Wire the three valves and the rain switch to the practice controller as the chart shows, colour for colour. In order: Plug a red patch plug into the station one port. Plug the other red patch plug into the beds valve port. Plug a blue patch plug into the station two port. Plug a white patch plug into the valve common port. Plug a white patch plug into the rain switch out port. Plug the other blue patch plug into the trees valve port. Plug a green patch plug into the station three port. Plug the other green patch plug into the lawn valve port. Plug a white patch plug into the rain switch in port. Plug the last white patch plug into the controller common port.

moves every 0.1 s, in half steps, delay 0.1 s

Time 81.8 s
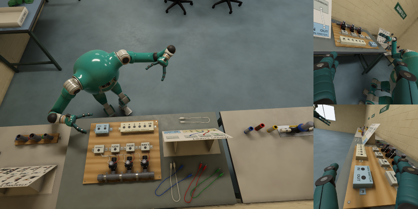C563 R372776356598518492496480402126t500425646i512574647m488574647e276821395 L492759451446529421419459541126t500575645i512426647m488426647e494800532

hold
R500496500 L500496500
R500486500e503492499 L500486500e501488498
R500474500e505482498 L499474502e499476497
R500464500e507470499 L499462502e498466499
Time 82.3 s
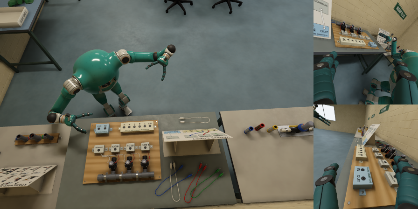C563 R371772356598518492496480402126t500425646i512574647m488574647e276818394 L492756451446529421419459541126t500575645i512426647m488426647e494797532

R499454502498500499500e504462497 L499454502498500499500e498456499
R499444502e502454492 L500444500e501448498
R500446500e502454492 L500446500e501448498
R500452500e504458497 L500452500e498452499
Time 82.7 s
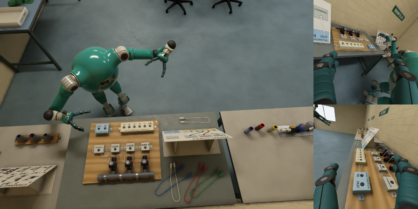C563 R371761357598518492496479402126t500425646i512574647m488574647e277809392 L492744452446528421418460542126t500575645i512426647m488426647e494787532

R500454500e503458499 L499454502e497454501
R499452502e502458501 L499452502e497454501
R497452501498500499500e501456503 L499454502e496452500
R498454499e502458505 L499454502499500497500e495452502
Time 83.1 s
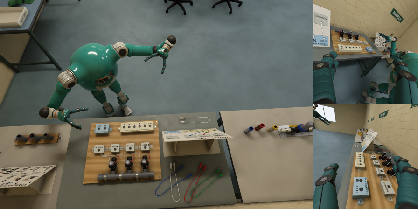C563 R371751357598517492496479402126t500425646i512574647m488574647e278800392 L492734452446528421418460542126t500575645i512426647m488426647e493777532

R500456500e502456505 L499454502e492452503
R500454500e502454505 L497452501e492450503
R499452502501500498500e500454504 L498452499e492448503
R499458502e499456506 L500458500e489452504
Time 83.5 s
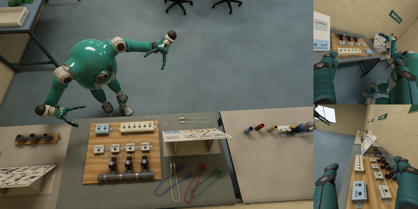C563 R371740357598517492496479402126t500425646i512574647m488574647e278790393 L491724452446529421418461542126t500575645i512426647m488426647e492765532

R500462500e500458509 L502462501e488456505
R500460500e498456508 L500462500e486452506
R500464500e497454510 L501464498e486452506
R501476498501500503500e495458513 L504474497e481456506
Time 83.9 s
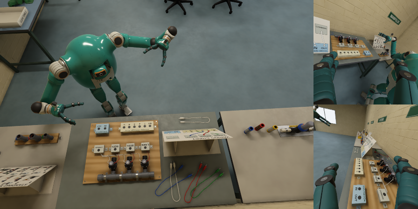C563 R371732357598516492496479402126t500425646i512574647m488574647e278781395 L491715452446528421418461542126t500575645i512426647m488426647e489755533

R502490496503500504500e495468513 L504490497504498502500e480466508
R502502496e493482510 L505504496e488484505
R504508497 L505510496503500504500e496498503
R501504498502500501500
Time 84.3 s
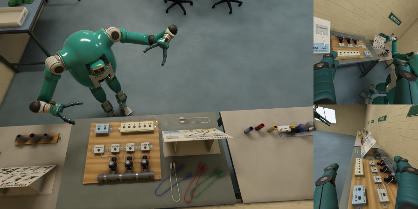C563 R372732356598518492496480402126t500425646i512574647m488574647e277776397 L492716451445529421419459541126t500575645i512426647m488426647e486751534

hold
L497494501
E500501
E507515
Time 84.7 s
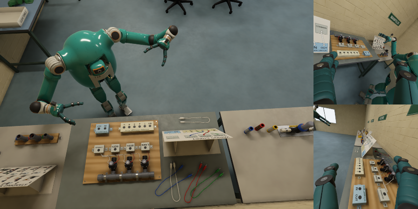C563 R371732356598518493496481402126t500425646i512574647m488574647e277776397 L492715451445529421419459541126t500575645i512426647m488426647e486751534

E521542
E537572
E547591
E546589
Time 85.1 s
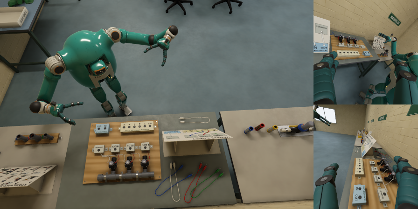C563 R372732356598518492496481402126t500425646i512574647m488574647e277776397 L492715451445529421419459541126t500575645i512426647m488426647e486751534

E533565
hold
hold
hold
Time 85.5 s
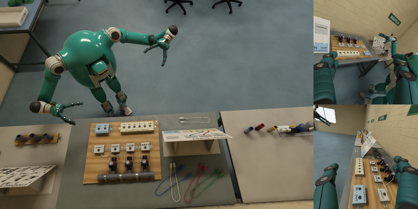C563 R372732356598518492496481402126t500425646i512574647m488574647e277776397 L492715451445529421419459541126t500575645i512426647m488426647e487751534

hold
hold
hold
R508470512513496488500t500501500i500499500m500499500 L486476498497500513500t500498500i500502500m500502500
R515440526529492472500t500510500i500490500m500490500 L471450494494502532500t500490500i500510500m500510500
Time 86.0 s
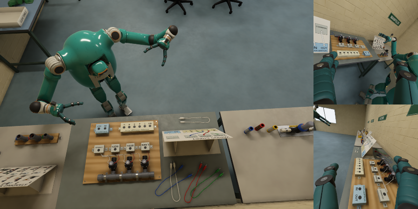C563 R372729357599515494497484401126t500425646i512573647m488573647e278776396 L491713451444526421420456542126t500575646i512427647m488427647e487751534

R517412538542484460500t500512500i500488500m500488500 L457428495494508547500t500488500i500512500m500512500
R515398544552478455500t500511499i500489499m500489499 L449414501495514559500t500489500i500511500m500511500
R505388549559470456500t500508499i500490499m500490499 L445404508500518568500t500492500i500511500m500511500
R497388553563462457500t500506500i500489500m500489500 L446402517504524575500t500494500i500511500m500511500
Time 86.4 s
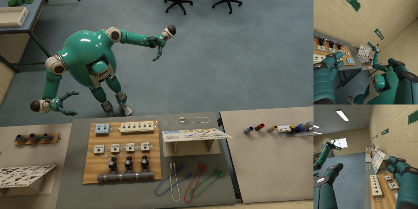C563 R375708367598484510513520403102t500439645i512559647m488559647e287779393 L481695451433499426448429548103t500561646i512441647m488441647e487752529

R486390554569452459500t500506500i500488500m500488500 L448402524512532579500t500495500i500511500m500511500
R477394551575444464500t500506500i500488500m500488500 L452406528522540582500t500494500i500511500m500511500
R471400546577434474500t500507500i500488500m500488500 L461412527532546580500t500493500i500511500m500511500
R469408542577428481500t500508500i500488500m500488500 L469420526537550577500t500492500i500511500m500511500
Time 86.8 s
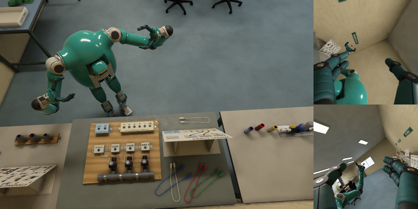C563 R370684379582451528555557439080t500447646i512544647m488544647e296779388 L470674457425466443510409540082t500553646i512455647m488455647e487753527

R470420532576424489500t500509500i500488500m500488500 L477430520544552575500t500491500i500512500m500512500
R470430522575422496500t500509500i500488500m500488500 L483440514548552570500t500491500i500512500m500512500
R476434506574422503500t500509500i500488500m500488500 L490448505552552566500t500491500i500512500m500512500
R481434489574424503500t500509500i500488500m500488500 L495454496556554564500t500491500i500512500m500512500
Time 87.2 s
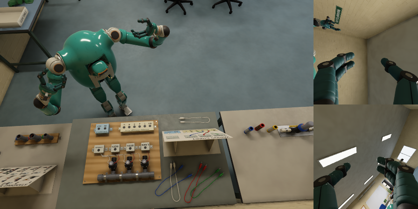C563 R364668384562429535571569515055t500458646i512530647m488530647e300776384 L467660460429446455563422494057t500543646i512469647m488469647e488749529

R485434453579438494500t500512500i500495500m500495500 L499462486557552562500t500489500i500506500m500506500
R485436422583454487500t500512500i500495500m500495500 L501468477559550561500t500488500i500506500m500506500
R484448399581472482500t500512500 L506474468561548561500t500487500
R484464386577484481500t500503499i500496499m500496499 L510478458563546562500t500496499i500504499m500504499
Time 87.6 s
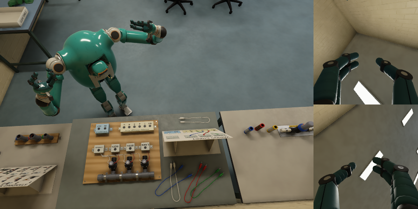C563 R360654368546411507559536572034t500471646i512523647m488523647e302773380 L467652456439435454576471442035t500529646i512477647m488477647e489743534

R481484381576488479500t500510497i500490498m500490498 L520488443563538565500t500489496i500510497m500510497
R480498382579484475500t500502500i500499500m500499500 L533496431563526567500t500496499i500502499m500502499
R475508394577470463500t500510498i500495499m500495499 L552508424556506564500t500489497i500506498m500506498
R470512409573454449500t500500501i500505501m500505501 L569516422550488559500t500501501i500496501m500496501
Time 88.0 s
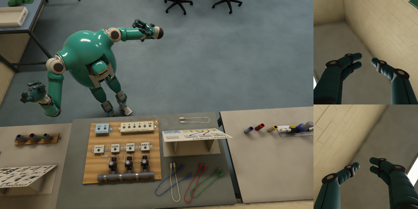C563 R355652343531412463547480586022t500478644i512517646m488517646e310772378 L474651441461436434561535429021t500520644i512483645m488483645e490733539

R473524424564440441500i500504501m500504501 L582528428544476553500t500502502
R479534435552432439500 L588534441538468548500t500504502
R493558431542424441500 L593538456531462547500
R508580426535418443500 L597538470524462552500
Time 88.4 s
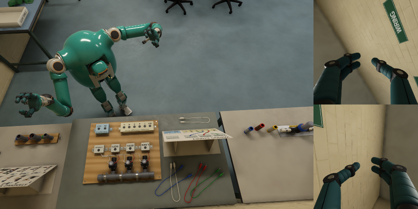C563 R351659327521422441484438577026t500478645i512521647m488521647e329777382 L494658427499450414552574456026t500522645i512479646m488479646e490726542

R529590430533412452500 L598538484516468567500
R547586443534408461500 L589538495508474580500
R565576461539404473500 L562542495500488589500
R578568477546404487500 L532550490495500595500
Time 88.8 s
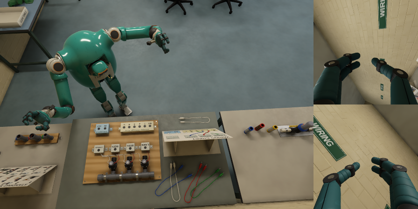C563 R361678314541430442427436526027t500477645i512521647m488521647e319782386 L513668424537468413508595469026t500522645i512479646m488479646e491732534

R586560498555408500500e392460473 L510562488498508598500
R589554516563414512500 L495574488500512598500
R585548539572426527500 L479580490505512599500
R575544557580440539500e461430456 L467586493510508598500
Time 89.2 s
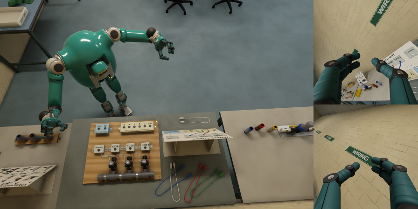C563 R380691317578460452439438451027t500477645i512521647m488521647e302773380 L512683422542499409440575471026t500522645i512479646m488479646e491738526

R561544571583460548500e468414451 L454590498518500592500
R548550576586478553500 L448592503526492586500
R536558581588496557500 L446590514534484577500
R526570583587514561500 L447594525539476571500
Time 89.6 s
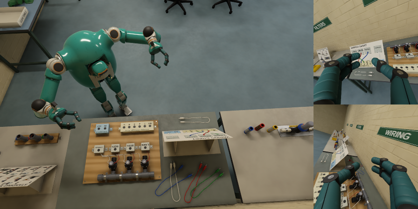C563 R392704332590520461469468411027t500477645i512521647m488521647e297753370 L501704423534540415407529476026t500522645i512479646m488479646e492736520

R513578580580532563500 L452590535543468561500e506468481
R506584573570546563500 L458586543544466551500e506452500
R499576557554548554500e542410475 L469570542538468538500e504444517
R496560541537540540500e523420485 L482552537530472526500e503446521
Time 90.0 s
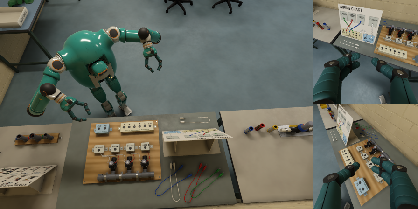C563 R392722347558572463448497415027t500477645i512521647m488521647e304731362 L492723431529575440409503459026t500522645i512479646m488479646e493728520

R495534522520524523500e508448494 L489528522517484514500e502464513
R498516509e504482498 L496512507508494507500
hold
R500498500500500500500
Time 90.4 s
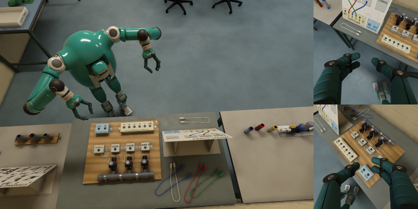C563 R391726350546581463439499421027t500477645i512521647m488521647e305724362 L491726434529581449412501452026t500522645i512479646m488479646e493723522

hold
hold
B503501502
B510501506
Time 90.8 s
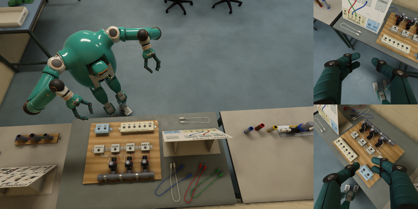C563 R392726350546581464439499421027t500477645i512521647m488521647e306725361 L491727435528581449412501452026t500522645i512479646m488479646e493723522

R504502498 B518502512
B526504517
B534506522
B541507526
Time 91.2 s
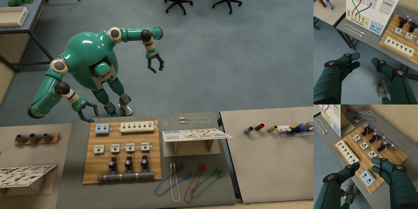C563 R406727345548581466443499418027t500477645i512521647m488521647e319725352 L501727434531581450415501448026t500522645i512479646m488479646e499723521

B546508531
B552509534
B557509537
B561510540
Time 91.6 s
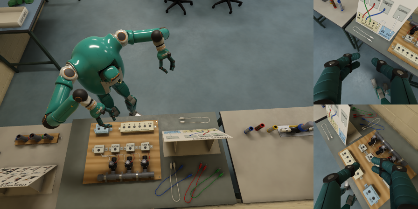C563 R437727336551581471451499413027t500477645i512521647m488521647e350725334 L523726434536581453420501440026t500522645i512479646m488479646e512723521

B565512543
B568513545
B570513546
B571513547
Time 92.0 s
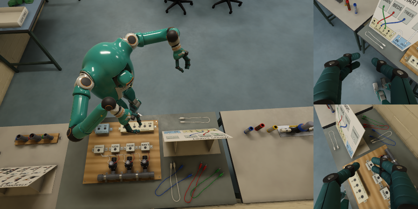C563 R480727329554581478463499407027t500477645i512521647m488521647e393725316 L551727437542581459429500430026t500522645i512479646m488479646e529723522

B571513547
B570513547
B569512546
B567512544
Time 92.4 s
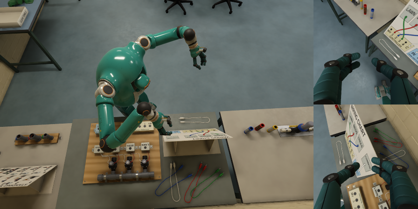C563 R525727328557581486477499403027t500477645i512521647m488521647e441725303 L581727445547581465439500420026t500522645i512479646m488479646e547723526

B563511541
B559510539
R496498501 B555509536
B549509533
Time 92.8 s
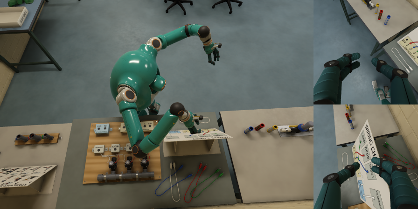C563 R563727332558581493488499401027t500477645i512521647m488521647e483725297 L604727455551581471449500414026t500522645i512479646m488479646e561723531

B543508528
B537506524
B530504519
B522503515
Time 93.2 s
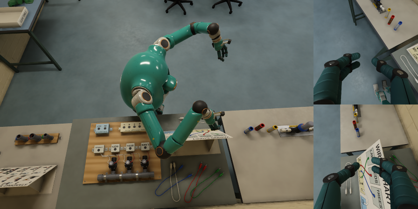C563 R587727337559581497496499400027t500477645i512521647m488521647e509725296 L619727463553581474456500410026t500522645i512479646m488479646e570723536

B514502510
B506501504
hold
hold
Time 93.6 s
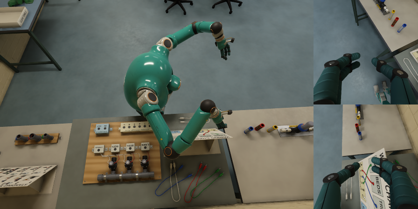C563 R592727338559581498498499400027t500477645i512521647m488521647e515725296 L622727465553581475457500410026t500522645i512479646m488479646e572723537

hold
hold
hold
hold
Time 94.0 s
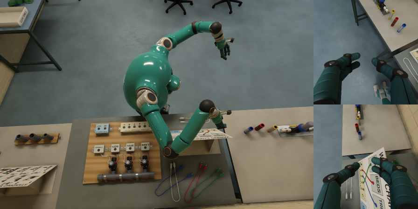C563 R592727338559581498498499400027t500477645i512521647m488521647e515725296 L622727465553581475457500410026t500522645i512479646m488479646e572723537

hold
R499506494488488503500
R497512488474474504500
R498516484464462506500
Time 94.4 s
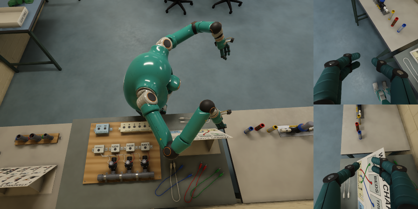C563 R591728337558582496507490401027t500477645i512521647m488521647e514724296 L622727465553581475457500410026t500522645i512479646m488479646e572723537

R499516480459456508500
R502516475455454510500
R504512472455452510500
R507510470456452512500
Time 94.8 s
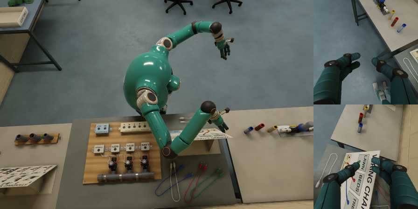C563 R591731331554583488540462416027t500477645i512521647m488521647e513722295 L622727465553581475457500410026t500522645i512479646m488479646e572723537

R509508469456452514500
R513506466456450514500
R515506466457450516500
R514504464457452518500
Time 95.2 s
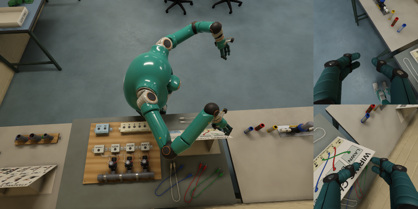C563 R594733324550584479570447452027t500477645i512521647m488521647e513719295 L622727465553581475457501410026t500522645i512479646m488479646e572723537

R514502464459452518500
R516502461459450520500
R517502459460450522500
R515502459462450523500
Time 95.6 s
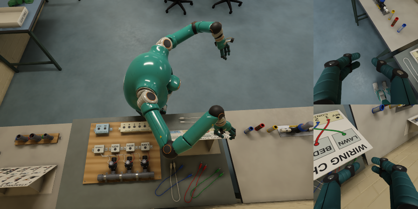C563 R597733315545584471587452496027t500477645i512521647m488521647e513716296 L622727465553581475457501410026t500522645i512479646m488479646e572723537

R515502459463450525500
R511504458465450525500
R509506459465448527500
R505510460468448528500
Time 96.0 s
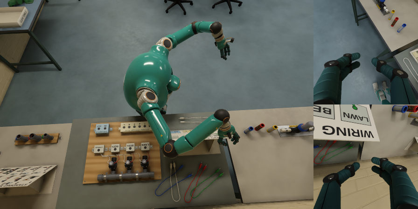C563 R599734306541584465588474540027t500477645i512521647m488521647e514714296 L622727465553581475457500410026t500522645i512479646m488479646e572723537

R501514461470448530500
R495518462472448531500
R492522465475448533500
R484528467477448534500
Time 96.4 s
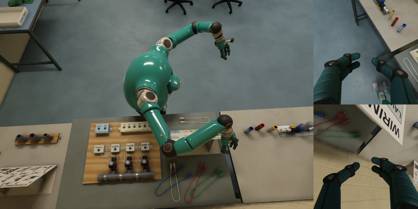C563 R598738298535586462568505573027t500477645i512521647m488521647e512713295 L622727465553581475457500410026t500522645i512479646m488479646e572723537

R479534470479446534500
R473542471483444535500
R467546475488444536500
R462552478492444535500
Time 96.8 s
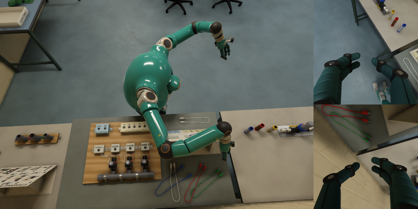C563 R592746292527589463530529591027t500477645i512521647m488521647e507713294 L622727465553581475457500410026t500522645i512479646m488479646e572723537

R459558481496444534500
R455564484498444533500
R456568486501442533500e467500491
R457572490507440531500
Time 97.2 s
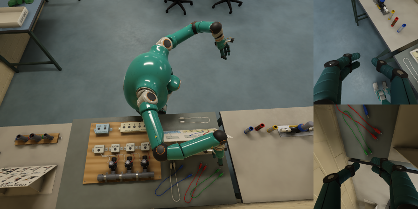C563 R583760288517594471483532593027t500477645i512521647m488521647e500714291 L622727465553581475457500410026t500522645i512479646m488479646e572723537

R459574491511440528500
R463578492512440526500
R468578493516440523500
R476580495519440520500
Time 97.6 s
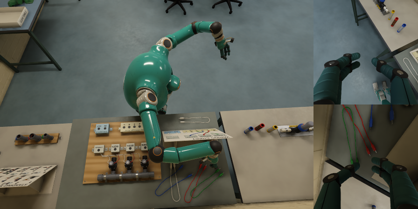C563 R575777287508599485439516577027t500477645i512521647m488521647e496717290 L622727465553581475457500410026t500522645i512479646m488479646e572723537

R483580496521442518500
R491574496517454512500
R496564499512468507500
R498558500507482503500
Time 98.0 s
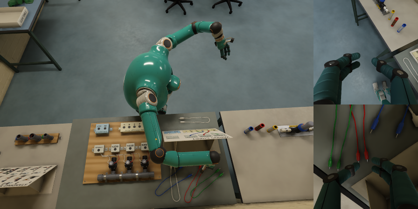C563 R572793286500600499415500553027t500477645i512521647m488521647e499724291 L622727465553581475457500410026t500522645i512479646m488479646e572723537

R498554500
R500534500
R500512500
hold
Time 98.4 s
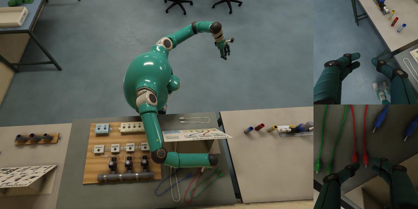C563 R572800286500600500414500550027t500477645i512521647m488521647e499728291 L622727465553581475457500410026t500522645i512479646m488479646e572723537

hold
Rt500503500i500497500m500497500
R500504498i500497499m500497499
R500510498t500511496i500490497m500490497
R500512498498498500500t500502500i500498500m500498500
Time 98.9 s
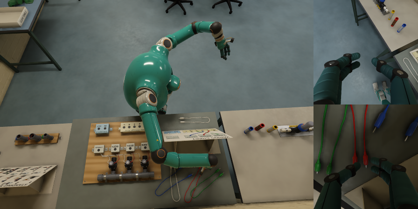C563 R572801286500600500414500551018t500482644i512517646m488517646e499728291 L622727465553581475457500410026t500522645i512479646m488479646e572723537

R500512500t500508497i500493498m500493498
R500512500500498500500t500496502i500503501m500503501
R500512498i500503501m500503501
R500510500
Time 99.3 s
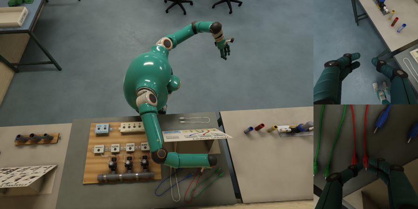C563 R572804286500600500413500549016t500483644i512516646m488516646e499730291 L622727465553581475457500410026t500522645i512479646m488479646e572723537

R500510500
R500512500
R500512500
R500510500
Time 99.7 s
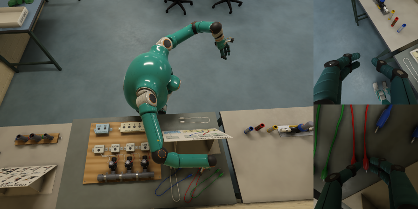C563 R572806286500600500413500549019t500481645i512518646m488518646e500731291 L622727465553581475457500410026t500522645i512479646m488479646e572723537

R500510500
R500510500
R500510500
R500510500
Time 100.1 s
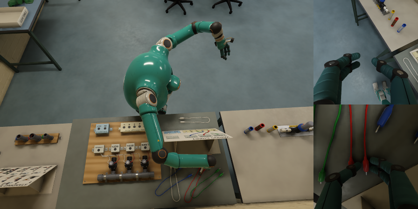C563 R572808286500600500413500549019t500481645i512518646m488518646e500732292 L622727465553581475457500410026t500522645i512479646m488479646e572723537

R498512500
R498500500t500499501
hold
hold
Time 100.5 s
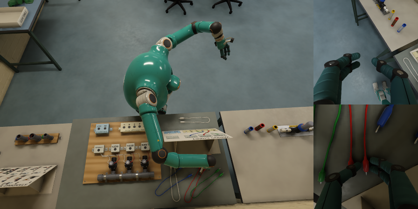C563 R572808286500600500413500549020t500481645i512518646m488518646e500732291 L622727465553581475457500410026t500522645i512479646m488479646e572723537

hold
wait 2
R500502502
Rt500504500i500496500m500497500
R501504504t500505500m500496500
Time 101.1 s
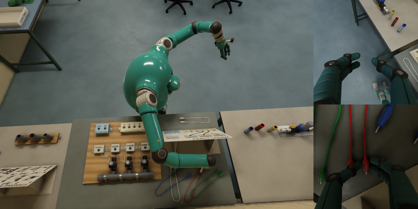C563 R572808286500600500413500549019t500481646i512517646m488517646e500732291 L622727465553581475457500410026t500522645i512479646m488479646e572723537

Rt500505500i500496500m500496500
R500504502t500505500i500496500m500496500
Rt500505500i500496500m500496500
Rt500501500i500500501m500498500
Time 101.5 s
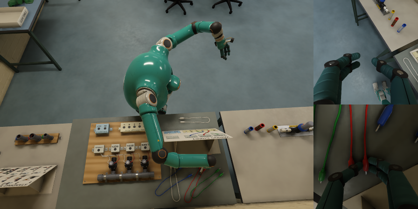C563 R572808286500600499413501549011t500486646i512513647m488513647e500732292 L622727465553581475457500410026t500522645i512479646m488479646e572723537

Rt500506497i500496498m500497498
Rt500511495i500492497m500492497
Rt500516493i500488495m500489496
Rt500514494
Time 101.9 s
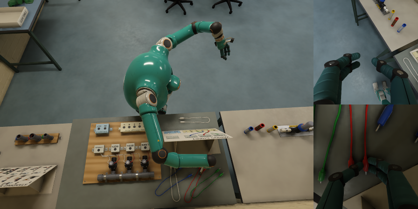C563 R572808286500600499413500549008t500487645i512513646m488512646e500732292 L622727465553581475457500410026t500522645i512479646m488479646e572723537

Rt500514494m500489496
hold
hold
R500480500
R500454500500502500500
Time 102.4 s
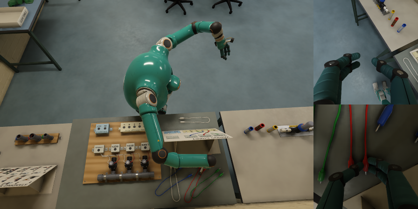C563 R572808286500600500413500549008t500487645i512512646m488512646e500731291 L622727465553581475457500410026t500522645i512479646m488479646e572723537

R504426499496516491500
R505412503494530483500
R514392505494542475500
R524380507495550470500
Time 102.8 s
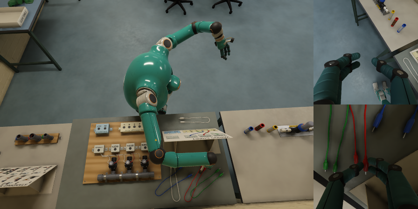C563 R573791287508600496422509562008t500487645i512512646m488512646e493721290 L622726465553581475457501410026t500522645i512479646m488479646e572723537

R534376506499550469500
R543380508501546469500
R550380511503544469500
R555384514505542470500e515474505
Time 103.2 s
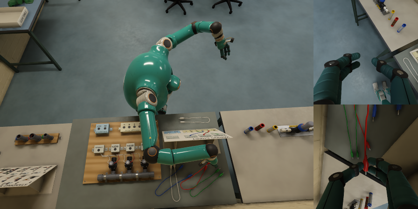C563 R581765288529595488453525584008t500487645i512512646m488512646e490713290 L622727465553581475457500410026t500522645i512479646m488479646e572723537

R558386513508540472500e530478507
R561388517510538471500
R564386518514536470500
R566392519516536470500
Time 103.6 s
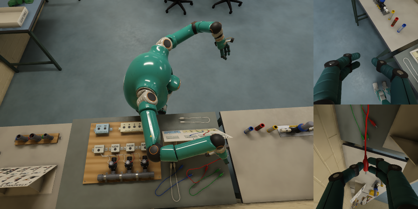C563 R594739291545587483485526595008t500487645i512512646m488512646e498709292 L622726465553581475457501410026t500522645i512479646m488479646e572723537

R567392521516534472500
R565392522518532471500
R566390526522530470500
R564390528524530472500
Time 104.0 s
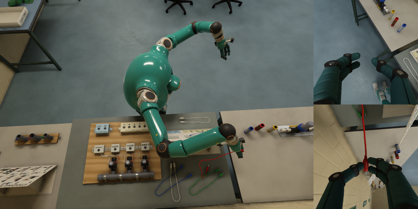C563 R609716296559578481514513598008t500487645i512512646m488512646e512706296 L622727465553581475457501410026t500522645i512479646m488479646e572723537

R559390531526530471500
R555390534530528470500
R550388540534528471500
R543386543539528472500
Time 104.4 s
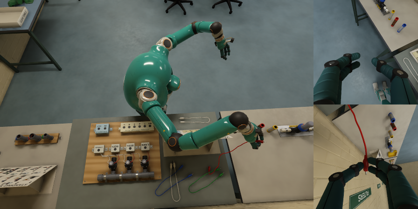C563 R621691303571568483535487593008t500487645i512512646m488512646e525699305 L622727465553581476457501410026t500522645i512479646m488479646e572723537

R534386550545528473500
R525386554550526476500e530446549
R511390557552526478500
R498394560557524479500
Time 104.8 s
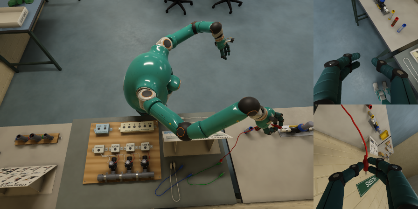C563 R628666314580559490546450573008t500487645i512512646m488512646e533687316 L622727465553581475457501410026t500522645i512479646m488479646e572723537

R485402561559522482500
R477408561560520486500
R468416559561520490500
R462422558562518492500
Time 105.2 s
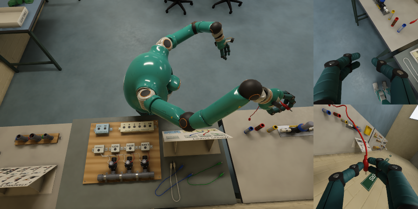C563 R624645327587550501546419536008t500487645i512512646m488512646e534679323 L622727465553581475457501410026t500522645i512479646m488479646e572723537

R456428558562516494500
R452434556565516495500
R451440553566516499500
R452444550564514502500
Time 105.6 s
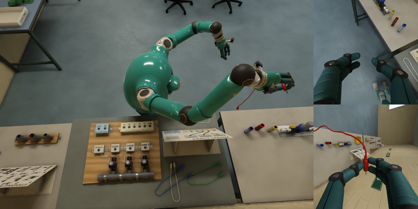C563 R615630340590542512543411489008t500487645i512512646m488512646e533674326 L622727465553581475457500410026t500522645i512479646m488479646e572723537

R454448548564512503500
R457452545564512503500e491484506
R462456540565512505500
R463458535565512507500
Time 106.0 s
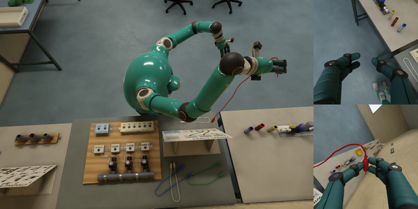C563 R605619350591535522542427446008t500487645i512512646m488512646e532670328 L622727465553581475457500410026t500522645i512479646m488479646e572723537

R468462532566510509500i500488495
R476464528564510510500
R483466524564510512500
R488470519562508510500
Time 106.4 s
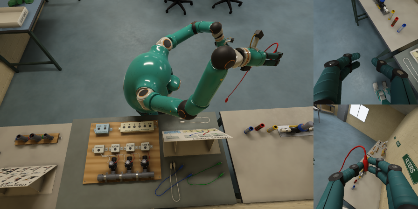C563 R599611357591527531540464416008t500487645i512512646m488512646e532668331 L622727465553581475457500410026t500522645i512479646m488479646e572723537

R495476514553506508500
R500484508541506507500
R501490504524504505500
Rt500511495i500490495m500491496
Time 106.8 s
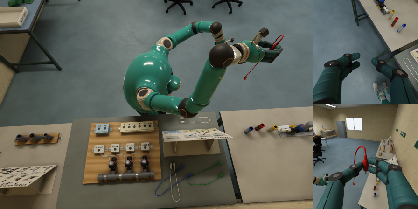C563 R598606360591521536537498407008t500487645i512512646m488512646e533668332 L622727465553581475457500410026t500522645i512479646m488479646e572723537

Rt500509497i500491497m500493497
hold
hold
Rt500510496i500492497
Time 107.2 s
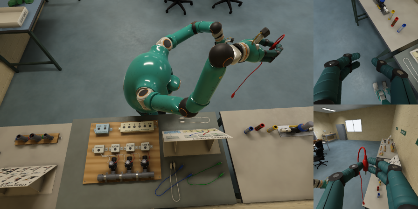C563 R598606360591520536537500407008t500486646i512512646m488512646e533668332 L622727465553581475457500410026t500522645i512479646m488479646e572723537

hold
hold
hold
hold
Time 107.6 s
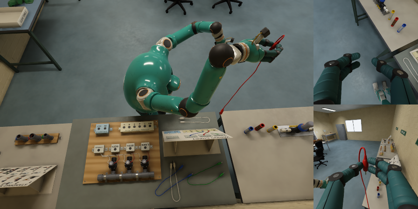C563 R598606360591520536537499407008t500486646i512512646m488512646e533668332 L622727465553581475457500410026t500522645i512479646m488479646e572723537

hold
hold
hold
hold
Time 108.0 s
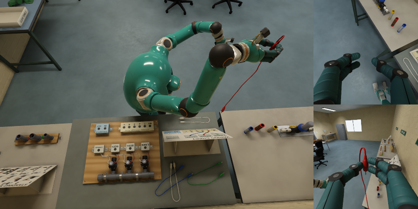C563 R598606360591520536537499407008t500486646i512512646m488512646e533668332 L622727465553581475457500410026t500522645i512479646m488479646e572723537

hold
hold
hold
hold
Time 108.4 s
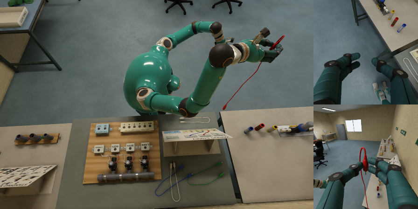C563 R598606360591520536537499407008t500486646i512512646m488512646e533668332 L622727465553581475457500410026t500522645i512479646m488479646e572723537

hold
hold
hold
hold
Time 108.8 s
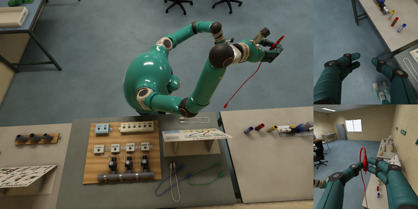C563 R598606360591520536537499407008t500486646i512512646m488512646e533668332 L622727465553581475457500410026t500522645i512479646m488479646e572723537

hold
hold
hold
hold
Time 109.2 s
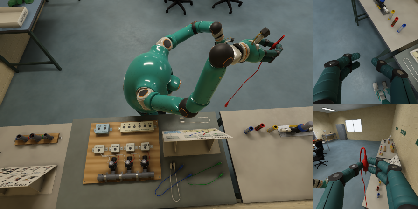C563 R598606360591520536537499407008t500486646i512512646m488512646e533668332 L622727465553581475457500410026t500522645i512479646m488479646e572723537

hold
hold
hold
hold
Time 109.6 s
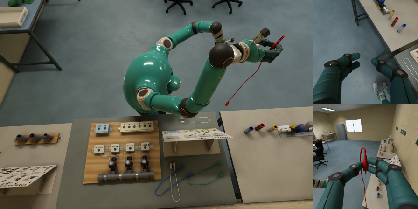C563 R598606360591520536537499407008t500486646i512512646m488512646e533668332 L622727465553581475457500410026t500522645i512479646m488479646e572723537

hold
hold
hold
hold
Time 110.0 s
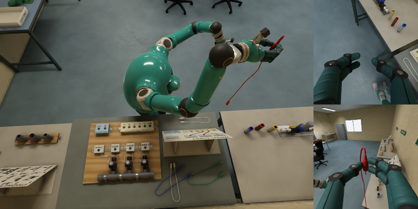C563 R598606360591520536537499407008t500486646i512512646m488512646e533668332 L622727465553581475457500410026t500522645i512479646m488479646e572723537

B499500497
B498501492
B497501485
Rm500494498 B495501478
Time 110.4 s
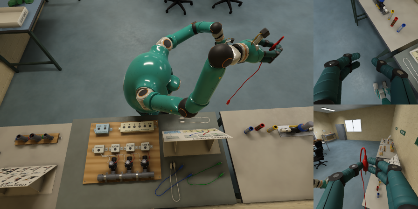C563 R596606359592520534535499406008t500486646i512512646m488512646e530668332 L622727463553581475456500410026t500522645i512479646m488479646e574723535

B493502471
B492503464
B491503458
B490504452
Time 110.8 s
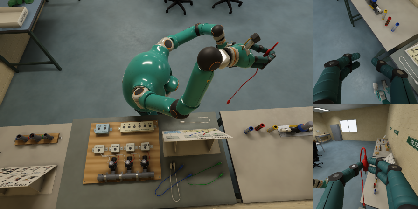C563 R587606351595520526526499404008t500486646i512512646m488512646e517668330 L622727452550581470448501415026t500522645i512479646m488479646e581723527

B488504446
B487504441
B486505436
B485506432
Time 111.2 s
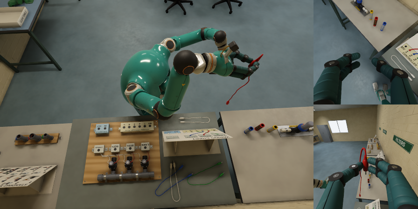C563 R568606338597520510510499400008t500486646i512512646m488512646e494668329 L619727433544581462434501424026t500522645i512479646m488479646e592723513

B484506428
B483506424
B483506420
B482507418
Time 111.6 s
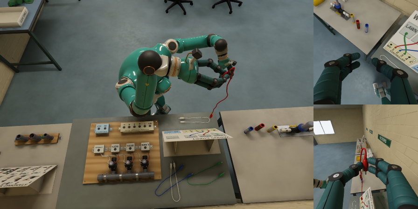C563 R540606328597520488488499401008t500486646i512512646m488512646e466668335 L611727408535581453419500441026t500522645i512479646m488479646e602723492

B482507417
B481507416
B481507415
B481507414
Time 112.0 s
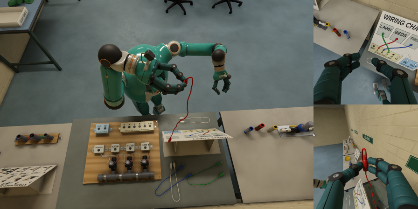C563 R506606323591520464464499407008t500486646i512512646m488512646e436668349 L595727384522581446407500463026t500522645i512479646m488479646e607723467

B482507414
B482507416
B482507418
B482507420
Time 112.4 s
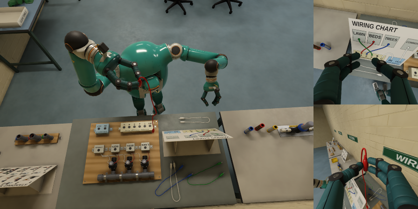C563 R472606327579520442441499419008t500486646i512512646m488512646e411668370 L573727363508581442401501487026t500522645i512479646m488479646e606723441

B483506422
B484506425
B485505429
B485505434
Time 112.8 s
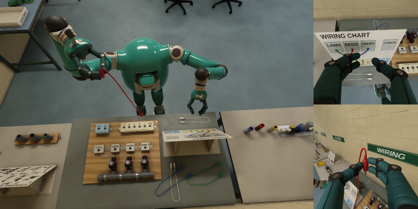C563 R443606338564520426424499435008t500486646i512512646m488512646e393668393 L549727350494581442401501510026t500522645i512479646m488479646e600723418

B486505439
B487505444
B489504449
B490503454
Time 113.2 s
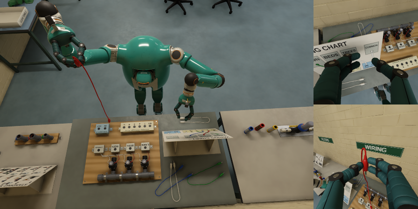C563 R423606352550520416414499449008t500486646i512512646m488512646e384668413 L530727344484581444404501528026t500522645i512479646m488479646e592723403

B492503460
B493502467
B494502475
B496501481
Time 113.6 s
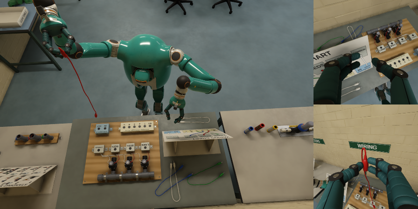C563 R411606361540520411409499459008t500486646i512512646m488512646e380668426 L516727342478581446408501539026t500522645i512479646m488479646e585723394

B497501488
hold
hold
hold
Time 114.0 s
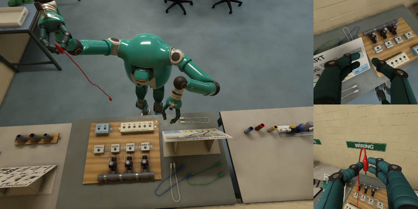C563 R408606364537520409407499462008t500486646i512512646m488512646e379668429 L513727342476581446409501541026t500522645i512479646m488479646e584723393

hold
hold
hold
hold
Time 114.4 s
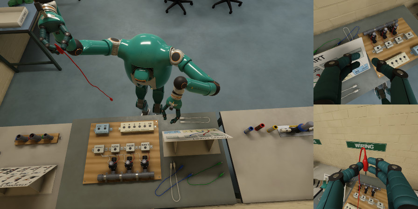C563 R408606364537520409408499462008t500486646i512512646m488512646e379668429 L513727342476581446409500541026t500522645i512479646m488479646e584723393

hold
hold
hold
hold
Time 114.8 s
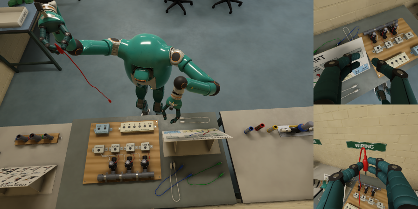C563 R408606364537520409408499462008t500486646i512512646m488512646e379668429 L513727342476581446409500541026t500522645i512479646m488479646e584723393

hold
hold
hold
Rt500511495i500492496m500495498
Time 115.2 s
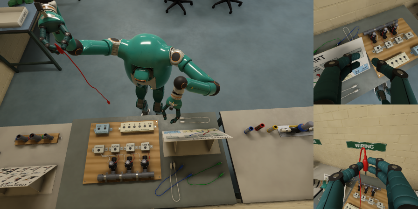C563 R408606364537520409408499462008t500486646i512512646m488512646e379668429 L513727342476581446409500541026t500522645i512479646m488479646e584723393

hold
hold
hold
hold
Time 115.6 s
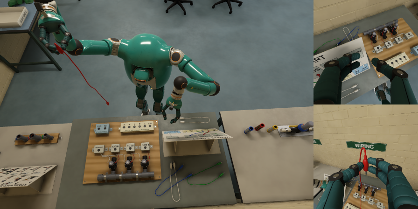C563 R408606364537520409408499462008t500487645i512512646m488512646e379668429 L513727342476581446409500541026t500522645i512479646m488479646e584723393

hold
hold
hold
hold
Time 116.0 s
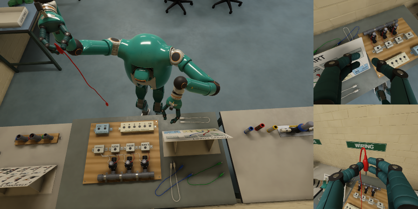C563 R408606364537520409408499462008t500487645i512512646m488512646e379668429 L513727342476581446409500541026t500522645i512479646m488479646e584723393

hold
hold
hold
hold
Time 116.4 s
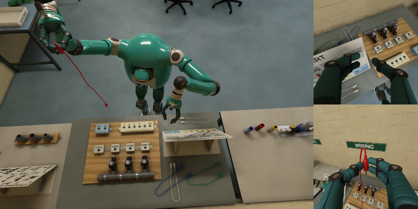C563 R408606364537520409408499462008t500487645i512512646m488512646e379668429 L513727342476581446409500541026t500522645i512479646m488479646e584723393

hold
hold
hold
hold
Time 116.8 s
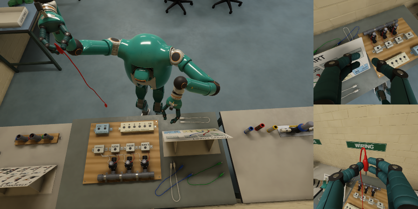C563 R408606364537520409408499462008t500487645i512512646m488512646e379668429 L513727342476581446409500541026t500522645i512479646m488479646e584723393

hold
hold
hold
hold
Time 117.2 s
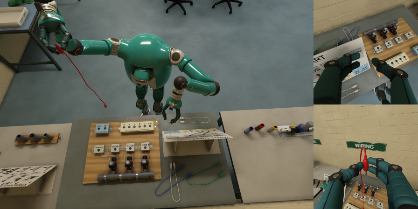C563 R408606364537520409408499462008t500487645i512512646m488512646e379668429 L513727342476581446409500541026t500522645i512479646m488479646e584723393

hold
hold
hold
hold
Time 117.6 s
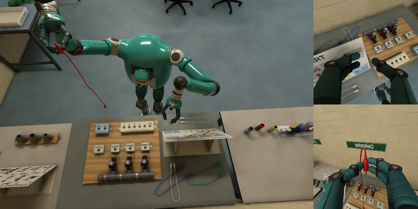C563 R408606364537520409408499462008t500487645i512512646m488512646e379668429 L513727342476581446409500541026t500522645i512479646m488479646e584723393

hold
R502504500 L490506502499506504500t500507500i500492500m500492500
R506506499 L481514506498512509500t500508500
R510512498 L473522510496516511500
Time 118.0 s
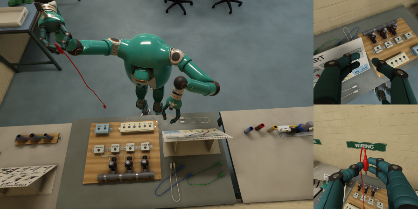C563 R409606364537520409408499462008t500487645i512512646m488512646e379669428 L512727342473580447410499544033t500526645i512476646m488476646e585725393

R516518499 L468528511495518513500
R520528496 L463536510494522518500
R525536494 L459540509492526520500
R533544493 L455546508493526522500
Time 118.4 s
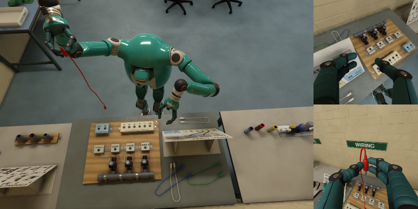C563 R412611363537520409407499462008t500487645i512512646m488512646e377674425 L504734345457574449418491557042t500530645i512471646m488471646e587735397

R537548492 L455548508491526523500
R541556491 L453550508489524523500
R545560492 L452550513488524521500
R547562492 L451546519486522521500
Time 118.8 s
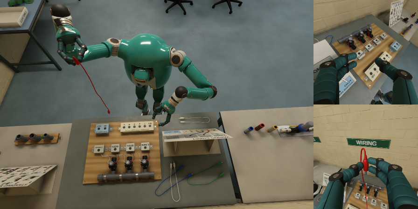C563 R421622361537520409407499462008t500487645i512512646m488512646e375683420 L494744347436562454432484572042t500530645i512471646m488471646e587750402

R547562492 L450540523484518522500
R547562490 L447534530482514520500
R545560490 L446528536480510519500
R543556491 L445520539477508517500
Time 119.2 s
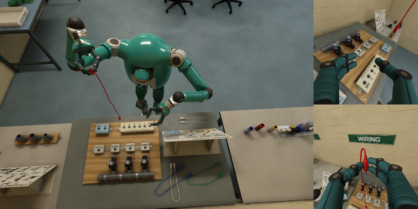C563 R431636359537520409407499462008t500487645i512512646m488512646e375692416 L482752352423546456444484581042t500530645i512471646m488471646e584765409

R540552493 L444514537474504514500
R534544495 L451510527474500512500
R527538494 L456508516473498510500
R523530495e501514496 L464508502481498506500
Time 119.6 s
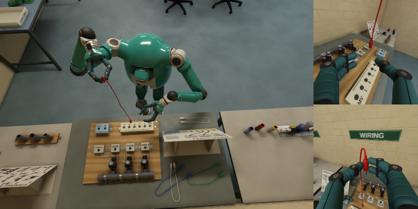C563 R439646358537520409408499462008t500487645i512512646m488512646e377698413 L471754359418529450447494584042t500530645i512471646m488471646e576777414

R518522496 L470506492489500504500
R510512498 L474506485494500501500
R505510497502500500500 L478508484
L488504490
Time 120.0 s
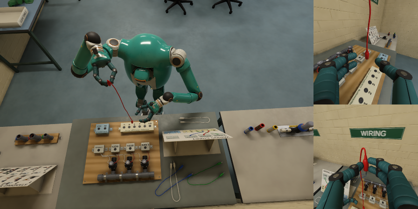C563 R442650357537520409408499462008t500487645i512512646m488512646e377700413 L465755357418523448446500584042t500530645i512471646m488471646e571781413

L495502497
hold
hold
R500500500
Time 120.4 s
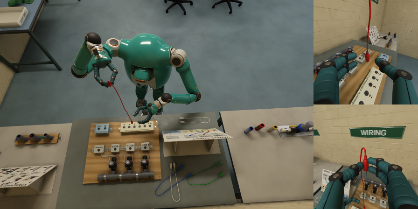C563 R442651357537521410408499462008t500487645i512512646m488512646e377700413 L464755356418523448446500584042t500530645i512471646m488471646e570781413

hold
hold
Rm500493498
hold
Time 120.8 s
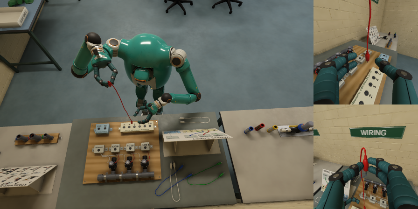C563 R442651357537521410408499462008t500487645i512512646m488512646e377700413 L464756356418523448446500584042t500530645i512471646m488471646e570781413

hold
L498502500500500502500t500499500
L492508500502500508500t500495500i500504500m500504500
L485518497501500514500
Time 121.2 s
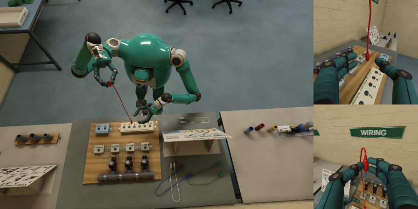C563 R442651357537521410408499462008t500487645i512512646m488512646e377700413 L463756356418522448446499584042t500530645i512471646m488471646e569782414

L474522493501500516500t500495500i500504500m500504500
L466522487501498516500i500501500m500501500
L463516481t500490497i500507498m500507498
L465510481t500497499i500501500m500501500
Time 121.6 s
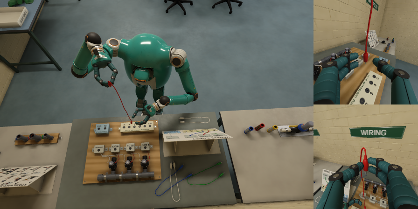C563 R442651357537521410408499462008t500487645i512512646m488512646e377700413 L458760354416513448446492584032t500524645i512475646m488475646e562788418

L479502488t500492498i500506499m500506499
Lt500505501i500499501m500499501
L500500500t500505502
Ri500492498m500493497
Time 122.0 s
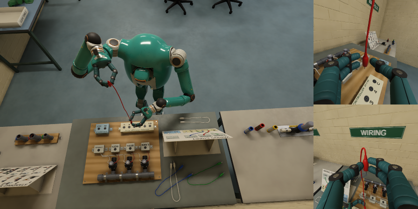C563 R442651357537521410408499462008t500487645i512512646m488512646e377700413 L454761352416513447446492584024t500520644i512479646m488479646e560788416

hold
Lt500498500i500502500m500502500
L500498498502502500500t500495499
L500496498t500496500
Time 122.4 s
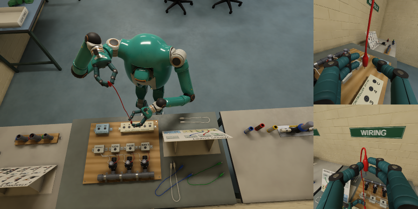C563 R442651357537521410408499462008t500487645i512512647m488512646e377700413 L454761352416513448446492584027t500523646i512479646m488479646e560788416

L500498498t500495500i500504500m500504500
Lt500496500
L500500500500500502500t500495500i500504500m500504500
Lt500495500i500504500m500504500
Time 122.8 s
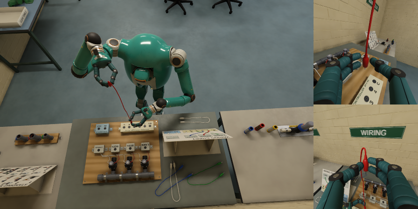C563 R442651357537521410408499462008t500487645i512512647m488512646e377700413 L454760352416514448447491584018t500517645i512482646m488482646e560788415

Lt500496500i500504500m500504500
Lt500495500i500504500m500504500
Lt500495500i500504500m500504500
Lt500499500i500499500m500500501
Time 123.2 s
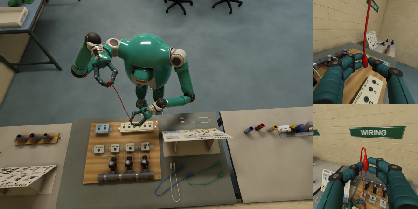C563 R442651357537521410408499462008t500487645i512512647m488512646e377700413 L454760352415513448447491584010t500512646i512486646m488485647e560788415

Lt500490495i500507497m500508497
Lt500480489i500515493m500516493
Lt500475485i500521491m500521490
Li500520491
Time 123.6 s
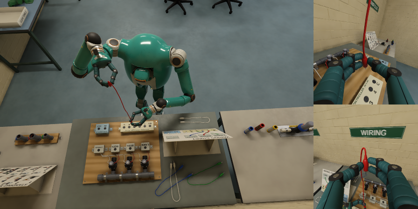C563 R442651357537521410408499462008t500487645i512512647m488512646e377700413 L454760352415513448447491584007t500510645i512487646m488486646e560788415

Li500520491m500521490
hold
hold
R504522489500502500500 L496502493500498482500
R505544476 L495506485500494463500
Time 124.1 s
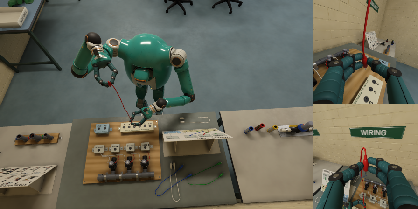C563 R442651357537521409407499462008t500487645i512512647m488512646e377701412 L454761352416515448447492584006t500510644i512487646m488486646e559787414

R508568459500504498500 L489508470499492449500
R510582451500506498500 L486514454498488445500e461440414
R513592448500506500500 L480522429495484460500e453454433
R513594446500504500500 L475532405491482479500e451480464
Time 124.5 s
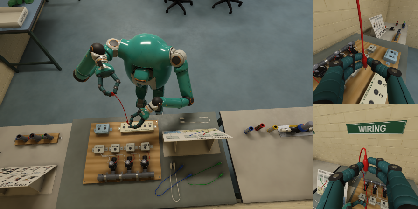C563 R444666347534521408406500465008t500487645i512512647m488512646e377714410 L451764344430542442442513580006t500510644i512487646m488486646e551777398

R513596446500504498500 L477544394489488504500e464506494
R513594446500506498500t500510496i500491496 L484550397487494525500e481520514
R513594448500506500500 L494564426490500529500e492530528
R512584452500506500500 L499566457491502526500e497530531
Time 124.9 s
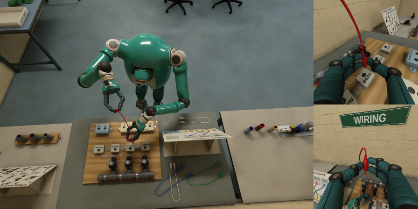C563 R447687335531520407405500469008t500487645i512512646m488512646e378728410 L447774322432533434435515574006t500509644i512487646m488486646e546779399

R510570461500504500500 L500564482494502518500
R506550472 L501556496
R503526487500502500500 L500532502
hold
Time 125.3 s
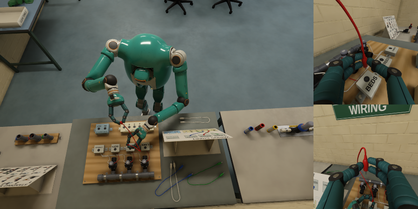C563 R449700328529520406404500471008t500487645i512512646m488512646e380736410 L447786318429525434435511575006t500509644i512487646m488486646e545783404

hold
R500500500
hold
hold
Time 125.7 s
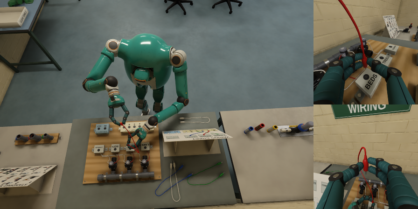C563 R449701328528521406404500472008t500487645i512512646m488512646e380736410 L447786319429524434435511575006t500509644i512487646m488486646e545783404

L500502500
L500506500t500478488m500522490
L502512500
L502512500
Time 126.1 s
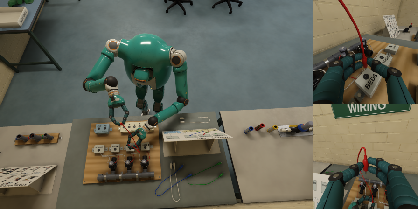C563 R449701328528521406404500471008t500487645i512512646m488512646e380735410 L447788319429524434435511575006t500510644i512487646m488487646e545784404

L500512500
L500512502500500498500
L500512502
L500512502
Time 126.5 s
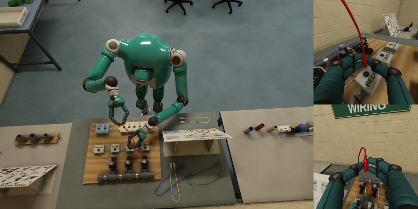C563 R449700328528521406404500471008t500487645i512512646m488512646e380735410 L447790319429525434435512575006t500510644i512487646m488487646e545784405

L500512500
L502512500
L500510500
L500512502
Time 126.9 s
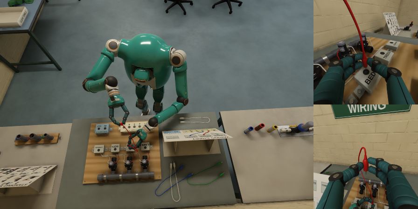C563 R449700328528521406404500471008t500487645i512512646m488512646e380735410 L447793319429525434435512575006t500510644i512487646m488487646e545785406

L500512500
L500512500
L500510500
L500512500
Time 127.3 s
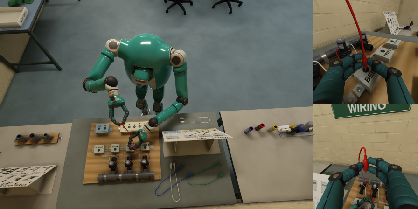C563 R449700328528521406404500471008t500487645i512512646m488512646e380735410 L447795319429525434435512575006t500510644i512487646m488487646e545785406

L500512500
L500514500
L500516500
L500518500
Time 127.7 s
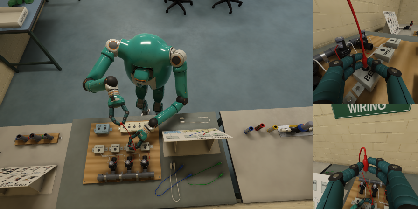C563 R449700328528521406404500471008t500487645i512512646m488512646e380735410 L447797319429524434435512575006t500510644i512487646m488487646e545786407

L500518500
L502522500
L502524500
L502528500
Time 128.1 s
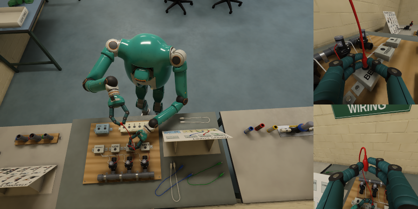C563 R449700328528521406404500471008t500487645i512512646m488512646e380736410 L447798319428523434435512575006t500510644i512487646m488487646e544786407

L502532500
L502532500
R500498498 L502532502m500522489
L502538502t500476486m500520491
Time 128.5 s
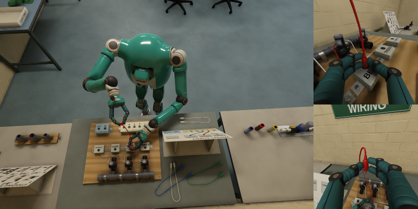C563 R449701328528521406404500471008t500487645i512512646m488512646e380736410 L447799319428522434435512575006t500510644i512487646m488487646e544786407

L502542500
L504544501
R499502494 L500502498502500500500
hold
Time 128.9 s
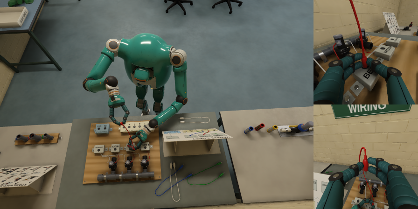C563 R449701328528521406404500471008t500487645i512512646m488512646e380736410 L447799319428521434435512575006t500509644i512486646m488486646e544787407

hold
hold
R498498502
hold
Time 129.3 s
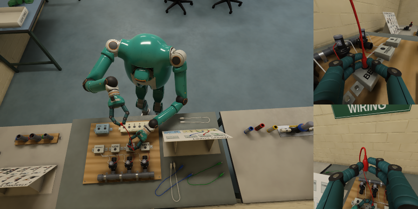C563 R449701328528520406404500471008t500487645i512512646m488512646e380736410 L446799319428522434435512575006t500509644i512487646m488486646e544787407

L500504498500500500500
hold
Lt500482491i500515494m500516494
Lt500494497i500505498m500506498
Lt500501500i500499500m500499500
Lt500502500i500498500m500498500
Lt500503500i500497500m500497500
Lt500503500i500496500m500496500
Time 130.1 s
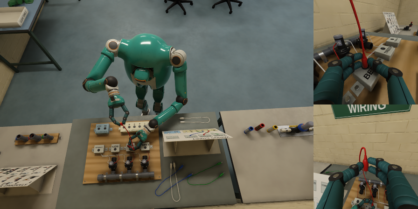C563 R449701328528520406404500472008t500487645i512512646m488512646e380736410 L446799319428522434435512575012t500512644i512484646m488484646e544787407

Lt500508500i500495500m500495500
Lt500507501i500497500m500498500
Lm500499500
hold
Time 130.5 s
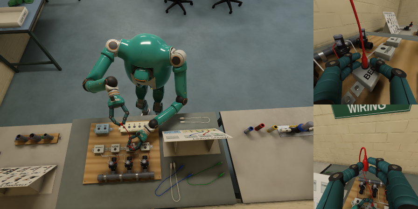C563 R449701328528520406404500471008t500487645i512512646m488512646e380736410 L446799319428522434435512575023t500520645i512480646m488480646e544787407

L503500503t500503500i500499500m500498500
L518492517
L536484533t500502500i500499500m500499500
L546478541i500499500
L546476543
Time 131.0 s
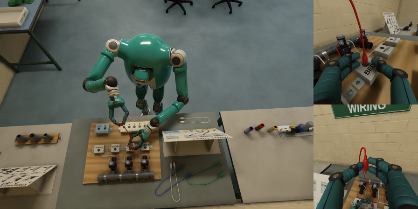C563 R449701328528520406404500471008t500487645i512512646m488512646e380736410 L451796323428522434435512575026t500522645i512479646m488479647e551789412

L544476542506500499500
L545474539512500497500
L559452534526502496500e572462491
L575430535538502494500e587432469
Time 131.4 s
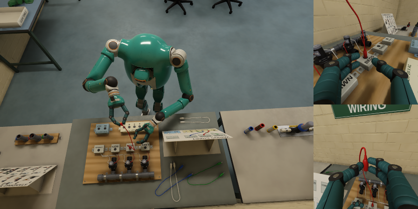C563 R449701328528520406404500471008t500487645i512512646m488512646e380736410 L462790332429527435435508575027t500522645i512479647m488479647e563786415

L583410533537500492500e590418464
R500508500 L587410534533500493500
R500532510503500495500 L589404532529500492500
R497558523502498491500 L588400528527498490500
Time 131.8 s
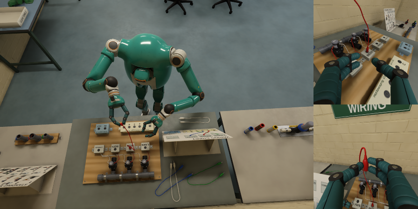C563 R449702328528521406404500471008t500487645i512512646m488512646e380738411 L480772339430546445435492575027t500522645i512479647m488479647e581769410

R480588531503496487500e469578544 L586400526524498489500
R462604533503496487500e454588563 L585398523524496489500
R452612535501498487500e451592578 L581392513525490484500
R455614538500500490500e457592587 L574392502526482478500
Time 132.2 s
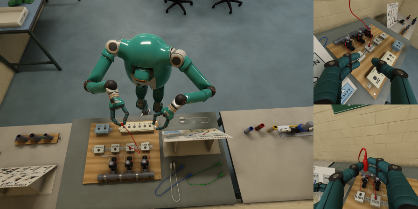C563 R444721334532520408405509469008t500487645i512512646m488512646e371756423 L499751345437561452431485571027t500522645i512478647m488479647e593747407

R474612542496502493500e478592587 L552406487520470469500
R500610549495502495500e502594584 L531422473515458464500
R534604554494504499500e534596570 L526436478508460470500
R563592556492506502500e562594558 L527446492502468479500
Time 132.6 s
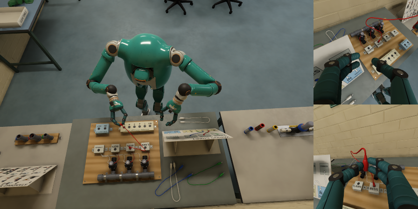C563 R441746344532516407406513470008t500487645i512512646m488512646e372776441 L509733342464579450414494551027t500522645i512478647m488479647e587726396

R586578555491506504500 L522468499499482488500
R593574551489506506500
R591578544486508509500e597574559
R584582537484510512500e592560564
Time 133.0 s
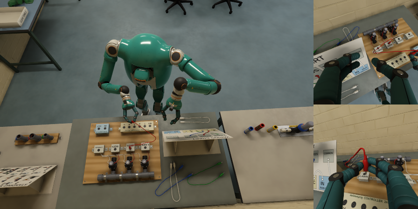C563 R459763356528510405404508472008t500487645i512512646m488512646e391794452 L513728341476581446409500541027t500522645i512478647m488479647e586722394

R559584528486510511500e572544566
R534580517488508509500e548530561
R516574509491504506500
R505560503497500503500
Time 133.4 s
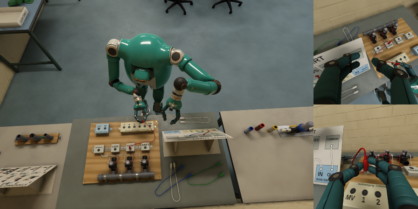C563 R470780361522502402402498478008t500487645i512512646m488512646e403801465 L513728341476581446409500542027t500522645i512478647m488479647e586722394

R498534500
R498512498
hold
hold
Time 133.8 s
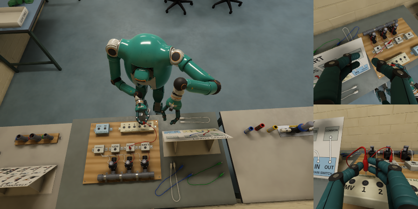C563 R470786361522501403403497478008t500487645i512512646m488512646e403802467 L513728341476581446409500542027t500522645i512478647m488479647e586722394

hold
hold
hold
R498498498
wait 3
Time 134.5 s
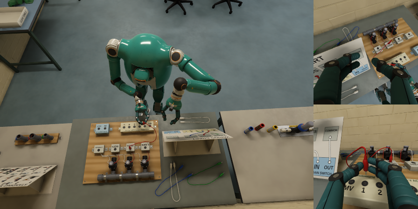C563 R470786361522501403403497478008t500487645i512512646m488512646e403802467 L513728341476581446409500542027t500522645i512478647m488479647e586722394

R500502500t500512495i500490496m500492498
R502508500t500513494m500492497
R502512500i500489495
R502512500
R502510500
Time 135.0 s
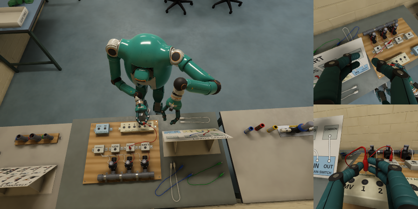C563 R470788360522502403403497478008t500487645i512512646m488512646e404802468 L513728341476581446409500542027t500522645i512478647m488479647e586722394

R502510502
R500512500
R500512500
R502512500
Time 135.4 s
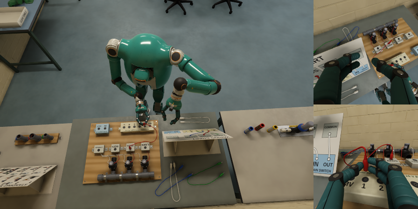C563 R471791360522502403403497478008t500487645i512512646m488512646e405802469 L513728341476581446409500542027t500522645i512478647m488479647e586722394

R502512502
R502512500e514504515
R500512500e518506517
R500512500e516504517
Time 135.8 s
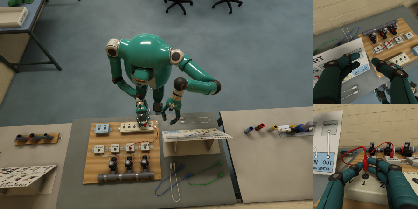C563 R471793361522501403403497478008t500487645i512512646m488512646e407803472 L513728341476581446409500542027t500522645i512478647m488479647e586722394

R500512500
R500510500 L500498500
R498516500e516504517
R498516498500502500500t500515493i500488495m500490496
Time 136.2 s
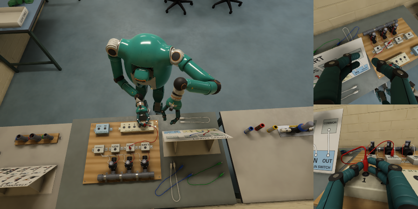C563 R471795361523501403403497477008t500487645i512512646m488512646e410804475 L513728341476581446409500542027t500522645i512478647m488479647e586722394

R498518498t500517492i500486494m500489495
R498516498t500518491i500485493m500488495e517504515
R498520498e520504518
R498524498e521502520
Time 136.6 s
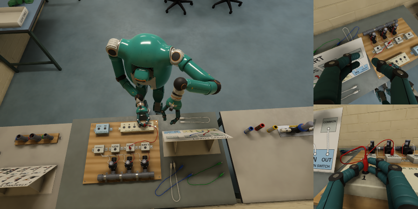C563 R471796361522500402403498478007t500487645i512512646m488511646e414804478 L513728341476581446409500542027t500522645i512478647m488479647e586722394

R498526498e520502518
R496530499t500518491i500486495m500487495e521502520
R496532499e523502520
R496536499e525500521
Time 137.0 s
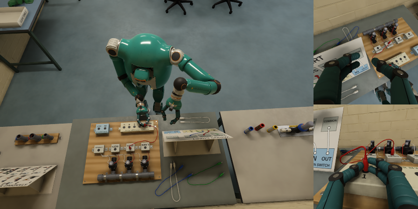C563 R472797361522499403403496478007t500488645i512512646m488512646e418805480 L513728341476581446409500542027t500522645i512478647m488479647e586722394

R496540499e530500524
R497500497502500498500e493500497 L499502496
R497500497503500497500
R497502497
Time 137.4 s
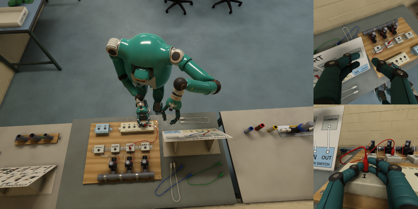C563 R472797361523501403403495477007t500488645i512512646m488512646e416805479 L513729341476581447409500542027t500522645i512478647m488479647e586722394

hold
hold
hold
R500500498500500500500
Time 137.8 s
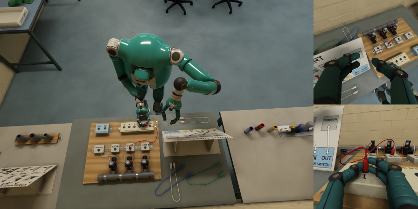C563 R472797361523501403403495477007t500488645i512512646m488512646e417805480 L513728341476581446409500542027t500522645i512478647m488479647e586722394

hold
hold
hold
R500500500500500500500
hold
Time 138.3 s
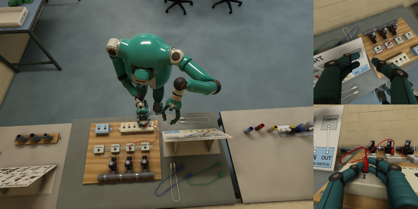C563 R472797361523501403403495477007t500488645i512512646m488512646e416804479 L513728341476581446409500542027t500522645i512478647m488479647e586722394

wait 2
Rt500515493i500489495m500490496
Rt500506498i500496499m500496499
Rt500499500i500501500m500501500
Rt500498500i500502500m500502500
Rt500497500i500503500m500503500
Rt500496500i500504500m500504500
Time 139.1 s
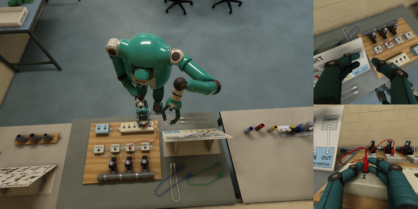C563 R472797361523501403403495477012t500485645i512514647m488514646e416804479 L513728341476581446409500542027t500522645i512478647m488479647e586722394

Rt500494500i500505500m500506500
Ri500504500m500507500
Rm500506500
Rm500505500
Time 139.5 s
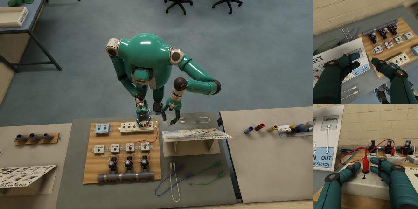C563 R472797361523501403403495477023t500479645i512519647m488520646e416804479 L513728341476581446409500542027t500522645i512478647m488479647e586722394

R498500502t500498500i500502500m500505500
R493496522501502496500i500502500m500504501
R485490546m500501501
R482484559m500498500
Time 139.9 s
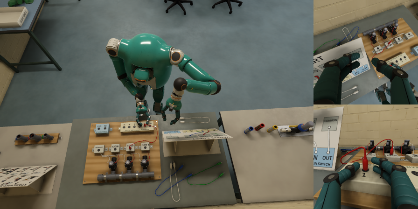C563 R470796366522501402402497478028t500477645i512521647m488525647e415805484 L513728341476581446409500542027t500522645i512478647m488479647e586722394

R480480560500498498500m500497500e465498545
R469472535503488497500
R452460504506478499500
R434444469508476500500
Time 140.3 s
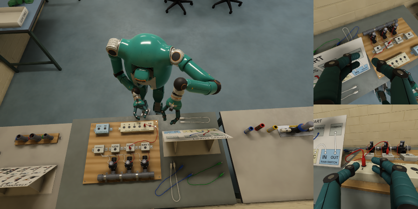C563 R463790373530503405405498470027t500477645i512521647m488522647e398803485 L513728341475581446409500542027t500522645i512478647m488479647e586722394

R421436446513478501500e337428382 L500500498
R413430437515484503500e346402384
R409428438515490505500e367386404
R407426449517494504500e382372427
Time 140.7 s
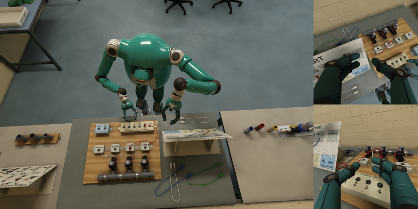C563 R445775361540513409409500460027t500477645i512521647m488522647e366784463 L513728341476581446409500542027t500522645i512478647m488479647e586721394

R404424462520498506500e392360448
R401420476524504507500e405350467
R402420493528508508500e417342487
R403418513533512509500
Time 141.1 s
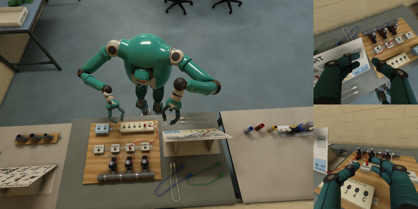C563 R423759356536530412407502462027t500477645i512521647m488522647e345752456 L513728341476581446409500542027t500522645i512478647m488479647e586722394

R406420529537516510500
R408420538539522512500
R409422542543526511500
R410422540547530510500
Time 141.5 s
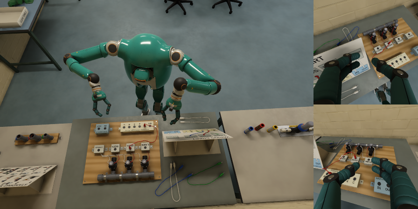C563 R402742364519556420402503479027t500477645i512521647m488522647e337721462 L513728341476581446409500542027t500522645i512478647m488479647e586722394

R415426533549532510500
R431440521545528509500
R451456509536522506500
R473478500521512504500
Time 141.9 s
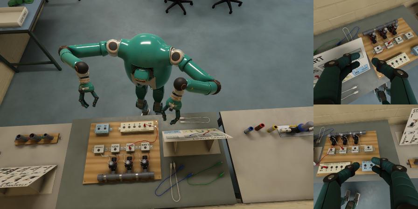C563 R386728370501579438400502500027t500477645i512521647m488522647e339709458 L513728341476581446409500542027t500522645i512478647m488479647e586722394

R491494498509506502500
hold
hold
hold
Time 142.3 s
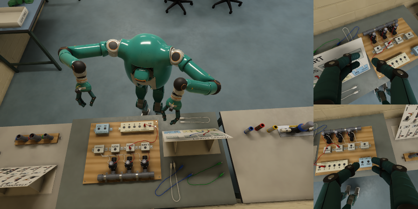C563 R385727369499581441400501503027t500477645i512521647m488522647e340708456 L513728341476581446409500542027t500522645i512478647m488479647e586722394

hold
R500502500
R500502500
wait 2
Le505490505
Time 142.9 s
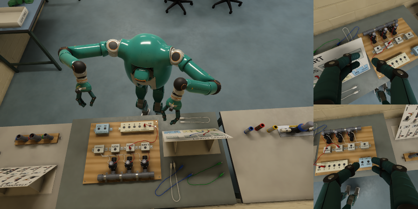C563 R385728369499581441400501503027t500477645i512521647m488522647e340708456 L513728341476581446409500542027t500522645i512478647m488479647e586722394

Le516470515
Le521454522
Le519452522
Le517454523
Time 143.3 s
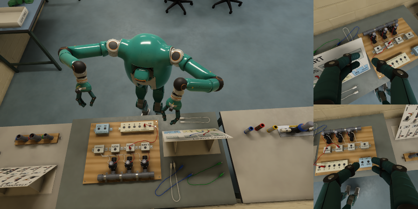C563 R385728369499581441400501503027t500477645i512521647m488522647e340708456 L513728341476581446409501542027t500522645i512478647m488479647e589714398

L500500500e513454522
Le510464518
hold
hold
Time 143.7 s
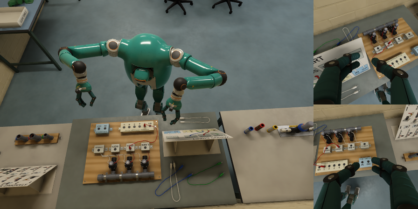C563 R385728369499581441400501503027t500477645i512521647m488522647e340708456 L513728341476581446409501542027t500522645i512478647m488479647e591706401

hold
B500501499
B501504495
R502500500 B503508488
B506514481
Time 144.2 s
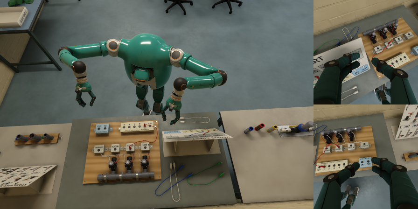C563 R385728370498581441400501504027t500477645i512521647m488522647e341708457 L512728340475581447410501543027t500522645i512478647m488479647e591707398

L503502497 B508519475
B510524469
B511527463
B512530459
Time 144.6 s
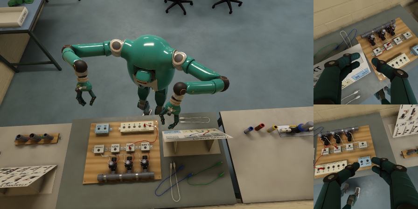C563 R385728372493581442401501512027t500477645i512521647m488522647e349708463 L509728332471581449413500550027t500522645i512478647m488479647e592707382

B514533455
B515535452
B515536451
B515536451
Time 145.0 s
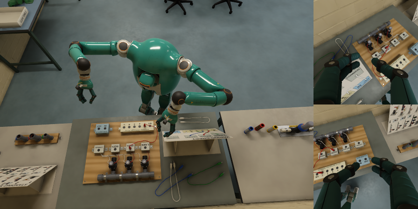C563 R384728376485581443403501526027t500477645i512521647m488522647e361708471 L502728320464581453421500561027t500522645i512478647m488479647e591707357

B516536451
B515535451
B514534454
B513531458
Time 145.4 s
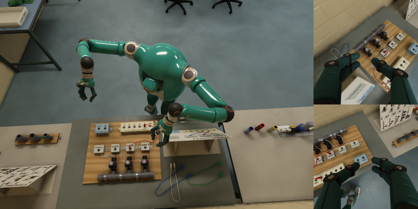C563 R384728380477581446408501540027t500477645i512521647m488522647e375708478 L492728307458581459431500572027t500522645i512478647m488479647e586707332

B512528462
B510524467
B508520472
B506515479
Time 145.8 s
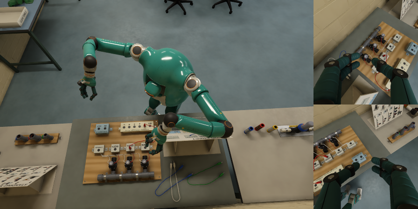C563 R384728383472581449413501549027t500477645i512521647m488522647e385708481 L484728299454581464439500579027t500522645i512478647m488479647e580707314

B504511486
B502506493
hold
hold
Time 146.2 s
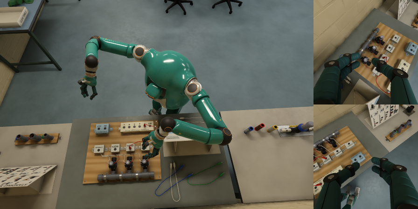C563 R385728384470581450415501553027t500477645i512521647m488522647e388708482 L481728296452581466442500582027t500522645i512478647m488479647e579707310

hold
hold
hold
L515520492510498491500
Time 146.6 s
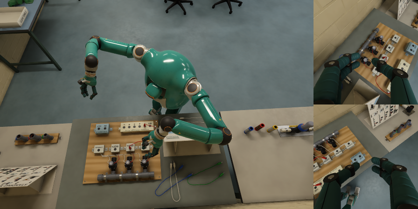C563 R384728385470581450415501552027t500477645i512521647m488522647e388708482 L481728297452581466442500581027t500522645i512478647m488479647e579707310

L531540483521496481500
L544564471530494473500
L553578460534494469500
L562586458531494469500
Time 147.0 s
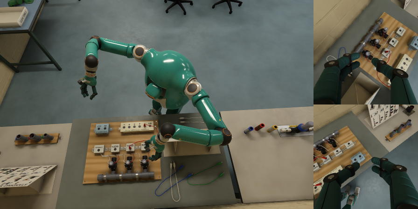C563 R384728385470581450415501552027t500477645i512521647m488522647e388708482 L488739292466592479439496579027t500522645i512478647m488479647e579709310

L569586460526492472500
L578582467521492476500
L585580475517494480500
L590576481511494485500
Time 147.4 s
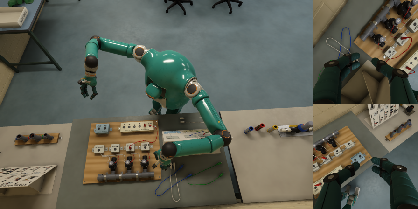C563 R384728385470581450415501552027t500477645i512521647m488522647e388708482 L504757285486599495434494575027t500522645i512478647m488479647e584713311

L594576488508494488500
L594576493505494490500
L589578498502494490500
L578584500500494492500
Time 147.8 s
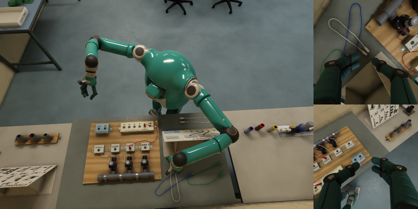C563 R384728385470581450415501552027t500477645i512521647m488522647e388708482 L524774282494600500431496572027t500522645i512478647m488479647e596712317

L565588501500494492500
L541582501500494494500
L517570501499496496500
L503560500499498499500e495522494
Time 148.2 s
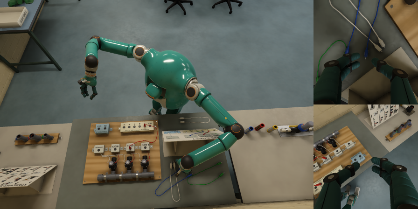C563 R384728385470581450415501552027t500477645i512521647m488522647e388708482 L536792282500600501427499569027t500522645i512478647m488479647e599715318

L500552500e490518492
L499530499
hold
hold
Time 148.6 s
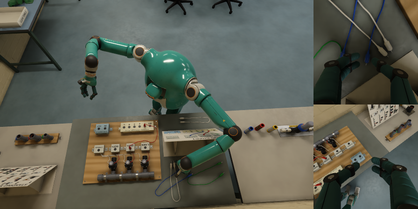C563 R384728385470581450415501552027t500477645i512521647m488522647e388708482 L536800282500600500427500568027t500522645i512478647m488479647e598718317

L501500501
hold
L500504503500504500500t500496499i500503499m500503499
L501506507500506500500t500498500i500502500m500502500
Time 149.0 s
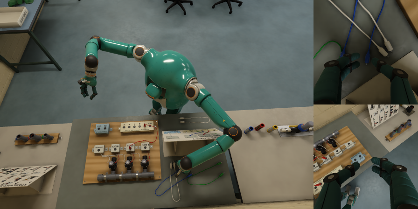C563 R384728385470581450415501552027t500477645i512521647m488522647e388708482 L536801283500600500428500569026t500522645i512479646m488479646e598718318

L502508509500508500500t500495499i500504499m500504499
L502508509500508500500t500500501i500500501m500500501
L501508507500506500500
L501508507500506500500
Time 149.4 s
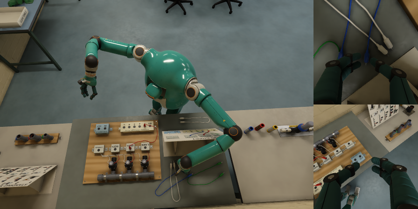C563 R384728385470581450415501552027t500477645i512521647m488522647e388708482 L537802284500600500432500573022t500520645i512480647m488481647e599718318

L500510506t500501500
L500510503
L500512500
L500512500
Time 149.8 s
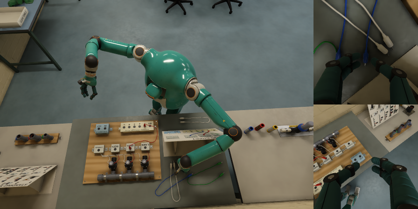C563 R384728385470581450415501552027t500477645i512521647m488522647e388708482 L537805285500600500433500574023t500520646i512480647m488480647e598719318

L500512500
L500510500
L500512500
L500512500
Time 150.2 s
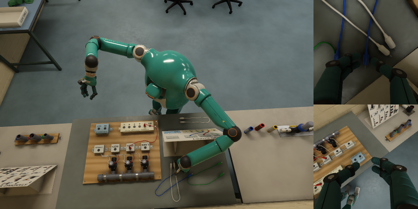C563 R384728385470581450415501552027t500477645i512521647m488522647e388708482 L537807285500600500433500574024t500521646i512480647m488480647e598720317

L500512500
L500510500
L500510500
L500508500
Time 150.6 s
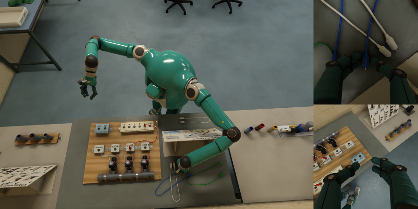C563 R384728385470581450415501552027t500477645i512521647m488522647e388708482 L537809285500600500433500574024t500521646i512480647m488480647e598721317

L500508500
L500500500
hold
hold
hold
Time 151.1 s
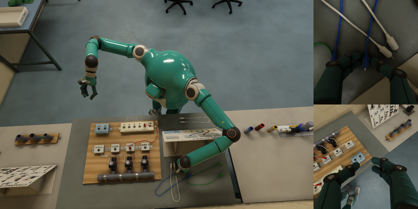C563 R384728385470581450415501552027t500477645i512521647m488522647e388708482 L537809285500600500433500574023t500521645i512480647m488480647e598721317

Li500500499m500500499
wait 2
L501502501
L503502503t500495500i500504501m500504501
hold
Lt500495500i500504500m500504500
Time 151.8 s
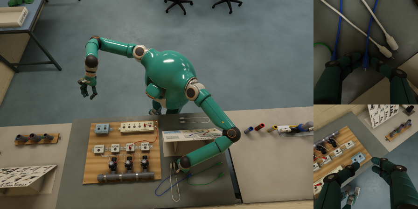C563 R384728385470581450415501552027t500477645i512521647m488522647e388708482 L537809285500600500433500574020t500518645i512482647m488482647e598721317

Lt500495500i500505500m500506500
Lt500495500i500505500
Lt500495500i500505500m500505500
Lt500500499i500503500m500500499
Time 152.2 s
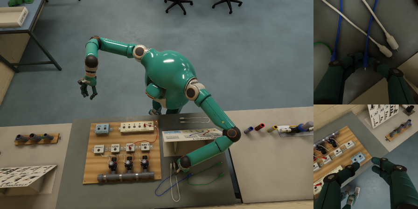C563 R384728385470581450415501552027t500477645i512521647m488522647e388708482 L537809285500600500433500574011t500514646i512486647m488486647e598721317

Lt500495497i500504498m500505498
Lt500489495i500508496m500509496
Lt500484493i500511495m500513495
hold
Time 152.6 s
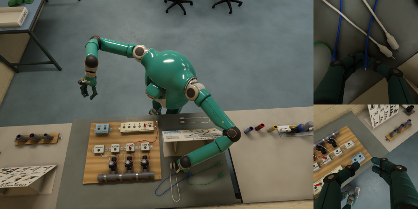C563 R384728385470581450415501552027t500477645i512521647m488522647e388708482 L537810285500600500433500574008t500513645i512488646m488487646e598721317

Lm500511496
hold
Lt500489496i500508497m500509497
Lt500490496i500507497m500508497
L500492500
L500472500i500508497
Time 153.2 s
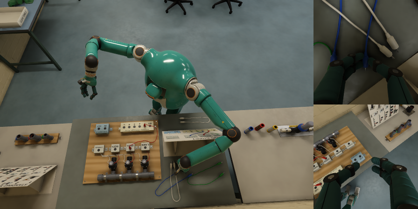C563 R384728385470581450415501552027t500477645i512521647m488522647e388708482 L537809286500600500433500574008t500513645i512488646m488488646e598721317

L500454500
L500446500
L500446500
L500448500
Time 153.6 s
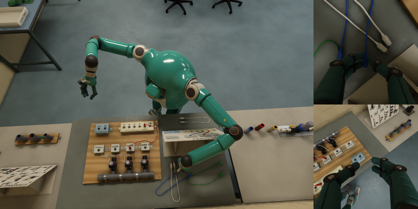C563 R384728385470581450415501552027t500477645i512521647m488522647e388708482 L537798285500600500433500574008t500513645i512488646m488488646e600715319

L500448500
L499448501
L500448500
L500448500
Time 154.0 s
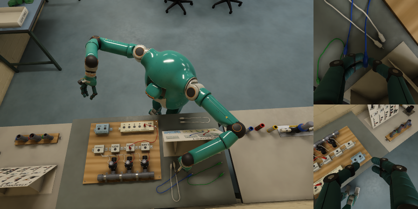C563 R384728385470581450415501552027t500477645i512521647m488522647e388708482 L537787285500600500433500574008t500513645i512488646m488488646e601710320

L500444500501502501500
L500434500500502506500
L500424500500504508500
L497414503498506513500
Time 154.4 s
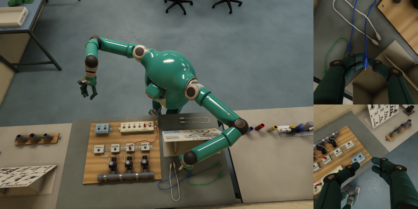C563 R384728385470581450415501552027t500477645i512521647m488522647e388708482 L537773285496600500434498575008t500513645i512488646m488488646e603704323

L496408501498506515500
L494404503498506518500
L491404502498506518500
L487406504498506518500
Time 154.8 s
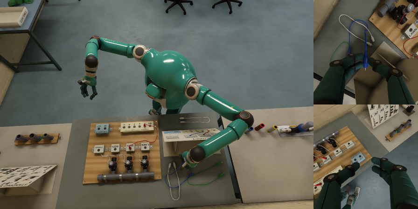C563 R384728385470581450415501552027t500477645i512521647m488522647e388708482 L535753286484599498438492578008t500513645i512488646m488488646e607695330

L486406502498506518500
L484406503496506517500
L481408506496504517500
L478408506498504518500
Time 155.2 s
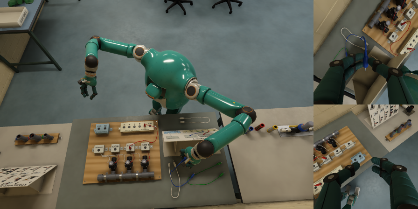C563 R384728385470581450415501552027t500477645i512521647m488522647e388708482 L532732287471596496443486581008t500513645i512488646m488488646e608692332

L476408506498506518500
L473410506496506517500
L471412507495506518500
L468412507495506518500
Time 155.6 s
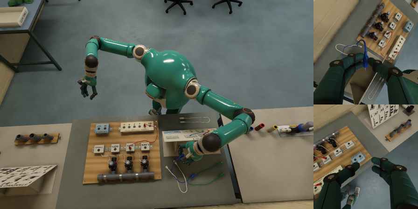C563 R384728385470581450415501553027t500477645i512521647m488522647e388708482 L526713288458591495449481584008t500513645i512488646m488488646e605694329

L468416507496504517500e470512470
L468426507495504515500
L474442507495504512500
L487470504
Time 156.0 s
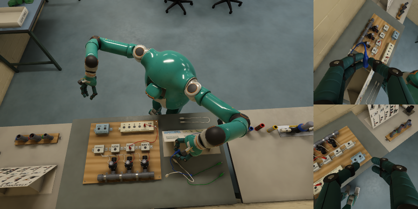C563 R384728385470581450415501553027t500477645i512521647m488522647e388708482 L519696290448585494454478586008t500513645i512488646m488488646e598695322

hold
hold
hold
hold
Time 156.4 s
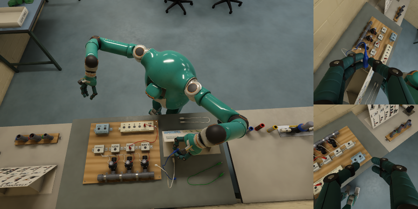C563 R384728385470581450415501552027t500477645i512521647m488522647e388708482 L519695290448585494454478586008t500513645i512488646m488488646e597696322

hold
hold
hold
hold
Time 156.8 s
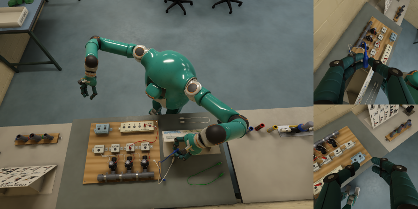C563 R384728385470581450415501552027t500477645i512521647m488522647e388708482 L519695290448585494454478586008t500513645i512488646m488488646e598696322

hold
hold
hold
hold
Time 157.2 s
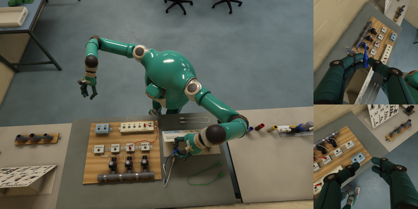C563 R384728385470581450415501552027t500477645i512521647m488522647e388708482 L519696290448585494454478586008t500513645i512488646m488488646e598696322

hold
hold
hold
hold
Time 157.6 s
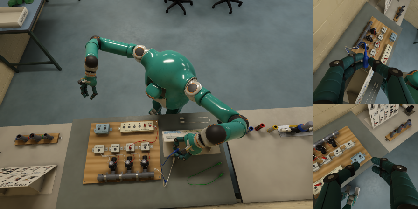C563 R384728385470581450415501552027t500477645i512521647m488522647e388708482 L519696290448585493454478586008t500513645i512488646m488488646e598696322

hold
hold
hold
hold
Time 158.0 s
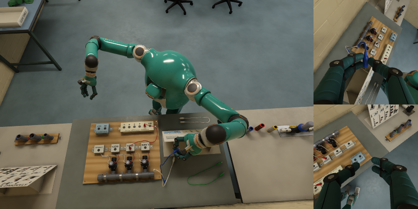C563 R384728385470581450415501552027t500477645i512521647m488522647e388708482 L519696290448585493454478586008t500513645i512488646m488488646e598696322

hold
hold
hold
hold
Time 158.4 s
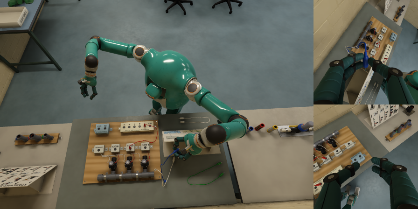C563 R384728385470581450415501552027t500477645i512521647m488522647e388708482 L519696290448585493454478586008t500513645i512488646m488488646e598696322

hold
hold
hold
hold
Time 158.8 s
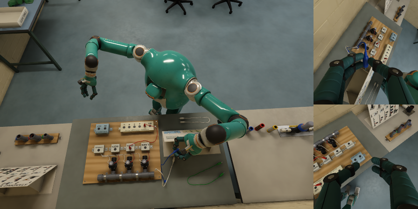C563 R384728385470581450415501552027t500477645i512521647m488522647e388708482 L519696290448585493454478586008t500513645i512488646m488488646e598696322

hold
hold
hold
hold
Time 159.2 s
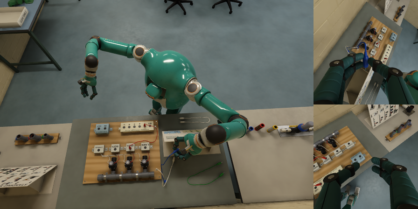C563 R384728385470581450415501552027t500477645i512521647m488522647e388708482 L519696290448585494454478586008t500513645i512488646m488488646e598696322

hold
hold
hold
hold
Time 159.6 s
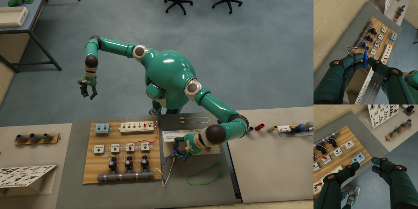C563 R384728385470581450415501552027t500477645i512521647m488522647e388708482 L519696290448585494454478586008t500513645i512488646m488488646e598696322

hold
hold
hold
hold
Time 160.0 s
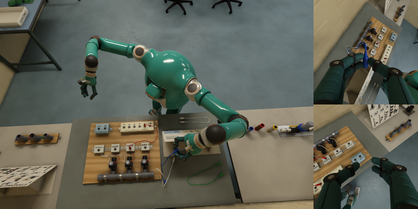C563 R384728385470581450415501552027t500477645i512521647m488522647e388708482 L519696290448585494454478586008t500513645i512488646m488488646e598696322

hold
hold
L519496494496498501500
L536492486490498504500
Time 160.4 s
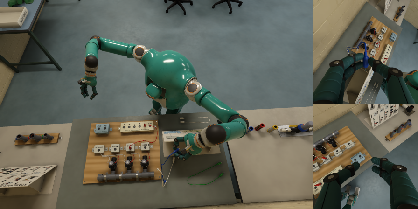C563 R384728384470581450415501552027t500477645i512521647m488522647e388708482 L520695289448585492454479586008t500513645i512488646m488488646e599695323

L545490484487498506500
L546490485487496506500
L545490484487496504500
L545490484487498504500
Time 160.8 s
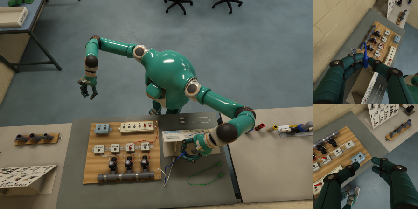C563 R385728385470581450415501552027t500477645i512521647m488522647e388708482 L530693285445582483452486587008t500513645i512488646m488488646e608690334

L545490484488498505500
L548490484487496506500
L546490483487496506500
L545490484488496505500
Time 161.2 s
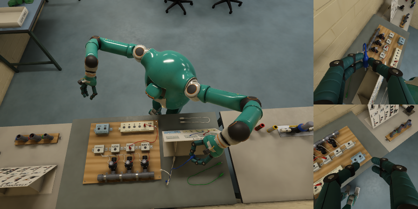C563 R384728385470581450415501552027t500477645i512521647m488522647e388708482 L540691281442577474451492587008t500513645i512488646m488488646e615685345

L545492484487496504500
L545490484486498505500
L543490485488498505500
L540492485490496504500
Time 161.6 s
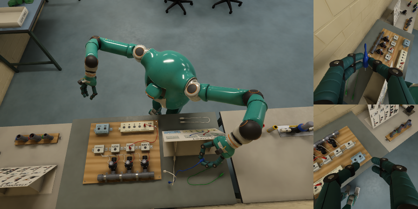C563 R384728385470581450415501552027t500477645i512521647m488522647e388708482 L549689278440572466449498586008t500513645i512488646m488488646e618684353

L523496490
L507498496497500500500
L500500500
hold
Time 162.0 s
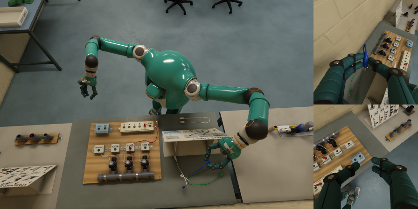C563 R384728385470581450415501552027t500477645i512521647m488522647e388708482 L552688276440571464449500586008t500513645i512488646m488488646e619684354

hold
hold
hold
hold
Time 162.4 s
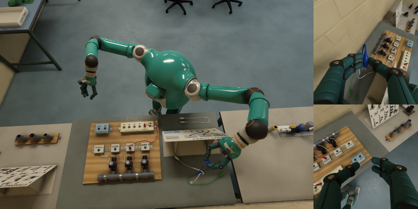C563 R384728385470581450415501552027t500477645i512521647m488522647e388708482 L552688277440571464449500586008t500513645i512488646m488488646e619684354

hold
hold
hold
hold
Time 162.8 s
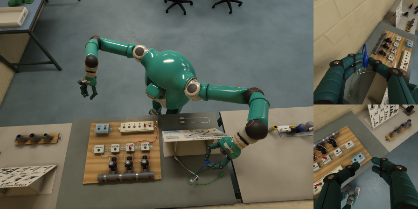C563 R384728385470581450415501552027t500477645i512521647m488522647e388708482 L552688277440571464449500586008t500513645i512488646m488488646e619684354

hold
hold
hold
hold
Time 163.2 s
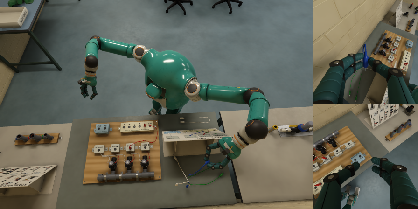C563 R384728385470581450415501552027t500477645i512521647m488522647e388708482 L552688276440571464449500586008t500513645i512488646m488488646e619684354

hold
hold
hold
hold
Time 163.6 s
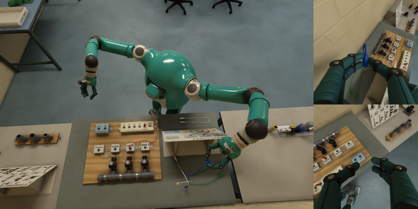C563 R384728385470581450415501552027t500477645i512521647m488522647e388708482 L552688276440571464449500586008t500513645i512488646m488488646e619684354

hold
hold
hold
hold
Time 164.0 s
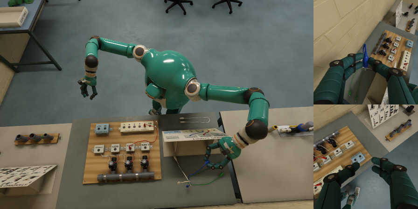C563 R384728385470581450415501552027t500477645i512521647m488522647e388708482 L552688276440571464449500586008t500513645i512488646m488488646e619684354

hold
hold
hold
hold
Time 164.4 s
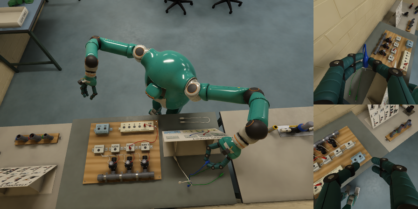C563 R384728385470581450415501552027t500477645i512521647m488522647e388708482 L552688276440571464449500586008t500513645i512488646m488488646e619684354

hold
hold
hold
hold
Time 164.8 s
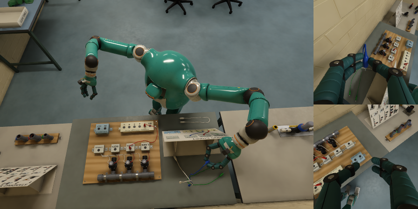C563 R384728385470581450415501552027t500477645i512521647m488522647e388708482 L552688276440571464449500586008t500513645i512488646m488488646e619684354

hold
hold
hold
hold
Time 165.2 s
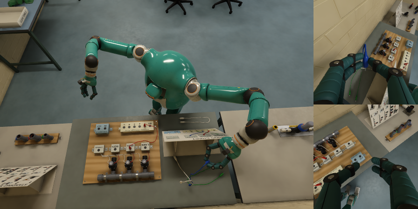C563 R384728385470581450415501552027t500477645i512521647m488522647e388708482 L552688276440571464449500586008t500513645i512488646m488488646e619684354

hold
hold
hold
hold
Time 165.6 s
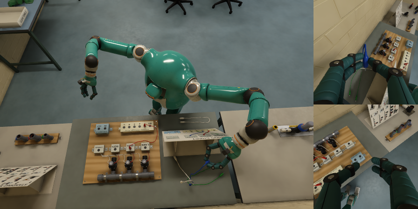C563 R384728385470581450415501552027t500477645i512521647m488522647e388708482 L552688276440571464449500586008t500513645i512488646m488488646e619684354

hold
L499452499
L500420500e475506445
L500474500e494508478
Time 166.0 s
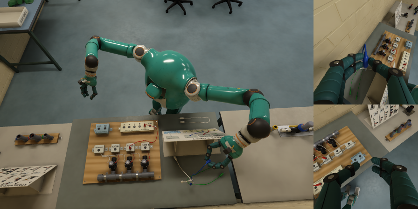C563 R384728385470581450415501553027t500477645i512521647m488522647e388708482 L552679277440571464449500586008t500513645i512488646m488488646e617684349

L499538499t500489495i500510496
L500502500t500490496i500508497
L501444501
L500480500
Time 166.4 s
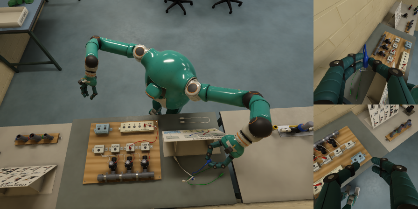C563 R385728385470581450415501552027t500477645i512521647m488522647e388708482 L552677277439571464449500586008t500513645i512488646m488488646e616685347

L499540499t500489495i500510496
L501502501t500490496i500508497e501506499
L503442503t500489496i500509497m500509497e471520438
L499472499t500487495i500511496m500510497e485514465
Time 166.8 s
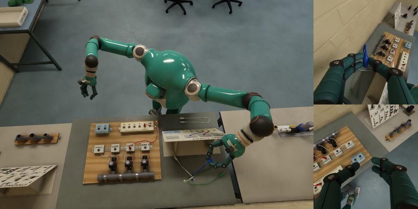C563 R385728385470581450415501552027t500477645i512521647m488522647e388708482 L552675277439571464449500586008t500513645i512488646m488488646e615687343

L497530497t500486494i500512495m500511496
L501536501t500488495i500510496m500510496
L504512504t500490496i500509497m500509497
Lt500491496i500508497m500508497
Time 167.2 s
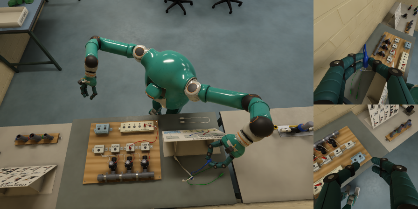C563 R385728385470581450415501552027t500477645i512521647m488522647e388708482 L552679277440571463448500586008t500512645i512488646m488488647e617686347

hold
hold
hold
hold
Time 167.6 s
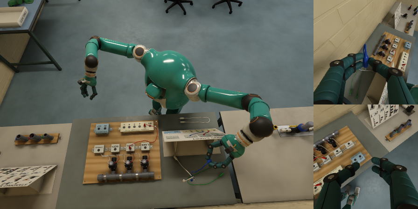C563 R384728385470581450415501552027t500477645i512521647m488522647e388708482 L552680276440571464449500586008t500513645i512488647m488488647e617686347

hold
hold
hold
hold
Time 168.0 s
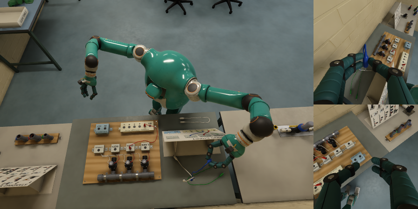C563 R384728385470581450415501552027t500477645i512521647m488522647e388708482 L552680276440571464449500586008t500513645i512488647m488488647e617686347

hold
hold
hold
L476506530500500503500
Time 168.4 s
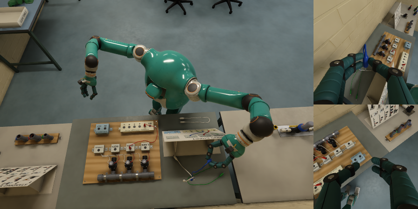C563 R384728385470581450415501552027t500477645i512521647m488522647e388708482 L552680276440571464449500586008t500513645i512488647m488488647e617686347

L459508547
L500484503497500503500
L553458439
L554462435500500503500t500488495i500510496m500510496
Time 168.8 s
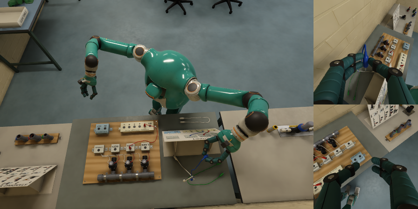C563 R384728385470581450415501552027t500477645i512521647m488522647e388708482 L553676276438569463448500586008t500513645i512488647m488488647e616686346

L491498505t500487494i500511495m500511496
L440518573499498501500m500510496
L469502544497498503500
L536470462497500503500t500486493i500511495m500511495
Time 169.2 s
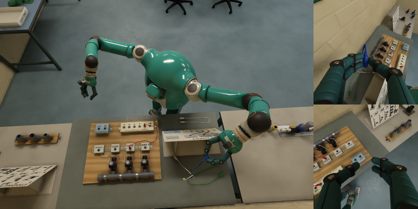C563 R384728385470581450415501552027t500477645i512521647m488522647e388708482 L548676282438568461448500585008t500512645i512488646m488488647e618686349

L559464425
L505492485500500503500t500488495i500510496m500510496
L443518565t500486494i500512495m500511496
L455508567
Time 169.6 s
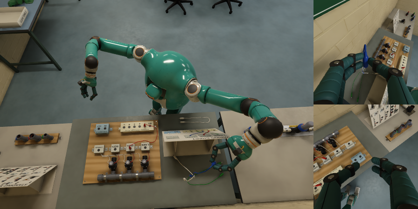C563 R384728384470581450415500552027t500477645i512521647m488522647e388708482 L550673278437567461448500585008t500512645i512488646m488488646e616686347

L513482496499500501500
L553464433
L549474432500500503500t500490496i500508497m500508497
L500498494t500489495i500510496m500509496
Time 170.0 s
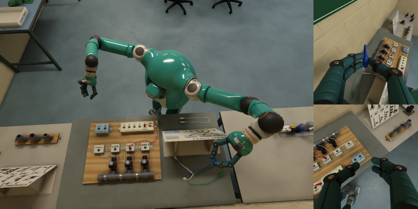C563 R384728384470581450415501552027t500477645i512521647m488522647e388708482 L556669271436566461448499585008t500512645i512488646m488488646e612687339

L456512559t500487495i500511496m500510496
L451514571499498501500t500486494i500512495m500511496
L485494522500500503500
L514478477500500503500t500487494i500511495
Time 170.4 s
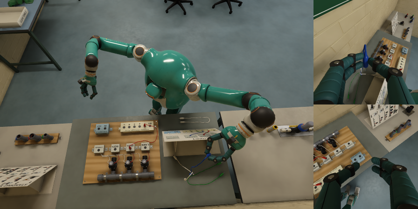C563 R384728385470581450415501552027t500477645i512521647m488522647e388708482 L549669281435565460447500585008t500512645i512488646m488488646e616685347

L516484472t500488495i500510496m500509496
Lt500491496i500508497m500508497
L500496506499500501500
L500498506
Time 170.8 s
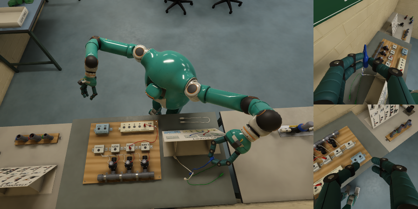C563 R384728385470581450415501552027t500477645i512521647m488522647e388708482 L551667277435564460447500585008t500513645i512488646m488488646e614686344

Lt500490496m500507497
hold
hold
hold
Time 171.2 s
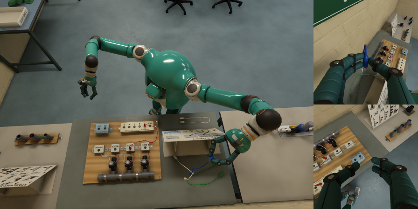C563 R384728384470581450415501552027t500477645i512521647m488522647e388708482 L551667277435564460447500585008t500513645i512488646m488488646e614686344

hold
hold
L500500500
hold
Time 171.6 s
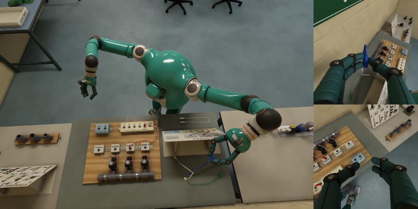C563 R384728385470581450415501552027t500477645i512521647m488522647e388708482 L551667278434564460447500585008t500513645i512488646m488488646e615686344

hold
L501480501498500504500
L500460503494500508500
L500452503491500511500
L498448504492500512500
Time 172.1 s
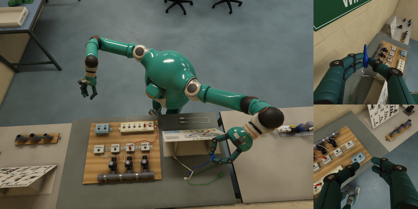C563 R384728385470581450415501552027t500477645i512521647m488522647e388708482 L551662278432560458447500585008t500513645i512488646m488488646e613686342

L501448504492500512500e463524439
L501450501492500512500e444530424
L500452500492500512500t500489495m500508497e447516438
L497458503492500510500t500488495i500510496m500509497e458500462
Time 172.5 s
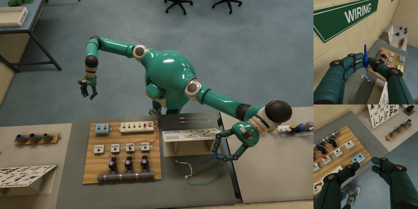C563 R384728384470581450415501552027t500477645i512521647m488522647e388709482 L551650278427551455448500585008t500513645i512488646m488488646e603691328

L501472504t500489495i500509496m500508497e479494486
Lt500490496i500508497m500507498
L501496501
hold
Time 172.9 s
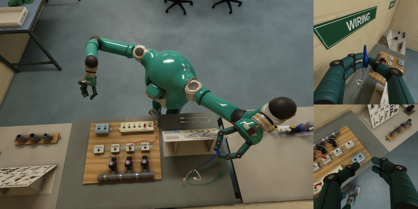C563 R384728385470581450415501552027t500477645i512521647m488522647e388708482 L551646279425547454448500585008t500513645i512488646m488487646e600690326

hold
hold
hold
hold
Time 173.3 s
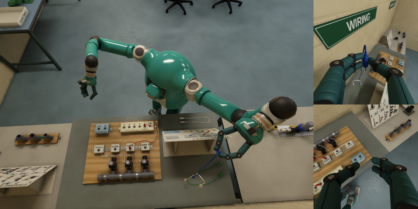C563 R384728385470581450415501552027t500477645i512521647m488522647e388709482 L551646279425547454447500585008t500513645i512488646m488487647e600690326

hold
hold
hold
hold
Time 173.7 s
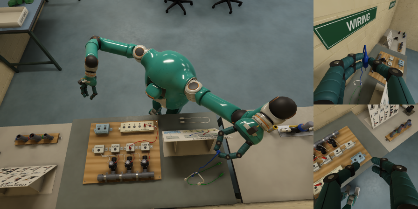C563 R384728385470581450415501552027t500477645i512521647m488522647e388709482 L551646279425547454447500585008t500513645i512488646m488487647e600690326

hold
hold
hold
hold
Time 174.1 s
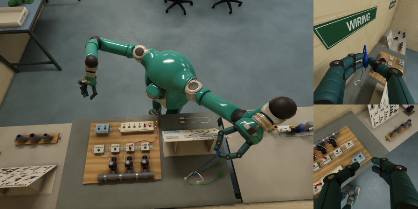C563 R384728385470581450415501552027t500477645i512521647m488522647e388709482 L551646279425547454447500585008t500513645i512488646m488487647e600690326

hold
hold
hold
hold
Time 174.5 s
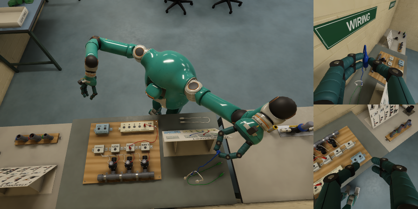C563 R384728385470581450415501552027t500477645i512521647m488522647e388709482 L551646279425547454447500585008t500513645i512488646m488487647e600690326

hold
hold
hold
hold
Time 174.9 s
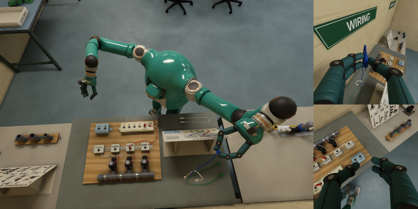C563 R384728385470581450415501552027t500477645i512521647m488522647e388709482 L551646279425547454447500585008t500513645i512488646m488487647e600690326

hold
hold
hold
hold
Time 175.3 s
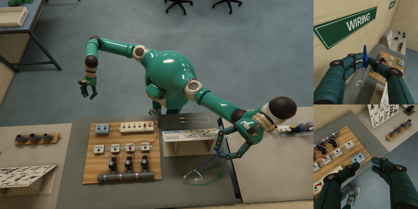C563 R384728385470581450415501552027t500477645i512521647m488522647e388709482 L551646279425547454447500585008t500513645i512488646m488487647e600690326

hold
hold
hold
hold
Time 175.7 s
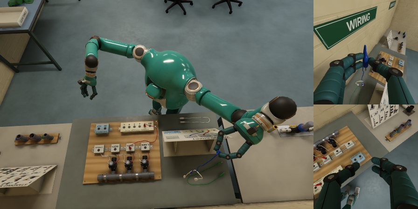C563 R384728385470581450415501552027t500477645i512521647m488522647e388709482 L551646279425547454447500585008t500513645i512488646m488487647e600690326

hold
hold
hold
hold
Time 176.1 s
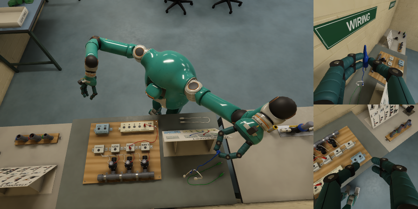C563 R384728385470581450415501552027t500477645i512521647m488522647e388709482 L551646279425547454447500585008t500513645i512488646m488487647e600690326

hold
hold
hold
hold
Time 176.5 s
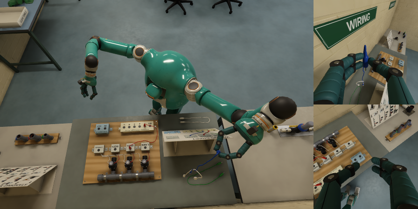C563 R384728385470581450415501552027t500477645i512521647m488522647e388709482 L551646279425547454447500585008t500513645i512488646m488487647e600690326

hold
hold
hold
hold
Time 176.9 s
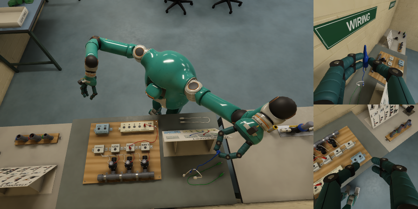C563 R384728385470581450415501552027t500477645i512521647m488522647e388709482 L551646279425547454447500585008t500513645i512488646m488487647e600690326

hold
hold
hold
hold
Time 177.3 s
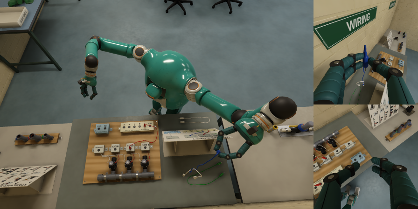C563 R384728385470581450415501552027t500477645i512521647m488522647e388709482 L551646279425547454447500585008t500513645i512488646m488487647e600690326

hold
hold
hold
hold
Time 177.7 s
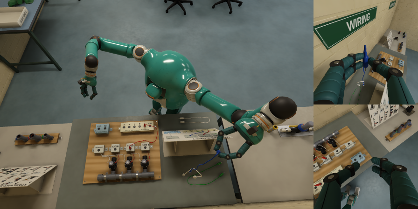C563 R384728385470581450415501552027t500477645i512521647m488522647e388709482 L551646279425547454447500585008t500513645i512488646m488487647e600690326

hold
hold
hold
L499496501500500503500m500508497
L496492504498500504500
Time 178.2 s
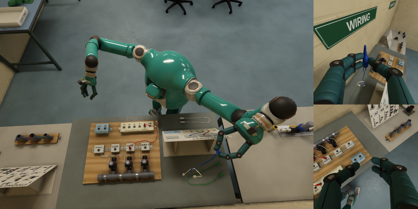C563 R384728385470581450415501552027t500477645i512521647m488522647e388709482 L551646279425547454447500585008t500513645i512488646m488487647e600690327

L495484507497498506500
L492478510495498507500
L485472513494498508500
L481466517492496510500
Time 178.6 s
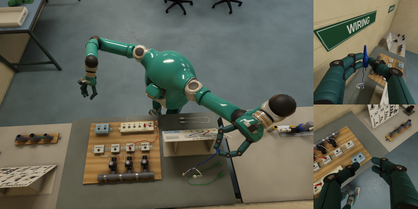C563 R384728385470581450415501552027t500477645i512521647m488522647e388709482 L550642280424543452447500585008t500513645i512488646m488488647e599689326

L473462521492496512500
L468460524492498512500
L459458526492500512500
L452456530492500512500
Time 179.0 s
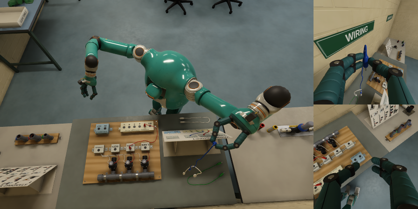C563 R384728385470581450415501553027t500477645i512521647m488522647e388709482 L544633285422533448445500583008t500513645i512488646m488488647e595688324

L442456534492502512500
L436456536491502511500
L430458539491504511500
L424462541492504510500
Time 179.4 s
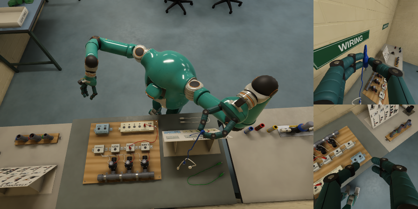C563 R384728385470581450415501553027t500477645i512521647m488522647e388709482 L531624293419524447446501584008t500513645i512488646m488488647e586684321

L419468541495506507500
L413474541497508506500
L409480542498510504500e449476495
L407486541500512500500
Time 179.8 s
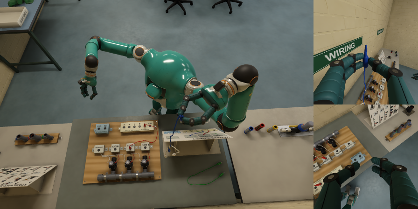C563 R384728385470581450415501553027t500477645i512521647m488522647e388708482 L513617302415518450450501586008t500513645i512488646m488488647e574678319

L407488543500512500500
L404492540501512499500
L404492540501512499500
L406490542499512499500
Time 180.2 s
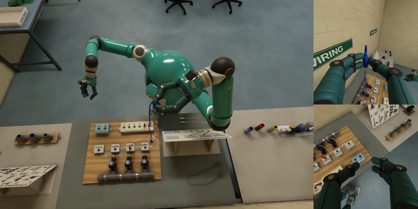C563 R384728385470581450415501553027t500477645i512521647m488522647e388708482 L492615311411519458458500591008t500513645i512488646m488488647e561673319

L407490541499510499500
L407490541500510500500
L407492541500512500500
L409494539501512499500
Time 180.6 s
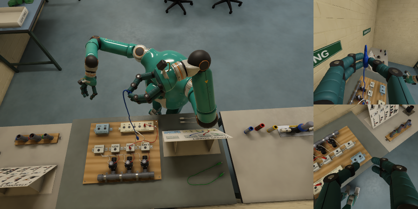C563 R384728385470581450415501553027t500477645i512521647m488522647e388708482 L472613320408520465465501594008t500513645i512488646m488488647e546669322

L416492535501510499500e449484521
L425492533500508500500
L435494529500508500500m500509497
L441494527500508500500m500508497
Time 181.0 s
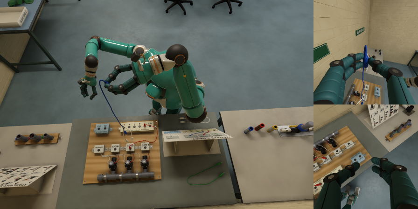C563 R384728385470581450415501553027t500477645i512521647m488522647e388708482 L455612328406522472472501596008t500513645i512488646m488488647e536666327

L448496523500506500500
L455496519500504500500
L465496515500504500500
L473496511
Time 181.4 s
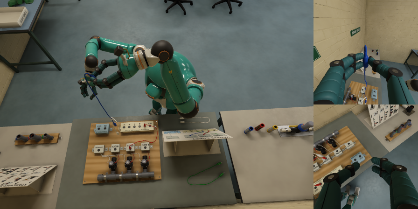C563 R384728385470581450415501552027t500477645i512521647m488522647e388708482 L444611333406523476476501597008t500513645i512488646m488488647e529664331

L481498509501502501500
L487498506
L494500503500502500500
hold
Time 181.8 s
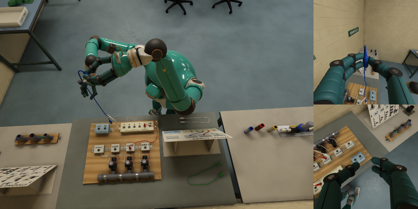C563 R384728385470581450415501552027t500477645i512521647m488522647e388708482 L440610335405522478477500597008t500513645i512488646m488488647e527663332

hold
hold
hold
hold
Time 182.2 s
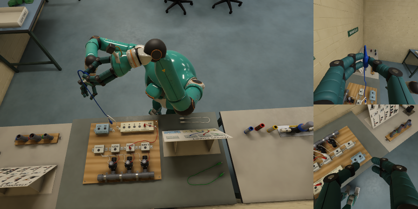C563 R384728385470581450415501552027t500477645i512521647m488522647e388708482 L440611335405522478478500598008t500513645i512488646m488488647e527664332

hold
hold
hold
hold
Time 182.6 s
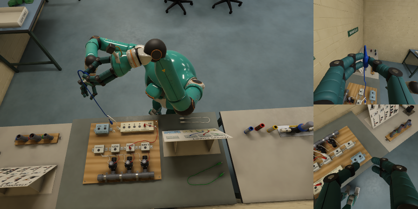C563 R384728385470581450415501552027t500477645i512521647m488522647e388708482 L440611335405522478478500598008t500513645i512488646m488488647e527664332

hold
hold
hold
hold
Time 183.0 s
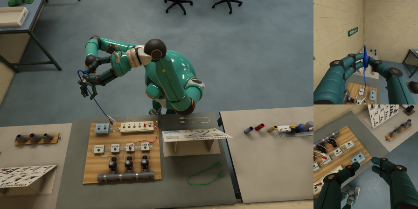C563 R384728385470581450415501552027t500477645i512521647m488522647e388708482 L440611335405522478478500598008t500513645i512488646m488488647e527664332

hold
hold
hold
hold
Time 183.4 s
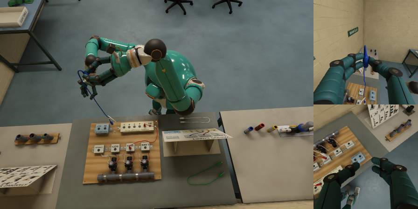C563 R384728385470581450415501552027t500477645i512521647m488522647e388708482 L440611335405522478478500598008t500513645i512488646m488488647e527664332

hold
hold
hold
hold
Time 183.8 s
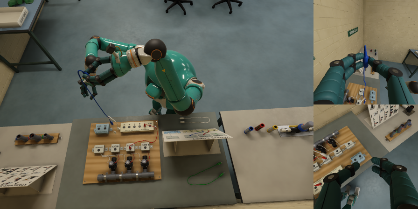C563 R384728385470581450415501552027t500477645i512521647m488522647e388708482 L440611335405522478478500598008t500513645i512488646m488488647e527664332

hold
hold
hold
hold
hold
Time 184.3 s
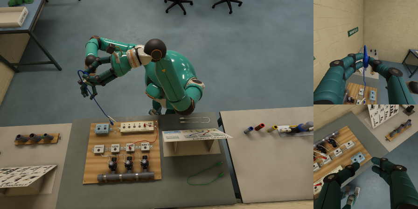C563 R384728385470581450415501552027t500477645i512521647m488522647e388708482 L440611335405522478478500598008t500513645i512488646m488488647e527664332

B500498502
B499495504
B499491507
B498488509
B498484512
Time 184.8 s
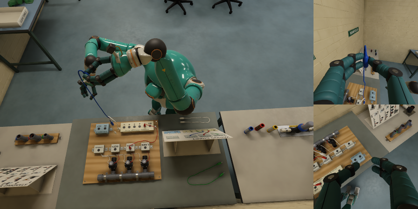C563 R384728384470581450414500551027t500477645i512521647m488522647e385708482 L440611335405522477476500597008t500513645i512488646m488488647e526664335

B497481514
B497478517
B497475519
B497473522
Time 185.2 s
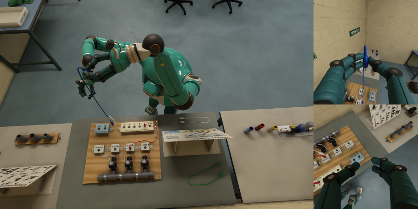C563 R380728385473581448412500547027t500477645i512521647m488522647e377708483 L439611339406522473472500596008t500513645i512488646m488488647e525664343

B496471523
B496468525
B496466526
B496464528
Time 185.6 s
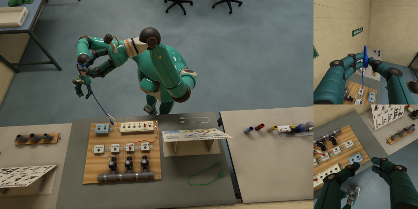C563 R375728386476581446409500541027t500477645i512521647m488522647e364708482 L437611343409522466465500594008t500513645i512488646m488488647e522664354

B496463529
B496462530
B495461530
B495460531
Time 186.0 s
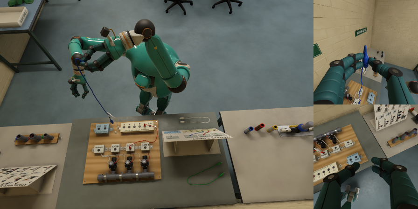C563 R369728385481581445406501533027t500477645i512521647m488522647e349708481 L434611349412522458457500590008t500513645i512488646m488488647e518664367

B495460531
B496460531
B496461530
B495462530
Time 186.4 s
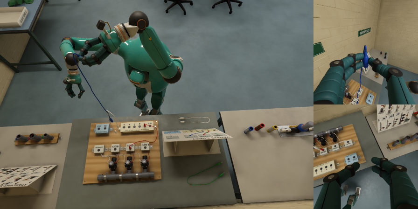C563 R362728385486581443403501524027t500477645i512521647m488522647e334708478 L430610355416522450449500586008t500513645i512488646m488488647e513664380

B495463529
B496464528
B496465527
B496467525
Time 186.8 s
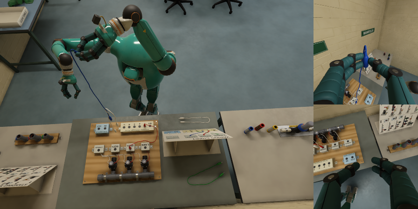C563 R356728384491581442401501515027t500477645i512521647m488522647e320708475 L426610360421522443442500581008t500513645i512488646m488488647e506664392

B496470523
B497473522
B497475520
B497478518
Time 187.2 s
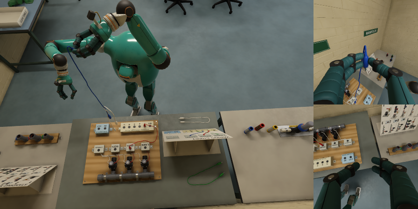C563 R351728383496581442400501508027t500477645i512521647m488522647e309708471 L423610364425522438436500577008t500513645i512488646m488488647e501664401

L499500498 B497480515
B498484512
B498487510
B499491508
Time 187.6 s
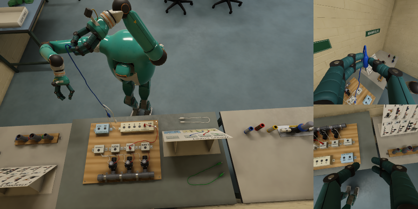C563 R348728382498581441400501504027t500477645i512521647m488522647e303708468 L420610366428523435433500574008t500513645i512488646m488488647e497663406

B499494505
hold
hold
hold
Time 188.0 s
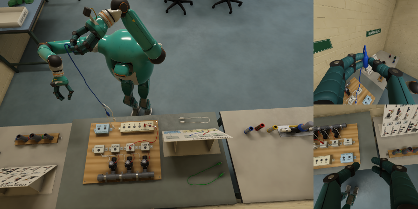C563 R347728382499581441400501503027t500477645i512521647m488522647e302708468 L420610366428523434432500573008t500513645i512488646m488488647e497663407

hold
hold
hold
hold
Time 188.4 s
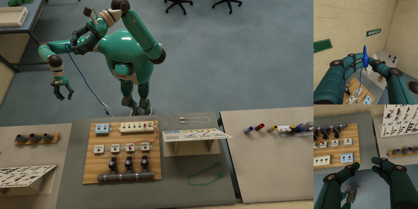C563 R347728381499581441400501503027t500477645i512521647m488522647e302708468 L420610366428523434432500573008t500513645i512488646m488488647e497663407

hold
hold
hold
hold
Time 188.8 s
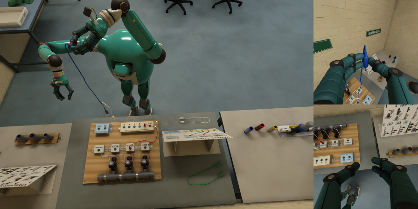C563 R347728381499581441400501503027t500477645i512521647m488522647e302708468 L420610366428522434432500573008t500513645i512488646m488488647e497663407

hold
hold
hold
hold
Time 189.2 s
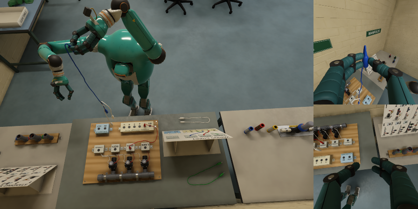C563 R347728382499581441400501503027t500477645i512521647m488522647e302708468 L420610366428522434432500573008t500513645i512488646m488488647e497663407

hold
hold
hold
hold
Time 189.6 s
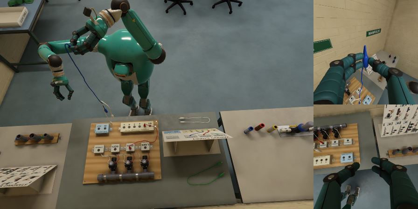C563 R347728382499581441400501503027t500477645i512521647m488522647e302708468 L420610366428522434432500573008t500513645i512488646m488488647e497663407

hold
hold
hold
hold
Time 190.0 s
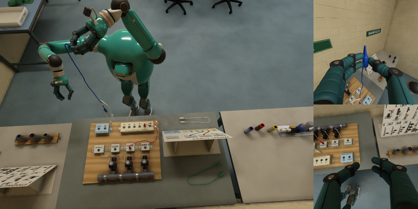C563 R347728382499581441400501503027t500477645i512521647m488522647e302708468 L420610366428522434432500573008t500513645i512488646m488488647e497663407

hold
hold
hold
hold
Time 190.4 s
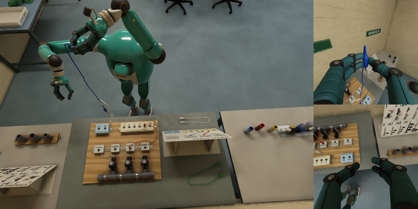C563 R347728382499581441400501503027t500477645i512521647m488522647e302708468 L420610366428522434432500573008t500513645i512488646m488488647e497663407

hold
hold
hold
hold
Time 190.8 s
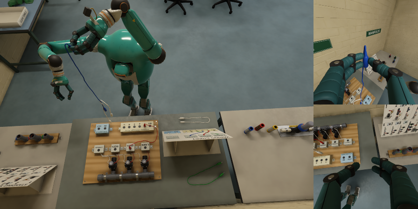C563 R347728382499581441400501503027t500477645i512521647m488522647e302708468 L420610366428522434432500573008t500513645i512488646m488488647e497663407

hold
hold
hold
hold
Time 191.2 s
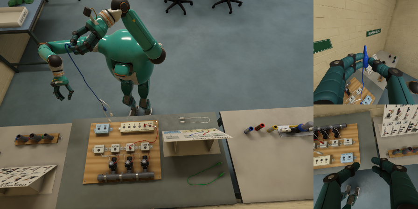C563 R347728382499581441400501503027t500477645i512521647m488522647e302708468 L420610366428522434432500573008t500513645i512488646m488488647e497663407

hold
hold
hold
hold
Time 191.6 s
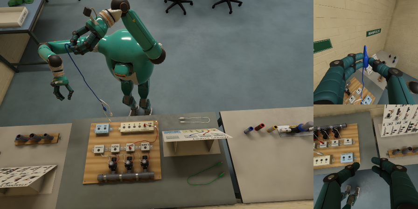C563 R347728382499581441400501503027t500477645i512521647m488522647e302708468 L420610366428522434432500573008t500513645i512488646m488488647e497663407

hold
hold
hold
hold
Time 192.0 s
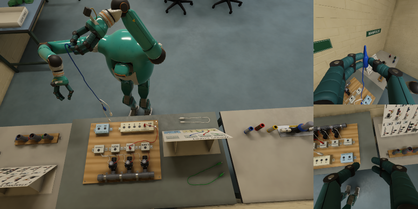C563 R347728382499581441400501503027t500477645i512521647m488522647e302708468 L420610366428522434432500573008t500513645i512488646m488488647e497663407

hold
hold
hold
hold
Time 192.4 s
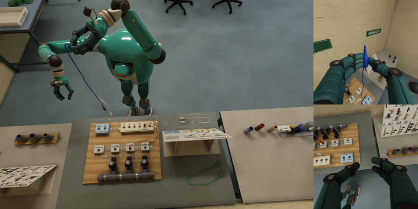C563 R347728382499581441400501503027t500477645i512521647m488522647e302708468 L420610366428522434432500573008t500513645i512488646m488488647e497663407

hold
R520514498493490495500t500496500i500504500m500504500
R544532495485478489500t500493500i500508500m500507500
R564550492476468485500
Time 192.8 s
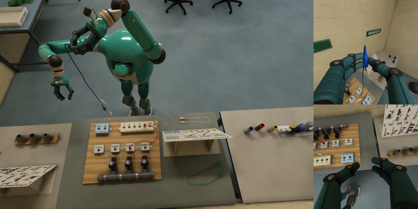C563 R350730381504579439400503498031t500475645i512523647m488524647e301711469 L420610366428522434432500573008t500513645i512488646m488488647e497663407

R578560491471464480500t500496500
R587568494469462478500
R589572493467464479500
R591572495465468479500
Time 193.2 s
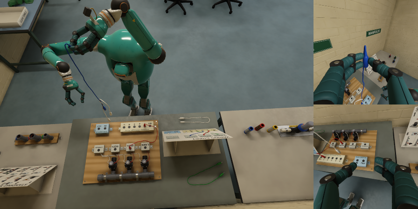C563 R368743379531563429405512470042t500470645i512529647m488529647e299724474 L420610366428523434432500573008t500513645i512488646m488488647e497663407

R592570499463474479500
R594566500459482482500
R594558500458490486500
R584544484456502493500
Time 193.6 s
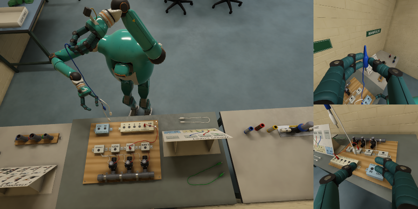C563 R389757378551536422414513450042t500470645i512529647m488529647e306753473 L420610366428523434432500573008t500513645i512488646m488488647e497663407

R570530464459514499500
R550520455474514502500e587604477
R533512454488508503500e552542468
R516506470e524512477
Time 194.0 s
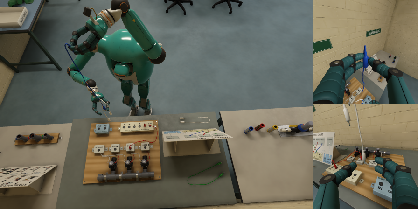C563 R402763370546516413412502453042t500470645i512529647m488529647e323776468 L420610366428522434432500573008t500513645i512488646m488488647e497663407

hold
hold
hold
hold
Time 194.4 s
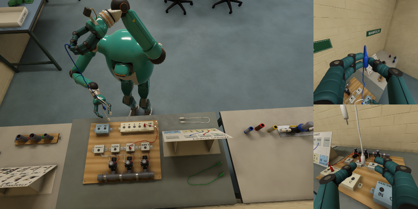C563 R404763368546516413411501454042t500470645i512529647m488529647e324776467 L420610366428523434432500573008t500513645i512488646m488488647e497663407

hold
R507498496507500505500t500503500i500496500m500496500
R515494493512500508500t500505500i500495500m500495500
R521494485516500509500t500505500i500495500m500495500
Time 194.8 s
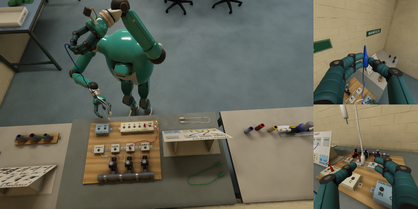C563 R405763367545519413411501454039t500471645i512527647m488527647e324774463 L420610366428523434432500573008t500513645i512488646m488488647e497663407

R524502478516498509500i500497499m500497499
R524506468510498506500t500508498i500493498m500493498
R521510467505500503500t500503499i500497499m500497499
R514508479t500499501i500500501m500501501
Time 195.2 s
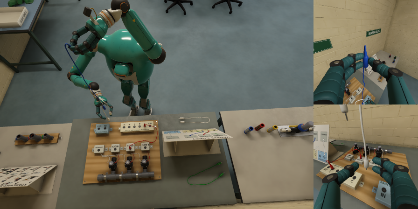C563 R409764362545529415411500454026t500478645i512521646m488521646e327771454 L420611366429523434432500573008t500513645i512488646m488488647e497663407

R505502493t500497501
hold
Rm500501500
hold
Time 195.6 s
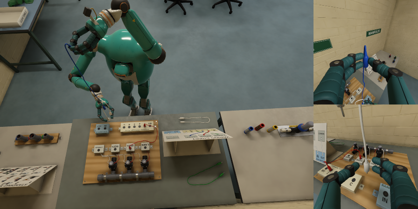C563 R410764360544530415411500454029t500476645i512523647m488523647e328771453 L420610366428522434432500573008t500513645i512488646m488488647e497663407

hold
R498502500500500498500t500502499i500498499m500498499
R498502498497500497500t500508498i500494498m500494498
R498502498497500497500t500504500i500495500m500495500
Rt500503501
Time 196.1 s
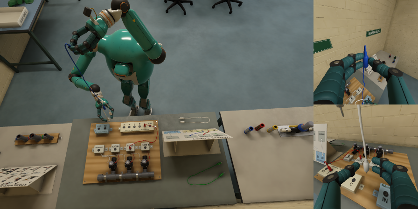C563 R410765360545528415411501454022t500480644i512519646m488520645e328772454 L420610366428522434432500573008t500513645i512488646m488488647e497663407

Rt500502501i500497501m500498501
Rt500504500i500496500m500496500
Rt500504500i500495500m500496500
Rt500504500i500495500m500496500
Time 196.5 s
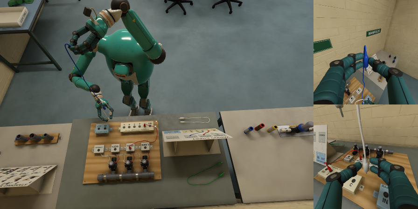C563 R410765360545528415411501454015t500484645i512515647m488516646e328772454 L420610366428522434432500573008t500513645i512488646m488488647e497663407

Rt500504500i500495500m500496500
Rt500499500i500495500m500495500
Rt500505498i500496498m500496498
Rt500515493i500489495m500490495
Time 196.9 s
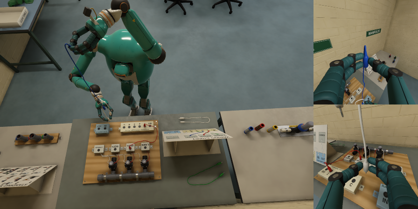C563 R410765360545528415411501454010t500485646i512511647m488513647e328772454 L420610366428522434432500573008t500513645i512488646m488488647e497663407

Rt500525487i500483491m500484492
Rt500526486i500481491m500482492
Rt500524487m500481491
hold
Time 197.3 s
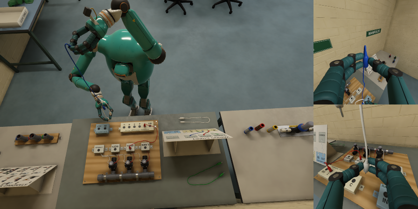C563 R410765360545528415411501454005t500489644i512511646m488512646e328772454 L420610366428522434432500573008t500513645i512488646m488488647e497663407

Rt500522488m500480491
hold
hold
R499502494503498503500 L497502497
R495506487506496509500 L494506491500498500500
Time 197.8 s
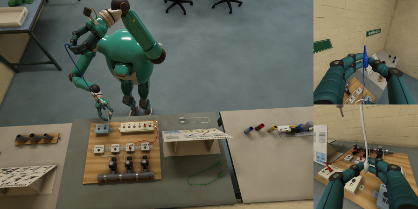C563 R410765360545529415412501453005t500489644i512511646m488512646e328771453 L420611366428522434432500573008t500513645i512488646m488488647e497664407

R489508476507492515500e478450472 L488512482500496500500
R481512469510490518500e474434467 L485516477500494500500
R475516458513488524500e477422460 L479520470500494500500
R471518451514486528500e484416456 L474522467500494500500
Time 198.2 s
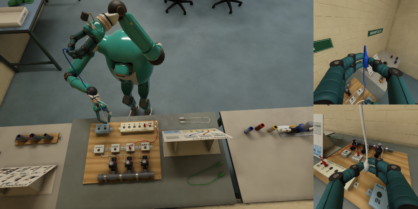C563 R406768353546541421415493447005t500489644i512510646m488512646e323758447 L417614361431523431430500571008t500513645i512488646m488488647e495665406

R467520444514486526500e493418457 L469526460500492500500
R465518442513486524500i500480490 L468524458500490500500
R465516440512488518500 L468522458500490500500
R465514440509490512500 L470518457498492500500
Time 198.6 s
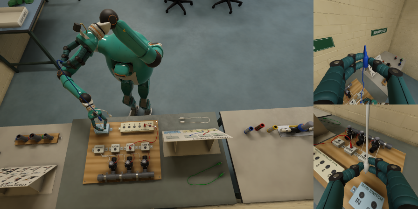C563 R398772341544556430423484439005t500489644i512510646m488512646e323743438 L410619352436523427425500566008t500513645i512488646m488488647e489667404

R468512437504490507500 L473514453498492500500
R470510435500492502500 L475512450500490502500
R474510436494496493500 L478512454500490502500
R477514440488498484500 L482514455500492500500
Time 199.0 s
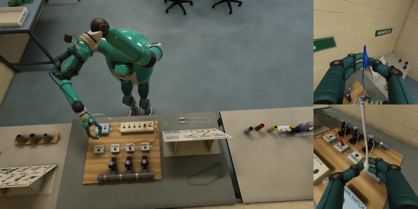C563 R392774327548556433426484434005t500489644i512510646m488512646e329741432 L405622342440523423421500561008t500513645i512488646m488488647e482668404

R482524447485500479500 L487522460498492500500
R486530454482500475500 L491530467498492500500
R490542465482502475500 L497542476500494500500
R493548475485504479500 L499548488500494500500
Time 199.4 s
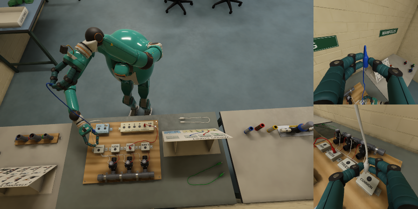C563 R389780317557539428424490435005t500489644i512510646m488512646e337754432 L403629335444522420418500557008t500513645i512488646m488488647e480671402

R495548487488504484500 L501548496500494500500e526526478
R497540495492502490500 L502540502500494500500
R498532500 L503532505
R500520500 L501522506500498500500
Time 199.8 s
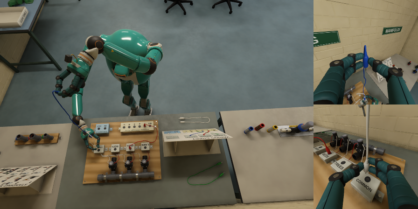C563 R388788315559530425423492437005t500489644i512510646m488512646e344764433 L403637335448522418416500554008t500513645i512488646m488488647e485676398

L500512502
R502504500
hold
R500500500
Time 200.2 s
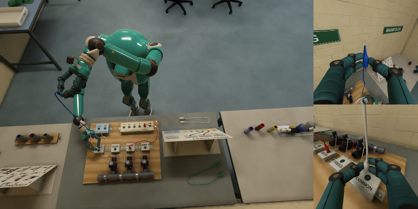C563 R388790315559530425423492437005t500489644i512510646m488512646e345765433 L403639335448522418415500553008t500513645i512488646m488488647e486677398

hold
hold
L500500500
R500498500
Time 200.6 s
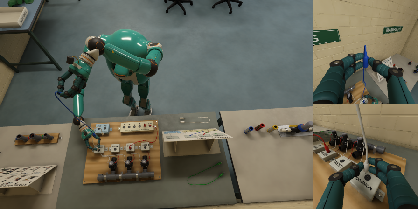C563 R388790315559530425423492437005t500489644i512510646m488512646e345765433 L403639335448522418415500553008t500513645i512488646m488488647e486677398

hold
hold
hold
hold
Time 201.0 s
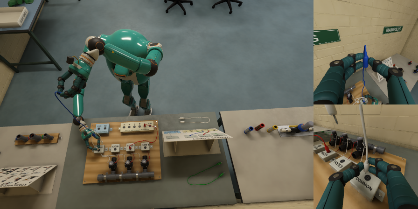C563 R388790315558530425423492437005t500489644i512510646m488512646e345764433 L403639335448522418415500553008t500513645i512488646m488488647e486677398

Rt500521489m500479490
hold
hold
hold
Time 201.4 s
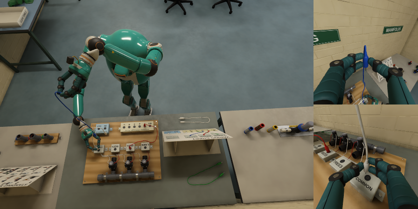C563 R388789315558530425423492437005t500489644i512510646m488512646e345764433 L403639335448522418415500553008t500513645i512488646m488488647e486677398

hold
hold
hold
hold
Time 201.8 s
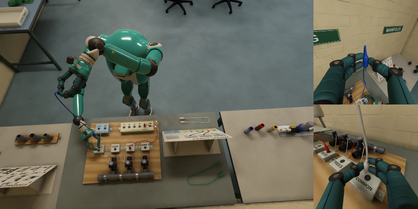C563 R388789315558530425423492437005t500489644i512510646m488512646e345764433 L403639335448522418415500553008t500513645i512488646m488488647e486677398

hold
hold
hold
hold
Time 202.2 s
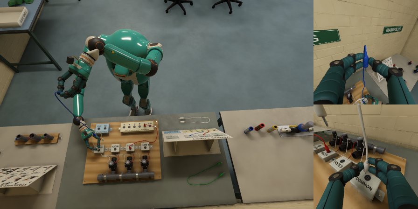C563 R388790315558530425423492437005t500489644i512510646m488512646e345764433 L403639335448522418415500553008t500513645i512488646m488488647e486677398

hold
hold
hold
hold
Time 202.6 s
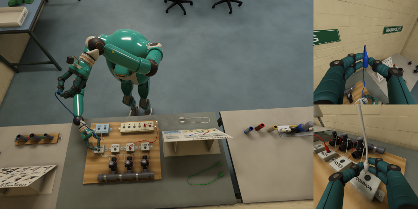C563 R388790315559530425423492437005t500489644i512510646m488512646e345764433 L403639335448522418415500553008t500513645i512488646m488488647e486677398

hold
hold
hold
hold
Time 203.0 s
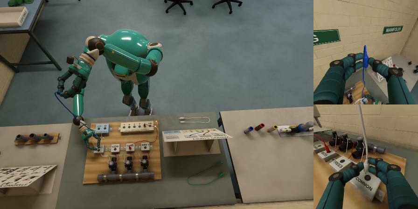C563 R388790315559530425423492437005t500489644i512510646m488512646e345764433 L403639335448522418415500553008t500513645i512488646m488488647e486677398

hold
hold
hold
R498500500
R496504501498500500500 L500504500
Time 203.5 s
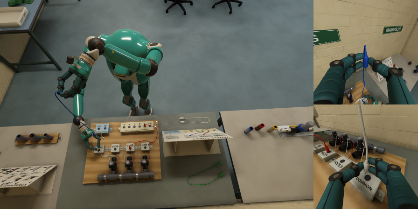C563 R388789315559530425423492437005t500489644i512510646m488512646e345764433 L403639335448522418415500553008t500513645i512488646m488488647e486677398

R496508499 L500508500
R496510499498500502500 L502510498
R494510499 L500510500
R494510499 L500510500
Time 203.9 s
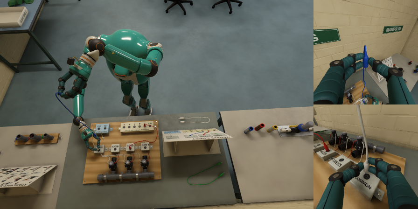C563 R387791315558530424423490437005t500489644i512510646m488512646e346765433 L403641335448522418415500553008t500513645i512488646m488488647e487679397

R498512500 L500510500
R502512500 L500510500
R502514500 L500512500
R500512500 L500512500
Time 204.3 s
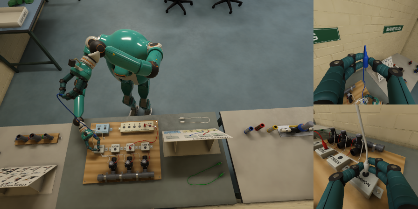C563 R387793315558530424423490437005t500489644i512510646m488512646e347766433 L403643335448522418415500553008t500513645i512488646m488488647e488680396

R498512500 L500512500
R500514502 L500512500
R500516502 L500512500
R500518500 L500512498
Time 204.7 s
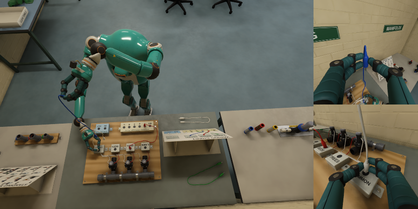C563 R387795315558529424423490437005t500489644i512510646m488512646e349767433 L403645335448522418415500553008t500513645i512488646m488488647e489682395

R500520500 L500512498
R498522502 L500510500
R498526502 L500510500
R498530502 L500512498
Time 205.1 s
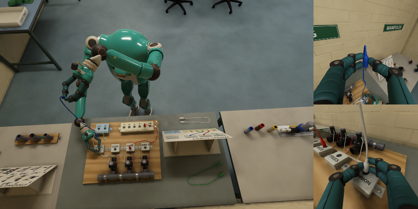C563 R387796314558529424423490437005t500489644i512511646m488512646e350767433 L403648335448522418415500553008t500513645i512488646m488488647e490684394

R498534502 L499512496
R498536502t500523487m500481491 L499510496
R498534502 L500508498
R497538505 L500508498
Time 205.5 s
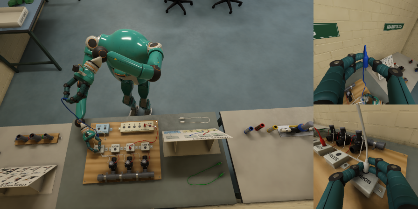C563 R387797314559528424423490437005t500489644i512511646m488512646e352767432 L403651335448522418415500553008t500513645i512488646m488488647e491686393

R499502496500500500500 L499502494
R499502496 L499498494
hold
hold
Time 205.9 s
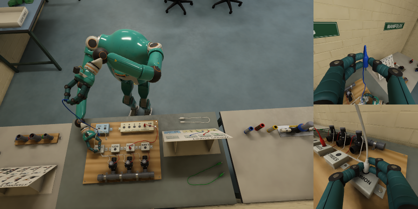C563 R387797314559528424423490437005t500489644i512511646m488512645e351768432 L403652334448522418416500553008t500513645i512488646m488488647e491686393

hold
hold
hold
hold
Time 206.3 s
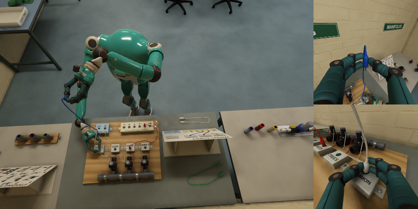C563 R387797314559528424423490437005t500489644i512511646m488512645e351768432 L403651335448522418415500553008t500513645i512488646m488488647e491686393

hold
hold
hold
hold
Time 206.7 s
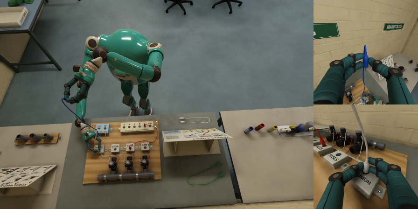C563 R387797314559528424423490437005t500489644i512511646m488512645e351768432 L403651335448522418415500553008t500513645i512488646m488488647e491686393

R500500498
hold
hold
hold
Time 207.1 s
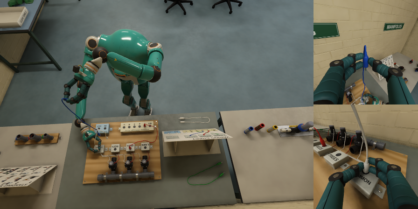C563 R387797314559528424423490437005t500489644i512511646m488512645e351768432 L403651335448522418415500553008t500513645i512488646m488488647e491686393

R500500500
hold
hold
hold
hold
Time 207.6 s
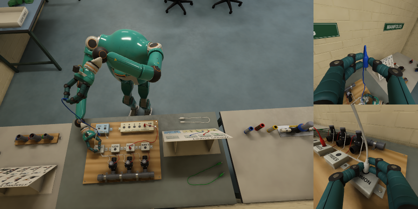C563 R387797314558528424423490437005t500489644i512511646m488512646e351768433 L403651335448522418415500553008t500513645i512488646m488488647e491686393

Rt500512495i500490496m500490497
Rt500501500i500499500m500499500
Rt500499500i500501500m500501500
Rt500498500i500502500m500503500
Rt500497499i500503499m500504499
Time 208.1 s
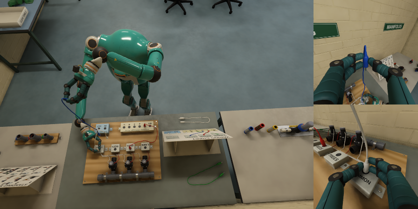C563 R387797314558528424423490437009t500487644i512513647m488514646e351768433 L403651335448522418415500553008t500513645i512488646m488488647e491686393

Rt500494500i500507500m500505500
Rt500493501
Rt500495501
Ri500502500
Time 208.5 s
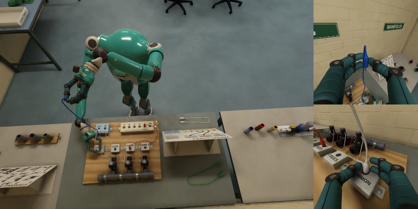C563 R387797314559528424423490437021t500481645i512519647m488519646e351768433 L403651335448522418415500553008t500513645i512488646m488488647e491686393

hold
R492496510t500491501i500509500m500509501
R477484525t500490501i500509500m500510501
R463474539
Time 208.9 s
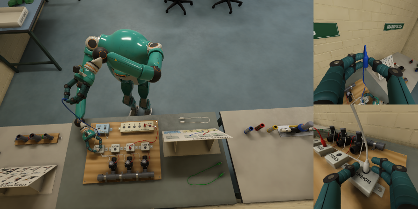C563 R385796316558528424423490437035t500473646i512525647m488525647e347769435 L403651334448522418415500553008t500513645i512488646m488488647e491686393

R463468545m500504500
R470470541504502507500
R482476532508508519500
R491482524511512524500
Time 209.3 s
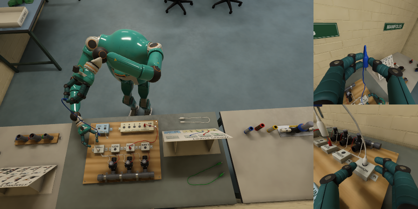C563 R379790325554534423422486439042t500470646i512528647m488529647e331765443 L403651335448522418416500554008t500513645i512488646m488488647e491686393

R498490519509512525500e455444499
R501494516509514523500e482478502
R503496514509514523500e497502503
R501490512505516523500e505508503
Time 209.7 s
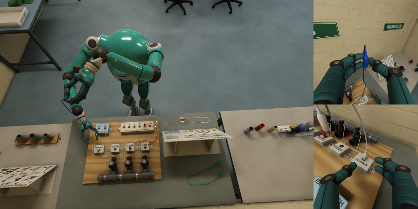C563 R378788329539547421419476446042t500470646i512529647m488529647e325758443 L403651335448522418416500553008t500513645i512488646m488488647e491686393

R503494522501522524500
R507488531497530525500
R510490537493536524500
R517486539485544516500
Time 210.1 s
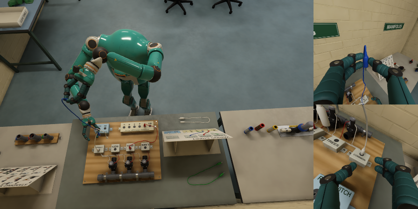C563 R379786335513551415416461463042t500470646i512529647m488529647e329766446 L403651335448522418415500553008t500513645i512488646m488488647e491686393

R524486544477552505500e568582520
R528484545470556492500e585586523
R530484543466556485500e597578522
R527488541467556479500e600566519
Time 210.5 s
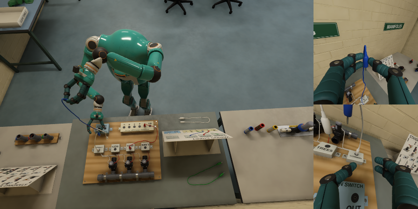C563 R384782344480533408408461506042t500470646i512529647m488529647e346783450 L403651335448522418415500553008t500513645i512488646m488488647e491686393

R527488539468552474500e601550515
R523492532473544477500e588534510
R518492525480536482500e570520501
R510498516489522488500
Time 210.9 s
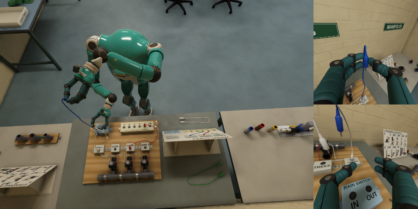C563 R388779351455519413411482542042t500470646i512529647m488529647e364791453 L403651335448522418415500553008t500513645i512488646m488488647e491686393

R503500505
R500498500498502500500
hold
hold
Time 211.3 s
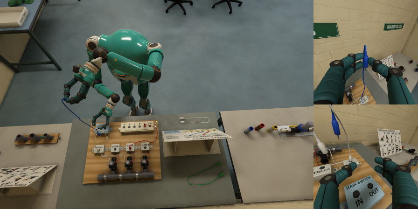C563 R389779352452518414412485546042t500470646i512529647m488529647e366791452 L403651335448522418415500553008t500513645i512488646m488488647e491686393

hold
hold
R522494489t500502500i500499500m500498500
R546488478t500508498i500494499m500494499
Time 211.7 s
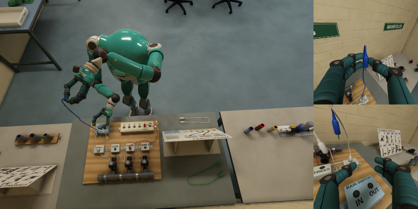C563 R390779351452518414412485546041t500470646i512529647m488529647e367791452 L403651335448522418415500553008t500513645i512488646m488488647e491686393

R563482470t500504500i500496500m500496500
R567482467t500507499i500494499m500494499e555472460
R569480467t500515496i500488497m500488497e555466460
R567482467t500499500i500500501m500500501e555466462
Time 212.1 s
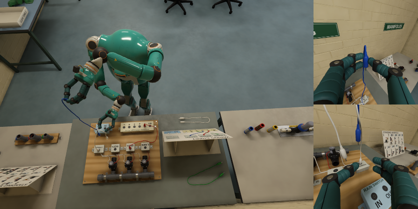C563 R404775344452518414413485546023t500480644i512521646m488521646e379785443 L403651335448522418415500553008t500513645i512488646m488488647e491686393

R554490458i500503501m500503501
R537498445
R516502443
R500508453
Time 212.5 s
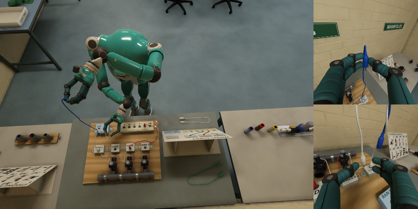C563 R412773333451518414413485546031t500475645i512523647m488523647e388777436 L403651334448522418415500553008t500513645i512488646m488488647e491686393

R494508473
hold
hold
hold
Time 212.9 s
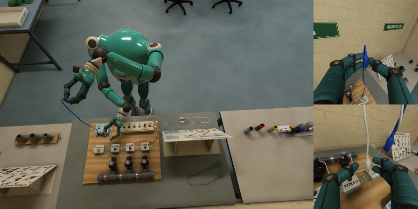C563 R412774330452518414412485546032t500475645i512524647m488524647e389776434 L403651335448522418415500553008t500513645i512488646m488488647e491686393

Rt500499500i500501500m500501500
hold
Ri500501500m500501500
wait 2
R510494520t500496500i500504500m500504500
R523490540
R527488551500500502500
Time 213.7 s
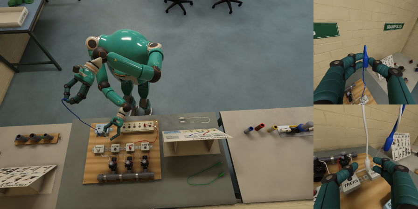C563 R413774333452518414412485546037t500472645i512526647m488526647e390778436 L403651334448522418415500553008t500513645i512488646m488488647e491686393

R518490553499502506500i500502500m500502500e499516516
R479496554496506517500e471524518
R437506550492508522500e442534527
R409522544e421540540
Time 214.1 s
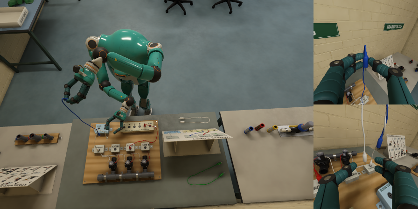C563 R412772344449513415415479548042t500470645i512529647m488529647e384783441 L404651335448522418416500553008t500513645i512488646m488488647e491686393

R402528538500500498500e416538547
R419530534505496485500e429534548
R443526529506494480500e448526544
R471512517503496485500e473514526
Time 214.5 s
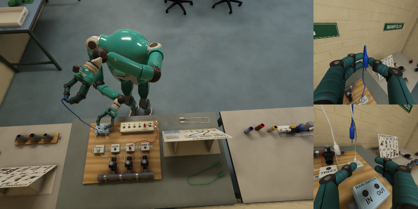C563 R394778353450516415414482547042t500470645i512529647m488529647e368791451 L403651335448522418416500554008t500513645i512488646m488488647e491686393

hold
hold
hold
hold
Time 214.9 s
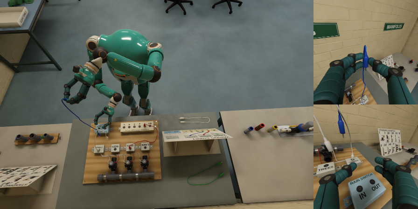C563 R392779354452519414412485546042t500470645i512529647m488529647e367791452 L403651334448522418415500553008t500513645i512488646m488488647e491686393

R520494488t500503500i500495500m500496500
R541488473t500504500m500495500
R556484463t500504500
R559482461t500506499i500495499m500495499e552470458
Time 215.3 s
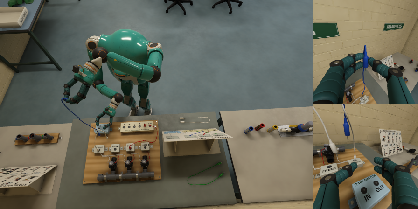C563 R398778350452518414412485546035t500473645i512525647m488525647e374789447 L403651335448522418415500553008t500513645i512488646m488488647e491686393

R561480460t500501501i500499500m500499500e552466456
R559482459t500500501e553464460
R547490451e547462463
R531496442
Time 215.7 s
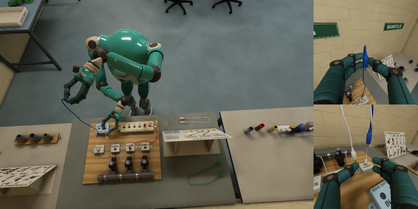C563 R410774341452518414413485546031t500475646i512523647m488523647e385781439 L403651334448522418415500553008t500513645i512488646m488488647e491686393

R510506443502498500500
R496510452
R494506473
hold
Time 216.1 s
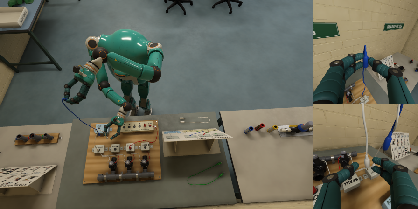C563 R412774330452519415413485546031t500475646i512523647m488524647e389775434 L403651334448522418415500553008t500513645i512488646m488488647e491686393

R500500500
hold
hold
Rt500499500i500502500m500501500
hold
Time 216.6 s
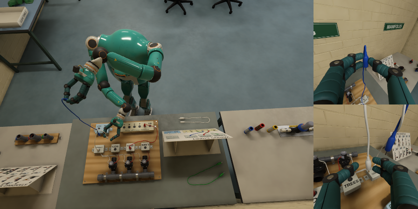C563 R412775329452519414412485546033t500474646i512525647m488524647e389775434 L403651335448522418415500553008t500513645i512488646m488488647e491686393

hold
Rm500501500
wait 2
R510494520t500496500i500504500m500504500
R521490540
R527488551
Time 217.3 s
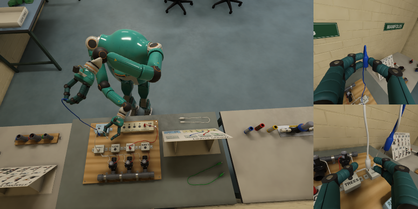C563 R414774334452519414412485545039t500471646i512528647m488527647e389777436 L403651334448522418415500553008t500513645i512488646m488488647e491686393

R520490553498500502500e496520519
R482502549498496502500e460532525
R437516542498494502500e428544538
R409526542e416546547
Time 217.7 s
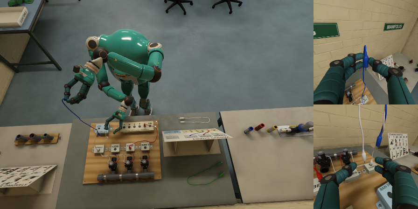C563 R411774344454518413411484543042t500470646i512529647m488529647e382784442 L404651334448522418416500553008t500513645i512488646m488488647e491686393

R403528543500504500500e421538550
R419524540500506498500e440528544
R441516531500506498500e460520533
R469510517
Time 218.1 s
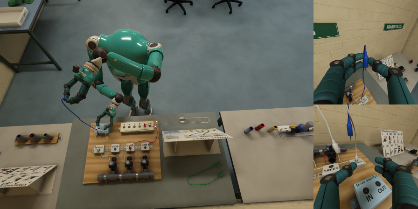C563 R393779353453518414412485545042t500470646i512529647m488529647e368791451 L403651335448522418416500554008t500513645i512488646m488488647e491686393

R489504506
R500498500500502500500
hold
R503500497t500505500i500495500m500495500
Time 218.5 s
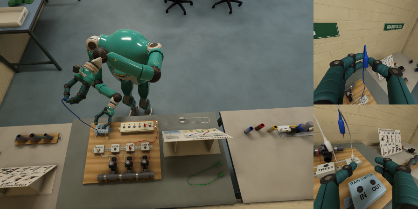C563 R392780353452519414413485546042t500470646i512529647m488529647e368791452 L403651335448522418415500553008t500513645i512488646m488488647e491686393

R518494488t500505498i500497499m500497499
R538486476t500514496i500490498m500490498
R552482468t500504499i500497499m500497499
R558480463t500509498i500493499m500493499e548470459
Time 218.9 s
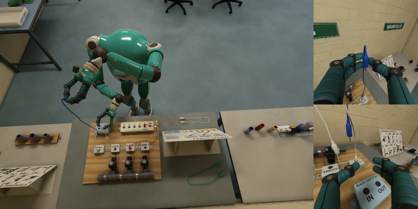C563 R399777349451518415413485546024t500480643i512522645m488522645e374789447 L403651335448522418415500553008t500513645i512488646m488488647e491686393

R559480463t500495502i500502501m500502501e548466457
R557480461m500503501
R545490451
R526496441t500497501
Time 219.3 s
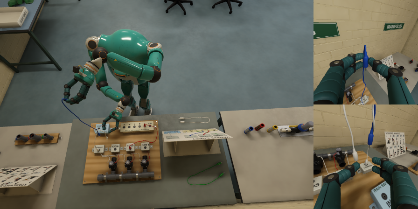C563 R410773340451518415413485547030t500476645i512523646m488523646e385781439 L403651334448522418415500553008t500513645i512488646m488488647e491686393

R509504445
R497508456502498500500
R493506475
R496502491
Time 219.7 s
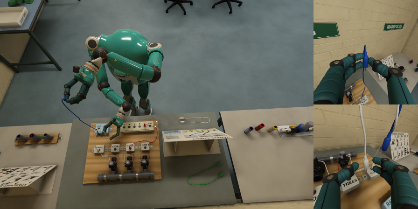C563 R411774330451519415413485546031t500475646i512524646m488524646e388776434 L403651334448522418415500553008t500513645i512488646m488488647e491686393

hold
hold
Rt500499500i500501500m500501500
hold
Ri500501500
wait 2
R512496520t500496500i500504500m500504500
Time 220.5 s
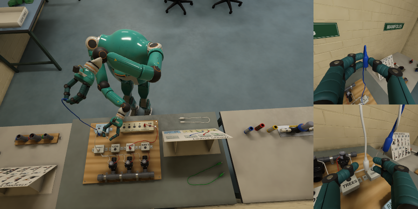C563 R410774330452519415413485546033t500474646i512525646m488525646e388776434 L403651335448522418415500553008t500513645i512488646m488488647e491686393

R523490540
R527488551500502502500e505514515 Lt500491497m500509497
R518490553501504504500i500502500m500502500
R478498550502508508500t500499500
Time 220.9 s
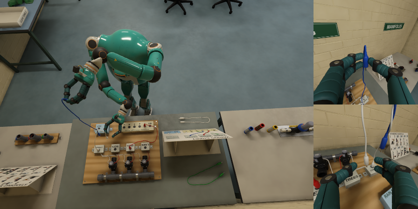C563 R415773339451519415413484546040t500471646i512528646m488528646e389779438 L403651335448522418415500553008t500513645i512488646m488488647e491686393

R436510546504510509500
R409522544e428540536
R403530541498500500500e412540548
R418528538497494495500e417536553
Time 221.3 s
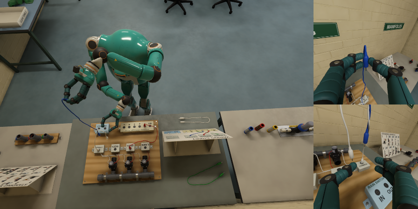C563 R401776349447518417416479550042t500470646i512529647m488529646e375787446 L403651334448522418416500553008t500513646i512488646m488488647e491686393

R443520531496492491500e435528549
R471512518496494493500
hold
hold
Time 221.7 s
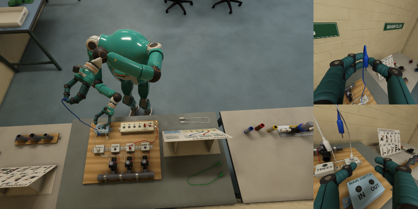C563 R391779354452519414412485546042t500470646i512529647m488529646e366791453 L403651335448522418416500553008t500513646i512488646m488488647e491686393

hold
R520494488t500505500i500496500m500496500
R542486475i500495500m500495500
R556480465t500501500i500499500m500499500
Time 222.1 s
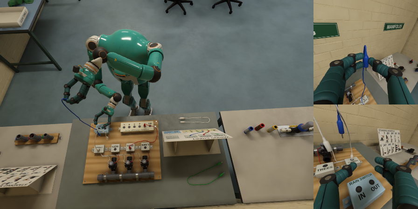C563 R394778352452518414412485546038t500472646i512527647m488527646e371790450 L403651335448522418415500553008t500513646i512488646m488488647e491686393

R559480463t500507498i500495499m500495499e552470456
R561480462t500501500i500498500m500498500e552466456
R561480458t500505499i500496500m500497500e553464460
R549488451t500498501i500500501m500500501
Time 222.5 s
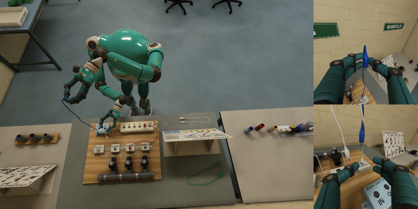C563 R406774344451518415413485547030t500476645i512523646m488524646e382783441 L403651335448522418415500553008t500513646i512488646m488488647e491686393

R531496442
R508504443i500501500m500501500
R496508454t500499500
R494508473
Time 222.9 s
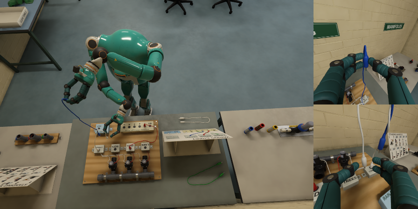C563 R411773332451518415413485547031t500475646i512523647m488524647e388776434 L403651334448522418415500553008t500513646i512488646m488488647e491686393

hold
hold
hold
R497500497498498502500t500503500i500497500m500496500 Lt500490495i500507497
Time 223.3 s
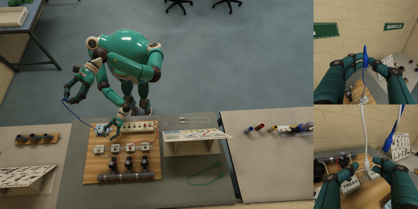C563 R411774330451518415413485546032t500475646i512524647m488524646e388776434 L403651335448522418415500553008t500513646i512488646m488488647e491686393

R496500493495496505500t500505498i500496499m500496499
R497500495t500503500i500497500m500497500
Rt500504500i500496500m500496500
Rt500503501i500496501
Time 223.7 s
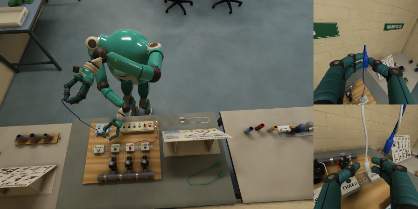C563 R410774329453515413412484545025t500479645i512520646m488521646e387776434 L403651334448522418415500553008t500513645i512488646m488488647e491686393

Rt500504500i500496500m500496500
Rt500504500i500495500m500496500
Rt500505500i500495500m500496500
Rt500504500i500495500m500496500
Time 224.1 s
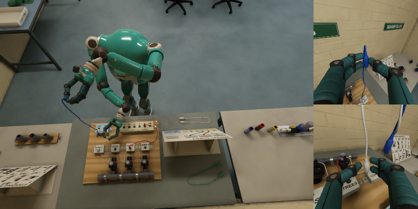C563 R410774329453515413412484545015t500484645i512515647m488516646e387776434 L403651335448522418415500553008t500513645i512488646m488488647e491686393

Rt500504500i500495500m500496500
Rt500499500i500495500m500496500
Rt500506498i500495498m500496499
Rt500517492i500488494m500489495
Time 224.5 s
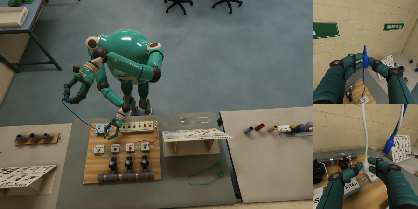C563 R410774329453515413412484545010t500485646i512511647m488513647e387776434 L403651335448522418415500553008t500513645i512488646m488488647e491686393

Rt500526486i500483491m500483492
Rt500526485i500481490m500482491
Rm500481491
Rt500523487
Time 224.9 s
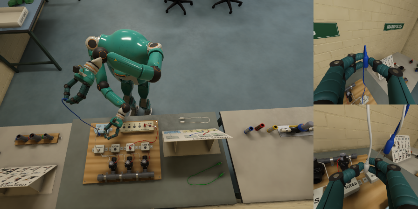C563 R410774329453515413412484545004t500489644i512509646m488512646e387776434 L403651335448522418415500553008t500513645i512488646m488488647e491686393

hold
hold
hold
hold
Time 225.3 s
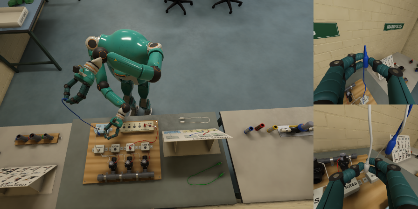C563 R410774329453515413412484545004t500489644i512509646m488512646e387776434 L403651335448522418415500553008t500513645i512488646m488488647e491686393

hold
hold
R506498511 L497500503500502500500
R511496524 L493502504500504500500
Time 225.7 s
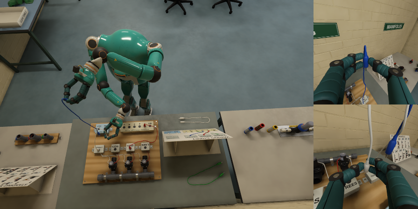C563 R410774329452515413412484545004t500489644i512509646m488512646e387776434 L403651335448522418416500554008t500513645i512488646m488488647e491686393

R517492539504496501500e489516515 L487502507500506500500
R514488548510490500500t500523488m500480490 L483502508500506500500
R501488551518482498500 L483502506500506500500
R486492550522476495500 L483504506500508500500
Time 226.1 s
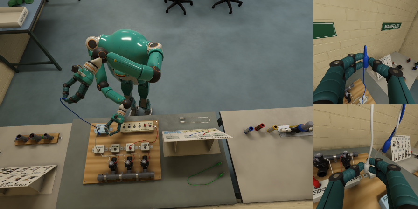C563 R414772338457520412410482539004t500489644i512509646m488512646e383781439 L400652336444522420418500557008t500513645i512488646m488488647e489686393

R467492546522474495500 L481504506500508500500
R452494541520472496500e424522527 L481504506500508500500
R442496533516472497500e412516529 L479504507500508500500
R438500528509472496500e411512533 L479504507500508500500
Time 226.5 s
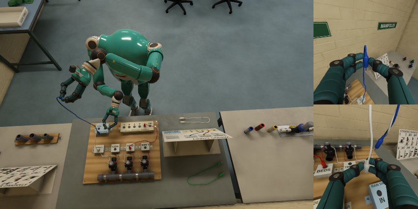C563 R407771348476535409404480517004t500489644i512509646m488512646e368786445 L396652337440522423421500562008t500513645i512488646m488488647e488687393

R435502522505470497500e408508540 L481502508500510500500
R435506520503470497500e402502548 L481504508500510500500
R436510516499468496500e396494557 L481502508500508500500
R437516513493464497500e392486566 L479502509500508500500
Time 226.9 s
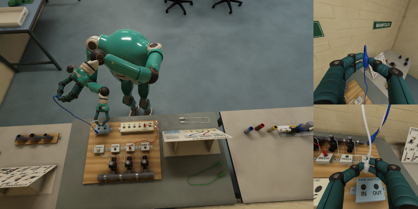C563 R394772353497539408402482495004t500489644i512509646m488512646e347787455 L392653339435522427426500567008t500513645i512488646m488488647e486688393

R445526512491462498500 L481504506500508500500
R459534507489462498500 L484504503500508500500
R472542504489470498500 L487500505500508500500
R486548503491480498500 L485502505500506500500
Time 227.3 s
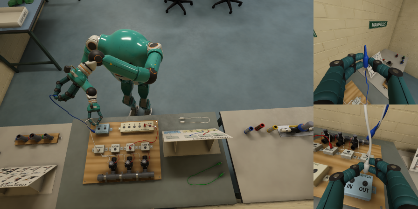C563 R384779355523534409406481470004t500489644i512509646m488512646e329782468 L388654340431522431430500571008t500513645i512488646m488488647e485689392

R496542501496490499500 L487502505500504500500
R498530500 L490502502500504500500
R500516500 L496500501
hold
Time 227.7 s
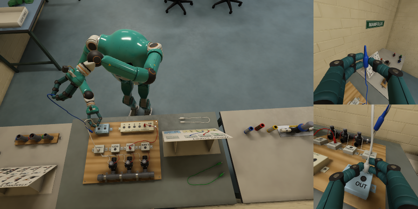C563 R383786355529531410409481464004t500489644i512509646m488512646e328783472 L385654341429523434432500573008t500513645i512488646m488488647e483689392

hold
hold
hold
hold
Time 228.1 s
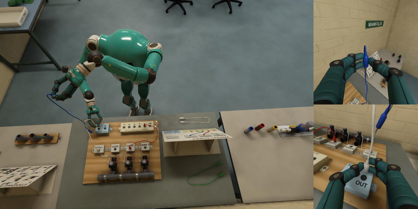C563 R383787355529531410409481464004t500489644i512509646m488512646e328783472 L385654341428523434432500573008t500513645i512488646m488488647e483689392

R500500500
R500504500 L500502500
R500508498504500501500 L500508500
R502510498506500501500 L500512500
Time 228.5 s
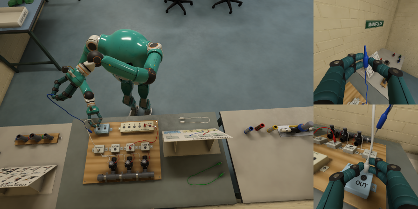C563 R383787355529532410409481464004t500489644i512509646m488512646e328783471 L386654341428523434432500573008t500513645i512488646m488488647e483690392

R502510498506500501500 L500512500
R502512498506500501500 L500512500
R502510498506500501500t500522488i500482492m500479490 L500510500
R502510498506500501500 L500510500
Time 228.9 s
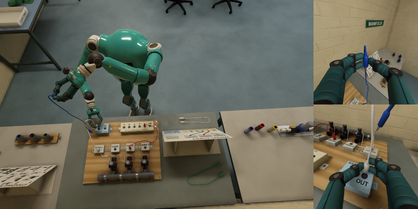C563 R383790355529536411409482463004t500489644i512509646m488512646e328782470 L386657341429523434432500573008t500513645i512488646m488488647e484691392

R500510498504500501500 L500512500
R500512498 L500512500
R500512500 L500512500
R500512500e498500502 L500512500
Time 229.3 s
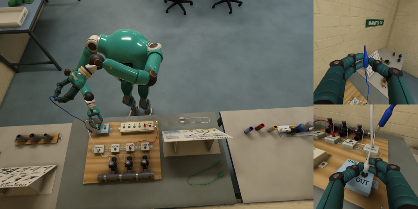C563 R383792354528539412409483463004t500489644i512509646m488512646e328782469 L386660341428523434432500573008t500513645i512488646m488488647e485693391

R500512500e498500500 L500512500
R500514500e500502502 L500512500
R500516500 L500512498
R500520500 L500510498
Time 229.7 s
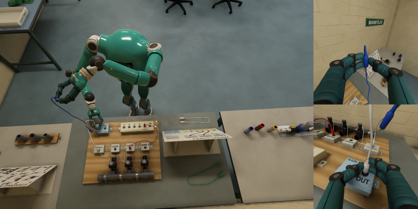C563 R383794354528538412409483463004t500489644i512509646m488512646e328782470 L386662342429523434432500573008t500513645i512488646m488488647e486695390

R500518500 L500512500
R498522500 L500512500
R498526500 L500510498
R498528500 L500510498
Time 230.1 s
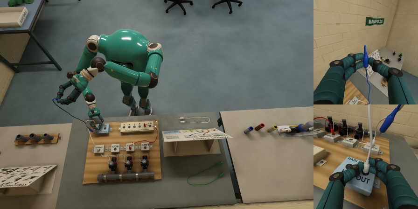C563 R383795354529537412409482463004t500489644i512510646m488512646e329783470 L386665342428523434432500573008t500513645i512488646m488488647e486697390

R500528500 L500512498e508502498
R500530500 L500510498
R500534500t500523487i500481490m500481491 L500510498
R498538500 L499512496
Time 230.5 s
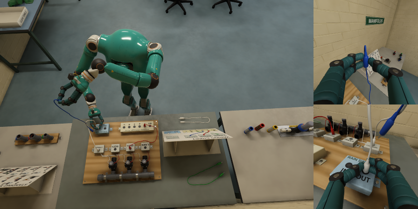C563 R383796354529536411409482463004t500490644i512510646m488512646e330784471 L386667342428522434432500573008t500513645i512488646m488488647e488698389

R499502496500500500500 L499502494
R498500498504500501500 L499496496
hold
L501492504
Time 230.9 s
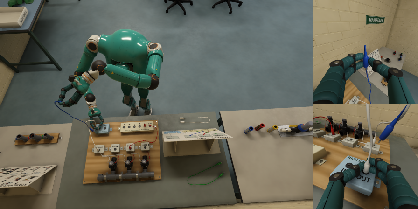C563 R383796354529537412409482463004t500490643i512510646m488513645e329784471 L385668341428523434432500573008t500513645i512488646m488488647e488698389

R500504498
hold
hold
R500500500
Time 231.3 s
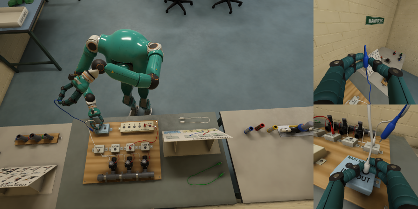C563 R383796354529537412409482463004t500490643i512510646m488513645e329783471 L386667342428522434432500573008t500513645i512488646m488488647e488698389

hold
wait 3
Rt500512494i500490496m500490496
Rt500501500i500499500m500499500
Rt500499500i500501500m500501500
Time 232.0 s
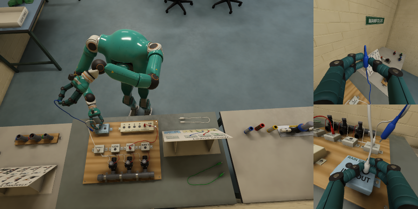C563 R383795354529538412409482463006t500489644i512511647m488514646e329783471 L386667342428522434432500573008t500513645i512488646m488488647e488698389

Rt500498500i500503500m500503500
Rt500497500i500503500m500503500 Lt500491497m500509496
Rt500494500i500508500m500506500
Rt500493501m500504501
R500502500
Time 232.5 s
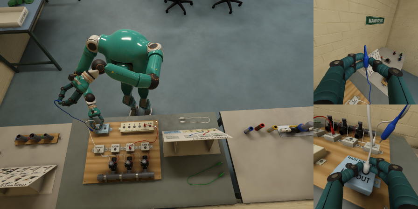C563 R383795354529537412409482463016t500484644i512516646m488518646e329783471 L386667341428522434432500573008t500513646i512488646m488489646e488698389

Rt500497501
hold
R496496509t500497500i500502500m500502500
R489484527502502500500
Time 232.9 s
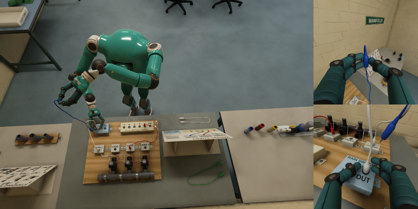C563 R383796354529537412409482463023t500480645i512520647m488520647e329783471 L386667341428522434432500573008t500514646i512488646m488489646e488698389

R486474540t500498500
R485470544
R485470542
R486470540500500498500
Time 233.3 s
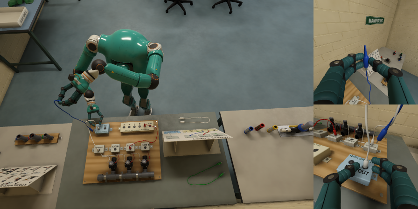C563 R380790363528538412409483463027t500478645i512521647m488522647e324782478 L386667341428522434432500573008t500514646i512488646m488489646e488698389

R489458535498498490500 L500490500t500489496i500506498m500508497
R491442526498498480500e471476518 L500470502500502500500
R492444522499498476500 L501452504
R491466524501498477500 L501448504500502500500
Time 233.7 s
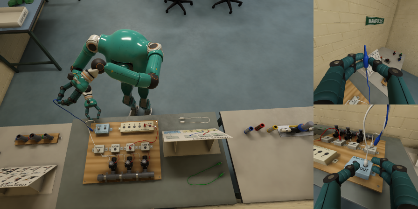C563 R378780370532534412408491463027t500478645i512521647m488522647e319778483 L386663342428522434433500574008t500513646i512488646m488488646e486694390

R490488521503498485500 L499448504498504500500
R494498510 L499448504
R498500502500500498500 L501446504500504502500
L503446503
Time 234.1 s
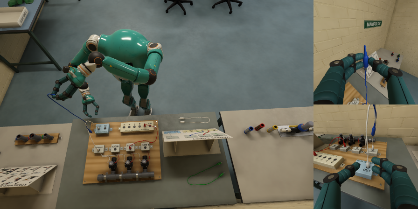C563 R377777373536532413408500462027t500478645i512521647m488522647e317776486 L385652343426522436434500575008t500513646i512488646m488488646e483688393

L503446503498502500500t500489495i500508497m500509496
L501446506498502500500t500488495i500509497m500510496
L499446506500504500500t500486494i500510496m500511495
L501446504t500486493i500511496
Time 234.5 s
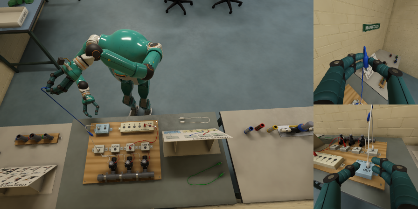C563 R377777373536532412408500462027t500478645i512521647m488522647e317776486 L386641343425522438436500577008t500513646i512488647m488488646e479680397

L501446504498502502500
L500448502498502502500i500510496
L500448502498504502500t500488495i500509497m500510496
L501450504t500491496i500507497m500508496
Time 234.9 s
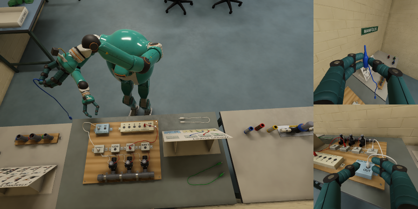C563 R377777373536532412408500462027t500478645i512521647m488522647e317776486 L386629344423521439438500578007t500512645i512488646m488488646e473672403

L501462504500502500500
L500482502m500508497
Lt500490496
hold
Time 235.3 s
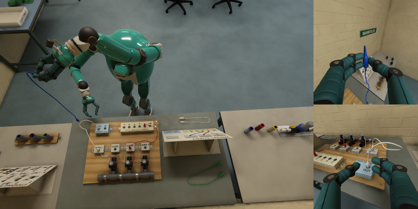C563 R377777373536532412408500462027t500478645i512521647m488522647e317776486 L386623345422521441439500579008t500513645i512488646m488488646e470668408

hold
hold
hold
hold
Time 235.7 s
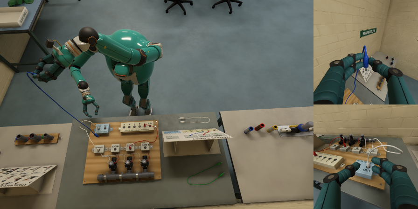C563 R377777373536532412408500462027t500478645i512521647m488522647e317776486 L386623345422521440439500579008t500513645i512488646m488488646e470668407

hold
hold
hold
hold
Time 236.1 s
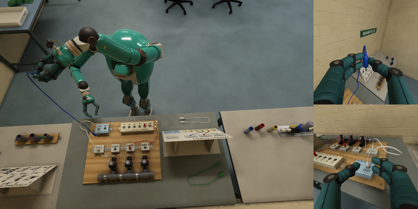C563 R377777373536532412408500462027t500478645i512521647m488522647e317776486 L386623344423521440439500579008t500513645i512488646m488488646e470668407

hold
hold
hold
hold
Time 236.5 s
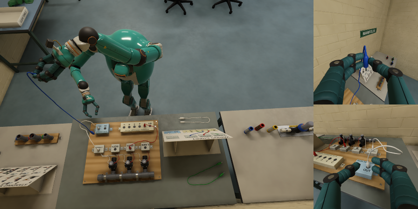C563 R377777373536532412408500462027t500478645i512521647m488522647e317776486 L386623344423521440439500579008t500513645i512488646m488488646e470668407

hold
hold
hold
hold
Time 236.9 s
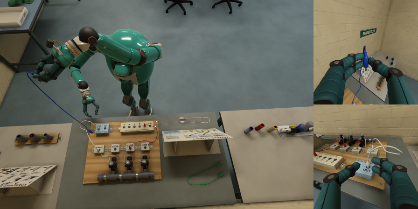C563 R377777373536532412408500462027t500478645i512521647m488522647e317776486 L386623344423521440439500579008t500513645i512488646m488488646e470668407

hold
hold
hold
hold
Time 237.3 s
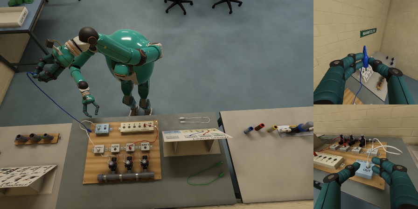C563 R377777373536532412408500462027t500478645i512521647m488522647e317776486 L386623344423521440439500579008t500513645i512488646m488488646e470668407

hold
hold
hold
hold
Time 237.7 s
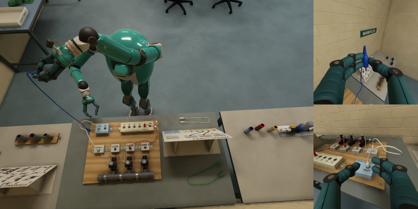C563 R377777373536532412408500462027t500478645i512521647m488522647e317776486 L386623345423521440439500579008t500513645i512488646m488488646e470668407

hold
hold
hold
hold
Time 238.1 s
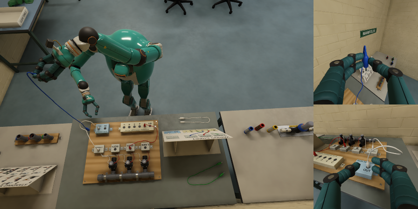C563 R377777373536532412408500462027t500478645i512521647m488522647e317776486 L386623345423521440439500579008t500513645i512488646m488488646e470668407

hold
hold
hold
hold
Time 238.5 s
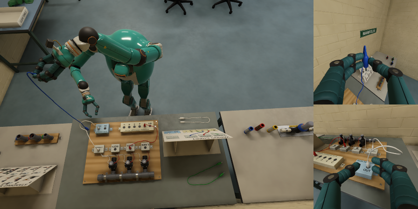C563 R377777373536532412408500462027t500478645i512521647m488522647e317776486 L386623345423521440439500579008t500513645i512488646m488488646e470668407

hold
hold
hold
hold
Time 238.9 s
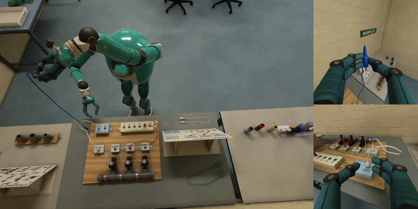C563 R377777373536532412408500462027t500478645i512521647m488522647e317776486 L386623344423521440439500579008t500513645i512488646m488488646e470668407

hold
hold
hold
hold
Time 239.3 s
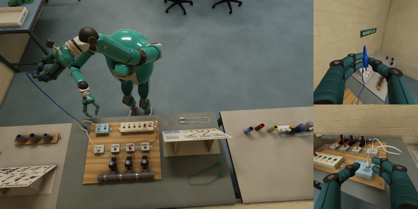C563 R377777373536532412408500462027t500478645i512521647m488522647e317776486 L386623344423521440439500579008t500513645i512488646m488488646e470668407

hold
hold
hold
hold
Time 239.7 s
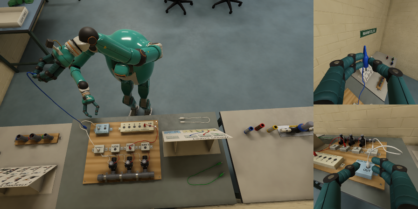C563 R377777373536532412408500462027t500478645i512521647m488522647e317776486 L386623344423521440439500579008t500513645i512488646m488488646e470668407

hold
hold
hold
Lm500507498
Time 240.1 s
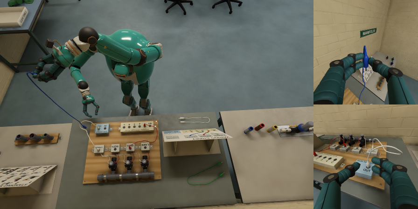C563 R377777373536532412408500462027t500478645i512521647m488522647e317776486 L386623344423521440439500579008t500513645i512488646m488488646e470668407

hold
hold
hold
hold
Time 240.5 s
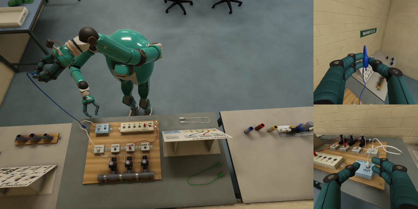C563 R377777373536532412408500462027t500478645i512521647m488522647e317776486 L386623344423521440439500579008t500513645i512488646m488488646e470668407

hold
hold
hold
hold
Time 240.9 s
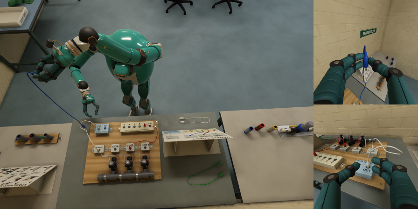C563 R377777373536532412408500462027t500478645i512521647m488522647e317776486 L386623344423521440439500579008t500513645i512488646m488488646e470668407

hold
hold
hold
hold
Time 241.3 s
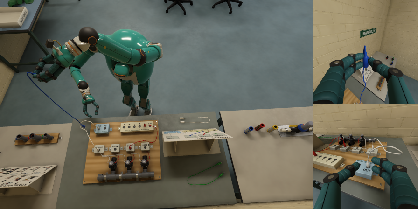C563 R377777373536532412408500462027t500478645i512521647m488522647e317776486 L386623344423521440439500579008t500513645i512488646m488488646e470668407

hold
R504494501500498500500t500496500i500504500m500503500 L502502502
R511488502500494500500t500492500i500508500m500507500 L505504503
R515486501500490500500i500507500 L511508504502502498500
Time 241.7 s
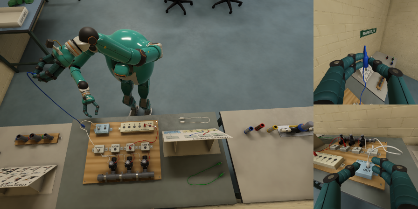C563 R377776373537532413408500461031t500476645i512523647m488523647e316775486 L386623345422521440439500579008t500513645i512488646m488488646e471669407

R515484501498490498500 L516512507503502497500
R516480501498490498500 L521520510503502497500e537512480
R521476502498488498500 L526524515503502497500
R525472501498486498500 L534528517t500489495i500508497m500508497
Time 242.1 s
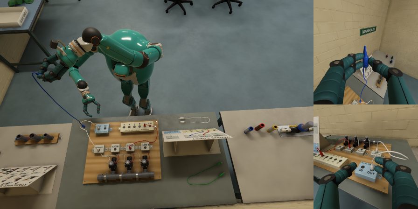C563 R381772373544531415411501454042t500470645i512529647m488528647e313771483 L390626347422523442440500580008t500513645i512488646m488488646e478671403

R527470500498488498500 L538530523502502500500t500490496m500507497
R526468505498490498500 L540536524t500489495m500508497
R527468511498490498500 L543540528502502498500t500488495i500509497m500509497
R524468515498492498500 L545542529t500486494i500511496m500510496
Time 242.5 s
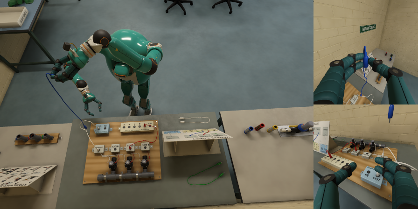C563 R387766374551529419415501447042t500470645i512529647m488529647e312768479 L398633352422524442440499580008t500513645i512488646m488488646e490679396

R520468518498494498500 L545542529m500511496
R519470521498498498500 L545542527
R518472519496500499500e504504499 L543540528
R521476514495502497500e511514496 L540538526500500500500
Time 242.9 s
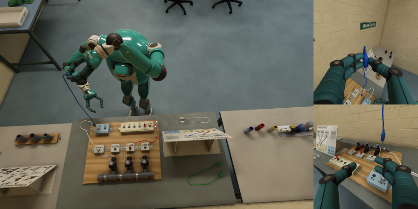C563 R391759378554527420417500444042t500470645i512529647m488529647e312768478 L408642358422524443441499581007t500512645i512488646m488488646e503686393

R522482508495504497500 L536534525
R518494496495504497500 L531532520498498500500t500488495i500509496m500509497
R515498486 L525524519498498502500t500489496i500508497m500508497
R513504483 L520518516498498502500t500490496m500507497
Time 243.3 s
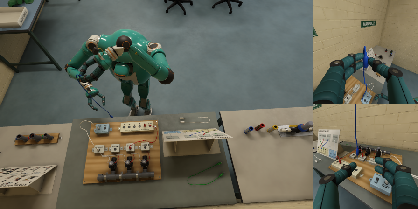C563 R395756379553523418416500446042t500470645i512529647m488529647e316772475 L416649363422523442440500580008t500512645i512488646m488488647e511692393

R513504483 L515516511
R511504483 L510512506498500500500
R507504486 L505506503
R505504493
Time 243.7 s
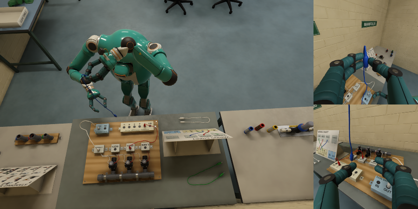C563 R398757375553523418416500446042t500470645i512529647m488529647e318774472 L419652365422521441439500579008t500513645i512488646m488488646e515694393

hold
hold
hold
hold
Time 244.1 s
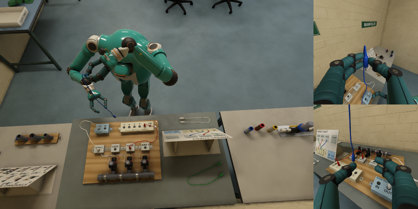C563 R398757375553523418416500446042t500470645i512529647m488529647e319774472 L419652365422521441439500580008t500513645i512488646m488488646e515694393

hold
hold
hold
hold
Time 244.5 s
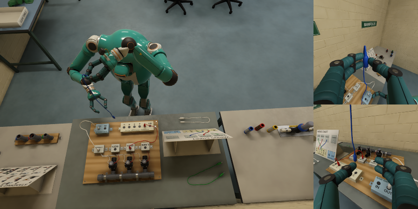C563 R398757375553523418416500446042t500470645i512529647m488529647e319774472 L419652365422521441439500580008t500513645i512488646m488488646e515694393

hold
L500500500500498500500
hold
hold
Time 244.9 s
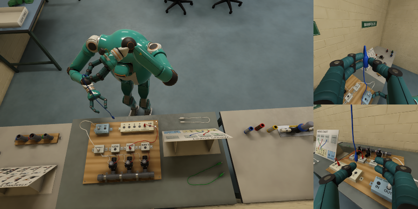C563 R398757375553523418416500446042t500470645i512529647m488529647e319774472 L419652365423521440439500579008t500513645i512488646m488488646e515694393

hold
hold
hold
hold
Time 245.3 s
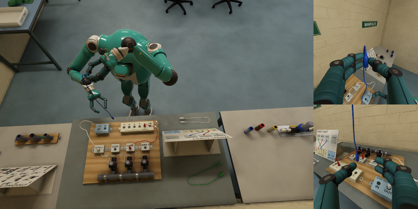C563 R398757375553523418416500446042t500470645i512529647m488529647e319774472 L419652365423521440439500579008t500513645i512488646m488488646e515694393

hold
hold
hold
hold
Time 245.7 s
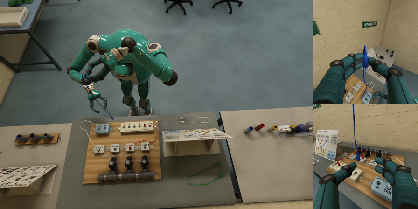C563 R398757375553523418416500446042t500470645i512529647m488529647e319774472 L419652365423521440439500579008t500513645i512488646m488488646e515694393

hold
hold
hold
hold
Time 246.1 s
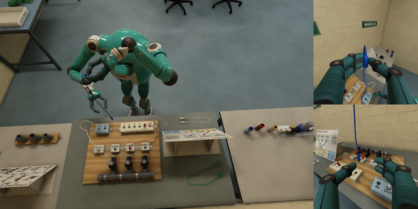C563 R398757375553523418416500446042t500470645i512529647m488529647e319774472 L419652365423521440439500579008t500513645i512488646m488488646e515694393

hold
hold
hold
hold
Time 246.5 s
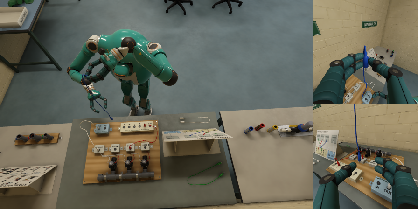C563 R398757375553523418416500446042t500470645i512529647m488529647e319774472 L419652365423521440439500579008t500513645i512488646m488488646e515694393

hold
hold
hold
hold
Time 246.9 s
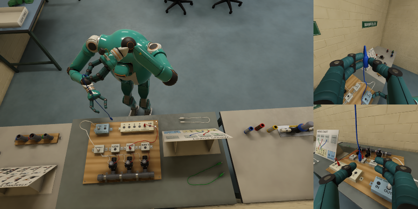C563 R398757375553523418416500446042t500470645i512529647m488529647e319774472 L419652365423521440439500579008t500513645i512488646m488488646e515694393

hold
hold
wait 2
R516508488499500496500t500504500i500495500m500495500
R532516479501502494500
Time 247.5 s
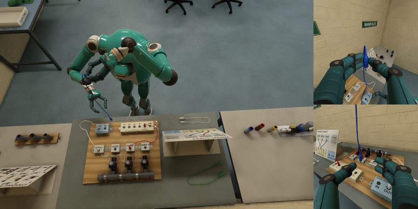C563 R399758374553522418416501446040t500470645i512528647m488528647e320775471 L418652365423521440439500579008t500513645i512488646m488488646e515694393

R541520473500502492500t500504500i500495500m500495500
R545522470500500492500i500498500
R546522466501500494500t500509498i500493498m500492498
R541520463501500496500t500502500i500498500m500498500
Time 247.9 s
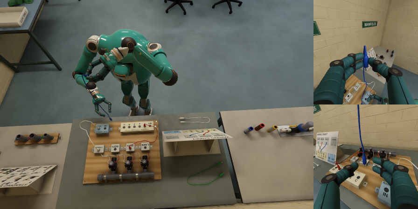C563 R409762367554519418416506446029t500476645i512523646m488522646e331782465 L419652365423521440439500579008t500513645i512488646m488488646e515694393

R535514462501500496500t500507498i500493498m500494498e534508468
R526510468t500497501i500502501m500503501e525502472
R512506481e513500483
Ri500504501e505500495
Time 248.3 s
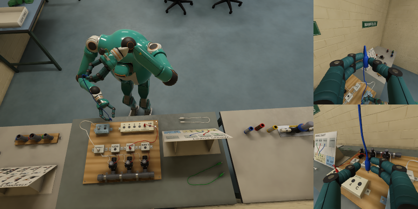C563 R415765361554519418416507446026t500477645i512521646m488521646e336783460 L419652365423521440439500579008t500513645i512488646m488488646e515694393

R500498500m500502500
hold
hold
R500502500
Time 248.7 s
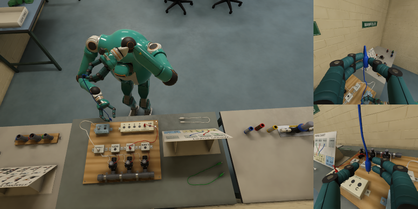C563 R415764361554519418416507446030t500476645i512523647m488523646e336783460 L419652365423521440439500579008t500513645i512488646m488488646e515694393

hold
hold
R497500497501500504500t500502500i500498500m500499500
R494498493500500508500t500508498i500494499m500494499
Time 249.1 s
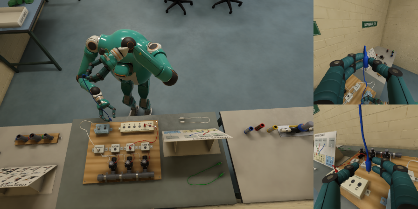C563 R414765360554520418416507446029t500476645i512523647m488523646e336783459 L419652365423521440439500579008t500513645i512488646m488488646e515694393

R495498495t500504500i500495500m500495500
Rt500503500i500496500m500496500
Rt500502501i500496500m500496500
Rt500503500i500496500m500496500
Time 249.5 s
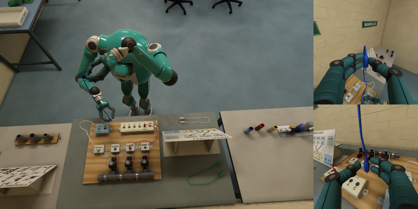C563 R414764360553521418416504446019t500481645i512517646m488517646e335782458 L419652365423521440439500579008t500513645i512488646m488488646e515694393

Rt500504500i500496500m500496500
Rt500504500i500496500m500496500
Ri500496500m500496500
Ri500496500m500496500
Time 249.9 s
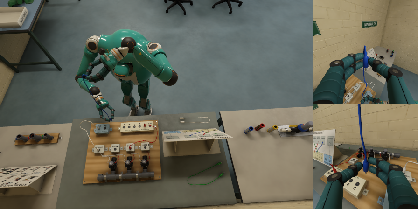C563 R414764360553521418416504446011t500485645i512513647m488513646e335782458 L419652365423521440439500579008t500513645i512488646m488488646e515694393

Rt500504499i500497499m500497499
Rt500514494i500490496m500490496
Rt500523488i500483492m500483492
Rt500525486i500481491m500481491
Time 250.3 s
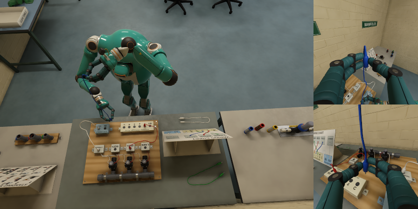C563 R414764360553521418416504446007t500488644i512512646m488512646e335782458 L419652365423521440439500579008t500513645i512488646m488488646e515694393

Rt500524487i500480490m500480490
Ri500479490
Rm500479490
hold
R500500498500500502500 L502504500498500500500
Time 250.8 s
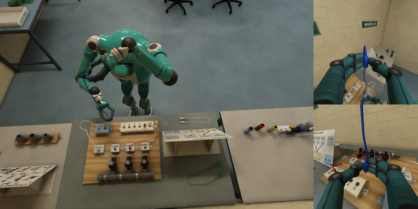C563 R414764360553521418416504446006t500488644i512511646m488512646e335782458 L419652365423521440439500579008t500513645i512488646m488488646e515694393

R501502496506502507500 L506526490486500501500m500506498
R502504491511502512500 L509552478472498502500
R503504487516502515500 L508576451465494508500t500489495m500507498
R503504485518504519500 L505588429462492514500
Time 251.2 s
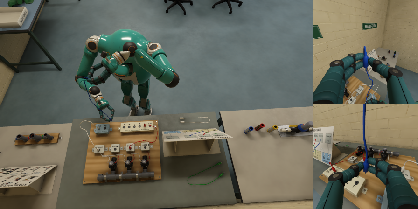C563 R414765358551528419415502448006t500488644i512511646m488512646e336779454 L420659362423512437438510578008t500513645i512488646m488488647e521706392

R502508481521504522500 L500598416465490518500t500488494i500509496m500508497
R503510477520504524500 L500598414472488520500t500489495
R500514471518506525500e513456446 L503602420480484521500t500488495i500510496m500509497e486638509
R497522468516506525500 L512608430486478521500t500487494i500511495m500510496e474644520
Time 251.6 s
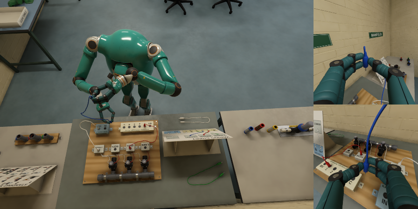C563 R414767354542547422413495451006t500488644i512511646m488512646e338771442 L420679344429487431430518569008t500512645i512488646m488487647e522734392

R494526462510508527500 L524614450491474522500t500486494i500512495m500511496e468650533
R491532457505508525500 L534618470496472521500
R491534451498510521500 L545616492501470516500
R493528446493510514500 L552610511505468513500e478622576
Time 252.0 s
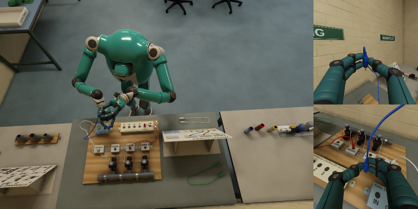C563 R411774345527558423412482455006t500488644i512511646m488512646e343766435 L427704334446474420416509554007t500512645i512488646m488488647e516765402

R500524445487510507500 L555610527508468510500e483608583
R506514441484510501500 L555608539512468508500e486596589
R512508440482510494500t500522489 L555606545513468505500e487586593
R518498441481510488500 L556602549513466503500e486574595
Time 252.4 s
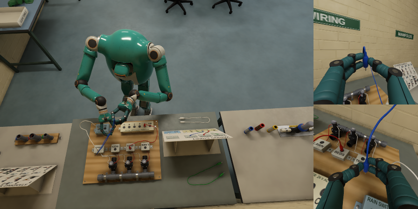C563 R411778332519552416410475464006t500488644i512511646m488512646e350767432 L439728340468477408406500533007t500512645i512488646m488488647e513786421

R523502444482508483500 L554604550515464501500e482566598
R525504446482508481500 L552602552514464499500e480556598
R521510455481508479500 L548604551516462497500e474548596
R516522470485506479500 L543608548517458494500e466540591
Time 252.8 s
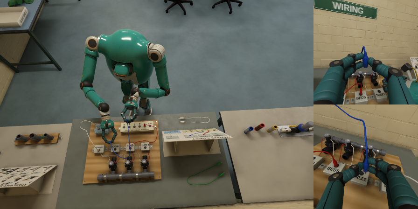C563 R416778320519538409406481472006t500488644i512511646m488511646e361771431 L452750351493487401400498508007t500512645i512488646m488488647e510799443

R509530484488504482500 L538612543517454494500e454530580
R503530493491502488500 L530610534515450493500e444522565
R502534500 L517604523513454493500e441512541
R500530500 L506588511511464494500e447506522
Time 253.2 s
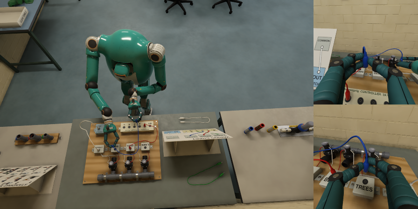C563 R418784317521529407404490475006t500488644i512511646m488511646e365776434 L460774360526499403404503474007t500512645i512488646m488488647e500804457

R500530500 L503574503507478496500t500488495i500510496m500509497e472502512
R500528500 L500560500t500490496i500508497m500507497
R500512500 L500532500
hold
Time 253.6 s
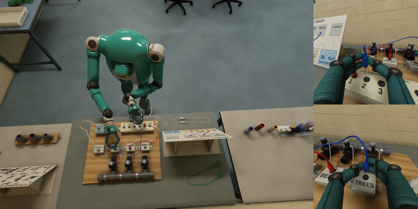C563 R418789317521528406404490475006t500488644i512511646m488511646e367777436 L461788361539501408408507461008t500512645i512488646m488488647e496804459

R500500500
hold
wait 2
R500500500 L500500500
R500506498
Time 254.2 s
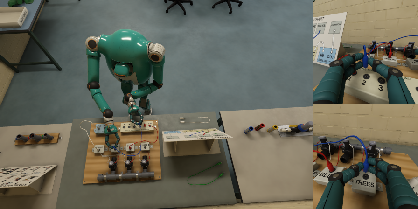C563 R418789317521528406404490475006t500488644i512511646m488511646e367777436 L461789361539502408408507462008t500512645i512488646m488487647e496804459

R499510496
R499512496
R500510498498500500500
R498512498
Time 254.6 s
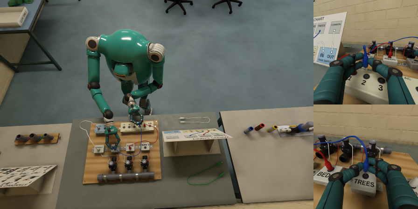C563 R418792316521528406404490475006t500488644i512511646m488511646e368778436 L461789361539502408408507462008t500512645i512488646m488487647e496804459

R498512500
R500512500
R500512500
R500512500
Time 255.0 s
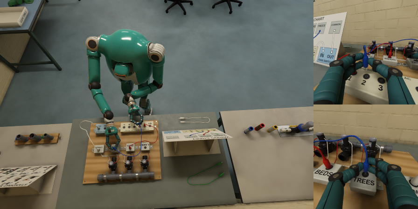C563 R418794316521527406404490475006t500488644i512511646m488511646e369779436 L461789361539502408408507462008t500512645i512488646m488487647e496804459

R500514500t500522489m500479489
R500516500
R500518500
R500516500
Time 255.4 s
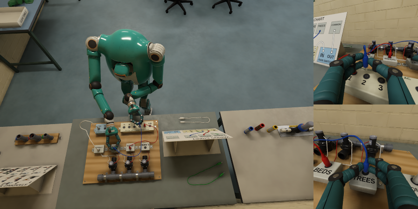C563 R418796316521527406404489475006t500488644i512511646m488511646e370779437 L461789361539502408408507462008t500512645i512488646m488487647e496804459

R500520500
R498524500
R498526500
R498530500
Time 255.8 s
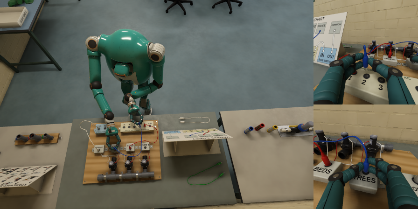C563 R418797316522527406404489475006t500488644i512511646m488512646e371780438 L461789361539502408408507462008t500512645i512488646m488487647e496804459

R500528500
R498532500t500523487i500480490m500480491
R498536500
R498542500
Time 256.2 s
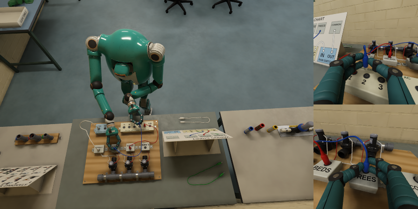C563 R418797316522525406404489475006t500489644i512512646m488512646e372780438 L461789361539502408408507462008t500512645i512488646m488487647e496804459

R500502498502500500500 L501502496
R498502498504502501500
hold
R500504498502500500500
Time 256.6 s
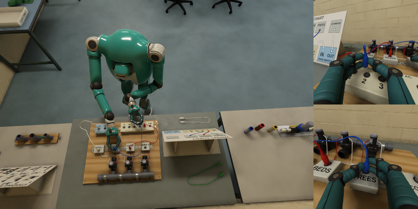C563 R418797316521526406404489475006t500489643i512512646m488513646e371781438 L461789361539502408408507462008t500512645i512488646m488487647e496804459

hold
hold
hold
R498504500502500500500 Lt500488495i500510497m500509497
L498508498t500487494i500510496m500510496
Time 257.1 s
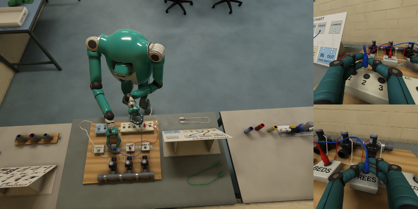C563 R418797316521527406404489475006t500489643i512512646m488513646e371780438 L461789361539502408408507462008t500512645i512488646m488487647e496804459

R498506500502500502500 L498512498
L498514498
L498514500
L498512500
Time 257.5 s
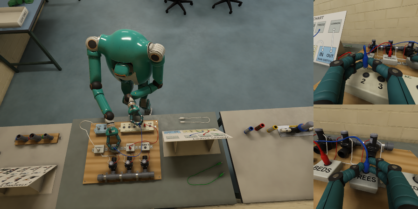C563 R418797316521528406404489475006t500489643i512512646m488512646e371780437 L460791361539502408408507462008t500512645i512488646m488488646e496804459

L498512500
L500512498
L500514498
L500512500
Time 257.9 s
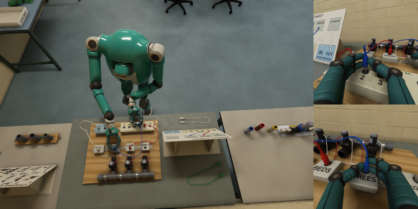C563 R418797316521528406404489475006t500489643i512512646m488512646e371780437 L460794361539502408408507462008t500512645i512488646m488488646e496804459

L500512500
L500514500
L500516500t500487494i500511495m500511496
L500518500t500485493i500513495m500512495
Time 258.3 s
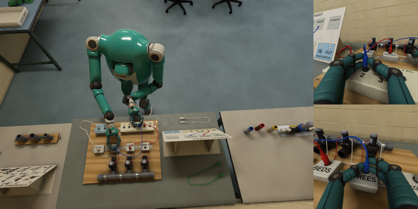C563 R418797316521528406404489475006t500489643i512512646m488512646e371780437 L460795361539501408408506462008t500512645i512488646m488487647e496804460

L500516500t500483492i500514494m500514494
L500520500t500482491i500515494
L500524500
L500526500
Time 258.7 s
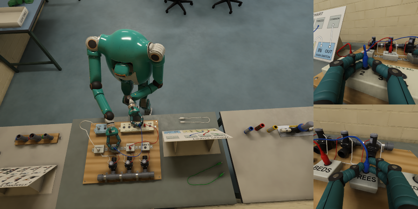C563 R418797316521528406404489475006t500489643i512512646m488513646e371779437 L460797361539500408408506462007t500512645i512487646m488487647e496804460

L500530500
L500528500504500501500
L500532500
L500536500
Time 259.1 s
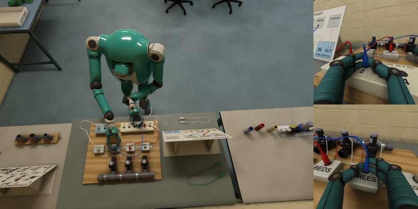C563 R418797316521528406404489475006t500489643i512512646m488513646e371779437 L460798361539500408408506461007t500511645i512487647m488487647e496804460

R499502496500500500500 L500502498502500500500
L500500498504500501500
R500502498
hold
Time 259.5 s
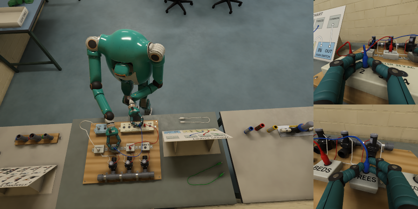C563 R418797316522527406404489475006t500489643i512512646m488513646e371780437 L460797360539501408408507461007t500511645i512487647m488487647e496804460

hold
hold
Ri500480491m500479490 L500500500
hold
hold
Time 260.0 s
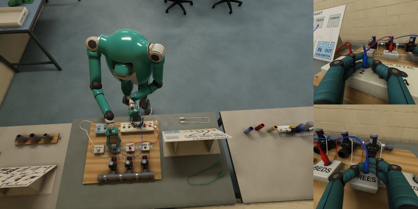C563 R418797316521528406404489475006t500489643i512512646m488512646e371780437 L460797360539501408408507461007t500511645i512487647m488487647e496804460

hold
Rt500518491i500484493m500483493 Lt500486493i500512495m500512495
Rt500507497i500494498m500493498 Lt500495498i500505499m500505499
Rt500499500i500501500m500501500 Lt500501500i500499500m500499500
Rt500498500i500502500m500502500 Lt500502500i500498500m500498500
Rt500498500i500503500m500503500 Lt500503500i500497500m500497500
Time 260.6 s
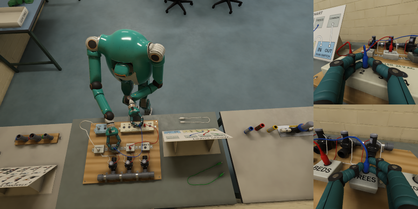C563 R418797316521527406404489475009t500487644i512513647m488514647e371780437 L460797360539501408408507461010t500513645i512486647m488486647e496804460

Rt500497500i500504500m500504500 Lt500504500i500496500m500496500
Rt500494501i500506500m500505500 L500504500t500506500i500495500m500495500
Rt500493501 Lt500505500
Rt500496501
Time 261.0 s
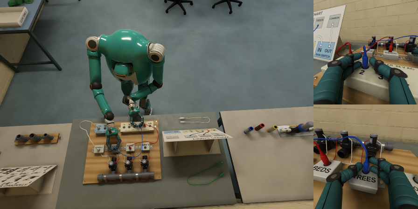C563 R418797316521527406404489475018t500483644i512518647m488518646e371780437 L460797360539501408408507461020t500518645i512482647m488482647e496804460

Rt500498501
R500500502t500498501i500502500m500502500 L498502502t500503501i500498500m500498500
R496490517t500498500 L491496522502500502500
R490480537t500498500 L481490547t500502500
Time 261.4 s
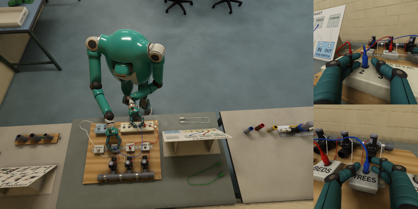C563 R418796317521527406404489475025t500479645i512521647m488521646e370780438 L459797362539502408408507462026t500522646i512479647m488479647e496804461

R486474550 L474486561
R487470552 L476484558502502500500
R486470550501496496500 L495484534508514498500
R484468548504492491500e441502521 L519482504516530497500
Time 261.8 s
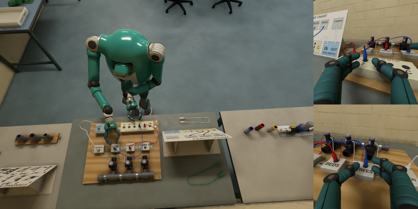C563 R415790328523528407404490474027t500477645i512522647m488521647e361785445 L455793373535504406406508466027t500523645i512479647m488479647e496805469

R474456551508488488500e417486514 L553470470520540496500e603494494
R463442557511482483500e401470513 L577456447522542495500e613484482
R453432559515482483500e393454515 L590446432520540496500e615472465
R444424561515486486500 L593442429516536497500e630452439
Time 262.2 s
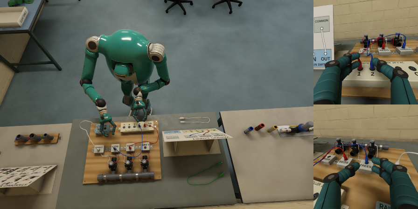C563 R408779341535532412407503464027t500477645i512522647m488521647e342779449 L470785363507518402401514496027t500523645i512479647m488478647e518802465

R437424561517490492500 L595442428516532497500e647426421
R433426559518492496500 L595440426518530496500e647400421
R428424556516496499500 L593432427518528496500e638374429
R423428553516500501500 L591430429520526496500e627354442
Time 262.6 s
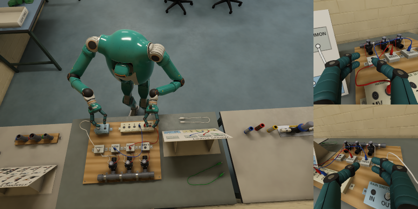C563 R394763354541540418409511460027t500477645i512522647m488521647e322766454 L489772347486529405403516520027t500523645i512479647m488478647e549781449

R423432549519504502500 L580424436521526493500e608338450
R426438545519506504500 L567418443523526493500
R423440543518510506500 L539406463527524492500
R417440542521512510500 L493396495533520491500
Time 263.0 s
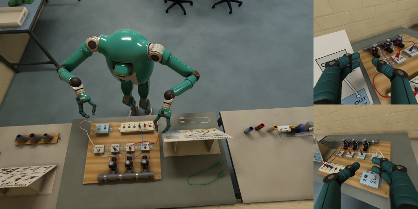C563 R378750365535552422407513466027t500477645i512522647m488521647e309750460 L503754335471545416410516540027t500523645i512479647m488478647e567746439

R416440545523514511500 L449402529535514490500e500364443
R417442544523518511500 L423426551533506491500e481402439
R421446542525520513500 L415446561531500491500
R428448538526522517500 L413456562532494495500
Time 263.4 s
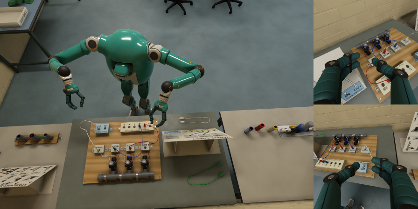C563 R360738375521567429402510481027t500477645i512522647m488521647e303733465 L488737345470565430413512549027t500523645i512479647m488478647e563725426

R436452534528524516500 L418460555534490497500
R451462527526524515500 L439462538533488499500
R465472520519520512500 L463468520529488502500
R484486512512512508500 L486482509519492504500
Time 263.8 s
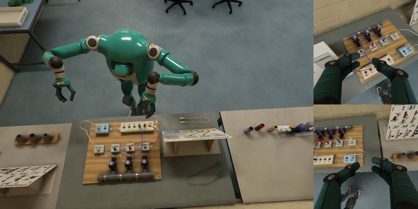C563 R348730381502580440400501499027t500477645i512522647m488521647e302721463 L475730354476580445410502543027t500523645i512479647m488478647e550720409

R495494503
R500500500 L500500500502500500500
hold
L498500498500500500500
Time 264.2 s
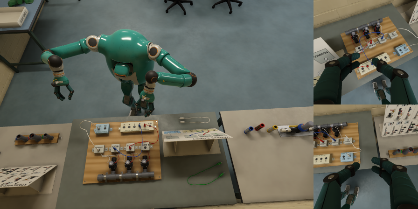C563 R348729382500581442400500501027t500477645i512522647m488521647e303720463 L475729354476582448409500542027t500523645i512479647m488478647e549720408

hold
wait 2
R502502500
hold
hold
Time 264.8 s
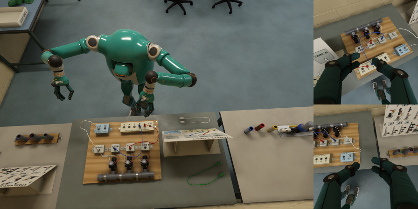C563 R348729382500581442400500501027t500477645i512522647m488521647e303720462 L475729354476582448409500542027t500523645i512479647m488478647e549720408

hold
Re497490505
Re495472515
R500500500e494458522
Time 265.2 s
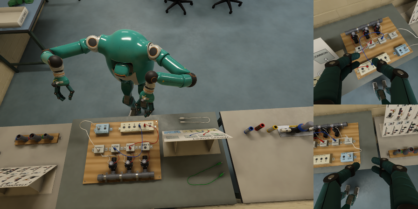C563 R348730382500581442400500501027t500477645i512522647m488521647e302718464 L475730354476582448409500542027t500523645i512479647m488478647e549720407

Re495452526
Re497456523
Re499456523 L500500500
Re501464516
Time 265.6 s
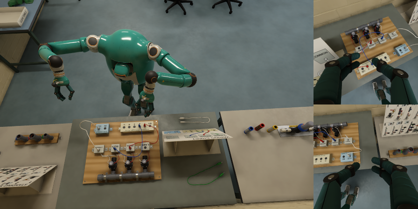C563 R348729382499581441400500501027t500477645i512522647m488521647e302708469 L475729354476582448409500542027t500523645i512479647m488478647e549720408

hold
hold
hold
hold
B502501504
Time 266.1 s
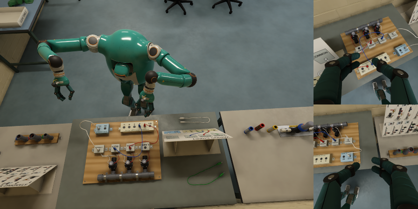C563 R348729382500581442400500501027t500477645i512522647m488521647e302706470 L475729354476582448409500542027t500523645i512479647m488478647e549720408

B504502510
R502500498 B507503518
B511504524
B514506531
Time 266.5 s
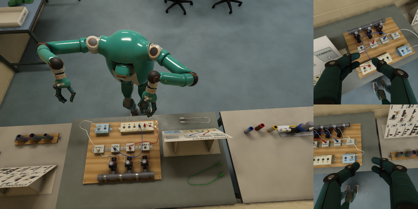C563 R353729375503581441400500496027t500477645i512522647m488521647e303706460 L482729353478582447407500537027t500523645i512479647m488478647e553720410

B516507537
B519508544
B521509550
B524511555
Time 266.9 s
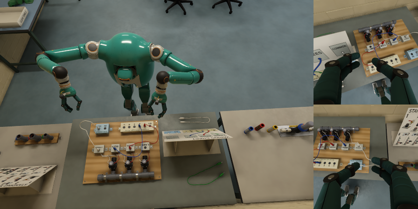C563 R370729357510581442401500483027t500477645i512522647m488521647e310706435 L500729351485582444403500525027t500523645i512479647m488478647e564720417

B526512560
B528513565
B529514570
B531515574
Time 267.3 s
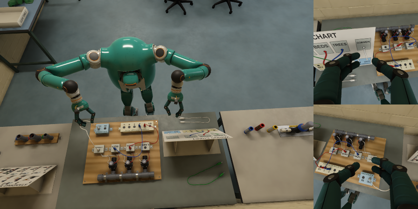C563 R400729333521581445406500465027t500477645i512522647m488521647e325706399 L528729353496582442400500506027t500523645i512479647m488478647e578720430

B532516577
B534516579
B535517581
B535517584
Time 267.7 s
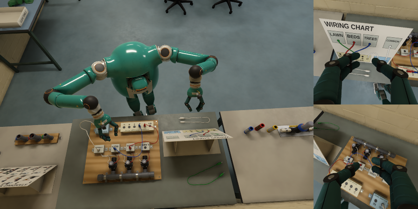C563 R441729313533581452417500444027t500477645i512522647m488521647e354706360 L561729363510582443402500482027t500523645i512479647m488478647e592720449

B535517585
B536517585
B536518585
B536518585
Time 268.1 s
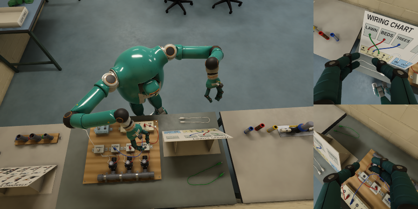C563 R490729304544581462434500425027t500477645i512522647m488521647e393706326 L594729382524582447409500458027t500523645i512479647m488478647e601720473

B535517584
B535517582
B534516580
B532515577
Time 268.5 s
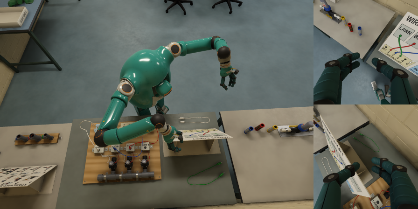C563 R538729306552581474455500411027t500477645i512522647m488521647e439706304 L619729407536582455422500437027t500523645i512479647m488478647e604720498

B531515573
B530514569
B528513565
B525512561
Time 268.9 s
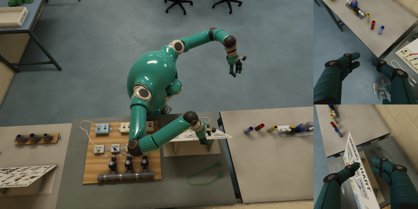C563 R578729318556581485474500403027t500477645i512522647m488521647e481706295 L636729434545582463437499422027t500523645i512479647m488478647e602720519

B523511556
B521509550
B519508544
B517507537
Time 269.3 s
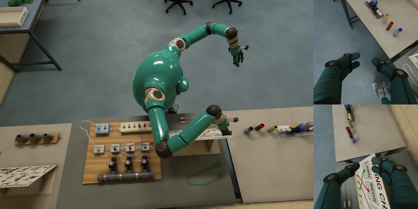C563 R604729331558581494489500401027t500477645i512522647m488521647e512706294 L644729455550582471450499414027t500523645i512479647m488478647e598720534

B514506531
B510504525
B507503518
B505502510
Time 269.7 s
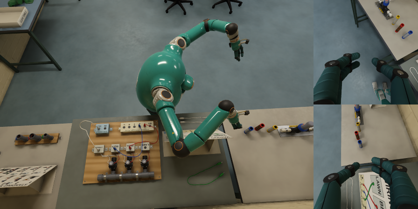C563 R617729339558581499497500400027t500477645i512522647m488521647e528706295 L647730466552582475457499410027t500523645i512479647m488478647e595720541

hold
hold
hold
hold
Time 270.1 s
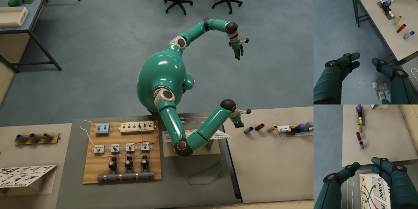C563 R618729340559581499498500400027t500477645i512522647m488521647e529706295 L647729466552582475457500410027t500523645i512479647m488478647e595720541

hold
hold
R500502498490486500500
R495502495478472501500
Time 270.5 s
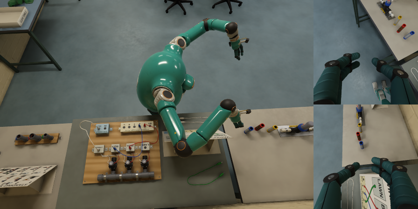C563 R618729340558581499501498400027t500477645i512522647m488521647e529706295 L647729467552582475457500410027t500523645i512479647m488478647e595720541

R490504492467460501500
R485506487462452503500
R477508481460448503500
R469508474460448503500
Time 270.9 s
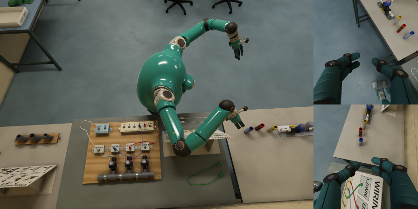C563 R614731337558582496534472410027t500477645i512522647m488521647e525705294 L647729467552582475457500410027t500523645i512479647m488478647e595720541

R460510470460448503500
R453510466460448505500
R447512459458448505500
R443512456458448505500
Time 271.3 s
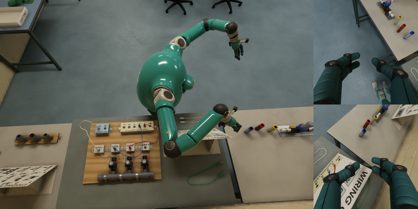C563 R605733330557582493564451441027t500477645i512522647m488521647e511701293 L647729467552582475457499410027t500523645i512479647m488478647e595720541

R437514451461446507500
R432516446461446509500
R429518442461448509500
R429520440461446511500e400452546
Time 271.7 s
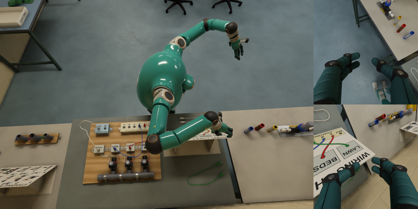C563 R590736318555583490582444486027t500477645i512522647m488521647e488689300 L647729466552582475457499410027t500523645i512479647m488478647e595720541

R430524438464446512500
R432526438464446512500
R438532436464444514500
R447534438464444514500
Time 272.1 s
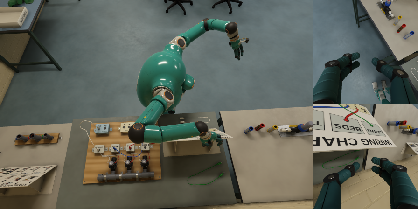C563 R575742305551585488583455534027t500477645i512522647m488521647e472683309 L647729467552582475457499410027t500523645i512479647m488478647e595720541

R460538441467444516500
R471544447469442517500
R491550453470442519500
R509556459472442521500
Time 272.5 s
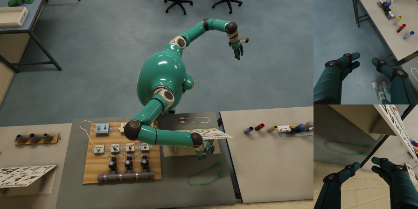C563 R569752293545588488564477573027t500477645i512522647m488521647e471684309 L647729467552582475457500410027t500523645i512479647m488478647e595720541

R532564468474442522500
R552568476478442521500
R575574485481442525500
R591578494485444526500
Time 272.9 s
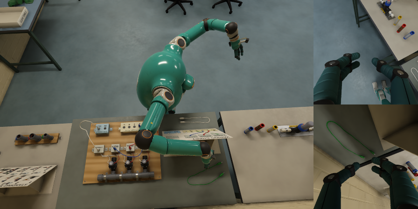C563 R579766288533594491528499596027t500477645i512522647m488521647e488693298 L647729467552582475457500410027t500523645i512479647m488478647e595720541

R603580503490446527500
R605580509492448527500
R602580514497448530500e651584496
R593578512501452531500e650574517
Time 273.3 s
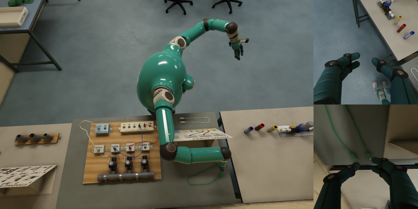C563 R601784289515599496488506599027t500477645i512522647m488521647e519712292 L647729466552582475457500410027t500523645i512479647m488478647e595720541

R564568510504462526500
R530558505503474520500
R508556500500486510500
R500554500500496502500
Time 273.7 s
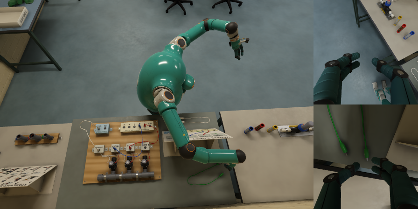C563 R609798290500600500467500594027t500477645i512522647m488521647e537722296 L647729467552582475457500410027t500523645i512479647m488478647e595720541

R500534500
R500512500
hold
hold
hold
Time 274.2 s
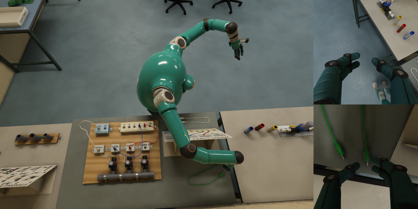C563 R609802290500600500467500594027t500477645i512522647m488521647e537725297 L647729467552582475457500410027t500523645i512479647m488478647e595720541

hold
hold
R500498498
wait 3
R498500500t500502500i500498500m500499500
R494502499500498500500t500507498i500494499m500495499
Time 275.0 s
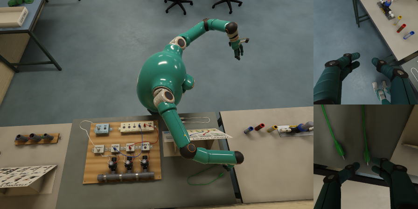C563 R609802290500600500467500594027t500477645i512522647m488521647e537724296 L647729467552582475457500410027t500523645i512479647m488478647e595720541

R489502498500496500500t500503499i500498499m500498499
R487502499t500507498i500494498m500494498
R487504499500496500500t500498502i500501501m500501501
R487504499t500497501i500502501
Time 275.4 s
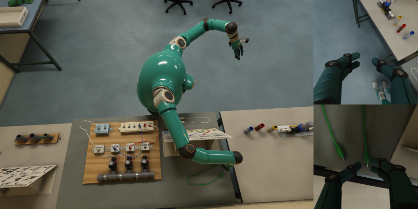C563 R607802289500600500465500594016t500484644i512517645m488517645e535724296 L647729466552582475457500410027t500523645i512479647m488478647e595720541

R491504498498498500500
R496506499t500498500
R498512500
R500512500
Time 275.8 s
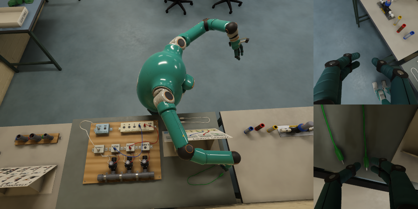C563 R605803289500600499464501593022t500480645i512519647m488519647e534724295 L647729467552582475457500410027t500523645i512479647m488478647e595720541

R502512500
R500512500
R500510500
R500508500
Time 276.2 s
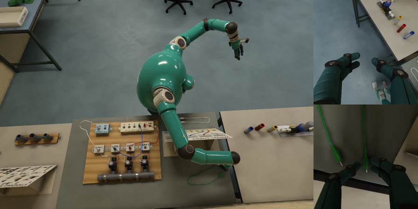C563 R605806289500600499464501593023t500480645i512519647m488519647e535726295 L647729467552582475457500410027t500523645i512479647m488478647e595720541

R500510500
R500510500
R500510500
R500508500
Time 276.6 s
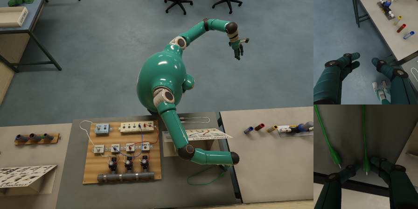C563 R605808289500600499464501593022t500480645i512519647m488519647e535726296 L647729467552582475457500410027t500523645i512479647m488478647e595720541

R500500500
hold
hold
hold
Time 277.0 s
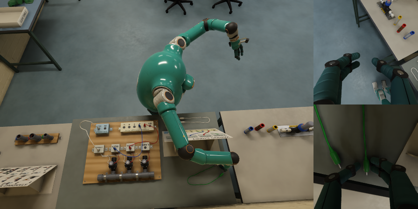C563 R605808289500600499464501593022t500480645i512519646m488519647e535726296 L647730466552582475457500410027t500523645i512479647m488478647e595720541

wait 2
R502502502
R505502503t500503500i500496500m500496500
Rt500504500i500495500m500495500
Rt500504500m500495500
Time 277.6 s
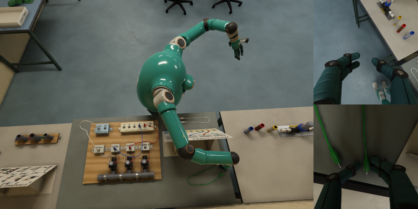C563 R606808289500600499464501593020t500481645i512518647m488518647e535727296 L647729467552582475457500410027t500523645i512479647m488478647e595720541

Rt500504500i500495500m500495500
Rt500504500i500495500m500495500
Rt500504500i500495500m500495500
Rt500499500i500499500m500499500
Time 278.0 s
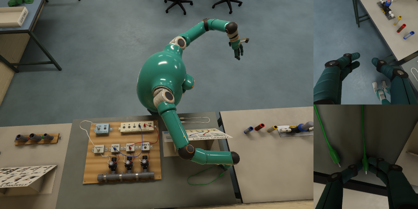C563 R606808289500600499464501593011t500485645i512513647m488513647e535727296 L647729467552582475457500410027t500523645i512479647m488478647e595720541

Rt500505498i500496498m500496498
Rt500511495i500492496m500492496
Rt500515493i500489495m500489495
Ri500490496
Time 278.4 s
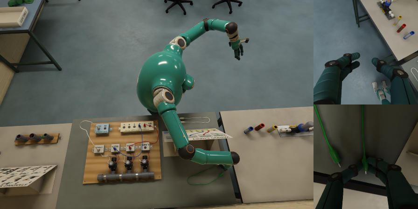C563 R606808289500600499464501593008t500486645i512511646m488511646e535727296 L647729466552582475457500410027t500523645i512479647m488478647e595720541

Rt500514494
hold
hold
R500478500
R500454500502502500500
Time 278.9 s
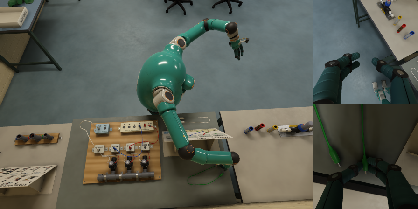C563 R606806289500600499464501593008t500486645i512511646m488511646e535726296 L647729466552582475457500410027t500523645i512479647m488478647e595720541

R504438499506516499500
R507432503509534496500
R516410507515550494500
R523390511517556494500
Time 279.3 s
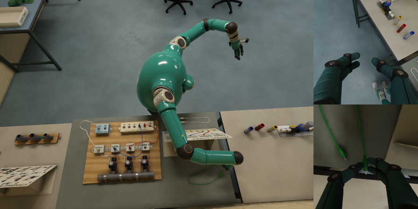C563 R608791290504600506486495599008t500486645i512511646m488511646e532720295 L647729466552582475457500410027t500523645i512479647m488478647e595720541

R531378518517556494500
R534376521518554496500e510456506
R536376524518550498500e519458510
R539378526518546498500e524462513
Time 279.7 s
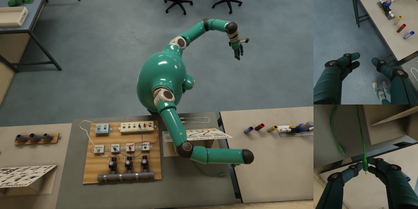C563 R615764295513598516525482595008t500486645i512511646m488511646e534711296 L647729467552582475457500410027t500523645i512479647m488478647e595720541

R537378528518544498500
R535378529518544498500
R534378531518544498500
R532378534518542498500
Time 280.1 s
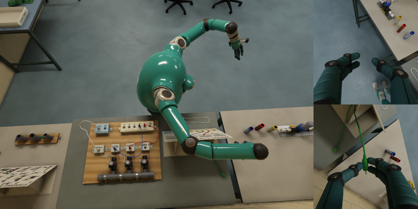C563 R622738301521595523553469579008t500486645i512511646m488511646e540704299 L647729467552582475457500410027t500523645i512479647m488478647e595720541

R529378536518542498500
R527380539520542499500e529450530
R524380542522540499500
R520378545522540497500
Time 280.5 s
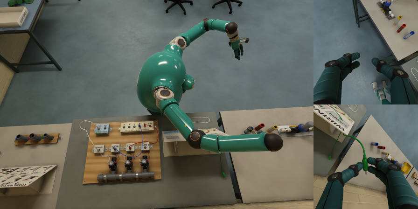C563 R628711310531590530573457553008t500486645i512511646m488511646e546694305 L647729467552582475457500410027t500523645i512479647m488478647e595720541

R517380545522542497500
R513380546522542497500
R507380550524542497500
R504382552526542498500e502446536
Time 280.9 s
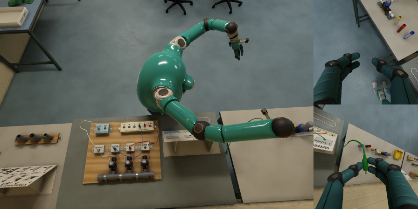C563 R631685320543584533584449520008t500486645i512511646m488511646e550683313 L647729467552582475457500410027t500523645i512479647m488478647e595720541

R500382553530542497500e498444535
R496382556530542495500
R491384558532542495500
R487384560536542494500
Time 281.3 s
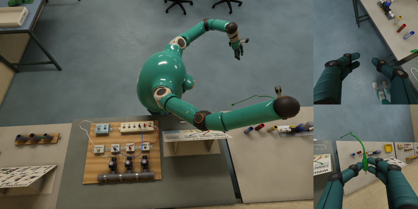C563 R631659332556574536582446482008t500486645i512511646m488511646e549672320 L647729467552582475457500410027t500523645i512479647m488478647e595720541

R483386561539542493500
R481388562541542493500
R479390560545540492500e473462518
R477392563549540491500
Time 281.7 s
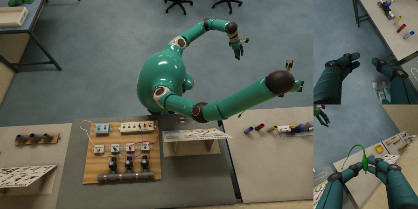C563 R627635345572559537568453443008t500486645i512511646m488511646e545663326 L647729467552582475457500410027t500523645i512479647m488478647e595720541

R478398558553538488500
R483410553555534487500
R487420542557530487500
R490430537557526487500
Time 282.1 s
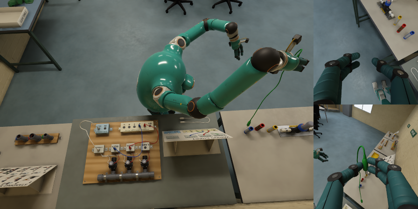C563 R623614357586537536546477414008t500486645i512511646m488511646e541659327 L647730467552582475457500410027t500523645i512479647m488478647e595720541

R494448526549518489500
R497464515537512492500
R501482506521506495500
hold
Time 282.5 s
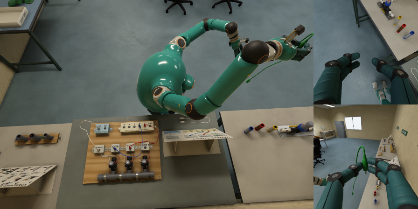C563 R623605361591521535536499407008t500486645i512511646m488511646e539659325 L647729467552582475457500410027t500523645i512479647m488478647e595720541

hold
hold
hold
hold
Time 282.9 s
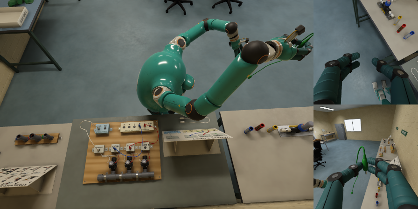C563 R623605361591521536536500407008t500486645i512511646m488511646e539660325 L647729467552582475457500410027t500523645i512479647m488478647e595720541

hold
hold
B500500499
B498499496
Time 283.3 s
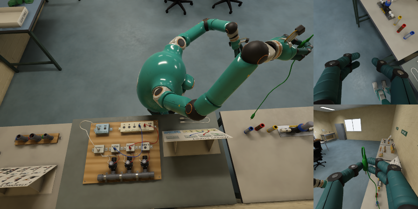C563 R623605361591521535536499407008t500486645i512511646m488511646e539660325 L647729466552582475457500410027t500523645i512479647m488478647e595720541

B496498489
B493498482
B491497474
B489495468
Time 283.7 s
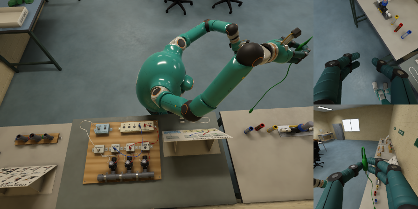C563 R617605355593521531532499405008t500486645i512511646m488511646e531660324 L646729459551582472453500412027t500523645i512479647m488478647e597720537

R498500501 B486494461
B483494455
B481494449
B480493444
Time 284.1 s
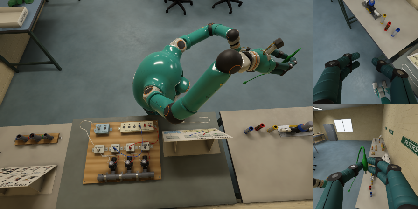C563 R598606341596521518519500402008t500486645i512511646m488511646e509660321 L641729441546582466442500419027t500523645i512479647m488478647e603720524

B478492439
B476492434
B474491430
B473491426
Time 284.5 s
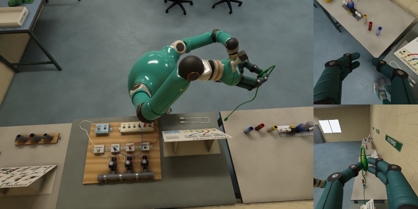C563 R569606326598521500500500400008t500486645i512511646m488511646e477660324 L630730415539582458427500432027t500523645i512479647m488478647e609720504

B472491422
B471491419
B470490418
B469490416
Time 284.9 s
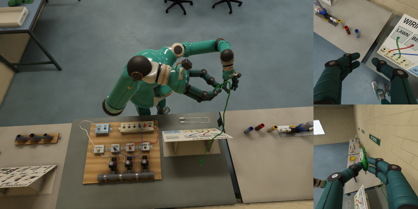C563 R529606315595521476476500403008t500486645i512511646m488511646e440660335 L610730387528582450413500451027t500523645i512479647m488478647e610720479

B468490415
B468490414
B469489415
B469490415
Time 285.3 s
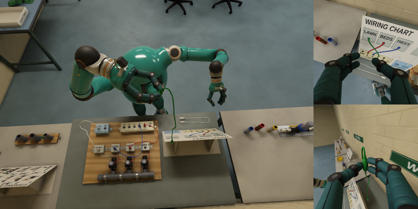C563 R485605315586521453452499412008t500486645i512511646m488511646e403660356 L581729364514582444403500475027t500523645i512479647m488478647e605720452

B470490417
B470490419
B471490421
B472491424
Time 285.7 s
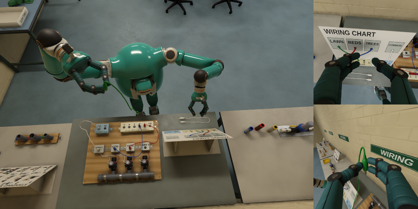C563 R444605325572521434432500427008t500486645i512511646m488511646e375660385 L549729349500582443400500499027t500523645i512479647m488478647e594720429

B474492428
B476492432
B477492436
B479492441
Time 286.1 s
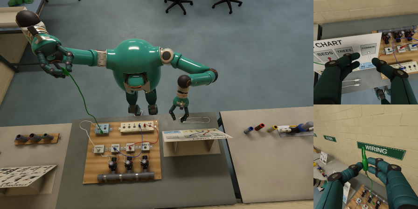C563 R412606341557521420418499442008t500486645i512511646m488511646e357660414 L521729343488582444402500520027t500523645i512479647m488478647e580720412

B481493447
B483494453
B485494459
B487495465
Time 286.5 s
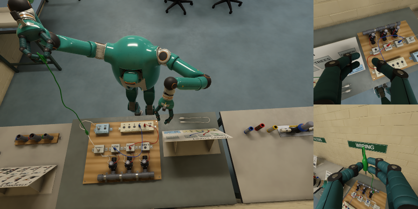C563 R392605356544521413411499455008t500486645i512511646m488511646e348660436 L500729342480582446406500534027t500523645i512479647m488478647e569720402

B490496472
B492497479
Ri500489495 B495498486
B497499492
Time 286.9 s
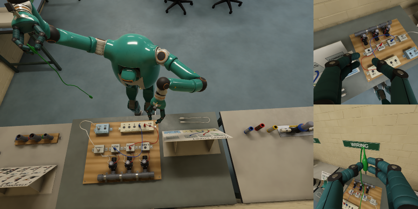C563 R384605364538521410408499461008t500486645i512511646m488511646e345660447 L490729343477582447408500540027t500523645i512479647m488478647e563720398

hold
hold
hold
hold
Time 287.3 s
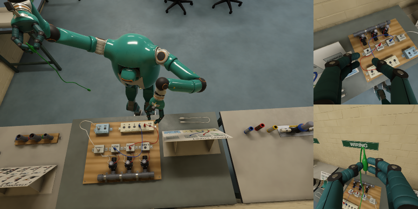C563 R383606364538521410408499461008t500486645i512511646m488511646e345660447 L489729343476582447409500540027t500523645i512479647m488478647e563720397

hold
hold
hold
hold
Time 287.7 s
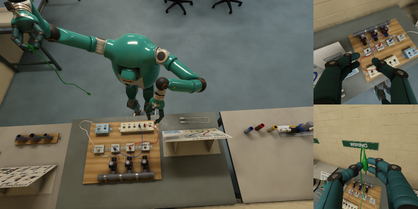C563 R383605365538521410408499461008t500486645i512511646m488511646e345660447 L489729343476582447409500541027t500523645i512479647m488478647e563720397

hold
hold
hold
hold
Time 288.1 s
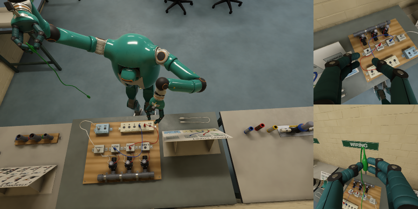C563 R383605365538521410408499461008t500486645i512511646m488511646e345660447 L489729343476582447409500540027t500523645i512479647m488478647e563720397

hold
hold
hold
hold
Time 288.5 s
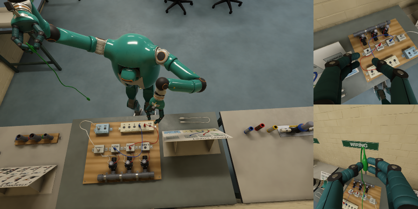C563 R383605365538521410408499461008t500486645i512511646m488511646e345660447 L489729343476582447409500540027t500523645i512479647m488478647e563720397

hold
hold
hold
hold
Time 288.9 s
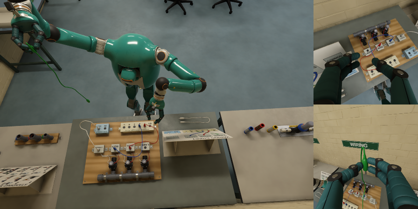C563 R383605365538521410408499461008t500486645i512511646m488511646e345660447 L489729343476582447409500541027t500523645i512479647m488478647e563720397

hold
hold
hold
hold
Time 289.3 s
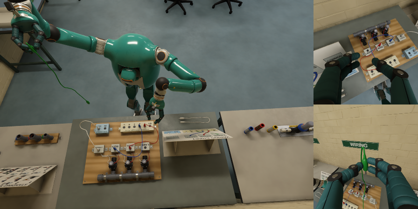C563 R383605365538521410408499461008t500486645i512511646m488511646e345660447 L489729343476582447409500541027t500523645i512479647m488478647e563720397

hold
hold
hold
hold
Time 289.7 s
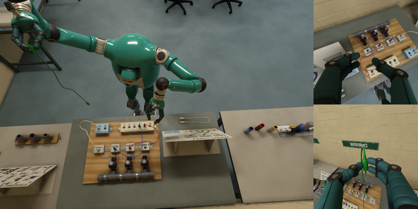C563 R383605365538521410408499461008t500486645i512511646m488511646e345660447 L489729343476582447409500541027t500523645i512479647m488478647e563720397

hold
hold
hold
hold
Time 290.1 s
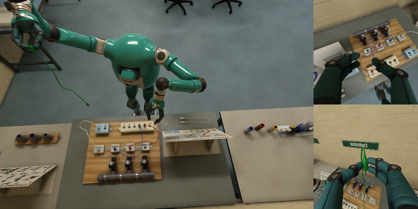C563 R383605365538521410408499461008t500486645i512511646m488511646e345660447 L489729343476582447409500541027t500523645i512479647m488478647e563720397

hold
hold
hold
hold
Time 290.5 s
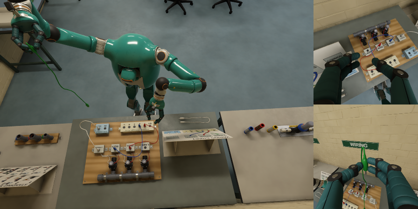C563 R383605365538521410408499461008t500486645i512511646m488511646e345660447 L489729343476582447409500541027t500523645i512479647m488478647e563720397

hold
hold
hold
hold
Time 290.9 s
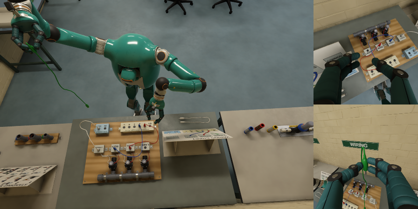C563 R383605365538521410408499461008t500486645i512511646m488511646e345660447 L489729343476582447409500541027t500523645i512479647m488478647e563720397

hold
hold
hold
hold
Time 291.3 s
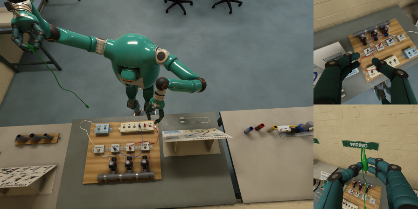C563 R383605365538521410408499461008t500486645i512511646m488511646e345660447 L489729343476582447409500541027t500523645i512479647m488478647e563720397

hold
hold
hold
hold
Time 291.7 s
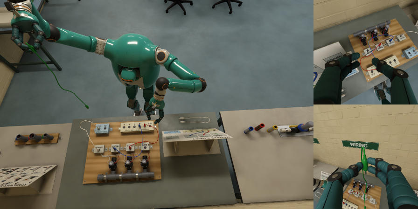C563 R383605365538521410408499461008t500486645i512511646m488511646e345660447 L489729343476582447409500541027t500523645i512479647m488478647e563720397

hold
hold
hold
hold
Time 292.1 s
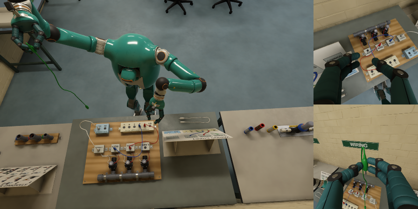C563 R383605365538521410408499461008t500486645i512511646m488511646e345660447 L489729343476582447409500541027t500523645i512479647m488478647e563720397

hold
hold
R502502500 L492506502498506502500t500501500i500499499m500499499
R504506499 L483512506499512504500t500507500i500492499m500493499
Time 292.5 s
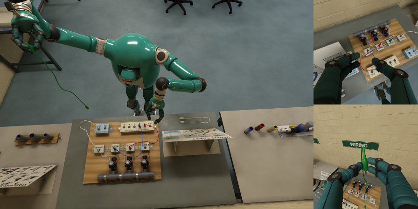C563 R383606365538521410408499461008t500486645i512511646m488511646e345660447 L489730343475581447409499542028t500523645i512479647m488478647e563720398

R508512498 L475518507500516508500m500493500
R512516498 L469522506498520511500i500494500
R518522496 L462532506496524511500
R522528496 L456538507495526513500
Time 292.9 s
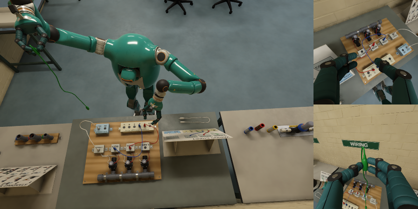C563 R386609364538521410408499461008t500486645i512511646m488511646e343662447 L482735345462579451416494555041t500530645i512471646m488472647e564726398

R527536494 L454542505495524515500m500499500
R531542494 L452542504495524515500
R537548492 L452544506493524516500
R543554491 L453544508491522516500
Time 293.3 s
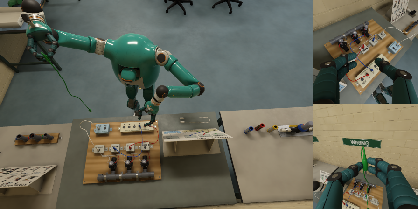C563 R393618362538521410408499461008t500486645i512511646m488511646e339665447 L471744346445571456429488569042t500530645i512471646m488471647e563737400

R545558491 L452540514489518518500
R547562490e490510500 L451536520487516519500
R549564492 L451532528484514520500
R549562492 L452528534482514520500
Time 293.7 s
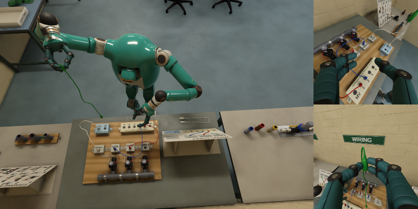C563 R403631360538521410408499461008t500486645i512511646m488511646e337668447 L461751350431559457440486578042t500530645i512471646m488471647e562749403

R545558493 L455520538480510520500
R543556491 L457516537476506521500
R539550492 L458510533473504520500
R535544493 L460508524475502519500
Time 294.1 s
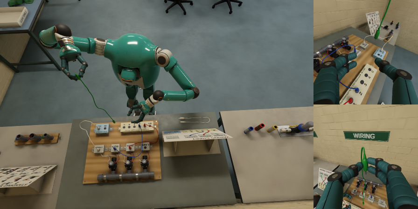C563 R412643358538521410408499461008t500486645i512511646m488511646e337671444 L451754358421540453446492584042t500530645i512471646m488471647e560762409

R529536494 L466506513477500517500
R524532495 L472508502478498513500
R518524496 L474506495484498509500
R514518497 L475508489491498506500
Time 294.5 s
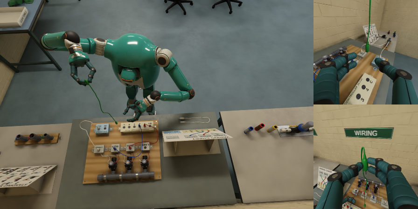C563 R418650357538521410408499461008t500486645i512511646m488511646e338672442 L444755359419524447446499584042t500530645i512471646m488471647e554774414

R510512498 L477508486
R505508497 L479506486
L486502491
R500500500 L495502497
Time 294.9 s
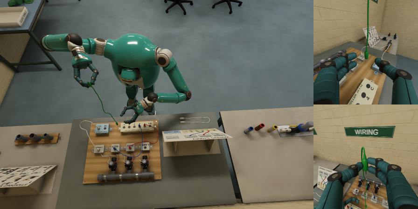C563 R419651356538521410408499461008t500486645i512511646m488511646e338672441 L440756356419523447445500584042t500530645i512471646m488471647e550776412

hold
hold
L488508492501500504500t500496500i500504500m500504500
L474518485504502507500t500495500m500505500
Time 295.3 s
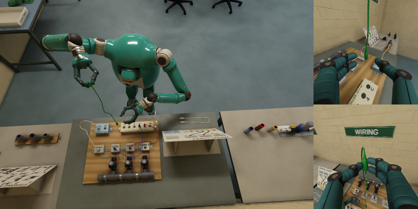C563 R419651357538521410408499461008t500486645i512511646m488511646e338672441 L439757356418522447445499584040t500529645i512472646m488472647e549777413

L463520481504502507500t500495500i500504500m500505500
L459516478503500504500t500498500i500501500m500502500
L463512477t500492498i500506499m500506499
L470508482t500498500i500501500m500502500
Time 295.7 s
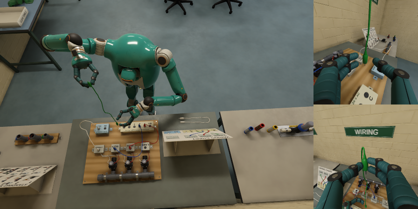C563 R419651357538521410408499461008t500486645i512511646m488511646e338672441 L431760351417520448446496584030t500523645i512476646m488477646e541780410

L484504491t500493498i500505499m500506498
L495502497500500502500t500503501i500499501m500498500
Li500499501e504496499
L500500500500500500500m500497501
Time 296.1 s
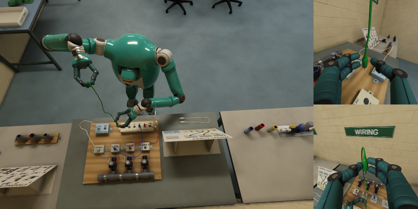C563 R419651357538521410408499461008t500486645i512511646m488511646e338672441 L429761350417520448446495584027t500522645i512477646m488478646e539780409

hold
hold
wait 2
L502500500498500500500t500498500i500503500m500503500
L504502499496498503500t500495499i500504499m500503499
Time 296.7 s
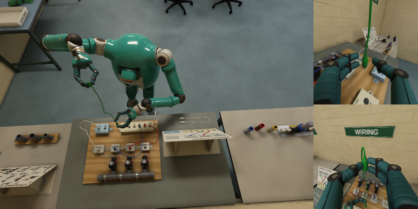C563 R419651357538521410408499461008t500486645i512511646m488511646e338672441 L429761350417520448446495584029t500523645i512477647m488477646e539780409

L504502501496498503500t500497500i500503500m500503500
L502500502498500500500t500496500i500505500m500504500
L500500500t500496500
Lt500496500i500505500m500504500
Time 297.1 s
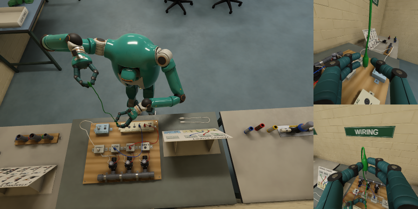C563 R419651357538521410408499461008t500486645i512511646m488511646e338672441 L430761350417518447445497584020t500519645i512482647m488481646e539781410

Lt500496500i500505500m500504500
Lt500496500i500505500m500504500
Lt500496500i500505500m500504500
Lt500501500i500505500m500504500
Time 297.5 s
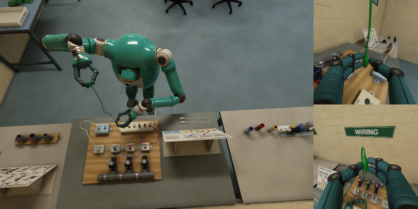C563 R419651357538521410408499461008t500486645i512511646m488511646e338672441 L429761350417518447445497584011t500514645i512487647m488485646e539781410

Lt500498499i500503499m500502499
Lt500487494i500510495m500509496
Lt500476488i500516492m500515493
Lt500473485i500519490m500518491
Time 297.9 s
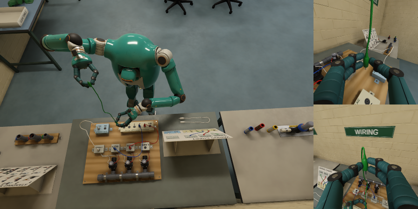C563 R419651357538521410408499461008t500486645i512511646m488511646e338672441 L429761350417518447445497584008t500513645i512489646m488488646e539781410

Lt500475486i500520490
Lt500476487m500519492
hold
hold
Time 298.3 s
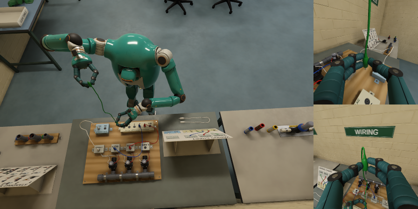C563 R419651357538521410408499461008t500486645i512511646m488511646e338672441 L429761350417518447445497584006t500512644i512489646m488488646e539781410

R511518483491490498500e493516493 L511504492511500485500
R521538465481478496500e482540483 L525510483522502469500
R526556438473468495500e481564465 L549524470528504458500
R528564417468466494500e492574449 L570540461530504455500
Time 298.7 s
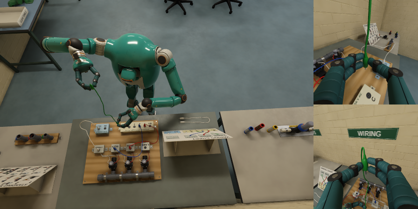C563 R422656352547512413412496452008t500486645i512511646m488511646e335679437 L433763348421535450446496584006t500512644i512489646m488488646e544769402

R530566406470470494500e508576437 L589544455518502470500
R535566409477476497500e525574430 L600544451504498489500
R547574429e536586425 L605536442487490505500
R562582455499504496500e544598426 L603524432477480515500
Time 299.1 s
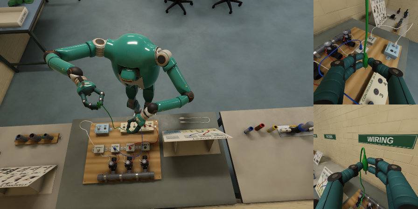C563 R429670332564496423424487437008t500486645i512511646m488511646e340696423 L452773338429553454445498583006t500512644i512489646m488488646e556762405

R573584485510518498500 L596520428469470520500
R579584506520530500500 L584528430468466525500
R580576514527538501500 L558542452472466524500
R578574511529542502500e614548440 L530558476479470518500
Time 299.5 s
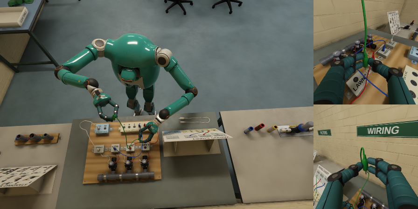C563 R445689329552504415415494448008t500486645i512511646m488511646e354711409 L472778322434530431428504570006t500512644i512489646m488488646e559774419

R563564499527538503500e614544450 L511562492488482511500
R545552491523530502500e594522469 L502556498
R523526493513518502500 L498532498
L498512500
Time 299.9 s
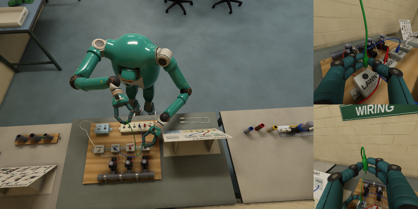C563 R457701329530520407405501470008t500486645i512511646m488511646e373716402 L475790320441520422421504561006t500512644i512489646m488488646e553783426

hold
hold
hold
R502500500
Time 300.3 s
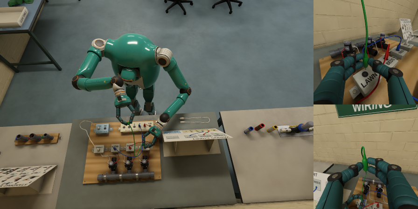C563 R457702329528520406404500471008t500486645i512511646m488511646e373716402 L474791320441520422421504561006t500512644i512489646m488488646e553783426

R504500497
hold
hold
hold
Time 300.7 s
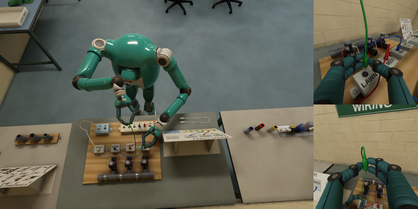C563 R457702328528520406404500471008t500486645i512511646m488511646e373716402 L474791320441520422421504561006t500512644i512489646m488488646e553783426

hold
L500504500
L500510500
L500514500
L500512500
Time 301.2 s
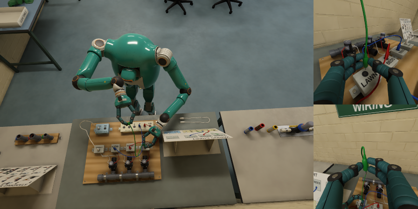C563 R457702328529520406404500471008t500486645i512511646m488511646e373716402 L474792320441520422421504561006t500512644i512489646m488488646e552783426

L500510500t500477488m500519491
L500512500
L502512500
L502512500
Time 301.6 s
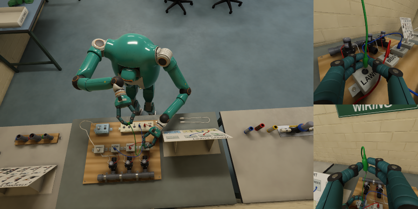C563 R457702328529520406404500471008t500486645i512511646m488511646e373716402 L474794320441520422421504561006t500512644i512489646m488488646e552784426

L500512500
L498512500
L500512500
L500514500
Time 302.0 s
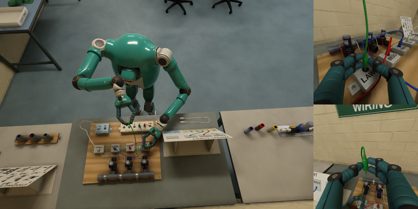C563 R457702328529520406404500471008t500486645i512511646m488511646e373716402 L474796320441520422421504561006t500512644i512489646m488488646e552784426

L500518500
L500520500
L500520500
L500522502
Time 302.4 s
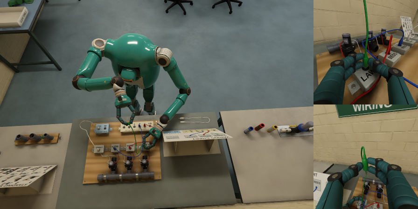C563 R457702328529520406404500471008t500486645i512511646m488511646e373716402 L474798320440519422421504561006t500512644i512489646m488488646e552784427

L500526502
R502500498 L500530500t500476487
L500532500
L500532502
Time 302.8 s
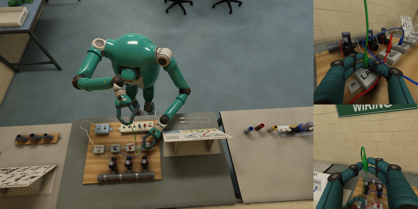C563 R458702328529521406404500471008t500486645i512511646m488511646e373716402 L474799320440518422421504561006t500512644i512489646m488488646e551784427

L500536500
L500540500
R499502496 L499502496500500500500
hold
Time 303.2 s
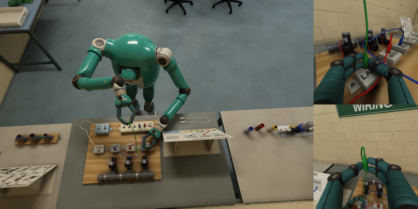C563 R458702329529520406404500471008t500486645i512511646m488511646e373717402 L474799320440517422421505561006t500511644i512488646m488488646e551784427

R499498496 L499504496
hold
hold
Ri500490496m500491497
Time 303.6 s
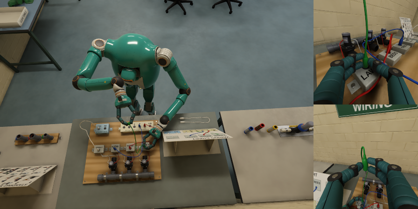C563 R458702328529520406404500471008t500486645i512511646m488511646e373717401 L474799320440517422421505561006t500512644i512489646m488488646e551785427

hold
L500500498
hold
L500502498
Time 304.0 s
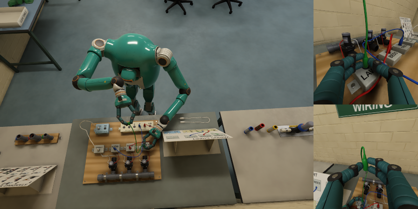C563 R458702328529520406404500471008t500486645i512511646m488512646e373717402 L474799320440517422421505561006t500512644i512489646m488488646e552785427

hold
L500500500
hold
hold
hold
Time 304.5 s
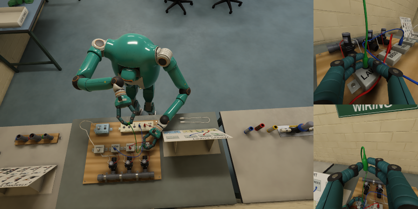C563 R458702328529520406404500471008t500486645i512511646m488512646e373716402 L474799320440517422421505561007t500512644i512488646m488487646e552785427

hold
Lt500480490i500517492m500515493
Lt500493497i500505497m500505498
Lt500506501i500494500m500495501
Lt500509501i500492500m500493501
Lt500510501i500491500m500492500
Lt500506501i500495500m500495500
Lt500502500m500498500
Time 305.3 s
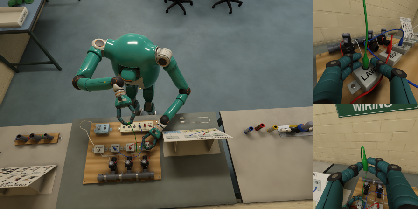C563 R458702328529520406404500471008t500486645i512511646m488512646e373716402 L474799320440517422421505561025t500522645i512480646m488480646e551785427

Lt500501500i500499500m500499500
L503486505m500499500
L509464513
L513452514499500494500
L511454514499500484500
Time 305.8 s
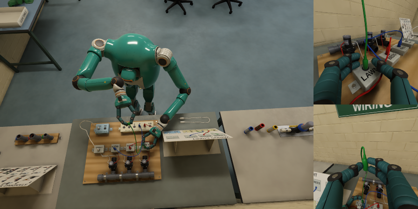C563 R458702328529520406404500471008t500486645i512511646m488512646e373717402 L476794321440517422421505561026t500522645i512479646m488479646e553784429

L507458513495500466500
L503458514492502451500
L501452514492504438500
L499444515493508434500
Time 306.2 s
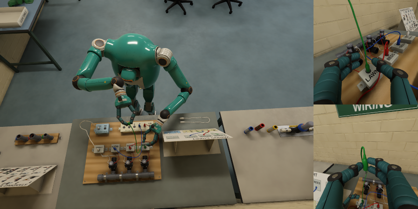C563 R458702328529520406404500471008t500486645i512511646m488512646e373717402 L477785324447530421427529561027t500522645i512479646m488479646e556780425

L497436517493512436500e531416430
L498430521496516438500
L499424525499520437500
Rm500490496 L501422526502524438500
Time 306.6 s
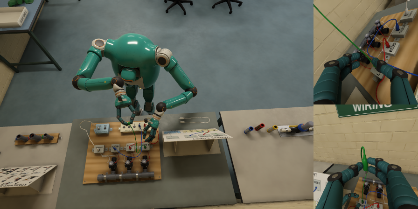C563 R458702328529520406404500471008t500486645i512511646m488512646e373716402 L477771328458549424455562564027t500522645i512479646m488479646e562760410

L506424527502528440500
L508426531505532442500
L513432532505538444500
L519438533506540448500
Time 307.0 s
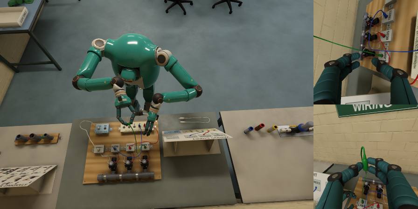C563 R458702328528520406404500471008t500486645i512511646m488511646e373716402 L478755335468566432500572570027t500522645i512479646m488479646e563737400

L525450534507542452500
L531462534507546454500
L539476533505550456500
L546486534506552458500
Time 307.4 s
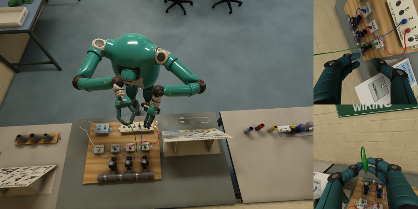C563 R457702328529520406404500471008t500486645i512511646m488511646e373717402 L484745342474579444547561564027t500522645i512479646m488479646e566724401

L552500534506554460500
L558512535507556464500
R496522503495494497500e486542503 L564524534505556466500
R491552508487484495500e469602510 L568532533506558468500
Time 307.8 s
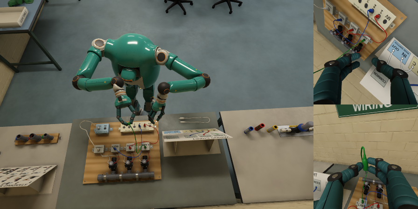C563 R458702328529520406405500470008t500486645i512511646m488511646e372719402 L496746350478588457583540539027t500522645i512479646m488479646e573717410

R478586502478476490500e453648528 L568542531506558470500
R467604490473472487500 L567546529505558473500
R463616479473472487500 L569550529505560474500
R461624471473476489500e472636571 L571556528505562476500
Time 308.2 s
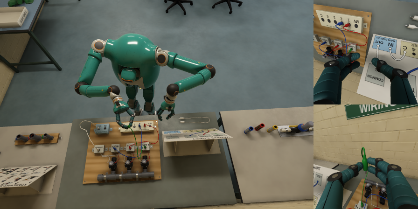C563 R453721327547503412412501453008t500486645i512511646m488511646e361749411 L511756357482593469598520500027t500522645i512479646m488479646e580710423

R462628473478480490500e492628573 L571562528506562478500
R462628481482484489500e510614571 L571564526506562478500
R469622508486492491500e522610579 L566564523506564478500
R483614546490500492500e534612595 L561564520504564481500
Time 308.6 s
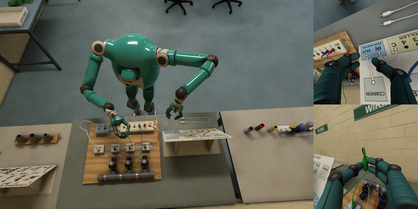C563 R446748323558488420419499441008t500486645i512511646m488511646e363774426 L526769363485597480590505457027t500522645i512479646m488479646e582701432

R500594582497510495500e541610610 L557560519505564483500
R514570607504520499500e551600622 L553556518505564485500
R521558616511530502500e574592632 L544554518507566484500
R525558613515538503500e605580644 L537550513507566484500
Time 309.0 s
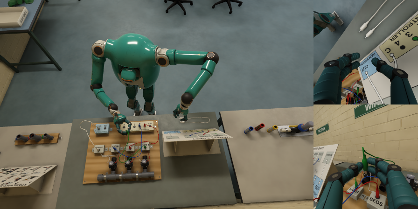C563 R447767342550486415414500449008t500486645i512511646m488511646e374796452 L538782367490599489560498420027t500522645i512479646m488479646e583702433

R522568589519542504500e624558640 L529546511507564486500
R515572556517540505500 L522536506508564488500
R508572527513528503500 L513534503506556491500
R504570509e546502546 L506536501505542493500
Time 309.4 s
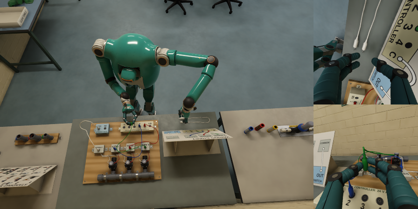C563 R450781358525498403403502475008t500486645i512511646m488511646e399804477 L544791369497600498517499401027t500522645i512479646m488479646e584711431

R500546502 L500540500503524495500
R500522500 L498548498
L500540500500502498500
L500520500
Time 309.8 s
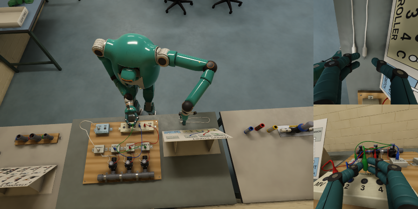C563 R450790359522499402403502478008t500486645i512511646m488511646e401804480 L544800369499600500501500400027t500522645i512479646m488479646e584719429

L500504500
hold
hold
hold
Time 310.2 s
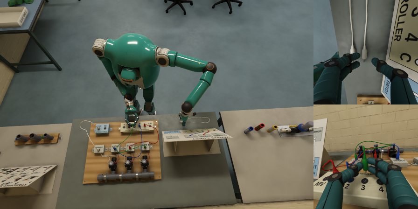C563 R450790359522499403403502478008t500486645i512511646m488511646e401804480 L545802369500600500501500400027t500522645i512479646m488479646e584719429

hold
R498498500
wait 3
R500502502t500517492i500488495m500487494
R501506504m500486494e498502502
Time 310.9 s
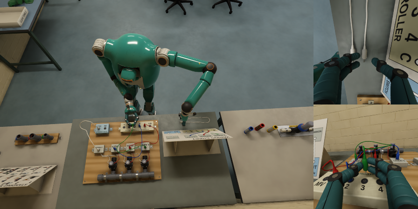C563 R450789359522499403403502478008t500486645i512511646m488511646e400804480 L544802369500600500501500400027t500522645i512479646m488479646e584719429

R503510504e496502503
R503512504e496500501
R503510504e498500502
R503512505e499500504
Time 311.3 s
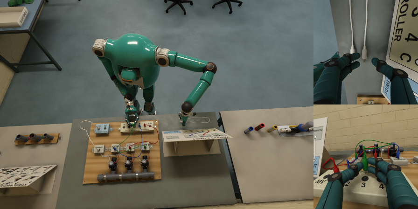C563 R451791360522499403403502478008t500486644i512511646m488511646e400804480 L544801369500600500501500400027t500522645i512479646m488479646e584719429

R503512504
R500510500
R500512500
R500512500e500500502
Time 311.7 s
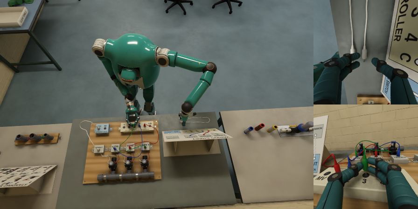C563 R451794360522499403403502478008t500486644i512511646m488511646e401804482 L544801369500600500501500400027t500522645i512479646m488479646e584719429

R500512500e496500499
R500514500e496500499
R498516500e496500499
R498518500e496502501
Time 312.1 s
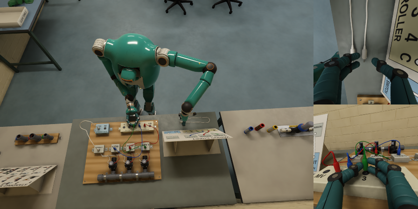C563 R451795360522498403403502477008t500486644i512511646m488511646e400804481 L544801369500600500501500400027t500522645i512479646m488479646e584719429

R498518500e500502502
R498522500e503500504
R498526500e501500504
R498530500i500487494e501500506
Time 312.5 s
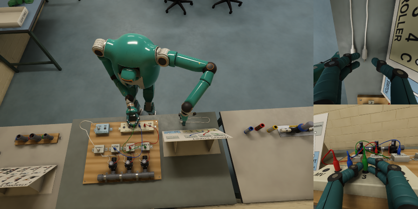C563 R451796360523498403403501477008t500486644i512511646m488511646e399804481 L544801370500600500501500400027t500522645i512479646m488479646e584719429

R498534500e506502509
R496538499e509500513
R498500498504500497500 L500502498
R498500498
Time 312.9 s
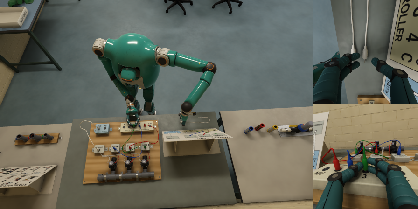C563 R452797360523498403403499477008t500486644i512511646m488512646e397804479 L544802370500600500501500400027t500522645i512479646m488479646e584720429

hold
L502494498
hold
hold
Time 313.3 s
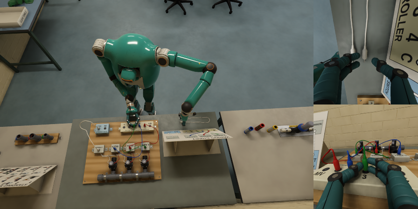C563 R451796360523499403403500477007t500486644i512511646m488511646e398804480 L545802370500600500501500400027t500522645i512479646m488479646e584719429

R500500500500500500500
hold
hold
hold
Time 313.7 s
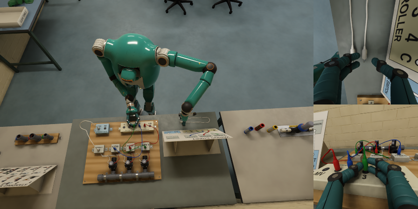C563 R451796360523500403403500477007t500486644i512511646m488511646e397804480 L545802369500600500501500400027t500522645i512479646m488479646e584719429

Rt500511496i500492497m500492497
Rt500502500i500499500m500499500
Rt500499500i500501500m500501500
Rt500498500i500502500m500503500
Rt500497499i500503499m500503499
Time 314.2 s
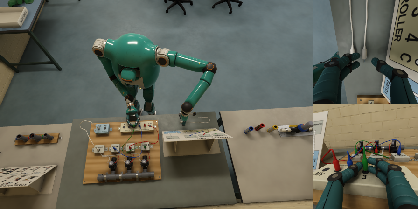C563 R451796360523499403403500477011t500484645i512512646m488513647e398804480 L545802369500600500501500400027t500522645i512479646m488479646e584719429

Rm500503500
Ri500502500
Rt500501500
R498500500m500502500
R498492500502500498500
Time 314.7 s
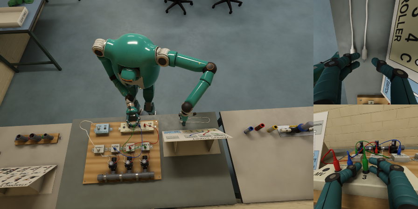C563 R451796360523499403403500477015t500483644i512515646m488515646e398804480 L545802369500600500501500400027t500522645i512479646m488479646e584719429

R498488500501500496500
hold
Rm500499500
hold
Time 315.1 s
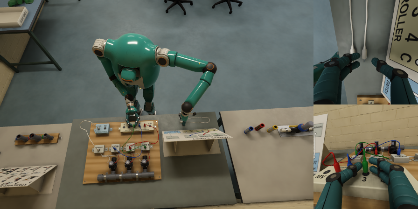C563 R451794360523500403403502477015t500483645i512515646m488516646e397804479 L545802369500600500501500400027t500522645i512479646m488479646e584719429

hold
R500500498
R503500495
R505500495t500503501i500497501m500496501
hold
Rt500503500i500496500m500495500
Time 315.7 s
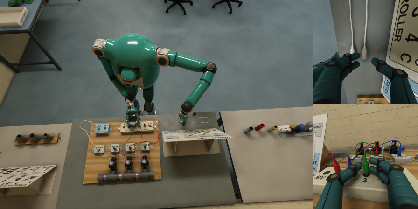C563 R452794359523500403403502477012t500485645i512513647m488514647e398804479 L545802369500600500501500400027t500522645i512479646m488479646e584719429

Rt500499500i500494500m500500499
Rt500499500
Ri500495500
Rt500508497i500496498m500493498
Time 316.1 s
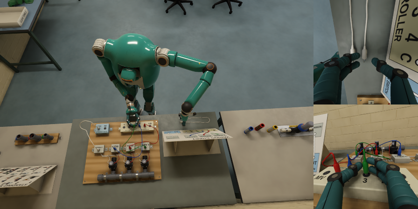C563 R452794359523500403403502477011t500484646i512509647m488514646e398804479 L545802369500600500501500400027t500522645i512479646m488479646e584719429

Rt500515494i500492495m500488496
Rt500516493i500491495m500488496
R500502500t500516493i500489495m500487495
R500504500
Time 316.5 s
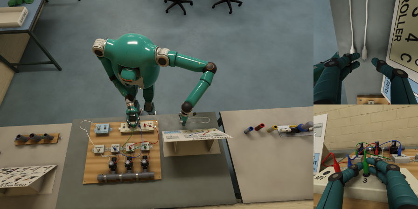C563 R452794359523499403403502477007t500487645i512509646m488512646e398804479 L545802369500600500501500400027t500522645i512479646m488479646e584719429

R500508500
R500514500t500517492i500487494m500485494
R500518500t500519491i500485493m500483493
R500522500t500521490i500483492m500481492
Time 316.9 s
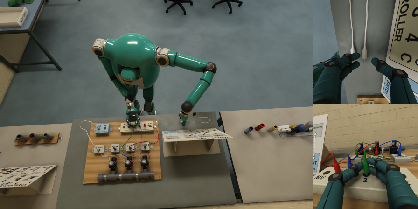C563 R452795359523498403403502477006t500487645i512509646m488512646e399804480 L544802370500600500501500400027t500522645i512479646m488479646e584719429

R500526500
R498528500e506502509
R498526500t500520490e503502505
R498530500e499502504
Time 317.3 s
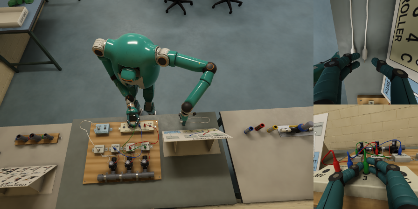C563 R452796359523498403403502477006t500488645i512510646m488513646e400804480 L544802370500600500501500400027t500522645i512479646m488479646e584719429

R498534500504502499500e501500504
R498540500e506500507
R500502498502500500500e500500502
Re500502502 L501502496
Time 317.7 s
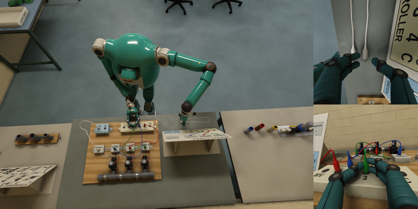C563 R452796359522498403403501478006t500488645i512510646m488513646e399804479 L544802370500600500501500400027t500522645i512479646m488479646e584720429

R500502498
hold
hold
hold
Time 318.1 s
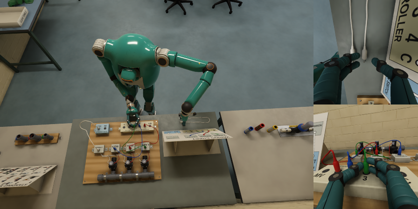C563 R452796359522498403403501478006t500488645i512509646m488512646e399804479 L545802369500600500501500400027t500522645i512479646m488479646e584719429

R500504500504500497500t500511495i500491496m500491496
Rt500501500i500499500m500499500
Rt500499500i500501500m500501500
Rt500497500i500503500m500502500
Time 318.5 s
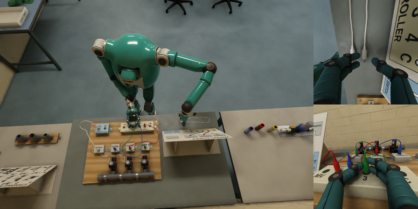C563 R452796359522499403403502478009t500486645i512511647m488514647e398804479 L545802369500600500501500400027t500522645i512479646m488479646e584719429

Rt500496500i500504500m500503500
Rt500493500i500509500m500506500
Rt500495500m500507499
Rm500507499
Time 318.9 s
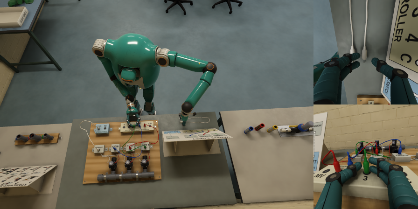C563 R452796359522499403403502478021t500480645i512518647m488518646e399804479 L545802369500600500501500400027t500522645i512479646m488479646e584719429

Ri500502500
hold
R495500513t500498501i500501500m500505501
R487492537
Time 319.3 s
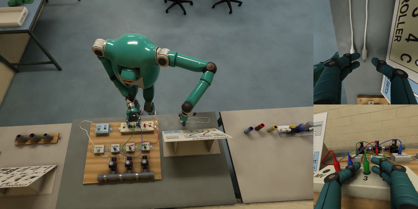C563 R452796360522500403403502478025t500479645i512520647m488522646e398804480 L545802369500600500501500400027t500522645i512479646m488479646e584719429

R483486557t500498500
R484482564m500499501
R475476548500494500500m500497500
R458466517504482501500
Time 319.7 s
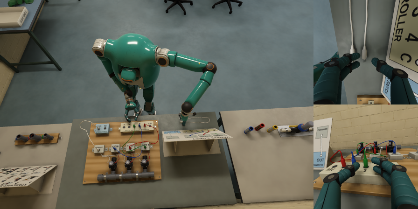C563 R448792372524500403403503476028t500477645i512521647m488524647e391805490 L545802370500600500501500400027t500522645i512479646m488479646e584719429

R439454482508476500500e335478411
R421442455511476502500
R410434441513482505500m500499500
R406432437516488507500
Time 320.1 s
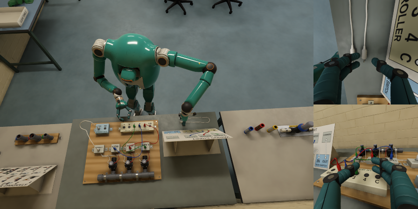C563 R432781365538508408408503462027t500477645i512521647m488522647e356795468 L544802369500600500501500400027t500522645i512479646m488479646e584719429

R405430446516492507500e368386412
R401426457518496507500e378370433
R398422470522500508500
R397422486526504509500
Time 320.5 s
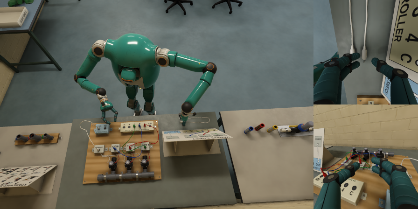C563 R410765355540522411408503460027t500477645i512521647m488522647e330769454 L545802369500600500501500400027t500522645i512479646m488479646e584719429

R399422506531510510500
R400422522535514511500e431340512
R400422532537518513500e446340525
R402422540541522512500e464354532
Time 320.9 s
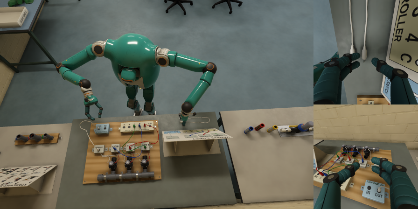C563 R387748359528546415404504471027t500477645i512521647m488522647e315736456 L545802369500600500501500400027t500522645i512479646m488479646e584719429

R407426543545526511500
R408428539549530512500
R418434529549528512500
R438448515542524508500
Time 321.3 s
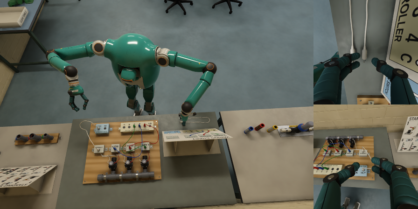C563 R367732368507573432400502493027t500477645i512521647m488522647e314714458 L545802369500600500501500400027t500522645i512479646m488479646e584719429

R460468504529518504500
R482488500515510503500
hold
hold
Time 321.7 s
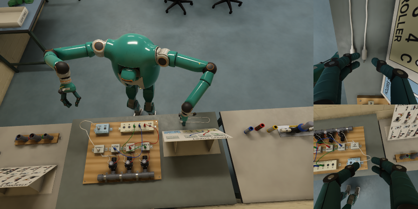C563 R362728369500581442400501502027t500477645i512521647m488522647e315711454 L545802369500600500501500400027t500522645i512479646m488479646e584719429

hold
L500502502t500498500i500501500m500501500
L502506502t500492498i500505499m500505499
L505510503t500497500i500502500m500502500
L505510503t500492497i500507498m500507498
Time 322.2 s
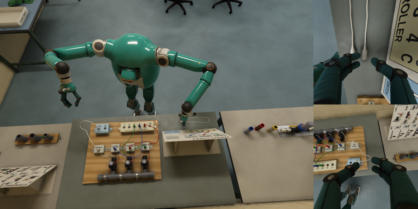C563 R362728369500581442400501502027t500477645i512521647m488522647e315711453 L545803370500600500501500400020t500518645i512481646m488481646e584719429

L507510503t500503501i500499501m500499501
L507510503m500499501
L505512503i500497501
L500512502m500499500
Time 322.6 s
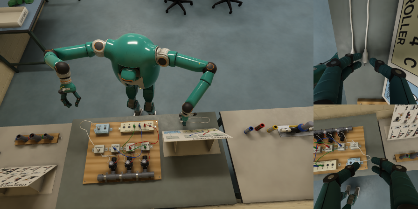C563 R362728369500581442400501502027t500477645i512521647m488522647e315711453 L546805370500600500501500400021t500519645i512482647m488482647e584720429

L500512500
L500512500
L500512500
L500510500
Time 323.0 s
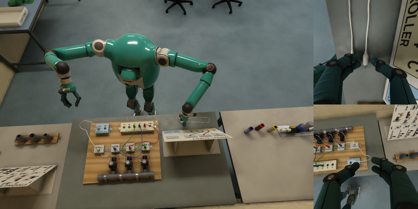C563 R362728369500581442400501502027t500477645i512521647m488522647e315711453 L546808371500600500501500400022t500520645i512481647m488481646e584722429

L500508500
L500508500
L500510500
L500510500
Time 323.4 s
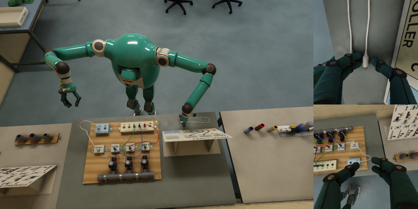C563 R362728369500581442400501502027t500477645i512521647m488522647e315711453 L546809370500600500501500400022t500520645i512481647m488482646e584723429

L500512500m500498501
L500500500
hold
hold
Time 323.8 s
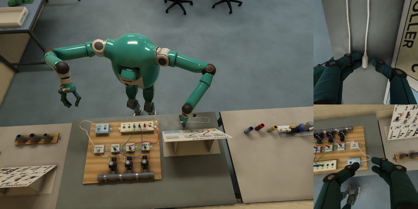C563 R362729369500581442400501502027t500477645i512521647m488522647e315711453 L546809370500600500501500400022t500520645i512481646m488481647e584723429

hold
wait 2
L498502500
Lt500496500i500504500m500504500
Lt500495500m500505500
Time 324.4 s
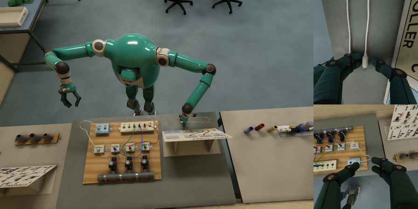C563 R362728369500581442400501502027t500477645i512521647m488522647e315711453 L546809370500600500501500400022t500520645i512481646m488481647e584723429

Lt500495500i500505500m500505500
Lt500495500i500505500m500505500
Lt500495500i500505500m500505500
Lt500495500i500505500m500505500
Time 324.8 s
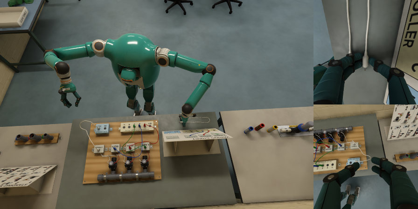C563 R362728369500581442400501502027t500477645i512521647m488522647e315711453 L546809370500600500501500400011t500515646i512486647m488486647e584723429

Lt500499500i500501500m500501500
L500504502t500493497i500504498m500505498
Lt500488494i500509496m500509496
Lt500485493i500511495m500512495
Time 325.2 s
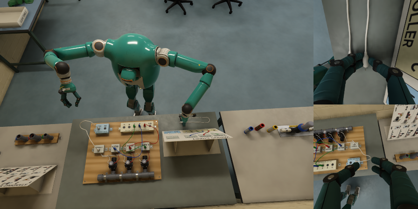C563 R362728369500581442400501502027t500477645i512521647m488522647e315711453 L546809370500600500501500400009t500513646i512488647m488487647e584723429

hold
Lt500486493i500511495
Li500511496
hold
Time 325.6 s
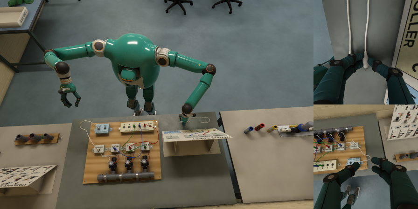C563 R362728369500581442400501502027t500477645i512521647m488522647e315711453 L546810370500600500501500400007t500512645i512488646m488488646e584723429

hold
L502478500
L500452500500498502500
L497428496504496511500t500488495i500510496m500510496
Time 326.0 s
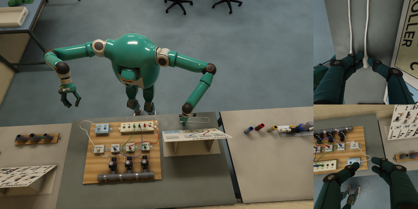C563 R362728369500581442400501502027t500477645i512521647m488522647e315711453 L546805370499600500502500400007t500512645i512488646m488488646e584719429

L493412493511496522500t500490496i500508497m500508497
L487392486512490528500m500509497
L478378482512484528500
L471372479511480526500t500488495i500510496m500510496
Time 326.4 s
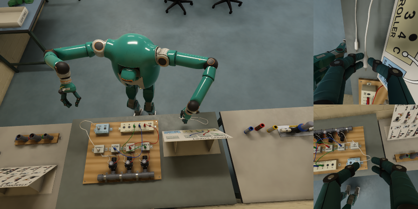C563 R362728369500581442400501502027t500477645i512521647m488522647e315711453 L543783368481598507509508401008t500513645i512488646m488488647e583709431

L469372480513478522500t500486494i500511496m500511496
L467372480512476520500m500512495
L463374479514474518500
L459376480514472518500i500511495
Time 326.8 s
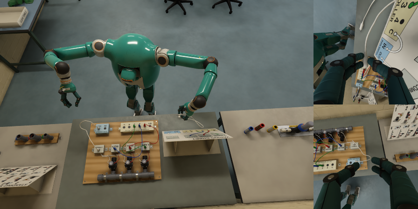C563 R362728369500581442400501502027t500477645i512521647m488522647e315711453 L535754364465593510524520405007t500513645i512488646m488488647e582708427

L457378480513470516500e483510457
L455378481515468513500e475502448
L451380481517466513500e470500445
L447378480515464513500t500488495i500509496m500510496e464486442
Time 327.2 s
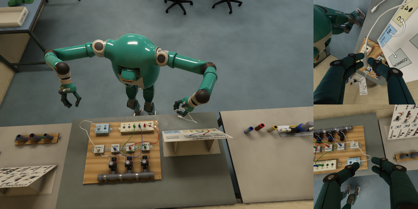C563 R362728369499581441400501502027t500477645i512521647m488522647e315710454 L525727360453588510543532416007t500513645i512488646m488488646e577709417

L443388481519462513500t500489496i500508497m500509497
L440384484519458513500t500490496m500508497
L436386484519456513500t500489496e460456461
L432388487521454512500t500487494i500509496m500510496e456448466
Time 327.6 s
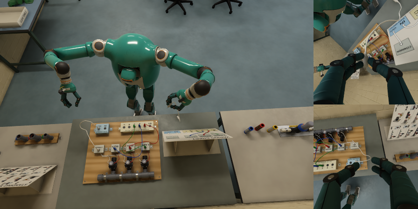C563 R362729369499581442400501502027t500477645i512521647m488522647e315711453 L512703356443582506561548437008t500513645i512488646m488488647e568703406

L429388490521452514500t500486494i500510496m500511496e452450465
L422392489524450516500t500485493i500511495m500512495e451452469
L418398490526448515500
L415400493526446515500
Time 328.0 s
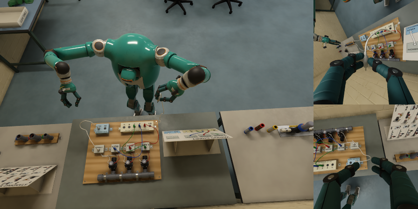C563 R362729369500582442400501502027t500477645i512521647m488522647e315711453 L496679354434575497573562472007t500513645i512488646m488488647e557692399

L414400497526442519500t500488495i500509497m500510496
L414410499529442521500t500486494i500510496m500511495
L414418499529442523500
L416424499529444525500i500511495
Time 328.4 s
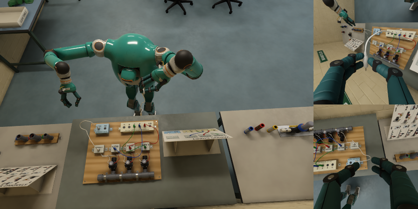C563 R362728369499581442400501502027t500477645i512521647m488522647e315711453 L477659353429568483566573516007t500513645i512488646m488488646e545681396

L418430500530444527500e465456507
L423436503530446529500e464460505
L425440505531446531500e462468502
L429448502531448532500t500488495i500509497m500510497
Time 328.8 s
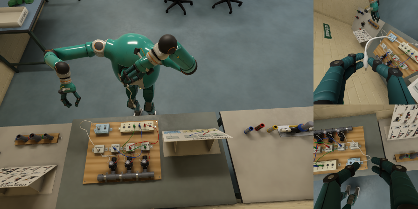C563 R362728369500581442400501502027t500477645i512521647m488522647e315711453 L460645353426559468536575555007t500513645i512488646m488488646e537672397

L433452501530450535500t500490496i500507498m500508497
L437456503530452539500
L442458506529454541500t500488495i500509496m500509496
L448462504529456543500t500489495
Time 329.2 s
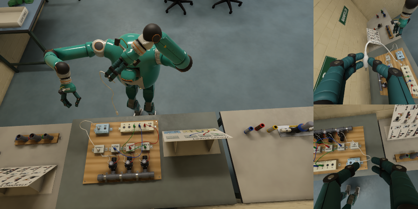C563 R362728369500581442400501502027t500477645i512521647m488522647e315711453 L446635353426548453493564576008t500513645i512488647m488488647e530667398

L454464503530458545500t500490496i500508497m500508497
L459468500530462547500
L464470501531464551500
L469474500531468553500e498488509
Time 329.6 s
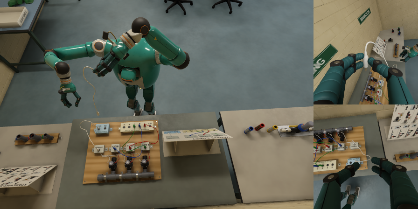C563 R362728369500581442400501502027t500477645i512521647m488522647e315711453 L437627354427534441453537580008t500513645i512488646m488488647e527664399

L474478501529472551500e500490508
L484482499524478546500
L490484502518484537500
L496496499513490522500
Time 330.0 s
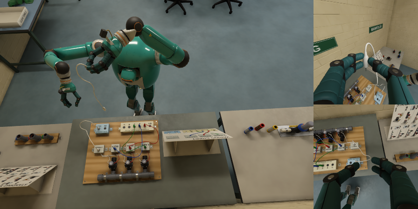C563 R362728369500581442400501502027t500477645i512521647m488522647e315711453 L433623354428522434433503574008t500513645i512488646m488488647e527663400

hold
hold
hold
hold
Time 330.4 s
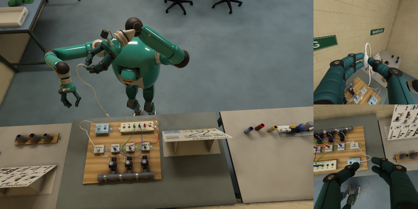C563 R362728369500581442400501502027t500477645i512521647m488522647e315711453 L432623354428521433432499573008t500513645i512488646m488488647e527663400

hold
hold
hold
hold
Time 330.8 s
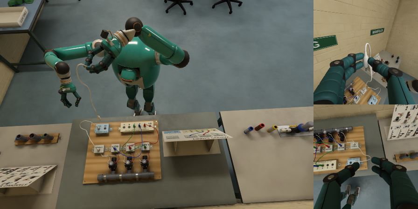C563 R362728369500581442400501502027t500477645i512521647m488522647e315711453 L432623354428521433432499573008t500513645i512488646m488488647e527663400

hold
hold
hold
hold
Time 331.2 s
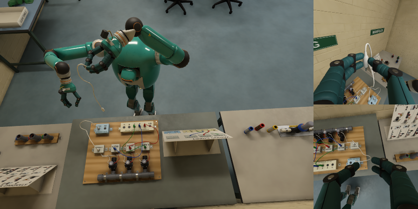C563 R362728369500581442400501502027t500477645i512521647m488522647e315711453 L432623354428521433432499573008t500513645i512488646m488488647e527663400

hold
hold
hold
hold
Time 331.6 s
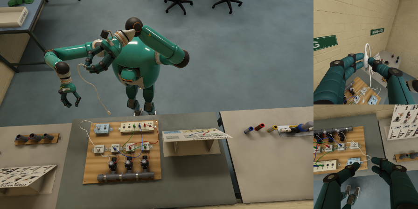C563 R362728369500581442400501502027t500477645i512521647m488522647e315711453 L432623354428521433432499573008t500513645i512488646m488488647e527663400

hold
hold
hold
hold
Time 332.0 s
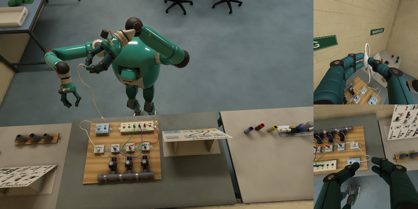C563 R362728369500581442400501502027t500477645i512521647m488522647e315711453 L432623354428521433432499573008t500513645i512488646m488488647e527663400

hold
hold
hold
hold
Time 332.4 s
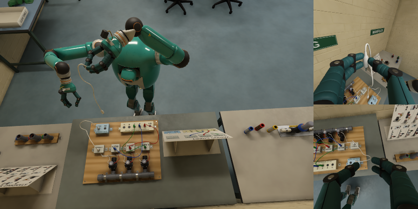C563 R362728369500581442400501502027t500477645i512521647m488522647e315711453 L432623354428521433432499573008t500513645i512488646m488488647e527663400

hold
hold
hold
hold
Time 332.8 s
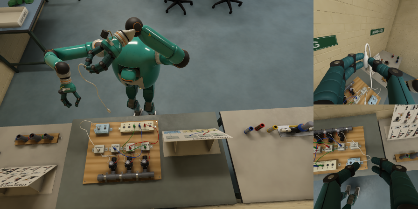C563 R362728369500581442400501502027t500477645i512521647m488522647e315711453 L432623354428521433432499573008t500513645i512488646m488488647e527663400

hold
hold
hold
hold
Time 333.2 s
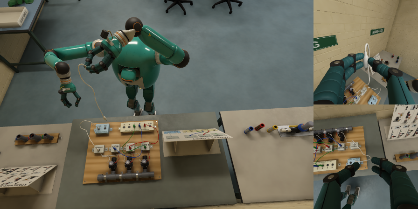C563 R362728369500581442400501502027t500477645i512521647m488522647e315711453 L432623354428521433432499573008t500513645i512488646m488488647e527663400

hold
hold
hold
hold
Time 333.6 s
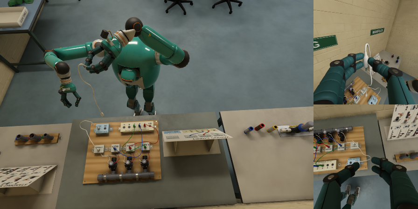C563 R362728369500581442400501502027t500477645i512521647m488522647e315711453 L432623354428521433432499573008t500513645i512488646m488488647e527663400

hold
hold
hold
hold
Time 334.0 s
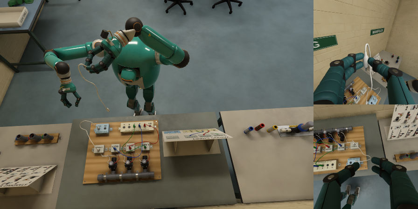C563 R362728369500581442400501502027t500477645i512521647m488522647e315711453 L432623354428521433432499573008t500513645i512488646m488488647e527663400

hold
hold
hold
hold
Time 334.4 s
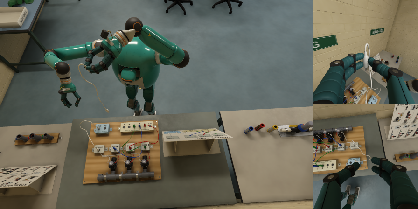C563 R362728369500581442400501502027t500477645i512521647m488522647e315711453 L432623354428521433432499573008t500513645i512488646m488488647e527663400

hold
hold
hold
hold
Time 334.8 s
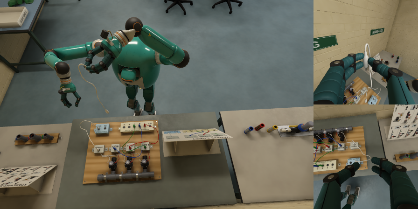C563 R362728369500581442400501502027t500477645i512521647m488522647e315711453 L432623354428521433432499573008t500513645i512488646m488488647e527663400

hold
hold
hold
hold
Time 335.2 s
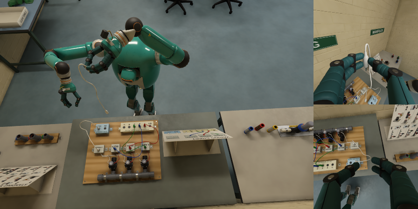C563 R362728369500581442400501502027t500477645i512521647m488522647e315711453 L432623354428521433432499573008t500513645i512488646m488488647e527663400

R508506500497494496500t500495500i500506500m500505500 L500502500
R518512500493488495500t500493500i500508500m500507500 L500506498
R527518501491484494500 L500512498
R533520500488480490500m500504500 L500520500
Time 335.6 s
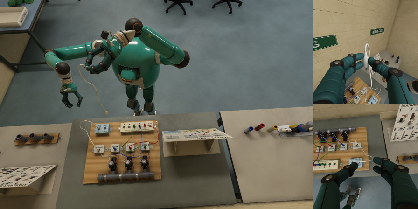C563 R365731369506579439400504494039t500471645i512528647m488527647e314713455 L432624353429521433432499573008t500513645i512488646m488488647e528664400

R539526500485478489500 L500528500
R543530500483476487500 L500534500
R547534501481474486500 L500542500
R549536500481474486500 L500550500
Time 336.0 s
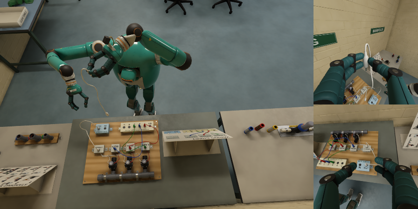C563 R375737368525570433404510476042t500470645i512529647m488529647e312718461 L432631354428520433432499573008t500513645i512488646m488488647e532667398

R549536502481474487500 L500556500
R551538502479474486500 L500560500e528522496
R551540502479476486500 L500562498e526522497
R554540503477478486500 L500562498e524524495
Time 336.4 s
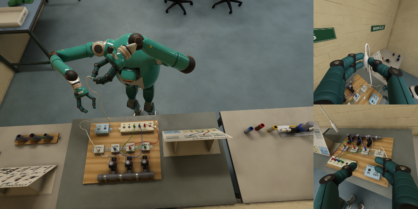C563 R387745369544556430411514456042t500470645i512529647m488529647e312728464 L432644353429520433432499573008t500513645i512488646m488488647e537672397

R556536507475482487500 L500562500e526524497
R557538509475484489500 L500564498
R559532508472490491500 L500556500
R560528504470496492500 L500550500
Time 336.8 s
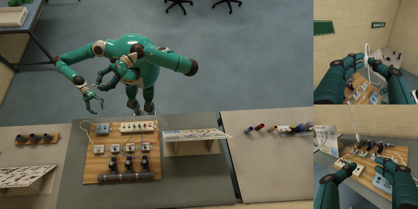C563 R399752370556539427418511443042t500470645i512529647m488529647e314743465 L432657354428520433432499573008t500513645i512488646m488488647e542677396

R554522495471502496500 L500546500
R543516483476508501500 L500538500
R532512475482510502500 L500528500
R525510472490506500500 L500522498
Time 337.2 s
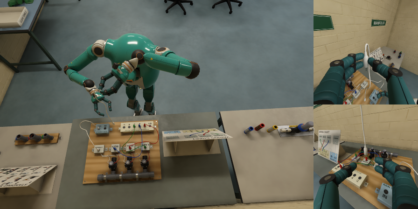C563 R409756367554524419417501445042t500470645i512529647m488529647e324764462 L432665354428520433432499573008t500513645i512488646m488488647e544681395

R519508474496502501500e523522475 L500514500
R514506477e516508476 L500508500
R507504486e507504486 L500504500
R503504495e503502495
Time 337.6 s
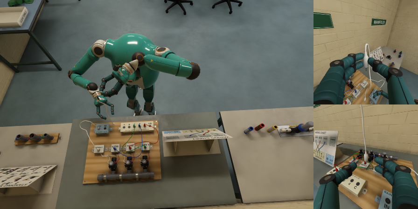C563 R413757362553523418416500445042t500470645i512529647m488529647e328768457 L432667353428521433432499573008t500513645i512488646m488488647e544682395

hold
R500498500
hold
hold
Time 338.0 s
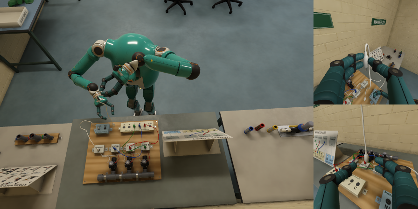C563 R413757362553523418416500445042t500470645i512529647m488529647e328768457 L432667354428521433432499573008t500513645i512488646m488488647e544682395

hold
hold
hold
hold
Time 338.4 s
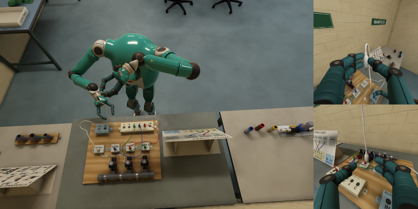C563 R413757362553523418416500445042t500470645i512529647m488529647e328768457 L432667353428521433432499573008t500513645i512488646m488488647e544682395

R509506484498500498500t500505500i500494500m500495500
R520512467497502495500
R528516456497502495500t500505500m500495500
R529516453497500496500i500497499m500497499
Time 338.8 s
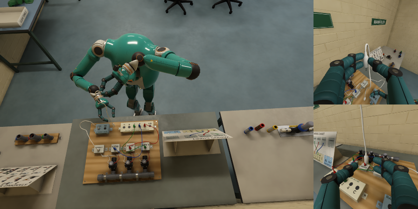C563 R416759356553520418416501446032t500475645i512524647m488525647e333772453 L432667353428521433432499573008t500513645i512488646m488488647e544682395

R526512458t500508498i500493498m500493498
R522510467t500501500i500499500m500499500
R514506481t500499501i500502501
Ri500503501
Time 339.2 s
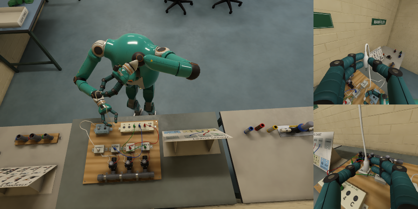C563 R421761349554519418416501446026t500478645i512521646m488522646e339774447 L432667353428521433432499573008t500513645i512488646m488488647e544682395

hold
Rt500499500
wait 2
R500500498t500503499i500498499m500499499
R499502496500500502500t500508498i500494499m500495499e495490495
R499502496t500505500i500495500m500496500
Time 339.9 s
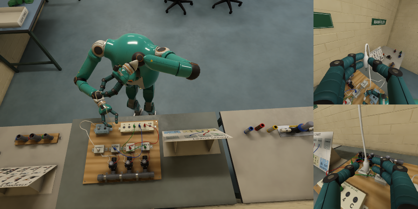C563 R421762348553519418416501446025t500479645i512521646m488521646e338773447 L432667354428521433432499573008t500513645i512488646m488488647e544682395

Rt500503501m500497501
Rt500503501i500496501m500497501
Rt500504500i500495500m500496500
Rt500505500i500495500m500495500
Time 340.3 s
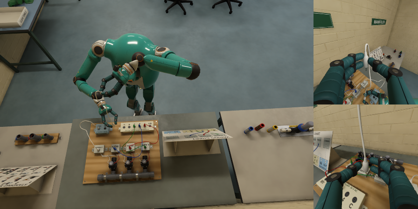C563 R421762348553520418416501446015t500484645i512515647m488517647e338773447 L432667353428521433432499573008t500513645i512488646m488488647e544682395

Rt500505500i500494500m500495500
Rt500505500i500495500m500495500
Rt500503499i500497499m500498499
Rt500513494i500490495m500491496
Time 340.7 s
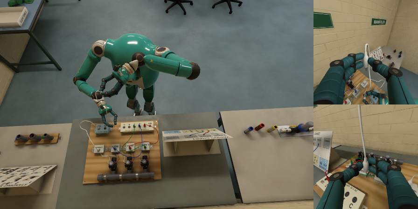C563 R421762348553520418416501446010t500486646i512513648m488514647e338773447 L432667353428521433432499573008t500513645i512488646m488488647e544682395

Rt500522488i500483491m500483492
Rt500526484i500479489m500480490
Rt500525486i500480491
Rm500480491
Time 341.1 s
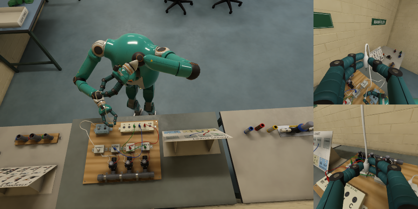C563 R421762348553520418416501446005t500489644i512511646m488513646e338773447 L432667354428521433432499573008t500513645i512488646m488488647e544682395

Ri500480491
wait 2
R503502504511500502500 L495516497484508493500
R507504507521500504500 L489532494469516486500
R518508517525500503500 L485532489459522480500e516520499
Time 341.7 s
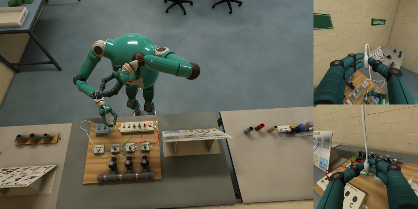C563 R421762349553524419416503446005t500489644i512511646m488513646e338770444 L431669353426518435435507576008t500513645i512488646m488488647e546684394

R524510528520500500500 L481518487452526477500
R532512538501496494500 L477502486448528476500t500489495i500509496
R535520542480492492500 L473504485451526477500
R528544529476484501500e502532542 L473550487473510489500t500487495i500510496m500509497
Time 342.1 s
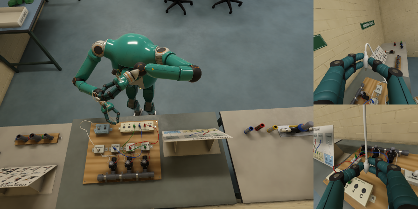C563 R427765355555529421417508445005t500489644i512511646m488513646e340776447 L427672351417509445454544577008t500513645i512488646m488488647e546687393

R521564512484478513500e483492516 L478602490501492504500t500486493i500511495m500510496
R512564500496478519500e473462485 L483626495524480516500t500487495i500510496m500509497
R505554497502482522500 L488626500537474521500t500490496i500508497m500507498
R502546498503488516500 L490616502544468524500m500507497
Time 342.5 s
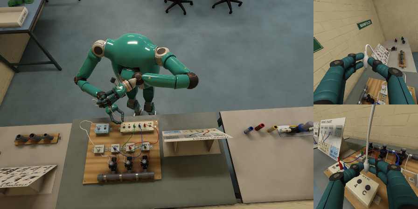C563 R431777358563528428426495433005t500489644i512511646m488513646e336771447 L422693349421509440447539575007t500513645i512488646m488488647e542704385

R500538500502494508500 L488598502546466523500t500489495i500509497m500508497e441598463
R498538502 L488574502541470520500e437598470
R500532500 L492550500532478516500e443586481
R500522500 L496526499520486510500e465550491
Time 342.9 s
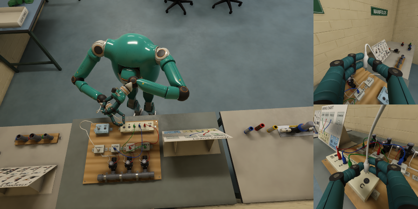C563 R431786358564532430429492430005t500489644i512511646m488513646e336771447 L421712349433518428427506569008t500513645i512488646m488488647e530724379

Le485516497
hold
L500504500
hold
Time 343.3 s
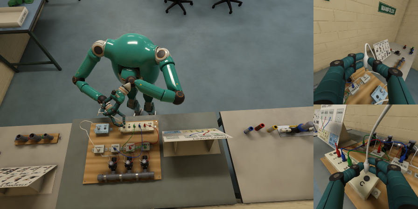C563 R431787358564532431429492430005t500489644i512511646m488513646e337772447 L420714349436521426424500566008t500513645i512488647m488488647e528726378

hold
hold
hold
Rt500523487i500480490m500479490
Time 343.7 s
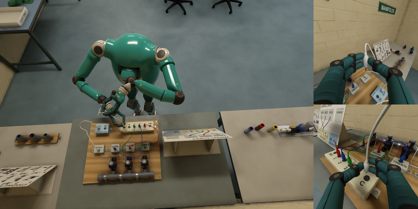C563 R431787358564532431429492430005t500489644i512511646m488513646e337772447 L420715349436521426425500566008t500513645i512488647m488488647e528726378

hold
R500504500
R500508500
R498512500
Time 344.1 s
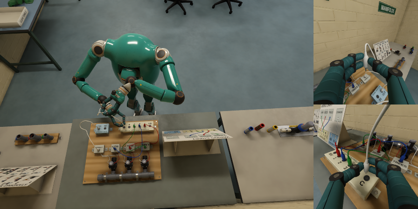C563 R431788358564532431429492430005t500489644i512511646m488512646e337772447 L420715349436521426425500566008t500513645i512488647m488488647e528726378

R498512498
R498510498498500500500
R498510500
R498512500
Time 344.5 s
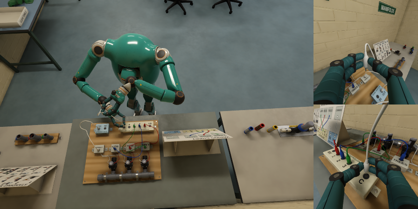C563 R430790357564532430429491430005t500489644i512511646m488512646e337773448 L420715349436521426425500566008t500513645i512488647m488488647e528726378

R500512500
R500512500
R500512500
R500512500
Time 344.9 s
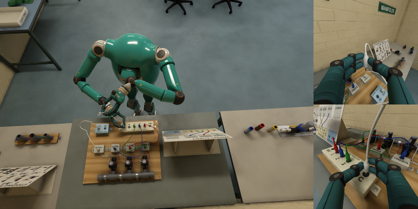C563 R430793357564532430429491430005t500489644i512511646m488512646e337774449 L420715349436521426425500566008t500513645i512488647m488488647e528726378

R500512500
R500512500
R500514502
R500518500
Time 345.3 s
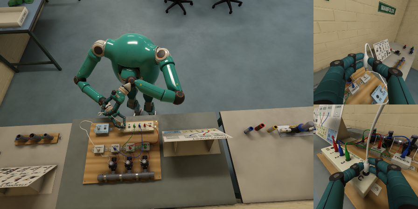C563 R430795357565531430429491430005t500489644i512510646m488513646e338775450 L420715349436521426425500566008t500513645i512488647m488488647e528726378

R500520500
R498520502
R498524502
R498526500
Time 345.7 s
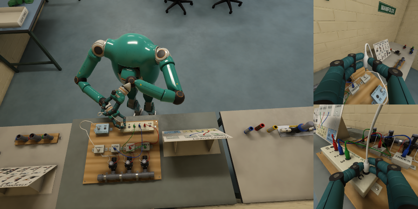C563 R430796357565530430429491430005t500489644i512511646m488513646e339775450 L420715349436521426425500566008t500513645i512488647m488488647e528726378

R498530500
R498528502
R498532502t500524486m500480491
R496536503
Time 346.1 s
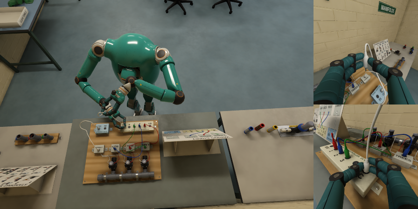C563 R431797357565529430429490430005t500490644i512511646m488513646e339776450 L420715349436521426425500566008t500513645i512488647m488488647e528726378

R496540503
R500500498500500500500 L499500496
R500500498 L499500496t500490496i500509496
hold
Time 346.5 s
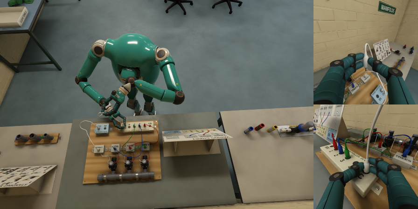C563 R431797357565529430429490430005t500490644i512511646m488513646e339777450 L420716349436521426425500566008t500513645i512488646m488488647e528726378

hold
hold
hold
hold
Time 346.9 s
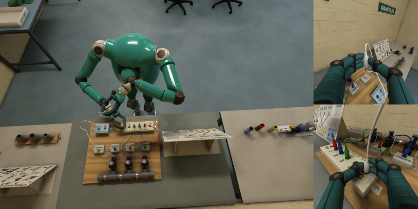C563 R431797357565529430429490430005t500490644i512511646m488513646e339776450 L420715349436521426425500566008t500513645i512488646m488488647e528726378

Rt500520489i500483492m500483493
Rt500509496i500493497m500492497
Rt500499500i500501500m500501500
Rt500498500i500502500m500502500
Rt500497500i500503500m500503500
Rt500497500i500503500m500504500
Rt500494501i500507500m500506501 L500502500
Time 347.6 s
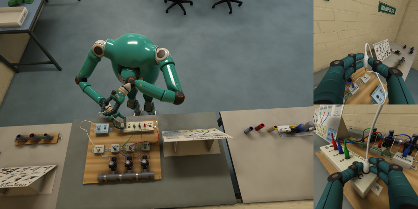C563 R431797357565529430429490430012t500486644i512515647m488516646e339776450 L420715349436521426425500566008t500513645i512488646m488488647e528726378

Rt500494501i500505500m500507501
Rm500506501
Rm500502500
Rt500497500i500502500m500502500
R488492513m500501500
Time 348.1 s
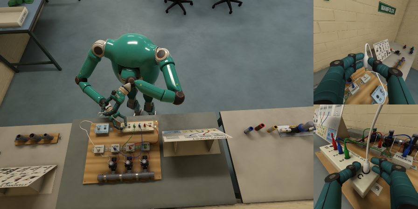C563 R431797357565529430429490430024t500480645i512520647m488522647e339776450 L420715349436521426425500566008t500513645i512488646m488488647e528726378

R471482530m500499500 L500502500
R457474541 L497514513505506497500e498512502
R453470542502500500500 L491530526511512492500e496526503
R451464539507498505500 L486546540516518489500e498526502
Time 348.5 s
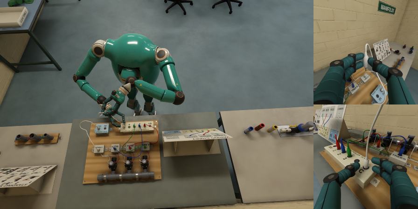C563 R424792363565529430429490430026t500478645i512521647m488522647e331772458 L420717351434524429426500568008t500513645i512488646m488488647e527729379

R446458533514496509500 L483558546522524485500
R437446529523494512500 L485562548523526485500
R426440527530494516500 L488568543523526485500t500488495i500509496m500509496
R419442525532498518500 L493578538514528491500t500490496i500508497m500508497
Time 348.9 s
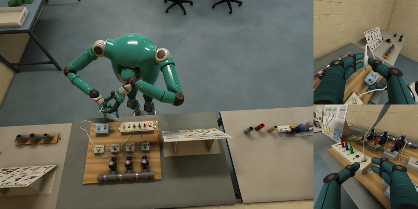C563 R411783371564542436431495428026t500478645i512521647m488521647e317745458 L416729361427540445439496579008t500513645i512488646m488488647e529732379

R415448521530502516500 L496586531504532501500e544552524
R414458519528508517500e482370530 L498596523500532508500e551562532
R413464516524516518500e491406536 L497598513498532511500e546560536
R413472514522522520500 L488590502494518511500e523570532
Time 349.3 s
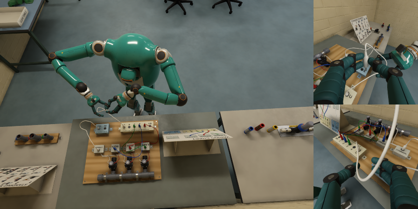C563 R392772376555562444428501431026t500478645i512521647m488521647e312716464 L415748367416541465458492590008t500513645i512488646m488488647e538744385

R414474509522524520500 L480572494488500513500
R425464503520526516500 L474560491484484511500
R438452496517528513500 L471554488482474512500
R451442491512532508500 L468550484480470514500t500488495i500509496
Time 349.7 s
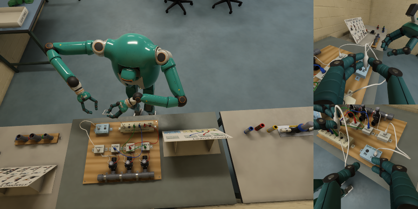C563 R375765378535576445416501446026t500478645i512521647m488521647e312707470 L411763366414530459457497590008t500513645i512488646m488488647e533766394

R462432485507536505500 L465550480480468514500t500487494i500510496m500509496
R474422481505538503500 L463548479480468514500t500485493i500511495m500511496
R479416476504538501500 L465546479480468514500
R481414475502536502500 L468542482480468514500e423578595
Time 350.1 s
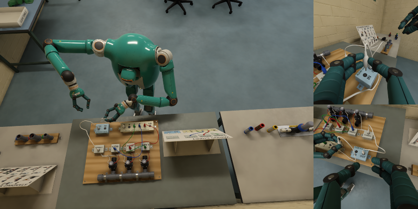C563 R367750375518580442404501470026t500478645i512521647m488521647e313702468 L404773361423515438438504578007t500513645i512488646m488488647e517788411

R483416475502536502500 L473540485480470514500
R483424479502534502500 L475536487486478509500
R488440482502526502500 L479538488491486506500
R493462487502516502500 L486540491t500488495i500509497m500509497
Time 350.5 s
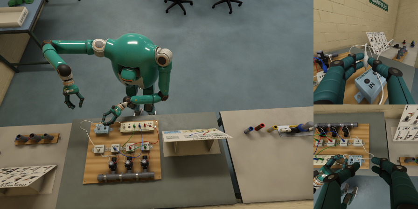C563 R363733370503581441400501496026t500478645i512521647m488521647e315699461 L398781358435501424424507565007t500513645i512488646m488488647e504798428

R497486495 L493546495t500490496i500508497m500507497
L496532499m500508497
Li500508497
L500502500
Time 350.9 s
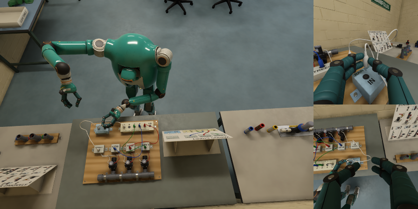C563 R362729369500581442400500500026t500478645i512521647m488521647e316699459 L396789357436500423423507563008t500513645i512488646m488488647e501800433

hold
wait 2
Lt500487494i500509496m500510496
L500504498i500510496
L500510498t500486494m500511496
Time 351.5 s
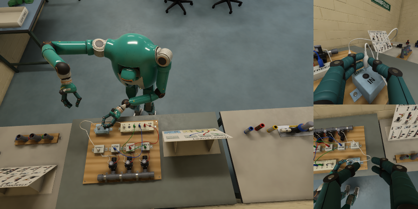C563 R362729369500581442400500500026t500478645i512521647m488521647e316699459 L396789357436500423423507563007t500513645i512488646m488488647e501800433

L500512500498500498500e491504518
L500512502e490506522
L500512500e490506520
L502514500e491506518
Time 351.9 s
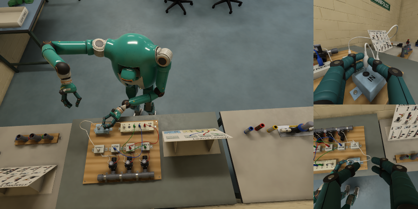C563 R362730369500581442400500500026t500478645i512521647m488521647e316699459 L396792357436499423423508563007t500513645i512488646m488488647e499801437

L500510500e491504518
L500510500
L500512500
L500512500e488502521
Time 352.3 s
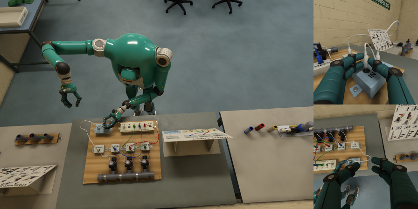C563 R362729369500581442400500500026t500478645i512521647m488521647e316699459 L396794357436499423423508563007t500513645i512488646m488488647e498801440

L500514500t500486493i500511496m500511495e486502521
L502516500t500484492i500512495m500513494e491502516
L502520498t500482491i500514494m500514494e493504514
L500518498t500481491m500515494
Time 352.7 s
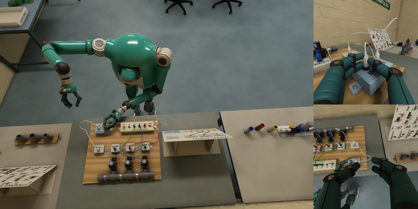C563 R362730369500581442400500500026t500478645i512521647m488521647e316699459 L396796357436498423423508563007t500512645i512488646m488488646e495802444

L502522498
L502524498
L502528498
L502526498
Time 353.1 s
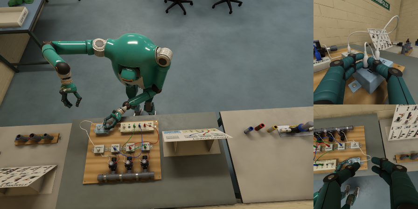C563 R362729369500581442400500500026t500478645i512521647m488521647e316699459 L396797357436498423423508563007t500512645i512488646m488488647e494802446

L502528498e494500511
L502534498e497500507
L502538498e499502504
L502542498e501502504
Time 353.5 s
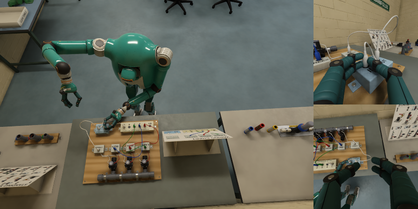C563 R362729369500581442400500500026t500478645i512521647m488521647e316699459 L396798357436496423423508563007t500511645i512487647m488488647e493802447

R497502496 L499502496502500500500e504500497
L501500496504498497500
hold
L501502496502500500500
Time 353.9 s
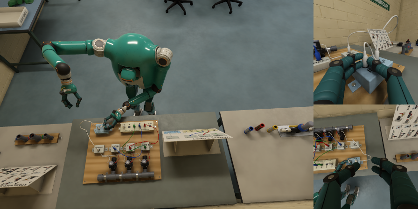C563 R362730369500581442400500500026t500478645i512521647m488521647e316699459 L396798357437498423423509563006t500510645i512487647m488487647e494802446

hold
hold
L500500498500500500500
hold
hold
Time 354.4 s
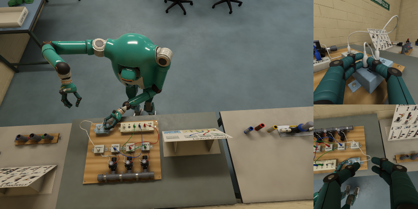C563 R362729369500581442400500500026t500478645i512521647m488521647e316699459 L396797357436498423423508563006t500510645i512487647m488488647e495802445

hold
L500500500
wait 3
Li500516493m500516493
Lt500487493i500513494m500513494
Lt500498498i500504498m500503498
Lt500508500i500495499m500495499
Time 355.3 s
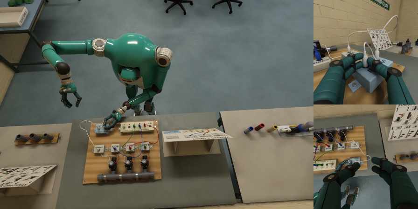C563 R362729369500581442400500500026t500478645i512521647m488521647e316698459 L396797357436498423423508563007t500511645i512487646m488488647e495802445

Lt500510501i500493500m500492500
Lt500510501i500492500m500492500
Lt500505501i500496501
Lt500501500m500498500
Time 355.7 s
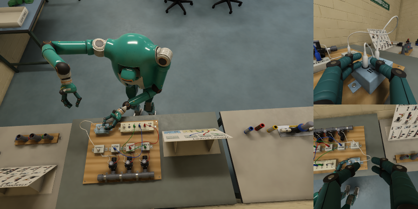C563 R362730369500581442400500500026t500478645i512521647m488521647e316699459 L396797357436498423423508563024t500521645i512480646m488480646e494802445

Lt500501500i500499500m500499500
L508488509502498500500i500499500
L520472518504498499500
L526462529
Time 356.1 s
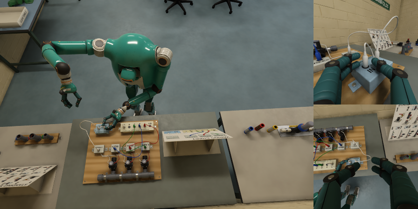C563 R362730369500581442400500500026t500478645i512521647m488521647e316699459 L397795358437498422423508563026t500523646i512479647m488479646e498802444

L527456533
L534444536498498509500e533506514
L544428536496492521500e519510543
L554416526496488529500
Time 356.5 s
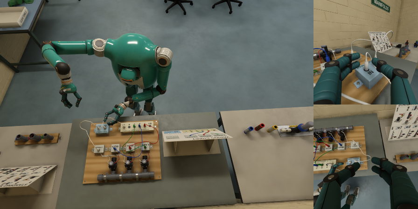C563 R362730369500581442400500500026t500478645i512521647m488521647e316699459 L405784365438496422421505562027t500523646i512479647m488479646e505803447

L563404508497488533500
L571402486497490533500e508502519
L575408466499492533500e516498489
L574412452500494529500
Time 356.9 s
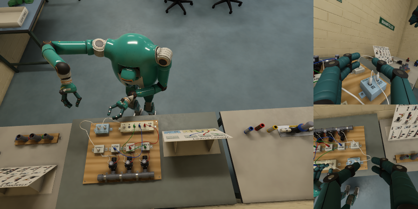C563 R362729369500581442400500500026t500478645i512521647m488521647e316699459 L419764365447481417418486555027t500523646i512479647m488479646e507804451

L574418444501496524500
L575424436502498520500e539486429
L578428431506500517500e545480421
L582432430511500512500e550472423
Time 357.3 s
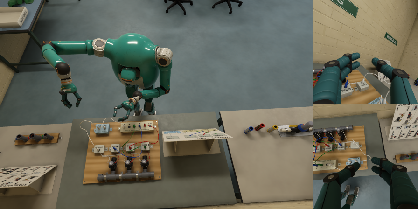C563 R362730369500581442400500500026t500478645i512521647m488521647e316699459 L435746353453473416420472553027t500523646i512479647m488479646e515801437

L587438433516502507500e569460417
L596448442524504497500e607434405
L607460452534506485500e642402406
L603468473540506474500e649374419
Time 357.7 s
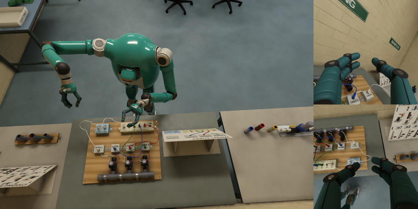C563 R362730369500581442400500500026t500478645i512521647m488521647e316699459 L455735339451485414422463550027t500523646i512479647m488479646e537787418

L589484498546508464500e637358440
L574498514549508458500e610356457
L563500518546506454500e581360465
L555496518544506454500
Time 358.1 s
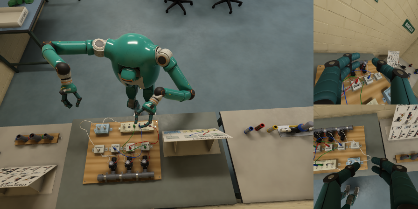C563 R362730369500581442400500500026t500478645i512521647m488521647e316698459 L473732339449526418415470544027t500523646i512479647m488479646e561757407

L550498516545504452500
L545490511543504452500
L542486506541504453500e492390461
L537484501534504458500e483408467
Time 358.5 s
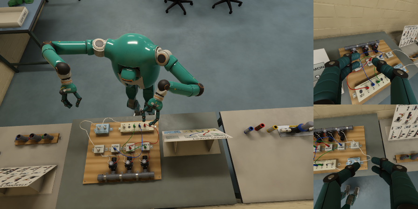C563 R362730369500581442400500500026t500478645i512521647m488521647e316699459 L484732342463565434409488540027t500523646i512479647m488479646e564733400

L530482496528502468500
L516488497516500480500
L506498499507500493500
hold
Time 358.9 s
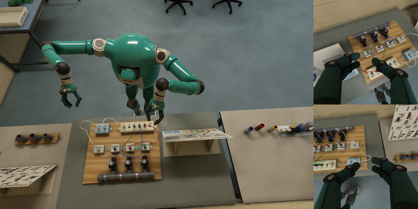C563 R362730369500581442400500500026t500478645i512521647m488521647e316699459 L489730341477582447408500540027t500523646i512479647m488479646e560724395

L500498500500500500500
hold
hold
hold
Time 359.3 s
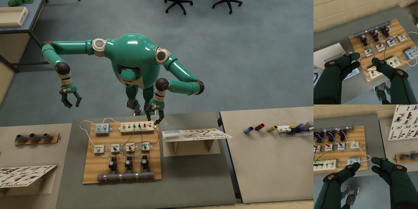C563 R362730369500581442400500500026t500478645i512521647m488521647e316699459 L489729342477582447408500540027t500523646i512479647m488479646e560724395

hold
hold
hold
hold
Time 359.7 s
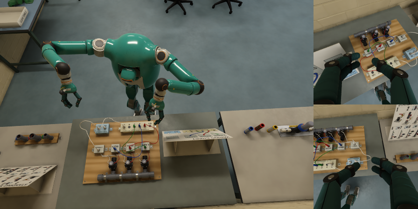C563 R362730369500581442400500500026t500478645i512521647m488521647e316699459 L489729341477582447408500540027t500523646i512479647m488479646e560724395

hold
hold
hold
hold
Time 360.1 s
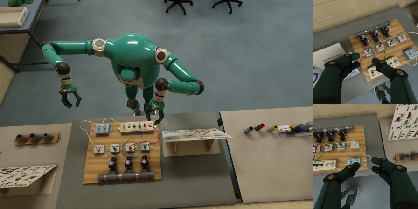C563 R362730369500581442400500500026t500478645i512521647m488521647e316699459 L489729341477582447408500540027t500523646i512479647m488479646e560724395

done
